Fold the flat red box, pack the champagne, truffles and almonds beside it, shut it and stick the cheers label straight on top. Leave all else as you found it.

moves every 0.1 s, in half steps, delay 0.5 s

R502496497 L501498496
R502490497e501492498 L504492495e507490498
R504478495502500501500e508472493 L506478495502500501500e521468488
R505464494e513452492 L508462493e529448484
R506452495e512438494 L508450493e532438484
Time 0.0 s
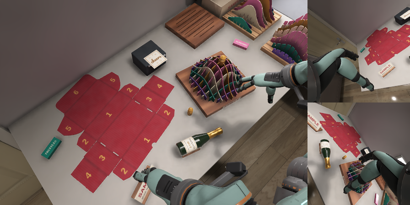C562 R574654338500600500412500547080t513490603i518589604m503590605e658648326 L501620267500600500588500453081t513510603i518411604m503410605e492596190

R505444496e508434499 L505444494502500501500e531438488
R501448496e506440502 L500448497e523446492
R498456499502500501500e506448502 L498458499e518452496
R498460499e505452504 L498462499e515456496
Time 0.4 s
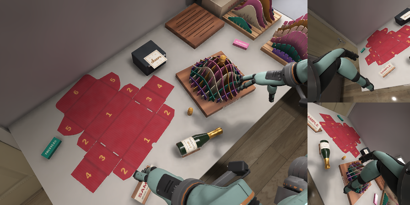C562 R574651338499600500412499547080t513490603i518589604m503590605e658645325 L502617267500600500588501453081t513510603i518411604m503410605e494592188

R500460497e505454504 L498460499e515456496
R500460497e502454504 L500460497e514456498
R500460497500500500500e502454504 L501462496e511458498
R500460497e501454506 L500460497500500500500e511458498
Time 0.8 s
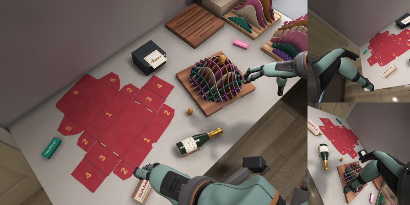C562 R575639338499600501412499547080t513490603i518589604m503590605e661631324 L503605266499600501588501453081t513510603i518411604m503410605e501578184

R500458497e501456506 L497460498e513458499
R500460497500500500500e498458506 L497464498e511460498
R498464499e498462506 L497468498e510462500
R498472499e500464507 L496474499500500500500e506464502
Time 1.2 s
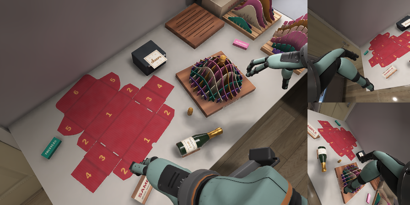C562 R574631338499600501412498547080t513490603i518589604m503590605e662621324 L502597266499600501588501453081t513510603i518411604m503410605e505568183

R498486499498500499500e498478506 L497488500500500497500e500476503
R498496499e496494505
L498500496500500500500
L498496496
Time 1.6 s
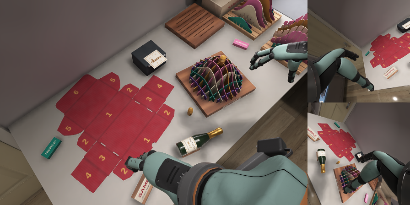C562 R574623338499600500412499547080t513490603i518589604m503590605e662611325 L502589267499600500588501453081t513510603i518411604m503410605e508559182

hold
hold
B503502496
B512506486
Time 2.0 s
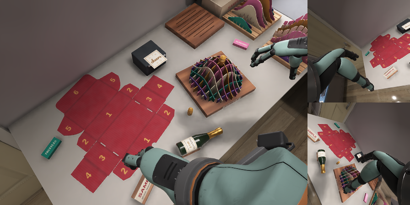C562 R574621339500600499412500547080t513490603i518589604m503590605e662606326 L501588267500600500588500453081t513510603i518411604m503410605e509553182

B525512474
R488498499501500498500 B536518462
B545522453
B551524447
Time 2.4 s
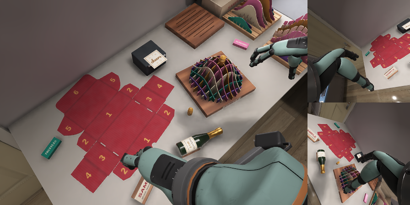C562 R574621339500600499412500547080t513490603i518589604m503590605e662606327 L501587267500600500588500453081t513510603i518411604m503410605e509553182

B554526443
B553525443
R507496498 B549523447
B543521454
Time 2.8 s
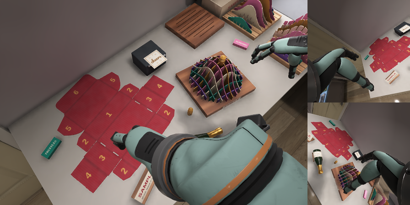C562 R573620340499600500417499555080t513490603i518589604m503590605e659606322 L494587276500600500583500445081t513510603i518411604m503410605e495554189

B534517464
B524511475
B512506488
hold
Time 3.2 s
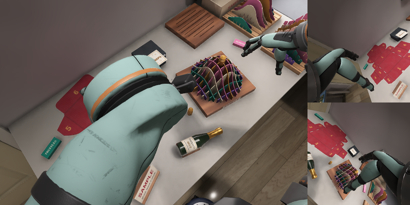C562 R568621345500600500427500569080t513490603i518589604m503590605e651606312 L479588295500600500573500431081t513510603i518411604m503410605e468554209

hold
hold
hold
hold
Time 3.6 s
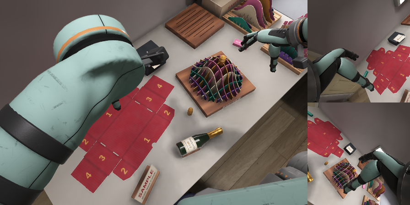C562 R566620348500600500435500576080t513490603i518589604m503590605e646607305 L473588308500600500565500424081t513510603i518411604m503410605e451553225

hold
hold
hold
hold
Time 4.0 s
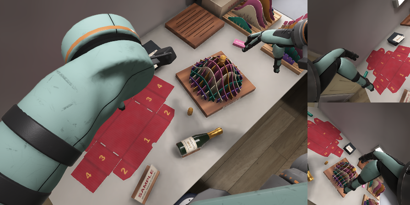C562 R568620348499600500435499576080t513490603i518589604m503590605e645607305 L475587307500600500565500424081t513510603i518411604m503410605e450553225

hold
L496502499
L490512503499502502500
L486528505495504504500e483520520
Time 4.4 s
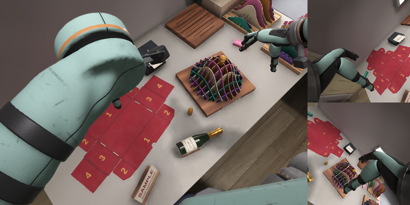C562 R567621348500600500435500576080t513490603i518589604m503590605e645606305 L473587308500600500565500424081t513510603i518411604m503410605e450553225

L482546511492506507500e472536531
L477564518493508510500e464550538
L474580518493512510500e458564541
L471592519494514508500e451580543
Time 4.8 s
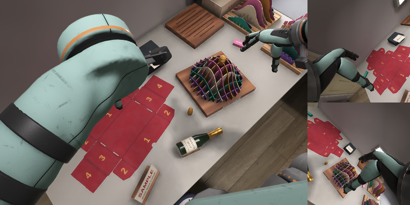C562 R567620348500600500435500576080t513490603i518589604m503590605e645606305 L473588308500600500565500424081t513510603i518411604m503410605e450554226

L471600519494514508500e448596544
L474606515497514508500e449612542
Re499500502 L476610512501514506500e447628531
L478608506506512502500e451642519
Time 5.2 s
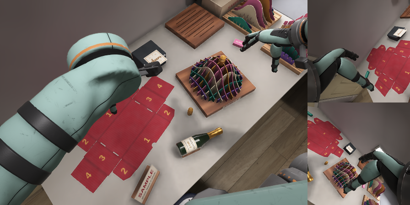C562 R567620348500600500435500576080t513490603i518589604m503590605e645606305 L469600311494600494561499421081t513510603i518411604m503410605e444561232

L477602501510508500500e458648504
L476596495514504498500e469652492
L474588488515498496500e478654479
L470580480518492496500e491650468
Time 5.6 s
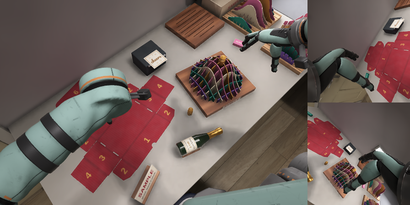C562 R567620348500600500435500576080t513490603i518589604m503590605e645606305 L462624316487599492552500414081t513510603i518411604m503410605e433582241

L466570472518484496500e502640457
L461562466515480496500e512626449
L460556460514478498500e518612446
L459548458512478501500e519594447
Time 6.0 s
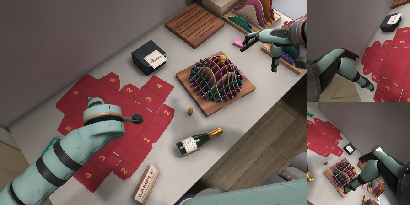C562 R567620348500600500435500576080t513490603i518589604m503590605e645606305 L457646317488599501548507412081t513510603i518411604m503410605e424613242

L461540459507478500500e520576453
L466532462506480499500e520558460
L475522469504484501500e518542469
L485512479503490502500e511526481
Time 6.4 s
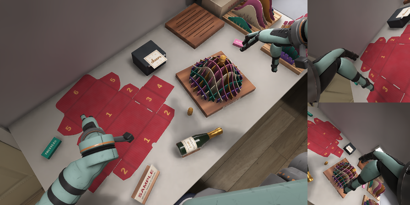C562 R567620348500600500435500576080t513490603i518589604m503590605e645606305 L449662311490599512558516420081t513510603i518411604m503410605e424644233

L494504488e505510494
hold
hold
hold
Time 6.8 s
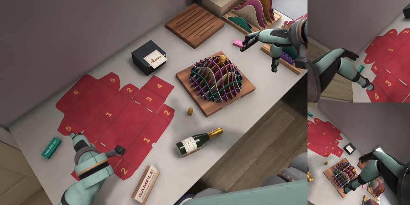C562 R567620348500600500435500576080t513490603i518589604m503590605e645607305 L441670303488598516570520431081t513510603i518411604m503410605e428662221

hold
hold
hold
L501494496
hold
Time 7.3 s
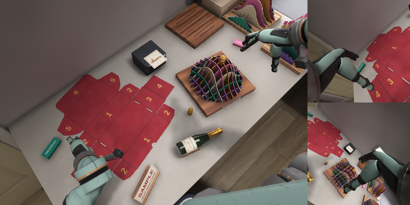C562 R567620348500600500435500576080t513490603i518589604m503590605e645607305 L439672301487598517572521434081t513510603i518411604m503410605e429665219

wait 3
R500498500
R502500507499502504500
R505502514498504509500e502522504
R505504521497506510500e500530510
R504508528498506513500e500536510
R501514533497504515500e497544515
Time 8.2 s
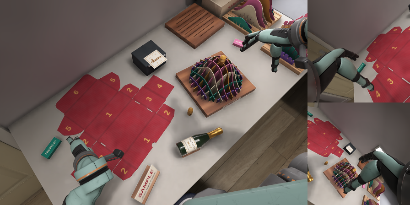C562 R567620348500600500435500576080t513490603i518589604m503590605e645607305 L439671301487598517572521434081t513510603i518411604m503410605e429665219

R497520538495504516500e490548520
R489526542494504518500e485556527
R478530543493502520500e477562531 Le500502500
R465536544493500520500e471564536
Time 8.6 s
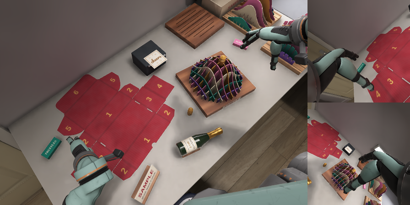C562 R567622352494600499437497577080t513490603i518589604m503590605e645610306 L439671301487598517572521434081t513510603i518411604m503410605e429665219

R451540543491498518500e461560543
R433540540493494517500e448558551
R414540536494488515500e433554557
R397538528496484512500e423546560
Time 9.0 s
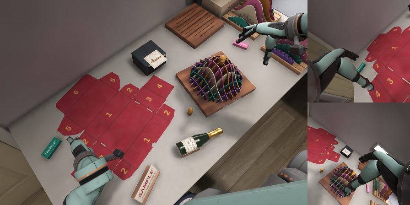C562 R566627361481598495440493580080t513490603i518589604m503590605e643621311 L439671301487598517572521434081t513510603i518411604m503410605e429665219

R384530519498484509500e416534560
R375522507501482506500e409522560
R370514498503478502500e404510556
R369508488507478498500e402498552
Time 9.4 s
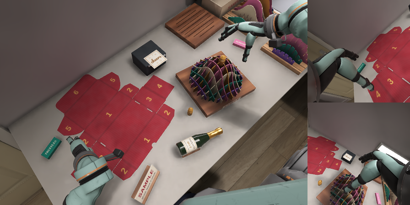C562 R555636371468594487439490579080t513490603i518589604m503590605e634634320 L439671301487598517572521434081t513510603i518411604m503410605e429666219

R375500480511478496500e404486546
R383494476515478493500e410476538
R395490474518480493500e417470531
R410486474518484493500e426468523
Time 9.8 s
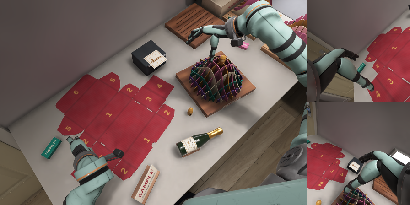C562 R530644376465591480430488570080t513490603i518589604m503590605e616641334 L439671301487598517572521434081t513510603i518411604m503410605e429665219

R426486475518486493500e435468517
R438484479516488495500e446466512
R453486483514490495500e457472508
R467488488512494497500e466476505 L500496497
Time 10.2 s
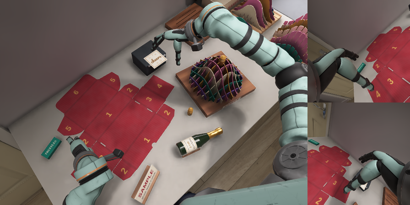C562 R502645373473594481418488556080t513490603i518589604m503590605e596638344 L439671301487598517572521434081t513510603i518411604m503410605e429665219

R479492492508496499500
R492494494
hold
hold
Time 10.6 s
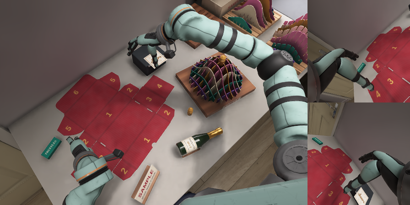C562 R485643369481598490411487544080t513490603i518589604m503590605e581630348 L439671301487598517572521434081t513510603i518411604m503410605e429666219

hold
R500496497501500498500
R498500499 L502498497
R492530511502502497500 L504512495498498499500
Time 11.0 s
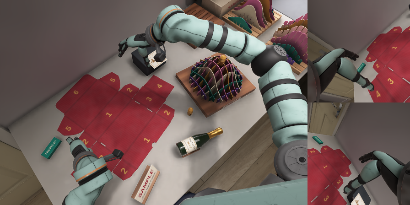C562 R479642367483598496409486540080t513490603i518589604m503590605e577626349 L439671301487598517572521434081t513510603i518411604m503410605e429665218

R485564527504504495500 L506528492496496499500
R481580533503506492500 L506536492494496501500
R482582534503508492500 L506538492496496499500
R481582533505508494500 L507536490494496498500
R481582533506506492500 L507536490493496500500
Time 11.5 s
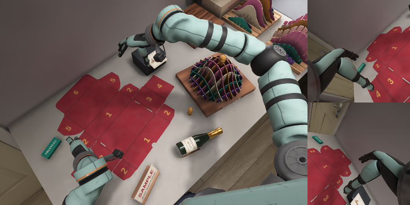C562 R479642368484599496409487540080t513490603i518589604m503590605e577626349 L439671301487598517572521434081t513510603i518411604m503410605e429666218

R482582534506506492500 L509536492496496499500e504506495
R481582533506506492500 L507536490496496499500
R479580535506508492500 L507536490496496499500
R481580533503508492500 L509536492496496499500
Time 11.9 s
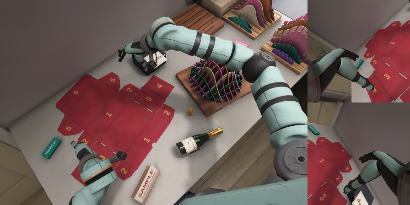C562 R475659375489599498411490544080t513490603i518589604m503590605e571634348 L440679300487598513574518435081t513510603i518411604m503410605e431669217

R482582531505506494500 L506538492496496499500
R483584530505506494500 L506542492496498499500
R487584521504504495500 L505554494496498499500e500502493
R493578510504502498500 L504562495e499500492
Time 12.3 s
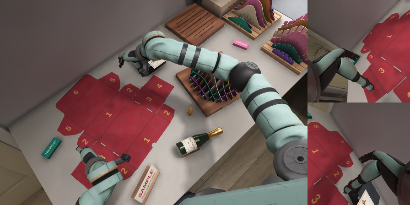C562 R471678383495600502412495547080t513490603i518589604m503590605e563641345 L442688298487599508576515437081t513510603i518411604m503410605e433671215

R499548502504502498500 L501542496
R501514498
L501498498
hold
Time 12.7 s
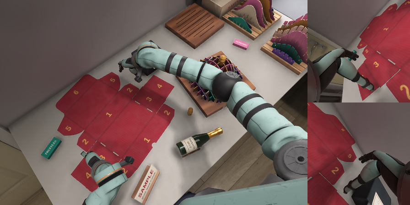C562 R467697391501600504414499552080t513490603i518589604m503590605e550646340 L443698296487599504578512438081t513510603i518411604m503410605e436674214

hold
hold
R504494495
R505492494 L503496500
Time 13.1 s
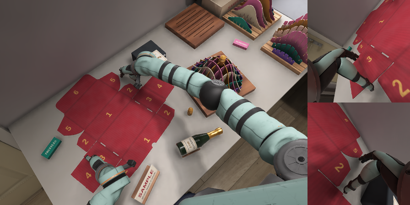C562 R466709393503600506415499553080t513490603i518589604m503590605e542648335 L443707296488599503578512439081t513510603i518411604m503410605e436675212

R504492495
hold
L500498500
hold
R501498496 L501498498
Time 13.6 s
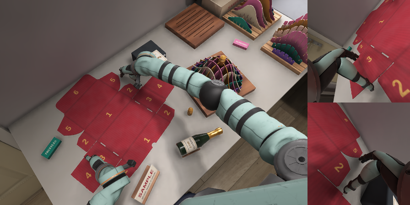C562 R466709393503600506415499553080t513490603i518589604m503590605e542648335 L443707296488599503578512439081t513510603i518411604m503410605e436674212

R501506496 L501506498
R502514497 L500516503
R499514494 L500516507
R498510489 L497510508
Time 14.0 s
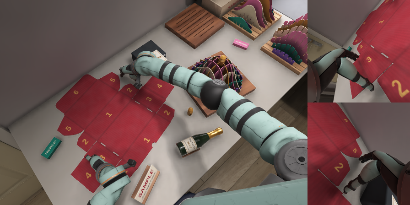C562 R466708393503600506415499553080t513490603i518589604m503590605e543648336 L444707296488599503578512439081t513510603i518411604m503410605e436675212

R504502478500506500500 L486504499500506500500
R511496466500512500500 L473500490500512500500
R518496456500516500500 L461496482502516501500
R520498450500520500500 L455496474502520501500e451456459
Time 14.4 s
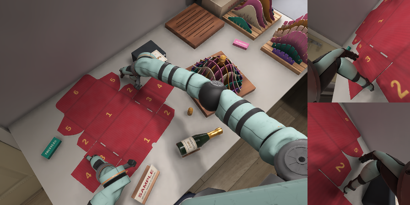C562 R466710393503600506415499553080t513490603i518589604m503590605e541649335 L444709297488599503578512439081t513510603i518411604m503410605e436675213

R518498449500522500500 L453498473500522500500
R516496452500520500500e529512504 L455496474500520500500
R514492468500514500500 L468492479500514500500
R509486484 L485486487
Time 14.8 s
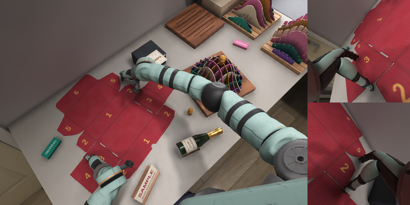C562 R466712389503600506418499557080t513490603i518589604m503590605e545651335 L440711297488599503575512435081t513510603i518411604m503410605e433672211

R508470499499502502500 L497470490
R506458505 L503458490
R505468504 L503468492
hold
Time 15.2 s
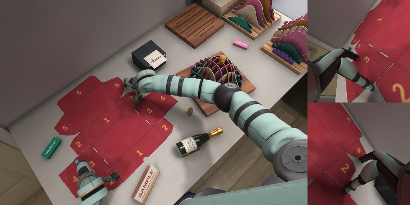C562 R470712378504600506427499568080t512490603i518589604m503590605e555656337 L430711292488599506564512424081t513511603i518411604m503410605e423663201

hold
hold
R501496498
hold
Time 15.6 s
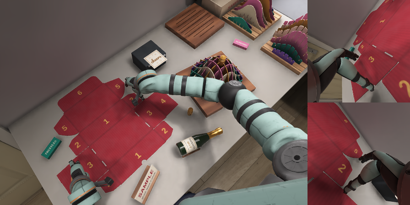C562 R471707377503600505429498571080t513490603i518589604m503590605e558654339 L428706289488599506562512423081t513511603i518411604m503410605e421660198

hold
hold
R500498500 Lm500501500
Li498500500m500513500
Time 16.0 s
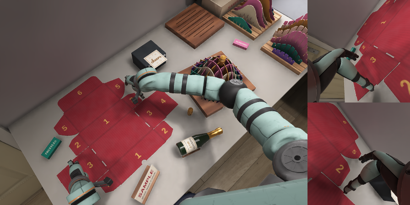C562 R471706377503600505429499571080t513490603i518589604m503590605e559654339 L428705289488599506562512423081t513511603i518411604m503410605e421659198

Li497500500m500540488
Li496500500m501546471
Li497500500m502535461
Lm502515469
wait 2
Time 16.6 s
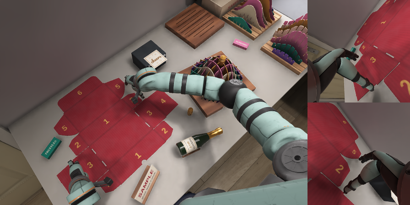C562 R471706378503600505429499571080t513490603i518589604m503590605e558654339 L428705289488599506562512423081t513510603i517411604m503414605e421659198

hold
Rm500499500
Ri498500500m500487500
Ri497500500m500460488
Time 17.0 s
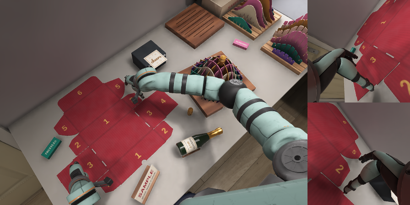C562 R471706377503600505429499571080t513490603i518589604m503590605e558654339 L428705289488599506562512423061t513510603i513411604m505462568e421659198

Ri496500500m501454471
Ri497500500m502465461
Rm502485469
Ri499500500
hold
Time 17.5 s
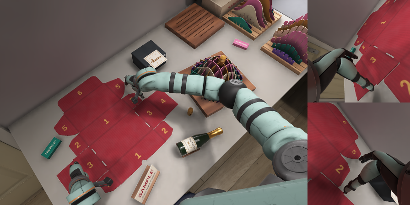C562 R471706377503600505429499571080t513490603i517589604m503586605e558654339 L428705289488599506562512423060t513510603i513412604m505463562e421659198

hold
R506494489500478500500t500505501i500495501 L497496515500520497500t500495501i500505501
R507492480499456502500t500509500i500490498 L492494531498540496500t500491500i499511497
R508492479498452503500t500511495i500489495 L488494536498546496500t500489495i500512492
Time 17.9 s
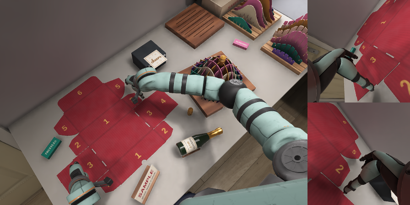C562 R471706377503600505429499571061t513490603i513589604m505538568e558654339 L428705289488599506562512423060t513510603i513412604m505463562e421659198

R507492478496452505500t500513489i500488488 L488494536500548497500t500487488i500510488
R507490478496450505500t500512488i500489489 L489492534500548497500t500488488i500509489e482456524
R507490478498450503500t500508493i500495496 L488492536500548497500t500494492i500503494
R505492476496450502500t500507499i500494499m500500499 L488494536500548497500t500496496i500503497
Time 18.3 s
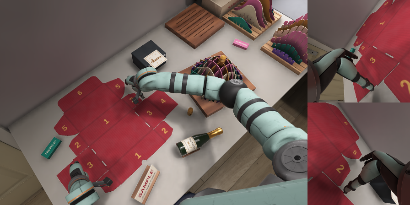C562 R471705376503600505424499566059t513491604i513587604m505537562e560653340 L427705290489599506558511419058t513509604i513413605m505463562e420658198

R507492478496450502500t500499499i500500498m500499500 L487494535498546496500t500499500i500501500
R507494480498450503500t500501498i500500498 L487496535498546496500t500490499i501510497m500500498
R505498484498450503500t500509498i501490496m500500499 L485498534498546499500t500498499i500502499m499500500
R504504488498454503500t500499498i500499499m500501500 L482502531500542500500t500491497i501509497m500500499
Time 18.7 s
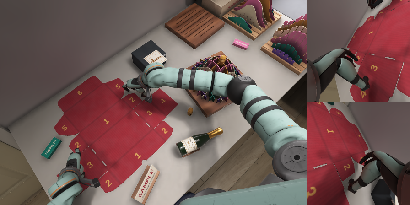C562 R472704372499600504406497533034t513507595i513570594m505537562e565652342 L425704299494600507526509404034t513493595i513429594m505463562e416649202

R504508495498458503500t500499499 L483508527500540497500t500503499i499496501m500500501
R501514506499468502500i499505501m500500501 L483518517500532497500
R501520513500478500500 L481522509500522500500t500505501
R501524516500484500500 L482524504502516501500
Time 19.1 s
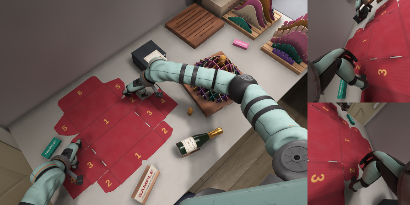C562 R473703367496600501400496496028t513511592i513567592m505536562e566652342 L422704307500600507490507401027t513488592i513434591m505463562e414641211

R498522516500488500500 L484524501502514501500
R500514507501492498500 L491514498
hold
hold
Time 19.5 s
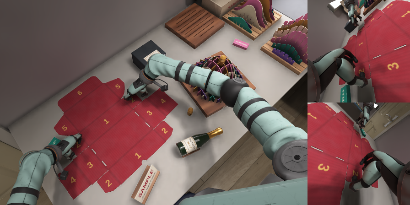C562 R474706367494600498406493465026t513512591i513566591m505537562e558653340 L418707313503600506462507408024t513486590i513435591m505463562e418645221

R504494498
L502496497500500500500
hold
hold
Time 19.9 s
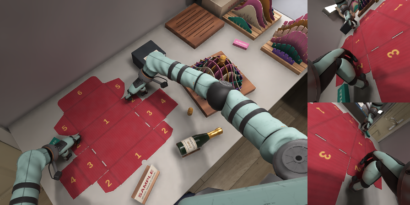C562 R473711370494600497410494456027t513512591i513566592m505537563e548652337 L414712314504600506453507412027t513488591i513433591m505463562e422649226

L501496498
R504496495
hold
R504494495
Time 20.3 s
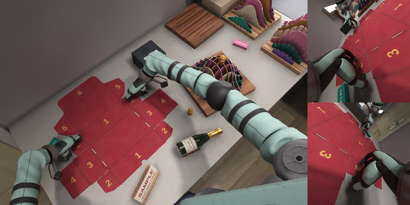C562 R473711371495600497410494456027t513512591i513566592m505537563e548652337 L414712314504600506453507412027t513488591i513433591m505463562e422649225

hold
R502496497
hold
R502498497 L501498498
R502502497 L503504500
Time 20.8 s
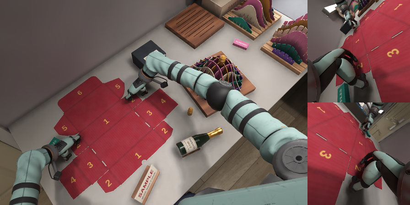C562 R473711370495600497410494456027t513512591i513566592m505537563e548652337 L414712314504600506453507412027t513488591i513433591m505463562e422649226

R500506497 L503506500
R500506497 L503506500
R502506497 L501508498
R502508497 L501508498
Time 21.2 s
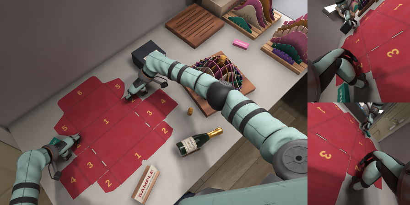C562 R473711370495600497410494456027t513512591i513566592m505537563e548652337 L414712314504600506453507412027t513488591i513433591m505463562e422649226

R502506497 L503506500
R501506498 L502506501
R500506497 L503508500
R501510496 L503512500
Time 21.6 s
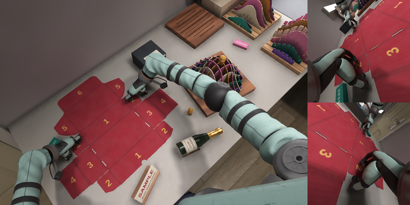C562 R473713371495600497410494456027t513512591i513566592m505537563e546652336 L414714314504600506453507412027t513488591i513433591m505463562e423650226

R502496497 L500498500
R502496497
hold
hold
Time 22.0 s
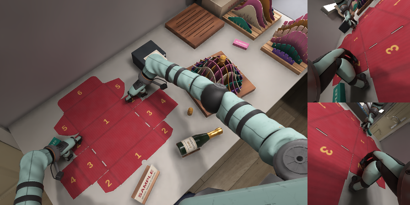C562 R473715371494600497410494456027t514512591i513566592m505537563e542651334 L414716315504600506453507412027t513488591i513433591m505463562e424651228

L504498495
Lt500501500
R502498494499500502500t500499500
R500502493498500503500 L506500499503500500500
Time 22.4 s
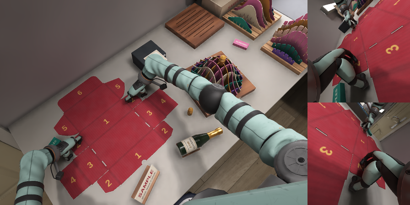C562 R472715371495600498410494456027t513512591i513566591m505537563e542651334 L414716315503600506453507412027t513488591i513433591m505463562e424651228

R498504489498500506500 L508502503
R495504486 L509504504501500498500
R494506488 L510504507501500498500
R492506487 L510504507
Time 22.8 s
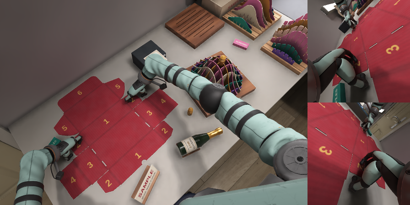C562 R472715371495600498410494456026t513512591i513566591m505537563e542651334 L414716315503600506453507412026t513487590i513433591m505463562e424651228

R494502488497500500500 L508500506
R496490489 L508490506t502500500
R496478489t502501500 L508476506
R495464486t503503500 L510462507t503498499
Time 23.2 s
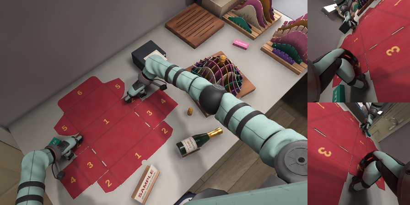C562 R471715370492600497410491456027t512512590i513566592m505537563e541651334 L415716315504600507453508412027t512488590i513433591m505463562e425652228

R493458482t503504499 L516458509t503496499
R488460479 L522460511
R482466477t503506498 L524468515t503495498
R477474473t504506498 L525474521t504495498
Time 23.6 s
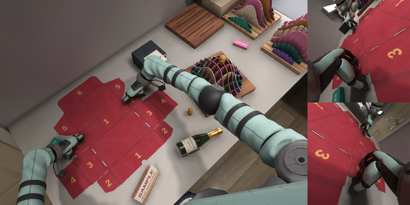C562 R470715369493600496410492456029t511510591i513566592m505537563e542652334 L416715316504600507453508412029t512490591i513433591m505463562e425652229

R474482471t504506498 L528480523t504495499
R473490470 L531488525t503496499
R473498470499502502500 L530496527
R471504471499504502500t503500500 L529502529500498500500
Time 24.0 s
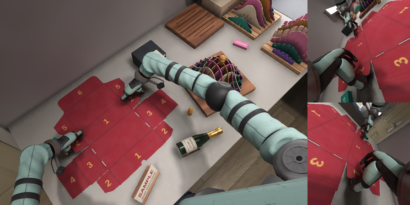C562 R469707367492600496411491456030t511509592i513566592m505537563e547652336 L418707318504600507453508412030t512491591i513433591m505463562e422648228

R470510473500510500500t503498501 L529508531501490498500t502501501
R465512474500526500500t501497501 L527518535501472498500t500503501e512496521
R465516474499542502500t500497501 L525518533502458501500
R469526477502548501500t499497501e502512494 L521524528502454501500t499502501
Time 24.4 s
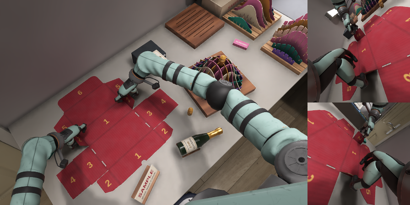C562 R464701362492600496410491456024t513515589i513566592m505537563e547650337 L423702323504600507453508412025t513486590i513433591m505463562e423645231

R476534482502548501500t499498501e497510490 L518534523502452501500t499502501
R483542493502546501500t498499501e494514488 L511542516502454501500t499502501
R490538497502538501500 L504536508502462501500t499501500
R497520498499520502500 L502520504500480500500
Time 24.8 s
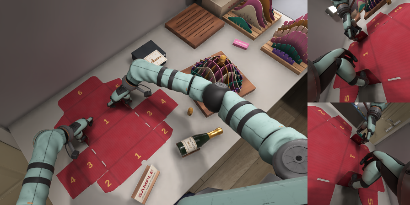C562 R457704357492600497406492466024t516515590i513566592m505537563e545652335 L428704330504600507462508408025t516486590i513433591m505463562e425645236

R501510498500506500500t499500500 L503508500500494500500t499500500
Rt501499500 L500508500
hold
R504498501 L498496496t501501500
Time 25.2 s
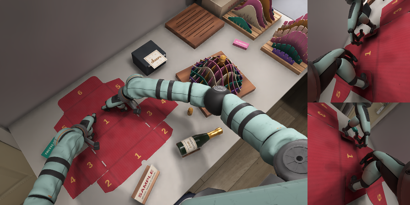C562 R451712354491600500400491501027t514512591i513566592m505537563e546655334 L431712336500600509497509400027t514488591i513433591m505463562e428643241

R515470506499496502500t502499501 L493468485500504500500
R530442503500494503500 L497442470t501501500
R543438479502496501500 L519438457
R547452460500496500500t500501500 L544450450t500499500
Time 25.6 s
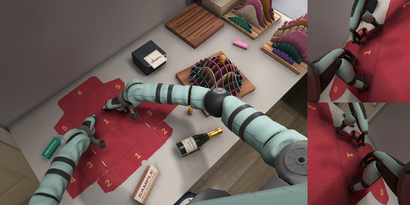C562 R450713354491600501401491510027t512512590i513566592m505537563e546656333 L432713336499600509506509401027t512488590i513433591m505463562e429643242

R541466458498492499500 L563466452500492500500t501499500
R527482467495486496500 L574482460498482499500t500499500
R507498483494478495500 L585500473498470499500
R496510492491472496500 L596510481500460500500
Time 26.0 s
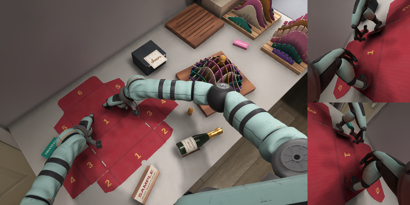C562 R453708355491600500401491508027t513511591i513566592m505537563e551654337 L430708333500600508504508400028t513489590i513433591m505463562e424639237

R492514494491472496500 L601510485502456501500
R490512493492472497500 L601510485502456501500
R492512494492470497500 L600510482502456501500
R492512494492470497500 L600510482500456500500
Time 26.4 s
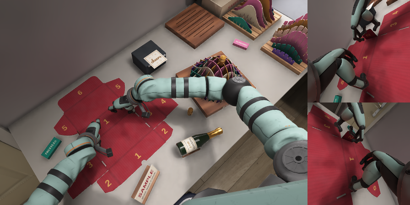C562 R461700347491600499400491502027t514512591i513566592m505537563e561652341 L443700323499600509511509401027t514488590i513433591m505463562e420638230

R490512493492472497500 L599512484500456500500
R492510494495476496500 L582508486502464501500e588548532
R496504495 L544502490502482501500
R499498494500498500500
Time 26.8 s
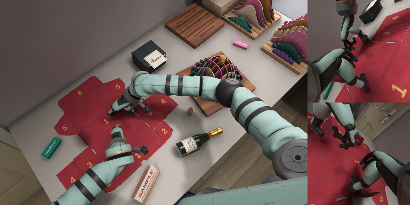C562 R460704346496600491402494482027t514512591i513566592m505537563e555652339 L464703320496600509541510409027t513488590i513433591m505463562e429651237

R501496496500500500500
hold
hold
hold
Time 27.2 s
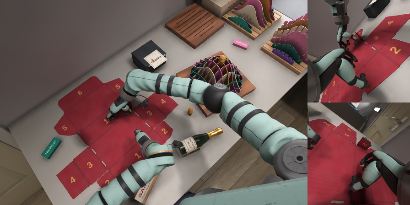C562 R458707345501599485408495461027t514512591i513566592m505537563e544653334 L485706317494599508567510427027t513488590i513433591m505463562e448664245

hold
Rt500499502i500502503m500500502
Rt500494508i500508510m499502515
Rt501486512i502516512m498516532
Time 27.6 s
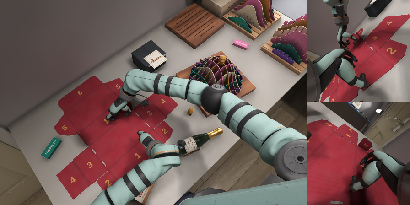C562 R458707345501599485408495460027t514512591i513566592m505537563e543652334 L486706316493599508569510428027t513488590i513433591m505463562e450665245

Rt500481510i504517509m498543538
Rt501484505i505513503m499546527
Rt499491500
Rm500518500
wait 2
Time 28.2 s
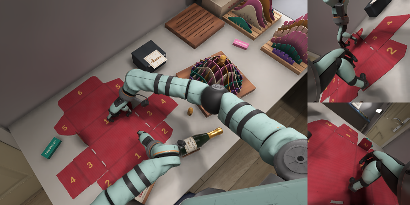C562 R458707345501599485408495460039t514506599i513576601m504539579e543652334 L486706316493599508569510428027t513488590i513433591m505463562e450665245

hold
hold
hold
hold
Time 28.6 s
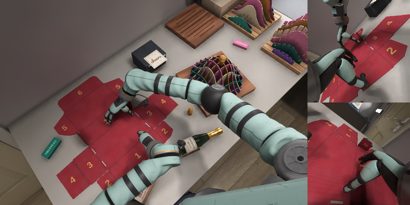C562 R458707345501599485408495460080t514490604i518589604m503585606e543652334 L486706316493599508569510428027t513488590i513433591m505463562e450665245

R502510494 L513516489
R503522492 L525536483
R503524492 L521536485
R505522494 L516528489
R504518495 L508522493
R502520497 L498516499e499496504
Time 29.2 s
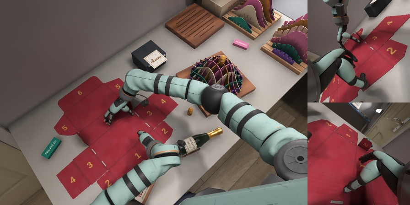C562 R458707345501599485408495460080t513490603i518588605m503589605e543652334 L487706316493599508569510428027t513488590i513433591m505463562e450665245

R504522498 L492508507e496492509
Rm501501501 L486504512t500501500e494492508
R504522501 L484504515
L484502515
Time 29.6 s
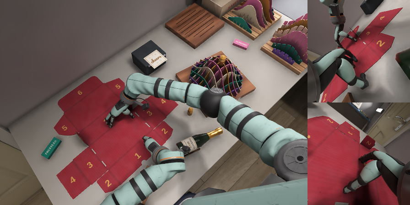C562 R458712344501599485408495460080t513489603i518588605m503589605e543655332 L491715313493599508569510428027t513488590i513433591m505463562e453669244

Rt500502501m501502502 L487492511
L488478509t501499500
Rt500503501 L486462512
Rm500503501 L484452515t501496499
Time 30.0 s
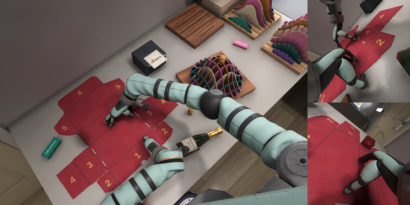C562 R458712343501599486408495461080t512488603i518588605m503589604e542655332 L490715315493599508569510428027t513488590i513433591m505463562e453667245

L477452521498498499500t500494498e488476513
L474454525495498496500t500493497
L466462532494500495500t499492497
L461470536494500495500t499492497
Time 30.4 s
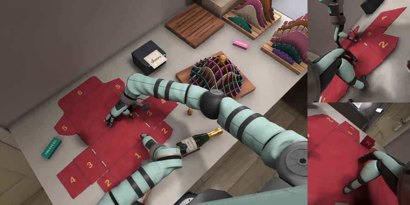C562 R458712344500599486408494461080t513489603i518588605m504589605e542655332 L488713316494600507569510428031t513492592i513433591m505463562e452666246

L458480536494498495500t500494498
Rt502502501 L456490537493498492500
Rm502502501 L453500530495500494500
Rm502502500 L451508519495500496500t499500500
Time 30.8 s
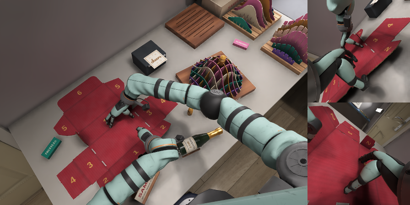C562 R458712344500599486408494461080t512489603i518588605m503590606e542655332 L485702320496600505569506428030t514491591i513433591m505463562e450662248

Rt502502501 L450516500500496500500t499501500e479494487
L449524488503492502500t499502501e475504477
Rm499503501 L445524480505490504500e473508473
Rt501502501m499503501 L442518477505490504500t499502501
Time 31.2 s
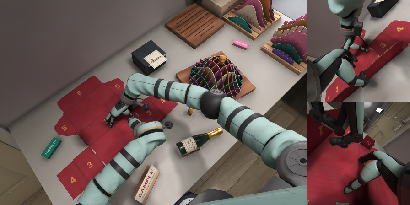C562 R458712344500599486408494461080t512489603i518588605m503590606e542655332 L477698327501600499570499428023t514484589i513433591m505463562e448657251

Rt501502501 L441512479504490505500t498501500
L441512482502488504500t498501500
L442514494504486505500
Rt501502501m500503500 L446516505504486505500
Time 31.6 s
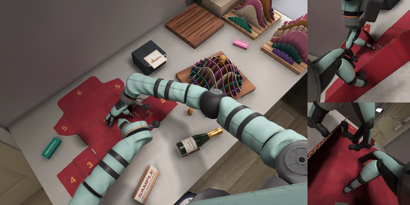C562 R458712344500599486408494461080t513489603i518588605m504589605e542655332 L466703327501600499572499431025t514486590i513433591m505463562e444656248

L465512507502490504500
Rm500501500 L482510504t499498500
Rm501499500
Lt498496499
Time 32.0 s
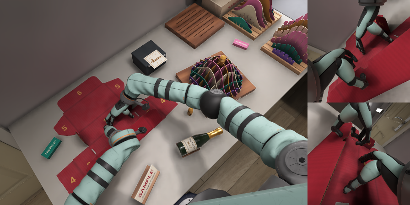C562 R458712344500599486408494461080t513489603i518588605m504589606e542655332 L454706323498600502578503438027t513488590i513433591m505463562e438657242

Rt504501501m501498501 L494506498500502503500t497495499
Rm501497501 L512482484504512505500t496494499
Rm501497501 L530456470507524508500e470492473
Rt503502501 L534444461508528509500e463486465
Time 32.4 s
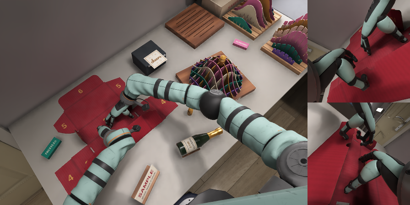C562 R458712343501599486408495461080t511490603i518588605m503593605e541655331 L449707323496600503581505442030t515491591i513433591m505463562e437657241

R508522496m500497502 L525444456511528508500t499498499e461484459
Rm499497502 L506454452520530507500t500499499e450482436
L488468449525534506500t501500500e443478416
L478474446526536505500t502502501
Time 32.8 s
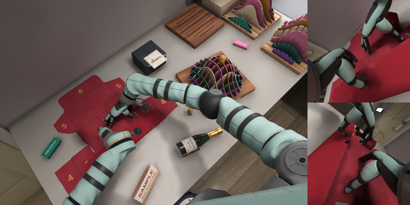C562 R457712344501599486408495460080t513489603i518588605m504591604e541655331 L451704321494600505578508437026t512487590i513433591m505463562e436657239

Rt503504502 L475476447528536503500
Rm499496502 L475478447528536503500t501502501
L473478445528536503500
L472478447529536504500t500501500
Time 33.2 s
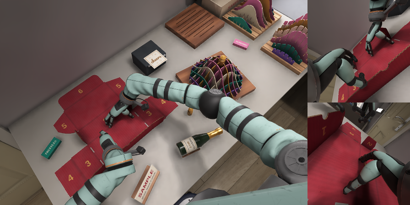C562 R457712344500599486408495460080t513488603i518588605m504591605e541655332 L453693311490598520561522424024t511485590i513433591m505463562e426654229

Rm499495502 L474480451526534505500
Rt503505502 L484490471516522502500e497476443
L496496492e499490484
L500498503500502500500
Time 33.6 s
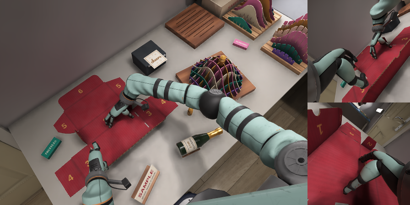C562 R457712344500599486408494460080t513488603i518588605m504591605e542655332 L448688300496591542538541417026t513487591i513433591m505463562e415647206

Rt504506502
Rm500494501
hold
hold
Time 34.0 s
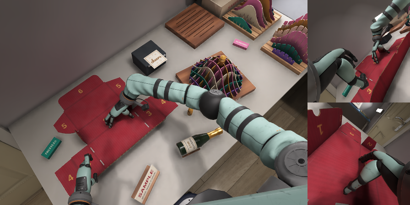C562 R457712343500599486408494460080t512488603i518588605m503591605e542655332 L443684292503583556520554418027t513488591i513433591m505463562e413641186

L502500504
Rt503508503 L504502505
Rm500494502 L502500504
hold
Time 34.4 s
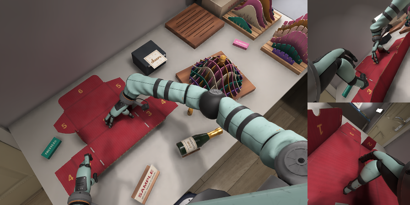C562 R457712344500599486408494460080t513488603i518588605m504591605e542655332 L443684292504583556520554418027t513488591i513433591m505463562e413640186

hold
Rt503508503m499493503
Lt500501501i500499502m500500501
Rm499492503 Lt501504506i500494508m500499510
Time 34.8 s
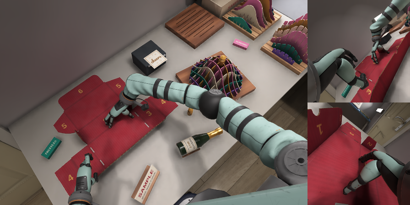C562 R457712344500599486408495460080t513488603i518588605m504591604e542655332 L444685292504583556520554418027t513488591i513433591m505463562e413641186

Rt503508503m499492502 Lt501511512i502486513m499488529
Rm499491502 Lt501518511i503483510m498469538
Lt500517506i504488504m499452530
Lt500512501i503495501m500463514
Rt503509503 Lt499505500i502496500m500478502
Rm499491502 Lt499502500m500489500
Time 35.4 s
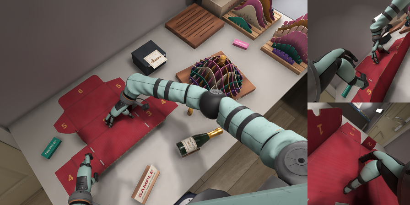C562 R457712344500599486408494460080t513489603i518588605m504591605e542655332 L444685292504583556520554418029t513489593i513431595m505464565e413641186

Rm499490502
Rm499490501
Rt503510503
L499510494500502500500
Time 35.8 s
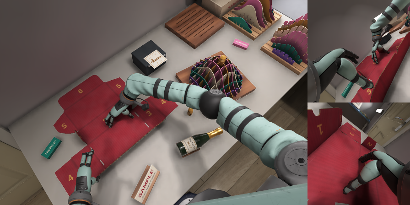C562 R457712344500599486408494460080t513489603i518588605m503591605e542655332 L444685292504583556520554418078t514508603i517413605m504421606e413641186

L498524486500504500500
Rm500489502 L494544491500504500500
L490566507
L488572516
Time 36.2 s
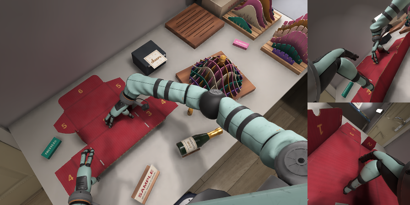C562 R457712343500599486408494460080t513488603i518588605m503591605e542655332 L444685292504583556520554418081t513510603i517412605m504411606e413641186

Rt503511503 L488566516e519546511
L480544517
Rm499488502 L469520525
L465506541
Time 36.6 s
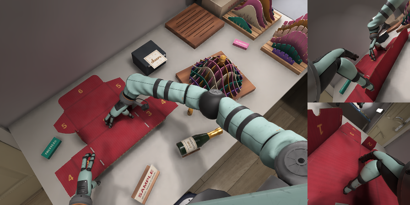C562 R457712343500599486408495460080t513489603i518588605m503591605e542655332 L443692290505583556518554418081t513510603i517412605m504410606e415644184

Rt503512503 L467500555496500499500
L480502565487500498500
Rt504513503m500488503 L498504570477500498500t499500500
L518508570468496496500e486426624
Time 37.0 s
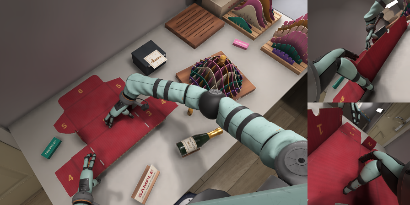C562 R457712344500599486408495460080t513488603i518588605m504591605e541655332 L438705294505583556518554418081t513510603i517412605m504410606e418654186

Rm500487503 L533510564462490494500e499420633
Rt503514503 L546512549459486492500
L557514530456484490500
L556510509463486490500
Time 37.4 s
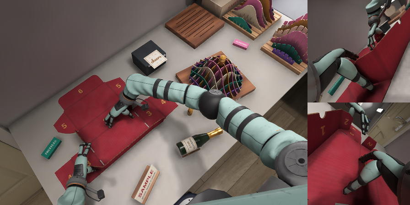C562 R457712343500599486408495460080t513488603i518588605m503591605e541655332 L433706306507586550518548414081t513511603i517412605m504410606e417652197

Rt503514504 L548508493473488493500t501499501
Rm499486502 L532504491484492495500
hold
Lt503503500
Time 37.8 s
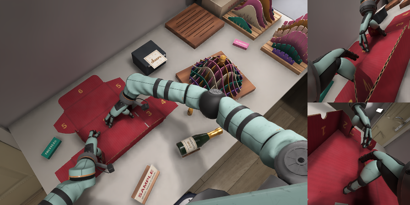C562 R457712344500599486408495460080t513488603i518588605m504591605e542655332 L441710318509597525527521406081t512511603i517412605m504410606e417637224

Rm499486502 L503500500t504504500
Rm499485502 Lt505505499
Lt506505499
Rt502514503 L502500501500498500500t506506499
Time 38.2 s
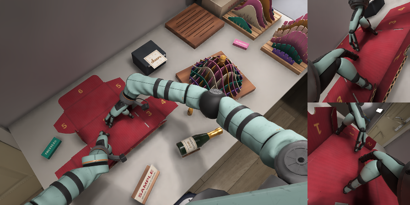C562 R457712344500599486408494460080t513489603i518588605m504591605e542655332 L449711317512599508535504406081t510507604i517412605m504410606e421630236

L498496516503488500500t507506498
R510520497m499485501 L495494531504482501500t507506498
R518504503498506499500 L497496530504492501500t505505499
R526482509497512500500m499485501 L503500522500506500500t500501500e511496518
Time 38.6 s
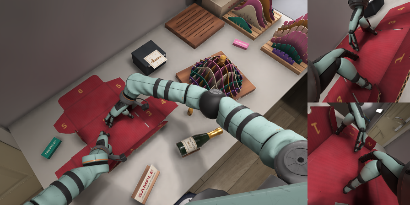C562 R457712344500599486408494460080t513489603i518588605m504591605e542655332 L449711317512599508534503406081t510507604i517412605m504410606e421629237

R537454510495520506500m499492501 L511502516498516499500t497498501e511488518
R547426507495526514500t500497500m500506500 L514502508498520499500t496497501
R557418497495530521500t498489498m501512499e613484536 L510504500500514500500
R562424491494534525500t498489498m501512499e619486523 L505508496500506500500
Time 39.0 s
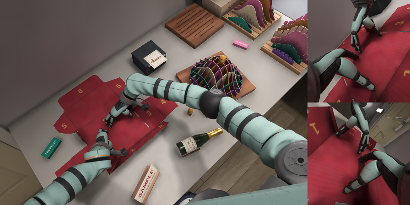C562 R458712344500599486408495461080t512491604i518588605m503588605e542655332 L449711321510599510541505409081t516513602i517412605m504410606e423631238

R564436487494536528500t499493498 L502510497
R566448484496536529500 L501512498
R567466480497536530500 L501514498t499500500m501502500
R568480475499536532500e608538455
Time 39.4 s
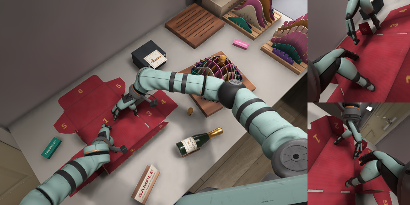C562 R466701346491598484404487476072t514499606i518588605m503580607e558654339 L450712324512599508531504405081t514511603i517412605m504410605e425629242

R569486471501536533500e599570426 L502514497m501502501
R563488475501534528500e585582409 Lt499498501
R539494487501522518500
R514498498 L501514496t498498501
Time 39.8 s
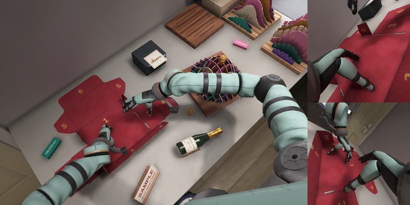C562 R480687343466593488406466503080t513490603i518588605m503589606e586651341 L450712324512599508530505405081t514511603i517412605m503409605e425630242

R500500500 Lm502502502
Lm502503502
Lt498497501
hold
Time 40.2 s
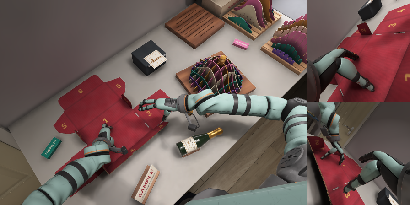C562 R493684338445584500419447525080t513490603i518588605m503590606e607664327 L450712324511599508530505405081t513512603i517412605m503409604e425630242

R499500502
R498502503 Lm501503502
Lt497496501
hold
R498498499 Lm502503502
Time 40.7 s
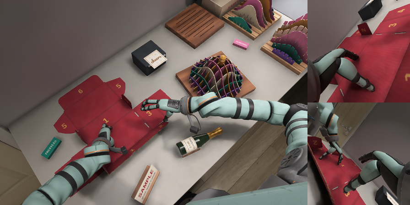C562 R494684338444583501420445527080t513490603i518588605m503590606e609667323 L450712324511599509530505405081t513512603i517412605m503410605e425630242

L502516497
R506502492 Lt497496501
R527508477 Lt497495501
R532518474
R513534489 Lm502503502
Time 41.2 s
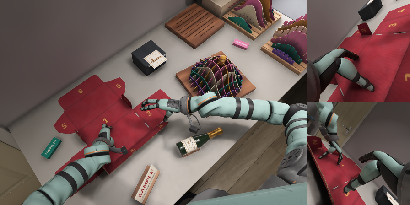C562 R494685338444583501420445527080t513490603i518588605m503590606e609667324 L450712324511599509530505405081t513512603i517412605m503410605e425630242

R490552510
R475570527 Lm502504502
R471574533 Lt497495502
R473552533 Lm502504501
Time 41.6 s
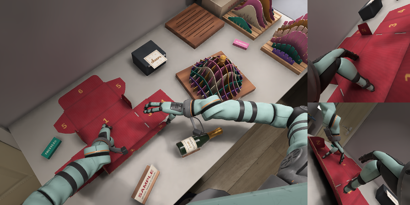C562 R497686335444583501421445527080t513490603i518588605m503590606e612667321 L450712324511599509530505405081t513512603i517412605m503410605e425630242

R474526535
R464510543 Lt497494501
R448502544499500494500t500499500
R435502531498500486500t499501500
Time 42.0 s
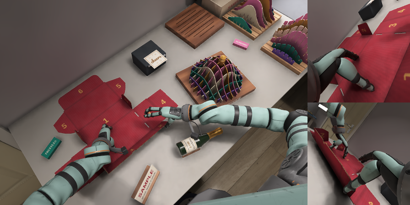C562 R495699338443582501421445526080t513490603i518588605m503590606e611670319 L450712324511599509530505405081t513512603i517412605m503410606e425630242

R426504510495500476500t497506502
R421508486491504466500t498512505 Lm502507501
R428512467488512459500t499512505 Lt501496501m502508501
R448514446488516456500t500508503 Lt502496501
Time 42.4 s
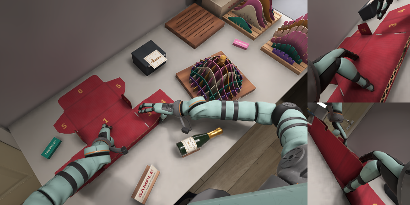C562 R487705347444583501420446527080t515486602i518588605m503590606e602669326 L450712324511599509530505405081t512511603i517412605m504410605e425630242

R468512439486516458500t501506502 Lt502496501m501508502
R490508443488516469500t503503501 Lt502496501m500508502
R503506455493512480500 Lt503496500
R505502476t503498500 Lm499507502
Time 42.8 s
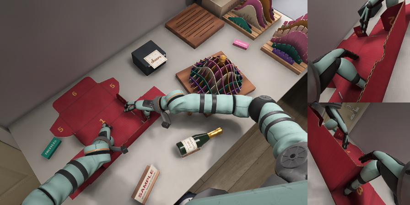C562 R472708348463593496411466531080t511488603i518588605m503590606e584668332 L450712325511599508530504405081t510510603i517412605m504408605e426629243

Rt505494499 Lt504496500
R502500497t506492499 Lt505496501
Rt507490498 Lt505497501m498505502
Rt508488497 Lt505497501m497505502
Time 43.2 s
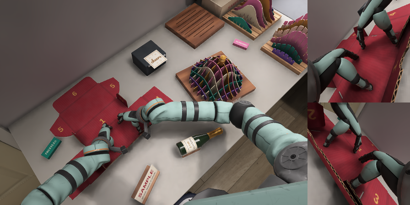C562 R468711336488599490410493543079t509497605i518588605m503590606e569671329 L450712324512599507529504404081t510509603i517412605m506410605e425629243

Rt508487497 Lt505495502i500501500m496505501
R494498505500502503500t509487496 Lt503486503i500506500m497507500
R482494521503504510500t509486496 Lt502481503i500511501m498512500
R474490528505506514500t507489496 L501516496t503481502i500510499m498513500
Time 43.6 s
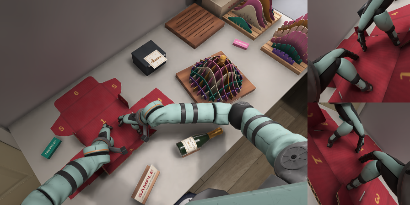C562 R468711334490599489410496544078t509498605i518588605m503590606e568671329 L450712324511599508529504404081t510510602i517412605m506412605e425629242

R474488528508504513500 L498514496i500510500
R479490519506500509500t500497499 L492492494500504500500t503483502i500511500m499513501
R485494507502496504500t497503501 L483458490500512503500t502484501i500505500m499513501
R487496491500490500500t495506503 L473432490501524506500t500489500i500504500m500512500
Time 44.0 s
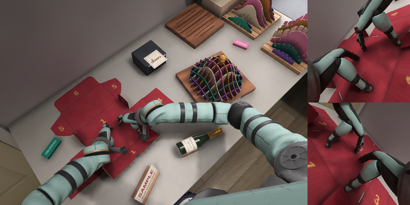C562 R467711335489599490411494544080t514490603i518588605m503590606e567671329 L451712324512599508528504404081t510510602i517417606m505412605e425629242

R488496476500486497500t495506503 L463430490500534510500t500498500i500504500m500505500e500406503
R488496466498482496500 L461446496498540509500t500497500m500505500
R486498465498480493500 L459466502498542509500t501492499i500506499m500503499
R485502467498480493500 L450470510502540511500t500499500i500501500m500502500e589414575
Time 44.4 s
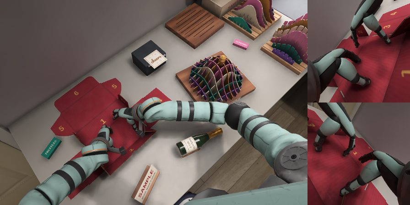C562 R461709341481598494412486545080t518482601i518588605m503590606e565671328 L449710323512599506526503403054t513494605i517431606m504425605e425628242

R485504464498480493500 L446464512502542514500t500495500i500503500m500502500e560456547
R486504465498480493500 L452474504498544513500t500502500i500498500m500500501e517502517
R487504468499482494500 L454486501499544512500t500501500e498526506
R489504472498486496500 L453494503501546513500m500499500e490544503
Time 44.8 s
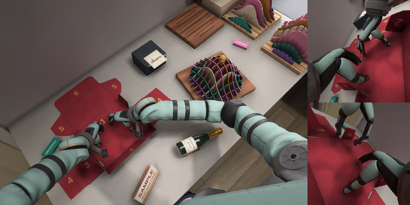C562 R458709335485598491407489534080t513488603i518588605m503590606e562669329 L441698322507600503499503400041t513488605i517435606m503434605e425608243

R494508481500492497500 L458504506505546514500e484560501
R497512490500496497500 L461512509506546512500e486576499
R501514496 L461516509508546513500e489590502
R502518497t500501500 L465516507507536510500e499584504
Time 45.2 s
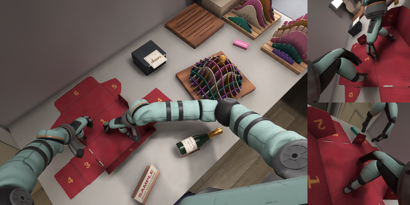C562 R455710328491599487402494520080t513489603i518588605m503590606e556667329 L429692325498600503466502406036t513485604i517437605m504436605e436598252

R501518498 L482510501504518505500
R501518498m501500501
Rt500502501 L500500500
Rt500503501
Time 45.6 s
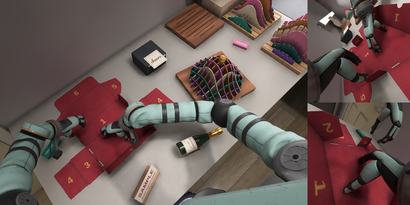C562 R454712325493599487401495515080t513489603i518588605m503590605e553667329 L420694328490599509435500424038t513486604i517435605m503435605e433609252

Rm502500501
Rt500503501
Rt500504501m502500502
L498496496
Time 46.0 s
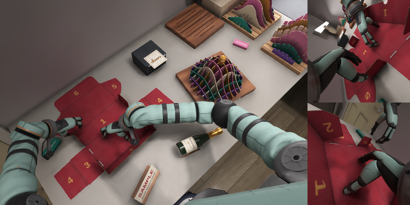C562 R453712325493599487401495515080t513488602i518588605m503589604e553667328 L416696328488599512426500433038t513486604i517435605m503435605e433619253

hold
Rt500505502
R501518496
Rt500505501
Rm501501502 L498500499t500498500i500501500m500502500
R501518496498498496500t499505501 L493508492500496500500t500495500i500504500m500505500
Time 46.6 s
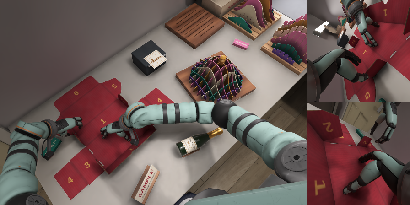C562 R454712325493599487401495515080t513488603i518588605m503590605e553667328 L416696328488598513426500433038t513486604i517435605m503435605e433619252

Rt499506501 L485520487500492500500m500505500
Rt499506501 L488532489501494498500t500496500i500504500m500505500e491534488
Rt499507501m502500501 L497540498t500496500i500504500m500505500e499550494
L500534503i500504500m500505500e510542500
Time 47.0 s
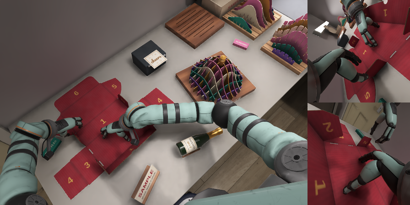C562 R454712325492599487401494515080t513488603i518588605m503590605e553667328 L416696328488598513426500433038t513486604i517435605m503435605e433619252

L502520504t500496500i500504500m500505500e509526502
Rt499504500m502500500 Lt500496500i500504500m500505500e503514500
L500502500t500496500i500504500m500505500
Lt500496500i500504500m500505500
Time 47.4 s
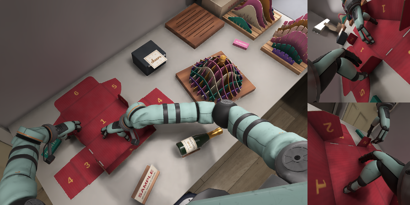C562 R454712325492599487401494515080t513489603i518588605m503590606e553667328 L414701326488599512429500430028t513481604i517440605m504441605e431622251

Lt500496500i501504500m500505500
L500498500t500496500i501504500m500505500
Lt499496500i500504500m500505500
Lt499496500i500505500m500506500
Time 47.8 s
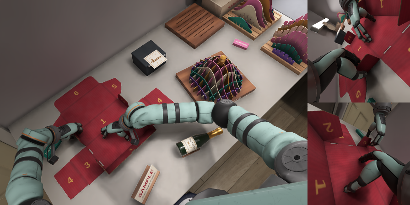C562 R454712325493599487401495515080t513490603i518588605m503590605e553667329 L415705327488599512429500430018t513476604i517445605m504447605e432628251

L500498500t500495500i500505500
Lt500495500i500505500
Lt500500499i500505500m500501499
Lt501493498i499503499m500504498
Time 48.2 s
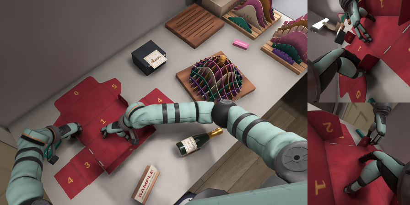C562 R454712325493599487401495515080t513490602i518588605m503590605e553667329 L415705327488599512429500430008t513472604i518450605m504453606e432629251

Lt501485494i499507496m500507496
Lt502478490i499511493m501509495
hold
Lt502480491i499510495m501509495
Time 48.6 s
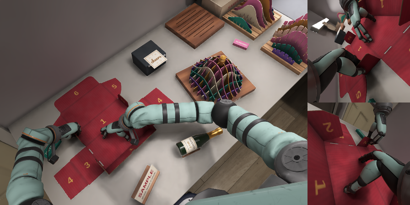C562 R454712325493599487401495515080t513490602i518588605m503590605e553667329 L415705327488599512429500430000t513469605i518455606m503457606e433629251

hold
Lm499510495
hold
Rm502499502
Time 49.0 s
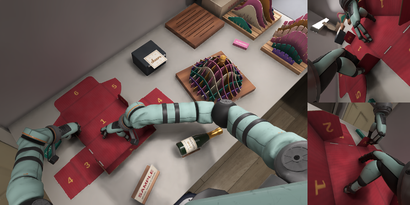C562 R454712325493599487401495515080t513490602i518588605m503590605e553667329 L415705327488599512429500430000t513467604i518457604m504457606e433629251

hold
hold
hold
hold
L506490492504498505500
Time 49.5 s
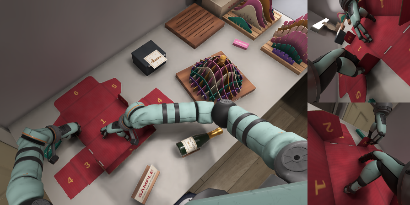C562 R454712325493599487401495515080t513490602i518588605m503590605e553667329 L415705327488599513429500430000t513466604i518457604m503457606e433629251

L513482485508498509500
L517478480510500510500
L519480477510500510500
L522484477510500510500
L523486475508500509500
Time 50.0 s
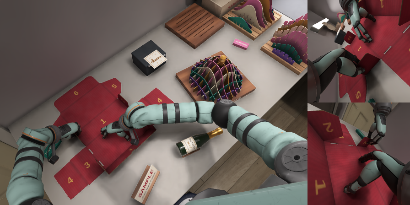C562 R454712325493599487401495515080t513490602i518588605m503590605e553667329 L415705327487598513429500430000t512467604i518457604m502457606e433629251

Rm501500501 L523490475510500507500
L525494473510500507500
L525498473508500509500
L525502473508500509500
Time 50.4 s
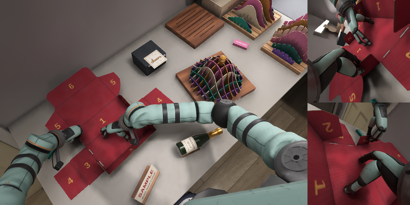C562 R454712325493599487401495515080t513490602i518588605m504590606e553667329 L419701323479595521429500429000t512467604i518457604m502458605e425616244

L523506475508502509500
Rm500499500 L523510475508502509500
L522514477508500506500
L519520477508500506500
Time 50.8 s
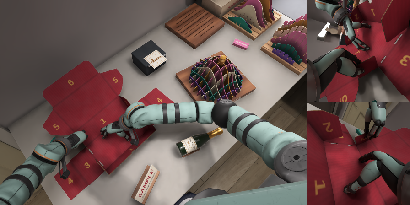C562 R454712325493599487401495515080t513490602i518588605m504590606e553667329 L423699319471591529429500429000t511467604i518457604m502458605e421610237

L517522480505500506500
L515522483504500505500
L507516490t505480492m502510495
hold
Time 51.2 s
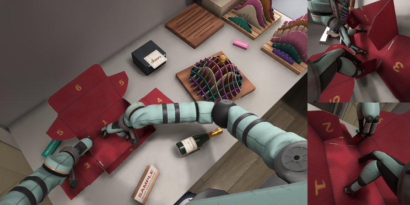C562 R454712325493599487401495515080t513490602i518588605m504590605e553667328 L428699314464586536429500430000t511467604i518457604m502458605e418610232

Rm501499502
hold
Lt506480491m500509495
Rt500504501m501498502
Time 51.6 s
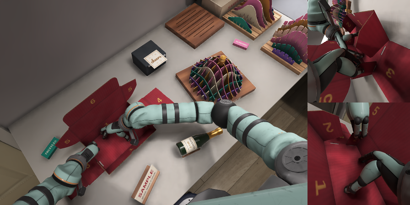C562 R454712325494599487401496514080t512490602i518588605m503590604e552667328 L432702311460582540429500430000t510467604i518457604m502458605e416614228

L500510497
hold
hold
R496518492 L496508492
R489514484 L487506483
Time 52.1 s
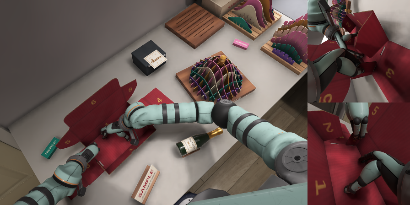C562 R454712325493599487401495514080t512490602i518588605m503590605e553667328 L432702311460582540429500430000t511467604i518457604m505458605e416614228

R480512473498502496500m502499501 L476506475498502499500t506480491i499509496m497510495
R472512464498504496500t502505501 L468506466498504499500
R468512462t503503501 L465506464
R470512460498502499500 L465508464500502497500t507479490m497512493
R470512460498504499500 L463508465498504499500
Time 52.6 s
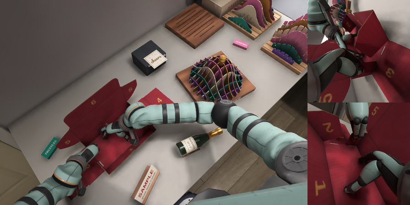C562 R453712325493599487401495514080t512490602i518588605m503589605e552667328 L431702310460582540429500430000t512467604i518457604m507458605e416614228

R468512462t504503501 L462506464
R479512472498502499500t505503501 L470506473498500499500i499507497m500512494
R491512486 L482506487
Rt505503500m500497500
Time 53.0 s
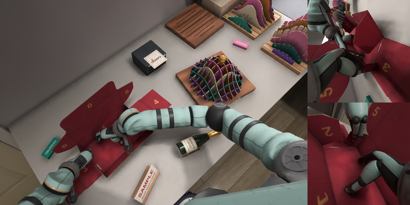C562 R448712319493599487401495516080t511491603i518588605m504590605e547668325 L426702305461582541427500431000t512467604i518458604m508457606e413615220

R502512497t506503500 Lt510480491m501514494
Rt506503501m499497501 Lm501514493
Rm499496501 Lm501513494
Rt507502501m499495501
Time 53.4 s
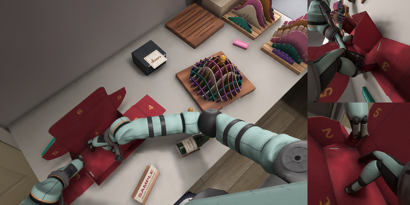C562 R441712312493599487402495518080t511491603i518588605m505591605e541668321 L420702298462582542426500433000t510466604i518458604m503455606e411616212

Rm499495501 Lm502514493
Rm499495501 Lm499515492
Rm499495501
Lt510479491i499507497m501513493
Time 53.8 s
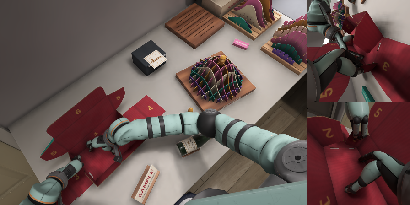C562 R441712311494599487402496518080t511491602i518588605m505592605e540668321 L420702298462582542426500433000t510466604i518458604m501455606e411616211

Rm499494501 Lm501514492
hold
hold
Rt506502501m499493502
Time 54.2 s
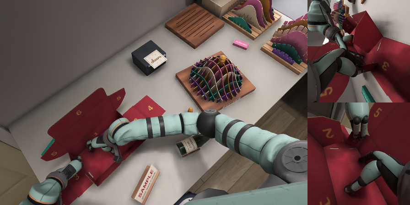C562 R441712311493599487402496518080t512491603i518588605m504591605e540668321 L419702298462582542426500433000t511466604i518458604m503455606e411616211

hold
hold
Lt511479490i499506497m502513493
Rt505503500m499493501
Rt504503500m499492501
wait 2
Rt502502501
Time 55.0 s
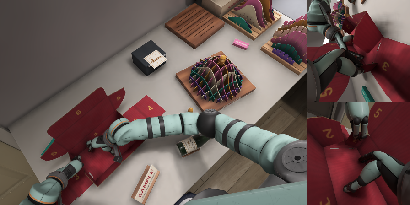C562 R441712311493599487402495518080t514491603i518588605m503591605e540668321 L419702298462583542426500433000t511466604i517458604m502455606e411616211

Rt501502501
hold
Rm500492502
Rt500503500
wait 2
Rt499504501
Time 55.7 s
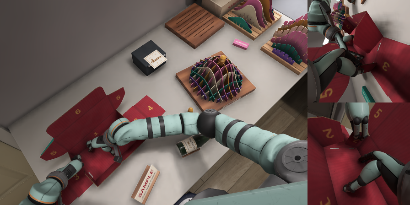C562 R441712311493599487402495518080t515491603i518588605m503590605e540668321 L419702298463583542425500433000t510466604i517457604m501454606e411616211

Lt512480491m504515492
hold
Rt498504501
hold
hold
Rt497504501
Rt497504500
hold
hold
Rt497503500 Li500506498m504516491
Rt496503500
Rm501491501
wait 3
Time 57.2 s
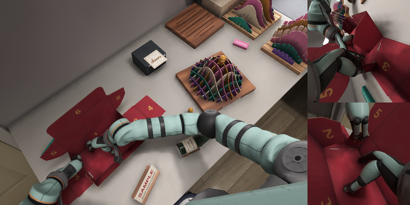C562 R441712311493599487402495518080t514491602i518588605m503590605e540668320 L420702298462582542425500433000t511466604i517458604m501454606e411616211

Rt496503501 Li500506497m503517490
Rt495503501
hold
Rm500495502
hold
Rt496504500m500497502
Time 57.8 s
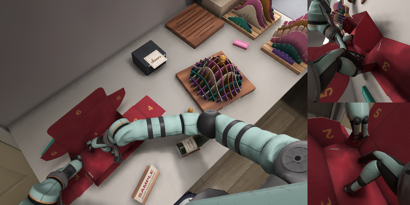C562 R441712311493599487402495519080t514491602i518588605m504589605e540668320 L419702298462582542426500433000t511466604i517457605m502454606e411616211

Rt496503500m500498502
Rt498511503i500495501m500494500 L500508500498496499500t510484493i500504498m502515492
R502514501t500509502i500489501m500491500 L512508504498488499500t509486494m501513493
R502506501i500499501m500501500 L517508507498486499500t508488495i500503499m502512494
R503488502t500514502i500501500m500500501 L516508505498490499500t507490496i499503499m500510495
R511466506500500500500t500515501i500501500m500498500 L512508501492494494500i499502500
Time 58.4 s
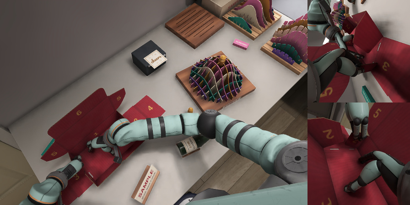C562 R441712311492599487402495519080t513492603i518588605m504586606e541668320 L419702298462582542426500433000t512466604i517458604m503455606e411616211

R523442512505498504500 L504510501485496484500t506489496i499500500
R537430520508496506500t500505500i500497501 L502512501476498475500t506489497m500506497
R539438518506494505500t500494500i500500499m500498500 L499512502476500475500t506490497
R522468511i500499499m500495500 L499512502486500485500i501500500m501505498
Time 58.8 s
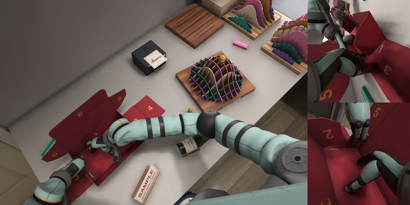C562 R441712311493599487402496518077t513494604i518580606m504586605e540668320 L421702299460582540430501429000t512467604i518457604m507457605e411615214

R505492504t500494499i500500499 Lt505490497
Ri500499499m499500500 L500510497497500498500
Rt500503500i500506499m499500500
Rt500499500i500508498m500498500
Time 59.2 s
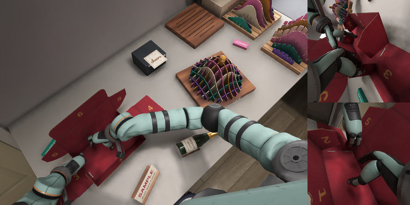C562 R445701314491599490402493517062t513508605i518581606m504584605e545666326 L422703300468590530432500427000t512468604i517458604m502458604e413611220

Rt500499500i500502498 L502498501500500500500
Rt500501500i500504499m501500500
Rt500506500i500501500m500499500
Rt500509500i500500501m500498500 Lt502492497i499503499
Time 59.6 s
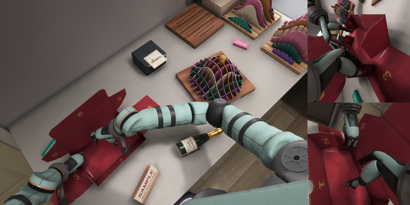C562 R448697315491599491401492515064t513502605i518577607m504580605e548665328 L422703300473593525432500427000t513468604i518457604m503458604e414610222

L500500497
R504494501i500497501m500497500 L500502497498500499500
R514480505502498501500t500492500i500499499m500501500 L498508499492498491500
R524468508505498504500m500501500 L494514501486498485500
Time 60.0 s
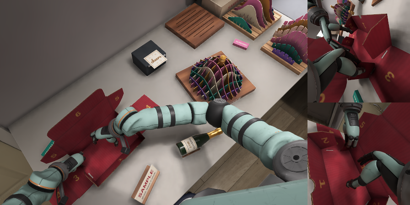C562 R448697315491599491401492515065t513502605i518581606m504579605e548665328 L422703300473593525431500427000t514467604i518456605m503459604e414609223

R542464501505498504500 L494514501485498484500
R557468490503498502500i500499499 L494514501487500488500t501492498m501504499
R567480473502498501500 L496512499492500491500
R570494462i500498500
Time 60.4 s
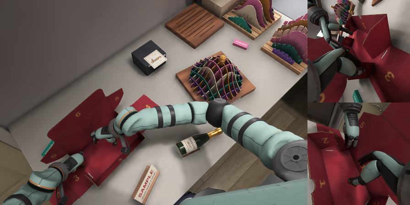C562 R448697315491599491401492515056t513510605i518581607m504577605e548664328 L422703300474593525431500427000t514467604i517456605m503459604e414609223

R555508469
R536524482 Lt499493497
R518540496
R506546509
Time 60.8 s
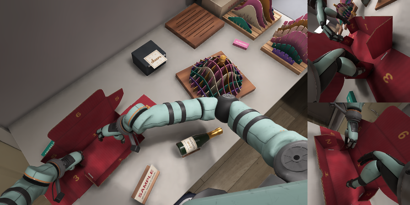C562 R457690315488599495401489513064t513502605i518579606m504577605e556664332 L422704300483597516432500427000t514467604i517456605m503459604e416609227

R493532522
R481510533
R470496540
R469488542
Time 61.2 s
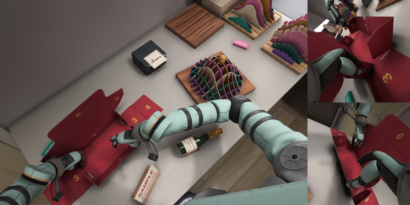C562 R469692309488599495401489513063t513501605i518577606m504577605e566667332 L422704300485598515432501427000t514467604i517456605m503458605e416609228

R486474529
R504458515 Lt498493498
R518448513501498498500 L500510497
R527448520501494498500t499500500 L500512497
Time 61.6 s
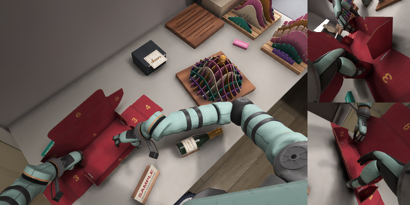C562 R468699314488599494401489513064t513501605i518577606m504577605e567669331 L422705300485598514432500427000t514467604i517456605m503458605e416609228

R538464540504486498500 L500516497
R546482559505480496500 L500522497
R554490572505476496500 L498524499
R559494576507476498500 L498522499
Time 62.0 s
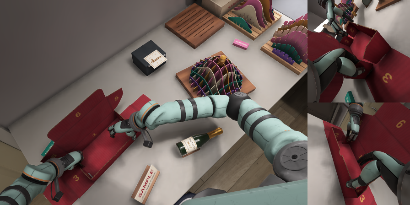C562 R465694321488599495401489513064t513501605i518577606m504577605e564664334 L422705300485598514432501427000t514467604i517456605m503458605e416609228

R567498571506480499500 L500520497
R572502568503484500500e559486501 L500520497
R575506563501488498500e559492494 L500518497
R579510558500492500500 L500516497
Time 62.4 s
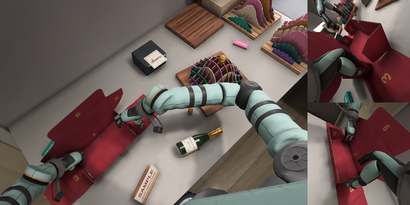C562 R473686329491599496400491503064t512501605i518577606m504577605e572656340 L422706300485598514432501427000t512467604i517456605m503458605e416611228

R578510555500494503500 L500516497
R578510555500494503500 L500518497
R578510555500494500500 L500518497
R572510551500494500500 L500518497
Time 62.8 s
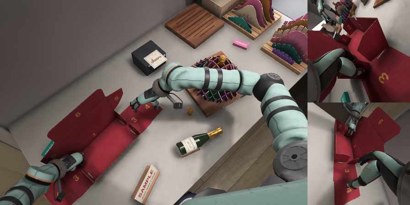C562 R488686346491600499401491487064t512501605i518577606m504577605e586650342 L422709300485598514432500427000t512467604i517456605m503458605e416613228

R541504528
R512500507
R498498499
hold
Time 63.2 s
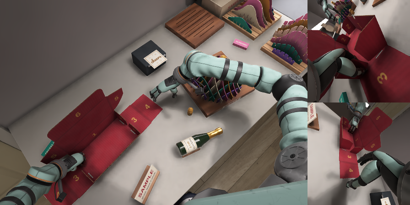C562 R505688359490599498402490482064t512501605i518577606m504577605e600648339 L422711300485598514432500426000t511467604i517456605m503459605e416615229

hold
hold
hold
hold
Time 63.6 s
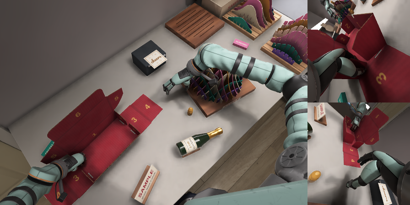C562 R516690366489599498403489479064t512501605i518577606m504577605e605647338 L422712300485598514432500426000t511467604i517456605m503459605e416616229

R494510501 L498510496510502490500t502490497i500503499
R490522503499498502500 L496510492520504480500t502489496i500504498
R488526503 L494510491524504478500
R488526503500496503500 L494510491525504476500
R491526506 L494510491525504476500t502491497i500506498m501505497
R491526506500498503500 L496510492527504477500
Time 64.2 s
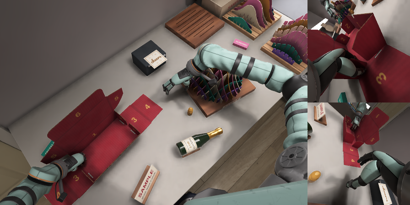C562 R515690366490599498403489479064t512501605i518577606m504577605e605647338 L422712300485598514432500426000t511467604i517456605m503459605e416616229

R491526506 L498510493527504477500
R489528504499498502500 L496512495524504478500i500505498m500506497
R488534499 L498512496516502485500
R487538491 L501512498509500492500i499506497m500505498
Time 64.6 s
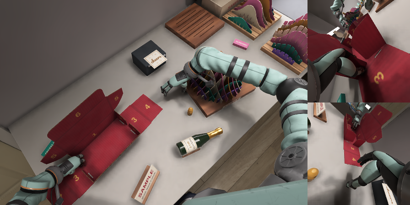C562 R513696367488599497403488477064t512501605i518577606m504577605e601651337 L422712300501595531432523430000t511466603i517455605m503458606e413628218

R478524476
R467504461 L503510500499502502500
R460484453502504501500 L506510502488502509500
R460472450500508500500 L506510505477500518500
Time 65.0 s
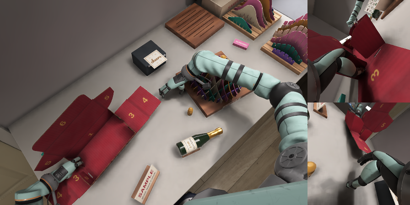C562 R511702369487599496404486476064t512501605i518577606m504577605e597656337 L421711300517586547436546439000t512466603i518455605m504458605e414639212

R464470454500508500500 L508510506470498527500
R468476459500508500500 L511510506463496533500
R468478459500508500500 L509508504461494533500
R464476454500510500500 L508508503461492533500
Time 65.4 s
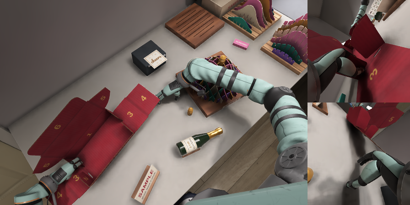C562 R506708364486599496404486475064t512501605i518577606m504577605e595660335 L421711299519585550437549440000t512465603i517455605m504457606e414641212

R461474449500514500500 L506508502463492533500
R458472446500516500500 L503510500469492529500
R456468445501520496500 L498510496477494521500i501505499
R459468448500524493500 L495510494486496512500
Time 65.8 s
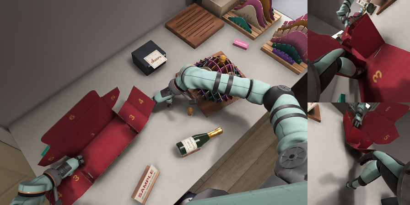C562 R498703354486599498403486481064t512501605i518577606m504577605e594659336 L422712300500595531431523431000t511465603i517454605m504457606e413628218

R473478465500516497500
R489490487i501501499
R498496496
L498510493t500489496i500503499
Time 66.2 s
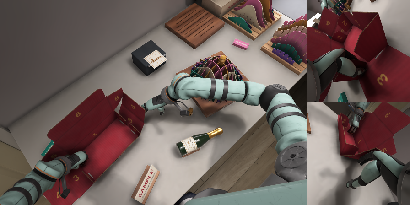C562 R489697343486599499401486491064t512501605i517577606m504577605e590659337 L423712301476597505435488425000t512467604i517456604m504458605e421610237

hold
Ri500501500
R496496492498512499500
R491490481495532496500
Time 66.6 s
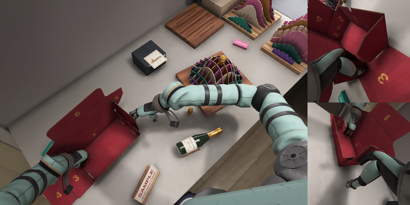C562 R484693336489599501401489503064t512501605i518577605m504577605e584659338 L422712301471596499437481425000t513468604i518456604m504458605e424607241

R489488474494546498500e477530483 L498512493
R489488472494550501500
R487490473495548506500
R487496478498546516500i499500501 Li500501500
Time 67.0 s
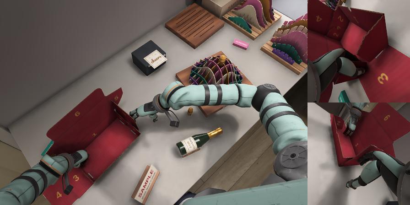C562 R484693336489599500401489502064t512501605i518578605m504577605e585659338 L422712301471596499437480425000t512468604i518456604m504458605e424607241

R488500479501546523500 L496512492
R488502479504544525500
R487506481511536528500i501501500
R488512486521528533500
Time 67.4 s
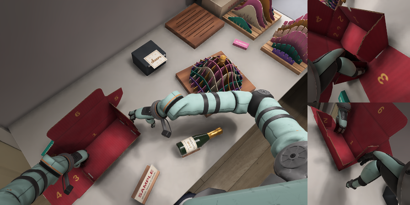C562 R482692332490599499406490533064t512501605i518578605m504577605e581665334 L422712301471596499437480425000t512468604i518457604m504459605e424607242

R489514492525522533500
R486514495525518531500e509526464
R478510503519512521500
R467504518i502502499
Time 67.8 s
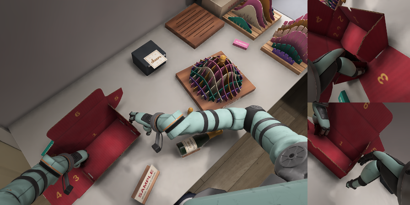C562 R479691328475597505426478563064t512501605i517577606m504577605e578676324 L422712301471596499437480425000t512468604i518457604m504459605e424607241

R470500520
R484500511t501500500
Lt501488496i500504498
R498498499500500500500i502501500
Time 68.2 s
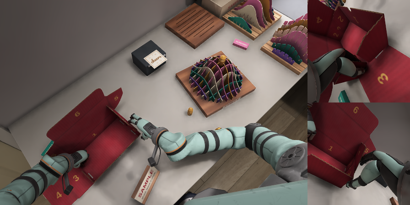C562 R476694327455585527447451569064t512501605i517577606m504577605e580685314 L422712301471596499437480425000t512468604i518457604m504459605e424607241

hold
Rt501501500
hold
L499512494497500500500t502481492i499508497m500505497
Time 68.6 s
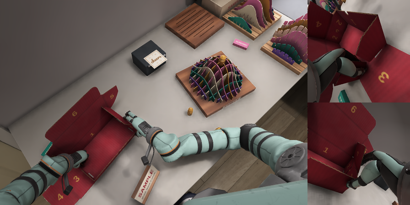C562 R471694331453583531451446569064t512501605i517578605m504577605e576685314 L422712301471596499437480425000t512468604i518457604m504460605e424607241

L499512494496500502500t503476489i499512495m500507496
R497500500i501500501 L499512494495500504500
R496500499500496500500 L498514496495500504500t503476489
L498514496495500504500m502505497
R496500499500498497500 L498514496495500504500
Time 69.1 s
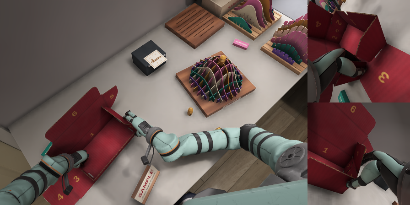C562 R471694331452582531451446569064t513501604i518578605m504577605e576685314 L422712301471596499437480425000t513469604i518457603m504460605e424607241

R492498504498496496500 L496514495496500502500
R488498509498492496500 L496514495496500502500
R484498511498490496500t499500500 L499516494496500502500
R483498513497490498500t499500500i500501499 L499516494496500502500
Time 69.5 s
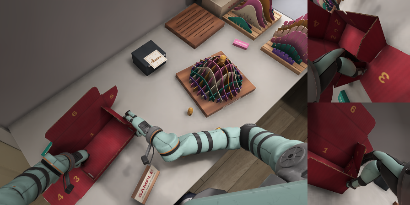C562 R471694331452582531451446568064t513501604i518578606m504577605e576684314 L422712301469595496438477425000t513468604i517458603m502461604e426606244

R488498509 L498516493496500502500
Rt500501500
Ri501501500 L498516493499500502500
hold
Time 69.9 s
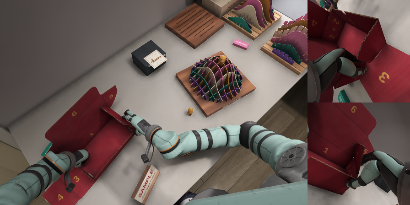C562 R470694332452583529448447567064t513501604i518578606m504577605e576683316 L422712301467594494439474425000t513469604i517459603m504461604e428605246

Rt500502500
R497498500501498498500
R491500498504482498500e509474532
R485502497506460499500e519448559
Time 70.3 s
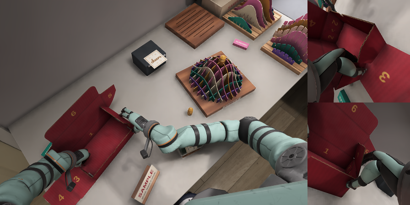C562 R468694334451584525445448566065t513500604i517577605m504577605e575681319 L422712301466594492439472425000t513469605i517459603m504461604e429605247

R482504497503450492500i502501500e512430571
R484506495499450482500t500502500e495416574
R482510497494460471500e472408569
R484514498490472460500e449404559
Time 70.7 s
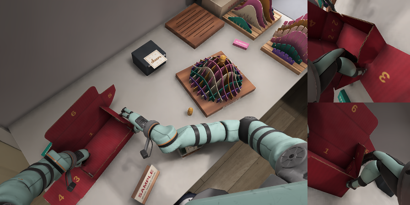C562 R468694334452584525445448565065t513500604i517577605m504577605e575681319 L422712301466594493440472425000t513469605i517459603m504461604e429605247

R486520499488488452500t499501501i500499500e434416543
R489530502489500447500i499499500e423436523
R498526503494492458500
R510514503497474473500m499497500
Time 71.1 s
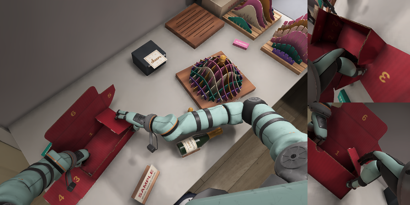C562 R465695333451586511424451542065t513501604i518579605m504577605e577667333 L422712301466594492440472425000t513469605i517459603m504461604e429605247

R519506504499460484500
R520502503502450491500t500499499
R515502506504446495500
R507502510504446498500m499497500
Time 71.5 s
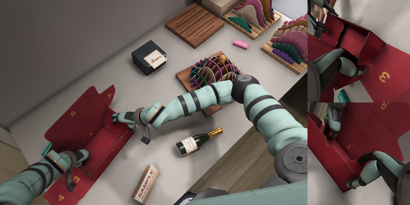C562 R463700332481598500408482536065t513501605i519578605m504579605e564650342 L422712301466594493440472425000t513469605i517459603m504461604e429605247

R501502516503446500500
R499502514503446500500
R498500509502462501500
hold
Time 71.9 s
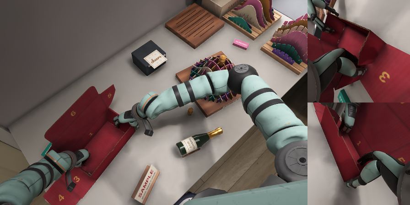C562 R467703333495600497400496509063t512502605i518578605m504579605e562641345 L422712301466594493440472425000t513469605i517459603m504461604e429604247

hold
R490506503501480498500t501503500i500498500
R481512509501460498500t501506500i500494500m501499500
R480514510501454498500t500506500i500494500m501500500
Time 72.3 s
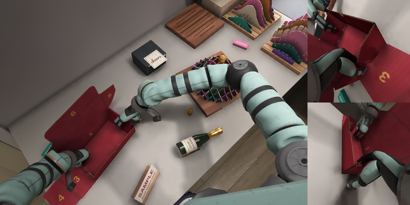C562 R468704337497600499405497468064t512501604i518578605m503577605e560638346 L422712301466594493440472425000t513469605i517459603m504461604e429604247

R480512510501454498500t500506500i500494500
R478512509501456498500t500506500i500494500
R480512510501458498500t500505500i500499500
R487506508502472501500t500505500
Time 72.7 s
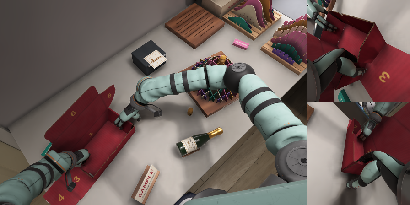C562 R468704338497600499410497456063t512502604i518577605m503577605e558641345 L422712301466594493440472425000t513469605i517459603m504461604e429604247

R494502501502486501500t500504500
R498500499500494500500t500504500
R499500502
Rt500503500
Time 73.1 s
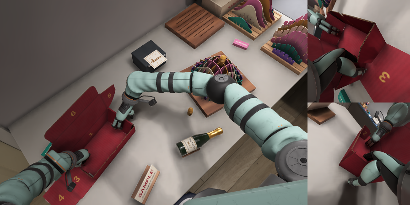C562 R463708340498600498431497428052t513509604i518570605m504577605e545646338 L422712301466594493440472425000t513469605i517459603m504461604e429604247

R500498500499500502500t500503500
hold
R500498500497502500500t500502500
Rt500502500
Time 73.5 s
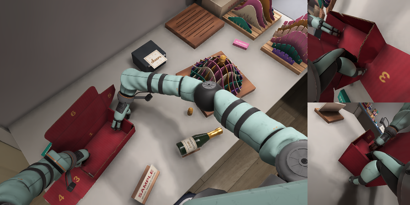C562 R461709341498600497442497418047t513514604i518571605m504577605e537646333 L422712301466594493440472425000t513469605i517459603m504461604e429604247

R500498497499500502500t500502500
Rt500502500
R500498500499500502500t500502500
R500498500497500500500
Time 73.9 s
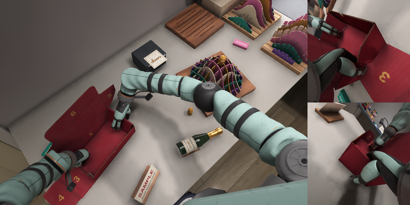C562 R461709341497600497442495418044t513517604i518572605m504577605e536647333 L422712301466594493440472425000t513469605i517459603m504461604e429604247

Rt500502500
R500498497499500502500i499496500m500498500
R501498498499500502500t501515496i499487499m500493500
R501498498497500500500t503529488i499477496m500487499
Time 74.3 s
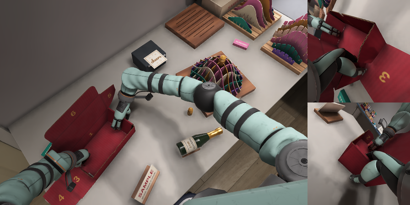C562 R461709341496600495442494419042t513519604i518572605m504577605e537647333 L422712301466594493440472425000t513469605i517459603m504461604e429604247

Rt504535481i499472493m500485498
R500498500499500502500t503524485i500480494
Rt503525485i500484494m500488497
R496494495499500502500i500482493m500491498
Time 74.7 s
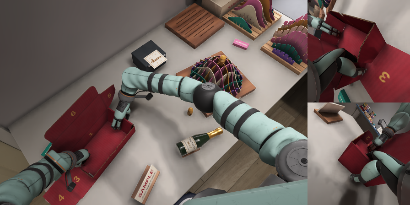C562 R461709341495600494442492419040t513521604i518571605m504576605e536647333 L422712301466594493440472425000t513469605i517459603m504461604e429604247

Rt503525485i499481492m500492498
Rt503527483i499479491m500495499
Rt503528482i499478490m500495499
Rt504528481
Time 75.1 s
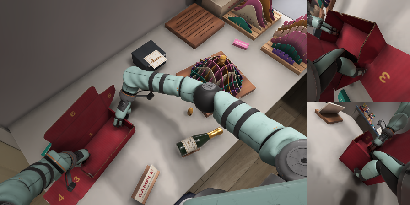C562 R462709342494600492442490419004t515540598i517553603m504561603e537648333 L422712301466594493440472425000t513469605i517459603m504461604e429604247

Ri502477490m500494498
R495498494502500497500t504528480
R496500492509500494500
R496502492513500492500
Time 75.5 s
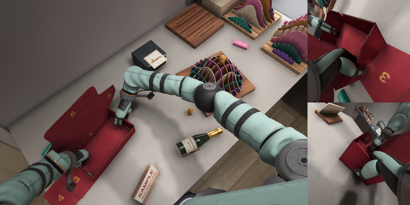C562 R462709342494599492442489419000t514540600i514553603m504554602e537648333 L422712301466594493440472425000t513469605i517459603m504461604e429604247

R496506495510500493500
R496510495508500493500
R496514495
R496520495502500497500
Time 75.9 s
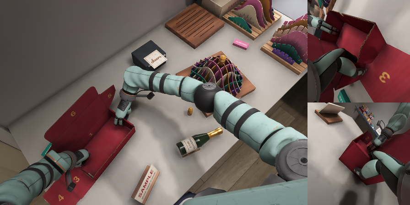C562 R462709342494600492442490419000t515540601i518553604m503554603e536647333 L422712301466594493440472425000t513469605i517459603m504462604e429604247

R498524496502500497500
R498526496
R498526496502498497500
hold
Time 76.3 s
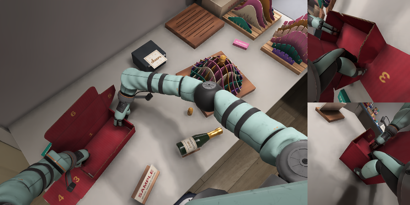C562 R462709342499600500442499419000t515540601i518553604m503553603e536646333 L422712301466594493440472425000t513469605i517459603m504461604e429605247

R498526496502500497500
hold
R498524496501500498500
R498518496496500502500
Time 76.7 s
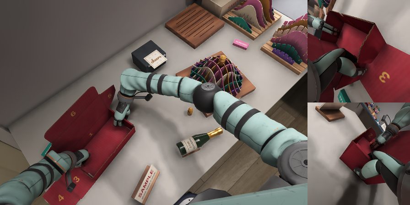C562 R462709342500600500442500419000t515540601i518552604m503553602e535646332 L422712301466594493440472425000t513469605i517459603m504461604e429605247

R498512496492500504500
R496506495491500506500
R498500493490500507500
R496496492490500507500
R495492494491500506500
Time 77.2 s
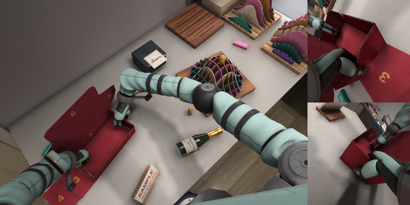C562 R462709342500600501442500418000t515540601i518552604m503553602e535646332 L422712301466594493440472425000t513469605i517459603m504461604e429605247

hold
R494494491
hold
hold
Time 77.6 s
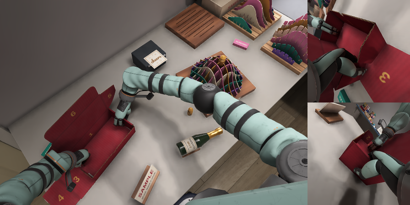C562 R462709342494600493442491419000t515540601i518552604m503553603e536648333 L422712301466594492440472425000t513469605i517459603m504462604e429605247

R495500494509500494500
R496504495516500489500
R496504495516500489500
R498510496512500491500
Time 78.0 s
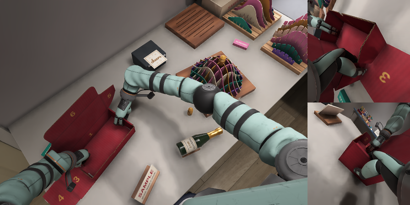C562 R462708342492599489443486419000t515540601i518552604m503553603e536648332 L422712301466594493440472425000t513469605i517459603m504462604e429604247

R498516496508500493500
R498520496505500496500
R500526497
R500530497
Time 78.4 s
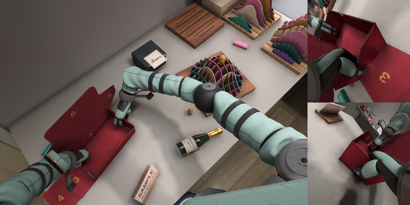C562 R462709342496600495442493419000t515540601i518552604m503553603e536647333 L422712301466594493440472425000t513469605i517459603m504462604e429604247

R500530497502500497500
hold
hold
R500522497497500500500
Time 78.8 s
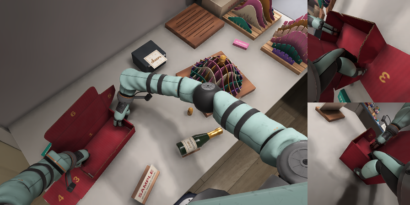C562 R462709342500600501442500419000t515540601i518552604m503553602e535646333 L422712301466594493440472425000t513469605i517459603m504462604e429605247

R500516497492500504500e498504496
R498510496491500506500e500504497
R498502496491500506500
R496496495491500506500
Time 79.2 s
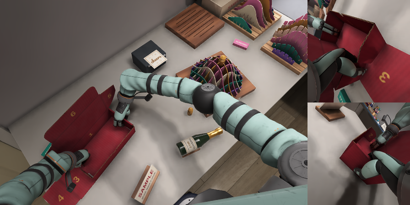C562 R462709342499600501442500419000t515540601i518552604m503553602e535647332 L422712301466594493440472425000t513469605i517459603m504462604e429605247

R496492495491500506500
R498492493494500505500
hold
hold
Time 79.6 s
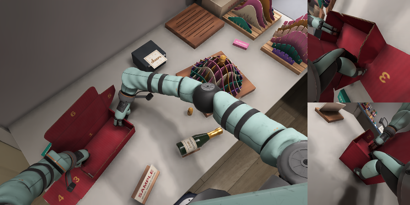C562 R462709342496600495442494419000t515540601i518552604m503553602e535647332 L422712301466594493440472425000t513469605i517459603m504462604e429605247

hold
R496500495509500494500t503524485i499481492m501497499
R496504495517500487500t502518490i499486494m501499499
R496506495516500489500t501513494i499490496m500501500
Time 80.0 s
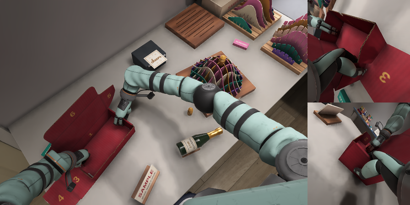C562 R462708342492599489442486420000t515540601i518552604m503553603e537648333 L422712301466594493440472425000t513469605i517459603m504462604e429604247

R498510496512498491500t500510496i499492497m500502500
R498516496508498493500t500508497i500493498m500502501
R500522497t499506498i500494499m500502501
R500526497502500497500t499505498i500495499m500502501
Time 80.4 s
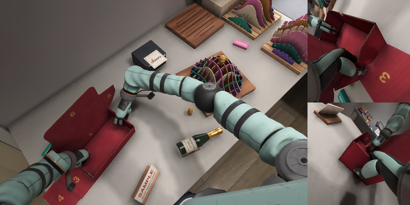C562 R462709342493599492442489419000t515540601i518552604m503554603e537647333 L422712301466594493440472425000t513469605i517459603m504462604e429604247

R500524497t500505498i500496499m500502501
R500518497t500505498
Rt500505498i500497499
Rt500504498m500501500
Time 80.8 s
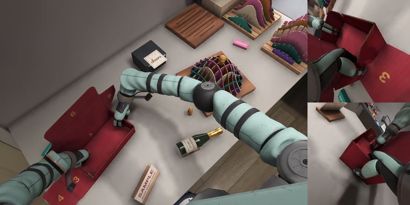C562 R462709342500600500442500418002t515539602i517553604m504556603e535646333 L422712301466594493440472425000t513469605i517459603m504462604e429605247

hold
R501512498500500500500t500508497i500495499m500500499
R503506500496500502500t502520489i499487495m500495498
R503498500491500506500t505532478i499478489m500490496
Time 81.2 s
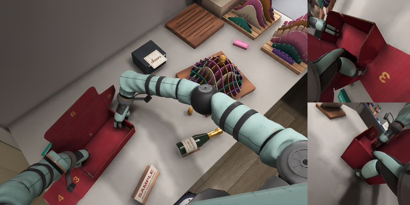C562 R461712342501600501442501418004t514538602i518552604m504558604e534647331 L422712301466594493440472425000t513469605i517459603m504462604e429605247

R500492500490500507500
R500484500488500509500t505533477i500478489m500494498
R501478498486500512500t505534476m500496499
R501476498486500512500t506535475i500480490
R501482498m500497499
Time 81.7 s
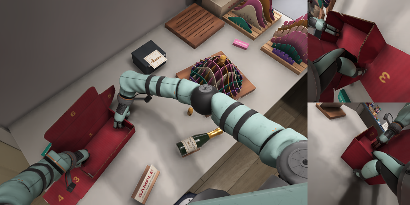C562 R461712342500600500442500418004t514538602i518552604m504557603e534647331 L422712301466594493440472425000t513469605i517459603m504462604e429605247

Rt506537474i500477488m500494498
hold
hold
hold
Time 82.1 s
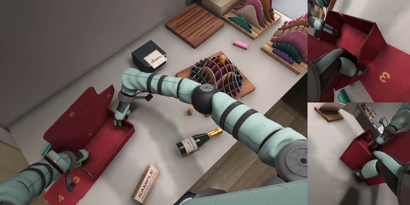C562 R461710341495600494442492419001t513537603i516549604m504551602e536648332 L422712301466594493440472425000t513469605i517459603m504462604e429604247

hold
R502492497
R504490495
hold
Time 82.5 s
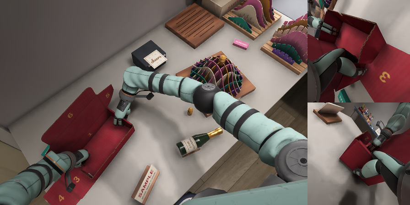C562 R461709341493599491442489419000t514537603i518550604m503551603e536648333 L422712301466594494439473425000t513469605i517459603m504462604e429604247

hold
R502498497502500497500
R501502496512500491500t506537472
R501504496512498491500
R500508497510500493500
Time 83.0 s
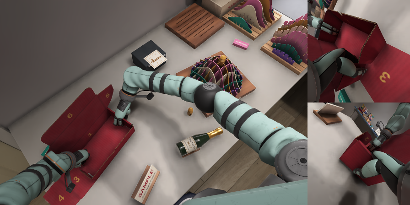C562 R461708341493599491442489419000t513537603i518550604m503551603e537648333 L422712301467594494439473425000t513469604i517459603m504461604e429604246

R498512496508500493500
R500512497
R500514497
R500514497503500500500
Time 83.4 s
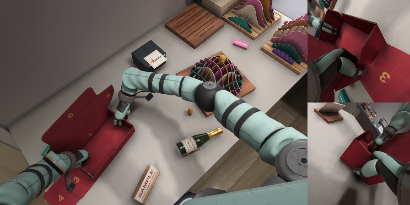C562 R462709341497600497442496419000t514539603i518551605m503552603e537647334 L422712301466594494439473425000t513469605i517459603m504462604e429604246

R501514496
hold
R500514497500500497500
Rt506535474i499476487m501493498
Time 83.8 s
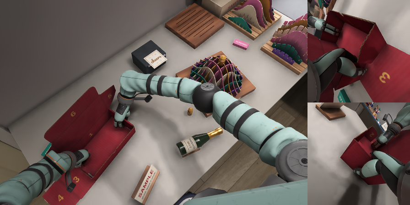C562 R462711341500600500442500419000t514539603i518551605m503552603e536647332 L422712301466594493440472425000t513469605i517459603m504462604e429604247

hold
Rt505533477i499477489m500494498
Rt504529482i499481491m500496499
R501516498t503525485i500484493m500498500
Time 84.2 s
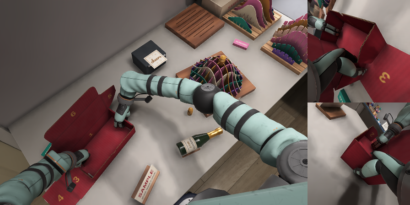C562 R462711341500600501442501419000t514539603i518551604m503551602e536647332 L422712301466594493440472425000t513469605i517459603m504462604e429605247

Rt502523487i498486494m500499500
Rt501521489i495488495
R504518498t501520490m500499500
Rt501519491i498488496
R504518498t501518491m500500501
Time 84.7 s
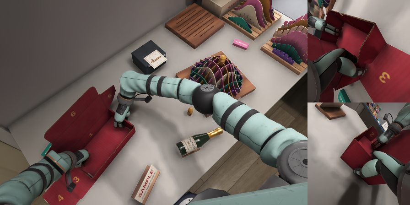C562 R462711341500600501442501419000t514538603i519550604m504551602e535647332 L422712301466594493440472425000t513469605i517459603m504462604e429605247

R504520498i499489496
Rt501517492
hold
R501522498
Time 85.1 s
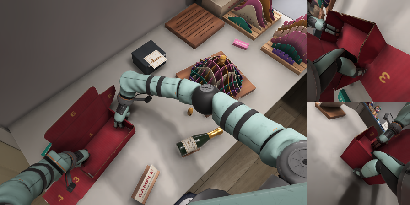C562 R461712341500600501442501419001t514538603i518551604m504552603e535647332 L422712301466594493440472425000t513469605i517459603m504462604e429605247

hold
Rt501516492
Ri500490497
hold
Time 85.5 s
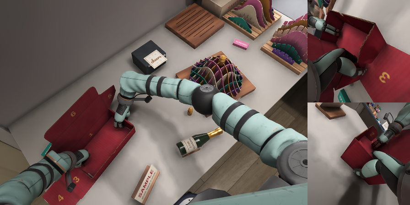C562 R462712341500600501442501419001t514538603i517551604m504553604e535647332 L422712301466594493440472425000t513469605i517459603m504462604e429605247

hold
Rt502520490i499487495m500498499 L498514496500500497500t501487496i500505498m500503499
L498512496502500497500t500499500i500501500m500501500
Rt502521490 L498510496504500495500t500501500i500499500m500499500
L498508496504498495500t500501499i500498500m500498499
L497506498504498495500t500501499i500496500m500497499
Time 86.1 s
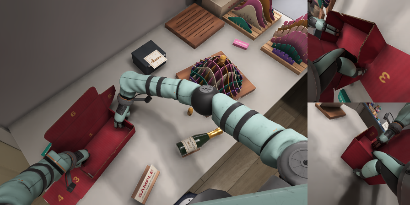C562 R462712341500600501442501419001t514538603i518551604m504553604e534647331 L422712301466594493440472425000t513469605i517459603m504462604e429605247

R504520498 L497504498505498494500t500501499i500495501m500496500
L497498498508498493500t500507500i500486503m500486502
L497488498509498492500t500513500i501476503m500482502
L496478499510498490500t500509500i501474502m500485501
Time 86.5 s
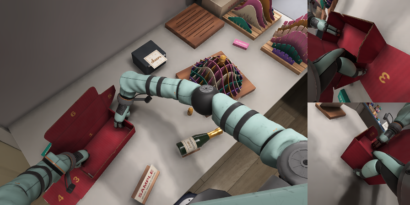C562 R462712341500600501442501419001t514538603i517551604m504552603e534647331 L422712301468594495440475424000t513472605i517460603m504462604e427606245

L497466500510496490500t500503500m499491500
L497446498509492487500i500499500
L498430496506488485500i500506500
L501428496503488485500i500507500
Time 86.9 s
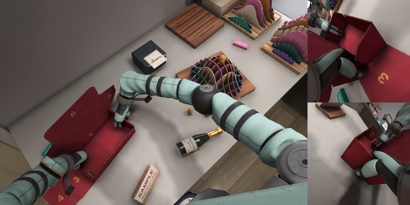C562 R462712341500600501442501419001t514538603i517551604m504552603e535647332 L422712300472596499440481422006t513475604i517456603m504455604e424607241

L508438499503490485500
L527458507503490490500
L548478516499488492500
L571488522496486492500
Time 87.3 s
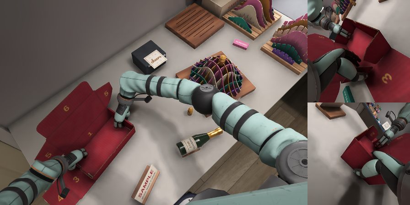C562 R462712341500600501442501419001t514538603i517551604m504553603e535647332 L421704300479598505442492419034t513483605i518432605m504440605e419604233

L587492527496484492500
L593494529497484490500
L593494529497484490500
L593496529496484492500
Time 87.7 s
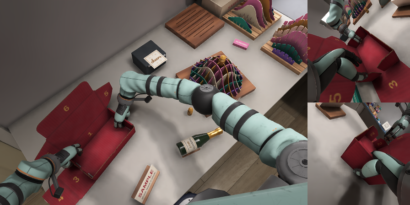C562 R462712341500600501442501419001t514538603i517551604m504552603e535647332 L425691300488599507449500414030t513482605i518439605m503439605e419595228

L592496530496486492500
L588504535498490493500
L578514535
L556522529
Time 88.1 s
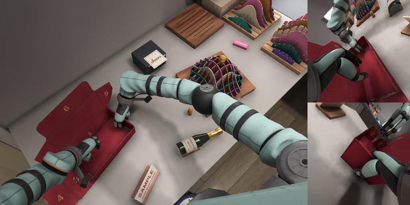C562 R462712341500600501442501419001t514538603i517551604m504553603e535647332 L443689305494600503460500409030t513482605i518439605m503439605e426590237

L533528519
L511534513501500498500
L496538509
L488524509
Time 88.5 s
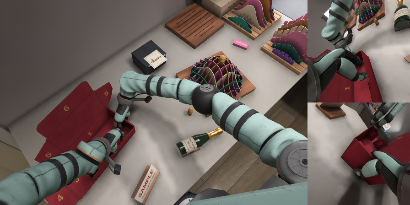C562 R462712341500600501442501419001t514538603i517551604m504553603e535647332 L464689312499600500470500405030t513482605i518439605m503439605e437588249

L483508510
L482502511
L482500511
L485500507m499498501
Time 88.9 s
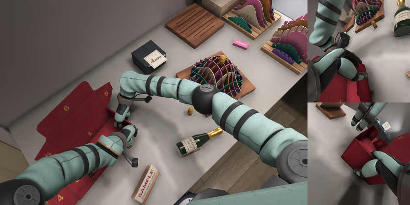C562 R462712341500600501442501419001t514539603i517551604m504553603e535647332 L473695317500600500470500405030t513482605i518439605m503439605e442594256

hold
Lm499496501
Lm498495501
Rt502518491i500488496m500499499
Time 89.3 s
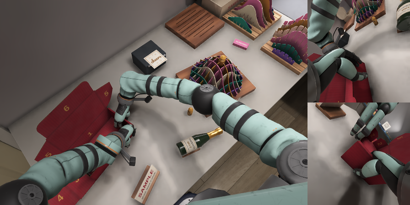C562 R462712341500600501442501419001t514539603i517551604m504553603e535647332 L470698319500600500469500405029t513482605i518439605m504441605e441598256

Rt502514493i501490497m500500499 Lm497495501
R502522497501500498500t501511495i501492498m500501500 Lm497494501
Rt501510496i500493498m500501501 Lm496494501
R504522498502498497500t501509497i500495499m500502501
Rt500508497 Lm496493502
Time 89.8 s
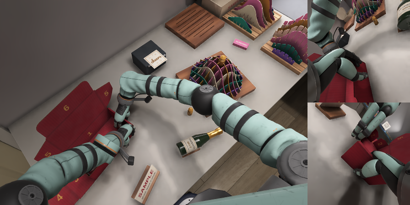C562 R462712341500600501442501419001t513539603i517551604m504553603e534647331 L470698319500600500469500405029t513482605i518439605m506442605e441598256

R503524500t501507497i500496499 Lm496493502
Rt500507498i500497500 L490500507m495493501
R506524499m500501501
R508524499504500498500t501507498
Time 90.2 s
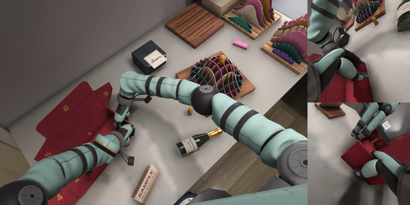C562 R461712341501600501441502419002t513538603i517551604m503554604e534647331 L470698319500600500469500405029t513482605i518439605m505441605e440598256

Rm500502501 Lm496493501
R507526500
Lm496492501
hold
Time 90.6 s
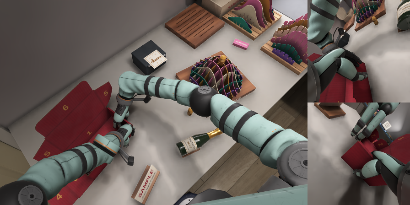C562 R461712341501600502442502419004t512536604i517550603m503554604e533647330 L470698319500600500469500405030t513482605i518439605m503441605e440598256

Lm497492501
hold
hold
R507522500498500499500t502512495i500496499m500501500 L497492508512478497500t500495500i500504500m500502500
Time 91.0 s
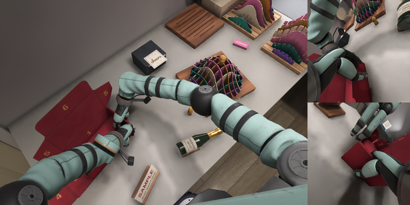C562 R461712341501600503441503419004t512535604i517549603m504554604e534647331 L470698319500600500469500405030t513482605i518439605m503441605e441598256

R507518500497502500500t502517492i500493498m500499500 L500484510524462495500m500503500e454536471
R508516499497504500500t502518492 L501480513529456494500m500503500e457544471
R508512499 L503480517532456494500t500498499i500501500e465556477
R507512498500502500500 L502486524532456494500t500492498i500504499m500501500e478566486
L502490531532458494500t501486496i500508498m500502499e493572500
Re495502496 L501494533529462494500t501483495i500510498m500501500
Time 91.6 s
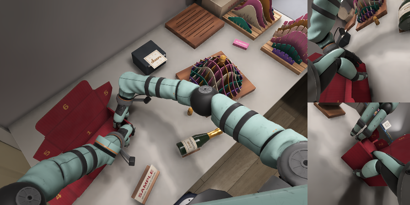C562 R461712341500600502441502419004t512535604i517549603m504554603e534647331 L470698320501600504474504403028t513481605i518440605m503441605e438600254

L500498530526466495500t499506501i500498501m500496501
L497500525524472495500t499512503
L494502515517478497500
L494500508508488499500
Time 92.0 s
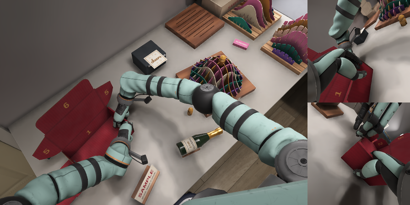C562 R461712341500600500439500421002t512536604i517550604m504553604e536648332 L471694324501596527507527404016t513476604i518444605m504449603e431611250

L498502503t499503501
Lt499502501
hold
Lt499500500
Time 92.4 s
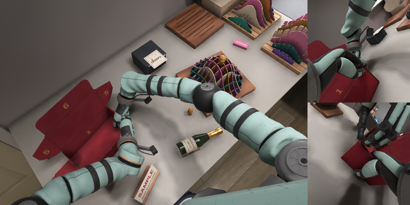C562 R461712341500600500439500421002t512537604i517550604m504553604e536647333 L470694332495589544532543416012t513471603i518447605m504446605e432625251

L500504500t499499500
L502508501
L502510501t498498500
L502514501
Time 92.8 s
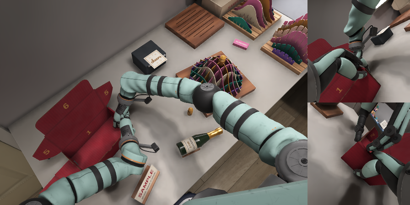C562 R461712341500600500439500421002t512537604i517550604m504553604e536647333 L469694333494588547537546419021t513478605i518445605m504444605e433628251

L500516500m500501501
L499520502
hold
Lt498499499m499503502
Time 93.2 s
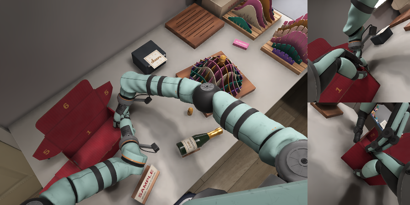C562 R461712341500600500439500421002t512537604i517550604m504553604e536647333 L470695333493588548537546419022t513479605i518445605m504444605e433629251

hold
Lt498498499
L499516502t498496499m500499502e505500506
R502508497497500500500t503515493 L500506500t499500500i500497500m500497502
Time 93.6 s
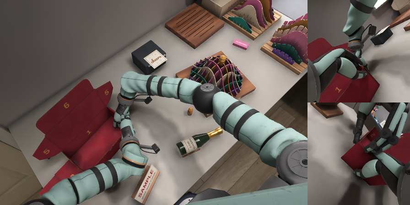C562 R461712341499600500439500421002t512537604i517550604m504553604e536647332 L470695333493587549536548420021t513477605i518445605m504443604e433630251

R502502497496502502500 L501494498t500506500i500493500m500494501
R501498496498504503500 L498484493497502498500t500510500i500491500m500493501
R500494493 L496472482498504499500t500510500i500493500
R504494491497502500500t502514494 L484462458497508500500t500506500m500497500e469456472
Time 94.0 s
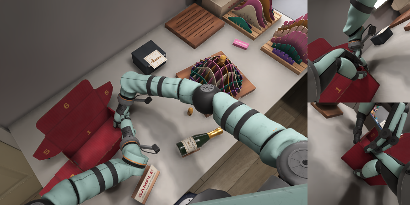C562 R461712341499600500439500421002t512537604i517550604m504553604e535647332 L470695333493587549536548420021t513478604i518445605m503443604e433630251

R507494490496502502500 L468460439493514502500t500502500e456440455
R507494490498504503500 L452468427490518503500e449438435
R508496489499506502500t502513495 L439478420490522503500e448442419
R511496488499506502500 L432488420490524503500e450448409
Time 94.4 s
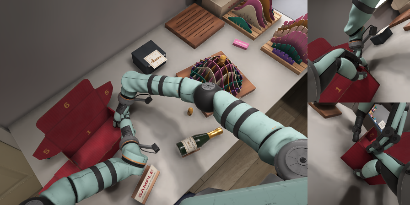C562 R460712341498600498437497422002t513537603i517550604m504553604e537648333 L470694332494588547536546419031t513482604i518439605m503437605e432628251

R512498487499506502500 L428494419490522503500e458456405
R513498489499506502500 L426496418488522503500e468460402
R513496489498506503500 L428496419488524503500e476466401
R512496487496508502500 L428496419489524504500e484474401
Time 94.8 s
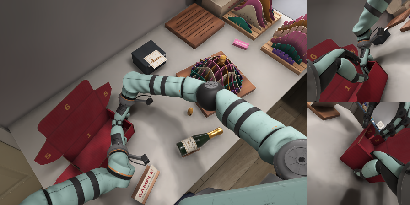C562 R461711340497600496436495424002t512537603i518551604m504554604e540648335 L463687321496590544527543414040t512487604i518435605m503435605e423617241

R512498487497508500500 L427496421489522504500e489484397
R513498489499506502500 L427496421490522503500e497496403
R513498489499506502500 L427498421490522503500e501508404
R513498489499506502500 L424500424489522504500
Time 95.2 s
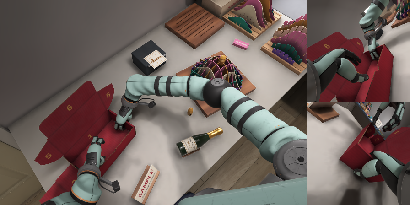C562 R463711338496600496432494427002t512537604i518551604m504554604e546648337 L447685303501593538511537408040t512487604i518435605m503434605e413607220

R511500488499506502500 L422502430489522504500
R508498493499504502500 L420504436490518503500
R506498495496502502500 L422510445492516501500
R508498496498504503500 L421512452492516501500
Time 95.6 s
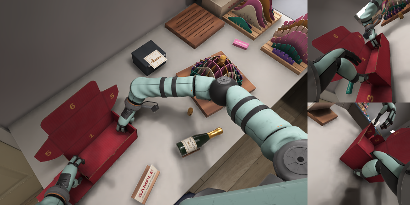C562 R465711335494600495428492431002t512537604i518551604m504554604e551649339 L431685286505595531493531405040t512487604i518435605m503434605e411603197

L422512455493516502500
R507500498 L420512456492516504500e494512518
R506498495499502502500 L426512458492516504500
L457504474
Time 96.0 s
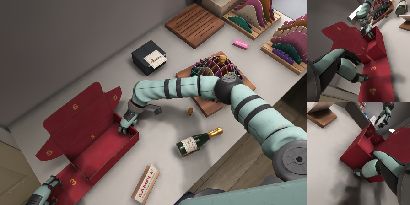C562 R467711333493600495425492434002t512537604i518551604m504554604e555649340 L413686270506597523477523405040t512487604i518435605m503434605e413609178

L489500492
hold
hold
hold
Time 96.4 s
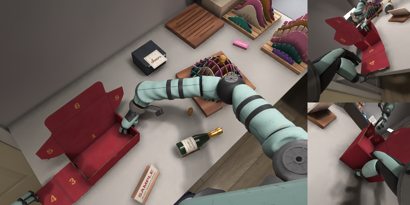C562 R468711333492600494424490436002t512537604i518551604m504554604e556650341 L395689259507598516465518408040t512487604i518435605m503434605e412613177

R501498498
L504496501
hold
L506496499
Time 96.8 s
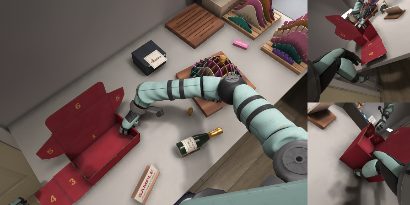C562 R468712332492599494424490436002t512537604i518551604m504554604e557650341 L388690256507599514462516409040t512487604i518435605m503434605e412614178

hold
hold
hold
R503496500498500503500 L509508492501498498500
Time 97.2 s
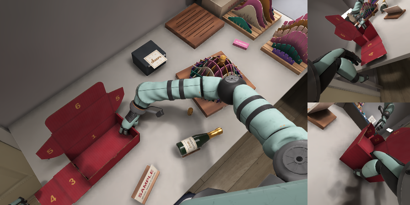C562 R468712332492599494424490436002t512537604i518551604m504554604e557650341 L389690256506599514462516409040t512487604i518435605m503434605e412614178

R504496501495500506500 L515520483503496500500
R504498501494500508500i499490497 L517524480503494500500
R504498501494500508500 L520524480503494500500
R504498501492500507500 L519524481503494500500
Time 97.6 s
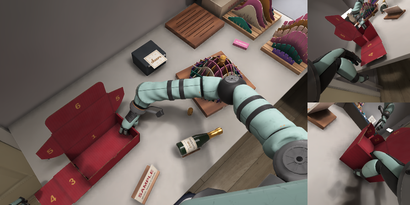C562 R468712332492599494424490436002t512537604i518551604m504554604e557650341 L389690256506599514462516409040t512487604i518435605m503434605e412614178

R504498501494500508500 L517524480503494500500
R503498500494500508500 L519524481503496500500
R503498500494500508500 L517524483503496500500
R504498501495500506500 L515528486503496500500
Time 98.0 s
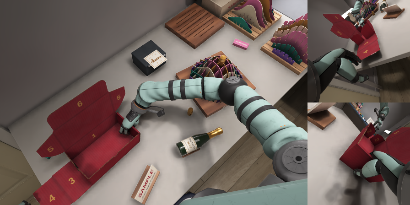C562 R468712332488599491424485436002t512537604i517551604m504554604e558651340 L391694253507599516464517408040t512487604i518435605m503434605e413615175

R504498501498500503500 L515532493501496498500
L521526513
L527514527500500500500
R501498498501500498500 L533496539500504500500
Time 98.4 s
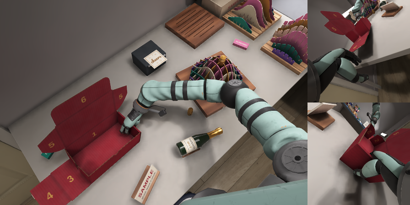C562 R468712332483598486425478437002t512537604i517550605m504554604e560654339 L395700249506598518468519407040t512487604i518435605m503434605e414618172

R501496498505500496500 L537478544499506502500
R500496497511500488500 L539470548499508502500
R500496497517500480500e473462513 L539468551496510502500
R498496496519500477500 L539468551493512502500
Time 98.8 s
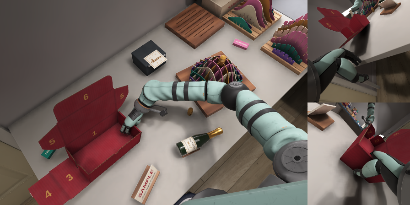C562 R468712332480597484426475438002t512537604i517550605m504554604e560656338 L398707248507598520471521407040t512487604i518435605m503434605e414622171

R500498497521500475500 L539468551493514502500
R500500497521500475500 L541470552495516504500
R500500497519500477500 L544468552495516504500
R501500498513500485500 L543466549493518502500
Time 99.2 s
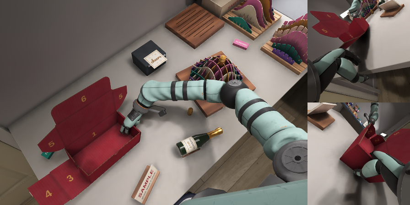C562 R468712332485598488425481437002t512537604i517550605m504554604e559653339 L405705258507598519467520408040t512487604i518435605m503434605e412621176

R503500500509500492500 L538466546493518502500
L524476528496512502500
L508490509
hold
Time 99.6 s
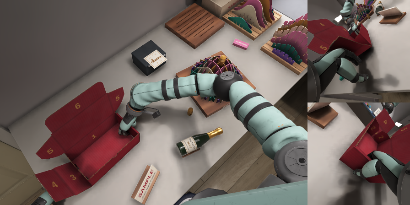C562 R468712332504600503423505436003t512536604i517550604m504554604e552644341 L414699269506599514457515411040t512487604i518435605m503435605e410615186

Lm501499500
L503494502
L517484515499510504500
L529478529498520509500
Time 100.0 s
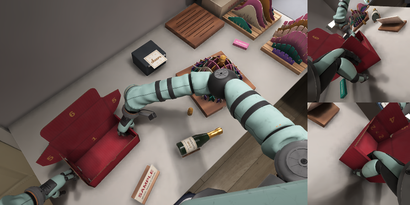C562 R468711332512599510424515437003t512536604i517550604m504554604e548641341 L421693278506599509447510416040t512487604i518435605m503435605e410610196

L533482537497520510500
L534492538497516510500
L529514531497510508500m499498501
L521532523i500497501m499498501
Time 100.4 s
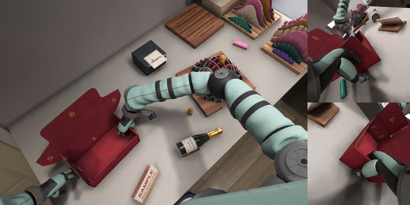C562 R468711332511599510424515437003t512536604i517550604m504554604e548641341 L421693278506599509446511416040t512487604i518435605m504434605e410610197

L508540513498502499500i500496501
L500542507498502496500
L496540505499500494500
R503500500 L495536504498500493500m500501500
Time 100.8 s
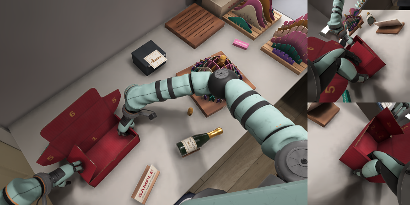C562 R468711332511599510424515437003t512536604i517550604m504554604e548641341 L427690286500600507435505424038t512487604i518437605m504435605e411607206

L496520502i500501500
L500504500
hold
hold
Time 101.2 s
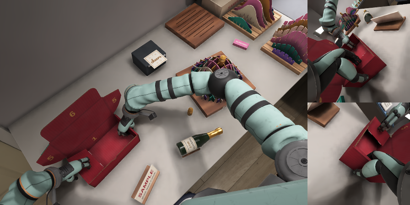C562 R468711332511599510424515437003t512536604i517550604m504554604e548641341 L429698289501600505433504426041t512487604i518434606m503433606e411613212

hold
Lm500501499
hold
L500498497i500501499
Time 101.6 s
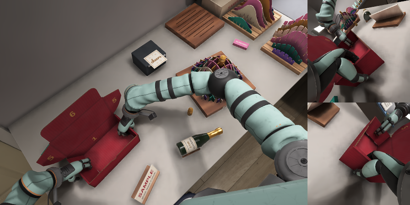C562 R468711332512599510424515437003t512536604i517550604m504554604e548641341 L429704290504600504433505426040t512487604i518434606m503434606e411619213

hold
L500496500
hold
Li500501500
hold
L503502500t500495500i500500501m500500501
L501512498499500502500
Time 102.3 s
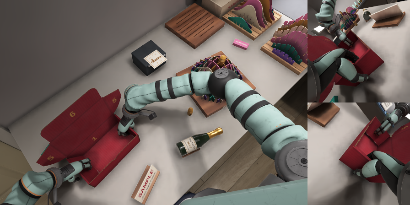C562 R468711332512599510424515437003t512536604i517550604m504554604e548641341 L428704290504600504433505426040t512487604i518434605m503434605e411619213

L501518498496500502500i500499500m500499500
L501520498496500502500t500496500
L501516498
L502508497t500497500
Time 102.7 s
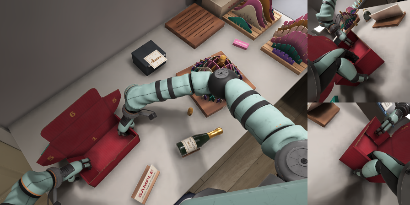C562 R468711332512599510424515437003t512536604i517550604m504554604e548641341 L428704290504600504433505426040t512487604i518434605m503434605e411619213

L501500496502498501500t500497500
L500498497503498500500t500497500
Ri500490496m500501501 L500498497502500497500t500497500
L500496497502500497500t500497500
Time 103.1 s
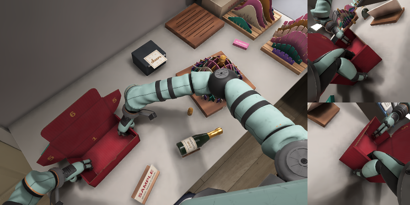C562 R468711332512599510424515437003t512536604i517550604m504554604e548641341 L428708290503600502433503426036t513481604i518433605m503433605e412621215

Rm500499500 L498496496504500498500t500497500
Lt500497500
L500496497502500497500
L501496496502500497500t500498500
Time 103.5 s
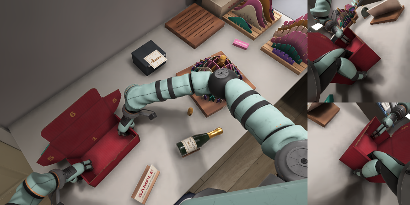C562 R468711332512599510424515437003t512536604i517550604m504554604e548641341 L428709289503600503433504426033t513478604i518433605m503433605e411622214

L501498496504500498500t500498500
L500496497504500498500t500498500
L500496497t500498500
Lt500498500
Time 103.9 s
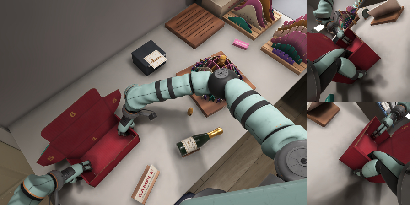C562 R468712332512599510424515437003t512536604i517550604m504554604e548641341 L427709289505600505433507426029t513475604i518433605m503432605e411623213

Lt500498500
Lt499498500
Lt499498500
Lt500497500
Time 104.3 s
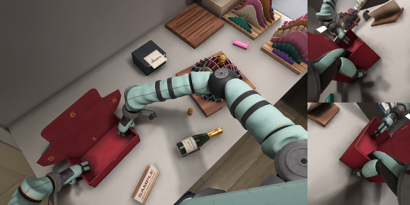C562 R468712332512599510424515437003t512536604i517550604m504553604e548641341 L427709288507599507434510426027t513472604i518433605m503432605e411625211

hold
L500496497501500498500t500497500
L496494495502500497500t500497500
L494494491504500498500
L494494491504500498500t500497500
Lt500499499i500502500
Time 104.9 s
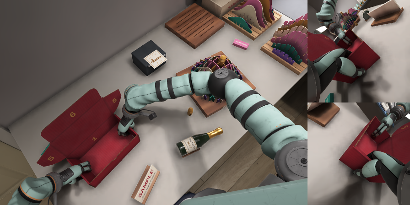C562 R468712332512599510424515437003t512536604i517550604m504553604e548641341 L427709288507599507434510426023t513469604i518433605m503432605e411625211

Lt501488494i500511499m500506499
L501496498t503475486i499521496m500512498
Lt506467475i499530491m501516495
Lt505471478
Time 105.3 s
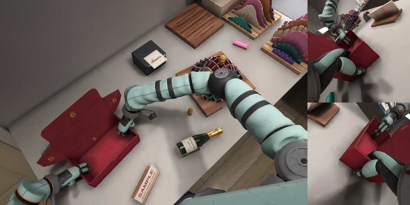C562 R468712332512599510424515437003t512536604i517550604m504554604e548641341 L426708287509599509434513426021t513466604i518432605m503432605e411626209

Lt505473480m500511497
Lm500508498
L504500501494500505500t505473480i500521492
L505504504486500512500t505472479i500522492m500509497
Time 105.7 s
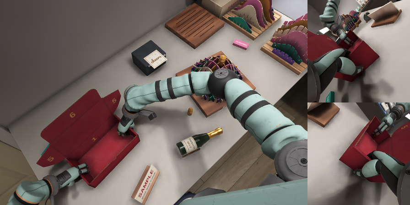C562 R468712332512599510424515437002t512537604i517550604m504554604e548641341 L426708287509599510434514426008t513457601i518437605m503436605e411626208

L506506505486502512500
L506510502490500510500
L504516501492500507500
L506520499
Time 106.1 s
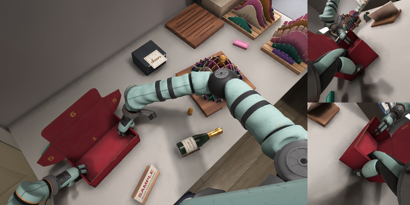C562 R468712332512599510424515437002t512537604i517550604m504553604e548641341 L425709286509599509434512426000t513455600i517442604m504441604e411626208

L506524499496502502500
L506528499
L504528498496500502500
hold
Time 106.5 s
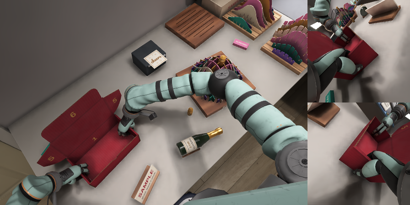C562 R468712332511599510424515437002t512537604i517550604m504553604e548641341 L425709287501600501433501425000t514455600i520443604m503442603e411621213

hold
R500500503488492513500t503512495i500491497m500501500 L507526500504500495500t504476484i497518494m500507499
R504500505474484525500t502511496i500492497 L510522503511500488500t502481489i497513496m500504499
R505498506471484529500t502511496i500493498 L514520505512500487500t501486493i498509498m500502500
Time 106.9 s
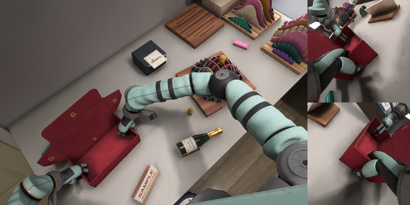C562 R468712332511599510424515437002t512536604i517550604m504553604e548641341 L425709287500600501433501426000t514455600i520443604m503442603e411621214

R511498506475488527500t502510496i500494498 L520516507511500488500t501489495i499506499m500501500
R524498501485496517500i500496499 L530514507508502493500t502491496i499504500m500500501
R539500494494504508500i500498499 L538514506501506498500t502492497i499503500m500499501
R546502492498508503500 L541514505500508500500t502493497
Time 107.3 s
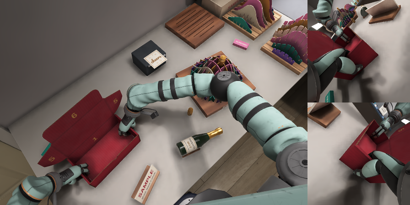C562 R468712332505600504426506433003t512536604i517549604m504554604e549643341 L426709287504600504434506425000t514455601i519443604m503442603e411623213

R548502493498508503500e551496512 L544514505500510500500t502494497i500502499
R548502493498506503500e550496510 L544512505500510500500t502494498m500499500
R546502492496506502500 L541510505500508500500t502495498
R546502492496508502500 L541510505500508500500i500501500
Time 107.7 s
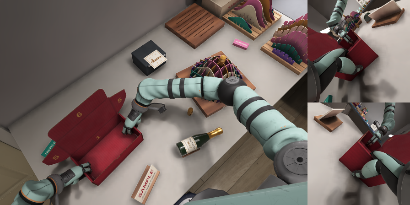C562 R472711332490599490430486429007t512531605i517546603m504554604e557651340 L429710289511599512434516427002t512457601i517443604m503442604e411628209

R543500492498506503500t501514495i500499500 L539510504500508500500
R529502494498504503500 L529508501500506500500
hold
L506508499
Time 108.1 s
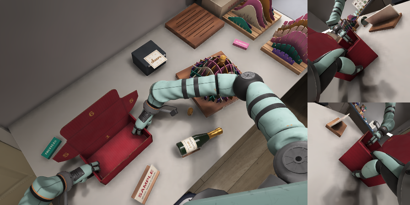C562 R482711331490599491427486433007t512531605i517547603m504554604e569649343 L437710290511599511430516431003t512458602i517443604m503441604e411628212

hold
B500499500
B500491500
B500476501
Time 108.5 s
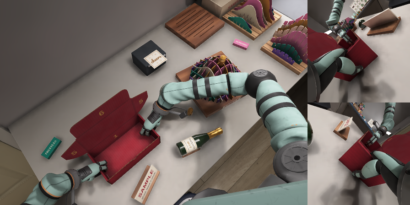C562 R489711330489599491424486437007t512531605i517547604m504554604e578648344 L443710291512599510427515434004t512458602i517443604m503440604e412628214

R506502502 B500461502
B500453502
B501452501
Ri500499499 B501459501
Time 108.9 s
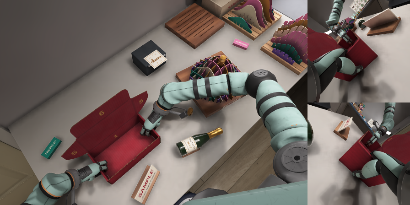C562 R489711330489599491424486437006t512531605i517547604m504554604e578648344 L443710291512599510427516434004t512458602i517443604m503440604e412628215

Li501500500 B500473501
hold
hold
Rt502515495i500499500
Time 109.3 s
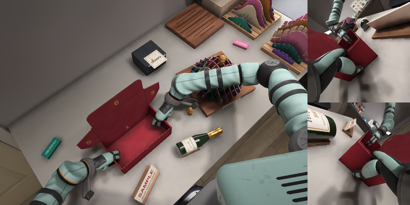C562 R502711342489599491424486437006t512531605i517547604m504554604e590648354 L456710302511599510427515434004t512459602i517443604m503440604e424628224

hold
Li499501500
hold
hold
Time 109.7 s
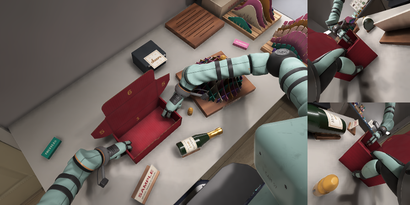C562 R510711348489599491424486436007t512531605i517547603m504554604e598648362 L464710309511599510427515433004t512458602i518442604m503440604e433628231

R500496500500500500500t501510497 L500496500500500500500t501496499
Rt500503499i500499500 Lt500499500
Rt500499500i500501500m500501500 L503498500t500501500i500499500m500499500
R501494498t500498500i500501500m500502500 L504496498t500501500i500498500m500498500
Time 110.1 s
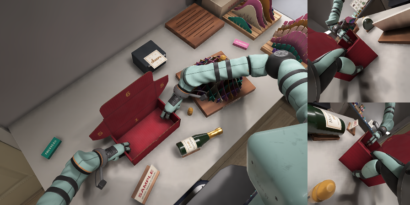C562 R509711347489599491424486436006t512532605i517547604m504554604e598648362 L463711308511599510427515433005t512459602i518443604m503440604e433628232

Rt500498500i500502500m500503500 Lt500502500i500497500m500497500
R501490498t500498500i500503500m500503500 L503490500t500503500i500497500m500497500
R500464500t500493499i500507500m500507500 L509466504t500511500i501493500m500494500
R497436500500502500500t500486499i500514501m500512501 L514440511t500524501i501487501m500488501
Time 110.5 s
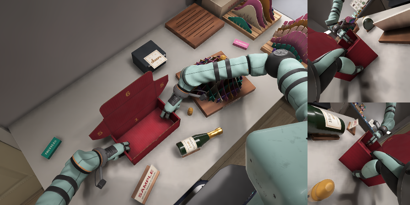C562 R508711348490599492424487436007t512531605i517548604m504554604e598647362 L462710308511599510427515433005t512459603i517443604m503440604e432627232

R498420499501508498500t500482499i500519501m500516501 L513428509499492502500t500528502i500483501m500484501
R500414500502516497500t500481500i500521501m500518501 L508428503495486504500t501526501i500483500m500483500
R508424503502518497500t501486500 L502436497495482504500i500490500m500490500
R518438509501518496500i500506500m500506500 L494448488495480504500i500497500m500497500
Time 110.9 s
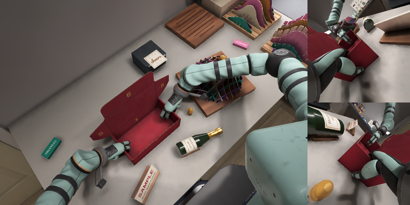C562 R508709348489599491424486436013t512528605i517550604m503558604e598647362 L463708308511599510427515433012t512463603i517439604m503437604e432627231

R537438520498520499500m500500499 L477466468496474502500t500504500i500502500m500502500
R555434530497524500500t500499500m500497500e565444496 L456480448497466500500i500504500m500504500
R564432535497526500500m500496500e573438489 L439488438497458500500i500504500m500505500
R564432537497528500500 L427490441497452500500i500503500m500504500
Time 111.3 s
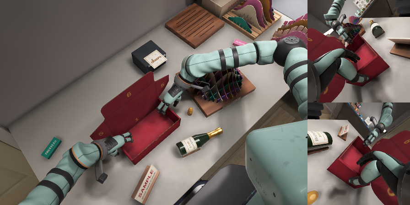C562 R508692348490599494419488443053t512508605i517572605m503577605e601637365 L465694310509599509432512428060t512492605i518419605m503419605e432614232

R565434540496530502500 L419492458496448499500
R567436544494532501500 L414496479496446499500
R569440548494534501500 L411502499496446499500
R569446551494536501500 L409506515496448499500
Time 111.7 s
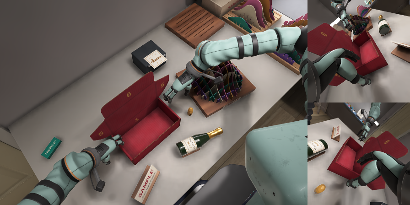C562 R518678354490599494410488458061t513503605i517575605m503578605e611625366 L457687302505600508450510414065t513498605i518421605m503420605e432601225

R570452554496538499500 L408508527496448502500
R568456555496540499500 L411510536496448502500
R564468552496540502500 L422510539496452502500
R556478549496538502500 L436512537496458502500
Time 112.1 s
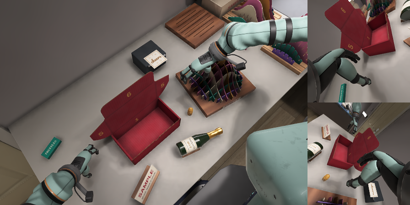C562 R532664363487599494403486481060t513503605i517575605m503576605e628612359 L439686294504600507489508401062t513498605i518423605m503423605e434594216

R552484548496536499500 L440512538498460503500
R550492550497538500500 L441514536499458502500
R549498551496540502500 L442516534497458500500
R548506556494544501500 L445516534496456502500
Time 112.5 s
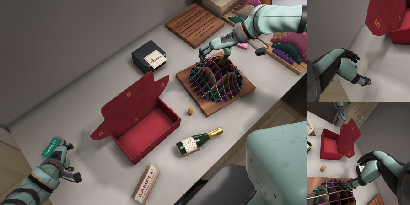C562 R547654376485599495402485511060t513503605i517575605m503576605e641600349 L419689301502600505528504404062t513498605i518423605m503423605e436591228

R550516560494550501500 L445520531497450500500
R551526562496552502500 L447522528497448500500e508562540
R548532563497552500500 L449520525497448500500e499576524
R544540562496552499500 L465516514497462500500e501562518
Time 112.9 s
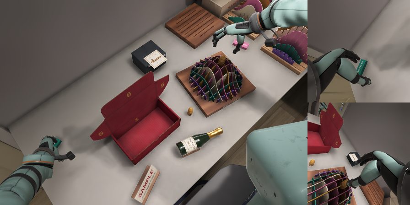C562 R559652387482598496410485540060t513503605i517575605m503576605e646594341 L405692308501600504557503418062t513498605i518423605m503423605e439593242

R540546560494552501500
R540550560496552502500 L500500503502498501500
R540554560497552500500
R538558560497554500500 L504498498
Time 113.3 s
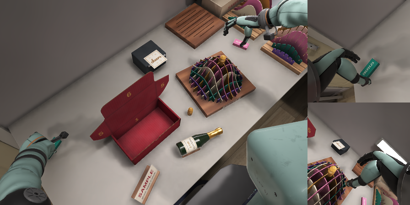C562 R570657402479598499431486571060t513503605i517575605m503576605e647592339 L392696314500600500584500445062t513498605i518423605m503423605e441603252

R536560559496554502500
R536562556494552501500e474556535
R536562556496552499500e464556538
R538560556496552499500e463560533
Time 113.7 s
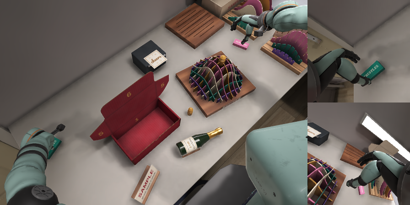C562 R579668416478598502464490593060t513503605i517575605m503576605e646597344 L389698316500600500590500456062t513498605i518423605m503423605e441610254

R540558554497552500500e458562534
R544554552496554499500e453560530
R543548549496552499500e449566529
R529534531497536500500e460552520
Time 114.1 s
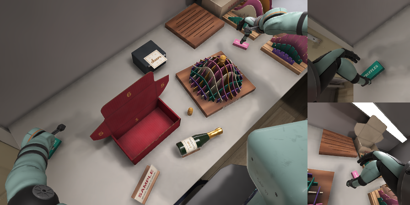C562 R588682429479598506504495600060t513503605i517575605m503576605e642608350 L389698316500600500590500456062t513498605i518423605m503423605e442610254

R510512510500516500500e477522511
R500498500
hold
hold
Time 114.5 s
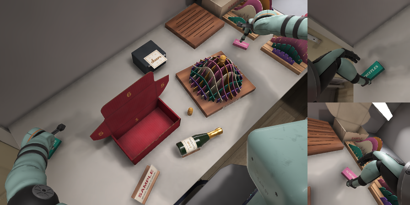C562 R597695442481598509543500590060t513503605i517575605m503576605e634620357 L389698316500600500590500455062t513498605i518423605m503423605e442610254

hold
hold
R498498499 L501498496
R498498499
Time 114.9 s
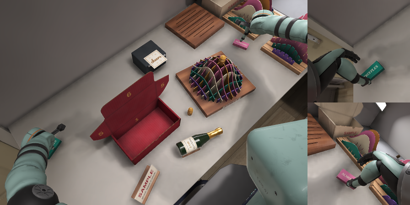C562 R600698445482598511553500585060t513503605i517575605m503576605e629625359 L389698316500600500590500455062t513498605i518423605m503423605e442610254

hold
hold
R500528490500498500500t500502500i500496500m500497500 L504528495t500498500i500503500m500503500e496536499
R501556486500496500500t500504500i500495500m500495500 L504560495t500495500i500505500m500505500e495566496
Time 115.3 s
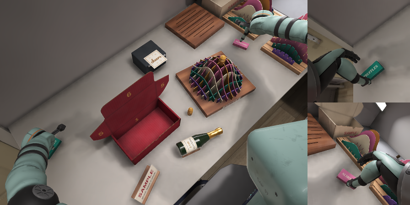C562 R600698445482598511553500585060t513503605i517575605m503576605e629626359 L389698316500600500590500455062t513498605i518423605m503423605e442610254

R499558492m500495500 L501562496i500505500m500505500e497572498
R497548498t500504500 L500548497t500499500i500501500m500501500e501560498
R497524498t500505500i500496500 L501526496t500489500i500507500m500504500
Rt501517498i500488499m500494499 Lt500498500i500502500m500502500
R499500494t502528494i500481497m500490499 Lt500490500i500507500m500504500
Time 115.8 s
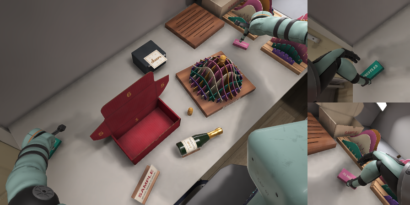C562 R600702445482598511552500585059t513503605i517574605m503575605e628627360 L390701316500600500589500455061t513498605i518424605m503424605e441612254

R500500497t499496500i500504501m500500501 Lt500503500i500498500m501500500
Rt499488501m500504501 Lm500499500
Rt499485501i500510501m500507502 Lm500499500
Rt500494500i500504500m500508502
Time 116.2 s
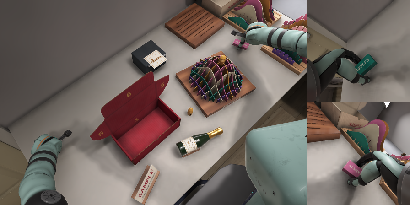C562 R599712444482598511551500586049t513508605i517570605m503570605e625634360 L389712316500600500590500455051t513492605i518429605m503428605e441624253

Rt500506500i500498499m500497501 Lt500496500i500505500m500505500
Rt500507500 Li500505500
Rt500506500i500496500 Li500505500m500505500
Rt500505500i500495500m500496500 Lt500496500i500505500m500505500
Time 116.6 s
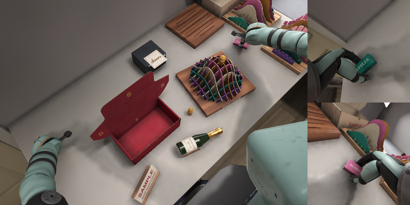C562 R599712444482598511551500586039t513514604i517567606m504565604e625634360 L389712315500600500590500455047t513490605i518431605m504430605e441624254

Rt500504500i500495500m500496500 Lt500496500i500505500m500505500
Rt500504500i500495500m500496500 Lt500496500i500505500m500505500
Rt500504500i500495500m500496501 Lt500495500i500505500m500505500
Rt500504500i500495500m500496501 Lt500495500i500505500m500505500
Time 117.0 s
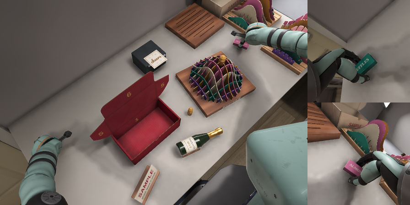C562 R599712444482598511552500586042t512513605i517568605m504566605e625634360 L389712315500600500590500455043t513489605i518433605m504433605e441624254

Rt500499500i501500500 Lt500499500i500501500m500501500
Rm499495500 Lt500494499i500503499m500501499
Rt500504499i500497499m499499499 Lt500490498i500505499m500502499
Rt501509498i500494499m500499499 Lt501488497i500507498m500503498
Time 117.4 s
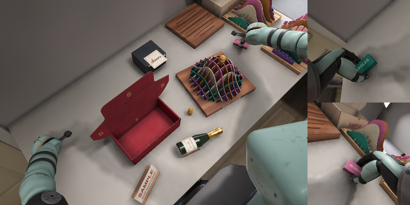C562 R599712445482598511551500586033t513517605i517563605m504563605e625634360 L389712316500600500590500455033t513485605i518439605m504439605e441624254

Rt501513498i499492499m500498500 Lm500504499
Rt501513498m500497500 Lt501488498i500508498m500505499
Rt501512498
Ri500492498 Lm500505499
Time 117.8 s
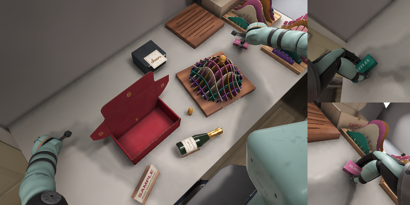C562 R599712445482598511551500586031t512517605i518561605m504561605e625634360 L389712315500600500590500455031t513484605i518441606m504441606e441624254

hold
hold
R501484496 L501482498
R502466494 L502464497e489486482
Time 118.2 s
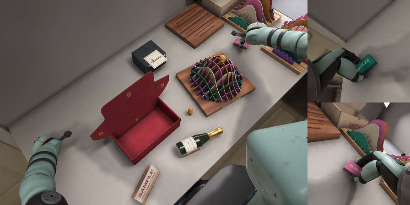C562 R599712444482598511551500586028t513520605i518560605m504561605e625634360 L389712315500600500590500455029t513482604i518441605m504441605e441624254

R504438491500498500500t500509498i500493499 L505442494500502500500e481474466
R502420484500496500500t500507498i500494499m500498500 L508430489e482460464
R490428470497486500500t500508498 L521444475500506497500e485454467
R476444458496476499500t501510498 L536468465496512495500
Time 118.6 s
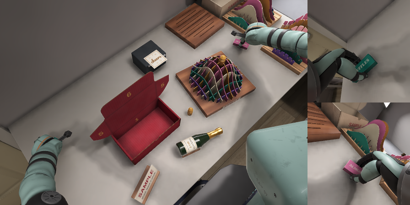C562 R599712444482598511551500586028t513520605i518560605m503561605e625634360 L389712316500600500590500455029t513482605i518441605m504441605e441624254

R465440449496470499500t501511498i499493498m500497499 L556478454495516494500
R460428446494466501500i499492498 L573478445495516494500
R459420448494466501500m500496499 L584478443496514495500
R457416451496470499500 L588478448498514493500
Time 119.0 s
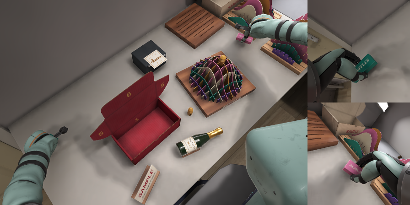C562 R599699442482598510549500587028t512519604i518560605m503561605e630626359 L391700315500600500589500454029t513482605i518441605m504441605e437616247

R456416452496472499500 L590480455496512492500
R453418453494472501500 L593480464495512494500e502470477
R448422452494472501500e502482494 L598480475495512494500e504472491
R448426449494472501500e502478491 L600482482495512494500e503480502
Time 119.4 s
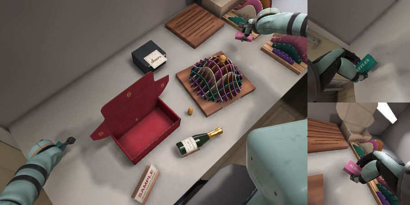C562 R592685431481598503528503596028t512520604i518560605m503561605e638614354 L404695304503600497583496444029t513482605i518441605m504441605e434605236

R446434445494472501500 L599484494496512495500e507486515
R438436442496472502500 L598484505496512495500e511486533
R435448437497474500500 L600488516496510495500e514490552
R433462433496476499500 L597490530496510495500e519494566
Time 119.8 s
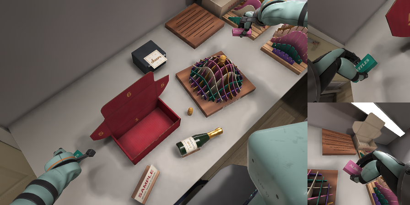C562 R582668421481598496507505600028t512519605i518560605m503560605e641604350 L424690296506600494577492437029t513482605i518441605m504441605e433598226

R429470431494476501500 L592490540496510495500e526494576
R428482429494476501500 L584494542498508496500e527494572
R427494427497478500500 L549494524
R429504425497480500500 L516496505
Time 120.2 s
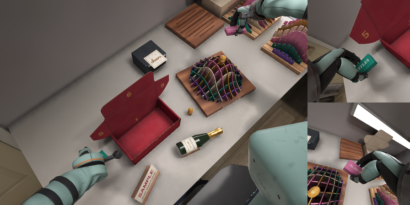C562 R569654409483598490486508599028t512519605i518560605m503560605e642599348 L446687296508599491571488430029t513482605i518441605m504441605e435594228

R429512425497482500500 L502498497501502498500
R430520426497482500500 L498498496
R433528429497484500500
R437534431497486500500
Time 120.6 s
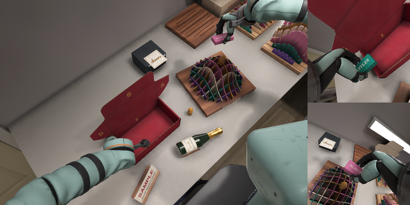C562 R554650394486598484469511594028t512519605i518560605m503560605e638601351 L465685304510599488566485426029t513482605i518441605m504441605e440592244

R438538432497486500500
R439542430499486502500
R441546432499488502500
R443548433497488500500
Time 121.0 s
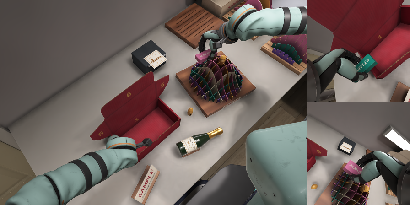C562 R538654377489597481456513589028t512519605i518560605m503560605e630606358 L466685304510599489565484426029t513482605i518441605m504441605e441592245

R443550436497488500500
R445554437499490502500
R447556436499490502500
R447556436500490500500
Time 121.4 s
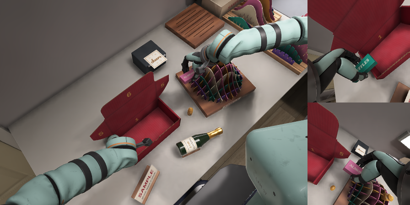C562 R524664363491597478447514584028t512519605i518560605m503560605e617615364 L466685305510599488565484426029t513482605i518441605m504441605e441592245

R448556439500490500500
R451554442499492502500
R472532464499496502500
R492506487
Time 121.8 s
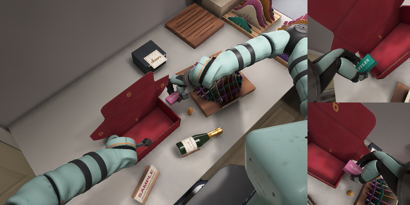C562 R511676348493597476440515578028t512519605i518560605m503560605e601626367 L466685305510599489565484426029t513482605i518441605m504441605e441592245

Rt501509498i500494499m501498499
Rt500508498i500495499
hold
hold
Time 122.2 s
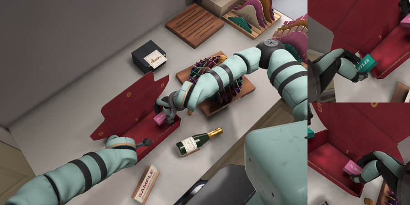C562 R500688336495597475435516574028t512519605i518560605m503560605e586638365 L466685304511599489565484426029t513482605i518441605m504441605e441592245

R503498500t501508499
R504498501
hold
hold
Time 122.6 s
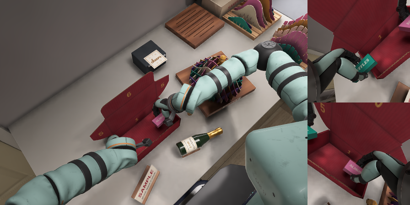C562 R500689335494597475435515574028t512519604i518560605m504561605e584639364 L466685304510599489565484426029t513482605i518441605m504441605e441592245

hold
R501524496 Lt502488497i499508498m500505498
R502552494
R504562495
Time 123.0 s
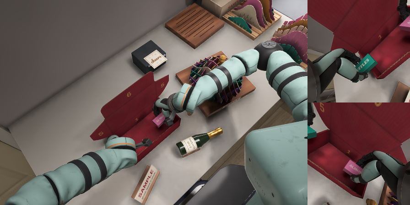C562 R500689336494597475435515574028t512519605i518560605m504561605e585639364 L466685304511599489565484426029t513482605i518441605m504441605e441592245

R502560497
R501554498
R501548498e501522488
R501534498
R502522497
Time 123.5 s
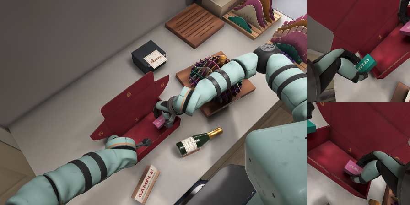C562 R500695335494597475435516574028t512519605i518560605m504561605e585643363 L466685304511599489565484426028t514482605i518441605m503441605e441592245

R502510497
hold
Rt502510498i499494499m499498501 Lt499488498
Rt502511498i499493499
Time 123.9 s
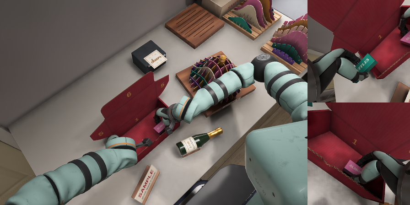C562 R500708335494597475435516574028t512519605i518560605m504561605e586650360 L466685304511599489565484426028t514483604i517441605m503442605e441592245

R501498498500500500500t502512497
Rm500498500
Ri500492498
hold
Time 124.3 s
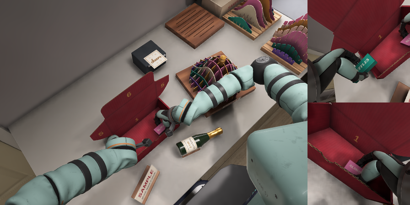C562 R501711335494597475435515574028t512519605i518560605m504560604e586652360 L466685304510599489565485426028t514483604i517441605m503442605e441592245

Rt501510498i500493498
Rt500504499i500498499m500499500
Rt501500500i500501500m500501500
Rt500499500i500502500
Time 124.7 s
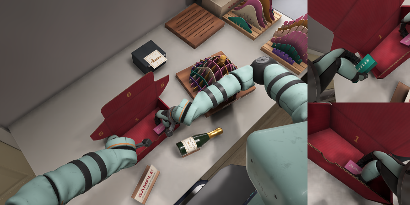C562 R500711335494597476435515574028t513520605i517560605m504560605e586652360 L466685304511599489565484426029t513483605i517442605m503442605e441592245

Rt500499500i500502500m500503500
Rt500498500i500503501
Rt500496500i500505500m500506501
Rt500493500i500506500m500510501
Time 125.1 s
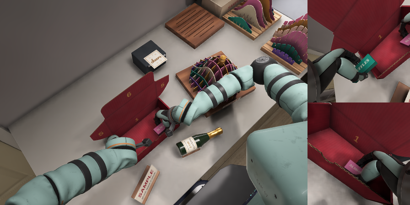C562 R500711335494597476435515574028t513519605i517560605m504560604e586652360 L466685304511599489565484426029t513483605i517442605m503442605e441592245

Rt500495500m499512502
Ri500502500m499512502
Rm499511502
Rt499498500m499511502
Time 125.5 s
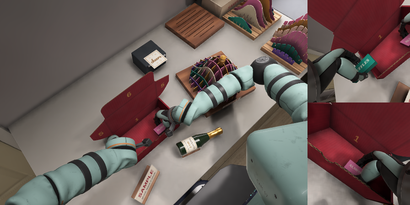C562 R500711335494597475435515574032t513517605i518562605m504561604e586652359 L466685304511599489565484426029t513483605i517442605m503442605e441592245

Rm499511502
Rt499497500
R500500500m500511502
R501484498498500499500m500511502
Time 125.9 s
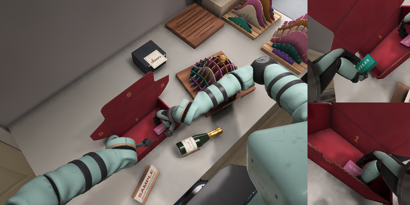C562 R501710335494597475435515574042t513512605i518568605m504566604e586652360 L466685304510599489565485426029t513483605i517442605m503442605e441592245

R501462498m500511502
R495438506t500499500m500499500
R491420513t500501500m500492499
R491418516m500491499
R497426518 L504496498
R514428525503500502500 L523502517
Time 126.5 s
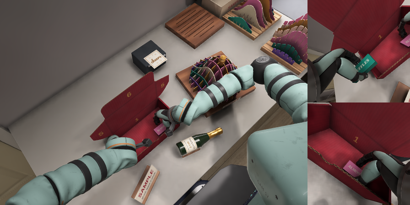C562 R501709335494597475435515574048t512511605i518568605m503574606e586651360 L466685304511599489565484426029t513483605i517442605m503442605e441592245

R532424534506500505500 L546508539
R545422540508500506500 L560510550
R546418542508500506500 L563510549
R545418540506500505500 L543506532500500500500
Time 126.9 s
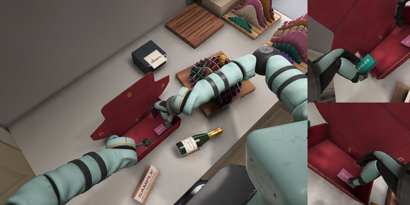C562 R499694338494597475435515574046t512510605i518568605m503571606e585642363 L466685304511599489565484426029t513483605i517442605m503442605e441592245

R545418540506500505500
R542418541508500506500
R538420546510500507500 L499496494
R531426555513500509500
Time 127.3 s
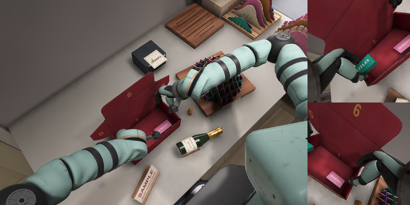C562 R504678345491597479434510575045t512511605i518568605m503568606e593631367 L474687312510599488565484426029t513483605i517442605m503442605e446594255

R524432565514500511500
R511448573518500513500
R495466574518500516500
R479494566520502517500
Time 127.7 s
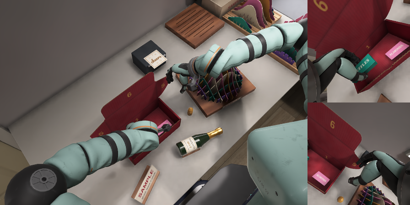C562 R514660355486598485434503575045t512511605i518568605m503568606e608619367 L480688316510599488565484426028t513483605i517442605m503442605e449596261

R463522560523502517500
R456548550524500518500e471556509
R453568537523500519500
R461582523525502521500
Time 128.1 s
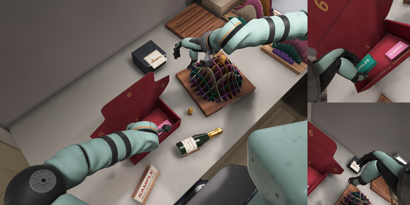C562 R519646370478597496434488575045t512511605i518568605m503568606e619612363 L480688316510599488565484426028t513483605i517442605m503442605e449595261

R471590509525502521500
R490592493525500521500
R511590478526500522500
R515560479518500516500
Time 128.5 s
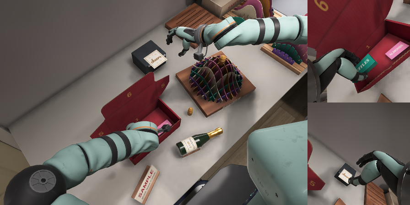C562 R512650385466593511437469571045t512511605i518568605m503568606e617620364 L480688316510599488565484426028t513483605i517442605m503442605e449595261

R507520488
hold
hold
hold
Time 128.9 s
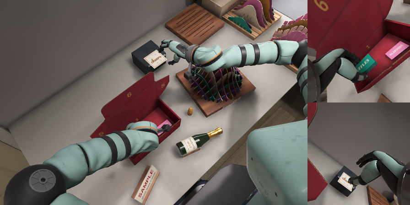C562 R506669389453584527444448564045t512511605i518568605m503568606e615640362 L480688316510599488565484426028t513483605i517442605m503442605e449595261

hold
R501496496
hold
hold
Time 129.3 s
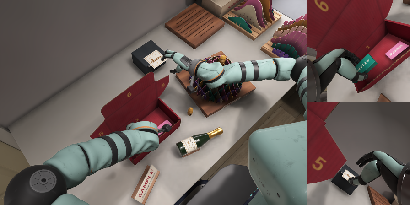C562 R507676387447578533448439560045t512511605i518568605m503568606e617650358 L480688316510599488565484426028t513483605i517442605m503442605e449595261

L501526498
L501554498
R500498497 L501562498
L500560497e504550518
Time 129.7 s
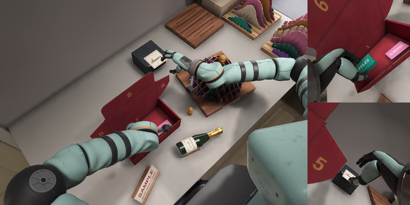C562 R507677387447578533448439560045t512511605i518568605m503568606e617650358 L480688316510599488565484426028t513483605i517442605m503442605e449595261

R501496496e496496502 L501556496
Re496496502 L502546497
L501534496
L500524497
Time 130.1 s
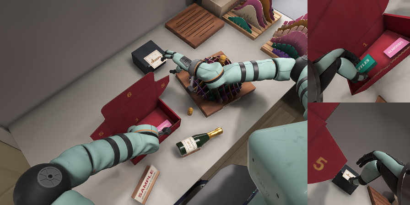C562 R507677387447578533448439560045t512511605i518568605m503568606e617650358 L480696316510599488565484426028t513483605i517442605m503442605e449601263

L500510497
hold
hold
hold
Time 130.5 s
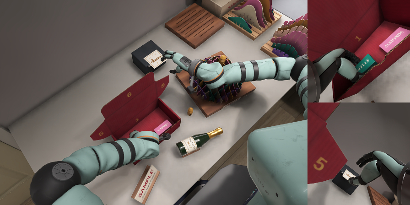C562 R507677387447578533448439560045t512511605i518568605m503568606e617649358 L480708316510599488565484426028t513483605i517442605m503442605e450610266

R500496497
hold
L498496499
hold
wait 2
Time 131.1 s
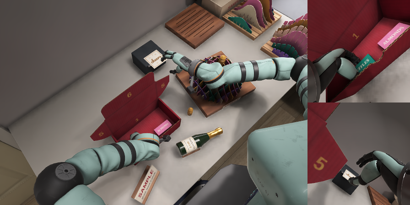C562 R507677387447578533448439560045t512511605i518568605m503568606e617650358 L480711316510599488565484426028t513483605i517442605m503442605e450614266

Lt500494499i500503500m500502500
Lt501500500i500501500m500501500
Lt500501500i500499500m500499500
Lt500502500i500499500m500498500
Lt500502500i500498500m500497500
Lt500502500i500497500m500497500
Lt500507500i500491500m500492500
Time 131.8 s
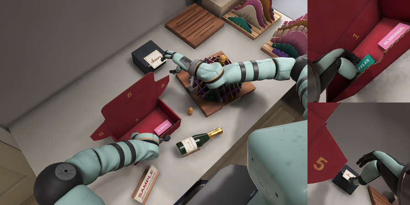C562 R507677387447578533448439560045t512511605i518568605m503568606e617650358 L480711316510599488565484426029t513483605i517442605m503441605e450614266

Lt500512500i500486500m500487500
Lt500518500i500481500m500483500
Lt500523497i500475498m500479499
Lt500522495i500477496m500480498
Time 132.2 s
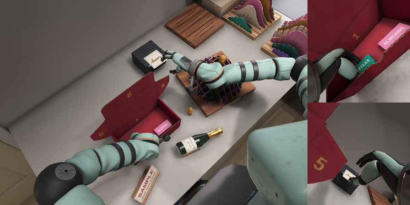C562 R507677387447578533448439560045t512511605i518568605m503568606e617650358 L480711316510599488565484426033t513486605i517440605m503439605e450614266

Lt500521494i501483495m500484499
Lt500517494i501500500m500487499
Lt500514494i500505502m500490499
Lt500511495i500507503
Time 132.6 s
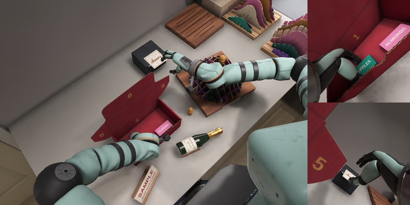C562 R507677387447578533448439560045t512511605i518568605m503568606e617650358 L480711316510599488565485426054t513494606i517428606m503427605e450613266

Lt501508496
L501490496t499504498m500498500
L501468496t500492503i500505501m500504501
L497444500t500480506i499510503m500509502
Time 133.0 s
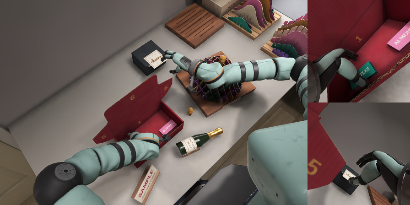C562 R507677387447578533448439560045t512511605i518568605m503568606e617650358 L480710316510599489565485426081t513509603i518406602m503411605e450613266

L492426507t501471506i499515503m500512502
L490424510t501501500i500495499m500503500
L490432510500502500500t500511498
L501446496502504501500m500496499e501456486
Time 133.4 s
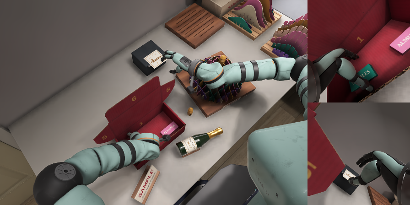C562 R507677387447578533448439560045t512511605i518568605m503568606e617650358 L480710316510599489565485426081t513514601i518413605m504407604e450613266

L519458474503508502500
L543470462505512504500
L567476463506516505500
L585484473506516505500
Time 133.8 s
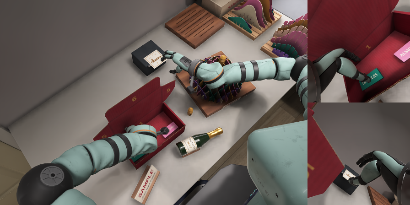C562 R507677387447578533448439560045t512511605i518568605m503568606e617650358 L478696318510599488565485426061t513494607i517423608m504417606e449602263

L595492486505514504500
L598502498505514504500
L598510508506512502500
L597514514506512502500
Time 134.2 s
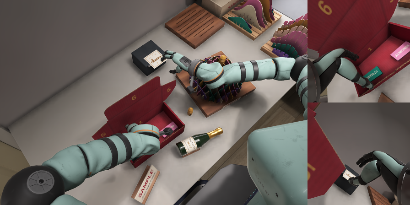C562 R507677387447578533448439560045t512511605i518568605m503568606e617650358 L482686314508599490561488422081t513507604i518414605m504413605e450594260

L593518519506512502500e578524555
L589524524506510502500
L587528527505510504500
L566522521504508501500
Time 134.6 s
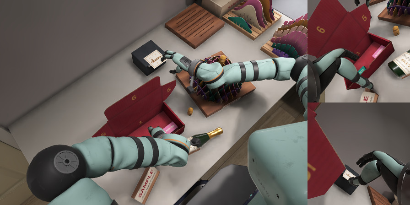C562 R507677387447578533448439560045t512511605i518568605m503568606e617650358 L502685311503600494552494415081t513508604i518414605m504413605e460593271

L530508507
hold
L497498498
L498498499
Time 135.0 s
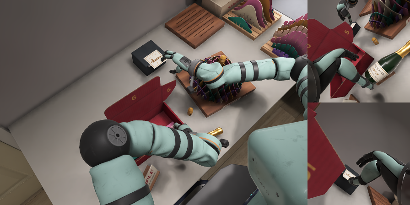C562 R507677387447578533448439560045t512511605i518568605m503568606e617650358 L523690316501600498544498410081t513508604i518414605m504413605e477598283

hold
L501508496t500493500i500504500m500506500e494516501
L498530489500498500500i500504500e486546502
L497540488t500495500i500503500m500506500e480566500
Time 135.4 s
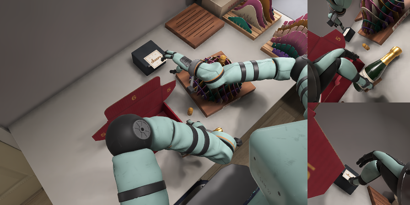C562 R507677387447578533448439560045t512511605i518568605m503568606e617650358 L532693319500600500541500409081t513508604i518414605m504413605e485603287

L498538493i500499499e484568498
L500534497i500497498e484564495
L501534496i500495498e482566491
L500526497t500494501i500495499m500502500e487550491
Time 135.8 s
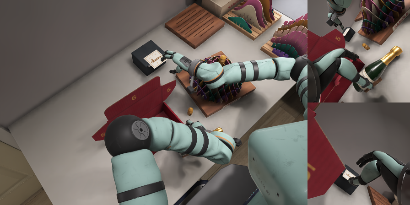C562 R507677387447578533448439560045t512511605i518568605m503568606e617650358 L532694319500600500541500409079t513506604i518415606m504414605e484604287

Lt500500501i500494498m500500501e494524495
Lt500501500i500498498
Li500500499m500499500
Li500499499
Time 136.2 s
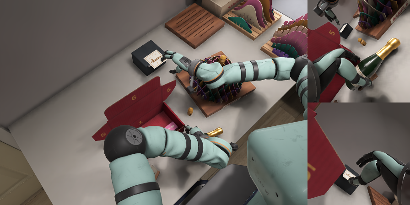C562 R507677387447578533448439560045t512511605i518568605m503568606e617650358 L532703317500600500542500409068t513501604i517421607m504420605e480618287

Lt500496500m500504500
Lt500495500i501497498m500505500
Lt500495500i501492498m500505500
Lt500496500m500505500
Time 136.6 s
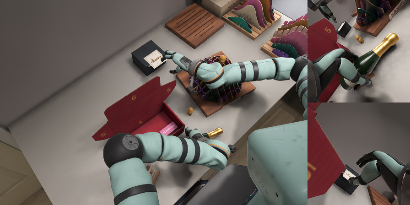C562 R507677387447578533448439560045t512511605i518568605m503568606e617650358 L532707317500600500542500409068t513500605i517418606m504420606e479625286

Lt500496500m500505500
Lt500496500m500505500
Lt500496500m500505500
Lt500496500m500500499
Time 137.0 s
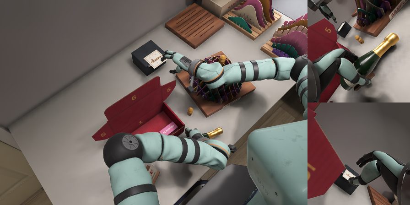C562 R507677387447578533448439560045t512511605i518568605m503568606e617650358 L532707317500600500542500409062t513497605i518421607m504424605e479625285

Lt500496500m500499500
Lt500496500
Lt500496500i500504501m500503500
Lt500488498i499509502m500506499
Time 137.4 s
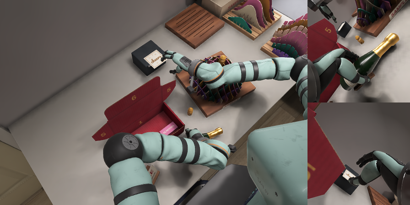C562 R507677387447578533448439560045t512511605i518568605m503568606e617650358 L532707318500600500542500409059t513493605i518413605m504429606e479624285

Lt501481497i499513503m500509499
hold
Lt501482497i500509501m500511498
Lm500512498
Li500504500m500513498
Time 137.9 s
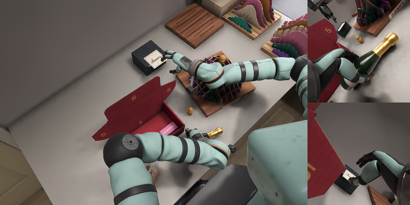C562 R507677387447578533448439560045t512511605i518568605m503568606e617650358 L532707317500600500542500409056t513490605i518414605m504428605e479624285

Lt501482496
hold
hold
hold
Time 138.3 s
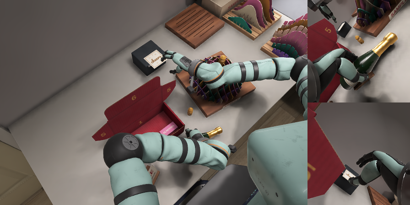C562 R507677387447578533448439560045t512511605i518568605m503568606e617650358 L532707317500600500542500409047t513486604i517426608m503428606e479625285

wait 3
L501480498e491504496
L501460498e482502491
L502440494500498500500t499483497e485480494
L507426490
L523442479500494500500
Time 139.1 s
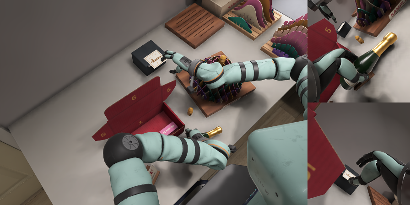C562 R507677387447578533448439560045t512511605i518568605m503568606e617650358 L532707317500600500542500409047t514486604i517427608m503428606e479625285

L533468469500488500500
L528470466500486500500
L513460465500486500500
L482458474500486500500
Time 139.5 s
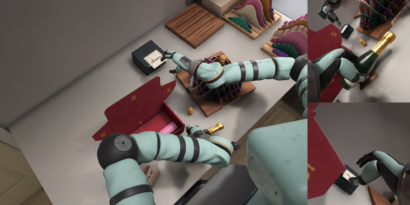C562 R507677387447578533448439560045t512511605i518568605m503568606e617650358 L532698317500600500543500410047t514486604i517426608m503428606e476623284

L447462488499488502500
L419470502499490502500
L403480513500492500500t498483496
L399488520502494501500
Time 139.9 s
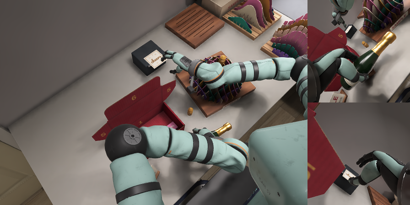C562 R507677387447578533448439560045t512511605i518568605m503568606e617650358 L538690311500600500550500414047t514486604i517426608m503428606e482615287

L399494522502494501500e416516443
L401496524
L399498525500496500500
L399500525
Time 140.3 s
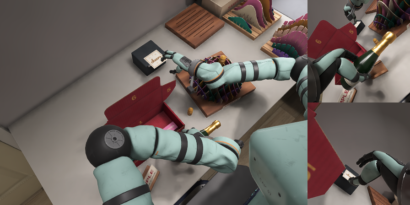C562 R507677387447578533448439560045t512511605i518568605m503568606e617650358 L525683310500600500557499418047t514486604i517426608m503428606e474607283

L408500524500496503500
L445498514
L483494503
hold
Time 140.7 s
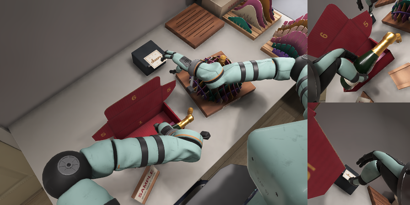C562 R507677387447578533448439560045t512511605i518568605m503568606e617650358 L502683316501600500560499420047t512486604i517426608m503428606e455610271

hold
hold
hold
hold
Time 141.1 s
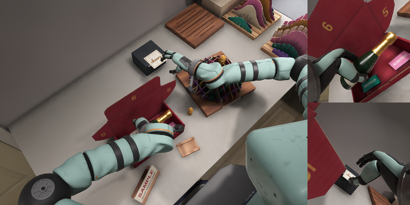C562 R507677387447578533448439560045t512511605i518568605m503568606e617650358 L486684320500600499562499422047t512486604i517426608m503427606e445612260

L502494497
hold
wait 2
L494510515508506506500
L487528531514512511500
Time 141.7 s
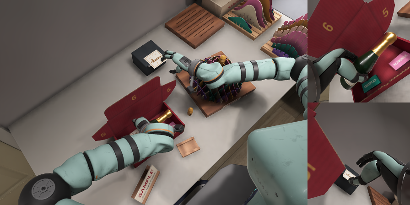C562 R507677387447578533448439560045t512511605i518568605m503568606e617650358 L486684320500600500562500422047t512486604i517426608m503427606e445612260

L488542523511510508500
L493550510
L499556502
L498554499t501483497m501513497e508540506
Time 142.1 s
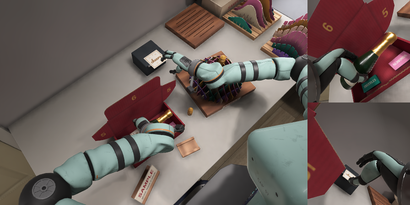C562 R507677387447578533448439560045t512511605i518568605m503568606e617650358 L486685321499600500562501421047t512486604i517426608m503427606e445612260

L496544502e506528505
L492530507
L489514512
L487504515
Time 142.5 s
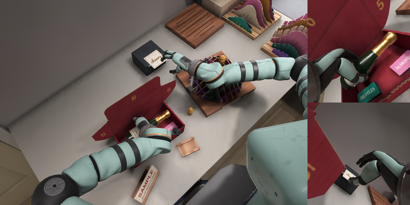C562 R507677387447578533448439560045t512511605i518568605m503568606e617650358 L484696326495600507557508418047t512486604i517426608m503427606e446621261

L485498517
L485498514
L492500507
L499502502
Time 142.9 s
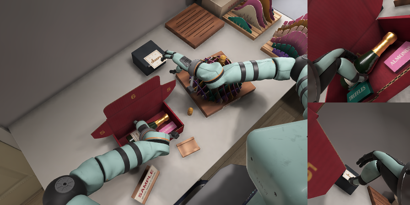C562 R507677387447578533448439560045t512511605i518568605m503568606e617650358 L483706328495600506557508418047t513486604i517426608m504428606e448629262

L500500497
hold
hold
R508498499502508501500t500499500i500501500 L500500497t500487498i500502500m501510498
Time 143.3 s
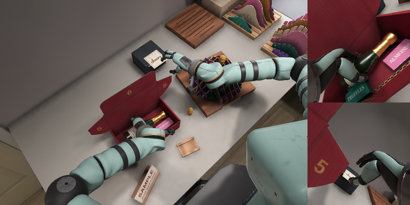C562 R507677387447578533448439560045t512511605i518568605m503568606e617650358 L480707332494600507557509418047t513486604i517426608m504428606e448630263

R516500499502516501500 Lt500496500i500501500m500503500
R511500498501512498500 Lt500501500i500499500m500499500
Lt500501500i500499500m500499500
R500496497 Lt500502500i500498500m500498500
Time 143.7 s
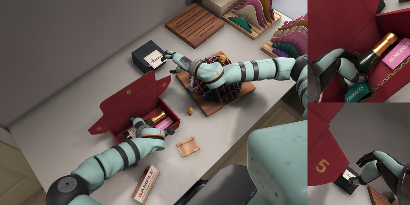C562 R507677387447578533448439560045t512511605i518568605m503568606e617650358 L480708332494600507557509418047t513486604i517426608m504428606e448630263

Lt500502500i500498500m500498500
Lt500502500i500498500m500498500
L501494498
L501474498
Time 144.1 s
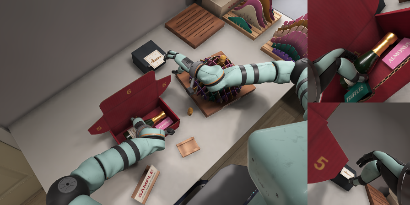C562 R510677387450578538452439563046t512510605i518569605m503568606e618652357 L480708332494600507557509418049t513488604i517425608m504426606e448631263

L501452496e492466497
L503430492i500501500e488450493
L507416488t500502500e488440493
L500414480503500500500t500507500i500498499m500501500e485440484
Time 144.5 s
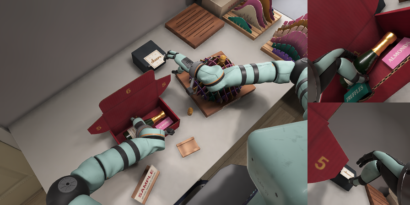C562 R510677387450578538452439563046t512510605i518569605m503568606e618652357 L480708332494600507557509418054t513489604i517422607m504424606e449631263

L491416476i500496499
L480412473504500501500i500496499
L474410468506500502500i500499499
L472408467508500503500i500501499
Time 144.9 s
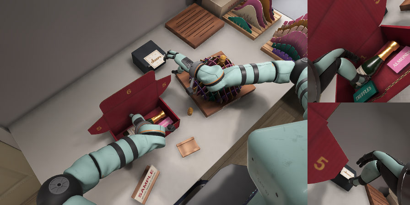C562 R510677387450578538452439563046t512510605i518569605m503568606e618652356 L480696331495600507557509418054t513490604i517423607m504423606e447624262

L472408467506500505500i500502499
L472408467505500504500i500503499e485438439
L468410469506500502500i500503500e487444436
L459414472509500504500e489460430
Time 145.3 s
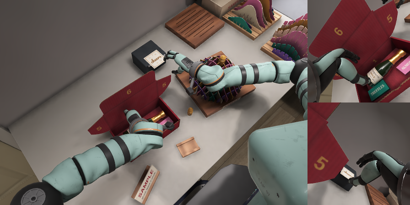C562 R510677387450578537452439563046t512510605i518569605m503568606e618652356 L477677326494599511557512418062t513496605i517419606m504424606e443611256

L449420475512500504500e488470422
L434432481514500505500e487490421
L422450487515500506500e487506426
L417476498515500506500e488518442
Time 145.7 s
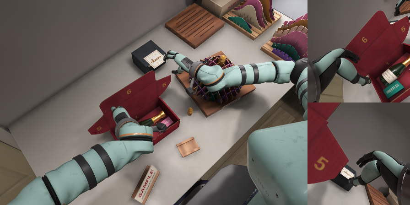C562 R510677387450578538452439563046t512510605i518569605m503568606e618652356 L471657319492598516556518419060t513497605i517423605m504424606e438598243

L418500507517500507500e488528456
L421528513518500506500e486544472
L425550517518500506500e485550487
L434564519517502507500
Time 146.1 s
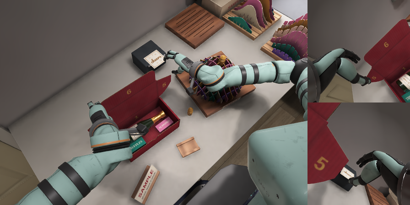C562 R510677387450578537452439563046t512510605i518569605m503568606e618652357 L458642315489596525555527421060t513497605i517424606m504424606e436591226

L446574520517502507500
L458582516518500506500
L467590511520500507500
L480596503521500508500
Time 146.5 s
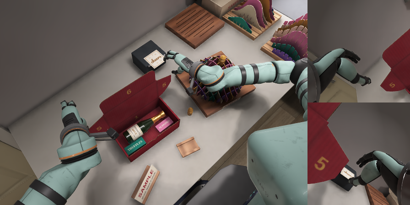C562 R510677387450578538452439563046t512510605i518569605m503568606e618652357 L439644318485592537553539425060t513497605i517424606m504424606e433597216

L495592496521500505500e506594499
L504556495513500502500e506554502
L504516498506500502500
hold
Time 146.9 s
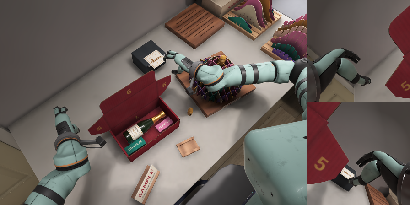C562 R509677387450578537452439563046t512510605i518569605m503568606e618652357 L427661322481585549550551430060t513497605i517424606m504424606e430611215

L503496500
hold
hold
R488498486 L512498511500502500500t500495500i500503500m500505500
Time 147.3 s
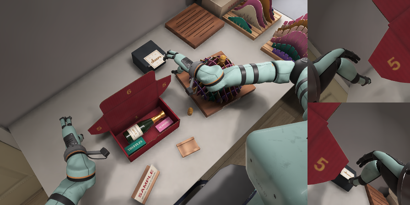C562 R509677387450578538452439563046t512510605i518569605m503568606e618652357 L425677323478578558548560437060t513497605i517424606m504424606e431628215

R476500475500502500500e471518499 L523498519
R485500469500504500500e478520496 L530498507500498500500t500495500i500503500m500505500
R501498461500506500500e492520491 L534498491500496500500t500497500i500504500m500504500
R512498457500506500500e498522489 L537498477500494500500
R516496457500508500500e501524486 L536496472500492500500i500503500
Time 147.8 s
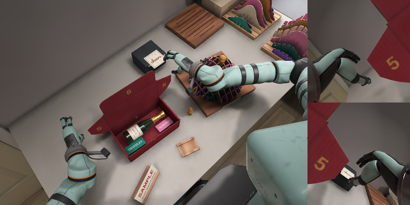C562 R509677387450578538452439563046t512510605i518569605m503568606e618652357 L426677323478578558548561437060t513497605i517424606m504424606e431629215

R515498456499510502500e496530482 L537496473500492500500t500492500i500504500m500503499
R510498456499510502500t502500500 L541498478501492498500t502483498i500509499m500506498
R509498454495510506500 L541498481505490494500t503501500i501500500m500499500
R506498458492512511500t505500500 L539498481508488489500i500497500
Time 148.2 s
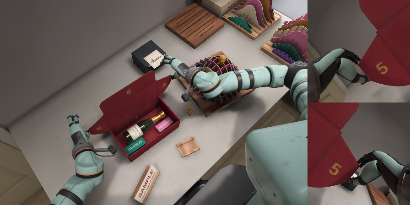C562 R507678381451578539454439565046t512510605i518569605m503568606e614656355 L431677324477578558549561437050t513491605i517428606m504430606e431631218

R505498474t505500500 L524496488506492492500t503511501i500496500
Lt503508500
Rt504501500
R498496499
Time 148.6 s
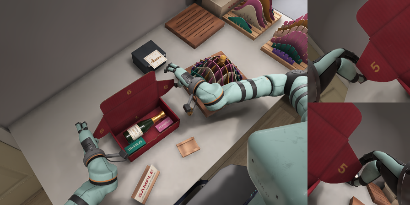C562 R510678371453578542459439568046t509510604i518569605m503568606e614663352 L439677319474578557553561441038t510484604i517434605m504434605e432634216

L501498498
Lt500501500
Rt503502500
Lt500500501
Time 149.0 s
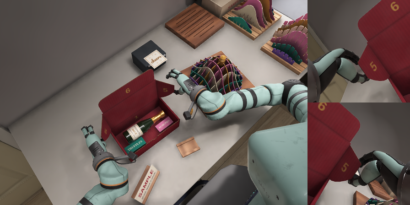C562 R511678366452577541465440572047t512509604i518569605m503568606e613668347 L444677316475577558559560446046t513490605i518432605m504431606e433638216

R501496498499500502500t502502500 Lt500499500
R492494497486490505500 L508494503502506487500
R482490497473480510500 L514488508503514470500t500499500e494470495
R478486496467474511500 L517486510502518464500t500499500e492460494
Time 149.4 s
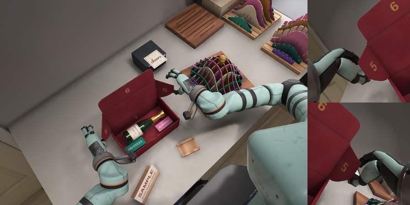C562 R510678366452577541465440572047t513509604i518569605m503568606e612669347 L444677316475577558559560446048t514493604i518432605m504431606e433638216

R478486493467474508500 L516486512499520467500
R481488489470476503500t501502500 L517488510496520472500t500499500
R485490487474478498500e500452527 L518492509492520477500
R488490486478478496500e497450528 L518492509490522480500
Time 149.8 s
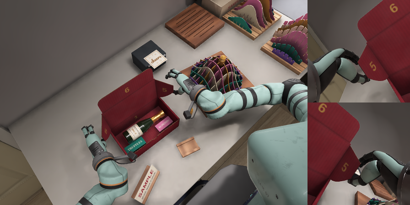C562 R510678365449578536464442573046t513510604i518569605m503568606e613667348 L445677317479578559560558445047t513491604i518432605m504431606e432637215

R488492486482476494500 L517492510490524483500
R486494485486472492500 L517494510489528487500t501499500
R485494487489468492500t500499500 L514494511490532493500
R487496488492464491500 L517496510491536496500t502499500
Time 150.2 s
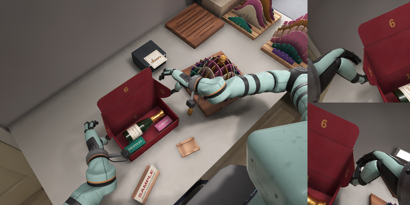C562 R504676363441580506452459577045t514511604i518569605m503568606e615658354 L450675319508580559564541435047t512491604i518432605m504431606e431629214

R488496489494464491500 L517496510491536496500i501500500
R493494492496478495500 L512494507492522497500
L506496502497508498500
Ri500499500 Lt501500500
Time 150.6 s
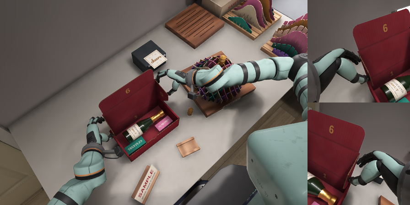C562 R501675359446582484436472572045t514511604i517569605m503568606e614648360 L454675322528582549555528421046t512490604i517432605m504431606e430621216

L502496497
hold
R504496501 L506496502
R511496506t501501501 L511496508
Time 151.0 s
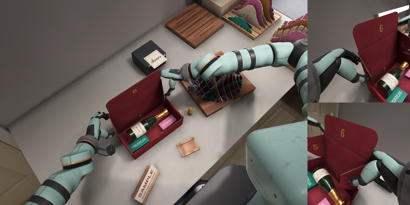C562 R499675357456584469420479556047t513509604i518569605m503568606e611637364 L457674324541584536536521409046t513490604i518431605m504431606e431611222

R514496511 L513496512
R514494511 L515496513500502500500
R511496506500502500500t500502500 L511496508
hold
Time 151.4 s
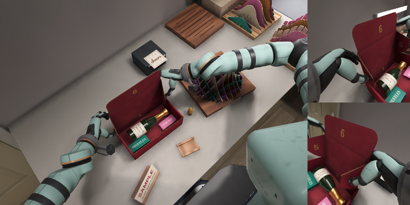C562 R499674357456584468420479556046t513510604i518568605m503568606e611637364 L457674324541584535536521409046t513490604i518431605m504431606e431610222

hold
Rt500501499
hold
R505498494 L505498494
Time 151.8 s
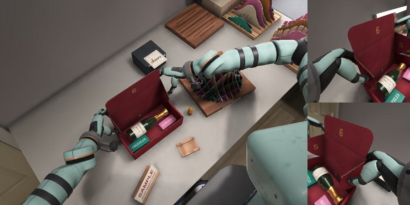C562 R501674359456584468420479556046t513509605i517568605m503568606e613635364 L459674326542584535535521409047t513490604i518431605m504431606e431611225

R508500489 L509500487i499501501
R512504484 L514506481t500499501
R514510481500498500500 L517510477
R517514477 L518514479i500502500
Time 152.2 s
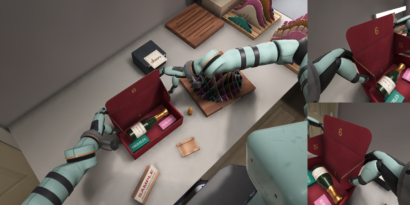C562 R502674359456584469420479557045t513510605i517568605m503568606e614635364 L460674327542584535535521409047t513490604i518431605m504431606e431611226

R518518476 L518520479t501496499i500500499m500502499
R517524477t501500500 L518524479t501487498i500506499m500505499
R514526481 L517526480t502478495i500513498m500508498
R513528485t501499501 L515530483e501528498
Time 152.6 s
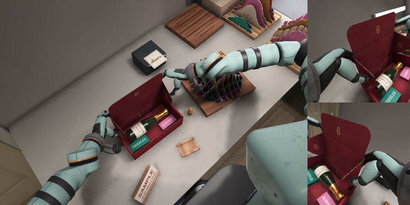C562 R504675357456584469420479557045t513511604i517568605m503568606e615636363 L462675324541584535535521409046t513490605i517430606m504431606e431612224

R511526488 L513532489t501489498m500508500
R506518492 L509522494t501499501i500504500
Lt500504502i500499501m499503501
Rt501501500 Lt501503501i500497501
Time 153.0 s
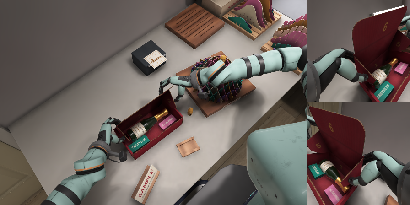C562 R507681353456584468420479556045t513511604i518568605m503568606e618639361 L465680320541584535535521409038t512483604i517432605m504433605e430618220

Lt501503500i500497500
Lt501503500i500497500m500501500
Rt501502499 L501500498t501503500
Li500498500
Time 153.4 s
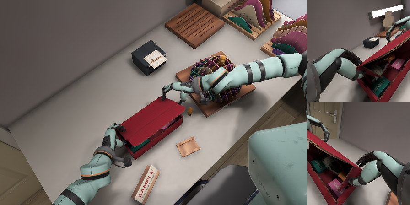C562 R509686351456584468420479556047t512509605i518568605m503568606e620644359 L467685318541584535535521409022t512475603i518442604m504439604e430624219

Rt501502499 Lt501502500
Rt501502500 L503500500500498500500
hold
R501496498t501501500i500502500m500501500 Lt502502501
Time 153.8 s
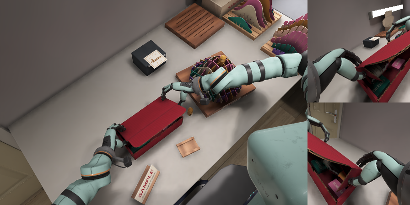C562 R509686351456584468420479556047t512509605i518568605m503568606e620644359 L467685318541584535535521409028t511478604i518438605m504438605e430624219

R506482502t501494500i500507500m500507500 L502500501496500495500t502504501i500497501m500498501
R510462507500502500500t501491500i500508500m500508500 L502502504494500488500t501511501i500492501m500492501
R510450507503504500500t501491500 L504504505493498485500t501515500i500489500m500487500
R507442508505504496500 L505504504493498485500t501514500i500491500m500488500
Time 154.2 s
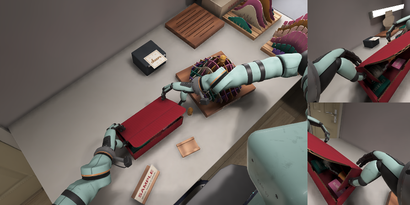C562 R509686351456584468420479556046t513510604i518568605m503568606e620644359 L467685318541584536535521409030t511480604i518436605m504438605e430624219

R501434506508506493500t499499500e489452514 L502500504495498486500t502511500m499491500
R493426502510508493500e481454516 L502500504497498488500t502508500m499494500
R485432494512510491500e468468516 L502500504496498489500i500499500
R479446482513510489500t500501500 L500500503496500492500i500499500
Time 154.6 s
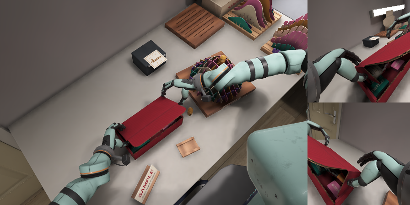C562 R510681352456584469420479557058t513504604i518575605m503575606e621641360 L468686319546582533537517408043t512487605i518431606m504433606e430623220

R466464462513512489500 L502500501498500496500t500491501i500503500m500503500
R448478442513514489500
R438484432514514488500
R435484427514516488500 Lt500495500
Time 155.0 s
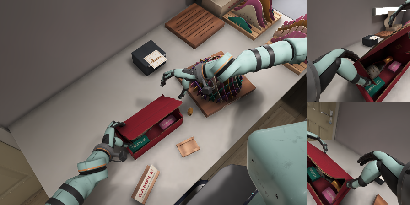C562 R509666353459588477422479560062t513501604i518576605m503576606e620631362 L468686320554579531540509409066t513501604i518424606m503421605e431622222

R439486428514516488500 Lm500503500
R449490435513512489500 Lt500497500i500503500m500504500
R466500445509508494500 Lt500497500
R484512454504504498500 Li500504500
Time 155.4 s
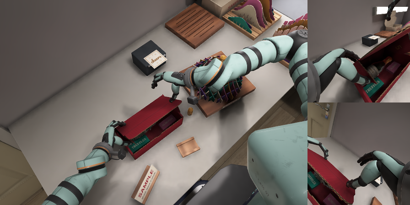C562 R500660344465593489427480565062t513502604i518576605m503576606e604631366 L468687320556577530540507409060t513496605i518425606m503421605e431621224

R498520462506504499500 L500500503497496490500t501497500m500505500
R508526466510506503500 L496502509494490478500t501497500i500503500
R513530472516510505500e470518483 L493506512495484469500t501496500i500503500m500504500
R514534481519512504500 L491510516498480466500t501497499i500501500
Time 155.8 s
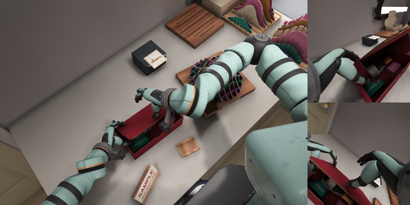C562 R487658330472596501432480570062t513502604i518576605m503576606e573630364 L468687320556577530540507409057t512493605i518425606m503421605e431621224

R511538488518512503500 L491508513499484472500t501507499i500494500m500497500
R506540495513510499500 L494504508499488482500t501509499m500496500
R500542503508508496500 L499500504500492490500t503508500m499496500
R494544511503506492500t499498501 L503496502t504505500
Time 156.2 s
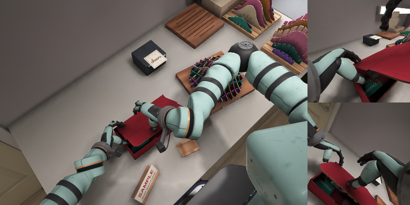C562 R487664322472596509435475572061t513503604i518576605m503576606e563633359 L467687321562572531545500411052t512492605i518429606m503426605e431621225

R491540518496506489500e498502499 Lt506503500
R488534523488504486500 Lt507502500
R485528527482502484500t499502500 Lt508501500
R485522527479500482500t499504500 Lt508501501
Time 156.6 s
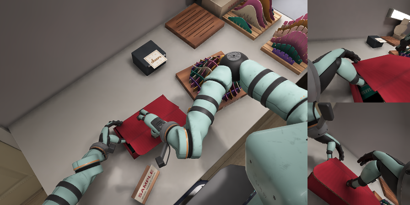C562 R488673320473594522441466574061t513503604i518576605m503576606e558639355 L466689324571559538553490416062t509498604i518425606m504423605e431627225

R489512519484498488500t500505500 Lt508501501m500501501
R497502508492498497500t501506500 Lt508500500m500502500
hold
R502498501t502506501 Lm500503500
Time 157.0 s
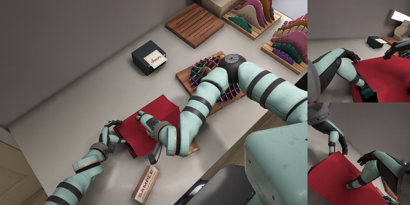C562 R486681324483597517441476577066t513498605i518576605m503576606e557640354 L466689324571559539554490416064t509500604i518424606m503422605e431628224

Rt502506501 Lt506500500
Rt502506501 Lt505500500m499503500
Rt502507501 Lm499503500
L504498501497500500500m499504500
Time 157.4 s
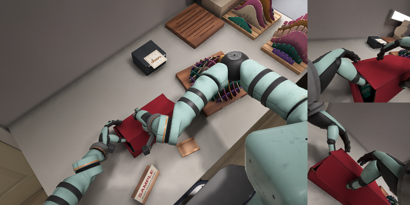C562 R484683327490599507439488579064t511499604i518576605m503576606e558639355 L466689324571559539554490416064t513499605i518424606m504421605e431628224

R504500501 L505496504492500497500t504499500
R504504501t503507500 L504496505489500492500
R504504501 L504496505489500492500m499504500
R506504499t502505500 L504496505488500493500m499504500
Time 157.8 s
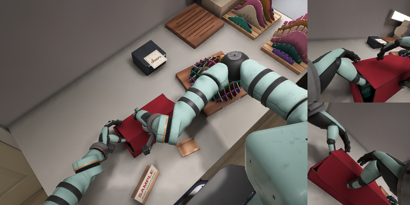C562 R484683327490599507439488579063t512500604i518576605m503576606e558639355 L466689324571559539554490416063t514499604i518424606m504422605e431628224

R506504499 L504496505486500492500t503498501m499504500
Rt500502501 L504498505487500491500
R502500501500502500500 L502498504t503497501
R499500504t500501500 L504500501494500498500t503495501m499504501
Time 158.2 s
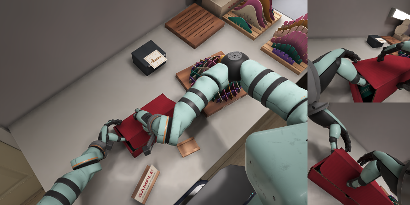C562 R484684326490599507439488579060t513504605i518576605m503576606e559639355 L465689325573558536553485417064t514499604i518424606m504422605e431624228

R497500508t499500500
R497500510 Lt503494501
Rt499500500
R500498503t499500500
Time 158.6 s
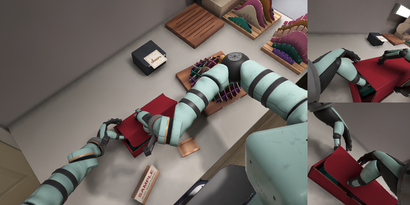C562 R484685326490599508440488579060t514505605i518577605m503577605e559640355 L465688326576556532552476418065t513501604i518424606m504423605e433615235

Lt502494500m498504500
Rt499500500
L504502501498504499500t502494500
R503500502 L497504498503522502500
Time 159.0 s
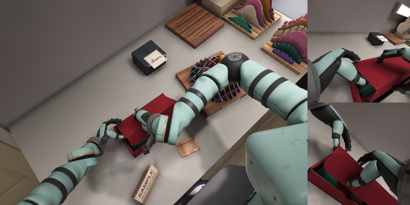C562 R483685328490599508440488579061t513503605i518577605m503577605e559640355 L465688326576556531552475418064t513500605i518424606m504423605e433613236

R504502501 L487504491506538505500
R504502501 L482504487508544506500t501497501
R506504499502500501500 L482504487508542506500
R506506495505500504500 L487504488511532506500t499502500
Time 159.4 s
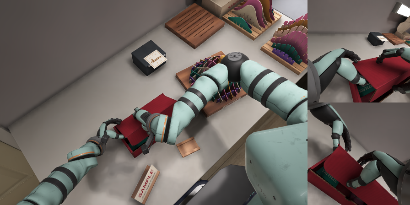C562 R483685328490599507440488579062t513502605i518577605m503577605e558640355 L465688326577556531551475418062t514498604i518424606m504423605e433613236

R508510493510500507500t498503500 L493502490511520506500t498504500
R510512490514500511500 L497500490506514505500t498504499
R513514485516500512500t498504500 L497496490502510504500
R519510477e499516492 L496482489506500512500
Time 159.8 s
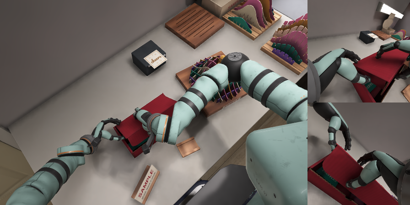C562 R484686328490599508440488579063t514501604i518577605m503577605e559640355 L462688324581557513528483406057t515494605i518424606m503424605e436609244

R524502471499500502500e498510493 L493464485511490523500
R523504469497500498500t500506501i500495501m500497500 L497452480511484528500m501498500
R519508474495500496500t502507501i500493501m500496500 L497450480511484528500m501497500
R516512482494500495500 L495454484513486527500
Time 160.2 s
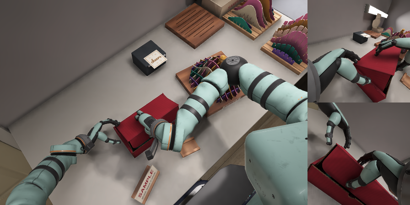C562 R485688326484597516441477578064t514501604i518578605m503578605e559643354 L460689322580560505513490401061t513497605i518424606m503424605e437611246

R511514488494500495500m500495500 L496462485512486524500
R509514492t500505500i500495500m500496500 L497466488509488522500
R508514493497500498500t500505500i500495500 L498468489509490519500
R506516495497500498500t500503500i500497500 L500470490509490519500
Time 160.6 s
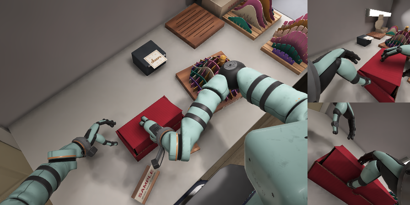C562 R489690321483597517442476578063t512504605i518579605m503581605e559647352 L458682319568572516522501402060t513498604i518424606m503426605e434604237

R506520495495500496500 L497472490507490518500
Rt500503499i500494500m500494500 L499484494506494509500
Rm500492501
Rt500502500 L500498503500500500500
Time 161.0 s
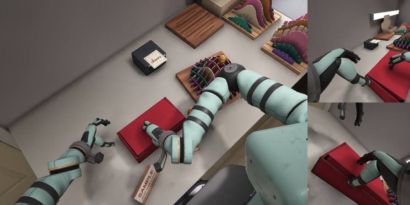C562 R491693318485598514441480578057t513508605i518575606m503580605e559649352 L456674316552581528531513406061t513498604i518424606m503424605e432602223

R503516500t500501500m500491501
Rt499500500i500493501
Rm500492501
Rt500499500i500494501
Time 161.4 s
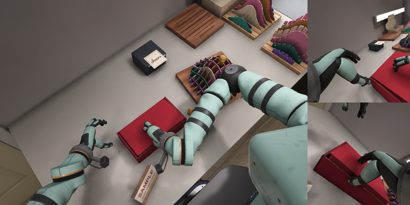C562 R491693318485598514441480578058t513510605i518579605m503583604e559650351 L455670315541584535534521409061t513498604i518424606m503424605e431605215

Rt500499500 L500498503
hold
Rt500495500i500497500m500493501 L500498503
hold
Rt500494500i500498501
Ri500497501m501492502
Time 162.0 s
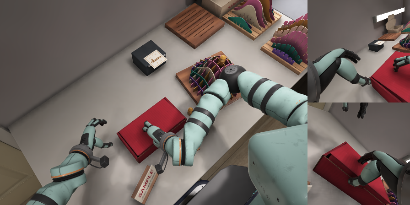C562 R491693318484598514441479578059t513509604i517578605m503583604e559650351 L455670315542584535534521408061t513498604i518424606m503424605e431605215

R512502491494498495500t500505500i500491501 L515512493t500494500i500504500m500505500
R525478476494494495500t500505500i500493501m501486502e502492504 L538540476500498500500
R527464480490490500500m500486501 L553556462500496500500t500494500i500504500m500505500
R515464503487488508500t500504500i500495500m500495500 L558558458500494500500t500496500i500504500m500504500
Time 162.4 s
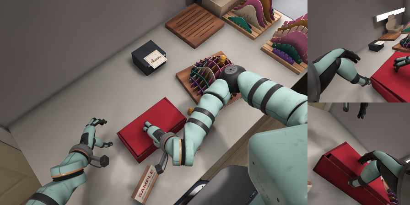C562 R491693318484598514441479578063t513505605i517579604m503583604e559650351 L455670315542584535534521408061t513498604i518424606m503424605e431605215

R506474539482482514500t500503500m500496500 L548544468t500495500i500502500m500502500
R504484575477476521500i500497500 L525520486t501482498i499511499m500506499
R517490595475472527500t500504500i500498500 Lt500498500i500501500m500501500
R535494598477474525500t501514498i500492499m500495499e652446540 L502498501500500500500t499504500i500499500
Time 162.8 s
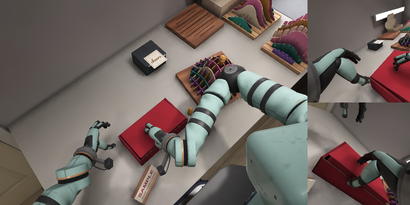C562 R494692315485598513439481577057t513506605i518574605m504577605e559650351 L459675313541584535535521409054t513494604i518427606m503427605e430611213

R555494588481476523500t500499500i500499500m500500499e645446520
R571494575483480520500t500496500m500501500 Li500499500
R581494562485482517500 Lt500502500
R588494552485484514500 L501498498
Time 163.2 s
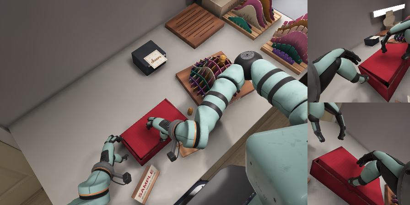C562 R495687322475597497431484570047t513510605i517570605m504569606e575642361 L467684306540584536537521410042t513486604i518432605m503432605e431624208

R570496537488490509500i500501500
R532498514494496505500
hold
R498498499
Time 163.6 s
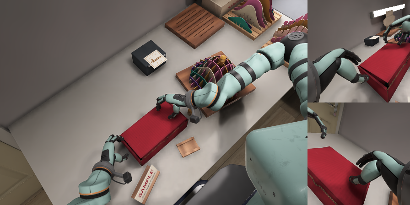C562 R506685341461589477422481559042t513513604i517567605m504568605e607631366 L467684307540584536537521410045t512489604i518431605m503432605e431624207

hold
hold
hold
hold
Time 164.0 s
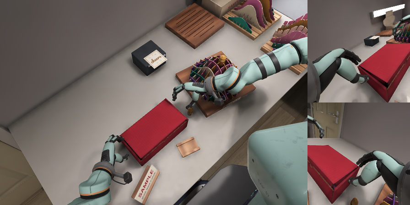C562 R519685349456584468419479554045t513510604i517568606m504569605e624624362 L467684307540584536537521410046t512490604i518431605m503432605e431624207

L502498497e501498506
R500500500 Le501498506
hold
hold
L501498498
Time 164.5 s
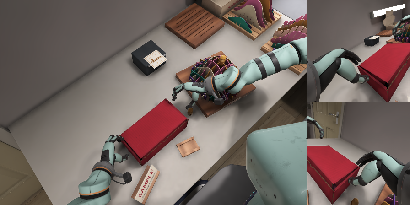C562 R519685349456584467419479554045t513510604i517568606m504569605e625624362 L467684307540584536537521410046t512490604i518431605m503432605e431624208

R501498496 L502500497
R497508490500498500500 L512508497500498500500
R493518485500496500500 L522518497500496500500
R493522482500494500500 L525522496500496500500
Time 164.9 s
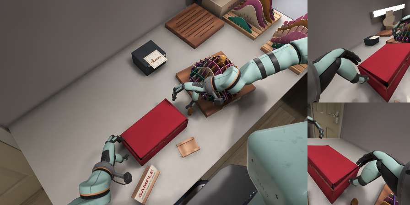C562 R519685350456584467419479554045t513510604i517568606m504569605e624624362 L467684306540584536537521410046t512490604i518431605m503432605e431623208

R493520482 L524520498500496500500
R491512486500498500500 L520512500
R489504487 L516506505500498500500
R491500488 L512500507
R493496490 L510496507
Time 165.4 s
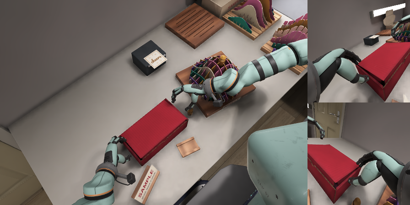C562 R518687348457584466418479553045t513510604i517568606m504569605e623627362 L470687306540584537539521410046t512490604i518431605m503432605e431627208

R492484494 L505484506
R494472498 L501472506e496478509
R494468501t504502501 L496468505t504498501e496472509
R493468502 L496468505e497474508
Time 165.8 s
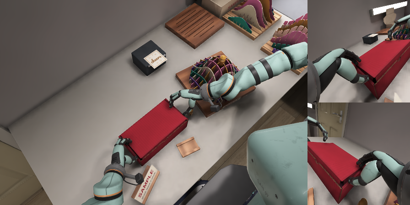C562 R516691345458584466417479551045t513510604i517568606m504569605e621631362 L474690307539584537541520411046t512490604i518431605m503432605e432633210

R491468506500500500500t505503501 L494468508t505497501e497474508
R490466507t506504500 L493468510t506497500
R490468507t507504500 L493470510
R488470509t507505500e488470506 L492470511t506496500
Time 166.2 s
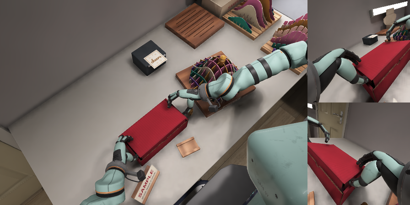C562 R515688344458584466417479551047t510508604i517568606m504569605e620629363 L475688308539584537541520411047t510492604i518431605m503432605e431631212

R489472512t508505500 L489472512t506497500
R489472512t508506500 L489474512t507497500
R492482507 L494482508t506497500
Rt507506500
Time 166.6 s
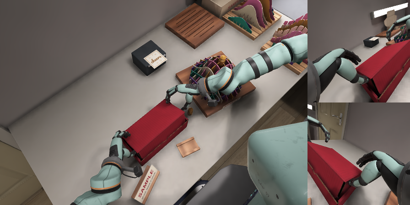C562 R513682346458584466416479551048t509507605i517568606m504569605e618623364 L473681310539584537541521411047t510492605i518431605m503432605e430625213

R498494496
hold
Rt506506500
Lt506498501
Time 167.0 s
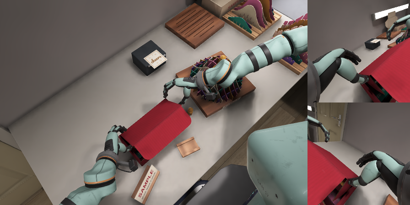C562 R511676349458584466416479551047t511508604i517568606m504569605e616617365 L471676313539584537541520411046t512490604i518431605m503432605e430619214

hold
hold
hold
Rt507506500
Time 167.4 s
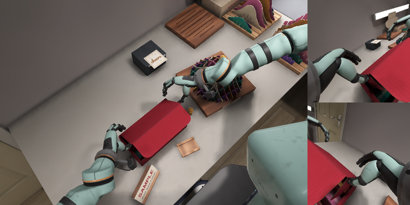C562 R511676350458584466416479551047t512509605i517568606m504569605e616617365 L470675313539584537541520411045t512490604i518431605m503432605e430619214

Rt507507499 Lt505499500
R496492499 L500494503
R491484506 L494486511
R486480512 L491482516t505499499
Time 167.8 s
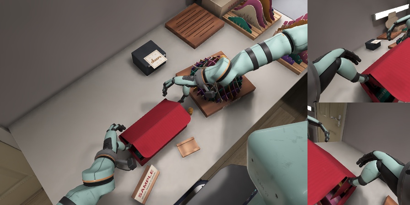C562 R511676350458584466416479551046t512509605i517568606m504569605e616617365 L470675313539584537541520411045t513489605i518431605m503432605e430619214

R484478515 L490480517
R494482518t506504500 L482484507
R515488523 L472490487
R533496519500500500500 L470496473500498497500t503500500
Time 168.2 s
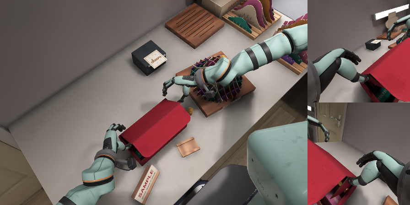C562 R510675350458584466416479551045t513511604i517568606m504569605e616616365 L470675313539584537541520411045t513489605i518431605m503432605e430618214

R542506504500496500500t498498501 L478504476497496490500t498501501
R549518487497494500500t495496501 L486512485493494482500t496501501
R560532470496490499500t495496500 L490520493487490473500t496501500
R568540458497486498500 L494524495483488465500
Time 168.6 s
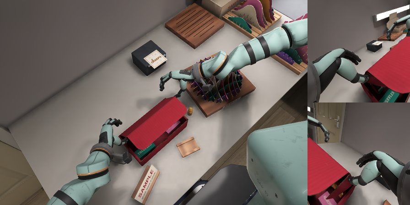C562 R508672354458584465416479551043t515513604i517568606m504569605e614612365 L467672317539584537541520411045t515489604i518431605m503432605e430615216

R572540453497486498500 L495526494483488463500
R566540447498486499500t499499500 L495528494483488463500t499500500
R555540439504486501500 L499530494482486460500
R537538436512486501500 L501530498481486459500
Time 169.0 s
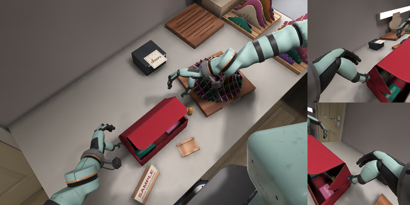C562 R517674355459584464415480549043t516513605i517568606m504569605e621610363 L462673312544582536544515412046t515490605i518431605m503432605e430613211

R520534435518488503500 L502530501481486461500e520446587
R501526441520494503500 L500522500484488471500
R478516452522502501500 L502514497490494483500
R457510461523510499500e464574511 L501508496494496491500
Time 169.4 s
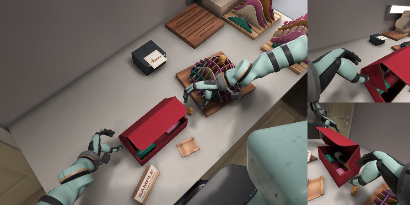C562 R532683345464583458410481540045t513510604i517569606m504569605e631613358 L461679311563571531553490416046t513490604i518431605m503432605e431609216

R441506466526514499500e442586514
R446502475521514498500 L500498497
R474496488511508498500
R496496495504502501500
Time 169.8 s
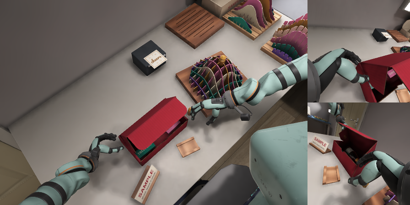C562 R536691332465588466408475530046t513510604i517569606m504569605e637626354 L461685312578554530554463425046t513490604i518431605m503432605e434599231

hold
hold
R479502505506510492500
R460508510513520482500
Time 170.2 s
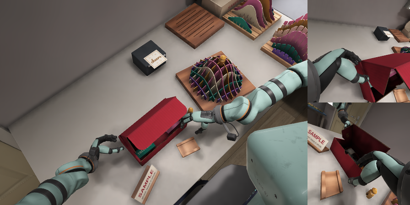C562 R525693326464592485411471534046t513510604i517569606m504569605e627644356 L461686311580552530554459427046t513490604i518431605m503432605e435599234

R462520504517526477500
R473532500517530477500
R482538497513530479500
R488542496508528479500e440558473
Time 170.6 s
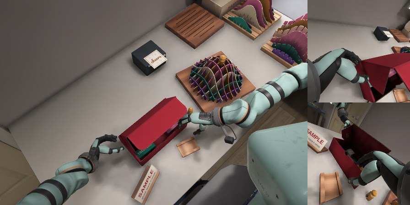C562 R525693325464592487411470534046t513510604i517569606m504569605e627645356 L461686311580552530554459426046t513490604i518431605m503432605e435599233

R488538503500522480500
R487528511493512480500
R491520508490506483500
R495514504493502490500
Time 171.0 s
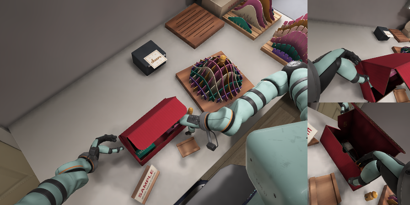C562 R517698328477597502415479548046t513510604i517569606m504569605e611657356 L461686311580552530554459426046t513490604i518431605m503432605e435599233

R496508495496500495500
R491508488
R488508486i501501500
R486506485m500502500
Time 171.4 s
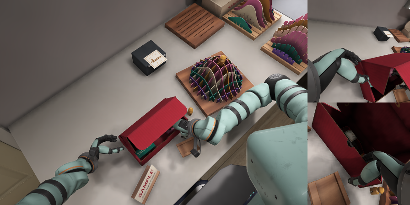C562 R515707329494600505421492561046t513510604i517569606m504569605e600666352 L461686311580552530554459426046t513490604i518431605m503432605e435599233

R489498484499500502500i502501500
R489490482502500504500m500502501
R479488472e468508489
R464492461e450512483
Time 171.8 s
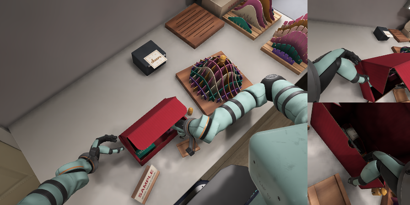C562 R513708328498600502422497562045t513510604i516568605m504568605e597667351 L462686311580552530554459426046t513490604i518431605m503432605e435599234

R456494455i499500500m500499500
R454496451
R453496453
R456496455
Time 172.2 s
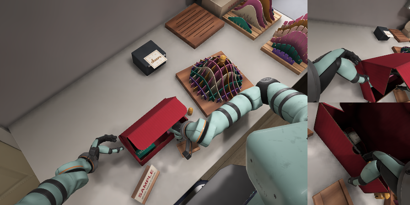C562 R510708325496600503422495562046t513510604i518569605m504569605e593669349 L461686311580552530554459426046t513490604i518431605m503432605e435599233

R474496471
Re489494502
hold
hold
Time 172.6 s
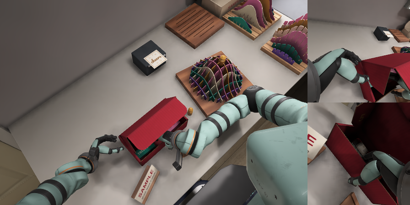C562 R500707316497600503422495562046t513510605i518569605m504569606e581673343 L461686311580552530554459426046t513490604i518431605m503432605e435599233

hold
hold
R502498501
hold
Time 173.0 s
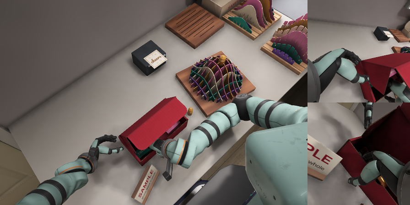C562 R494707310497600503422495562046t513510605i517569605m504569606e574675339 L461686311580552530554459426046t513490604i518431605m503432605e435599233

R502496501
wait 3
R512496511512514511500
R519494521520530520500
R519494524522536521500
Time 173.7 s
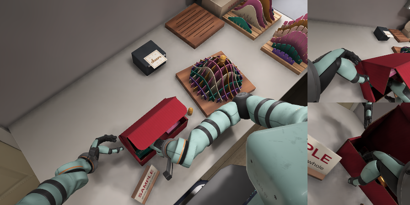C562 R494707310496600503422495562046t513510605i517569605m504569606e574674339 L461686311580552530554459426046t513490604i518431605m503432605e435599233

R518494523522532521500
R509496519515520513500
R497498515
R489498514502502501500
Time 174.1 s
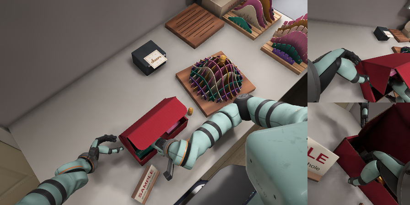C562 R495706312491599509427487567046t513510605i517569605m504569606e575676338 L461686311580552530554459426046t513490604i518431605m503432605e435599233

R488496513e487488515
R487498515t500502500e485484517
R486498519t500503500
R486496519
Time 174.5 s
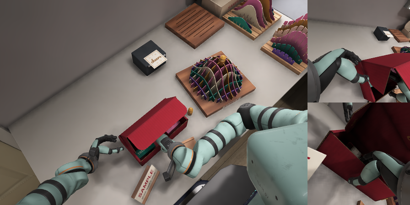C562 R497706318483596524444471577046t513510605i517569605m504569606e579681332 L461686311580552530554459426046t513490604i518431605m503432605e435599233

R486498519t500504500
R486498519
R488498516t501505500
R499496502
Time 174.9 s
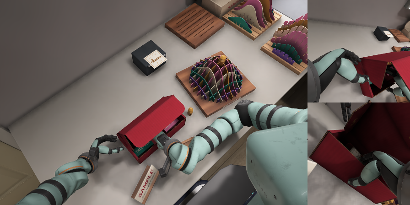C562 R494706321483596524444471578049t512508604i517569605m504569606e576679334 L461686311580552530554459426046t513490604i518431605m503432605e435599233

R511496488t501505500
R511496488
R506498495t500499500
R504498498
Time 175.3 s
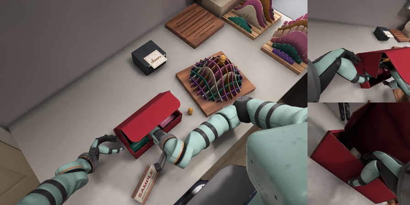C562 R490706325483596524444471577048t512508604i517569605m504569606e574677337 L461686311580552530554459426046t513490604i518431605m503432605e435599233

Rt500497500
hold
Rt500499500
R503498500
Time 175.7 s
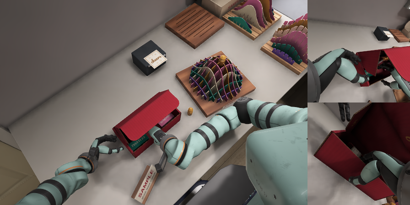C562 R491706324483596524444470577043t513513605i517569605m504569606e575677336 L461686311580552530554459426046t513490604i518431605m503432605e435599233

R504498498e496494505
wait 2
R491496478486494489500
R478496459474488478500
R474494451469488475500e455496480
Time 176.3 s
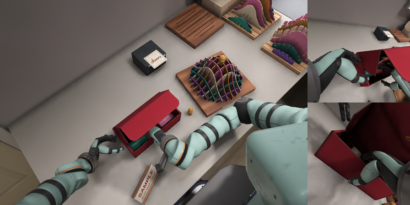C562 R491706324483596524444470577046t513510604i517569605m504569606e575678336 L461686311580552530554459426046t513490604i518431605m503432605e435599233

R476494452469488475500
R478496456472488477500
R482496464477490481500
R490500480482494487500
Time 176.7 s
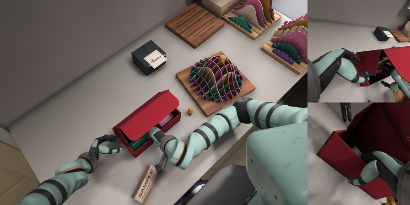C562 R491706322486597519442476578046t513510604i517569605m504569606e574677336 L461686311580552530554459426046t513490604i518431605m503432605e435599233

R499506494489498492500
R502510501494500495500
R503512502497500498500
R502510504500500500500
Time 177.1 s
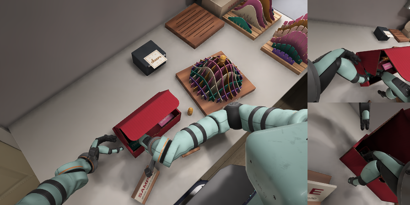C562 R485706311504600497433505574046t513510604i517569605m504569606e564677330 L461686311580552530554459426046t513490604i518431605m503432605e435599233

R502506507503500502500m500501500
R502506511505500506500
R502506514505500506500m500504500
R502506514506500505500m499506501
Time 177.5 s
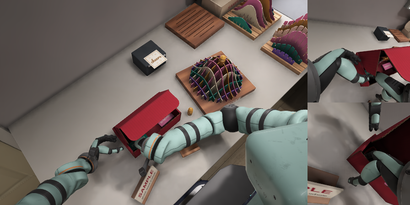C562 R484707308512598487432518571046t513510604i517569605m504569606e561676328 L461686311580552530554459426046t513490604i518431605m503432605e435599233

R504506515506500505500m499508501
R503506517505502506500m498509502
R503506517507502508500m498510502
R502506514507500508500m498509502
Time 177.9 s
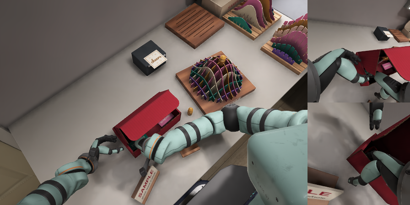C562 R484709309510599489431514571044t513510604i517569605m504564604e562676329 L461686311580552530554459426046t513490604i518431605m503432605e435599233

R503504512505500504500m498509501
R504502508
R506496502
R510484500502502501500e502498504
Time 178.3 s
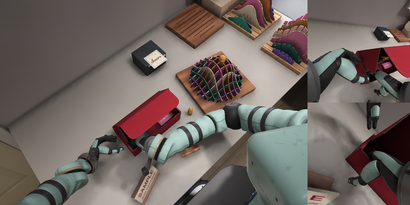C562 R483709312505600494431508572044t513510605i517569605m504565604e564676331 L461686311580552530554459426046t513490604i518431605m503432605e435599234

R514474501502502504500
R529478511m501497500
R542488524502500501500m501495499
R551494532m501495499
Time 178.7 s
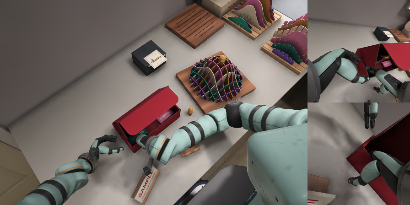C562 R483710314502600498430502572046t513510605i517569605m503570605e565676332 L461686311580552530554459426046t513490604i518431605m503432605e435599234

R552496534e551494532
R533496522
hold
R503498500
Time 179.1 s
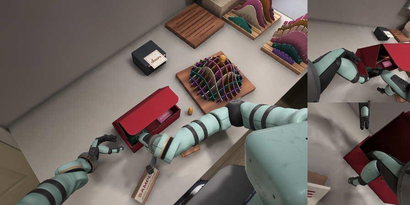C562 R487706315500600499431501572048t513510605i517569605m502574606e568676334 L461686311580552530554459426046t513490604i518431605m503432605e435599233

Ri500499500
Rt500497500i501502500m500503500
R498498499502500501500t500491500i501509500m500508500
R493500500503500502500t500486500i501516500m500513500
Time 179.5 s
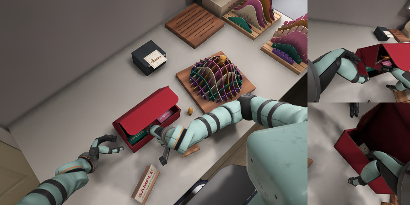C562 R496706321500600500431500572047t513510604i517570605m503569605e578676339 L461686311580552530554459426046t513490604i518431605m503432605e435599233

R490500500505502504500t500487500i500513500m500512500
R490500497504502505500i499506500
R491500498504502505500
R491500498505502504500
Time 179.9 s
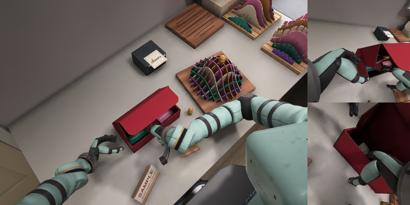C562 R496706321500600500431500572047t513510604i518570605m503570605e578676339 L461686311580552530554459426046t513490604i518431605m503432605e435599233

R491500498505502504500
R491500498504500505500
R491500498504500505500
R490500500505502504500
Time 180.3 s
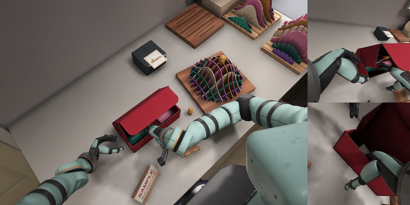C562 R494706321497600503432496573077t513495605i518585605m503583605e576676338 L461686311580552530554459426046t513490604i518431605m503432605e435599233

R490500503505502504500
R491500506504502505500
R491500508504500505500
R492498511505500506500
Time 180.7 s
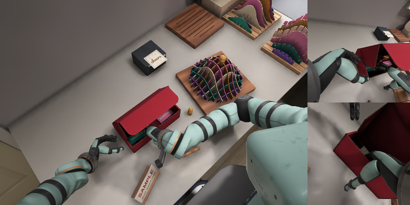C562 R491707321494600506432492573078t513494605i517585606m503584605e575676337 L461686311580552530554459426046t513490604i518431605m503432605e435599233

R493494512507500508500
R493492512508500506500
R492492511508500506500
R493492510507500508500
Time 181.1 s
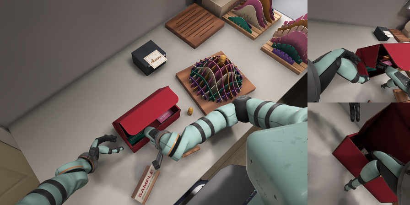C562 R488708322492599509434487574078t513494605i517585606m503584605e573676337 L461686311580552530554459426046t513490604i518431605m503432605e435599233

R494492508507500508500
R495492506505500506500
R505492496498500499500e496496505
R512492487492500491500
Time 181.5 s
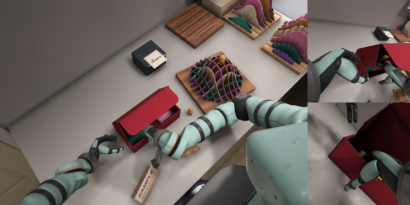C562 R486707325487598514434481573078t513494605i517585606m503584605e573675338 L461686311580552530554459426046t513490604i518431605m503432605e435599233

R516494482488500489500
R517494480488500489500
R511494488492500494500
R505496496497500498500
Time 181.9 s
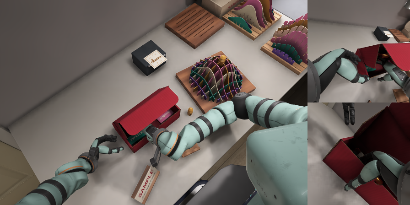C562 R484706327482597519436474572077t513494605i517584606m503584605e572674339 L461686311580552530554459426046t513490604i518431605m503432605e435599233

hold
hold
R498498493497500498500t500505500i500496500m500494500
R495496486492500494500t500511500i500490500m500488500
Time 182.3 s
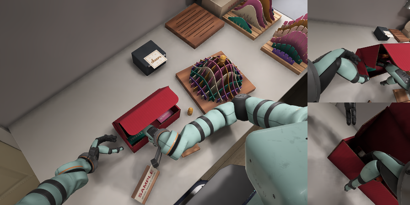C562 R487705323490599512434484573078t513494605i517585606m503584605e572675338 L461686311580552530554459426046t513490604i518431605m503432605e435599233

R493496485492500491500t500511500i500490500m500487501
R493498485493500492500t500510499i500491499m500495500
R493498485492500494500t500503500i500498500m500495500
R493496485490500493500t500504500i500496500
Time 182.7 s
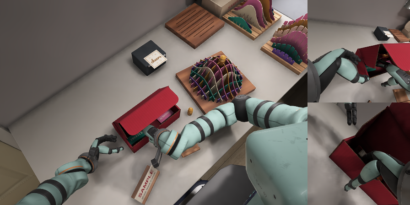C562 R487705323491599510434486574078t513494605i517585606m503584605e572676337 L461686311580552530554459426046t513490604i518431605m503432605e435599233

R493496485492498491500t500505500m500498500e481494496
R493498485493498492500t501519498i500488499m500495499e482492497
R493498485492500494500t500501500i500498500m500499500
R495496486490500493500
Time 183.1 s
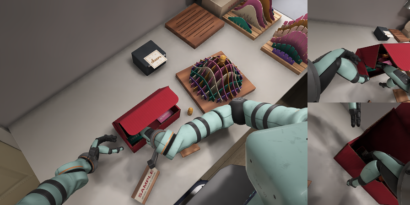C562 R486705320496600505433494574054t513506605i517573606m503572605e569676335 L461686311580552530554459426046t513490604i518431605m503432605e435599233

R495496486490500493500
R494498488492500494500
R496502492495500494500t500498500
R500506497495500494500
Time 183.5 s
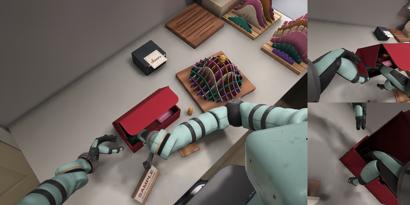C562 R484705317502600498433503574041t513514604i517567605m503569605e565676333 L461686311580552530554459426046t513490604i518431605m503432605e435599233

R502510501495500496500
R502514501497500498500
R502512504500500500500
R503506510504500505500
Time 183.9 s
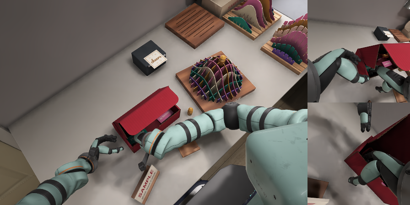C562 R482705313508599491433512573044t513511605i517568606m503568605e562676330 L461686311580552530554459426046t513490604i518431605m503432605e435599233

R503506512505500506500
R503506512505500506500m500503501
R504506515508502506500m500505501
R504506518508502506500m499507501
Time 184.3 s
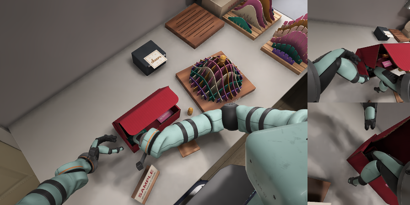C562 R482708313511599488434517573045t513510605i517568606m503568605e561675329 L461686311580552530554459426046t513490604i518431605m503432605e435599233

R504506518507500508500m499508502
R504504515505500506500m498509502
R506502509m498509501
R508496503
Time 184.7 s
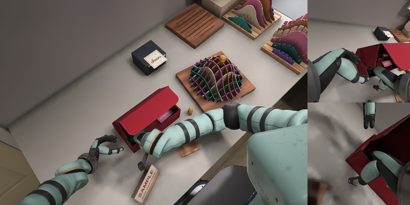C562 R482709315507599492433511573043t513510605i517568606m504564604e563675331 L461686311580552530554459426046t513490604i518431605m503432605e435599233

R511484498500502500500m498507500
R518476499503502502500m499505500
R532480511502500501500m500498500e523500517
R544488525498500499500m501495500e537498527
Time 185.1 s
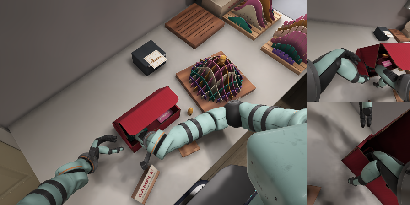C562 R482710318501600498432502574044t513510605i517568606m504566605e565675333 L461686311580552530554459426046t513490604i518431605m503432605e435599234

R554492535495500496500e547498527
R559496538495500494500e553496529
R560496540496500495500
R559496541496500495500
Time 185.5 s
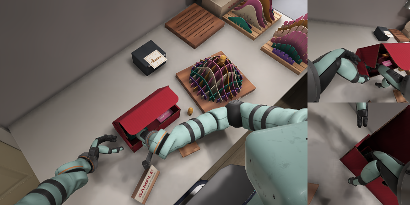C562 R484707318500600499433501574048t513510605i517568606m502574606e567676333 L461686311580552530554459426046t513490604i518431605m503432605e435599233

R559496541495500494500
R558496540494500495500
R555496536495500496500
R549498531496500495500
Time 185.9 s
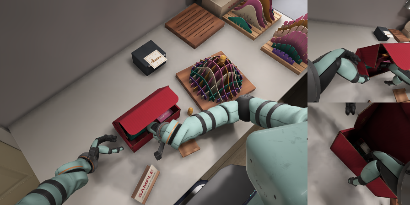C562 R495706325503600497433504574046t513510605i517568606m503569606e577676339 L461686311580552530554459426046t513490604i518431605m503432605e435599233

R529500521496500495500e525484516
R511504508495500496500
R503510502496500495500
R500512500496500495500
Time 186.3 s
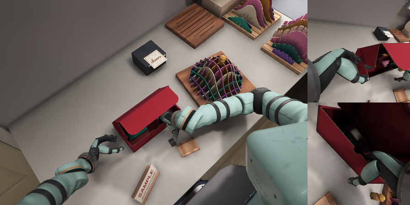C562 R508706334506600493433509574046t513510605i517568606m503569606e591674344 L461686311580552530554459426046t513490604i518431605m503432605e435599233

R497510500498500499500
R496508499503500502500
R494506501505500504500
R492504501505500506500
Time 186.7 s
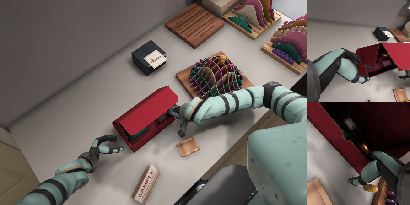C562 R515706339509599489433514573046t513510605i517568606m503569606e598671347 L461686311580552530554459426046t513490604i518431605m503432605e435599233

R490504500505500506500m501502500
R489504502506500505500m501503500
R487504501506500505500m501504501
R487502501505500506500m501506501
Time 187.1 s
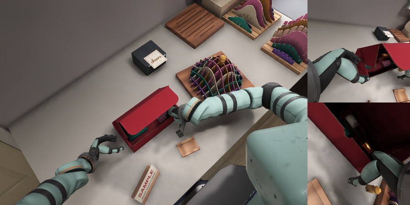C562 R514709339510599489433515573045t513510605i517568606m503568605e597672347 L461686311580552530554459426046t513490604i518431605m503432605e435599233

R487502501505500506500
R490502500504498505500m501506501
R497498498m501505500
R502494494500500500500
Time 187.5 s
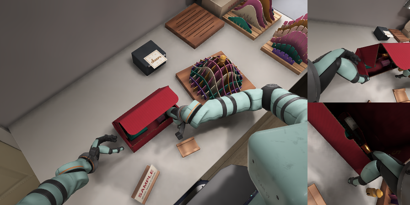C562 R512710340506600494433508574044t513510605i517568606m503565605e597673346 L461686311580552530554459426046t513490604i518431605m503432605e435599234

R504484491
R504476488503500502500m499498500
R494476481507500508500m499497500
R481480471508500509500m499497500
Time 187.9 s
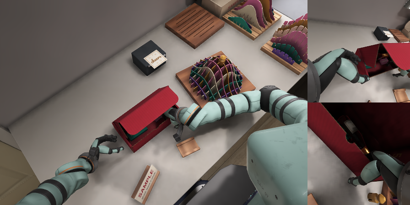C562 R509710341502600498433502574046t513510605i517568606m503568605e596674345 L461686311580552530554459426046t513490604i518431605m503432605e435599233

R467484463511500508500m500498500
R458486456512500511500e454514478
R457488454513500512500e452512477
R459486458512500511500
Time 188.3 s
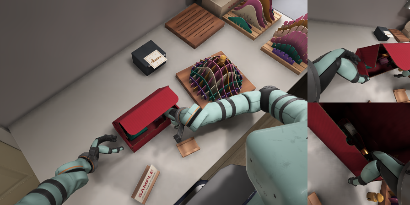C562 R509707339501600499433501574047t513510605i517568606m504572605e596674345 L461686311580552530554459426046t513490604i518431605m503432605e435599233

R477490473507500508500
R494494491
hold
hold
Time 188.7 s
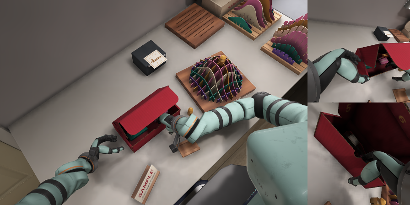C562 R502704332493600507433490574046t513510605i517568606m503569605e589678340 L461686311580552530554459426046t513490604i518431605m503432605e435599233

R503474485513500512500t500497500i500503500m500503500 L496498505505508504500t500503500i500497500m500497500
R507450470527500525500t500492500i500508500m500508500 L488496513511518506500t500508500i500492500m500492500e505506524
R512448464523500522500 L478496526517528507500e504518528
R517452460515500513500 L471496533522538511500e504532535
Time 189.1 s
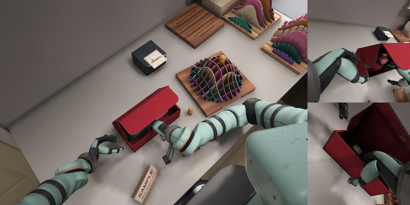C562 R496703326488598513434483573046t513510605i517568606m504569605e582680336 L461686311580552530554459426046t513490604i518431605m503432605e435599233

R524446453502500501500 L471496533521540513500e503538532
R528434451492500491500 L473496530519534511500e501544523
R520420463488500489500 L478496523517526510500
R511414478490500490500 L484496515514520508500
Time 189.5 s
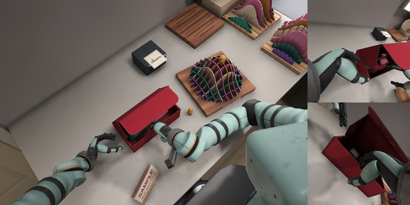C562 R496697323479595522436470571052t513507605i517571606m503572605e583681335 L460686313581552527550463421052t513493605i518428606m503428605e435599236

R501418496493500492500e437504421 L491496513509516504500
R492430511496500495500e438488457 L493498512508512503500
R475450531499502502500e452474514 L499498512
R459468549502502507500e470466565 L504498511502502501500
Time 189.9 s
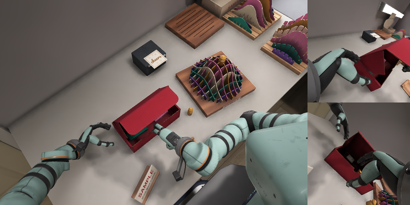C562 R501685314477594525437466570061t513502605i517576606m503577605e580687324 L453686320582556512527480406061t513498604i518424605m503424605e436607242

R450476565503502510500e483456594 L507500510e502514504
R445476571503502512500e490448604 L507500510e499516502
R449478566503502512500e497448595 L507500510
R457486555503502512500 L510500510
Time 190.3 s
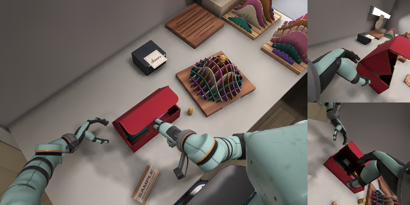C562 R501668312482597519435475572061t513502605i517576606m503577605e567688307 L450686323581559505515489402061t513498604i518424605m503424605e437612246

R476504532 L517500510
R496524509 L523504512
R508530493 L523504509
R513532485 L519500504
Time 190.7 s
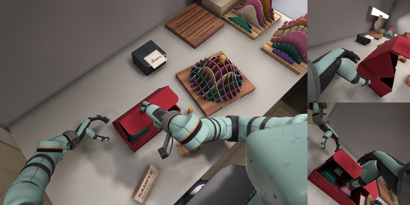C562 R490662325477595520438470572061t513502605i517576606m503577605e562679324 L450687325581559505514489402061t513498604i518424605m503424605e437614247

R513532485500502500500 L514500501
R512532487e519508501 L514500498
R510534490500500497500e518504506 L514500495
R506532495500502497500e515504503 L509500494
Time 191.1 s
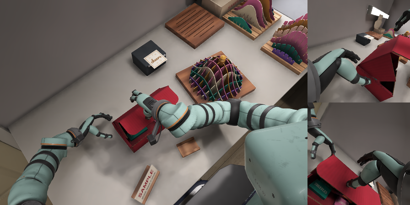C562 R483664333473594522440466572061t513502605i517576606m503577605e564674333 L453688328581559505514489402061t513498604i518424605m503424605e438615249

R502530501498502496500 L509500494
R497528508498502493500 L506500495
R491524513493502490500
R488520516487500488500
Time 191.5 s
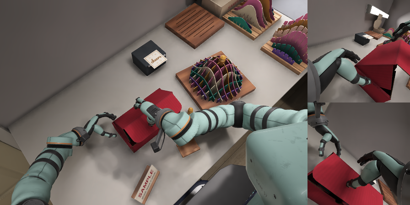C562 R485671330473594522441466573062t513502605i517576606m503577605e568677333 L456689328581559505514489402061t513498604i518424605m503424605e438615249

R487518518482500484500t499502500
R487516518480500483500
R492508511487500491500t499504500
hold
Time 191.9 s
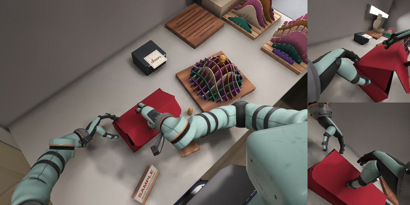C562 R486679330477595522440469574063t513501605i517576606m503577605e570678333 L458689327581559505514490402062t513498604i518424605m504423605e438615248

Rt500505500 Lm499502500
Rt500506500
R502498501
R502508497503500502500e509496512 L504498498
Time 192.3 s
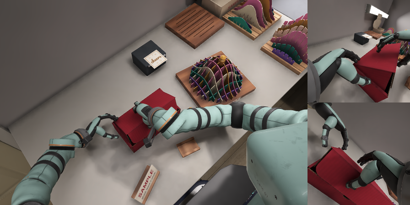C562 R483684334489599509438486577064t513499604i517576606m503577605e567677332 L458689327581559505514490402062t513498604i518424605m504423605e438615248

R506516492508500506500 L504498495
R510518490512500511500t500504501 L504498495
R511516488513500512500t500504501 L504496495499498502500m499503500
R511514488510500507500 L503486492502494507500
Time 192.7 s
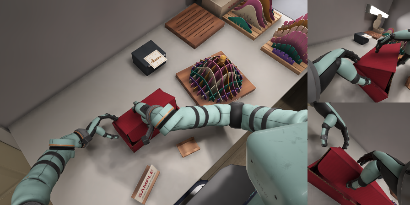C562 R482684334490599507438488577063t513501604i517576606m503577605e566677332 L458689327581559505514490401062t513498604i518424605m504422605e438615248

R509510487 L500474490507492515500m500503500
R508506489500500500500 L495466486507490520500m501500500
R508506489497500498500 L496462485508488523500m501499500
R507508490495498496500t501502500 L498462486511488523500
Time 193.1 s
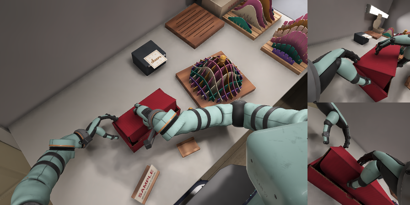C562 R483687333485598512439481577061t512502604i517576606m503577605e569677333 L458689327581559505514490402062t513498604i518424605m503422605e438615248

R506508495495498496500t500499500i501499500m500497500 L498464486509488522500m500499500
R505506496495500496500t500497500 L498466486507490520500
R505506496m500496500 L498470489507492518500
R505506496498500499500 L499474492507492515500
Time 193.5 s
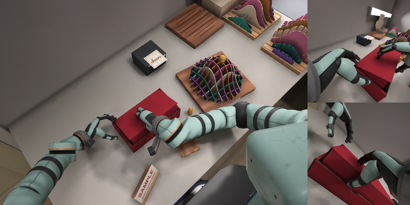C562 R485690331482597516439476576062t512503605i517577605m503579605e572679332 L457685325574566512521495402061t513498604i518424605m503425605e435609242

R504506498m500496500 L500476493507492515500
R504508498498500499500m500496500 L500478493505492514500
R504508498 L500478493506492512500
R504506498 L502478491506494512500
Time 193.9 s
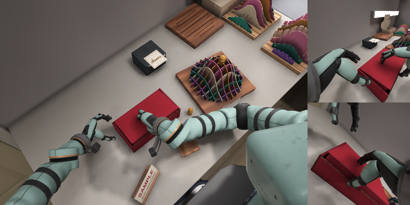C562 R486692330485598513438480576061t513504605i518577605m503579605e573680331 L455678323560577524530506405062t513498604i518424605m504424605e433604231

R502504497498500499500 L502478491506494512500
R502504497 L501486496504496508500
R503504500
hold
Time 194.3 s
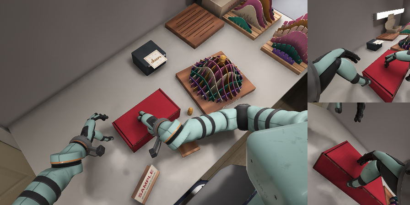C562 R486694329486598512438482576062t512503605i518577605m503577605e573680331 L454674321549582531535514407062t513498604i518424605m504424605e432603224

Rm500495501
hold
hold
Rm500495501
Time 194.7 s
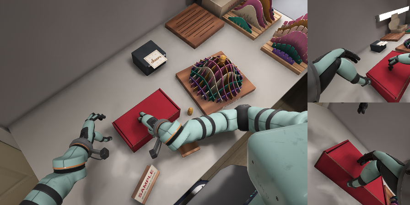C562 R487695329486598512438482576062t512503605i518577605m503578605e574681331 L454670320541584536537521410062t513498604i518424605m504424605e432604219

L502496501
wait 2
R503494500
R503482500e492496504
R505462496e486496499
R506452495m500502500
R506466495m500503500
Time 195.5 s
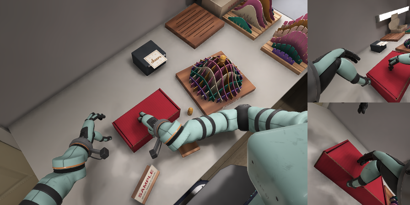C562 R486695329486598512438481576062t512503605i518577605m503577605e574681331 L454670320541584536537521410062t513498604i518424605m504424605e432604220

Rm500503500
hold
hold
B500504497
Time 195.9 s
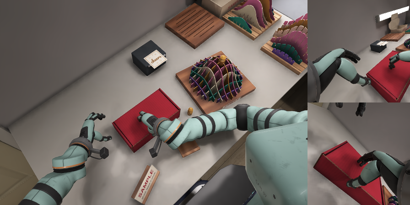C562 R487691328487598511438483576060t512503605i518577605m503573606e572680331 L454670320541584536537521410062t513498604i518424605m504424605e432604220

B498516487
B497532475
R494496491 B497544465
B497549461
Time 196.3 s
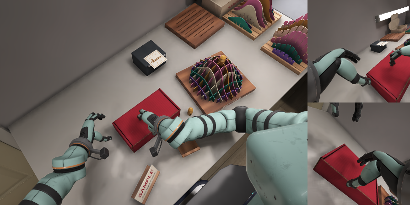C562 R487687328487598511438483576061t512502605i518577605m503576606e571681329 L454670320541584536537521410062t513498604i518424605m504424605e432604220

B496546463
B497537470
B498523481
hold
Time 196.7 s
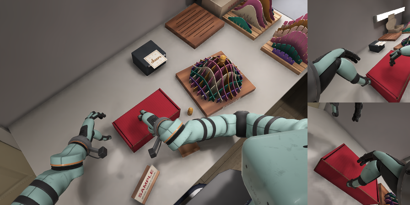C562 R487687326487598511442483580061t512502605i518577605m503576606e570681324 L453670320542584534532521408062t513498604i518424605m504424605e426604220

hold
hold
hold
hold
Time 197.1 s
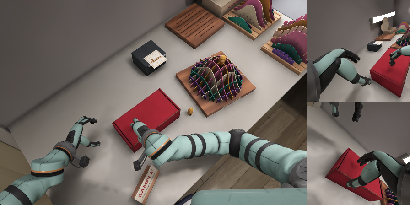C562 R480687319489598514451483585061t512502605i518577605m503576606e565681309 L446670316546583530523521405062t513498604i518424605m504424605e410604221

hold
hold
hold
R518490540503498502500i499499500m500499500
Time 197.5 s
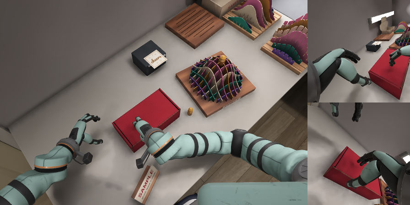C562 R482687320488598513451483586061t512502605i518577605m503576606e565681307 L448670318546584529522521405062t513498604i518424605m504424605e409604222

R528484580509498504500t500505500i499493500m500493500
R533484594511498506500t500510500i500489500m500488500
R533486594510496507500t500510500i500489500m500488500e563458559
R534490592510496507500t500509500i500489500m500489500e564454552
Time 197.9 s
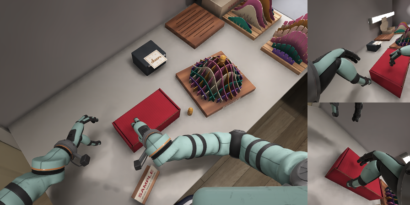C562 R481687319489598513451483585061t512502605i518577605m503576606e564681307 L447670317546584529522521405062t513498604i518424605m504424605e409604221

R535492591511498506500t500510500i500495500m500494500e559458541
R537494592511498506500t500504500i500495500m500496500
R535496591511496506500t501509498i500491498m500495498
R535498591511496506500t500502500i500498500m500499500
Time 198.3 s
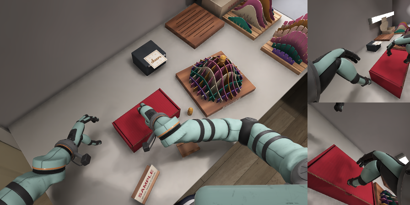C562 R486685336485597519450476583047t512509605i518568606m503567606e573676316 L447670317546584529522521405062t513498604i518424605m504424605e409604221

R535498591510498507500t501510498i500495499m500497499
R537498592510498507500t500499500i500503500m500502500
R535500591511496506500i500502500
R535500591511496506500e521468513
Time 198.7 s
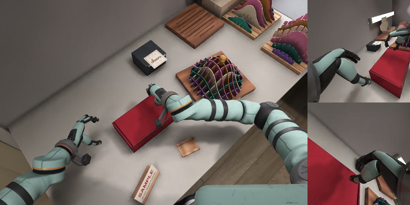C562 R494684357481595526449468580029t513517605i518560606m503559606e586667325 L447670317546584529522521405062t513498604i518424605m504424605e409604221

R535498591511498506500e515470513
R534494589511498506500
R531496583510496507500
R520494550506498505500
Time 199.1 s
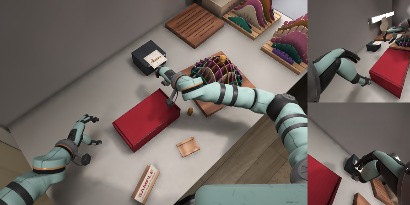C562 R501684378476591533449460576021t513523604i518556605m503558605e596660329 L447670317546584529522521405062t513498604i518424605m504424605e409604221

R508496513
R501496498
hold
hold
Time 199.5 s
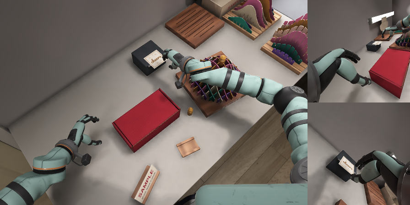C562 R509684399472588539449452571026t513520604i518558605m503559605e600654332 L447670317546584529522521405062t513498604i518424605m504424605e409604221

hold
R500498497
R498498496
R498496496
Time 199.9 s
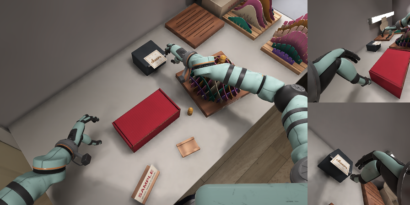C562 R510684404470587541449450570026t513520604i518558605m503559605e600652332 L447670317546584529522521405062t513498604i518424605m504424605e409604221

hold
hold
hold
R500530503510500507500
R496560509518498513500
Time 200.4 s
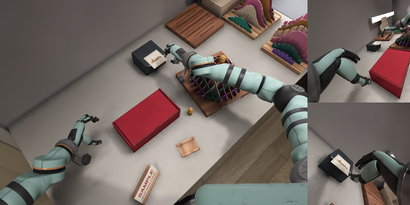C562 R510684403470587541449450570026t513520604i518558605m503559605e600652332 L447670317546584529522521405062t513498604i518424605m504424605e409604221

R491556516516498512500
R485538521510500507500
R482518521
R483502520
R492496511
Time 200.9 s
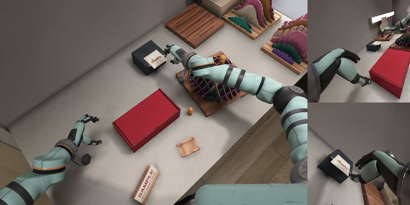C562 R510687404469585543450447569026t513520604i518558605m503559605e599656331 L447670317546584529522521405062t513498604i518424605m504424605e409604221

R499496502502500501500
hold
hold
hold
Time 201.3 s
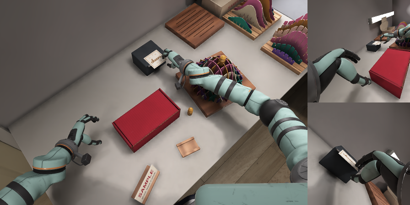C562 R506696409463579549453439564026t513520604i518558605m503559605e591665327 L447670317546584529522521405062t513498604i518424605m504424605e409604221

hold
L500498497
R501494498
hold
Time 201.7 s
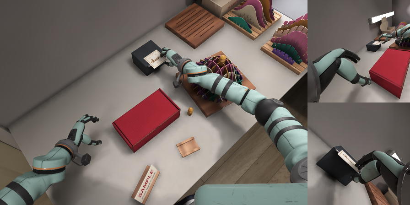C562 R505696410463579549453438563026t513520604i518558605m503559605e588664327 L447670317546584529522521405062t513498604i518424605m504424605e409604221

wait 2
R501496498t500504500i500496500m500496500
hold
R500494500m500496500
Rt500503500i500496500m500496500
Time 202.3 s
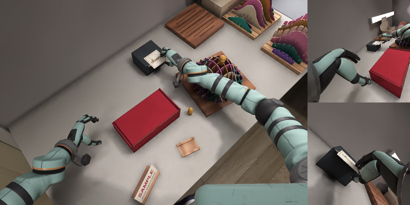C562 R505696411463579549453438563026t513520604i518558605m503559605e588664327 L447670317546584529522521405062t513498604i518424605m504424605e409604221

R501492498t500503500m500496500
R501492498498500499500i500496500m500496500
R500492500t500503500i500496500m500496500
R500492500498500499500t500503500i500496500m500496500
R500492500t499503500i500496500m500496500
R500492500498500499500t499503500i500496500m500495500
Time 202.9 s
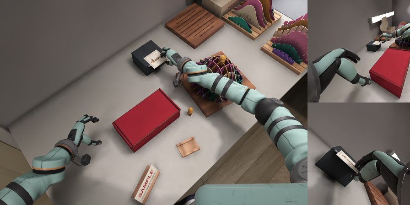C562 R505696411463579549453438563017t513524604i518554605m503554605e588664327 L447670317546584529522521405062t513498604i518424605m504424605e409604221

R500492500t500503500i500496500m500495500
R500492500t500504500i500495500m500495500
R501492498498500499500t500504500
R501492498497500498500t500504500i500499500
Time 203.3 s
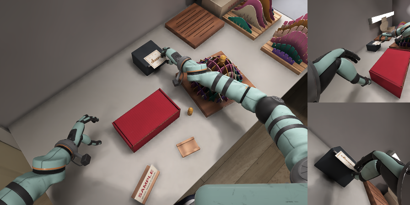C562 R505695411464580548453439564009t513527604i518549605m503549605e588662328 L447670317546584529522521405062t513498604i518424605m504424605e409604221

R497492500495500496500t501513495i499490495m500495497
R496490502492500494500t503525487i498481490m501491495
R496490502490500493500t505533479i498475485m501488492
R496488502490500493500t505532478i497474484m501489493
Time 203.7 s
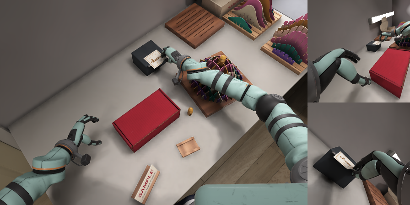C562 R504694412464580548452440564001t513531604i518545606m503544605e588661329 L447670317546584529522521405062t513498604i518424605m504424605e409604221

R498482503494500495500t505532477i497472481
R499480504497500498500t505531479i497470481m500493496
Rt505529480i496469480
R501492498t504522487i497473484m500498500
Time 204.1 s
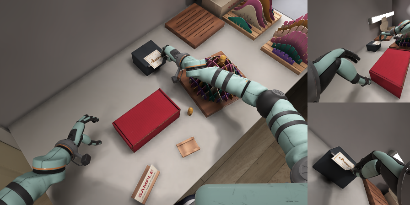C562 R504693412467583545451444567000t513535603i518543605m504541604e588657332 L447670317546584529522521405062t513498604i518424605m504424605e409604221

Rt505519489i497476486m500500501
Rt504517491i497483491m500502502
Rt503511495i498487494m500505503 Lt500497500i500502500m500503500
R502492497 L508500503500500503500t500491500i500508500m500508500
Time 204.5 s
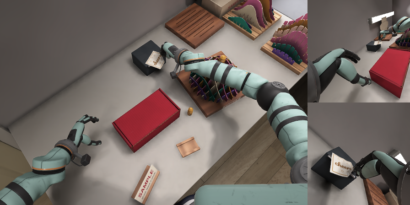C562 R503690413470586540449450570000t513541600i518543605m504532599e587651335 L447670317546584529522521405062t513498604i518424605m504424605e409604221

R502488497 L516504509499500504500t500488500i500512500m500512500
R501486496e498486506 L519506511499498504500t500488500i500511500m500512500
R501486496e498486506 L521506513501498506500t500489500i500511500m500510500
R502484497 L519506511500500507500t500490499i500506499m500503499
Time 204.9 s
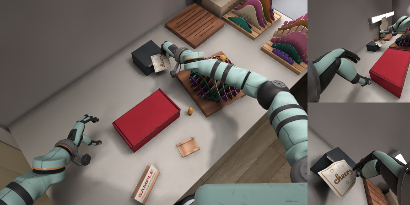C562 R503690413470586540449450570000t511541601i518541605m504531599e587651335 L447670317546584529522521405062t513498604i518424605m504424605e409604221

R504484495 L519508511500500507500t500501500i500502500m500502500
R504484495 L519506511501498506500t500499500i500501500m500502500
R504484495 L521506513501498506500t501488497i500509498m500505499
R506476489 L525510516500500507500t500499500i500501500m500501500
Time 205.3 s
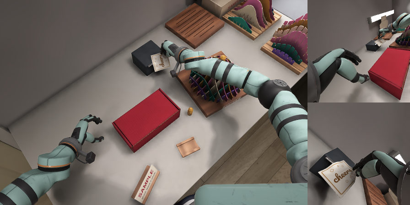C562 R503688413470586540449450570000t512541601i519543606m504532599e588649336 L449671319544585529522521405040t513487605i518434606m504435605e409605224

R509468484 L530512520500500510500t500492498i500506499m500503499
R512466484 L533512522499498512500t499505501i500496501m500499501
R512466484 L533512522499498512500
R512466484 L533514522500498510500
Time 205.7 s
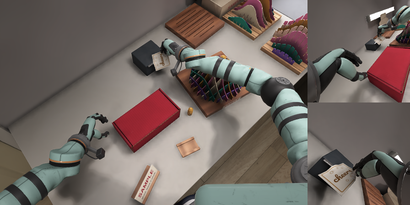C562 R504686413470587540449450570000t512541601i519542606m504532599e589648336 L453674322539587529522522405029t513482604i518440605m504440605e410607229

R512466484 L533514522500498510500e524508545
R510466483 L531512523500498510500e529504549
R509468484 L529512521500498510500
R507480490 L519508511
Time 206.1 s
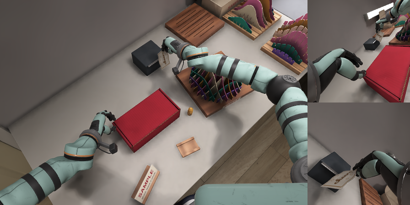C562 R505680410470586540449450570000t512541601i519542606m504532599e593645337 L459677327533590529521523405018t513475603i518445605m504443605e413609237

L506498502500500503500
hold
hold
hold
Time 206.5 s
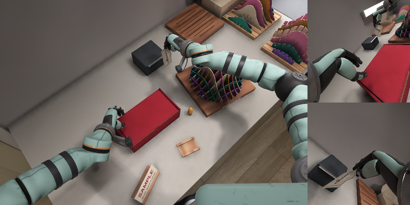C562 R508673407470586540449450570000t512541601i519542606m504532599e598642337 L466680332526592529520524405025t512480604i518441605m504442605e418611246

R500496497
hold
R498496496
hold
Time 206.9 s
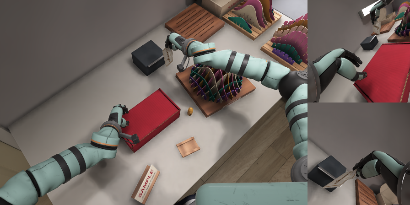C562 R509671406470587540449450570000t512541601i519542606m504532599e600641337 L469682334522593529519525405026t512480604i518441605m504442605e420612249

hold
hold
R495498464497514508500 L498498499498520506500
R488500429495528516500 L498500503496542512500
R485498419495534521500t504515492i497483491m500502502 L498500503495548514500
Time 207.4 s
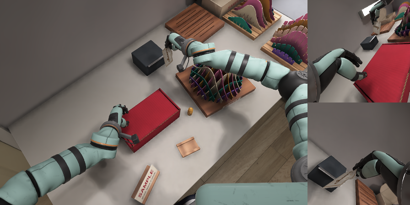C562 R508671406470587540449450570000t512541601i519542606m504532599e599641337 L469682334523593529519525405026t512480604i518441605m504442605e420612249

R485498419496534522500t504519489i497480489m500501501 L498498503495548516500
R485500419496534522500t505523486i497478487m500500501e468568469 L498498503495548516500
R485500419493534522500t506526483i496476486m500498500 L499498504494546515500
R486500418493534522500t507529480i496474484m500497499 L499498504494546515500
R485502417495536521500t507530477i496473482m500497498 L500498503494546515500
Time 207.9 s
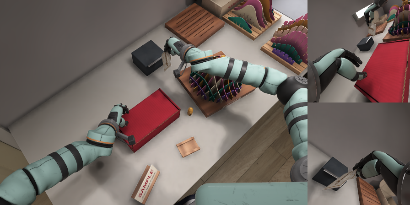C562 R507671399469586541459449576000t512541601i519542606m504532599e600647334 L468682334522594524503524403026t512480604i518441605m504442605e421608250

R483504415495536521500 L502498501495544514500
R485508417496536522500 L502500501496540512500
R485512419495534521500e435554427 L503500502496536512500
R486514425496530519500 L505500504496530509500
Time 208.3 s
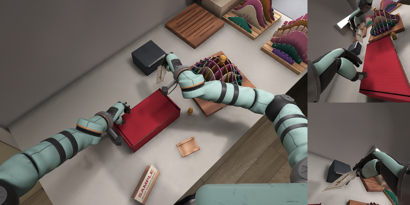C562 R504671382465582546489448585000t511541601i518541605m504531599e594663327 L468683335517598513465518408026t512480604i518441605m504442605e429598256

R486516428497530518500 L505500504496528509500
R487516431494530518500 L505500504497526510500e515520516
R487516431494528518500 L506498505498526509500
R487516433495526516500t506524484i497478487m500499500 L503500502497524508500e509526512
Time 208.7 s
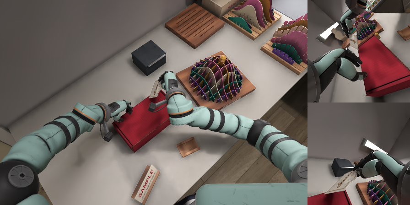C562 R500673364465578552521453586000t511542601i518540605m504531599e580680312 L467683336510599505435510425026t512480604i518441605m504442605e438595263

R492508460497518510500t505518490i497483491m500502502 L504498501499514504500
R498500486t504511495i498487494m500504503 L501498498
Rt504510495i498487494 L501498498500500500500
Rm500504503
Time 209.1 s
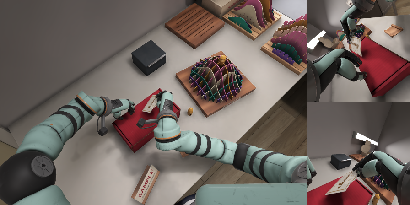C562 R497677349466575556547461580000t511543600i518540604m504531598e567688295 L468684338502600501419502441026t512480604i518441605m504442605e443597267

L503496500
hold
hold
R500498500
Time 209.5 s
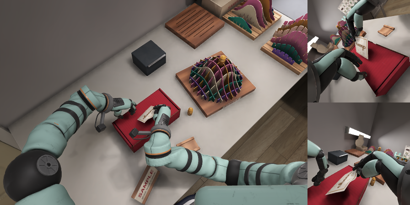C562 R495679340467574559560468573000t511542601i518541605m504531599e561690285 L468684338499600500413499451026t512480604i518441605m504442605e444600269

R502500501
hold
hold
hold
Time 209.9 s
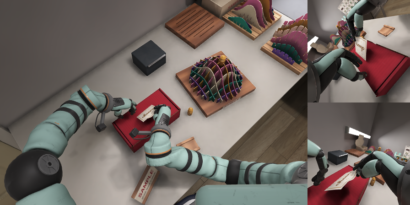C562 R496679340467574559559467574000t511541601i518542605m504532599e561690285 L468684338499600499413499451026t512480604i518441605m504442605e444600269

R499510502510500507500 L503500500
R498524506517498515500 L504504501
R500528507518498516500e533504522 L504504501
R499528504518500516500 L507504500
R500524500517500515500 L507506498
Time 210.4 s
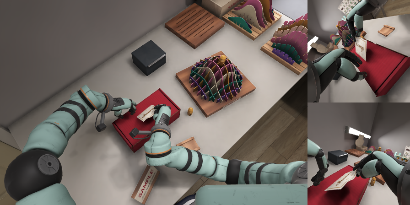C562 R496679340467574559559467574000t511541601i518542605m504532599e561690285 L468684338499600499413499451026t512480604i518441605m504442605e444600269

R504520495514500511500 L505504496
R505516494510500507500 L505502496
R505514494505500506500 L504502498
R505514494 L504502498
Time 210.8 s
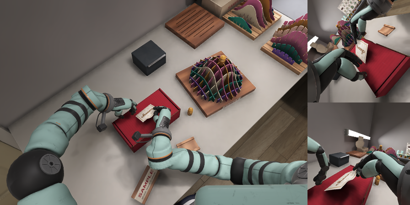C562 R495684342461565566562465570000t511541601i518542605m504532599e567691287 L469685339499600499413499451026t512480604i518441605m504442605e445601269

R505512494503500502500 L504502498
hold
R501500498
R501498498
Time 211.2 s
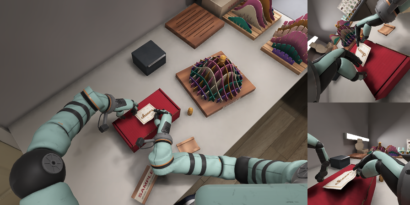C562 R495689341456554572565463566000t511541601i518542605m504532599e571692288 L470687339499600499413499451026t512480604i518441605m504442605e445602270

hold
L504498501500498500500
L521502513500494500500
L538506523500492500500
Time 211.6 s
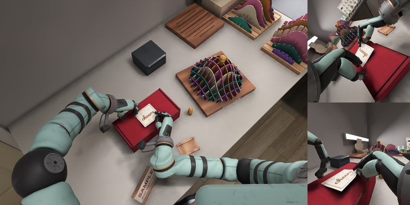C562 R496691341455551574566463566000t511541601i518542605m504532599e573693287 L470688339499600499413499451026t512480604i518441605m504442605e445602270

L547508527502490501500
L547508527502490501500
L535510521500494500500
L522514511
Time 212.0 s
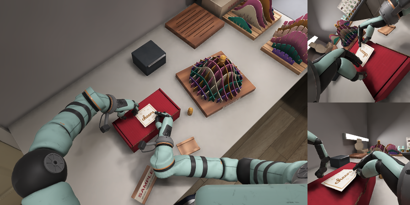C562 R496692341455551573566463566000t511541601i518542605m504532599e573693287 L471688339499600499413499450026t512480604i518441605m504442605e446602270

L509516504
L503514500
hold
Rt504515492i498483491m500503502
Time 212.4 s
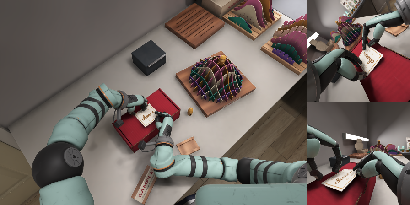C562 R496692341455551573566463566000t511541601i518542605m504532599e573693287 L480690345499600499417498444026t512480604i518441605m504442605e453605274

Rt505519489i498480489m500501501 L500508497m500498501
Rt505518490i498481490m500502502
Rt504517491i497483491 Lt501500501
Rt503508496i498491496m500508504 Lm499497502
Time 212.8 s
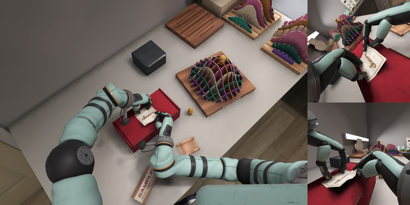C562 R496692341455551573566463566000t511541601i518542606m504532599e572692287 L483693347499600499417499444025t512480604i518442605m504443605e456609276

Rt502490501i500507500m499520506
Rt501478503i500517500m499524506 Lm499496501
Rt502474504i500519501 Li500498501
Rt501469505i500517499
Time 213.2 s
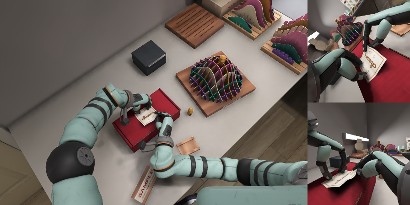C562 R496692341455551574566463566000t511541601i518541605m504532599e572692287 L483693347499600499417499444025t512480604i518442605m504443605e456610276

Rt501475502i500507499m500512502 Lt501501500
Rt502480501i500500499 Lm500497502
Rt503481500
Rt504483501 Lt502499500
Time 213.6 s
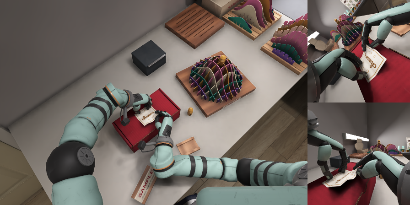C562 R496692341455551574566463566000t513542599i518548605m504536598e572692287 L482693347499600499417499444025t513479605i518442605m503442605e456610276

Rt505484501 Li500496501
L499508494500498500500m500497502
Rt505485501 Lt502498499i500495500
Rt505486501
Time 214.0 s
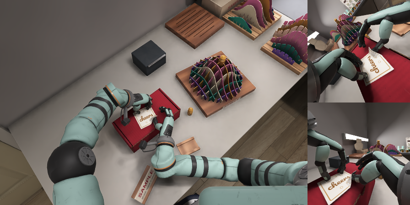C562 R497692341456551574566463565028t510521603i518562605m503559605e573692287 L483693347499600499417498444026t512481605i518443605m503441605e456610276

hold
Rt504488501 Lt499500500
R495500496t503489501 Lm501496502
R498500496t503490501
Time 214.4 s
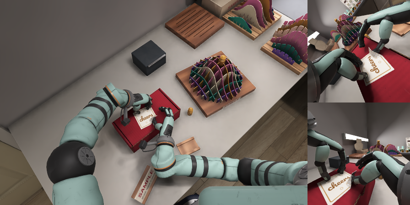C562 R497691341456551574566463565031t512517604i518561605m503561605e573692287 L483693347499600500418499443026t513481605i518443605m503441605e455609276

R500498497t502491501 Li500499501
R505498496t500493500 Lt500496500i500502500m500500501
R509498494t500494500 Lt501489498i500507499m500504499
R519496491t498498500 Lt500501500i500502500m500499500
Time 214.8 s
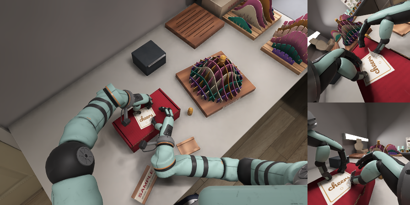C562 R497691341456551574566463565034t514514605i518561605m503561605e573693287 L483693347499600500418499443026t514479604i518440605m503442605e455609276

R528494493500498497500t497501500 Li500502500
R530488497498486493500t496504499
R530482503497472488500t497507499 Lt499504501i500502500
R529476511495456479500t499507499 L498508496i500503500
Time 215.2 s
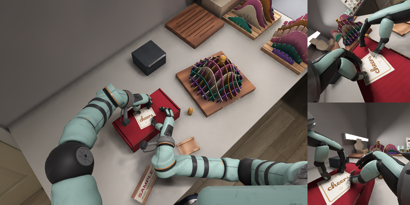C562 R497692341455551573566463566038t516511606i518561605m503561605e574693287 L483693347499600500418500443026t513479604i518439606m504441605e455609276

R525474521493440472500t500506500 Lm499499501
R511484526491434471500
R497494530490432470500t500502500 Li500503500
R492498534491432468500e567378611 Lm500498501
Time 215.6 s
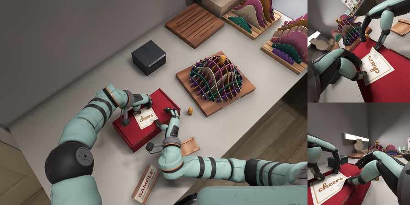C562 R502690339453553571562463569038t514510605i518561605m503561605e581693287 L483693347500600500418500443025t513478604i518440605m504442605e455609276

R489500534491432468500e550362604
R489502534489432467500e529358589
R489500534488432469500e507358575 Lt499502500
R489498534488432469500e481356566 Li500503499m500497501
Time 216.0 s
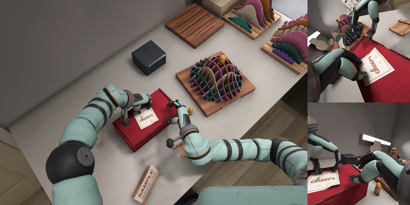C562 R507687342440566545521458589031t513517605i518561605m503561605e601683304 L483693347500600500418499443026t513480605i518441605m503442605e455610276

R488498533490436470500e453354560
R490496527493452480500
R493498520495468486500
R495502514495474486500e441420519 Li500498501
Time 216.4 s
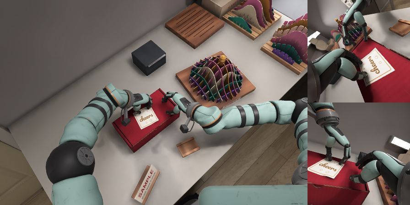C562 R505689348444583509464466587030t513518605i518561605m503561605e612655326 L483693347500600500418499443026t513480605i518441606m503442605e455609276

R496504512498478489500e443442513
R495514506
R498522499 Lm500498502
R500514497 Li500497501
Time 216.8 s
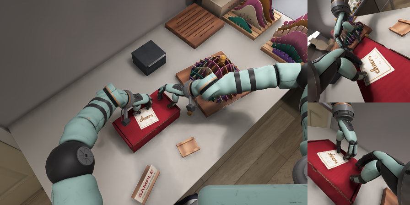C562 R504690354464592481424483562030t513518605i518561605m503561605e605627338 L483693347499600500418499443025t513480604i518444605m503441605e455609276

hold
Rt499500500 Li500497500
Li500496500
L498506493
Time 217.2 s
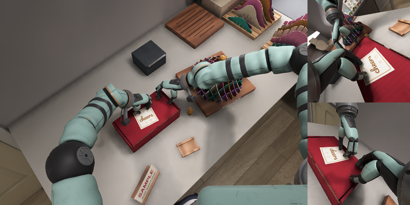C562 R503692357474593475415489551030t513518605i518561605m503561605e596615341 L483693347499600500418499443025t513480604i518443605m503441605e455609276

L496496485502500497500
Rt498500500m499499501 L497490470507496490500t500499500
L494486451514490481500i500501500
Rm499500501 L492486437519488474500i500502500m500502499
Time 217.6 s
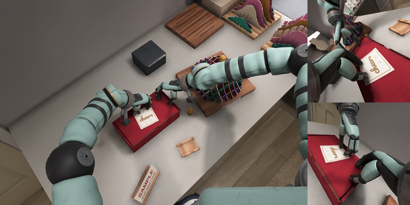C562 R503693357474593475414489551030t513518605i518561605m504561605e595616341 L483693347499600500418499443026t512481604i518443605m503441605e455609276

L493490438518488476500
Rt498502500 L496496452514490481500
L499506474508494489500
Rm500501501 L503514492502498494500
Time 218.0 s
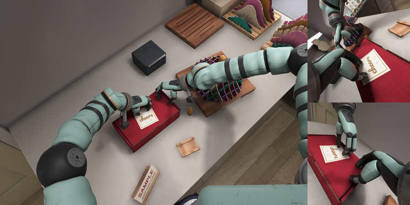C562 R503693357474593475414490551030t514517605i518561605m504560605e595616341 L482692345503600503419504442029t512481605i518440605m503439607e450607273

Rt498502499 L506510502
L506502505
Rm500502500 L508504506t501500500
Rt498501500 L511504506
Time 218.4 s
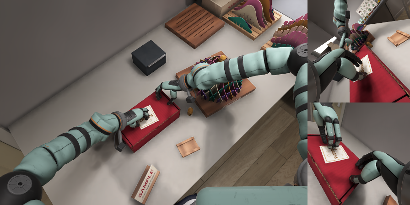C562 R503693357474593476414489551031t513517605i518561605m503560605e595616341 L482691333518597517427525437027t512480605i518441605m503441606e430610260

L511504506t501499500
Ri500501501 L511504506
Rt500505499i500497500m500499500 L511504506
Rt501511498i499493499m500496500 L511506506t502495500
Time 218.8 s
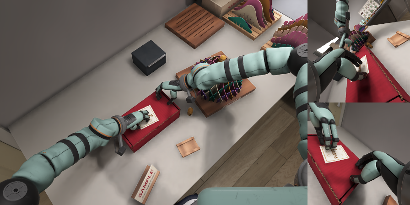C562 R503693357474593476415489551029t512518604i518561605m503560605e595616341 L482692332520596518428527436027t512480604i518441605m503441606e429613259

Rt502513497i499491498m500495499 L509506504t502493500
Rt500495501i500503500m500501501 Lt502490500
Lt502488499
Rm500503502 Lt502487499
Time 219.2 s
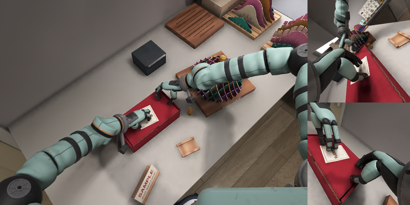C562 R503693357474593476414489551029t512519604i518561605m503561605e595616341 L484692333520596518428527436030t512484605i518441605m503441606e430613261

Ri500502501m500503502 L504506501t502487498
Rt500495501m500503502 L497504498t502486498
R502502497t500495501m500504502 L486498495t503485498
R502494494498498499500t499494501m499504502 L472488494t502487497
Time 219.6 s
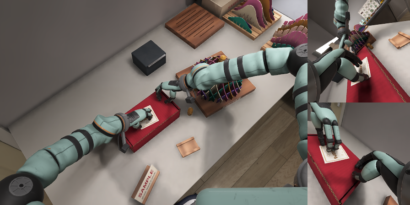C562 R503693357474593476414489551016t513528602i517555604m504558604e595616341 L485692334520596517428526436033t512487605i518441605m503441606e431612261

R499486487501492498500m499504502 L459480495498502503500t501490497
R491482471511476498500t499499500 L451486496489504514500t499499499
R486484455520460497500t500501500m500499499 L446496500482508524500t498507502
R485488449522452497500t500502500 L443502503477510528500t498508502
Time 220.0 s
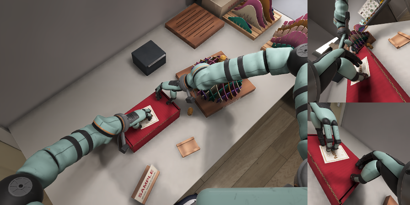C562 R503693357474593476415489551026t513521604i518561605m504559604e595616341 L484692333520596517428526436029t512483605i518441605m503441606e431612261

R483490453521454498500m500498499 L450504503478508526500t499506501
R485496459518460499500 L472506501488504516500
R487500463517464497500 L490506500495500506500t500502500
R488500466515468496500 L497506498
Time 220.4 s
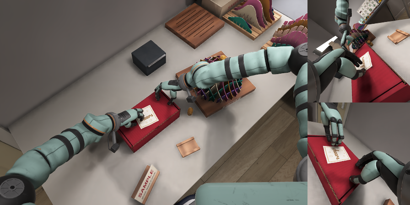C562 R502691355477594477410488543033t512516605i518561606m503563607e596616341 L476690333516598514426521436017t515471602i518441605m503441606e430607260

R488500466514468498500 L500506497
R488500466516468499500 L501506496
R491500471513474499500 L501506496
R496498482506486499500
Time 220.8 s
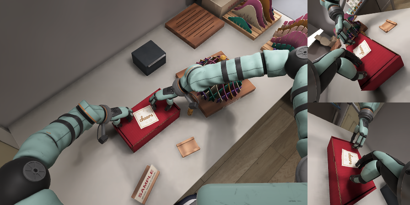C562 R499689346485598486401486508031t513518605i518561606m503561606e595620341 L465692334500600500421500439025t513479604i518441605m503441606e439601265

R498498493503496500500
hold
hold
hold
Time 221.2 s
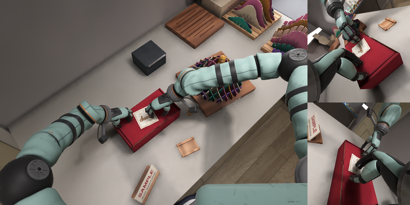C562 R497690339489599495402488482030t513518605i518561606m503561605e592622341 L465693334499600499421498439026t513480604i518441605m503442605e439602266

hold
Rt500499500i500502500m500499499 Lm500499501
Rt500492501i499510501m501489492 Li500499500
Rt500482501i497520501m501479479
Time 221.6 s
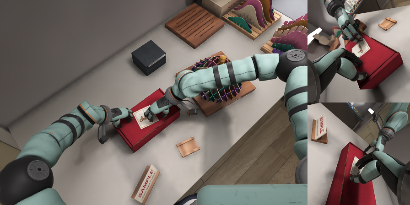C562 R496690337490599498404489475030t513518605i518561606m503561605e590623342 L465693334499600499421499439025t513480604i518442605m503442605e439602266

Rt500476499i496524498m501481468
Rt500480497i496517496m501488467
Ri498508497m500495482
Rm500499494 Lm501498501
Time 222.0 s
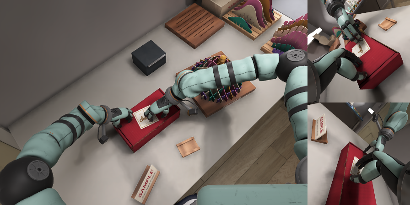C562 R496690337489599498404489475031t513517605i518562606m503560605e590623342 L465693334499600499421499439025t513480604i518442605m503442605e439602266

Rm501500496
Rt500499500m501500496
hold
Rt500507501i499498500
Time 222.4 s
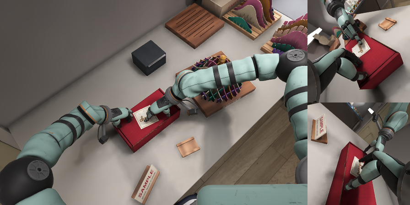C562 R496690337489599498404489475055t513493604i513584605m505537568e590623342 L465693334499600500421499439026t513480604i518442605m503442605e439602266

R500500497t501511498i500493496e494498501
R500502497t500514493i500490491
R500502497t500512487i500491488 Lm500498501
R498502499t500511489i500491489 Lm500498502
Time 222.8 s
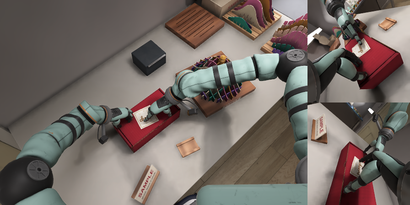C562 R496690337490599498404489475059t512489603i513585605m505537563e590623342 L465693334499600500421499439026t513480604i518441605m504442605e439602266

R498502499t500503499i500497499
R500504497t500512499i501488498m500500498
R500504497t500502498i500498498m500501500
R498502496t500506499i501494498m500500499 Lm499497502
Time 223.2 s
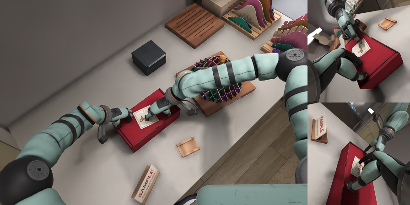C562 R496691337489599498404489475039t513503600i513574600m505536562e590622342 L465693334499600500421499439026t513480604i518441605m504442605e439602266

R498502496t500497497i500504498m500500501
R500504497
Rt500497498
R498502499
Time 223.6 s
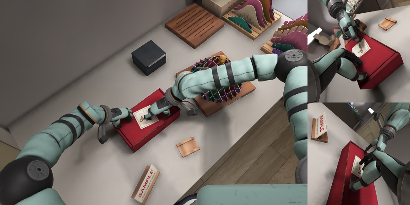C562 R496692337490599498404489475024t513514594i513564594m505536561e590623342 L465693334499600500421499439026t513480604i518441605m504442605e439602266

R497504498
hold
R498500499
hold
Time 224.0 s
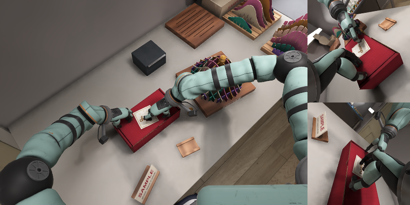C562 R496693337490599498404489475026t513513591i513566591m505537562e589624342 L465693334499600500421499439026t513480604i518441605m503442605e439602266

Lm500496501
hold
R500498497
R498502496 L500504497i500501500m501497502
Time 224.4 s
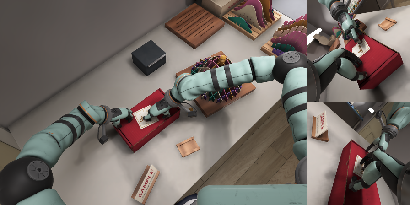C562 R495694337490599498404489475027t513512590i513567591m505537562e589625342 L465693334499600500421499439026t513480604i518441605m503442605e439602266

R498508496
R495508496
R494504495 Lm500496502
R492500494
R492498494
R491498496
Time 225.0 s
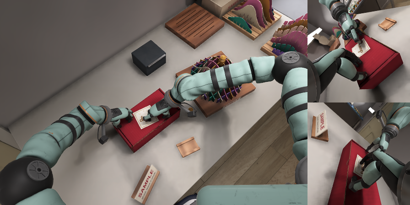C562 R495695337490599498404489475027t513512590i513567591m505537562e589625342 L465693334499600499421499439026t513480604i518441605m503441605e439602266

R492498497
R492498497
R491498496
R491498496 Lm499496502
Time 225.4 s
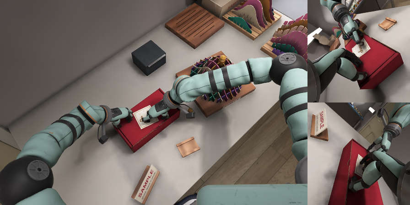C562 R494696336490599498404489475027t513512590i513567591m505537562e587626342 L465693334499600500421499439026t513480604i518442605m504442605e439602266

R492498497
R494498495
R492498494t500501500 Lm500495502
hold
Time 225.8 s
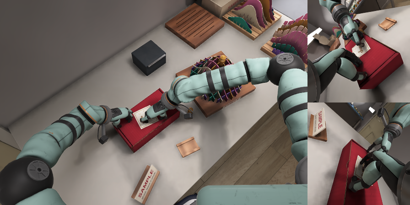C562 R492696336490599498404489475027t513512590i513567591m505537562e586626342 L465693334499600500421499439026t513480604i518442605m504442605e439602266

R494500495 Li500499500
Rt500503500
hold
hold
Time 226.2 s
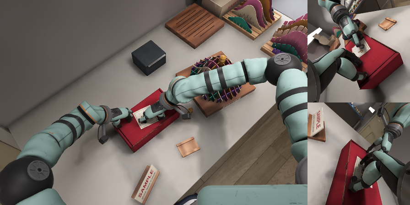C562 R491696336490599498404489475028t513511591i513567591m505537562e584626342 L465693334499600500421499439025t513480604i518442605m503442605e439602266

R495498496t500504499
R495496496
R495494496t499505499 Lm500494502
R496492495 Lm500493503
R496492495t499505498
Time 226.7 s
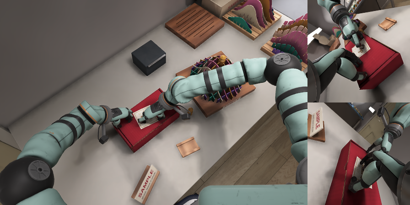C562 R490696336490599498404490475029t513510591i513567591m505537562e584626342 L465693334499600499421499439026t513480604i518441605m503442605e439602266

R495492496
R494492495
R494490495t499504498
R492490497
R492490497 Lm500491503
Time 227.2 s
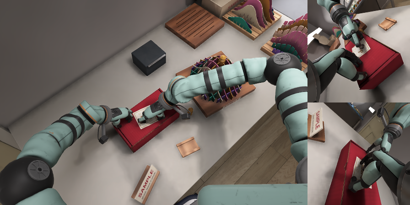C562 R490696336490599498404489475028t513511591i513567591m505537562e584626342 L465693334499600499421499439025t513480604i518442605m503442605e439602266

Rt498504497
Lm501491503
hold
Lm501490502
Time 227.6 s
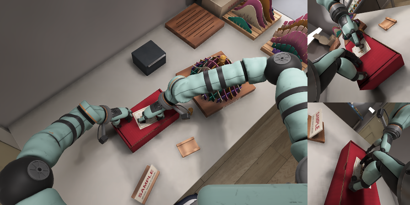C562 R490695335490599498404489475027t514512591i513567591m505537562e584626342 L465693334499600500421499439025t513480604i518441605m503443605e439602266

hold
L502506494503500500500m500490503
L502508494508500499500m500491503
L501508496510500500500
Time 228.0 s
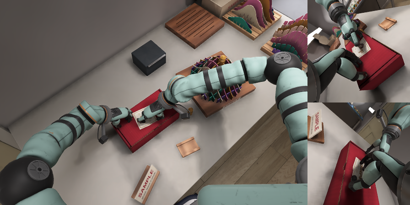C562 R490694335490599498404489475027t514512591i513567591m505537562e584625342 L465693334499600500421499439025t513480604i518441605m503443605e439602266

L499510494509502502500
R496496499500496500500t498502497 Lm499493502
R496496499500492500500 L500512497503500500500m499495501
R496496502500492500500t497502497
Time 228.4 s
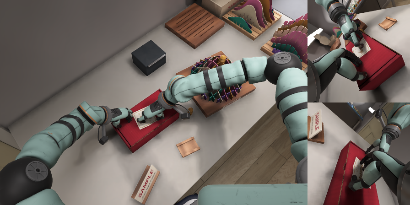C562 R490694335490599497404489475026t514513591i513567591m505537562e584625342 L465693334499600502421500439026t513480604i518442605m504441605e439602266

R496496502500492500500t497501498 Lm500499500
R496496502500492500500 Lt501493499i500505499m500505498
R496496502500492500500 Lt501485496i500510497m500509497
R496496502500492500500t498500499 Lt502478493i499514496m500511497
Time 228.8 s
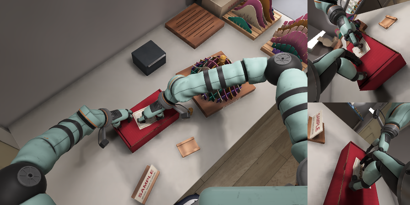C562 R490694335490599497404489473026t514513590i513567591m505537562e584626342 L465693333498600507421503439027t513480604i518441605m504438606e436602264

R496496502500492500500t498499499 Lt500502501i500495501m500500501
L503506500t500511504
Rt499499499 Lt499517505i501486504m500492503
Lt499517504i501489503m500493502
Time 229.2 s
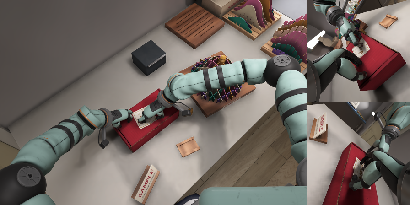C562 R490694336490599497406490468025t514514590i513567591m505537562e584628342 L465693333497600508421502439024t513479604i518444605m503440605e436602264

Lt499518503i500492502
Rt500498499 Lt499518502i500493501
R498494499 Lt499518502m500501500
R498492499 Lt499518501m500502499
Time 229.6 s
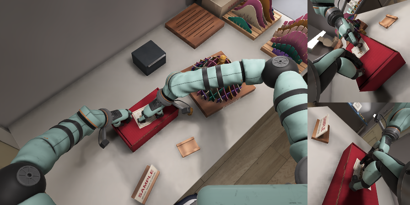C562 R490694336490599496407490464026t514513590i513567591m505537562e583629341 L465693334498600508421503439011t513469602i517446604m503444605e436603264

R498492499 Li500499500
R497492498t500498500 Lt499516501i500503499
R497492498t500499500 Li500504499
R497492498 Li500504499
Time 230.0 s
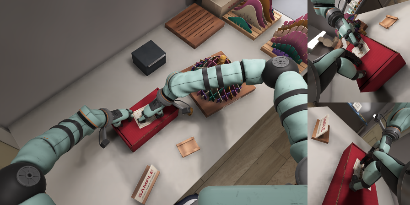C562 R490694336490599496407489464026t514513590i513567591m505537562e583629341 L465693334498600508421503439024t513476604i518439606m503439606e436602264

R497492498 Li500502500
R497492498 Lt499511501
R497490498 Lt499509501
R497492498
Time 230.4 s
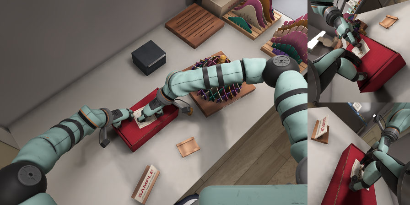C562 R490693336490599496407489464027t513512590i513567591m505537562e583629342 L465693334497600508421503439029t513481604i518438605m503441605e436602264

Lt498506501
R498496499 Lt498504501
Lt498502501
Lt497501500
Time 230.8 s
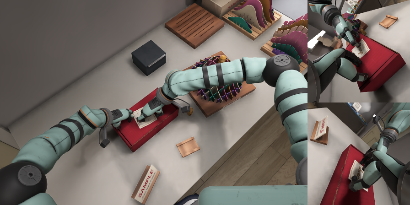C562 R489691336490599496407489464027t513512590i513567591m505537562e583628342 L465693334497600507421502439031t513485605i518441605m503441605e436602264

Lt497500500
Lt497499500
R496500499 Lt497498500
Lt497497500
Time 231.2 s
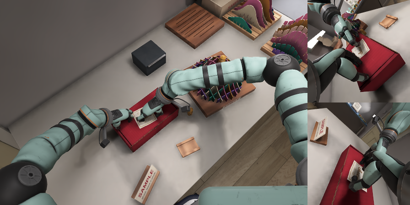C562 R489690336490599496407489464027t513512590i513567591m505537562e583627342 L465693334497600507421502439033t514486605i518441605m503441605e437602264

Lt497496499
Lt497495499
Lt497494499
Lt497494499
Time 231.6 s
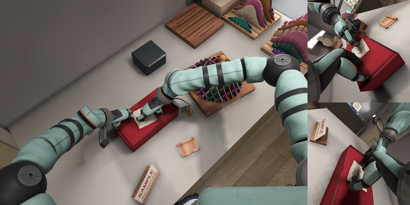C562 R489690336490599496407489464027t513512590i513567591m505537562e583627342 L465693333497600507421502439032t513485605i518441605m503441605e437602264

R505500504500496500500t500504500i500495500 Lt497493499
R513504509500490500500 Lt496492499
R521508513500486500500i500495500
R522508514500486500500t500502500i500495500 Lt496491499
R517510510500488500500t500502500
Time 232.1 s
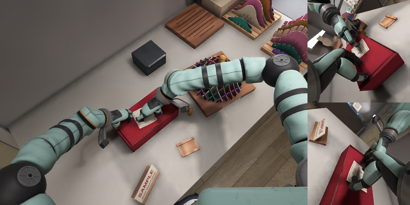C562 R489691336490599496407490464027t513512590i513567591m505537562e583627342 L465693333497600507421502439031t513484605i518441605m503441605e437602264

R508512506i500498500e500506500 Lt497490499
R503512502500498500500t501503500 Lt497489499
R502512501t501500500i500499500
R498510499t501503499i501495498m500500499 Lt496488498
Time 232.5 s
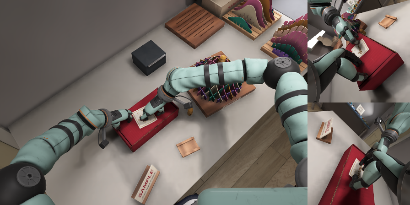C562 R492692338491599496411490456021t513516590i514562591m505537562e584630341 L464693333497600507421502439030t513484605i518441605m503441605e436602264

R497508498t500501500i500499500m500500501
R496506499t500505499i501496499m500500499 Lt497489498
R494502498t500500501i500503501m500500501
R495498496
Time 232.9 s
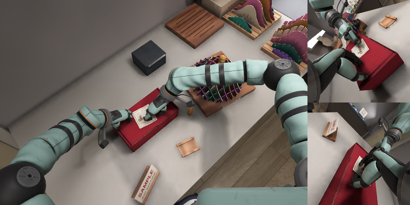C562 R494695339491599495413490453017t514518590i514559591m505537562e585632341 L464693333497600507421502439029t513483605i518441605m503441605e436602264

Ri499503501 Lt500496499
R500498497 Lt501498499
Lt502500500
Lt503502500
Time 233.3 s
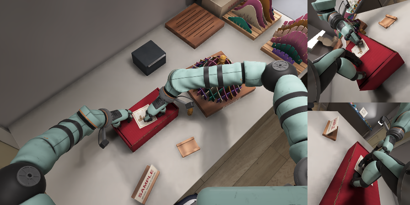C562 R493697339491599495413490453012t514521590i515555591m505537562e584633341 L464693333497600507421502439023t510476604i518441605m503441605e436602264

Lt503502501
Lt504503501i500499501
Lt505504502
Lt505505502
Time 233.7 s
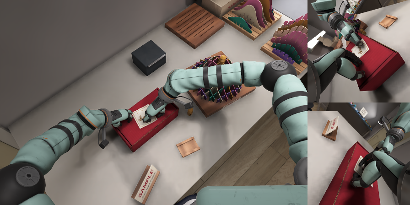C562 R493697338491599495413490453015t514520591i514559592m505536563e584633341 L465693333498600508421503439020t509474603i518442605m503441605e436602264

Lt506506502
Lt506507501i500497500
Lt506508501
Lt506509502
Lt507509502i499497501
R497498498t499499500 Lt507510502
R494496495 Lt507511502
R494494495
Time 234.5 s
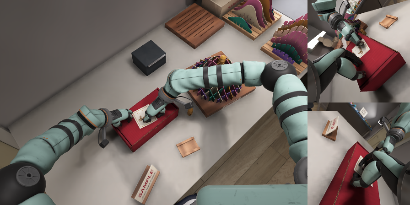C562 R493697338491599495413490453015t514520591i514559592m505536563e584633341 L465693334498600508421503439021t511475603i518442605m503441605e436602264

R495492496 Lt505510502
R495490496t500501500
R495488496 Lt504509502i501500500
R495488496 Lt503508501i501501499
R495490496 Li500502499
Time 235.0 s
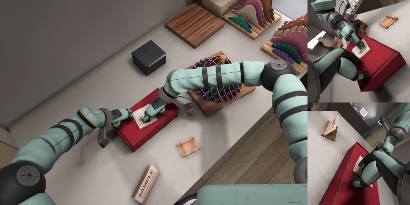C562 R492696338491599495412490453015t514519591i514559592m505536563e583633341 L465693334497600508421503439025t514478604i517441606m503441605e436602264

R494492495 Lt502506500
R494492495 Lt501504501
R494496495 Lt501503501
R492498494 Lt500501501
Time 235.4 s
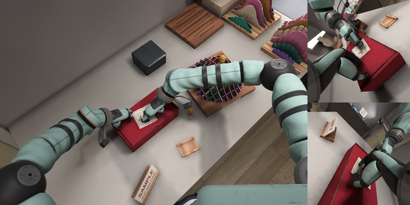C562 R491695338491599495413490453015t514520591i514559592m505536563e583632341 L465693334497600508421502439029t515482605i518440606m503441605e436602264

R491500496
R491500496 Lt499500500
R492502494 Lt499500500
R494502495 Lt499499499
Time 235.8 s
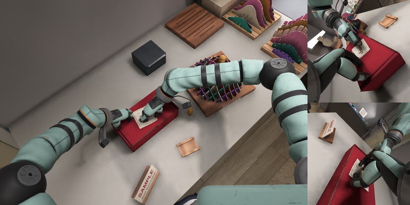C562 R490693337491599495413490453015t514520591i514559592m505536563e582631341 L465693334497600507421502439030t515484605i517441605m503441605e436602264

Lt498499499
Lt498498500
R498498499 Lt498497500
hold
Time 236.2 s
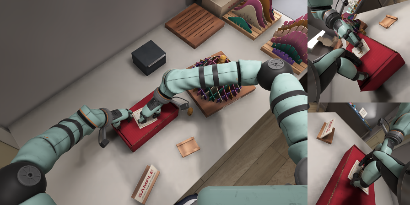C562 R488694336491599495413490453015t514520591i514559592m505536563e581631341 L465693333497600507421502439030t515483605i517441605m503441605e436602264

R502498501 Lt498496500
R514498508
R525498513 Lt498495500
R525502513
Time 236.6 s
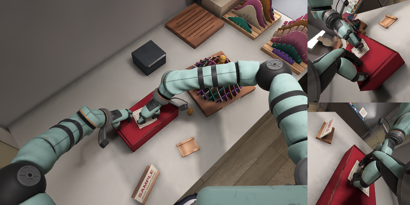C562 R488694336491599495413490453015t514520591i514559592m505536563e580632341 L465693333497600507421502439029t514483604i517441605m503441605e436602264

R517506510 Lt498495500
R509510504 Lt498494500
R500512500
R494508498
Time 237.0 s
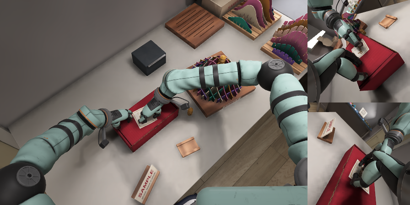C562 R490694337491599495413490453015t514520591i514559592m505536563e581632341 L465693333497600507421502439029t513482605i517441605m503441605e436602264

R492502497 Lt498493499
R492498494
R494498495 Lt497493498
R497498498
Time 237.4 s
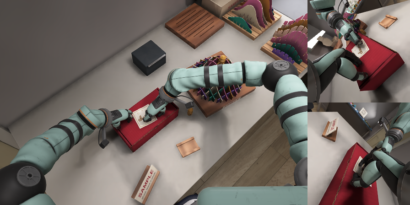C562 R493696338491599495413490453015t514520591i514559592m505536563e584633341 L465693333497600507421502439028t513482605i517441605m503441605e436602264

Lt497492498
hold
hold
R497498498 L502512501497500498500t497491499
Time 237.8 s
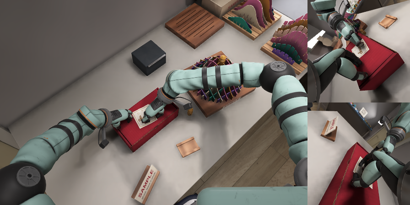C562 R491696337491599495413490453015t514520591i514559592m505536563e583634341 L464693333497600507421502439028t513482605i517441605m503441605e436602264

R494498498 L503512502492500497500
R494500498t501502499e490496500 L503510502491502496500
R494500495 L500510503491502496500t498490498
hold
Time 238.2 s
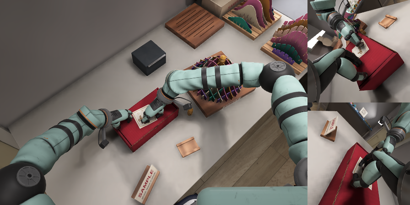C562 R491696337491599495413490453016t514519591i514559592m505536563e583634341 L464693333497600507421502439028t513482604i517441605m503441605e436602264

Rt500503499 Li501498501m500499501
Lt500498500
Rt500504498 L498508496t501503501i501496502m500497502
R495498496 Lt502506501i500495501
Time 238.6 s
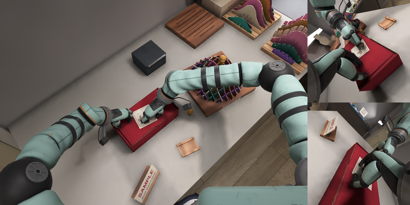C562 R491696337491599496412490453016t514518591i514559592m505536563e582633341 L465693333498600500421498439025t511480605i517443605m503442605e439602266

R495496496t500505498 Lt502506501i500495501m500496502
R494494495499500502500 Lt501505501i500494501
R494490495498500503500t500506498 Lt501505501m500495502
R494488495495500506500 Lt501505501i500493502
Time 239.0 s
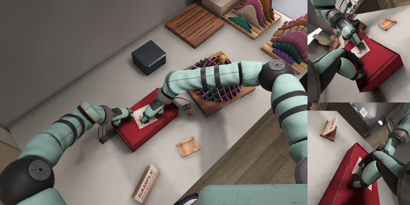C562 R491696337491599496412490453017t514518591i514559592m505536563e582633341 L465693334499600500421499439016t510473603i518444605m504443604e439602266

R494486495493500512500 Lt501505501
R494486495492500514500t499507497 Lt501506501i500492502m499494503
R494488495496500509500t499508496 Lm499494502
hold
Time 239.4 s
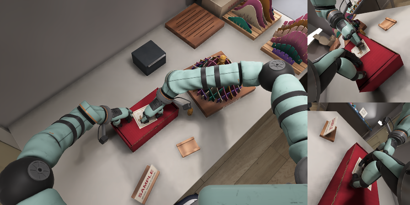C562 R491696337490599495413489453017t514518591i514559592m505536563e582633341 L465693334499600500421499439021t512477604i518444605m504443604e439602266

Li501491501
Rt499508496 Lt500501500m500494502
R494498495499500502500t499509497 Lt501500500i501491501
R495496496496500509500 Lt500499500i501491501m500494502
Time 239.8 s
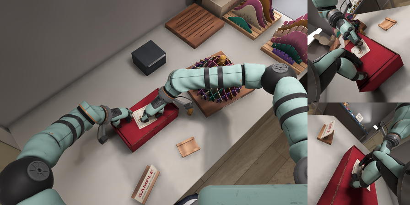C562 R490694337482598490414480453017t515518592i514559592m505536563e585636340 L465693334499600500421499439025t513481605i518444605m504443605e439602266

R497494498491500516500t498508497
R498494499489500519500 Li500491500m500493502
R498494499489500522500 Lt500498499
R498492499488500523500t501504500
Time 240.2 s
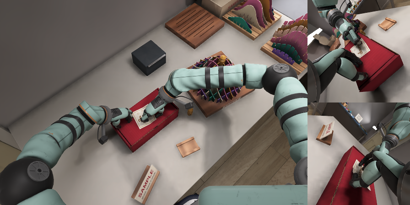C562 R490694337482598490414479453016t515519590i514559592m505536563e585636340 L465693334499600500421499439027t513482605i518442606m503442605e439602266

R498492499488500523500t502502502 Li500496500
R500494500490500520500t501496503e508550479 Lt499499500i500498501
R501494498490500517500t501494503 Li500499501
R500494497490500517500e499546477 Li500500501m499494503
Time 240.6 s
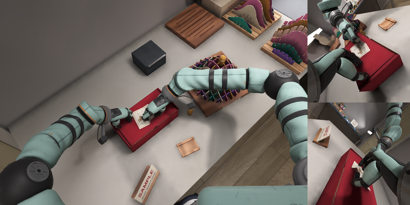C562 R490692337470594484417466455012t512523588i514559592m505536563e589641339 L465693333499600500421499439029t513482605i518439605m504442605e439602266

R498496499491500516500
R500498500496500509500 Li500501500
R498498499
Li500501500
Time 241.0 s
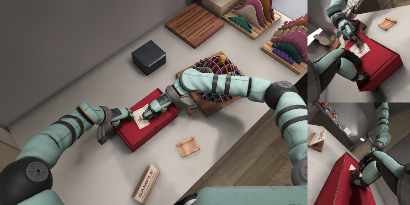C562 R490691337456587476424450459011t514524589i514559592m505536563e592650335 L465693333499600500421500439028t513480604i518437605m504441605e439602266

Li500502500m500493502
hold
R496500499501500496500e493504500 Li500503500m500492502
R493502500503500492500e489502502
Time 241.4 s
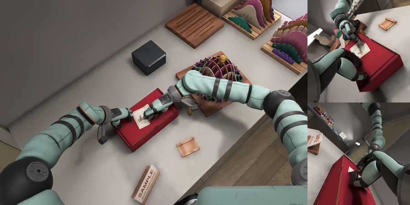C562 R489690336448581472429441461014t514521591i514559592m505536563e593658331 L465693334499600500421500439027t513480604i518438606m503442605e439602266

R490504500507500488500e485494507 Li500504500
R490504503508500486500e481488509
R490504507509500484500e480482510
R490504510509500484500 Li499505499
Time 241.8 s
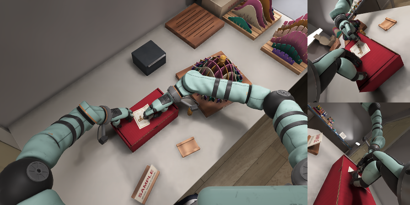C562 R489690336449581472429442461014t514521591i514559592m505536563e593658331 L465693334499600500421500439027t513480604i518439606m503442605e439602266

R490504510508500486500
R489502512508500486500 Li499505499
R488502513507500488500 Li500505499
R489502512507500490500 Li500503500m500495503
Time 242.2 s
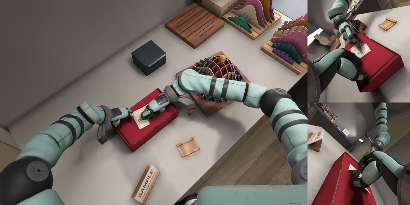C562 R487692337456587476424450459014t514521591i514559592m505536563e590657332 L465693334500600500421500439028t513480604i518439606m503441605e439602266

R492500507505500494500 Li500501500
Li500498500
Rt497500499 Li500497500
Lm500496503
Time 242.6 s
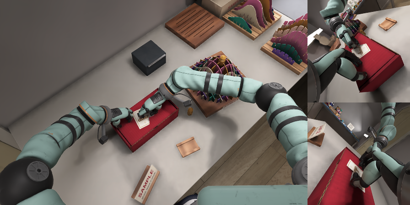C562 R486693340466592481419462456014t514520591i514559592m505536563e585652334 L465693334499600500421500439026t513480604i517443605m503440605e439603266

R500498500500504500500
R503496500502522494500t496500500
R506498499504542488500
R507496498504550488500
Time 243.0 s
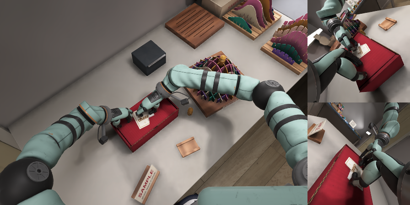C562 R484694342470594484417466455015t516520591i514559592m505536563e582650335 L465693334499600500421500439025t513480604i517444605m503440605e439602266

R507496498504552488500t500499501
R505498496501556488500 Lm499496502
R504498498498558489500t501500500
R500498503499558492500t501500500
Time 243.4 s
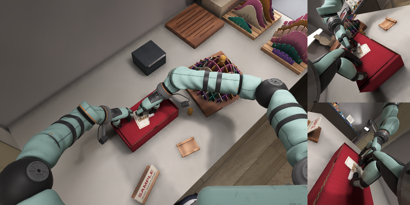C562 R485694342472595488411469465013t514522590i514559592m505536563e584649336 L465693334499600500421500439026t513480604i517442605m504441605e439602266

R501498506499560492500
R501498506499562492500 Lm500497503
R502498507499562492500
R504498505498562493500
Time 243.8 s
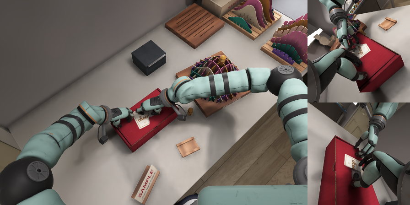C562 R487694342478598500402478503015t513520591i514559592m505536563e589637340 L465693334499600500421500439026t513480604i517442605m503441605e439602266

R506500505496562495500
R508500503496560495500
R506500502498556493500
R503502500499536494500 Lm500497502
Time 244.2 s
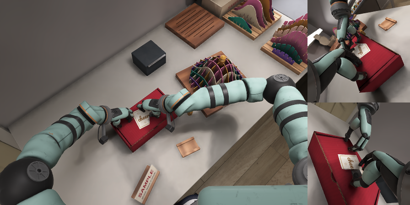C562 R487694343486599506413485547015t514520591i514559592m505536563e588645337 L465693334499600500421500439026t513480604i517442605m503441605e439602266

hold
R500500500
R502498501498500499500
hold
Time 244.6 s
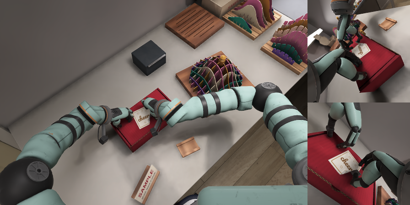C562 R489694344493599508442490581015t514520591i514559592m505536563e581652335 L465693334499600501421500439026t513480604i517442605m503441606e439602266

hold
R501500496502500501500t501503500i501497500
R502500494504500501500t501505500i501495500
R503498492506500502500i501495500 Lm500498502
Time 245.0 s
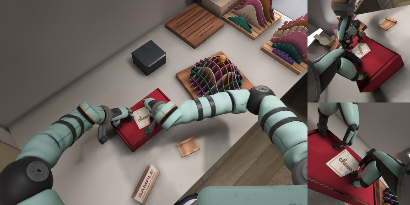C562 R490694344495600508451491587015t514520591i514559592m505536563e577654333 L465693334499600501421500439026t513480604i517442605m503441605e439602266

R502498491505500504500i500495500
R502498494505500504500i500495500
R502500494505500504500t500502500i500495500
R503500492506500502500t500502500i501495500
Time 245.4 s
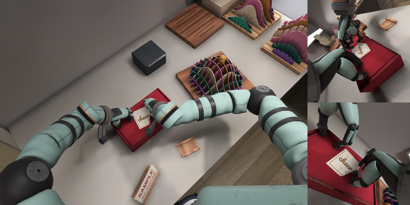C562 R490694344495600508451490587013t514522591i514557592m505536563e578654333 L465693334499600501421500439026t513480604i517442605m503441605e439602266

R503498492504500501500t500503500i501495500e502498501
R501498496502500501500t500503500i501495500
Rt500504500i500495500
Rt500504500
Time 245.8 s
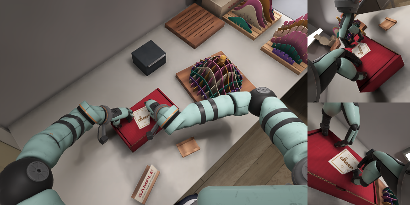C562 R490694343492599513451485586006t515525591i515551592m505536563e579656333 L465693334499600501421500439026t513480604i517442605m503441605e439602266

Rt500504499i500498499
Rt500505499
Rt500503498i500497498m500500499
Rt501508495i502492495m500500498
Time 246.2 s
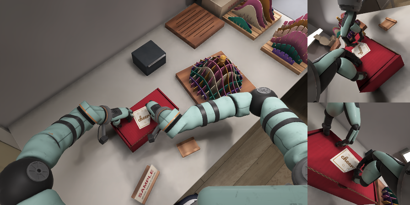C562 R491695342491598515451483586000t515528591i516545592m505536563e579656333 L465693334499600501421500439026t513480604i517442605m503441605e439602266

Rt502513491i503488491m500500497 Lm500499501
Rt502515491i503488491m500500497
Rt502516490i503487490m500500497
R499496502m500500497 Lm500499502
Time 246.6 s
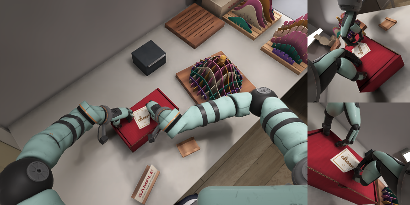C562 R491694342491598515451483586000t515531591i516543591m505537563e580656333 L465693334499600501421500439026t513480604i517442605m503441605e439602266

R498494503
R496492505m500500497
R496490505
R498488503
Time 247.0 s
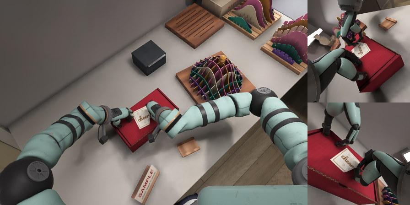C562 R491695342491599515451483586000t515532591i516541591m506537560e580656332 L465693334499600500421500439026t513480604i517442605m503441605e439603266

R499488502m500500498
hold
R500492500
Rm500501498 Lt500501501
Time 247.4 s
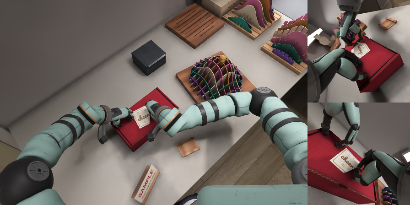C562 R491694343491599515451483586000t515531591i516540591m506537556e579656333 L465693334499600500421500439026t513480604i517442605m503441605e439602266

Li501500501m501500502
L499514494
R501490498 L499516494
L499518494i500499500
R500490500 Lt499502500
R500488500 L499518494
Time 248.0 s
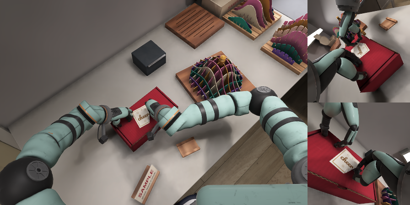C562 R490694343491599515451483586000t515531591i516540591m506538553e579655333 L465693334499600501421500439026t513479605i517441605m503441605e439602266

R500486500
Lm500499501
hold
hold
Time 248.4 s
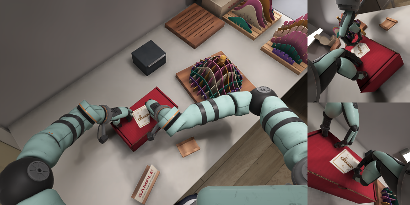C562 R491693343491599515451483586000t515532591i516540591m506538552e579655333 L465693334499600500421500439025t513480605i518442606m504441606e439602266

R497488498 Lt498501500
R492488497 Li499498500
R491488496
R489490494
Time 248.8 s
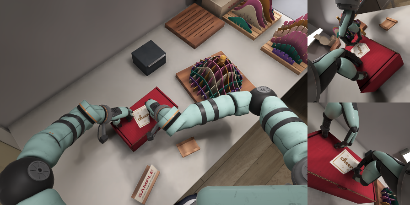C562 R490693343491599515451483586000t515532591i516540592m506538552e579655333 L465693334499600500421500439025t513480605i518442605m504442605e439602266

R488492493
R489494492 Lm500499502
R489496492
R488498493 Li501498501m500498502
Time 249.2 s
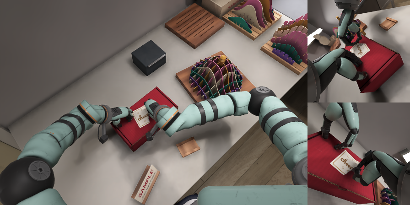C562 R490692343491599515452483586000t514532591i516541592m506538552e578655333 L465693334499600500421499439026t513480605i518442605m503442605e439603266

R489498494
hold
hold
Li501498500
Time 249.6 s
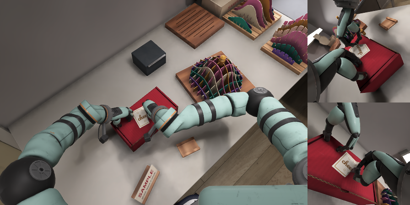C562 R488692342491598515452483586000t513532591i516541592m506538552e576655332 L465693334499600500421499439026t513481605i517442605m503442605e440603267

Lm500497502
R498498499 L500508493
R504498501 L504502488t498500500
R506498499t505515491 L513498482i500501500
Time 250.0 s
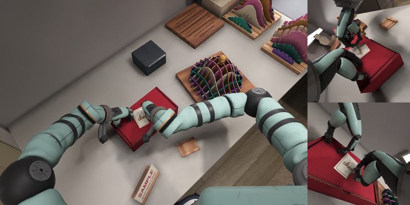C562 R487692341491598515452482586000t512532591i516541592m506538552e575656332 L465693334499600500421499439026t513481605i517442605m503442605e439603266

R504498498 L525496476t501500500m501498501
R504498498 L534496471m501498501
L537498467
L527502477
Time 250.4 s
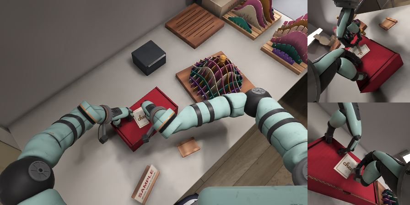C562 R487692341491598515452483586000t513532590i516541592m506538552e575656332 L465693334499600500421499439027t512480605i518440605m503441605e439603266

L514508488m500501499
L506512492m500501499
R501496498 L503516492
R500494497 Lt500499500
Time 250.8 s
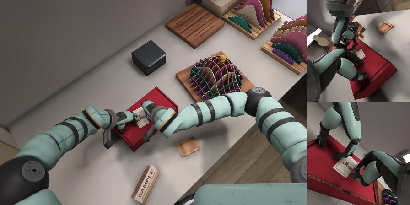C562 R487692341491598515452483586000t513532591i516541591m506538552e576656332 L470693329499600500421499439028t512481605i518441605m504440607e439599265

R498494499t506516490 Lt501499500
R500492500
R500490500
R500492500 Lt502499500
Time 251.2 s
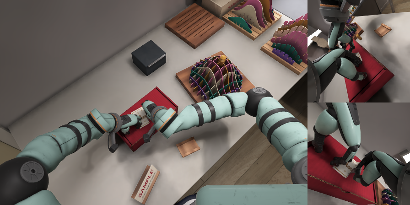C562 R488691341491598515452483586000t513532591i516541591m506538552e576656332 L473694327499600500421499439027t512481605i518441605m503441605e439598265

R500492497
Lt502498500
Lt503498500
R500498500 Lm500499501
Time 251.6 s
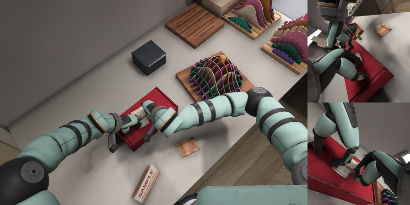C562 R488690341491598515451483586000t513532591i516541591m506538552e576655332 L473694327499600500421499439027t512481604i518441605m503442605e439598265

hold
R500496500499500502500
R502494501491496516500
R502492501483494530500e550494507 Li500500501
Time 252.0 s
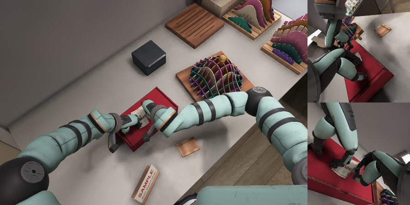C562 R488689341491598515452483586000t514532591i516541591m506538552e576655333 L473694327499600500421499439027t512481604i518441605m504442605e439598265

R503490502480494537500 Lt504497501m500499502
R502490504480492537500
R502490501483492530500 Lt503497500
R502492501486496522500
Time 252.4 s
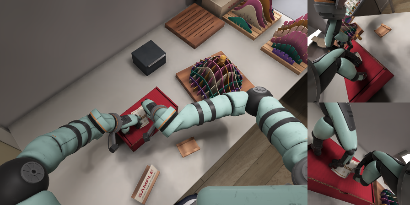C562 R487689341489598513451483586000t514532591i516541591m506538552e576655333 L473694327499600500421499439027t512481604i518441605m503442605e439598265

R502492501491498516500 Lt503498499i500499500m500498501
R502492501494498511500 L499516494
R502492501497498508500
R502492501496498505500
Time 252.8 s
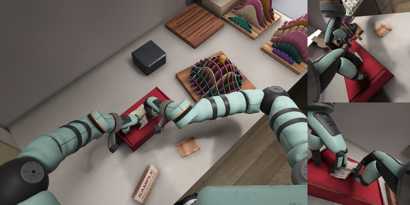C562 R487687341463593498451482586000t514532591i516541591m506538552e588655333 L473693327499600500421499439025t513480605i518442606m503442605e439598265

R500494500498500503500 Lt501500500i500498500m500497501
Lt500501500
Lt499501500m501496502
hold
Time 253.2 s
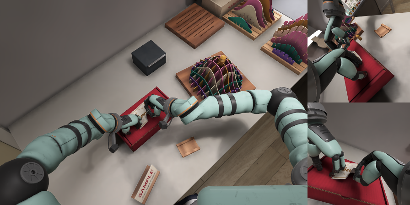C562 R487686341453588491451483586000t514532591i516541591m506538552e593656332 L474694327499600500421500439024t515479604i517442605m503442605e439599265

L499512494i501498501
L495504494
L488494493497498500500t498502501
L478488503497494500500m500497502
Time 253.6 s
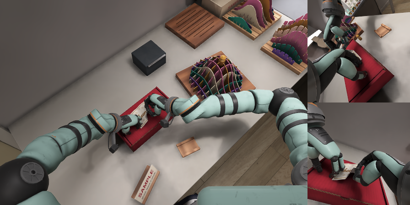C562 R487685341451587490452483586000t514532591i516541591m506538552e595655332 L473694327499600500421500439024t514478604i517442605m503442605e439599265

L468482513500488500500i500501500
L462476522500482500500m499502499
L461476523499482502500m500503498
L477486515502488501500
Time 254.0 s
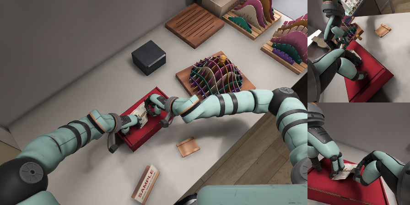C562 R487685342451587490452483586000t514532591i516541591m506538552e595655332 L473693327499600500421499439026t514479604i518440606m504440606e439598265

L492494504
L498498499500500500500m500501500
hold
Rt506516491
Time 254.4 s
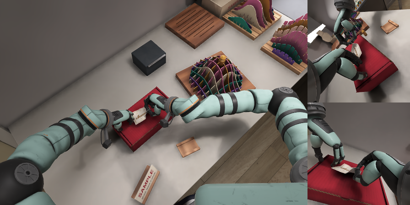C562 R487685342451587490452483586000t514532591i516541591m506538552e595655332 L465690331499600499428499431028t513481605i518441606m503439606e438596264

R501498498
R503500502495498506500
R506504509489494512500
R507504510487494515500
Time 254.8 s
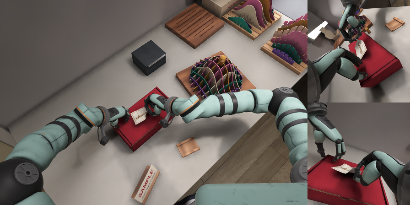C562 R487685342451587490452483586000t514532591i516541591m506538552e595655332 L463689332499600499430499429027t513481605i518441606m504441605e438596264

R507504510487496515500
R506504512488494513500
R506506512487494515500
R506506509487494515500e513492499
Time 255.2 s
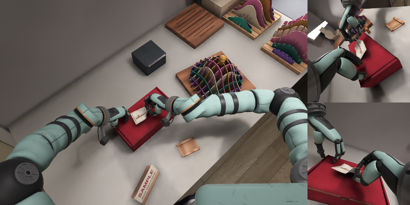C562 R488686342449585487451484586000t514532591i516541592m506538552e596655331 L463689332499600499430499429027t513481605i518441606m504442605e438596264

R506504509489496514500e510490503
R502500504494498508500e503494502
R501500498
hold
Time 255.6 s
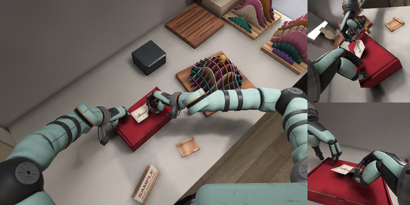C562 R489687345441577476449487585000t514532591i516541592m506538552e601655331 L463689332499600499430499429027t513481605i518441606m504442605e438596264

hold
hold
hold
R500496497
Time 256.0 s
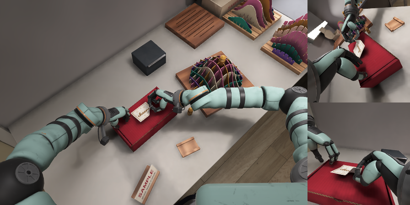C562 R489688347436570470447488584000t514532591i516541592m506538552e603653331 L463689332499600499430499429027t513481605i518441606m504442605e438596264

hold
hold
R501496496
hold
hold
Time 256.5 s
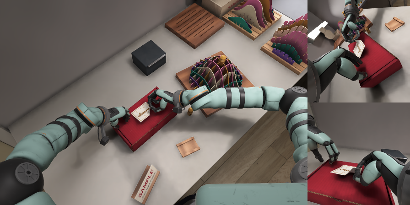C562 R490688346436570470447488584000t514532591i516541592m506538552e603653331 L463689332499600499430499429027t513481605i518441606m504442605e438596264

R500502497500498500500
R502508497499496502500
R502510497500496500500
R502508497
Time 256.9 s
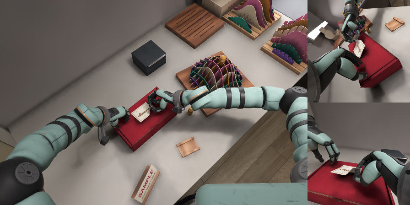C562 R490688346436570470447488584000t514532591i516541592m506538552e604653331 L463689332499600499430499429027t513481605i518441606m504442605e438596264

R501504496500498500500
hold
hold
R501500498 L518498503500492500500
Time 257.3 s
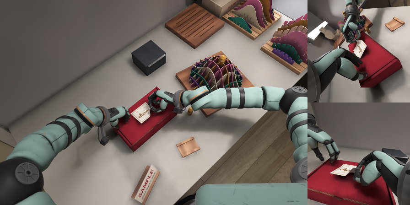C562 R490689346436570468446489583000t514532591i516541592m506538552e604653331 L463689332499600499430499429027t513481605i518441606m504442605e438596264

R502502497 L534500511500484500500
R502504497 L542502514500484500500
R501504496 L541502515502484501500
R501504496 L539502514502482501500
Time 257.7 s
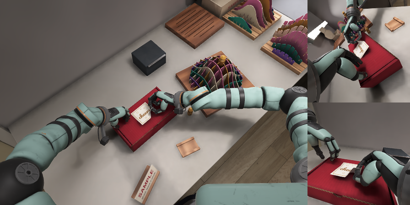C562 R490691346436570467445489583000t514532591i516541592m506538552e604653331 L463689332499600499430499429027t513481605i518441606m504442605e438596264

R500502497t507515491 L536504512500482500500
R500500497 L530508510500486500500
L521514508500488500500
L510516503501492498500
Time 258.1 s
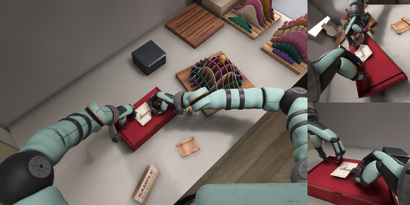C562 R490692346436570467445489583000t514532591i516541592m506538552e604654330 L471690335499600499438499422027t513481605i518441606m504442605e443595267

L503514500
hold
L498508496499500502500i499498500
hold
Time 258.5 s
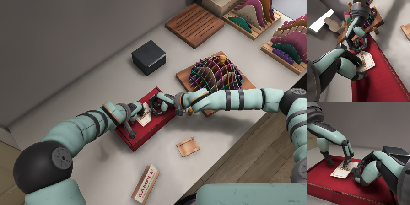C562 R490693346436570467445489583000t515532591i516541591m506538552e604655330 L478692338499600498448498415027t513481605i518441606m504442605e451594271

Li499497500
Rt504512494i502490492 Lm500498501
Rt502504498i501496497 Li500496501
Rt500499500i500501500 Lt500499499
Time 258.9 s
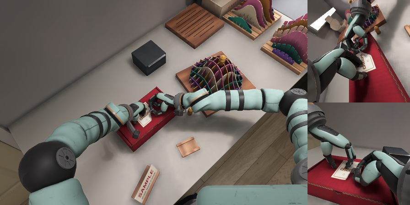C562 R490693345437570467445489583000t515532591i516541592m506538552e604655330 L479693339500600499450500413025t513481605i518443605m504442605e451596272

Rt500498500 Li500496502
Rt500497500i499502501 L498508496m499498502
Rt500497500i499503501 Li500495501
Rt500494499i499507500m500500502 Li500495501m499497501
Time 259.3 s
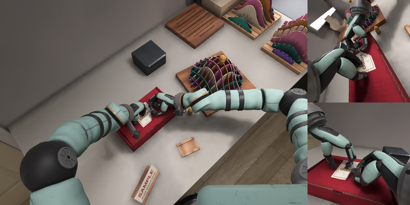C562 R490693346436570467445489583000t515532591i517541592m506538552e604655330 L479693339500600499450499413025t513481605i517443604m504442604e452596272

Rt499489499i498513500m500499505
Rt498486498i498514499 Li501494501
Rt498487498m500500505
Rt499490498m500500505 Lm500497502
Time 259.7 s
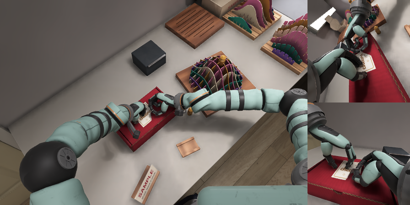C562 R490693345436570467445489583000t515529591i516542592m506538552e604655330 L479693339500600499450499413024t513480604i517443605m503442605e452596272

Rt501494498 L498508496i501494501
Rm500499503
Rt502498498 Li500493501m500497502
Rt502499498
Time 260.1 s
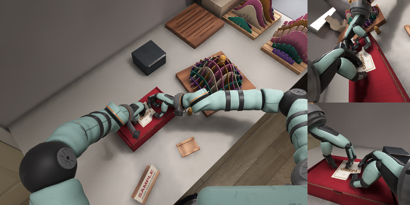C562 R490693345436570467445489583017t513517591i514556592m506537557e603655330 L479693339500600499450499413025t513480604i518443605m503442605e452596272

Rt502501498
Rt500505500
Rt500506500 Lm501497502
Rt499506500
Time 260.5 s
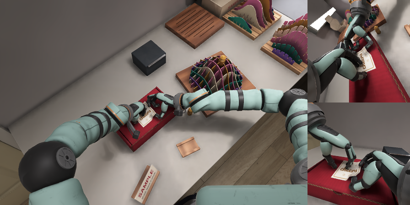C562 R490693346436570468445488583023t513511590i514559591m506536562e603655330 L479693339500600500450499413025t513480604i518442605m503442605e452596272

Rt499504500
hold
hold
hold
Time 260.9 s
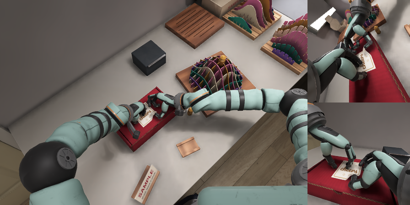C562 R490693345436570467445489583020t515515590i514559591m506536562e604655330 L479693339499600500450499413026t513479604i518441605m503441605e452596272

Li500495501
hold
hold
R500498500 Li499496501m500496502
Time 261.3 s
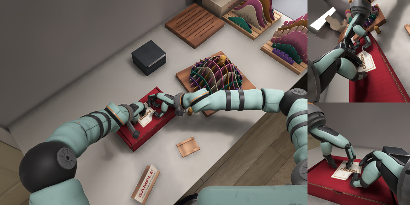C562 R490693345436570467445489583015t514520590i514559591m506536562e604655330 L479693339499600500450499413026t513479604i518441605m504442605e452596272

R502498501
R504498505
R509496512 Li500496501
R514494518501498498500
R518494523506492492500
R518494526510484483500 Li500497501
R517496525517470470500
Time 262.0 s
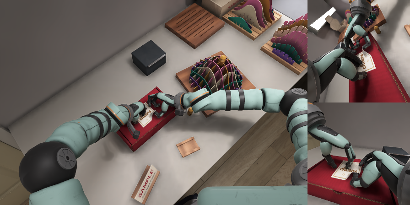C562 R491693346436570467445489583015t514520590i514559591m506536562e604654330 L479693339500600500450499413026t513479604i517441605m503441605e452596272

R515500526524460458500
R516500529526462457500
R513502522522468464500
R507514508511480478500
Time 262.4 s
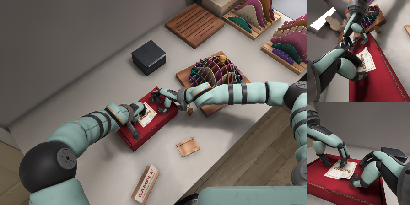C562 R494692350441574467441489580015t514520590i514559591m506536562e605649332 L479693339500600500450499413026t513479604i517441606m504441605e452596272

R502522501504492491500
R500516500
Li501497500
Ri500501501
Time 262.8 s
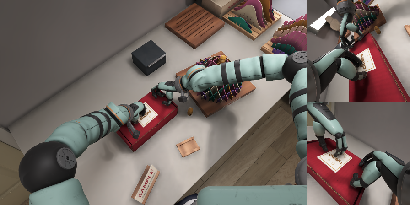C562 R499693357473591470420496560015t514520590i514559591m506536562e595624341 L479693339500600500450500413025t513479604i517441606m504441605e452596272

hold
L500508500500498500500
R500504497500500503500i499501502 L502504514504480491500
R500506497502502507500 L503498530510462483500
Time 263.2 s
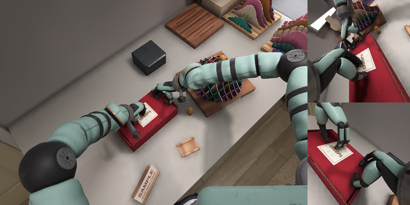C562 R500697358481594472416499555014t514520590i514558590m506536562e591623341 L479693339500600500450500413026t513479604i518441606m504441606e452596272

R501508496t500500501i499502502 L506492539514452478500i500499500m499495502
R501508496502502504500e497502500 L508490543516446475500i499502500
L510492547519442474500m500501499
L510496547519440474500i500502500m500503499e489562502
R499510494 L505500536515452479500m500503499e496558505
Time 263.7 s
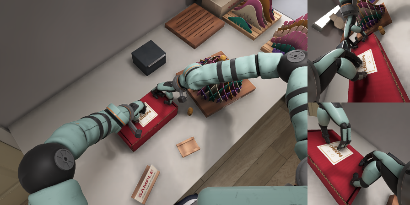C562 R499697358479594473416498555014t514520590i514558591m506536562e592623341 L480693341504600503460504408026t513479604i518439606m504442605e451597272

L500504520512470487500m500502499e496544502
Rt499499502i499502502 L488506499506486495500e486524492
Ri499502502 L476506482t500501501e475514487
L466504472e464506478
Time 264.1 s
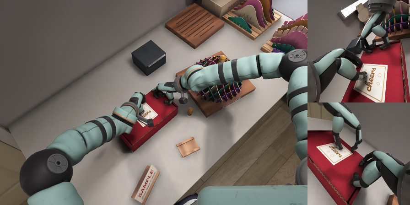C562 R500697358477594474417495556014t514521590i514558591m506536562e592623341 L483692352518596520503519402027t513480604i518440606m503439606e446606271

Rt499498502 L462502467t497504501e460500473
L468502466t496506501e465500474
L477502468t495506501e471502479
Rt499498503i499503502 L497504468500500500500t495507501e481502486
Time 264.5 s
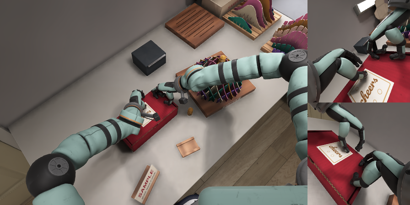C562 R500697358477594474417494556014t514521590i514558591m506536562e592623341 L482692355521593530524524406024t515478604i518441606m503441605e445614271

L518504469t495508501
Rt499497503 L528504486t496510501
Ri499503501 L532504507t497511502
L535504521t500511502
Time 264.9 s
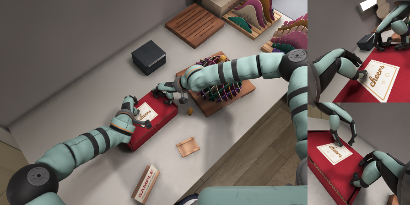C562 R500697358477594474417495556014t514521590i514558592m506536562e592622341 L475692348521593530524525406022t515476604i518441606m503441605e437614266

L536506529t502511502
Rt500496502 L536508529t504509501e538510526
L536510522t506508501e536510522
L534510501t507506501e519514511
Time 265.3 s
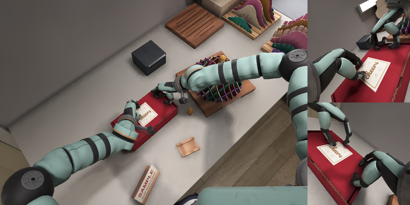C562 R500697358477594474417495556014t514521590i514558592m506536562e592622341 L479692344521593530524525406022t509476603i518441606m503441605e435614265

Rt501496503 L530510480t508505501e502514501
L514508471t507506501
L495506469t505507501
L481506466
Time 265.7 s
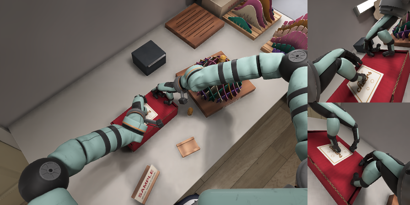C562 R500697357477594474417495556014t513521590i514559592m506536562e592622341 L486692350521593530524525406028t507482604i518441606m503441605e442614269

L469504465
L463502465t496506501e466498475
L467502468t494506501e469496477
Ri500501501 L478502479t493505501e481500486
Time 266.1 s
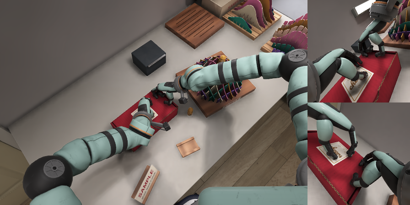C562 R500697358477594474417495556015t514520590i514559592m506536562e592622341 L490692346521593530524525406026t515480604i518441606m503441605e443614270

Lt492504501e494502495
Lt491504501
L497504498t490503500
R501506496t499493502i499504500 L495500496t490506500i500498500m500497500
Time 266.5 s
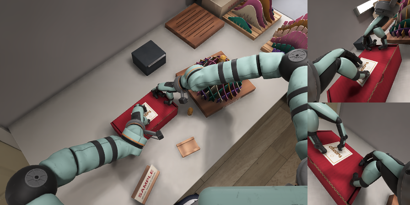C562 R500697358477594474417495556015t514520590i514559592m506536562e592622341 L484692339521593530524525406028t519482605i518441606m503441605e436614265

R504478495t499486502i498511499 L496478492t489512499i500492500m500492500
R510444497503500502500t498479504i498519503 L496450485500500500500t491520498i500487500m500487500
R526422495510496510500t499481508i499517510 L489436464500498500500t500517498i500484499m500484500e483442475
R544418488515494513500t499489510i500511512 L479434445500494500500t505511500i500486500m500486500
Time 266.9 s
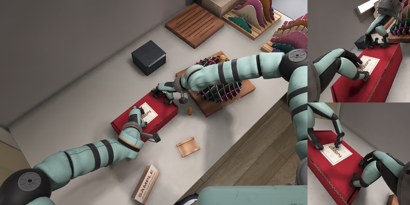C562 R500697358477594474417495556015t514520590i514559592m506536562e592622341 L483692338522593530524525406028t517482605i518441606m503441605e434614264

R554416488517494515500t500496508i501503508 L472434437499492502500t506504501i500491500
R550424490517492515500 L470440440497494500500
R529454494511494508500 L479464465498496499500
R508486496t500501500 L491488488498498499500
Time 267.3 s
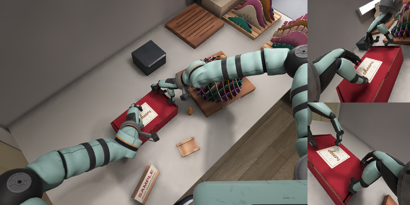C562 R501689358476594476417493555038t513505594i512574594m506536562e595619341 L481686336522593530525524406052t507495604i518431606m503431605e432609262

hold
hold
hold
hold
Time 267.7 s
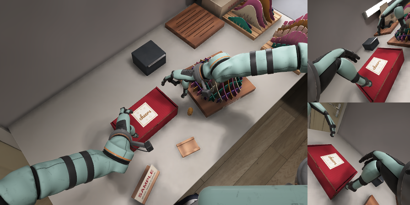C562 R512672357467593487416477549048t513497604i513581604m506536562e611610336 L476672323520593531530524408070t512502605i518419606m503420605e425597252

L500498493
R499498494 L499498494
hold
hold
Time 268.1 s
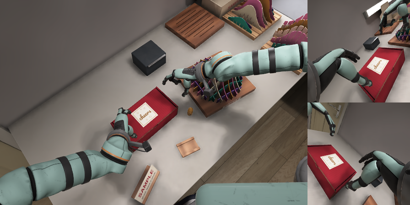C562 R512672357467593487416477548047t513498604i513580605m506536562e613609335 L475672323520593530530523407070t513502605i518419606m503420605e425595250

hold
hold
hold
hold
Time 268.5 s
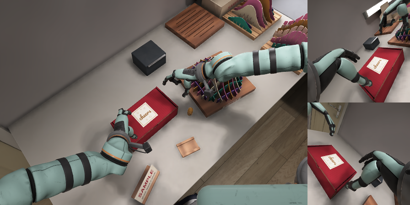C562 R512672357467593487416477548047t513498604i513580605m506536562e613609335 L475672323520593530530523407070t513502605i518419606m503420605e425595250

hold
hold
hold
hold
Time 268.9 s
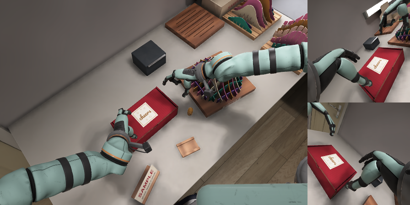C562 R512672357467593487416477548047t513498604i513580605m506536562e613609335 L475672323520593530530523407070t513502605i518419606m503420605e425595250

hold
hold
hold
hold
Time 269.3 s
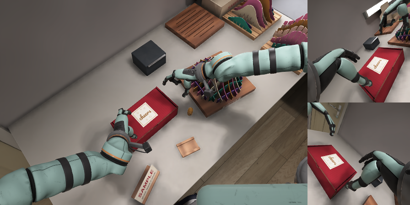C562 R512672357467593487416477548047t513498604i513580605m506536562e613609335 L475672323520593530530523407070t513502605i518419606m503420605e425595250

done
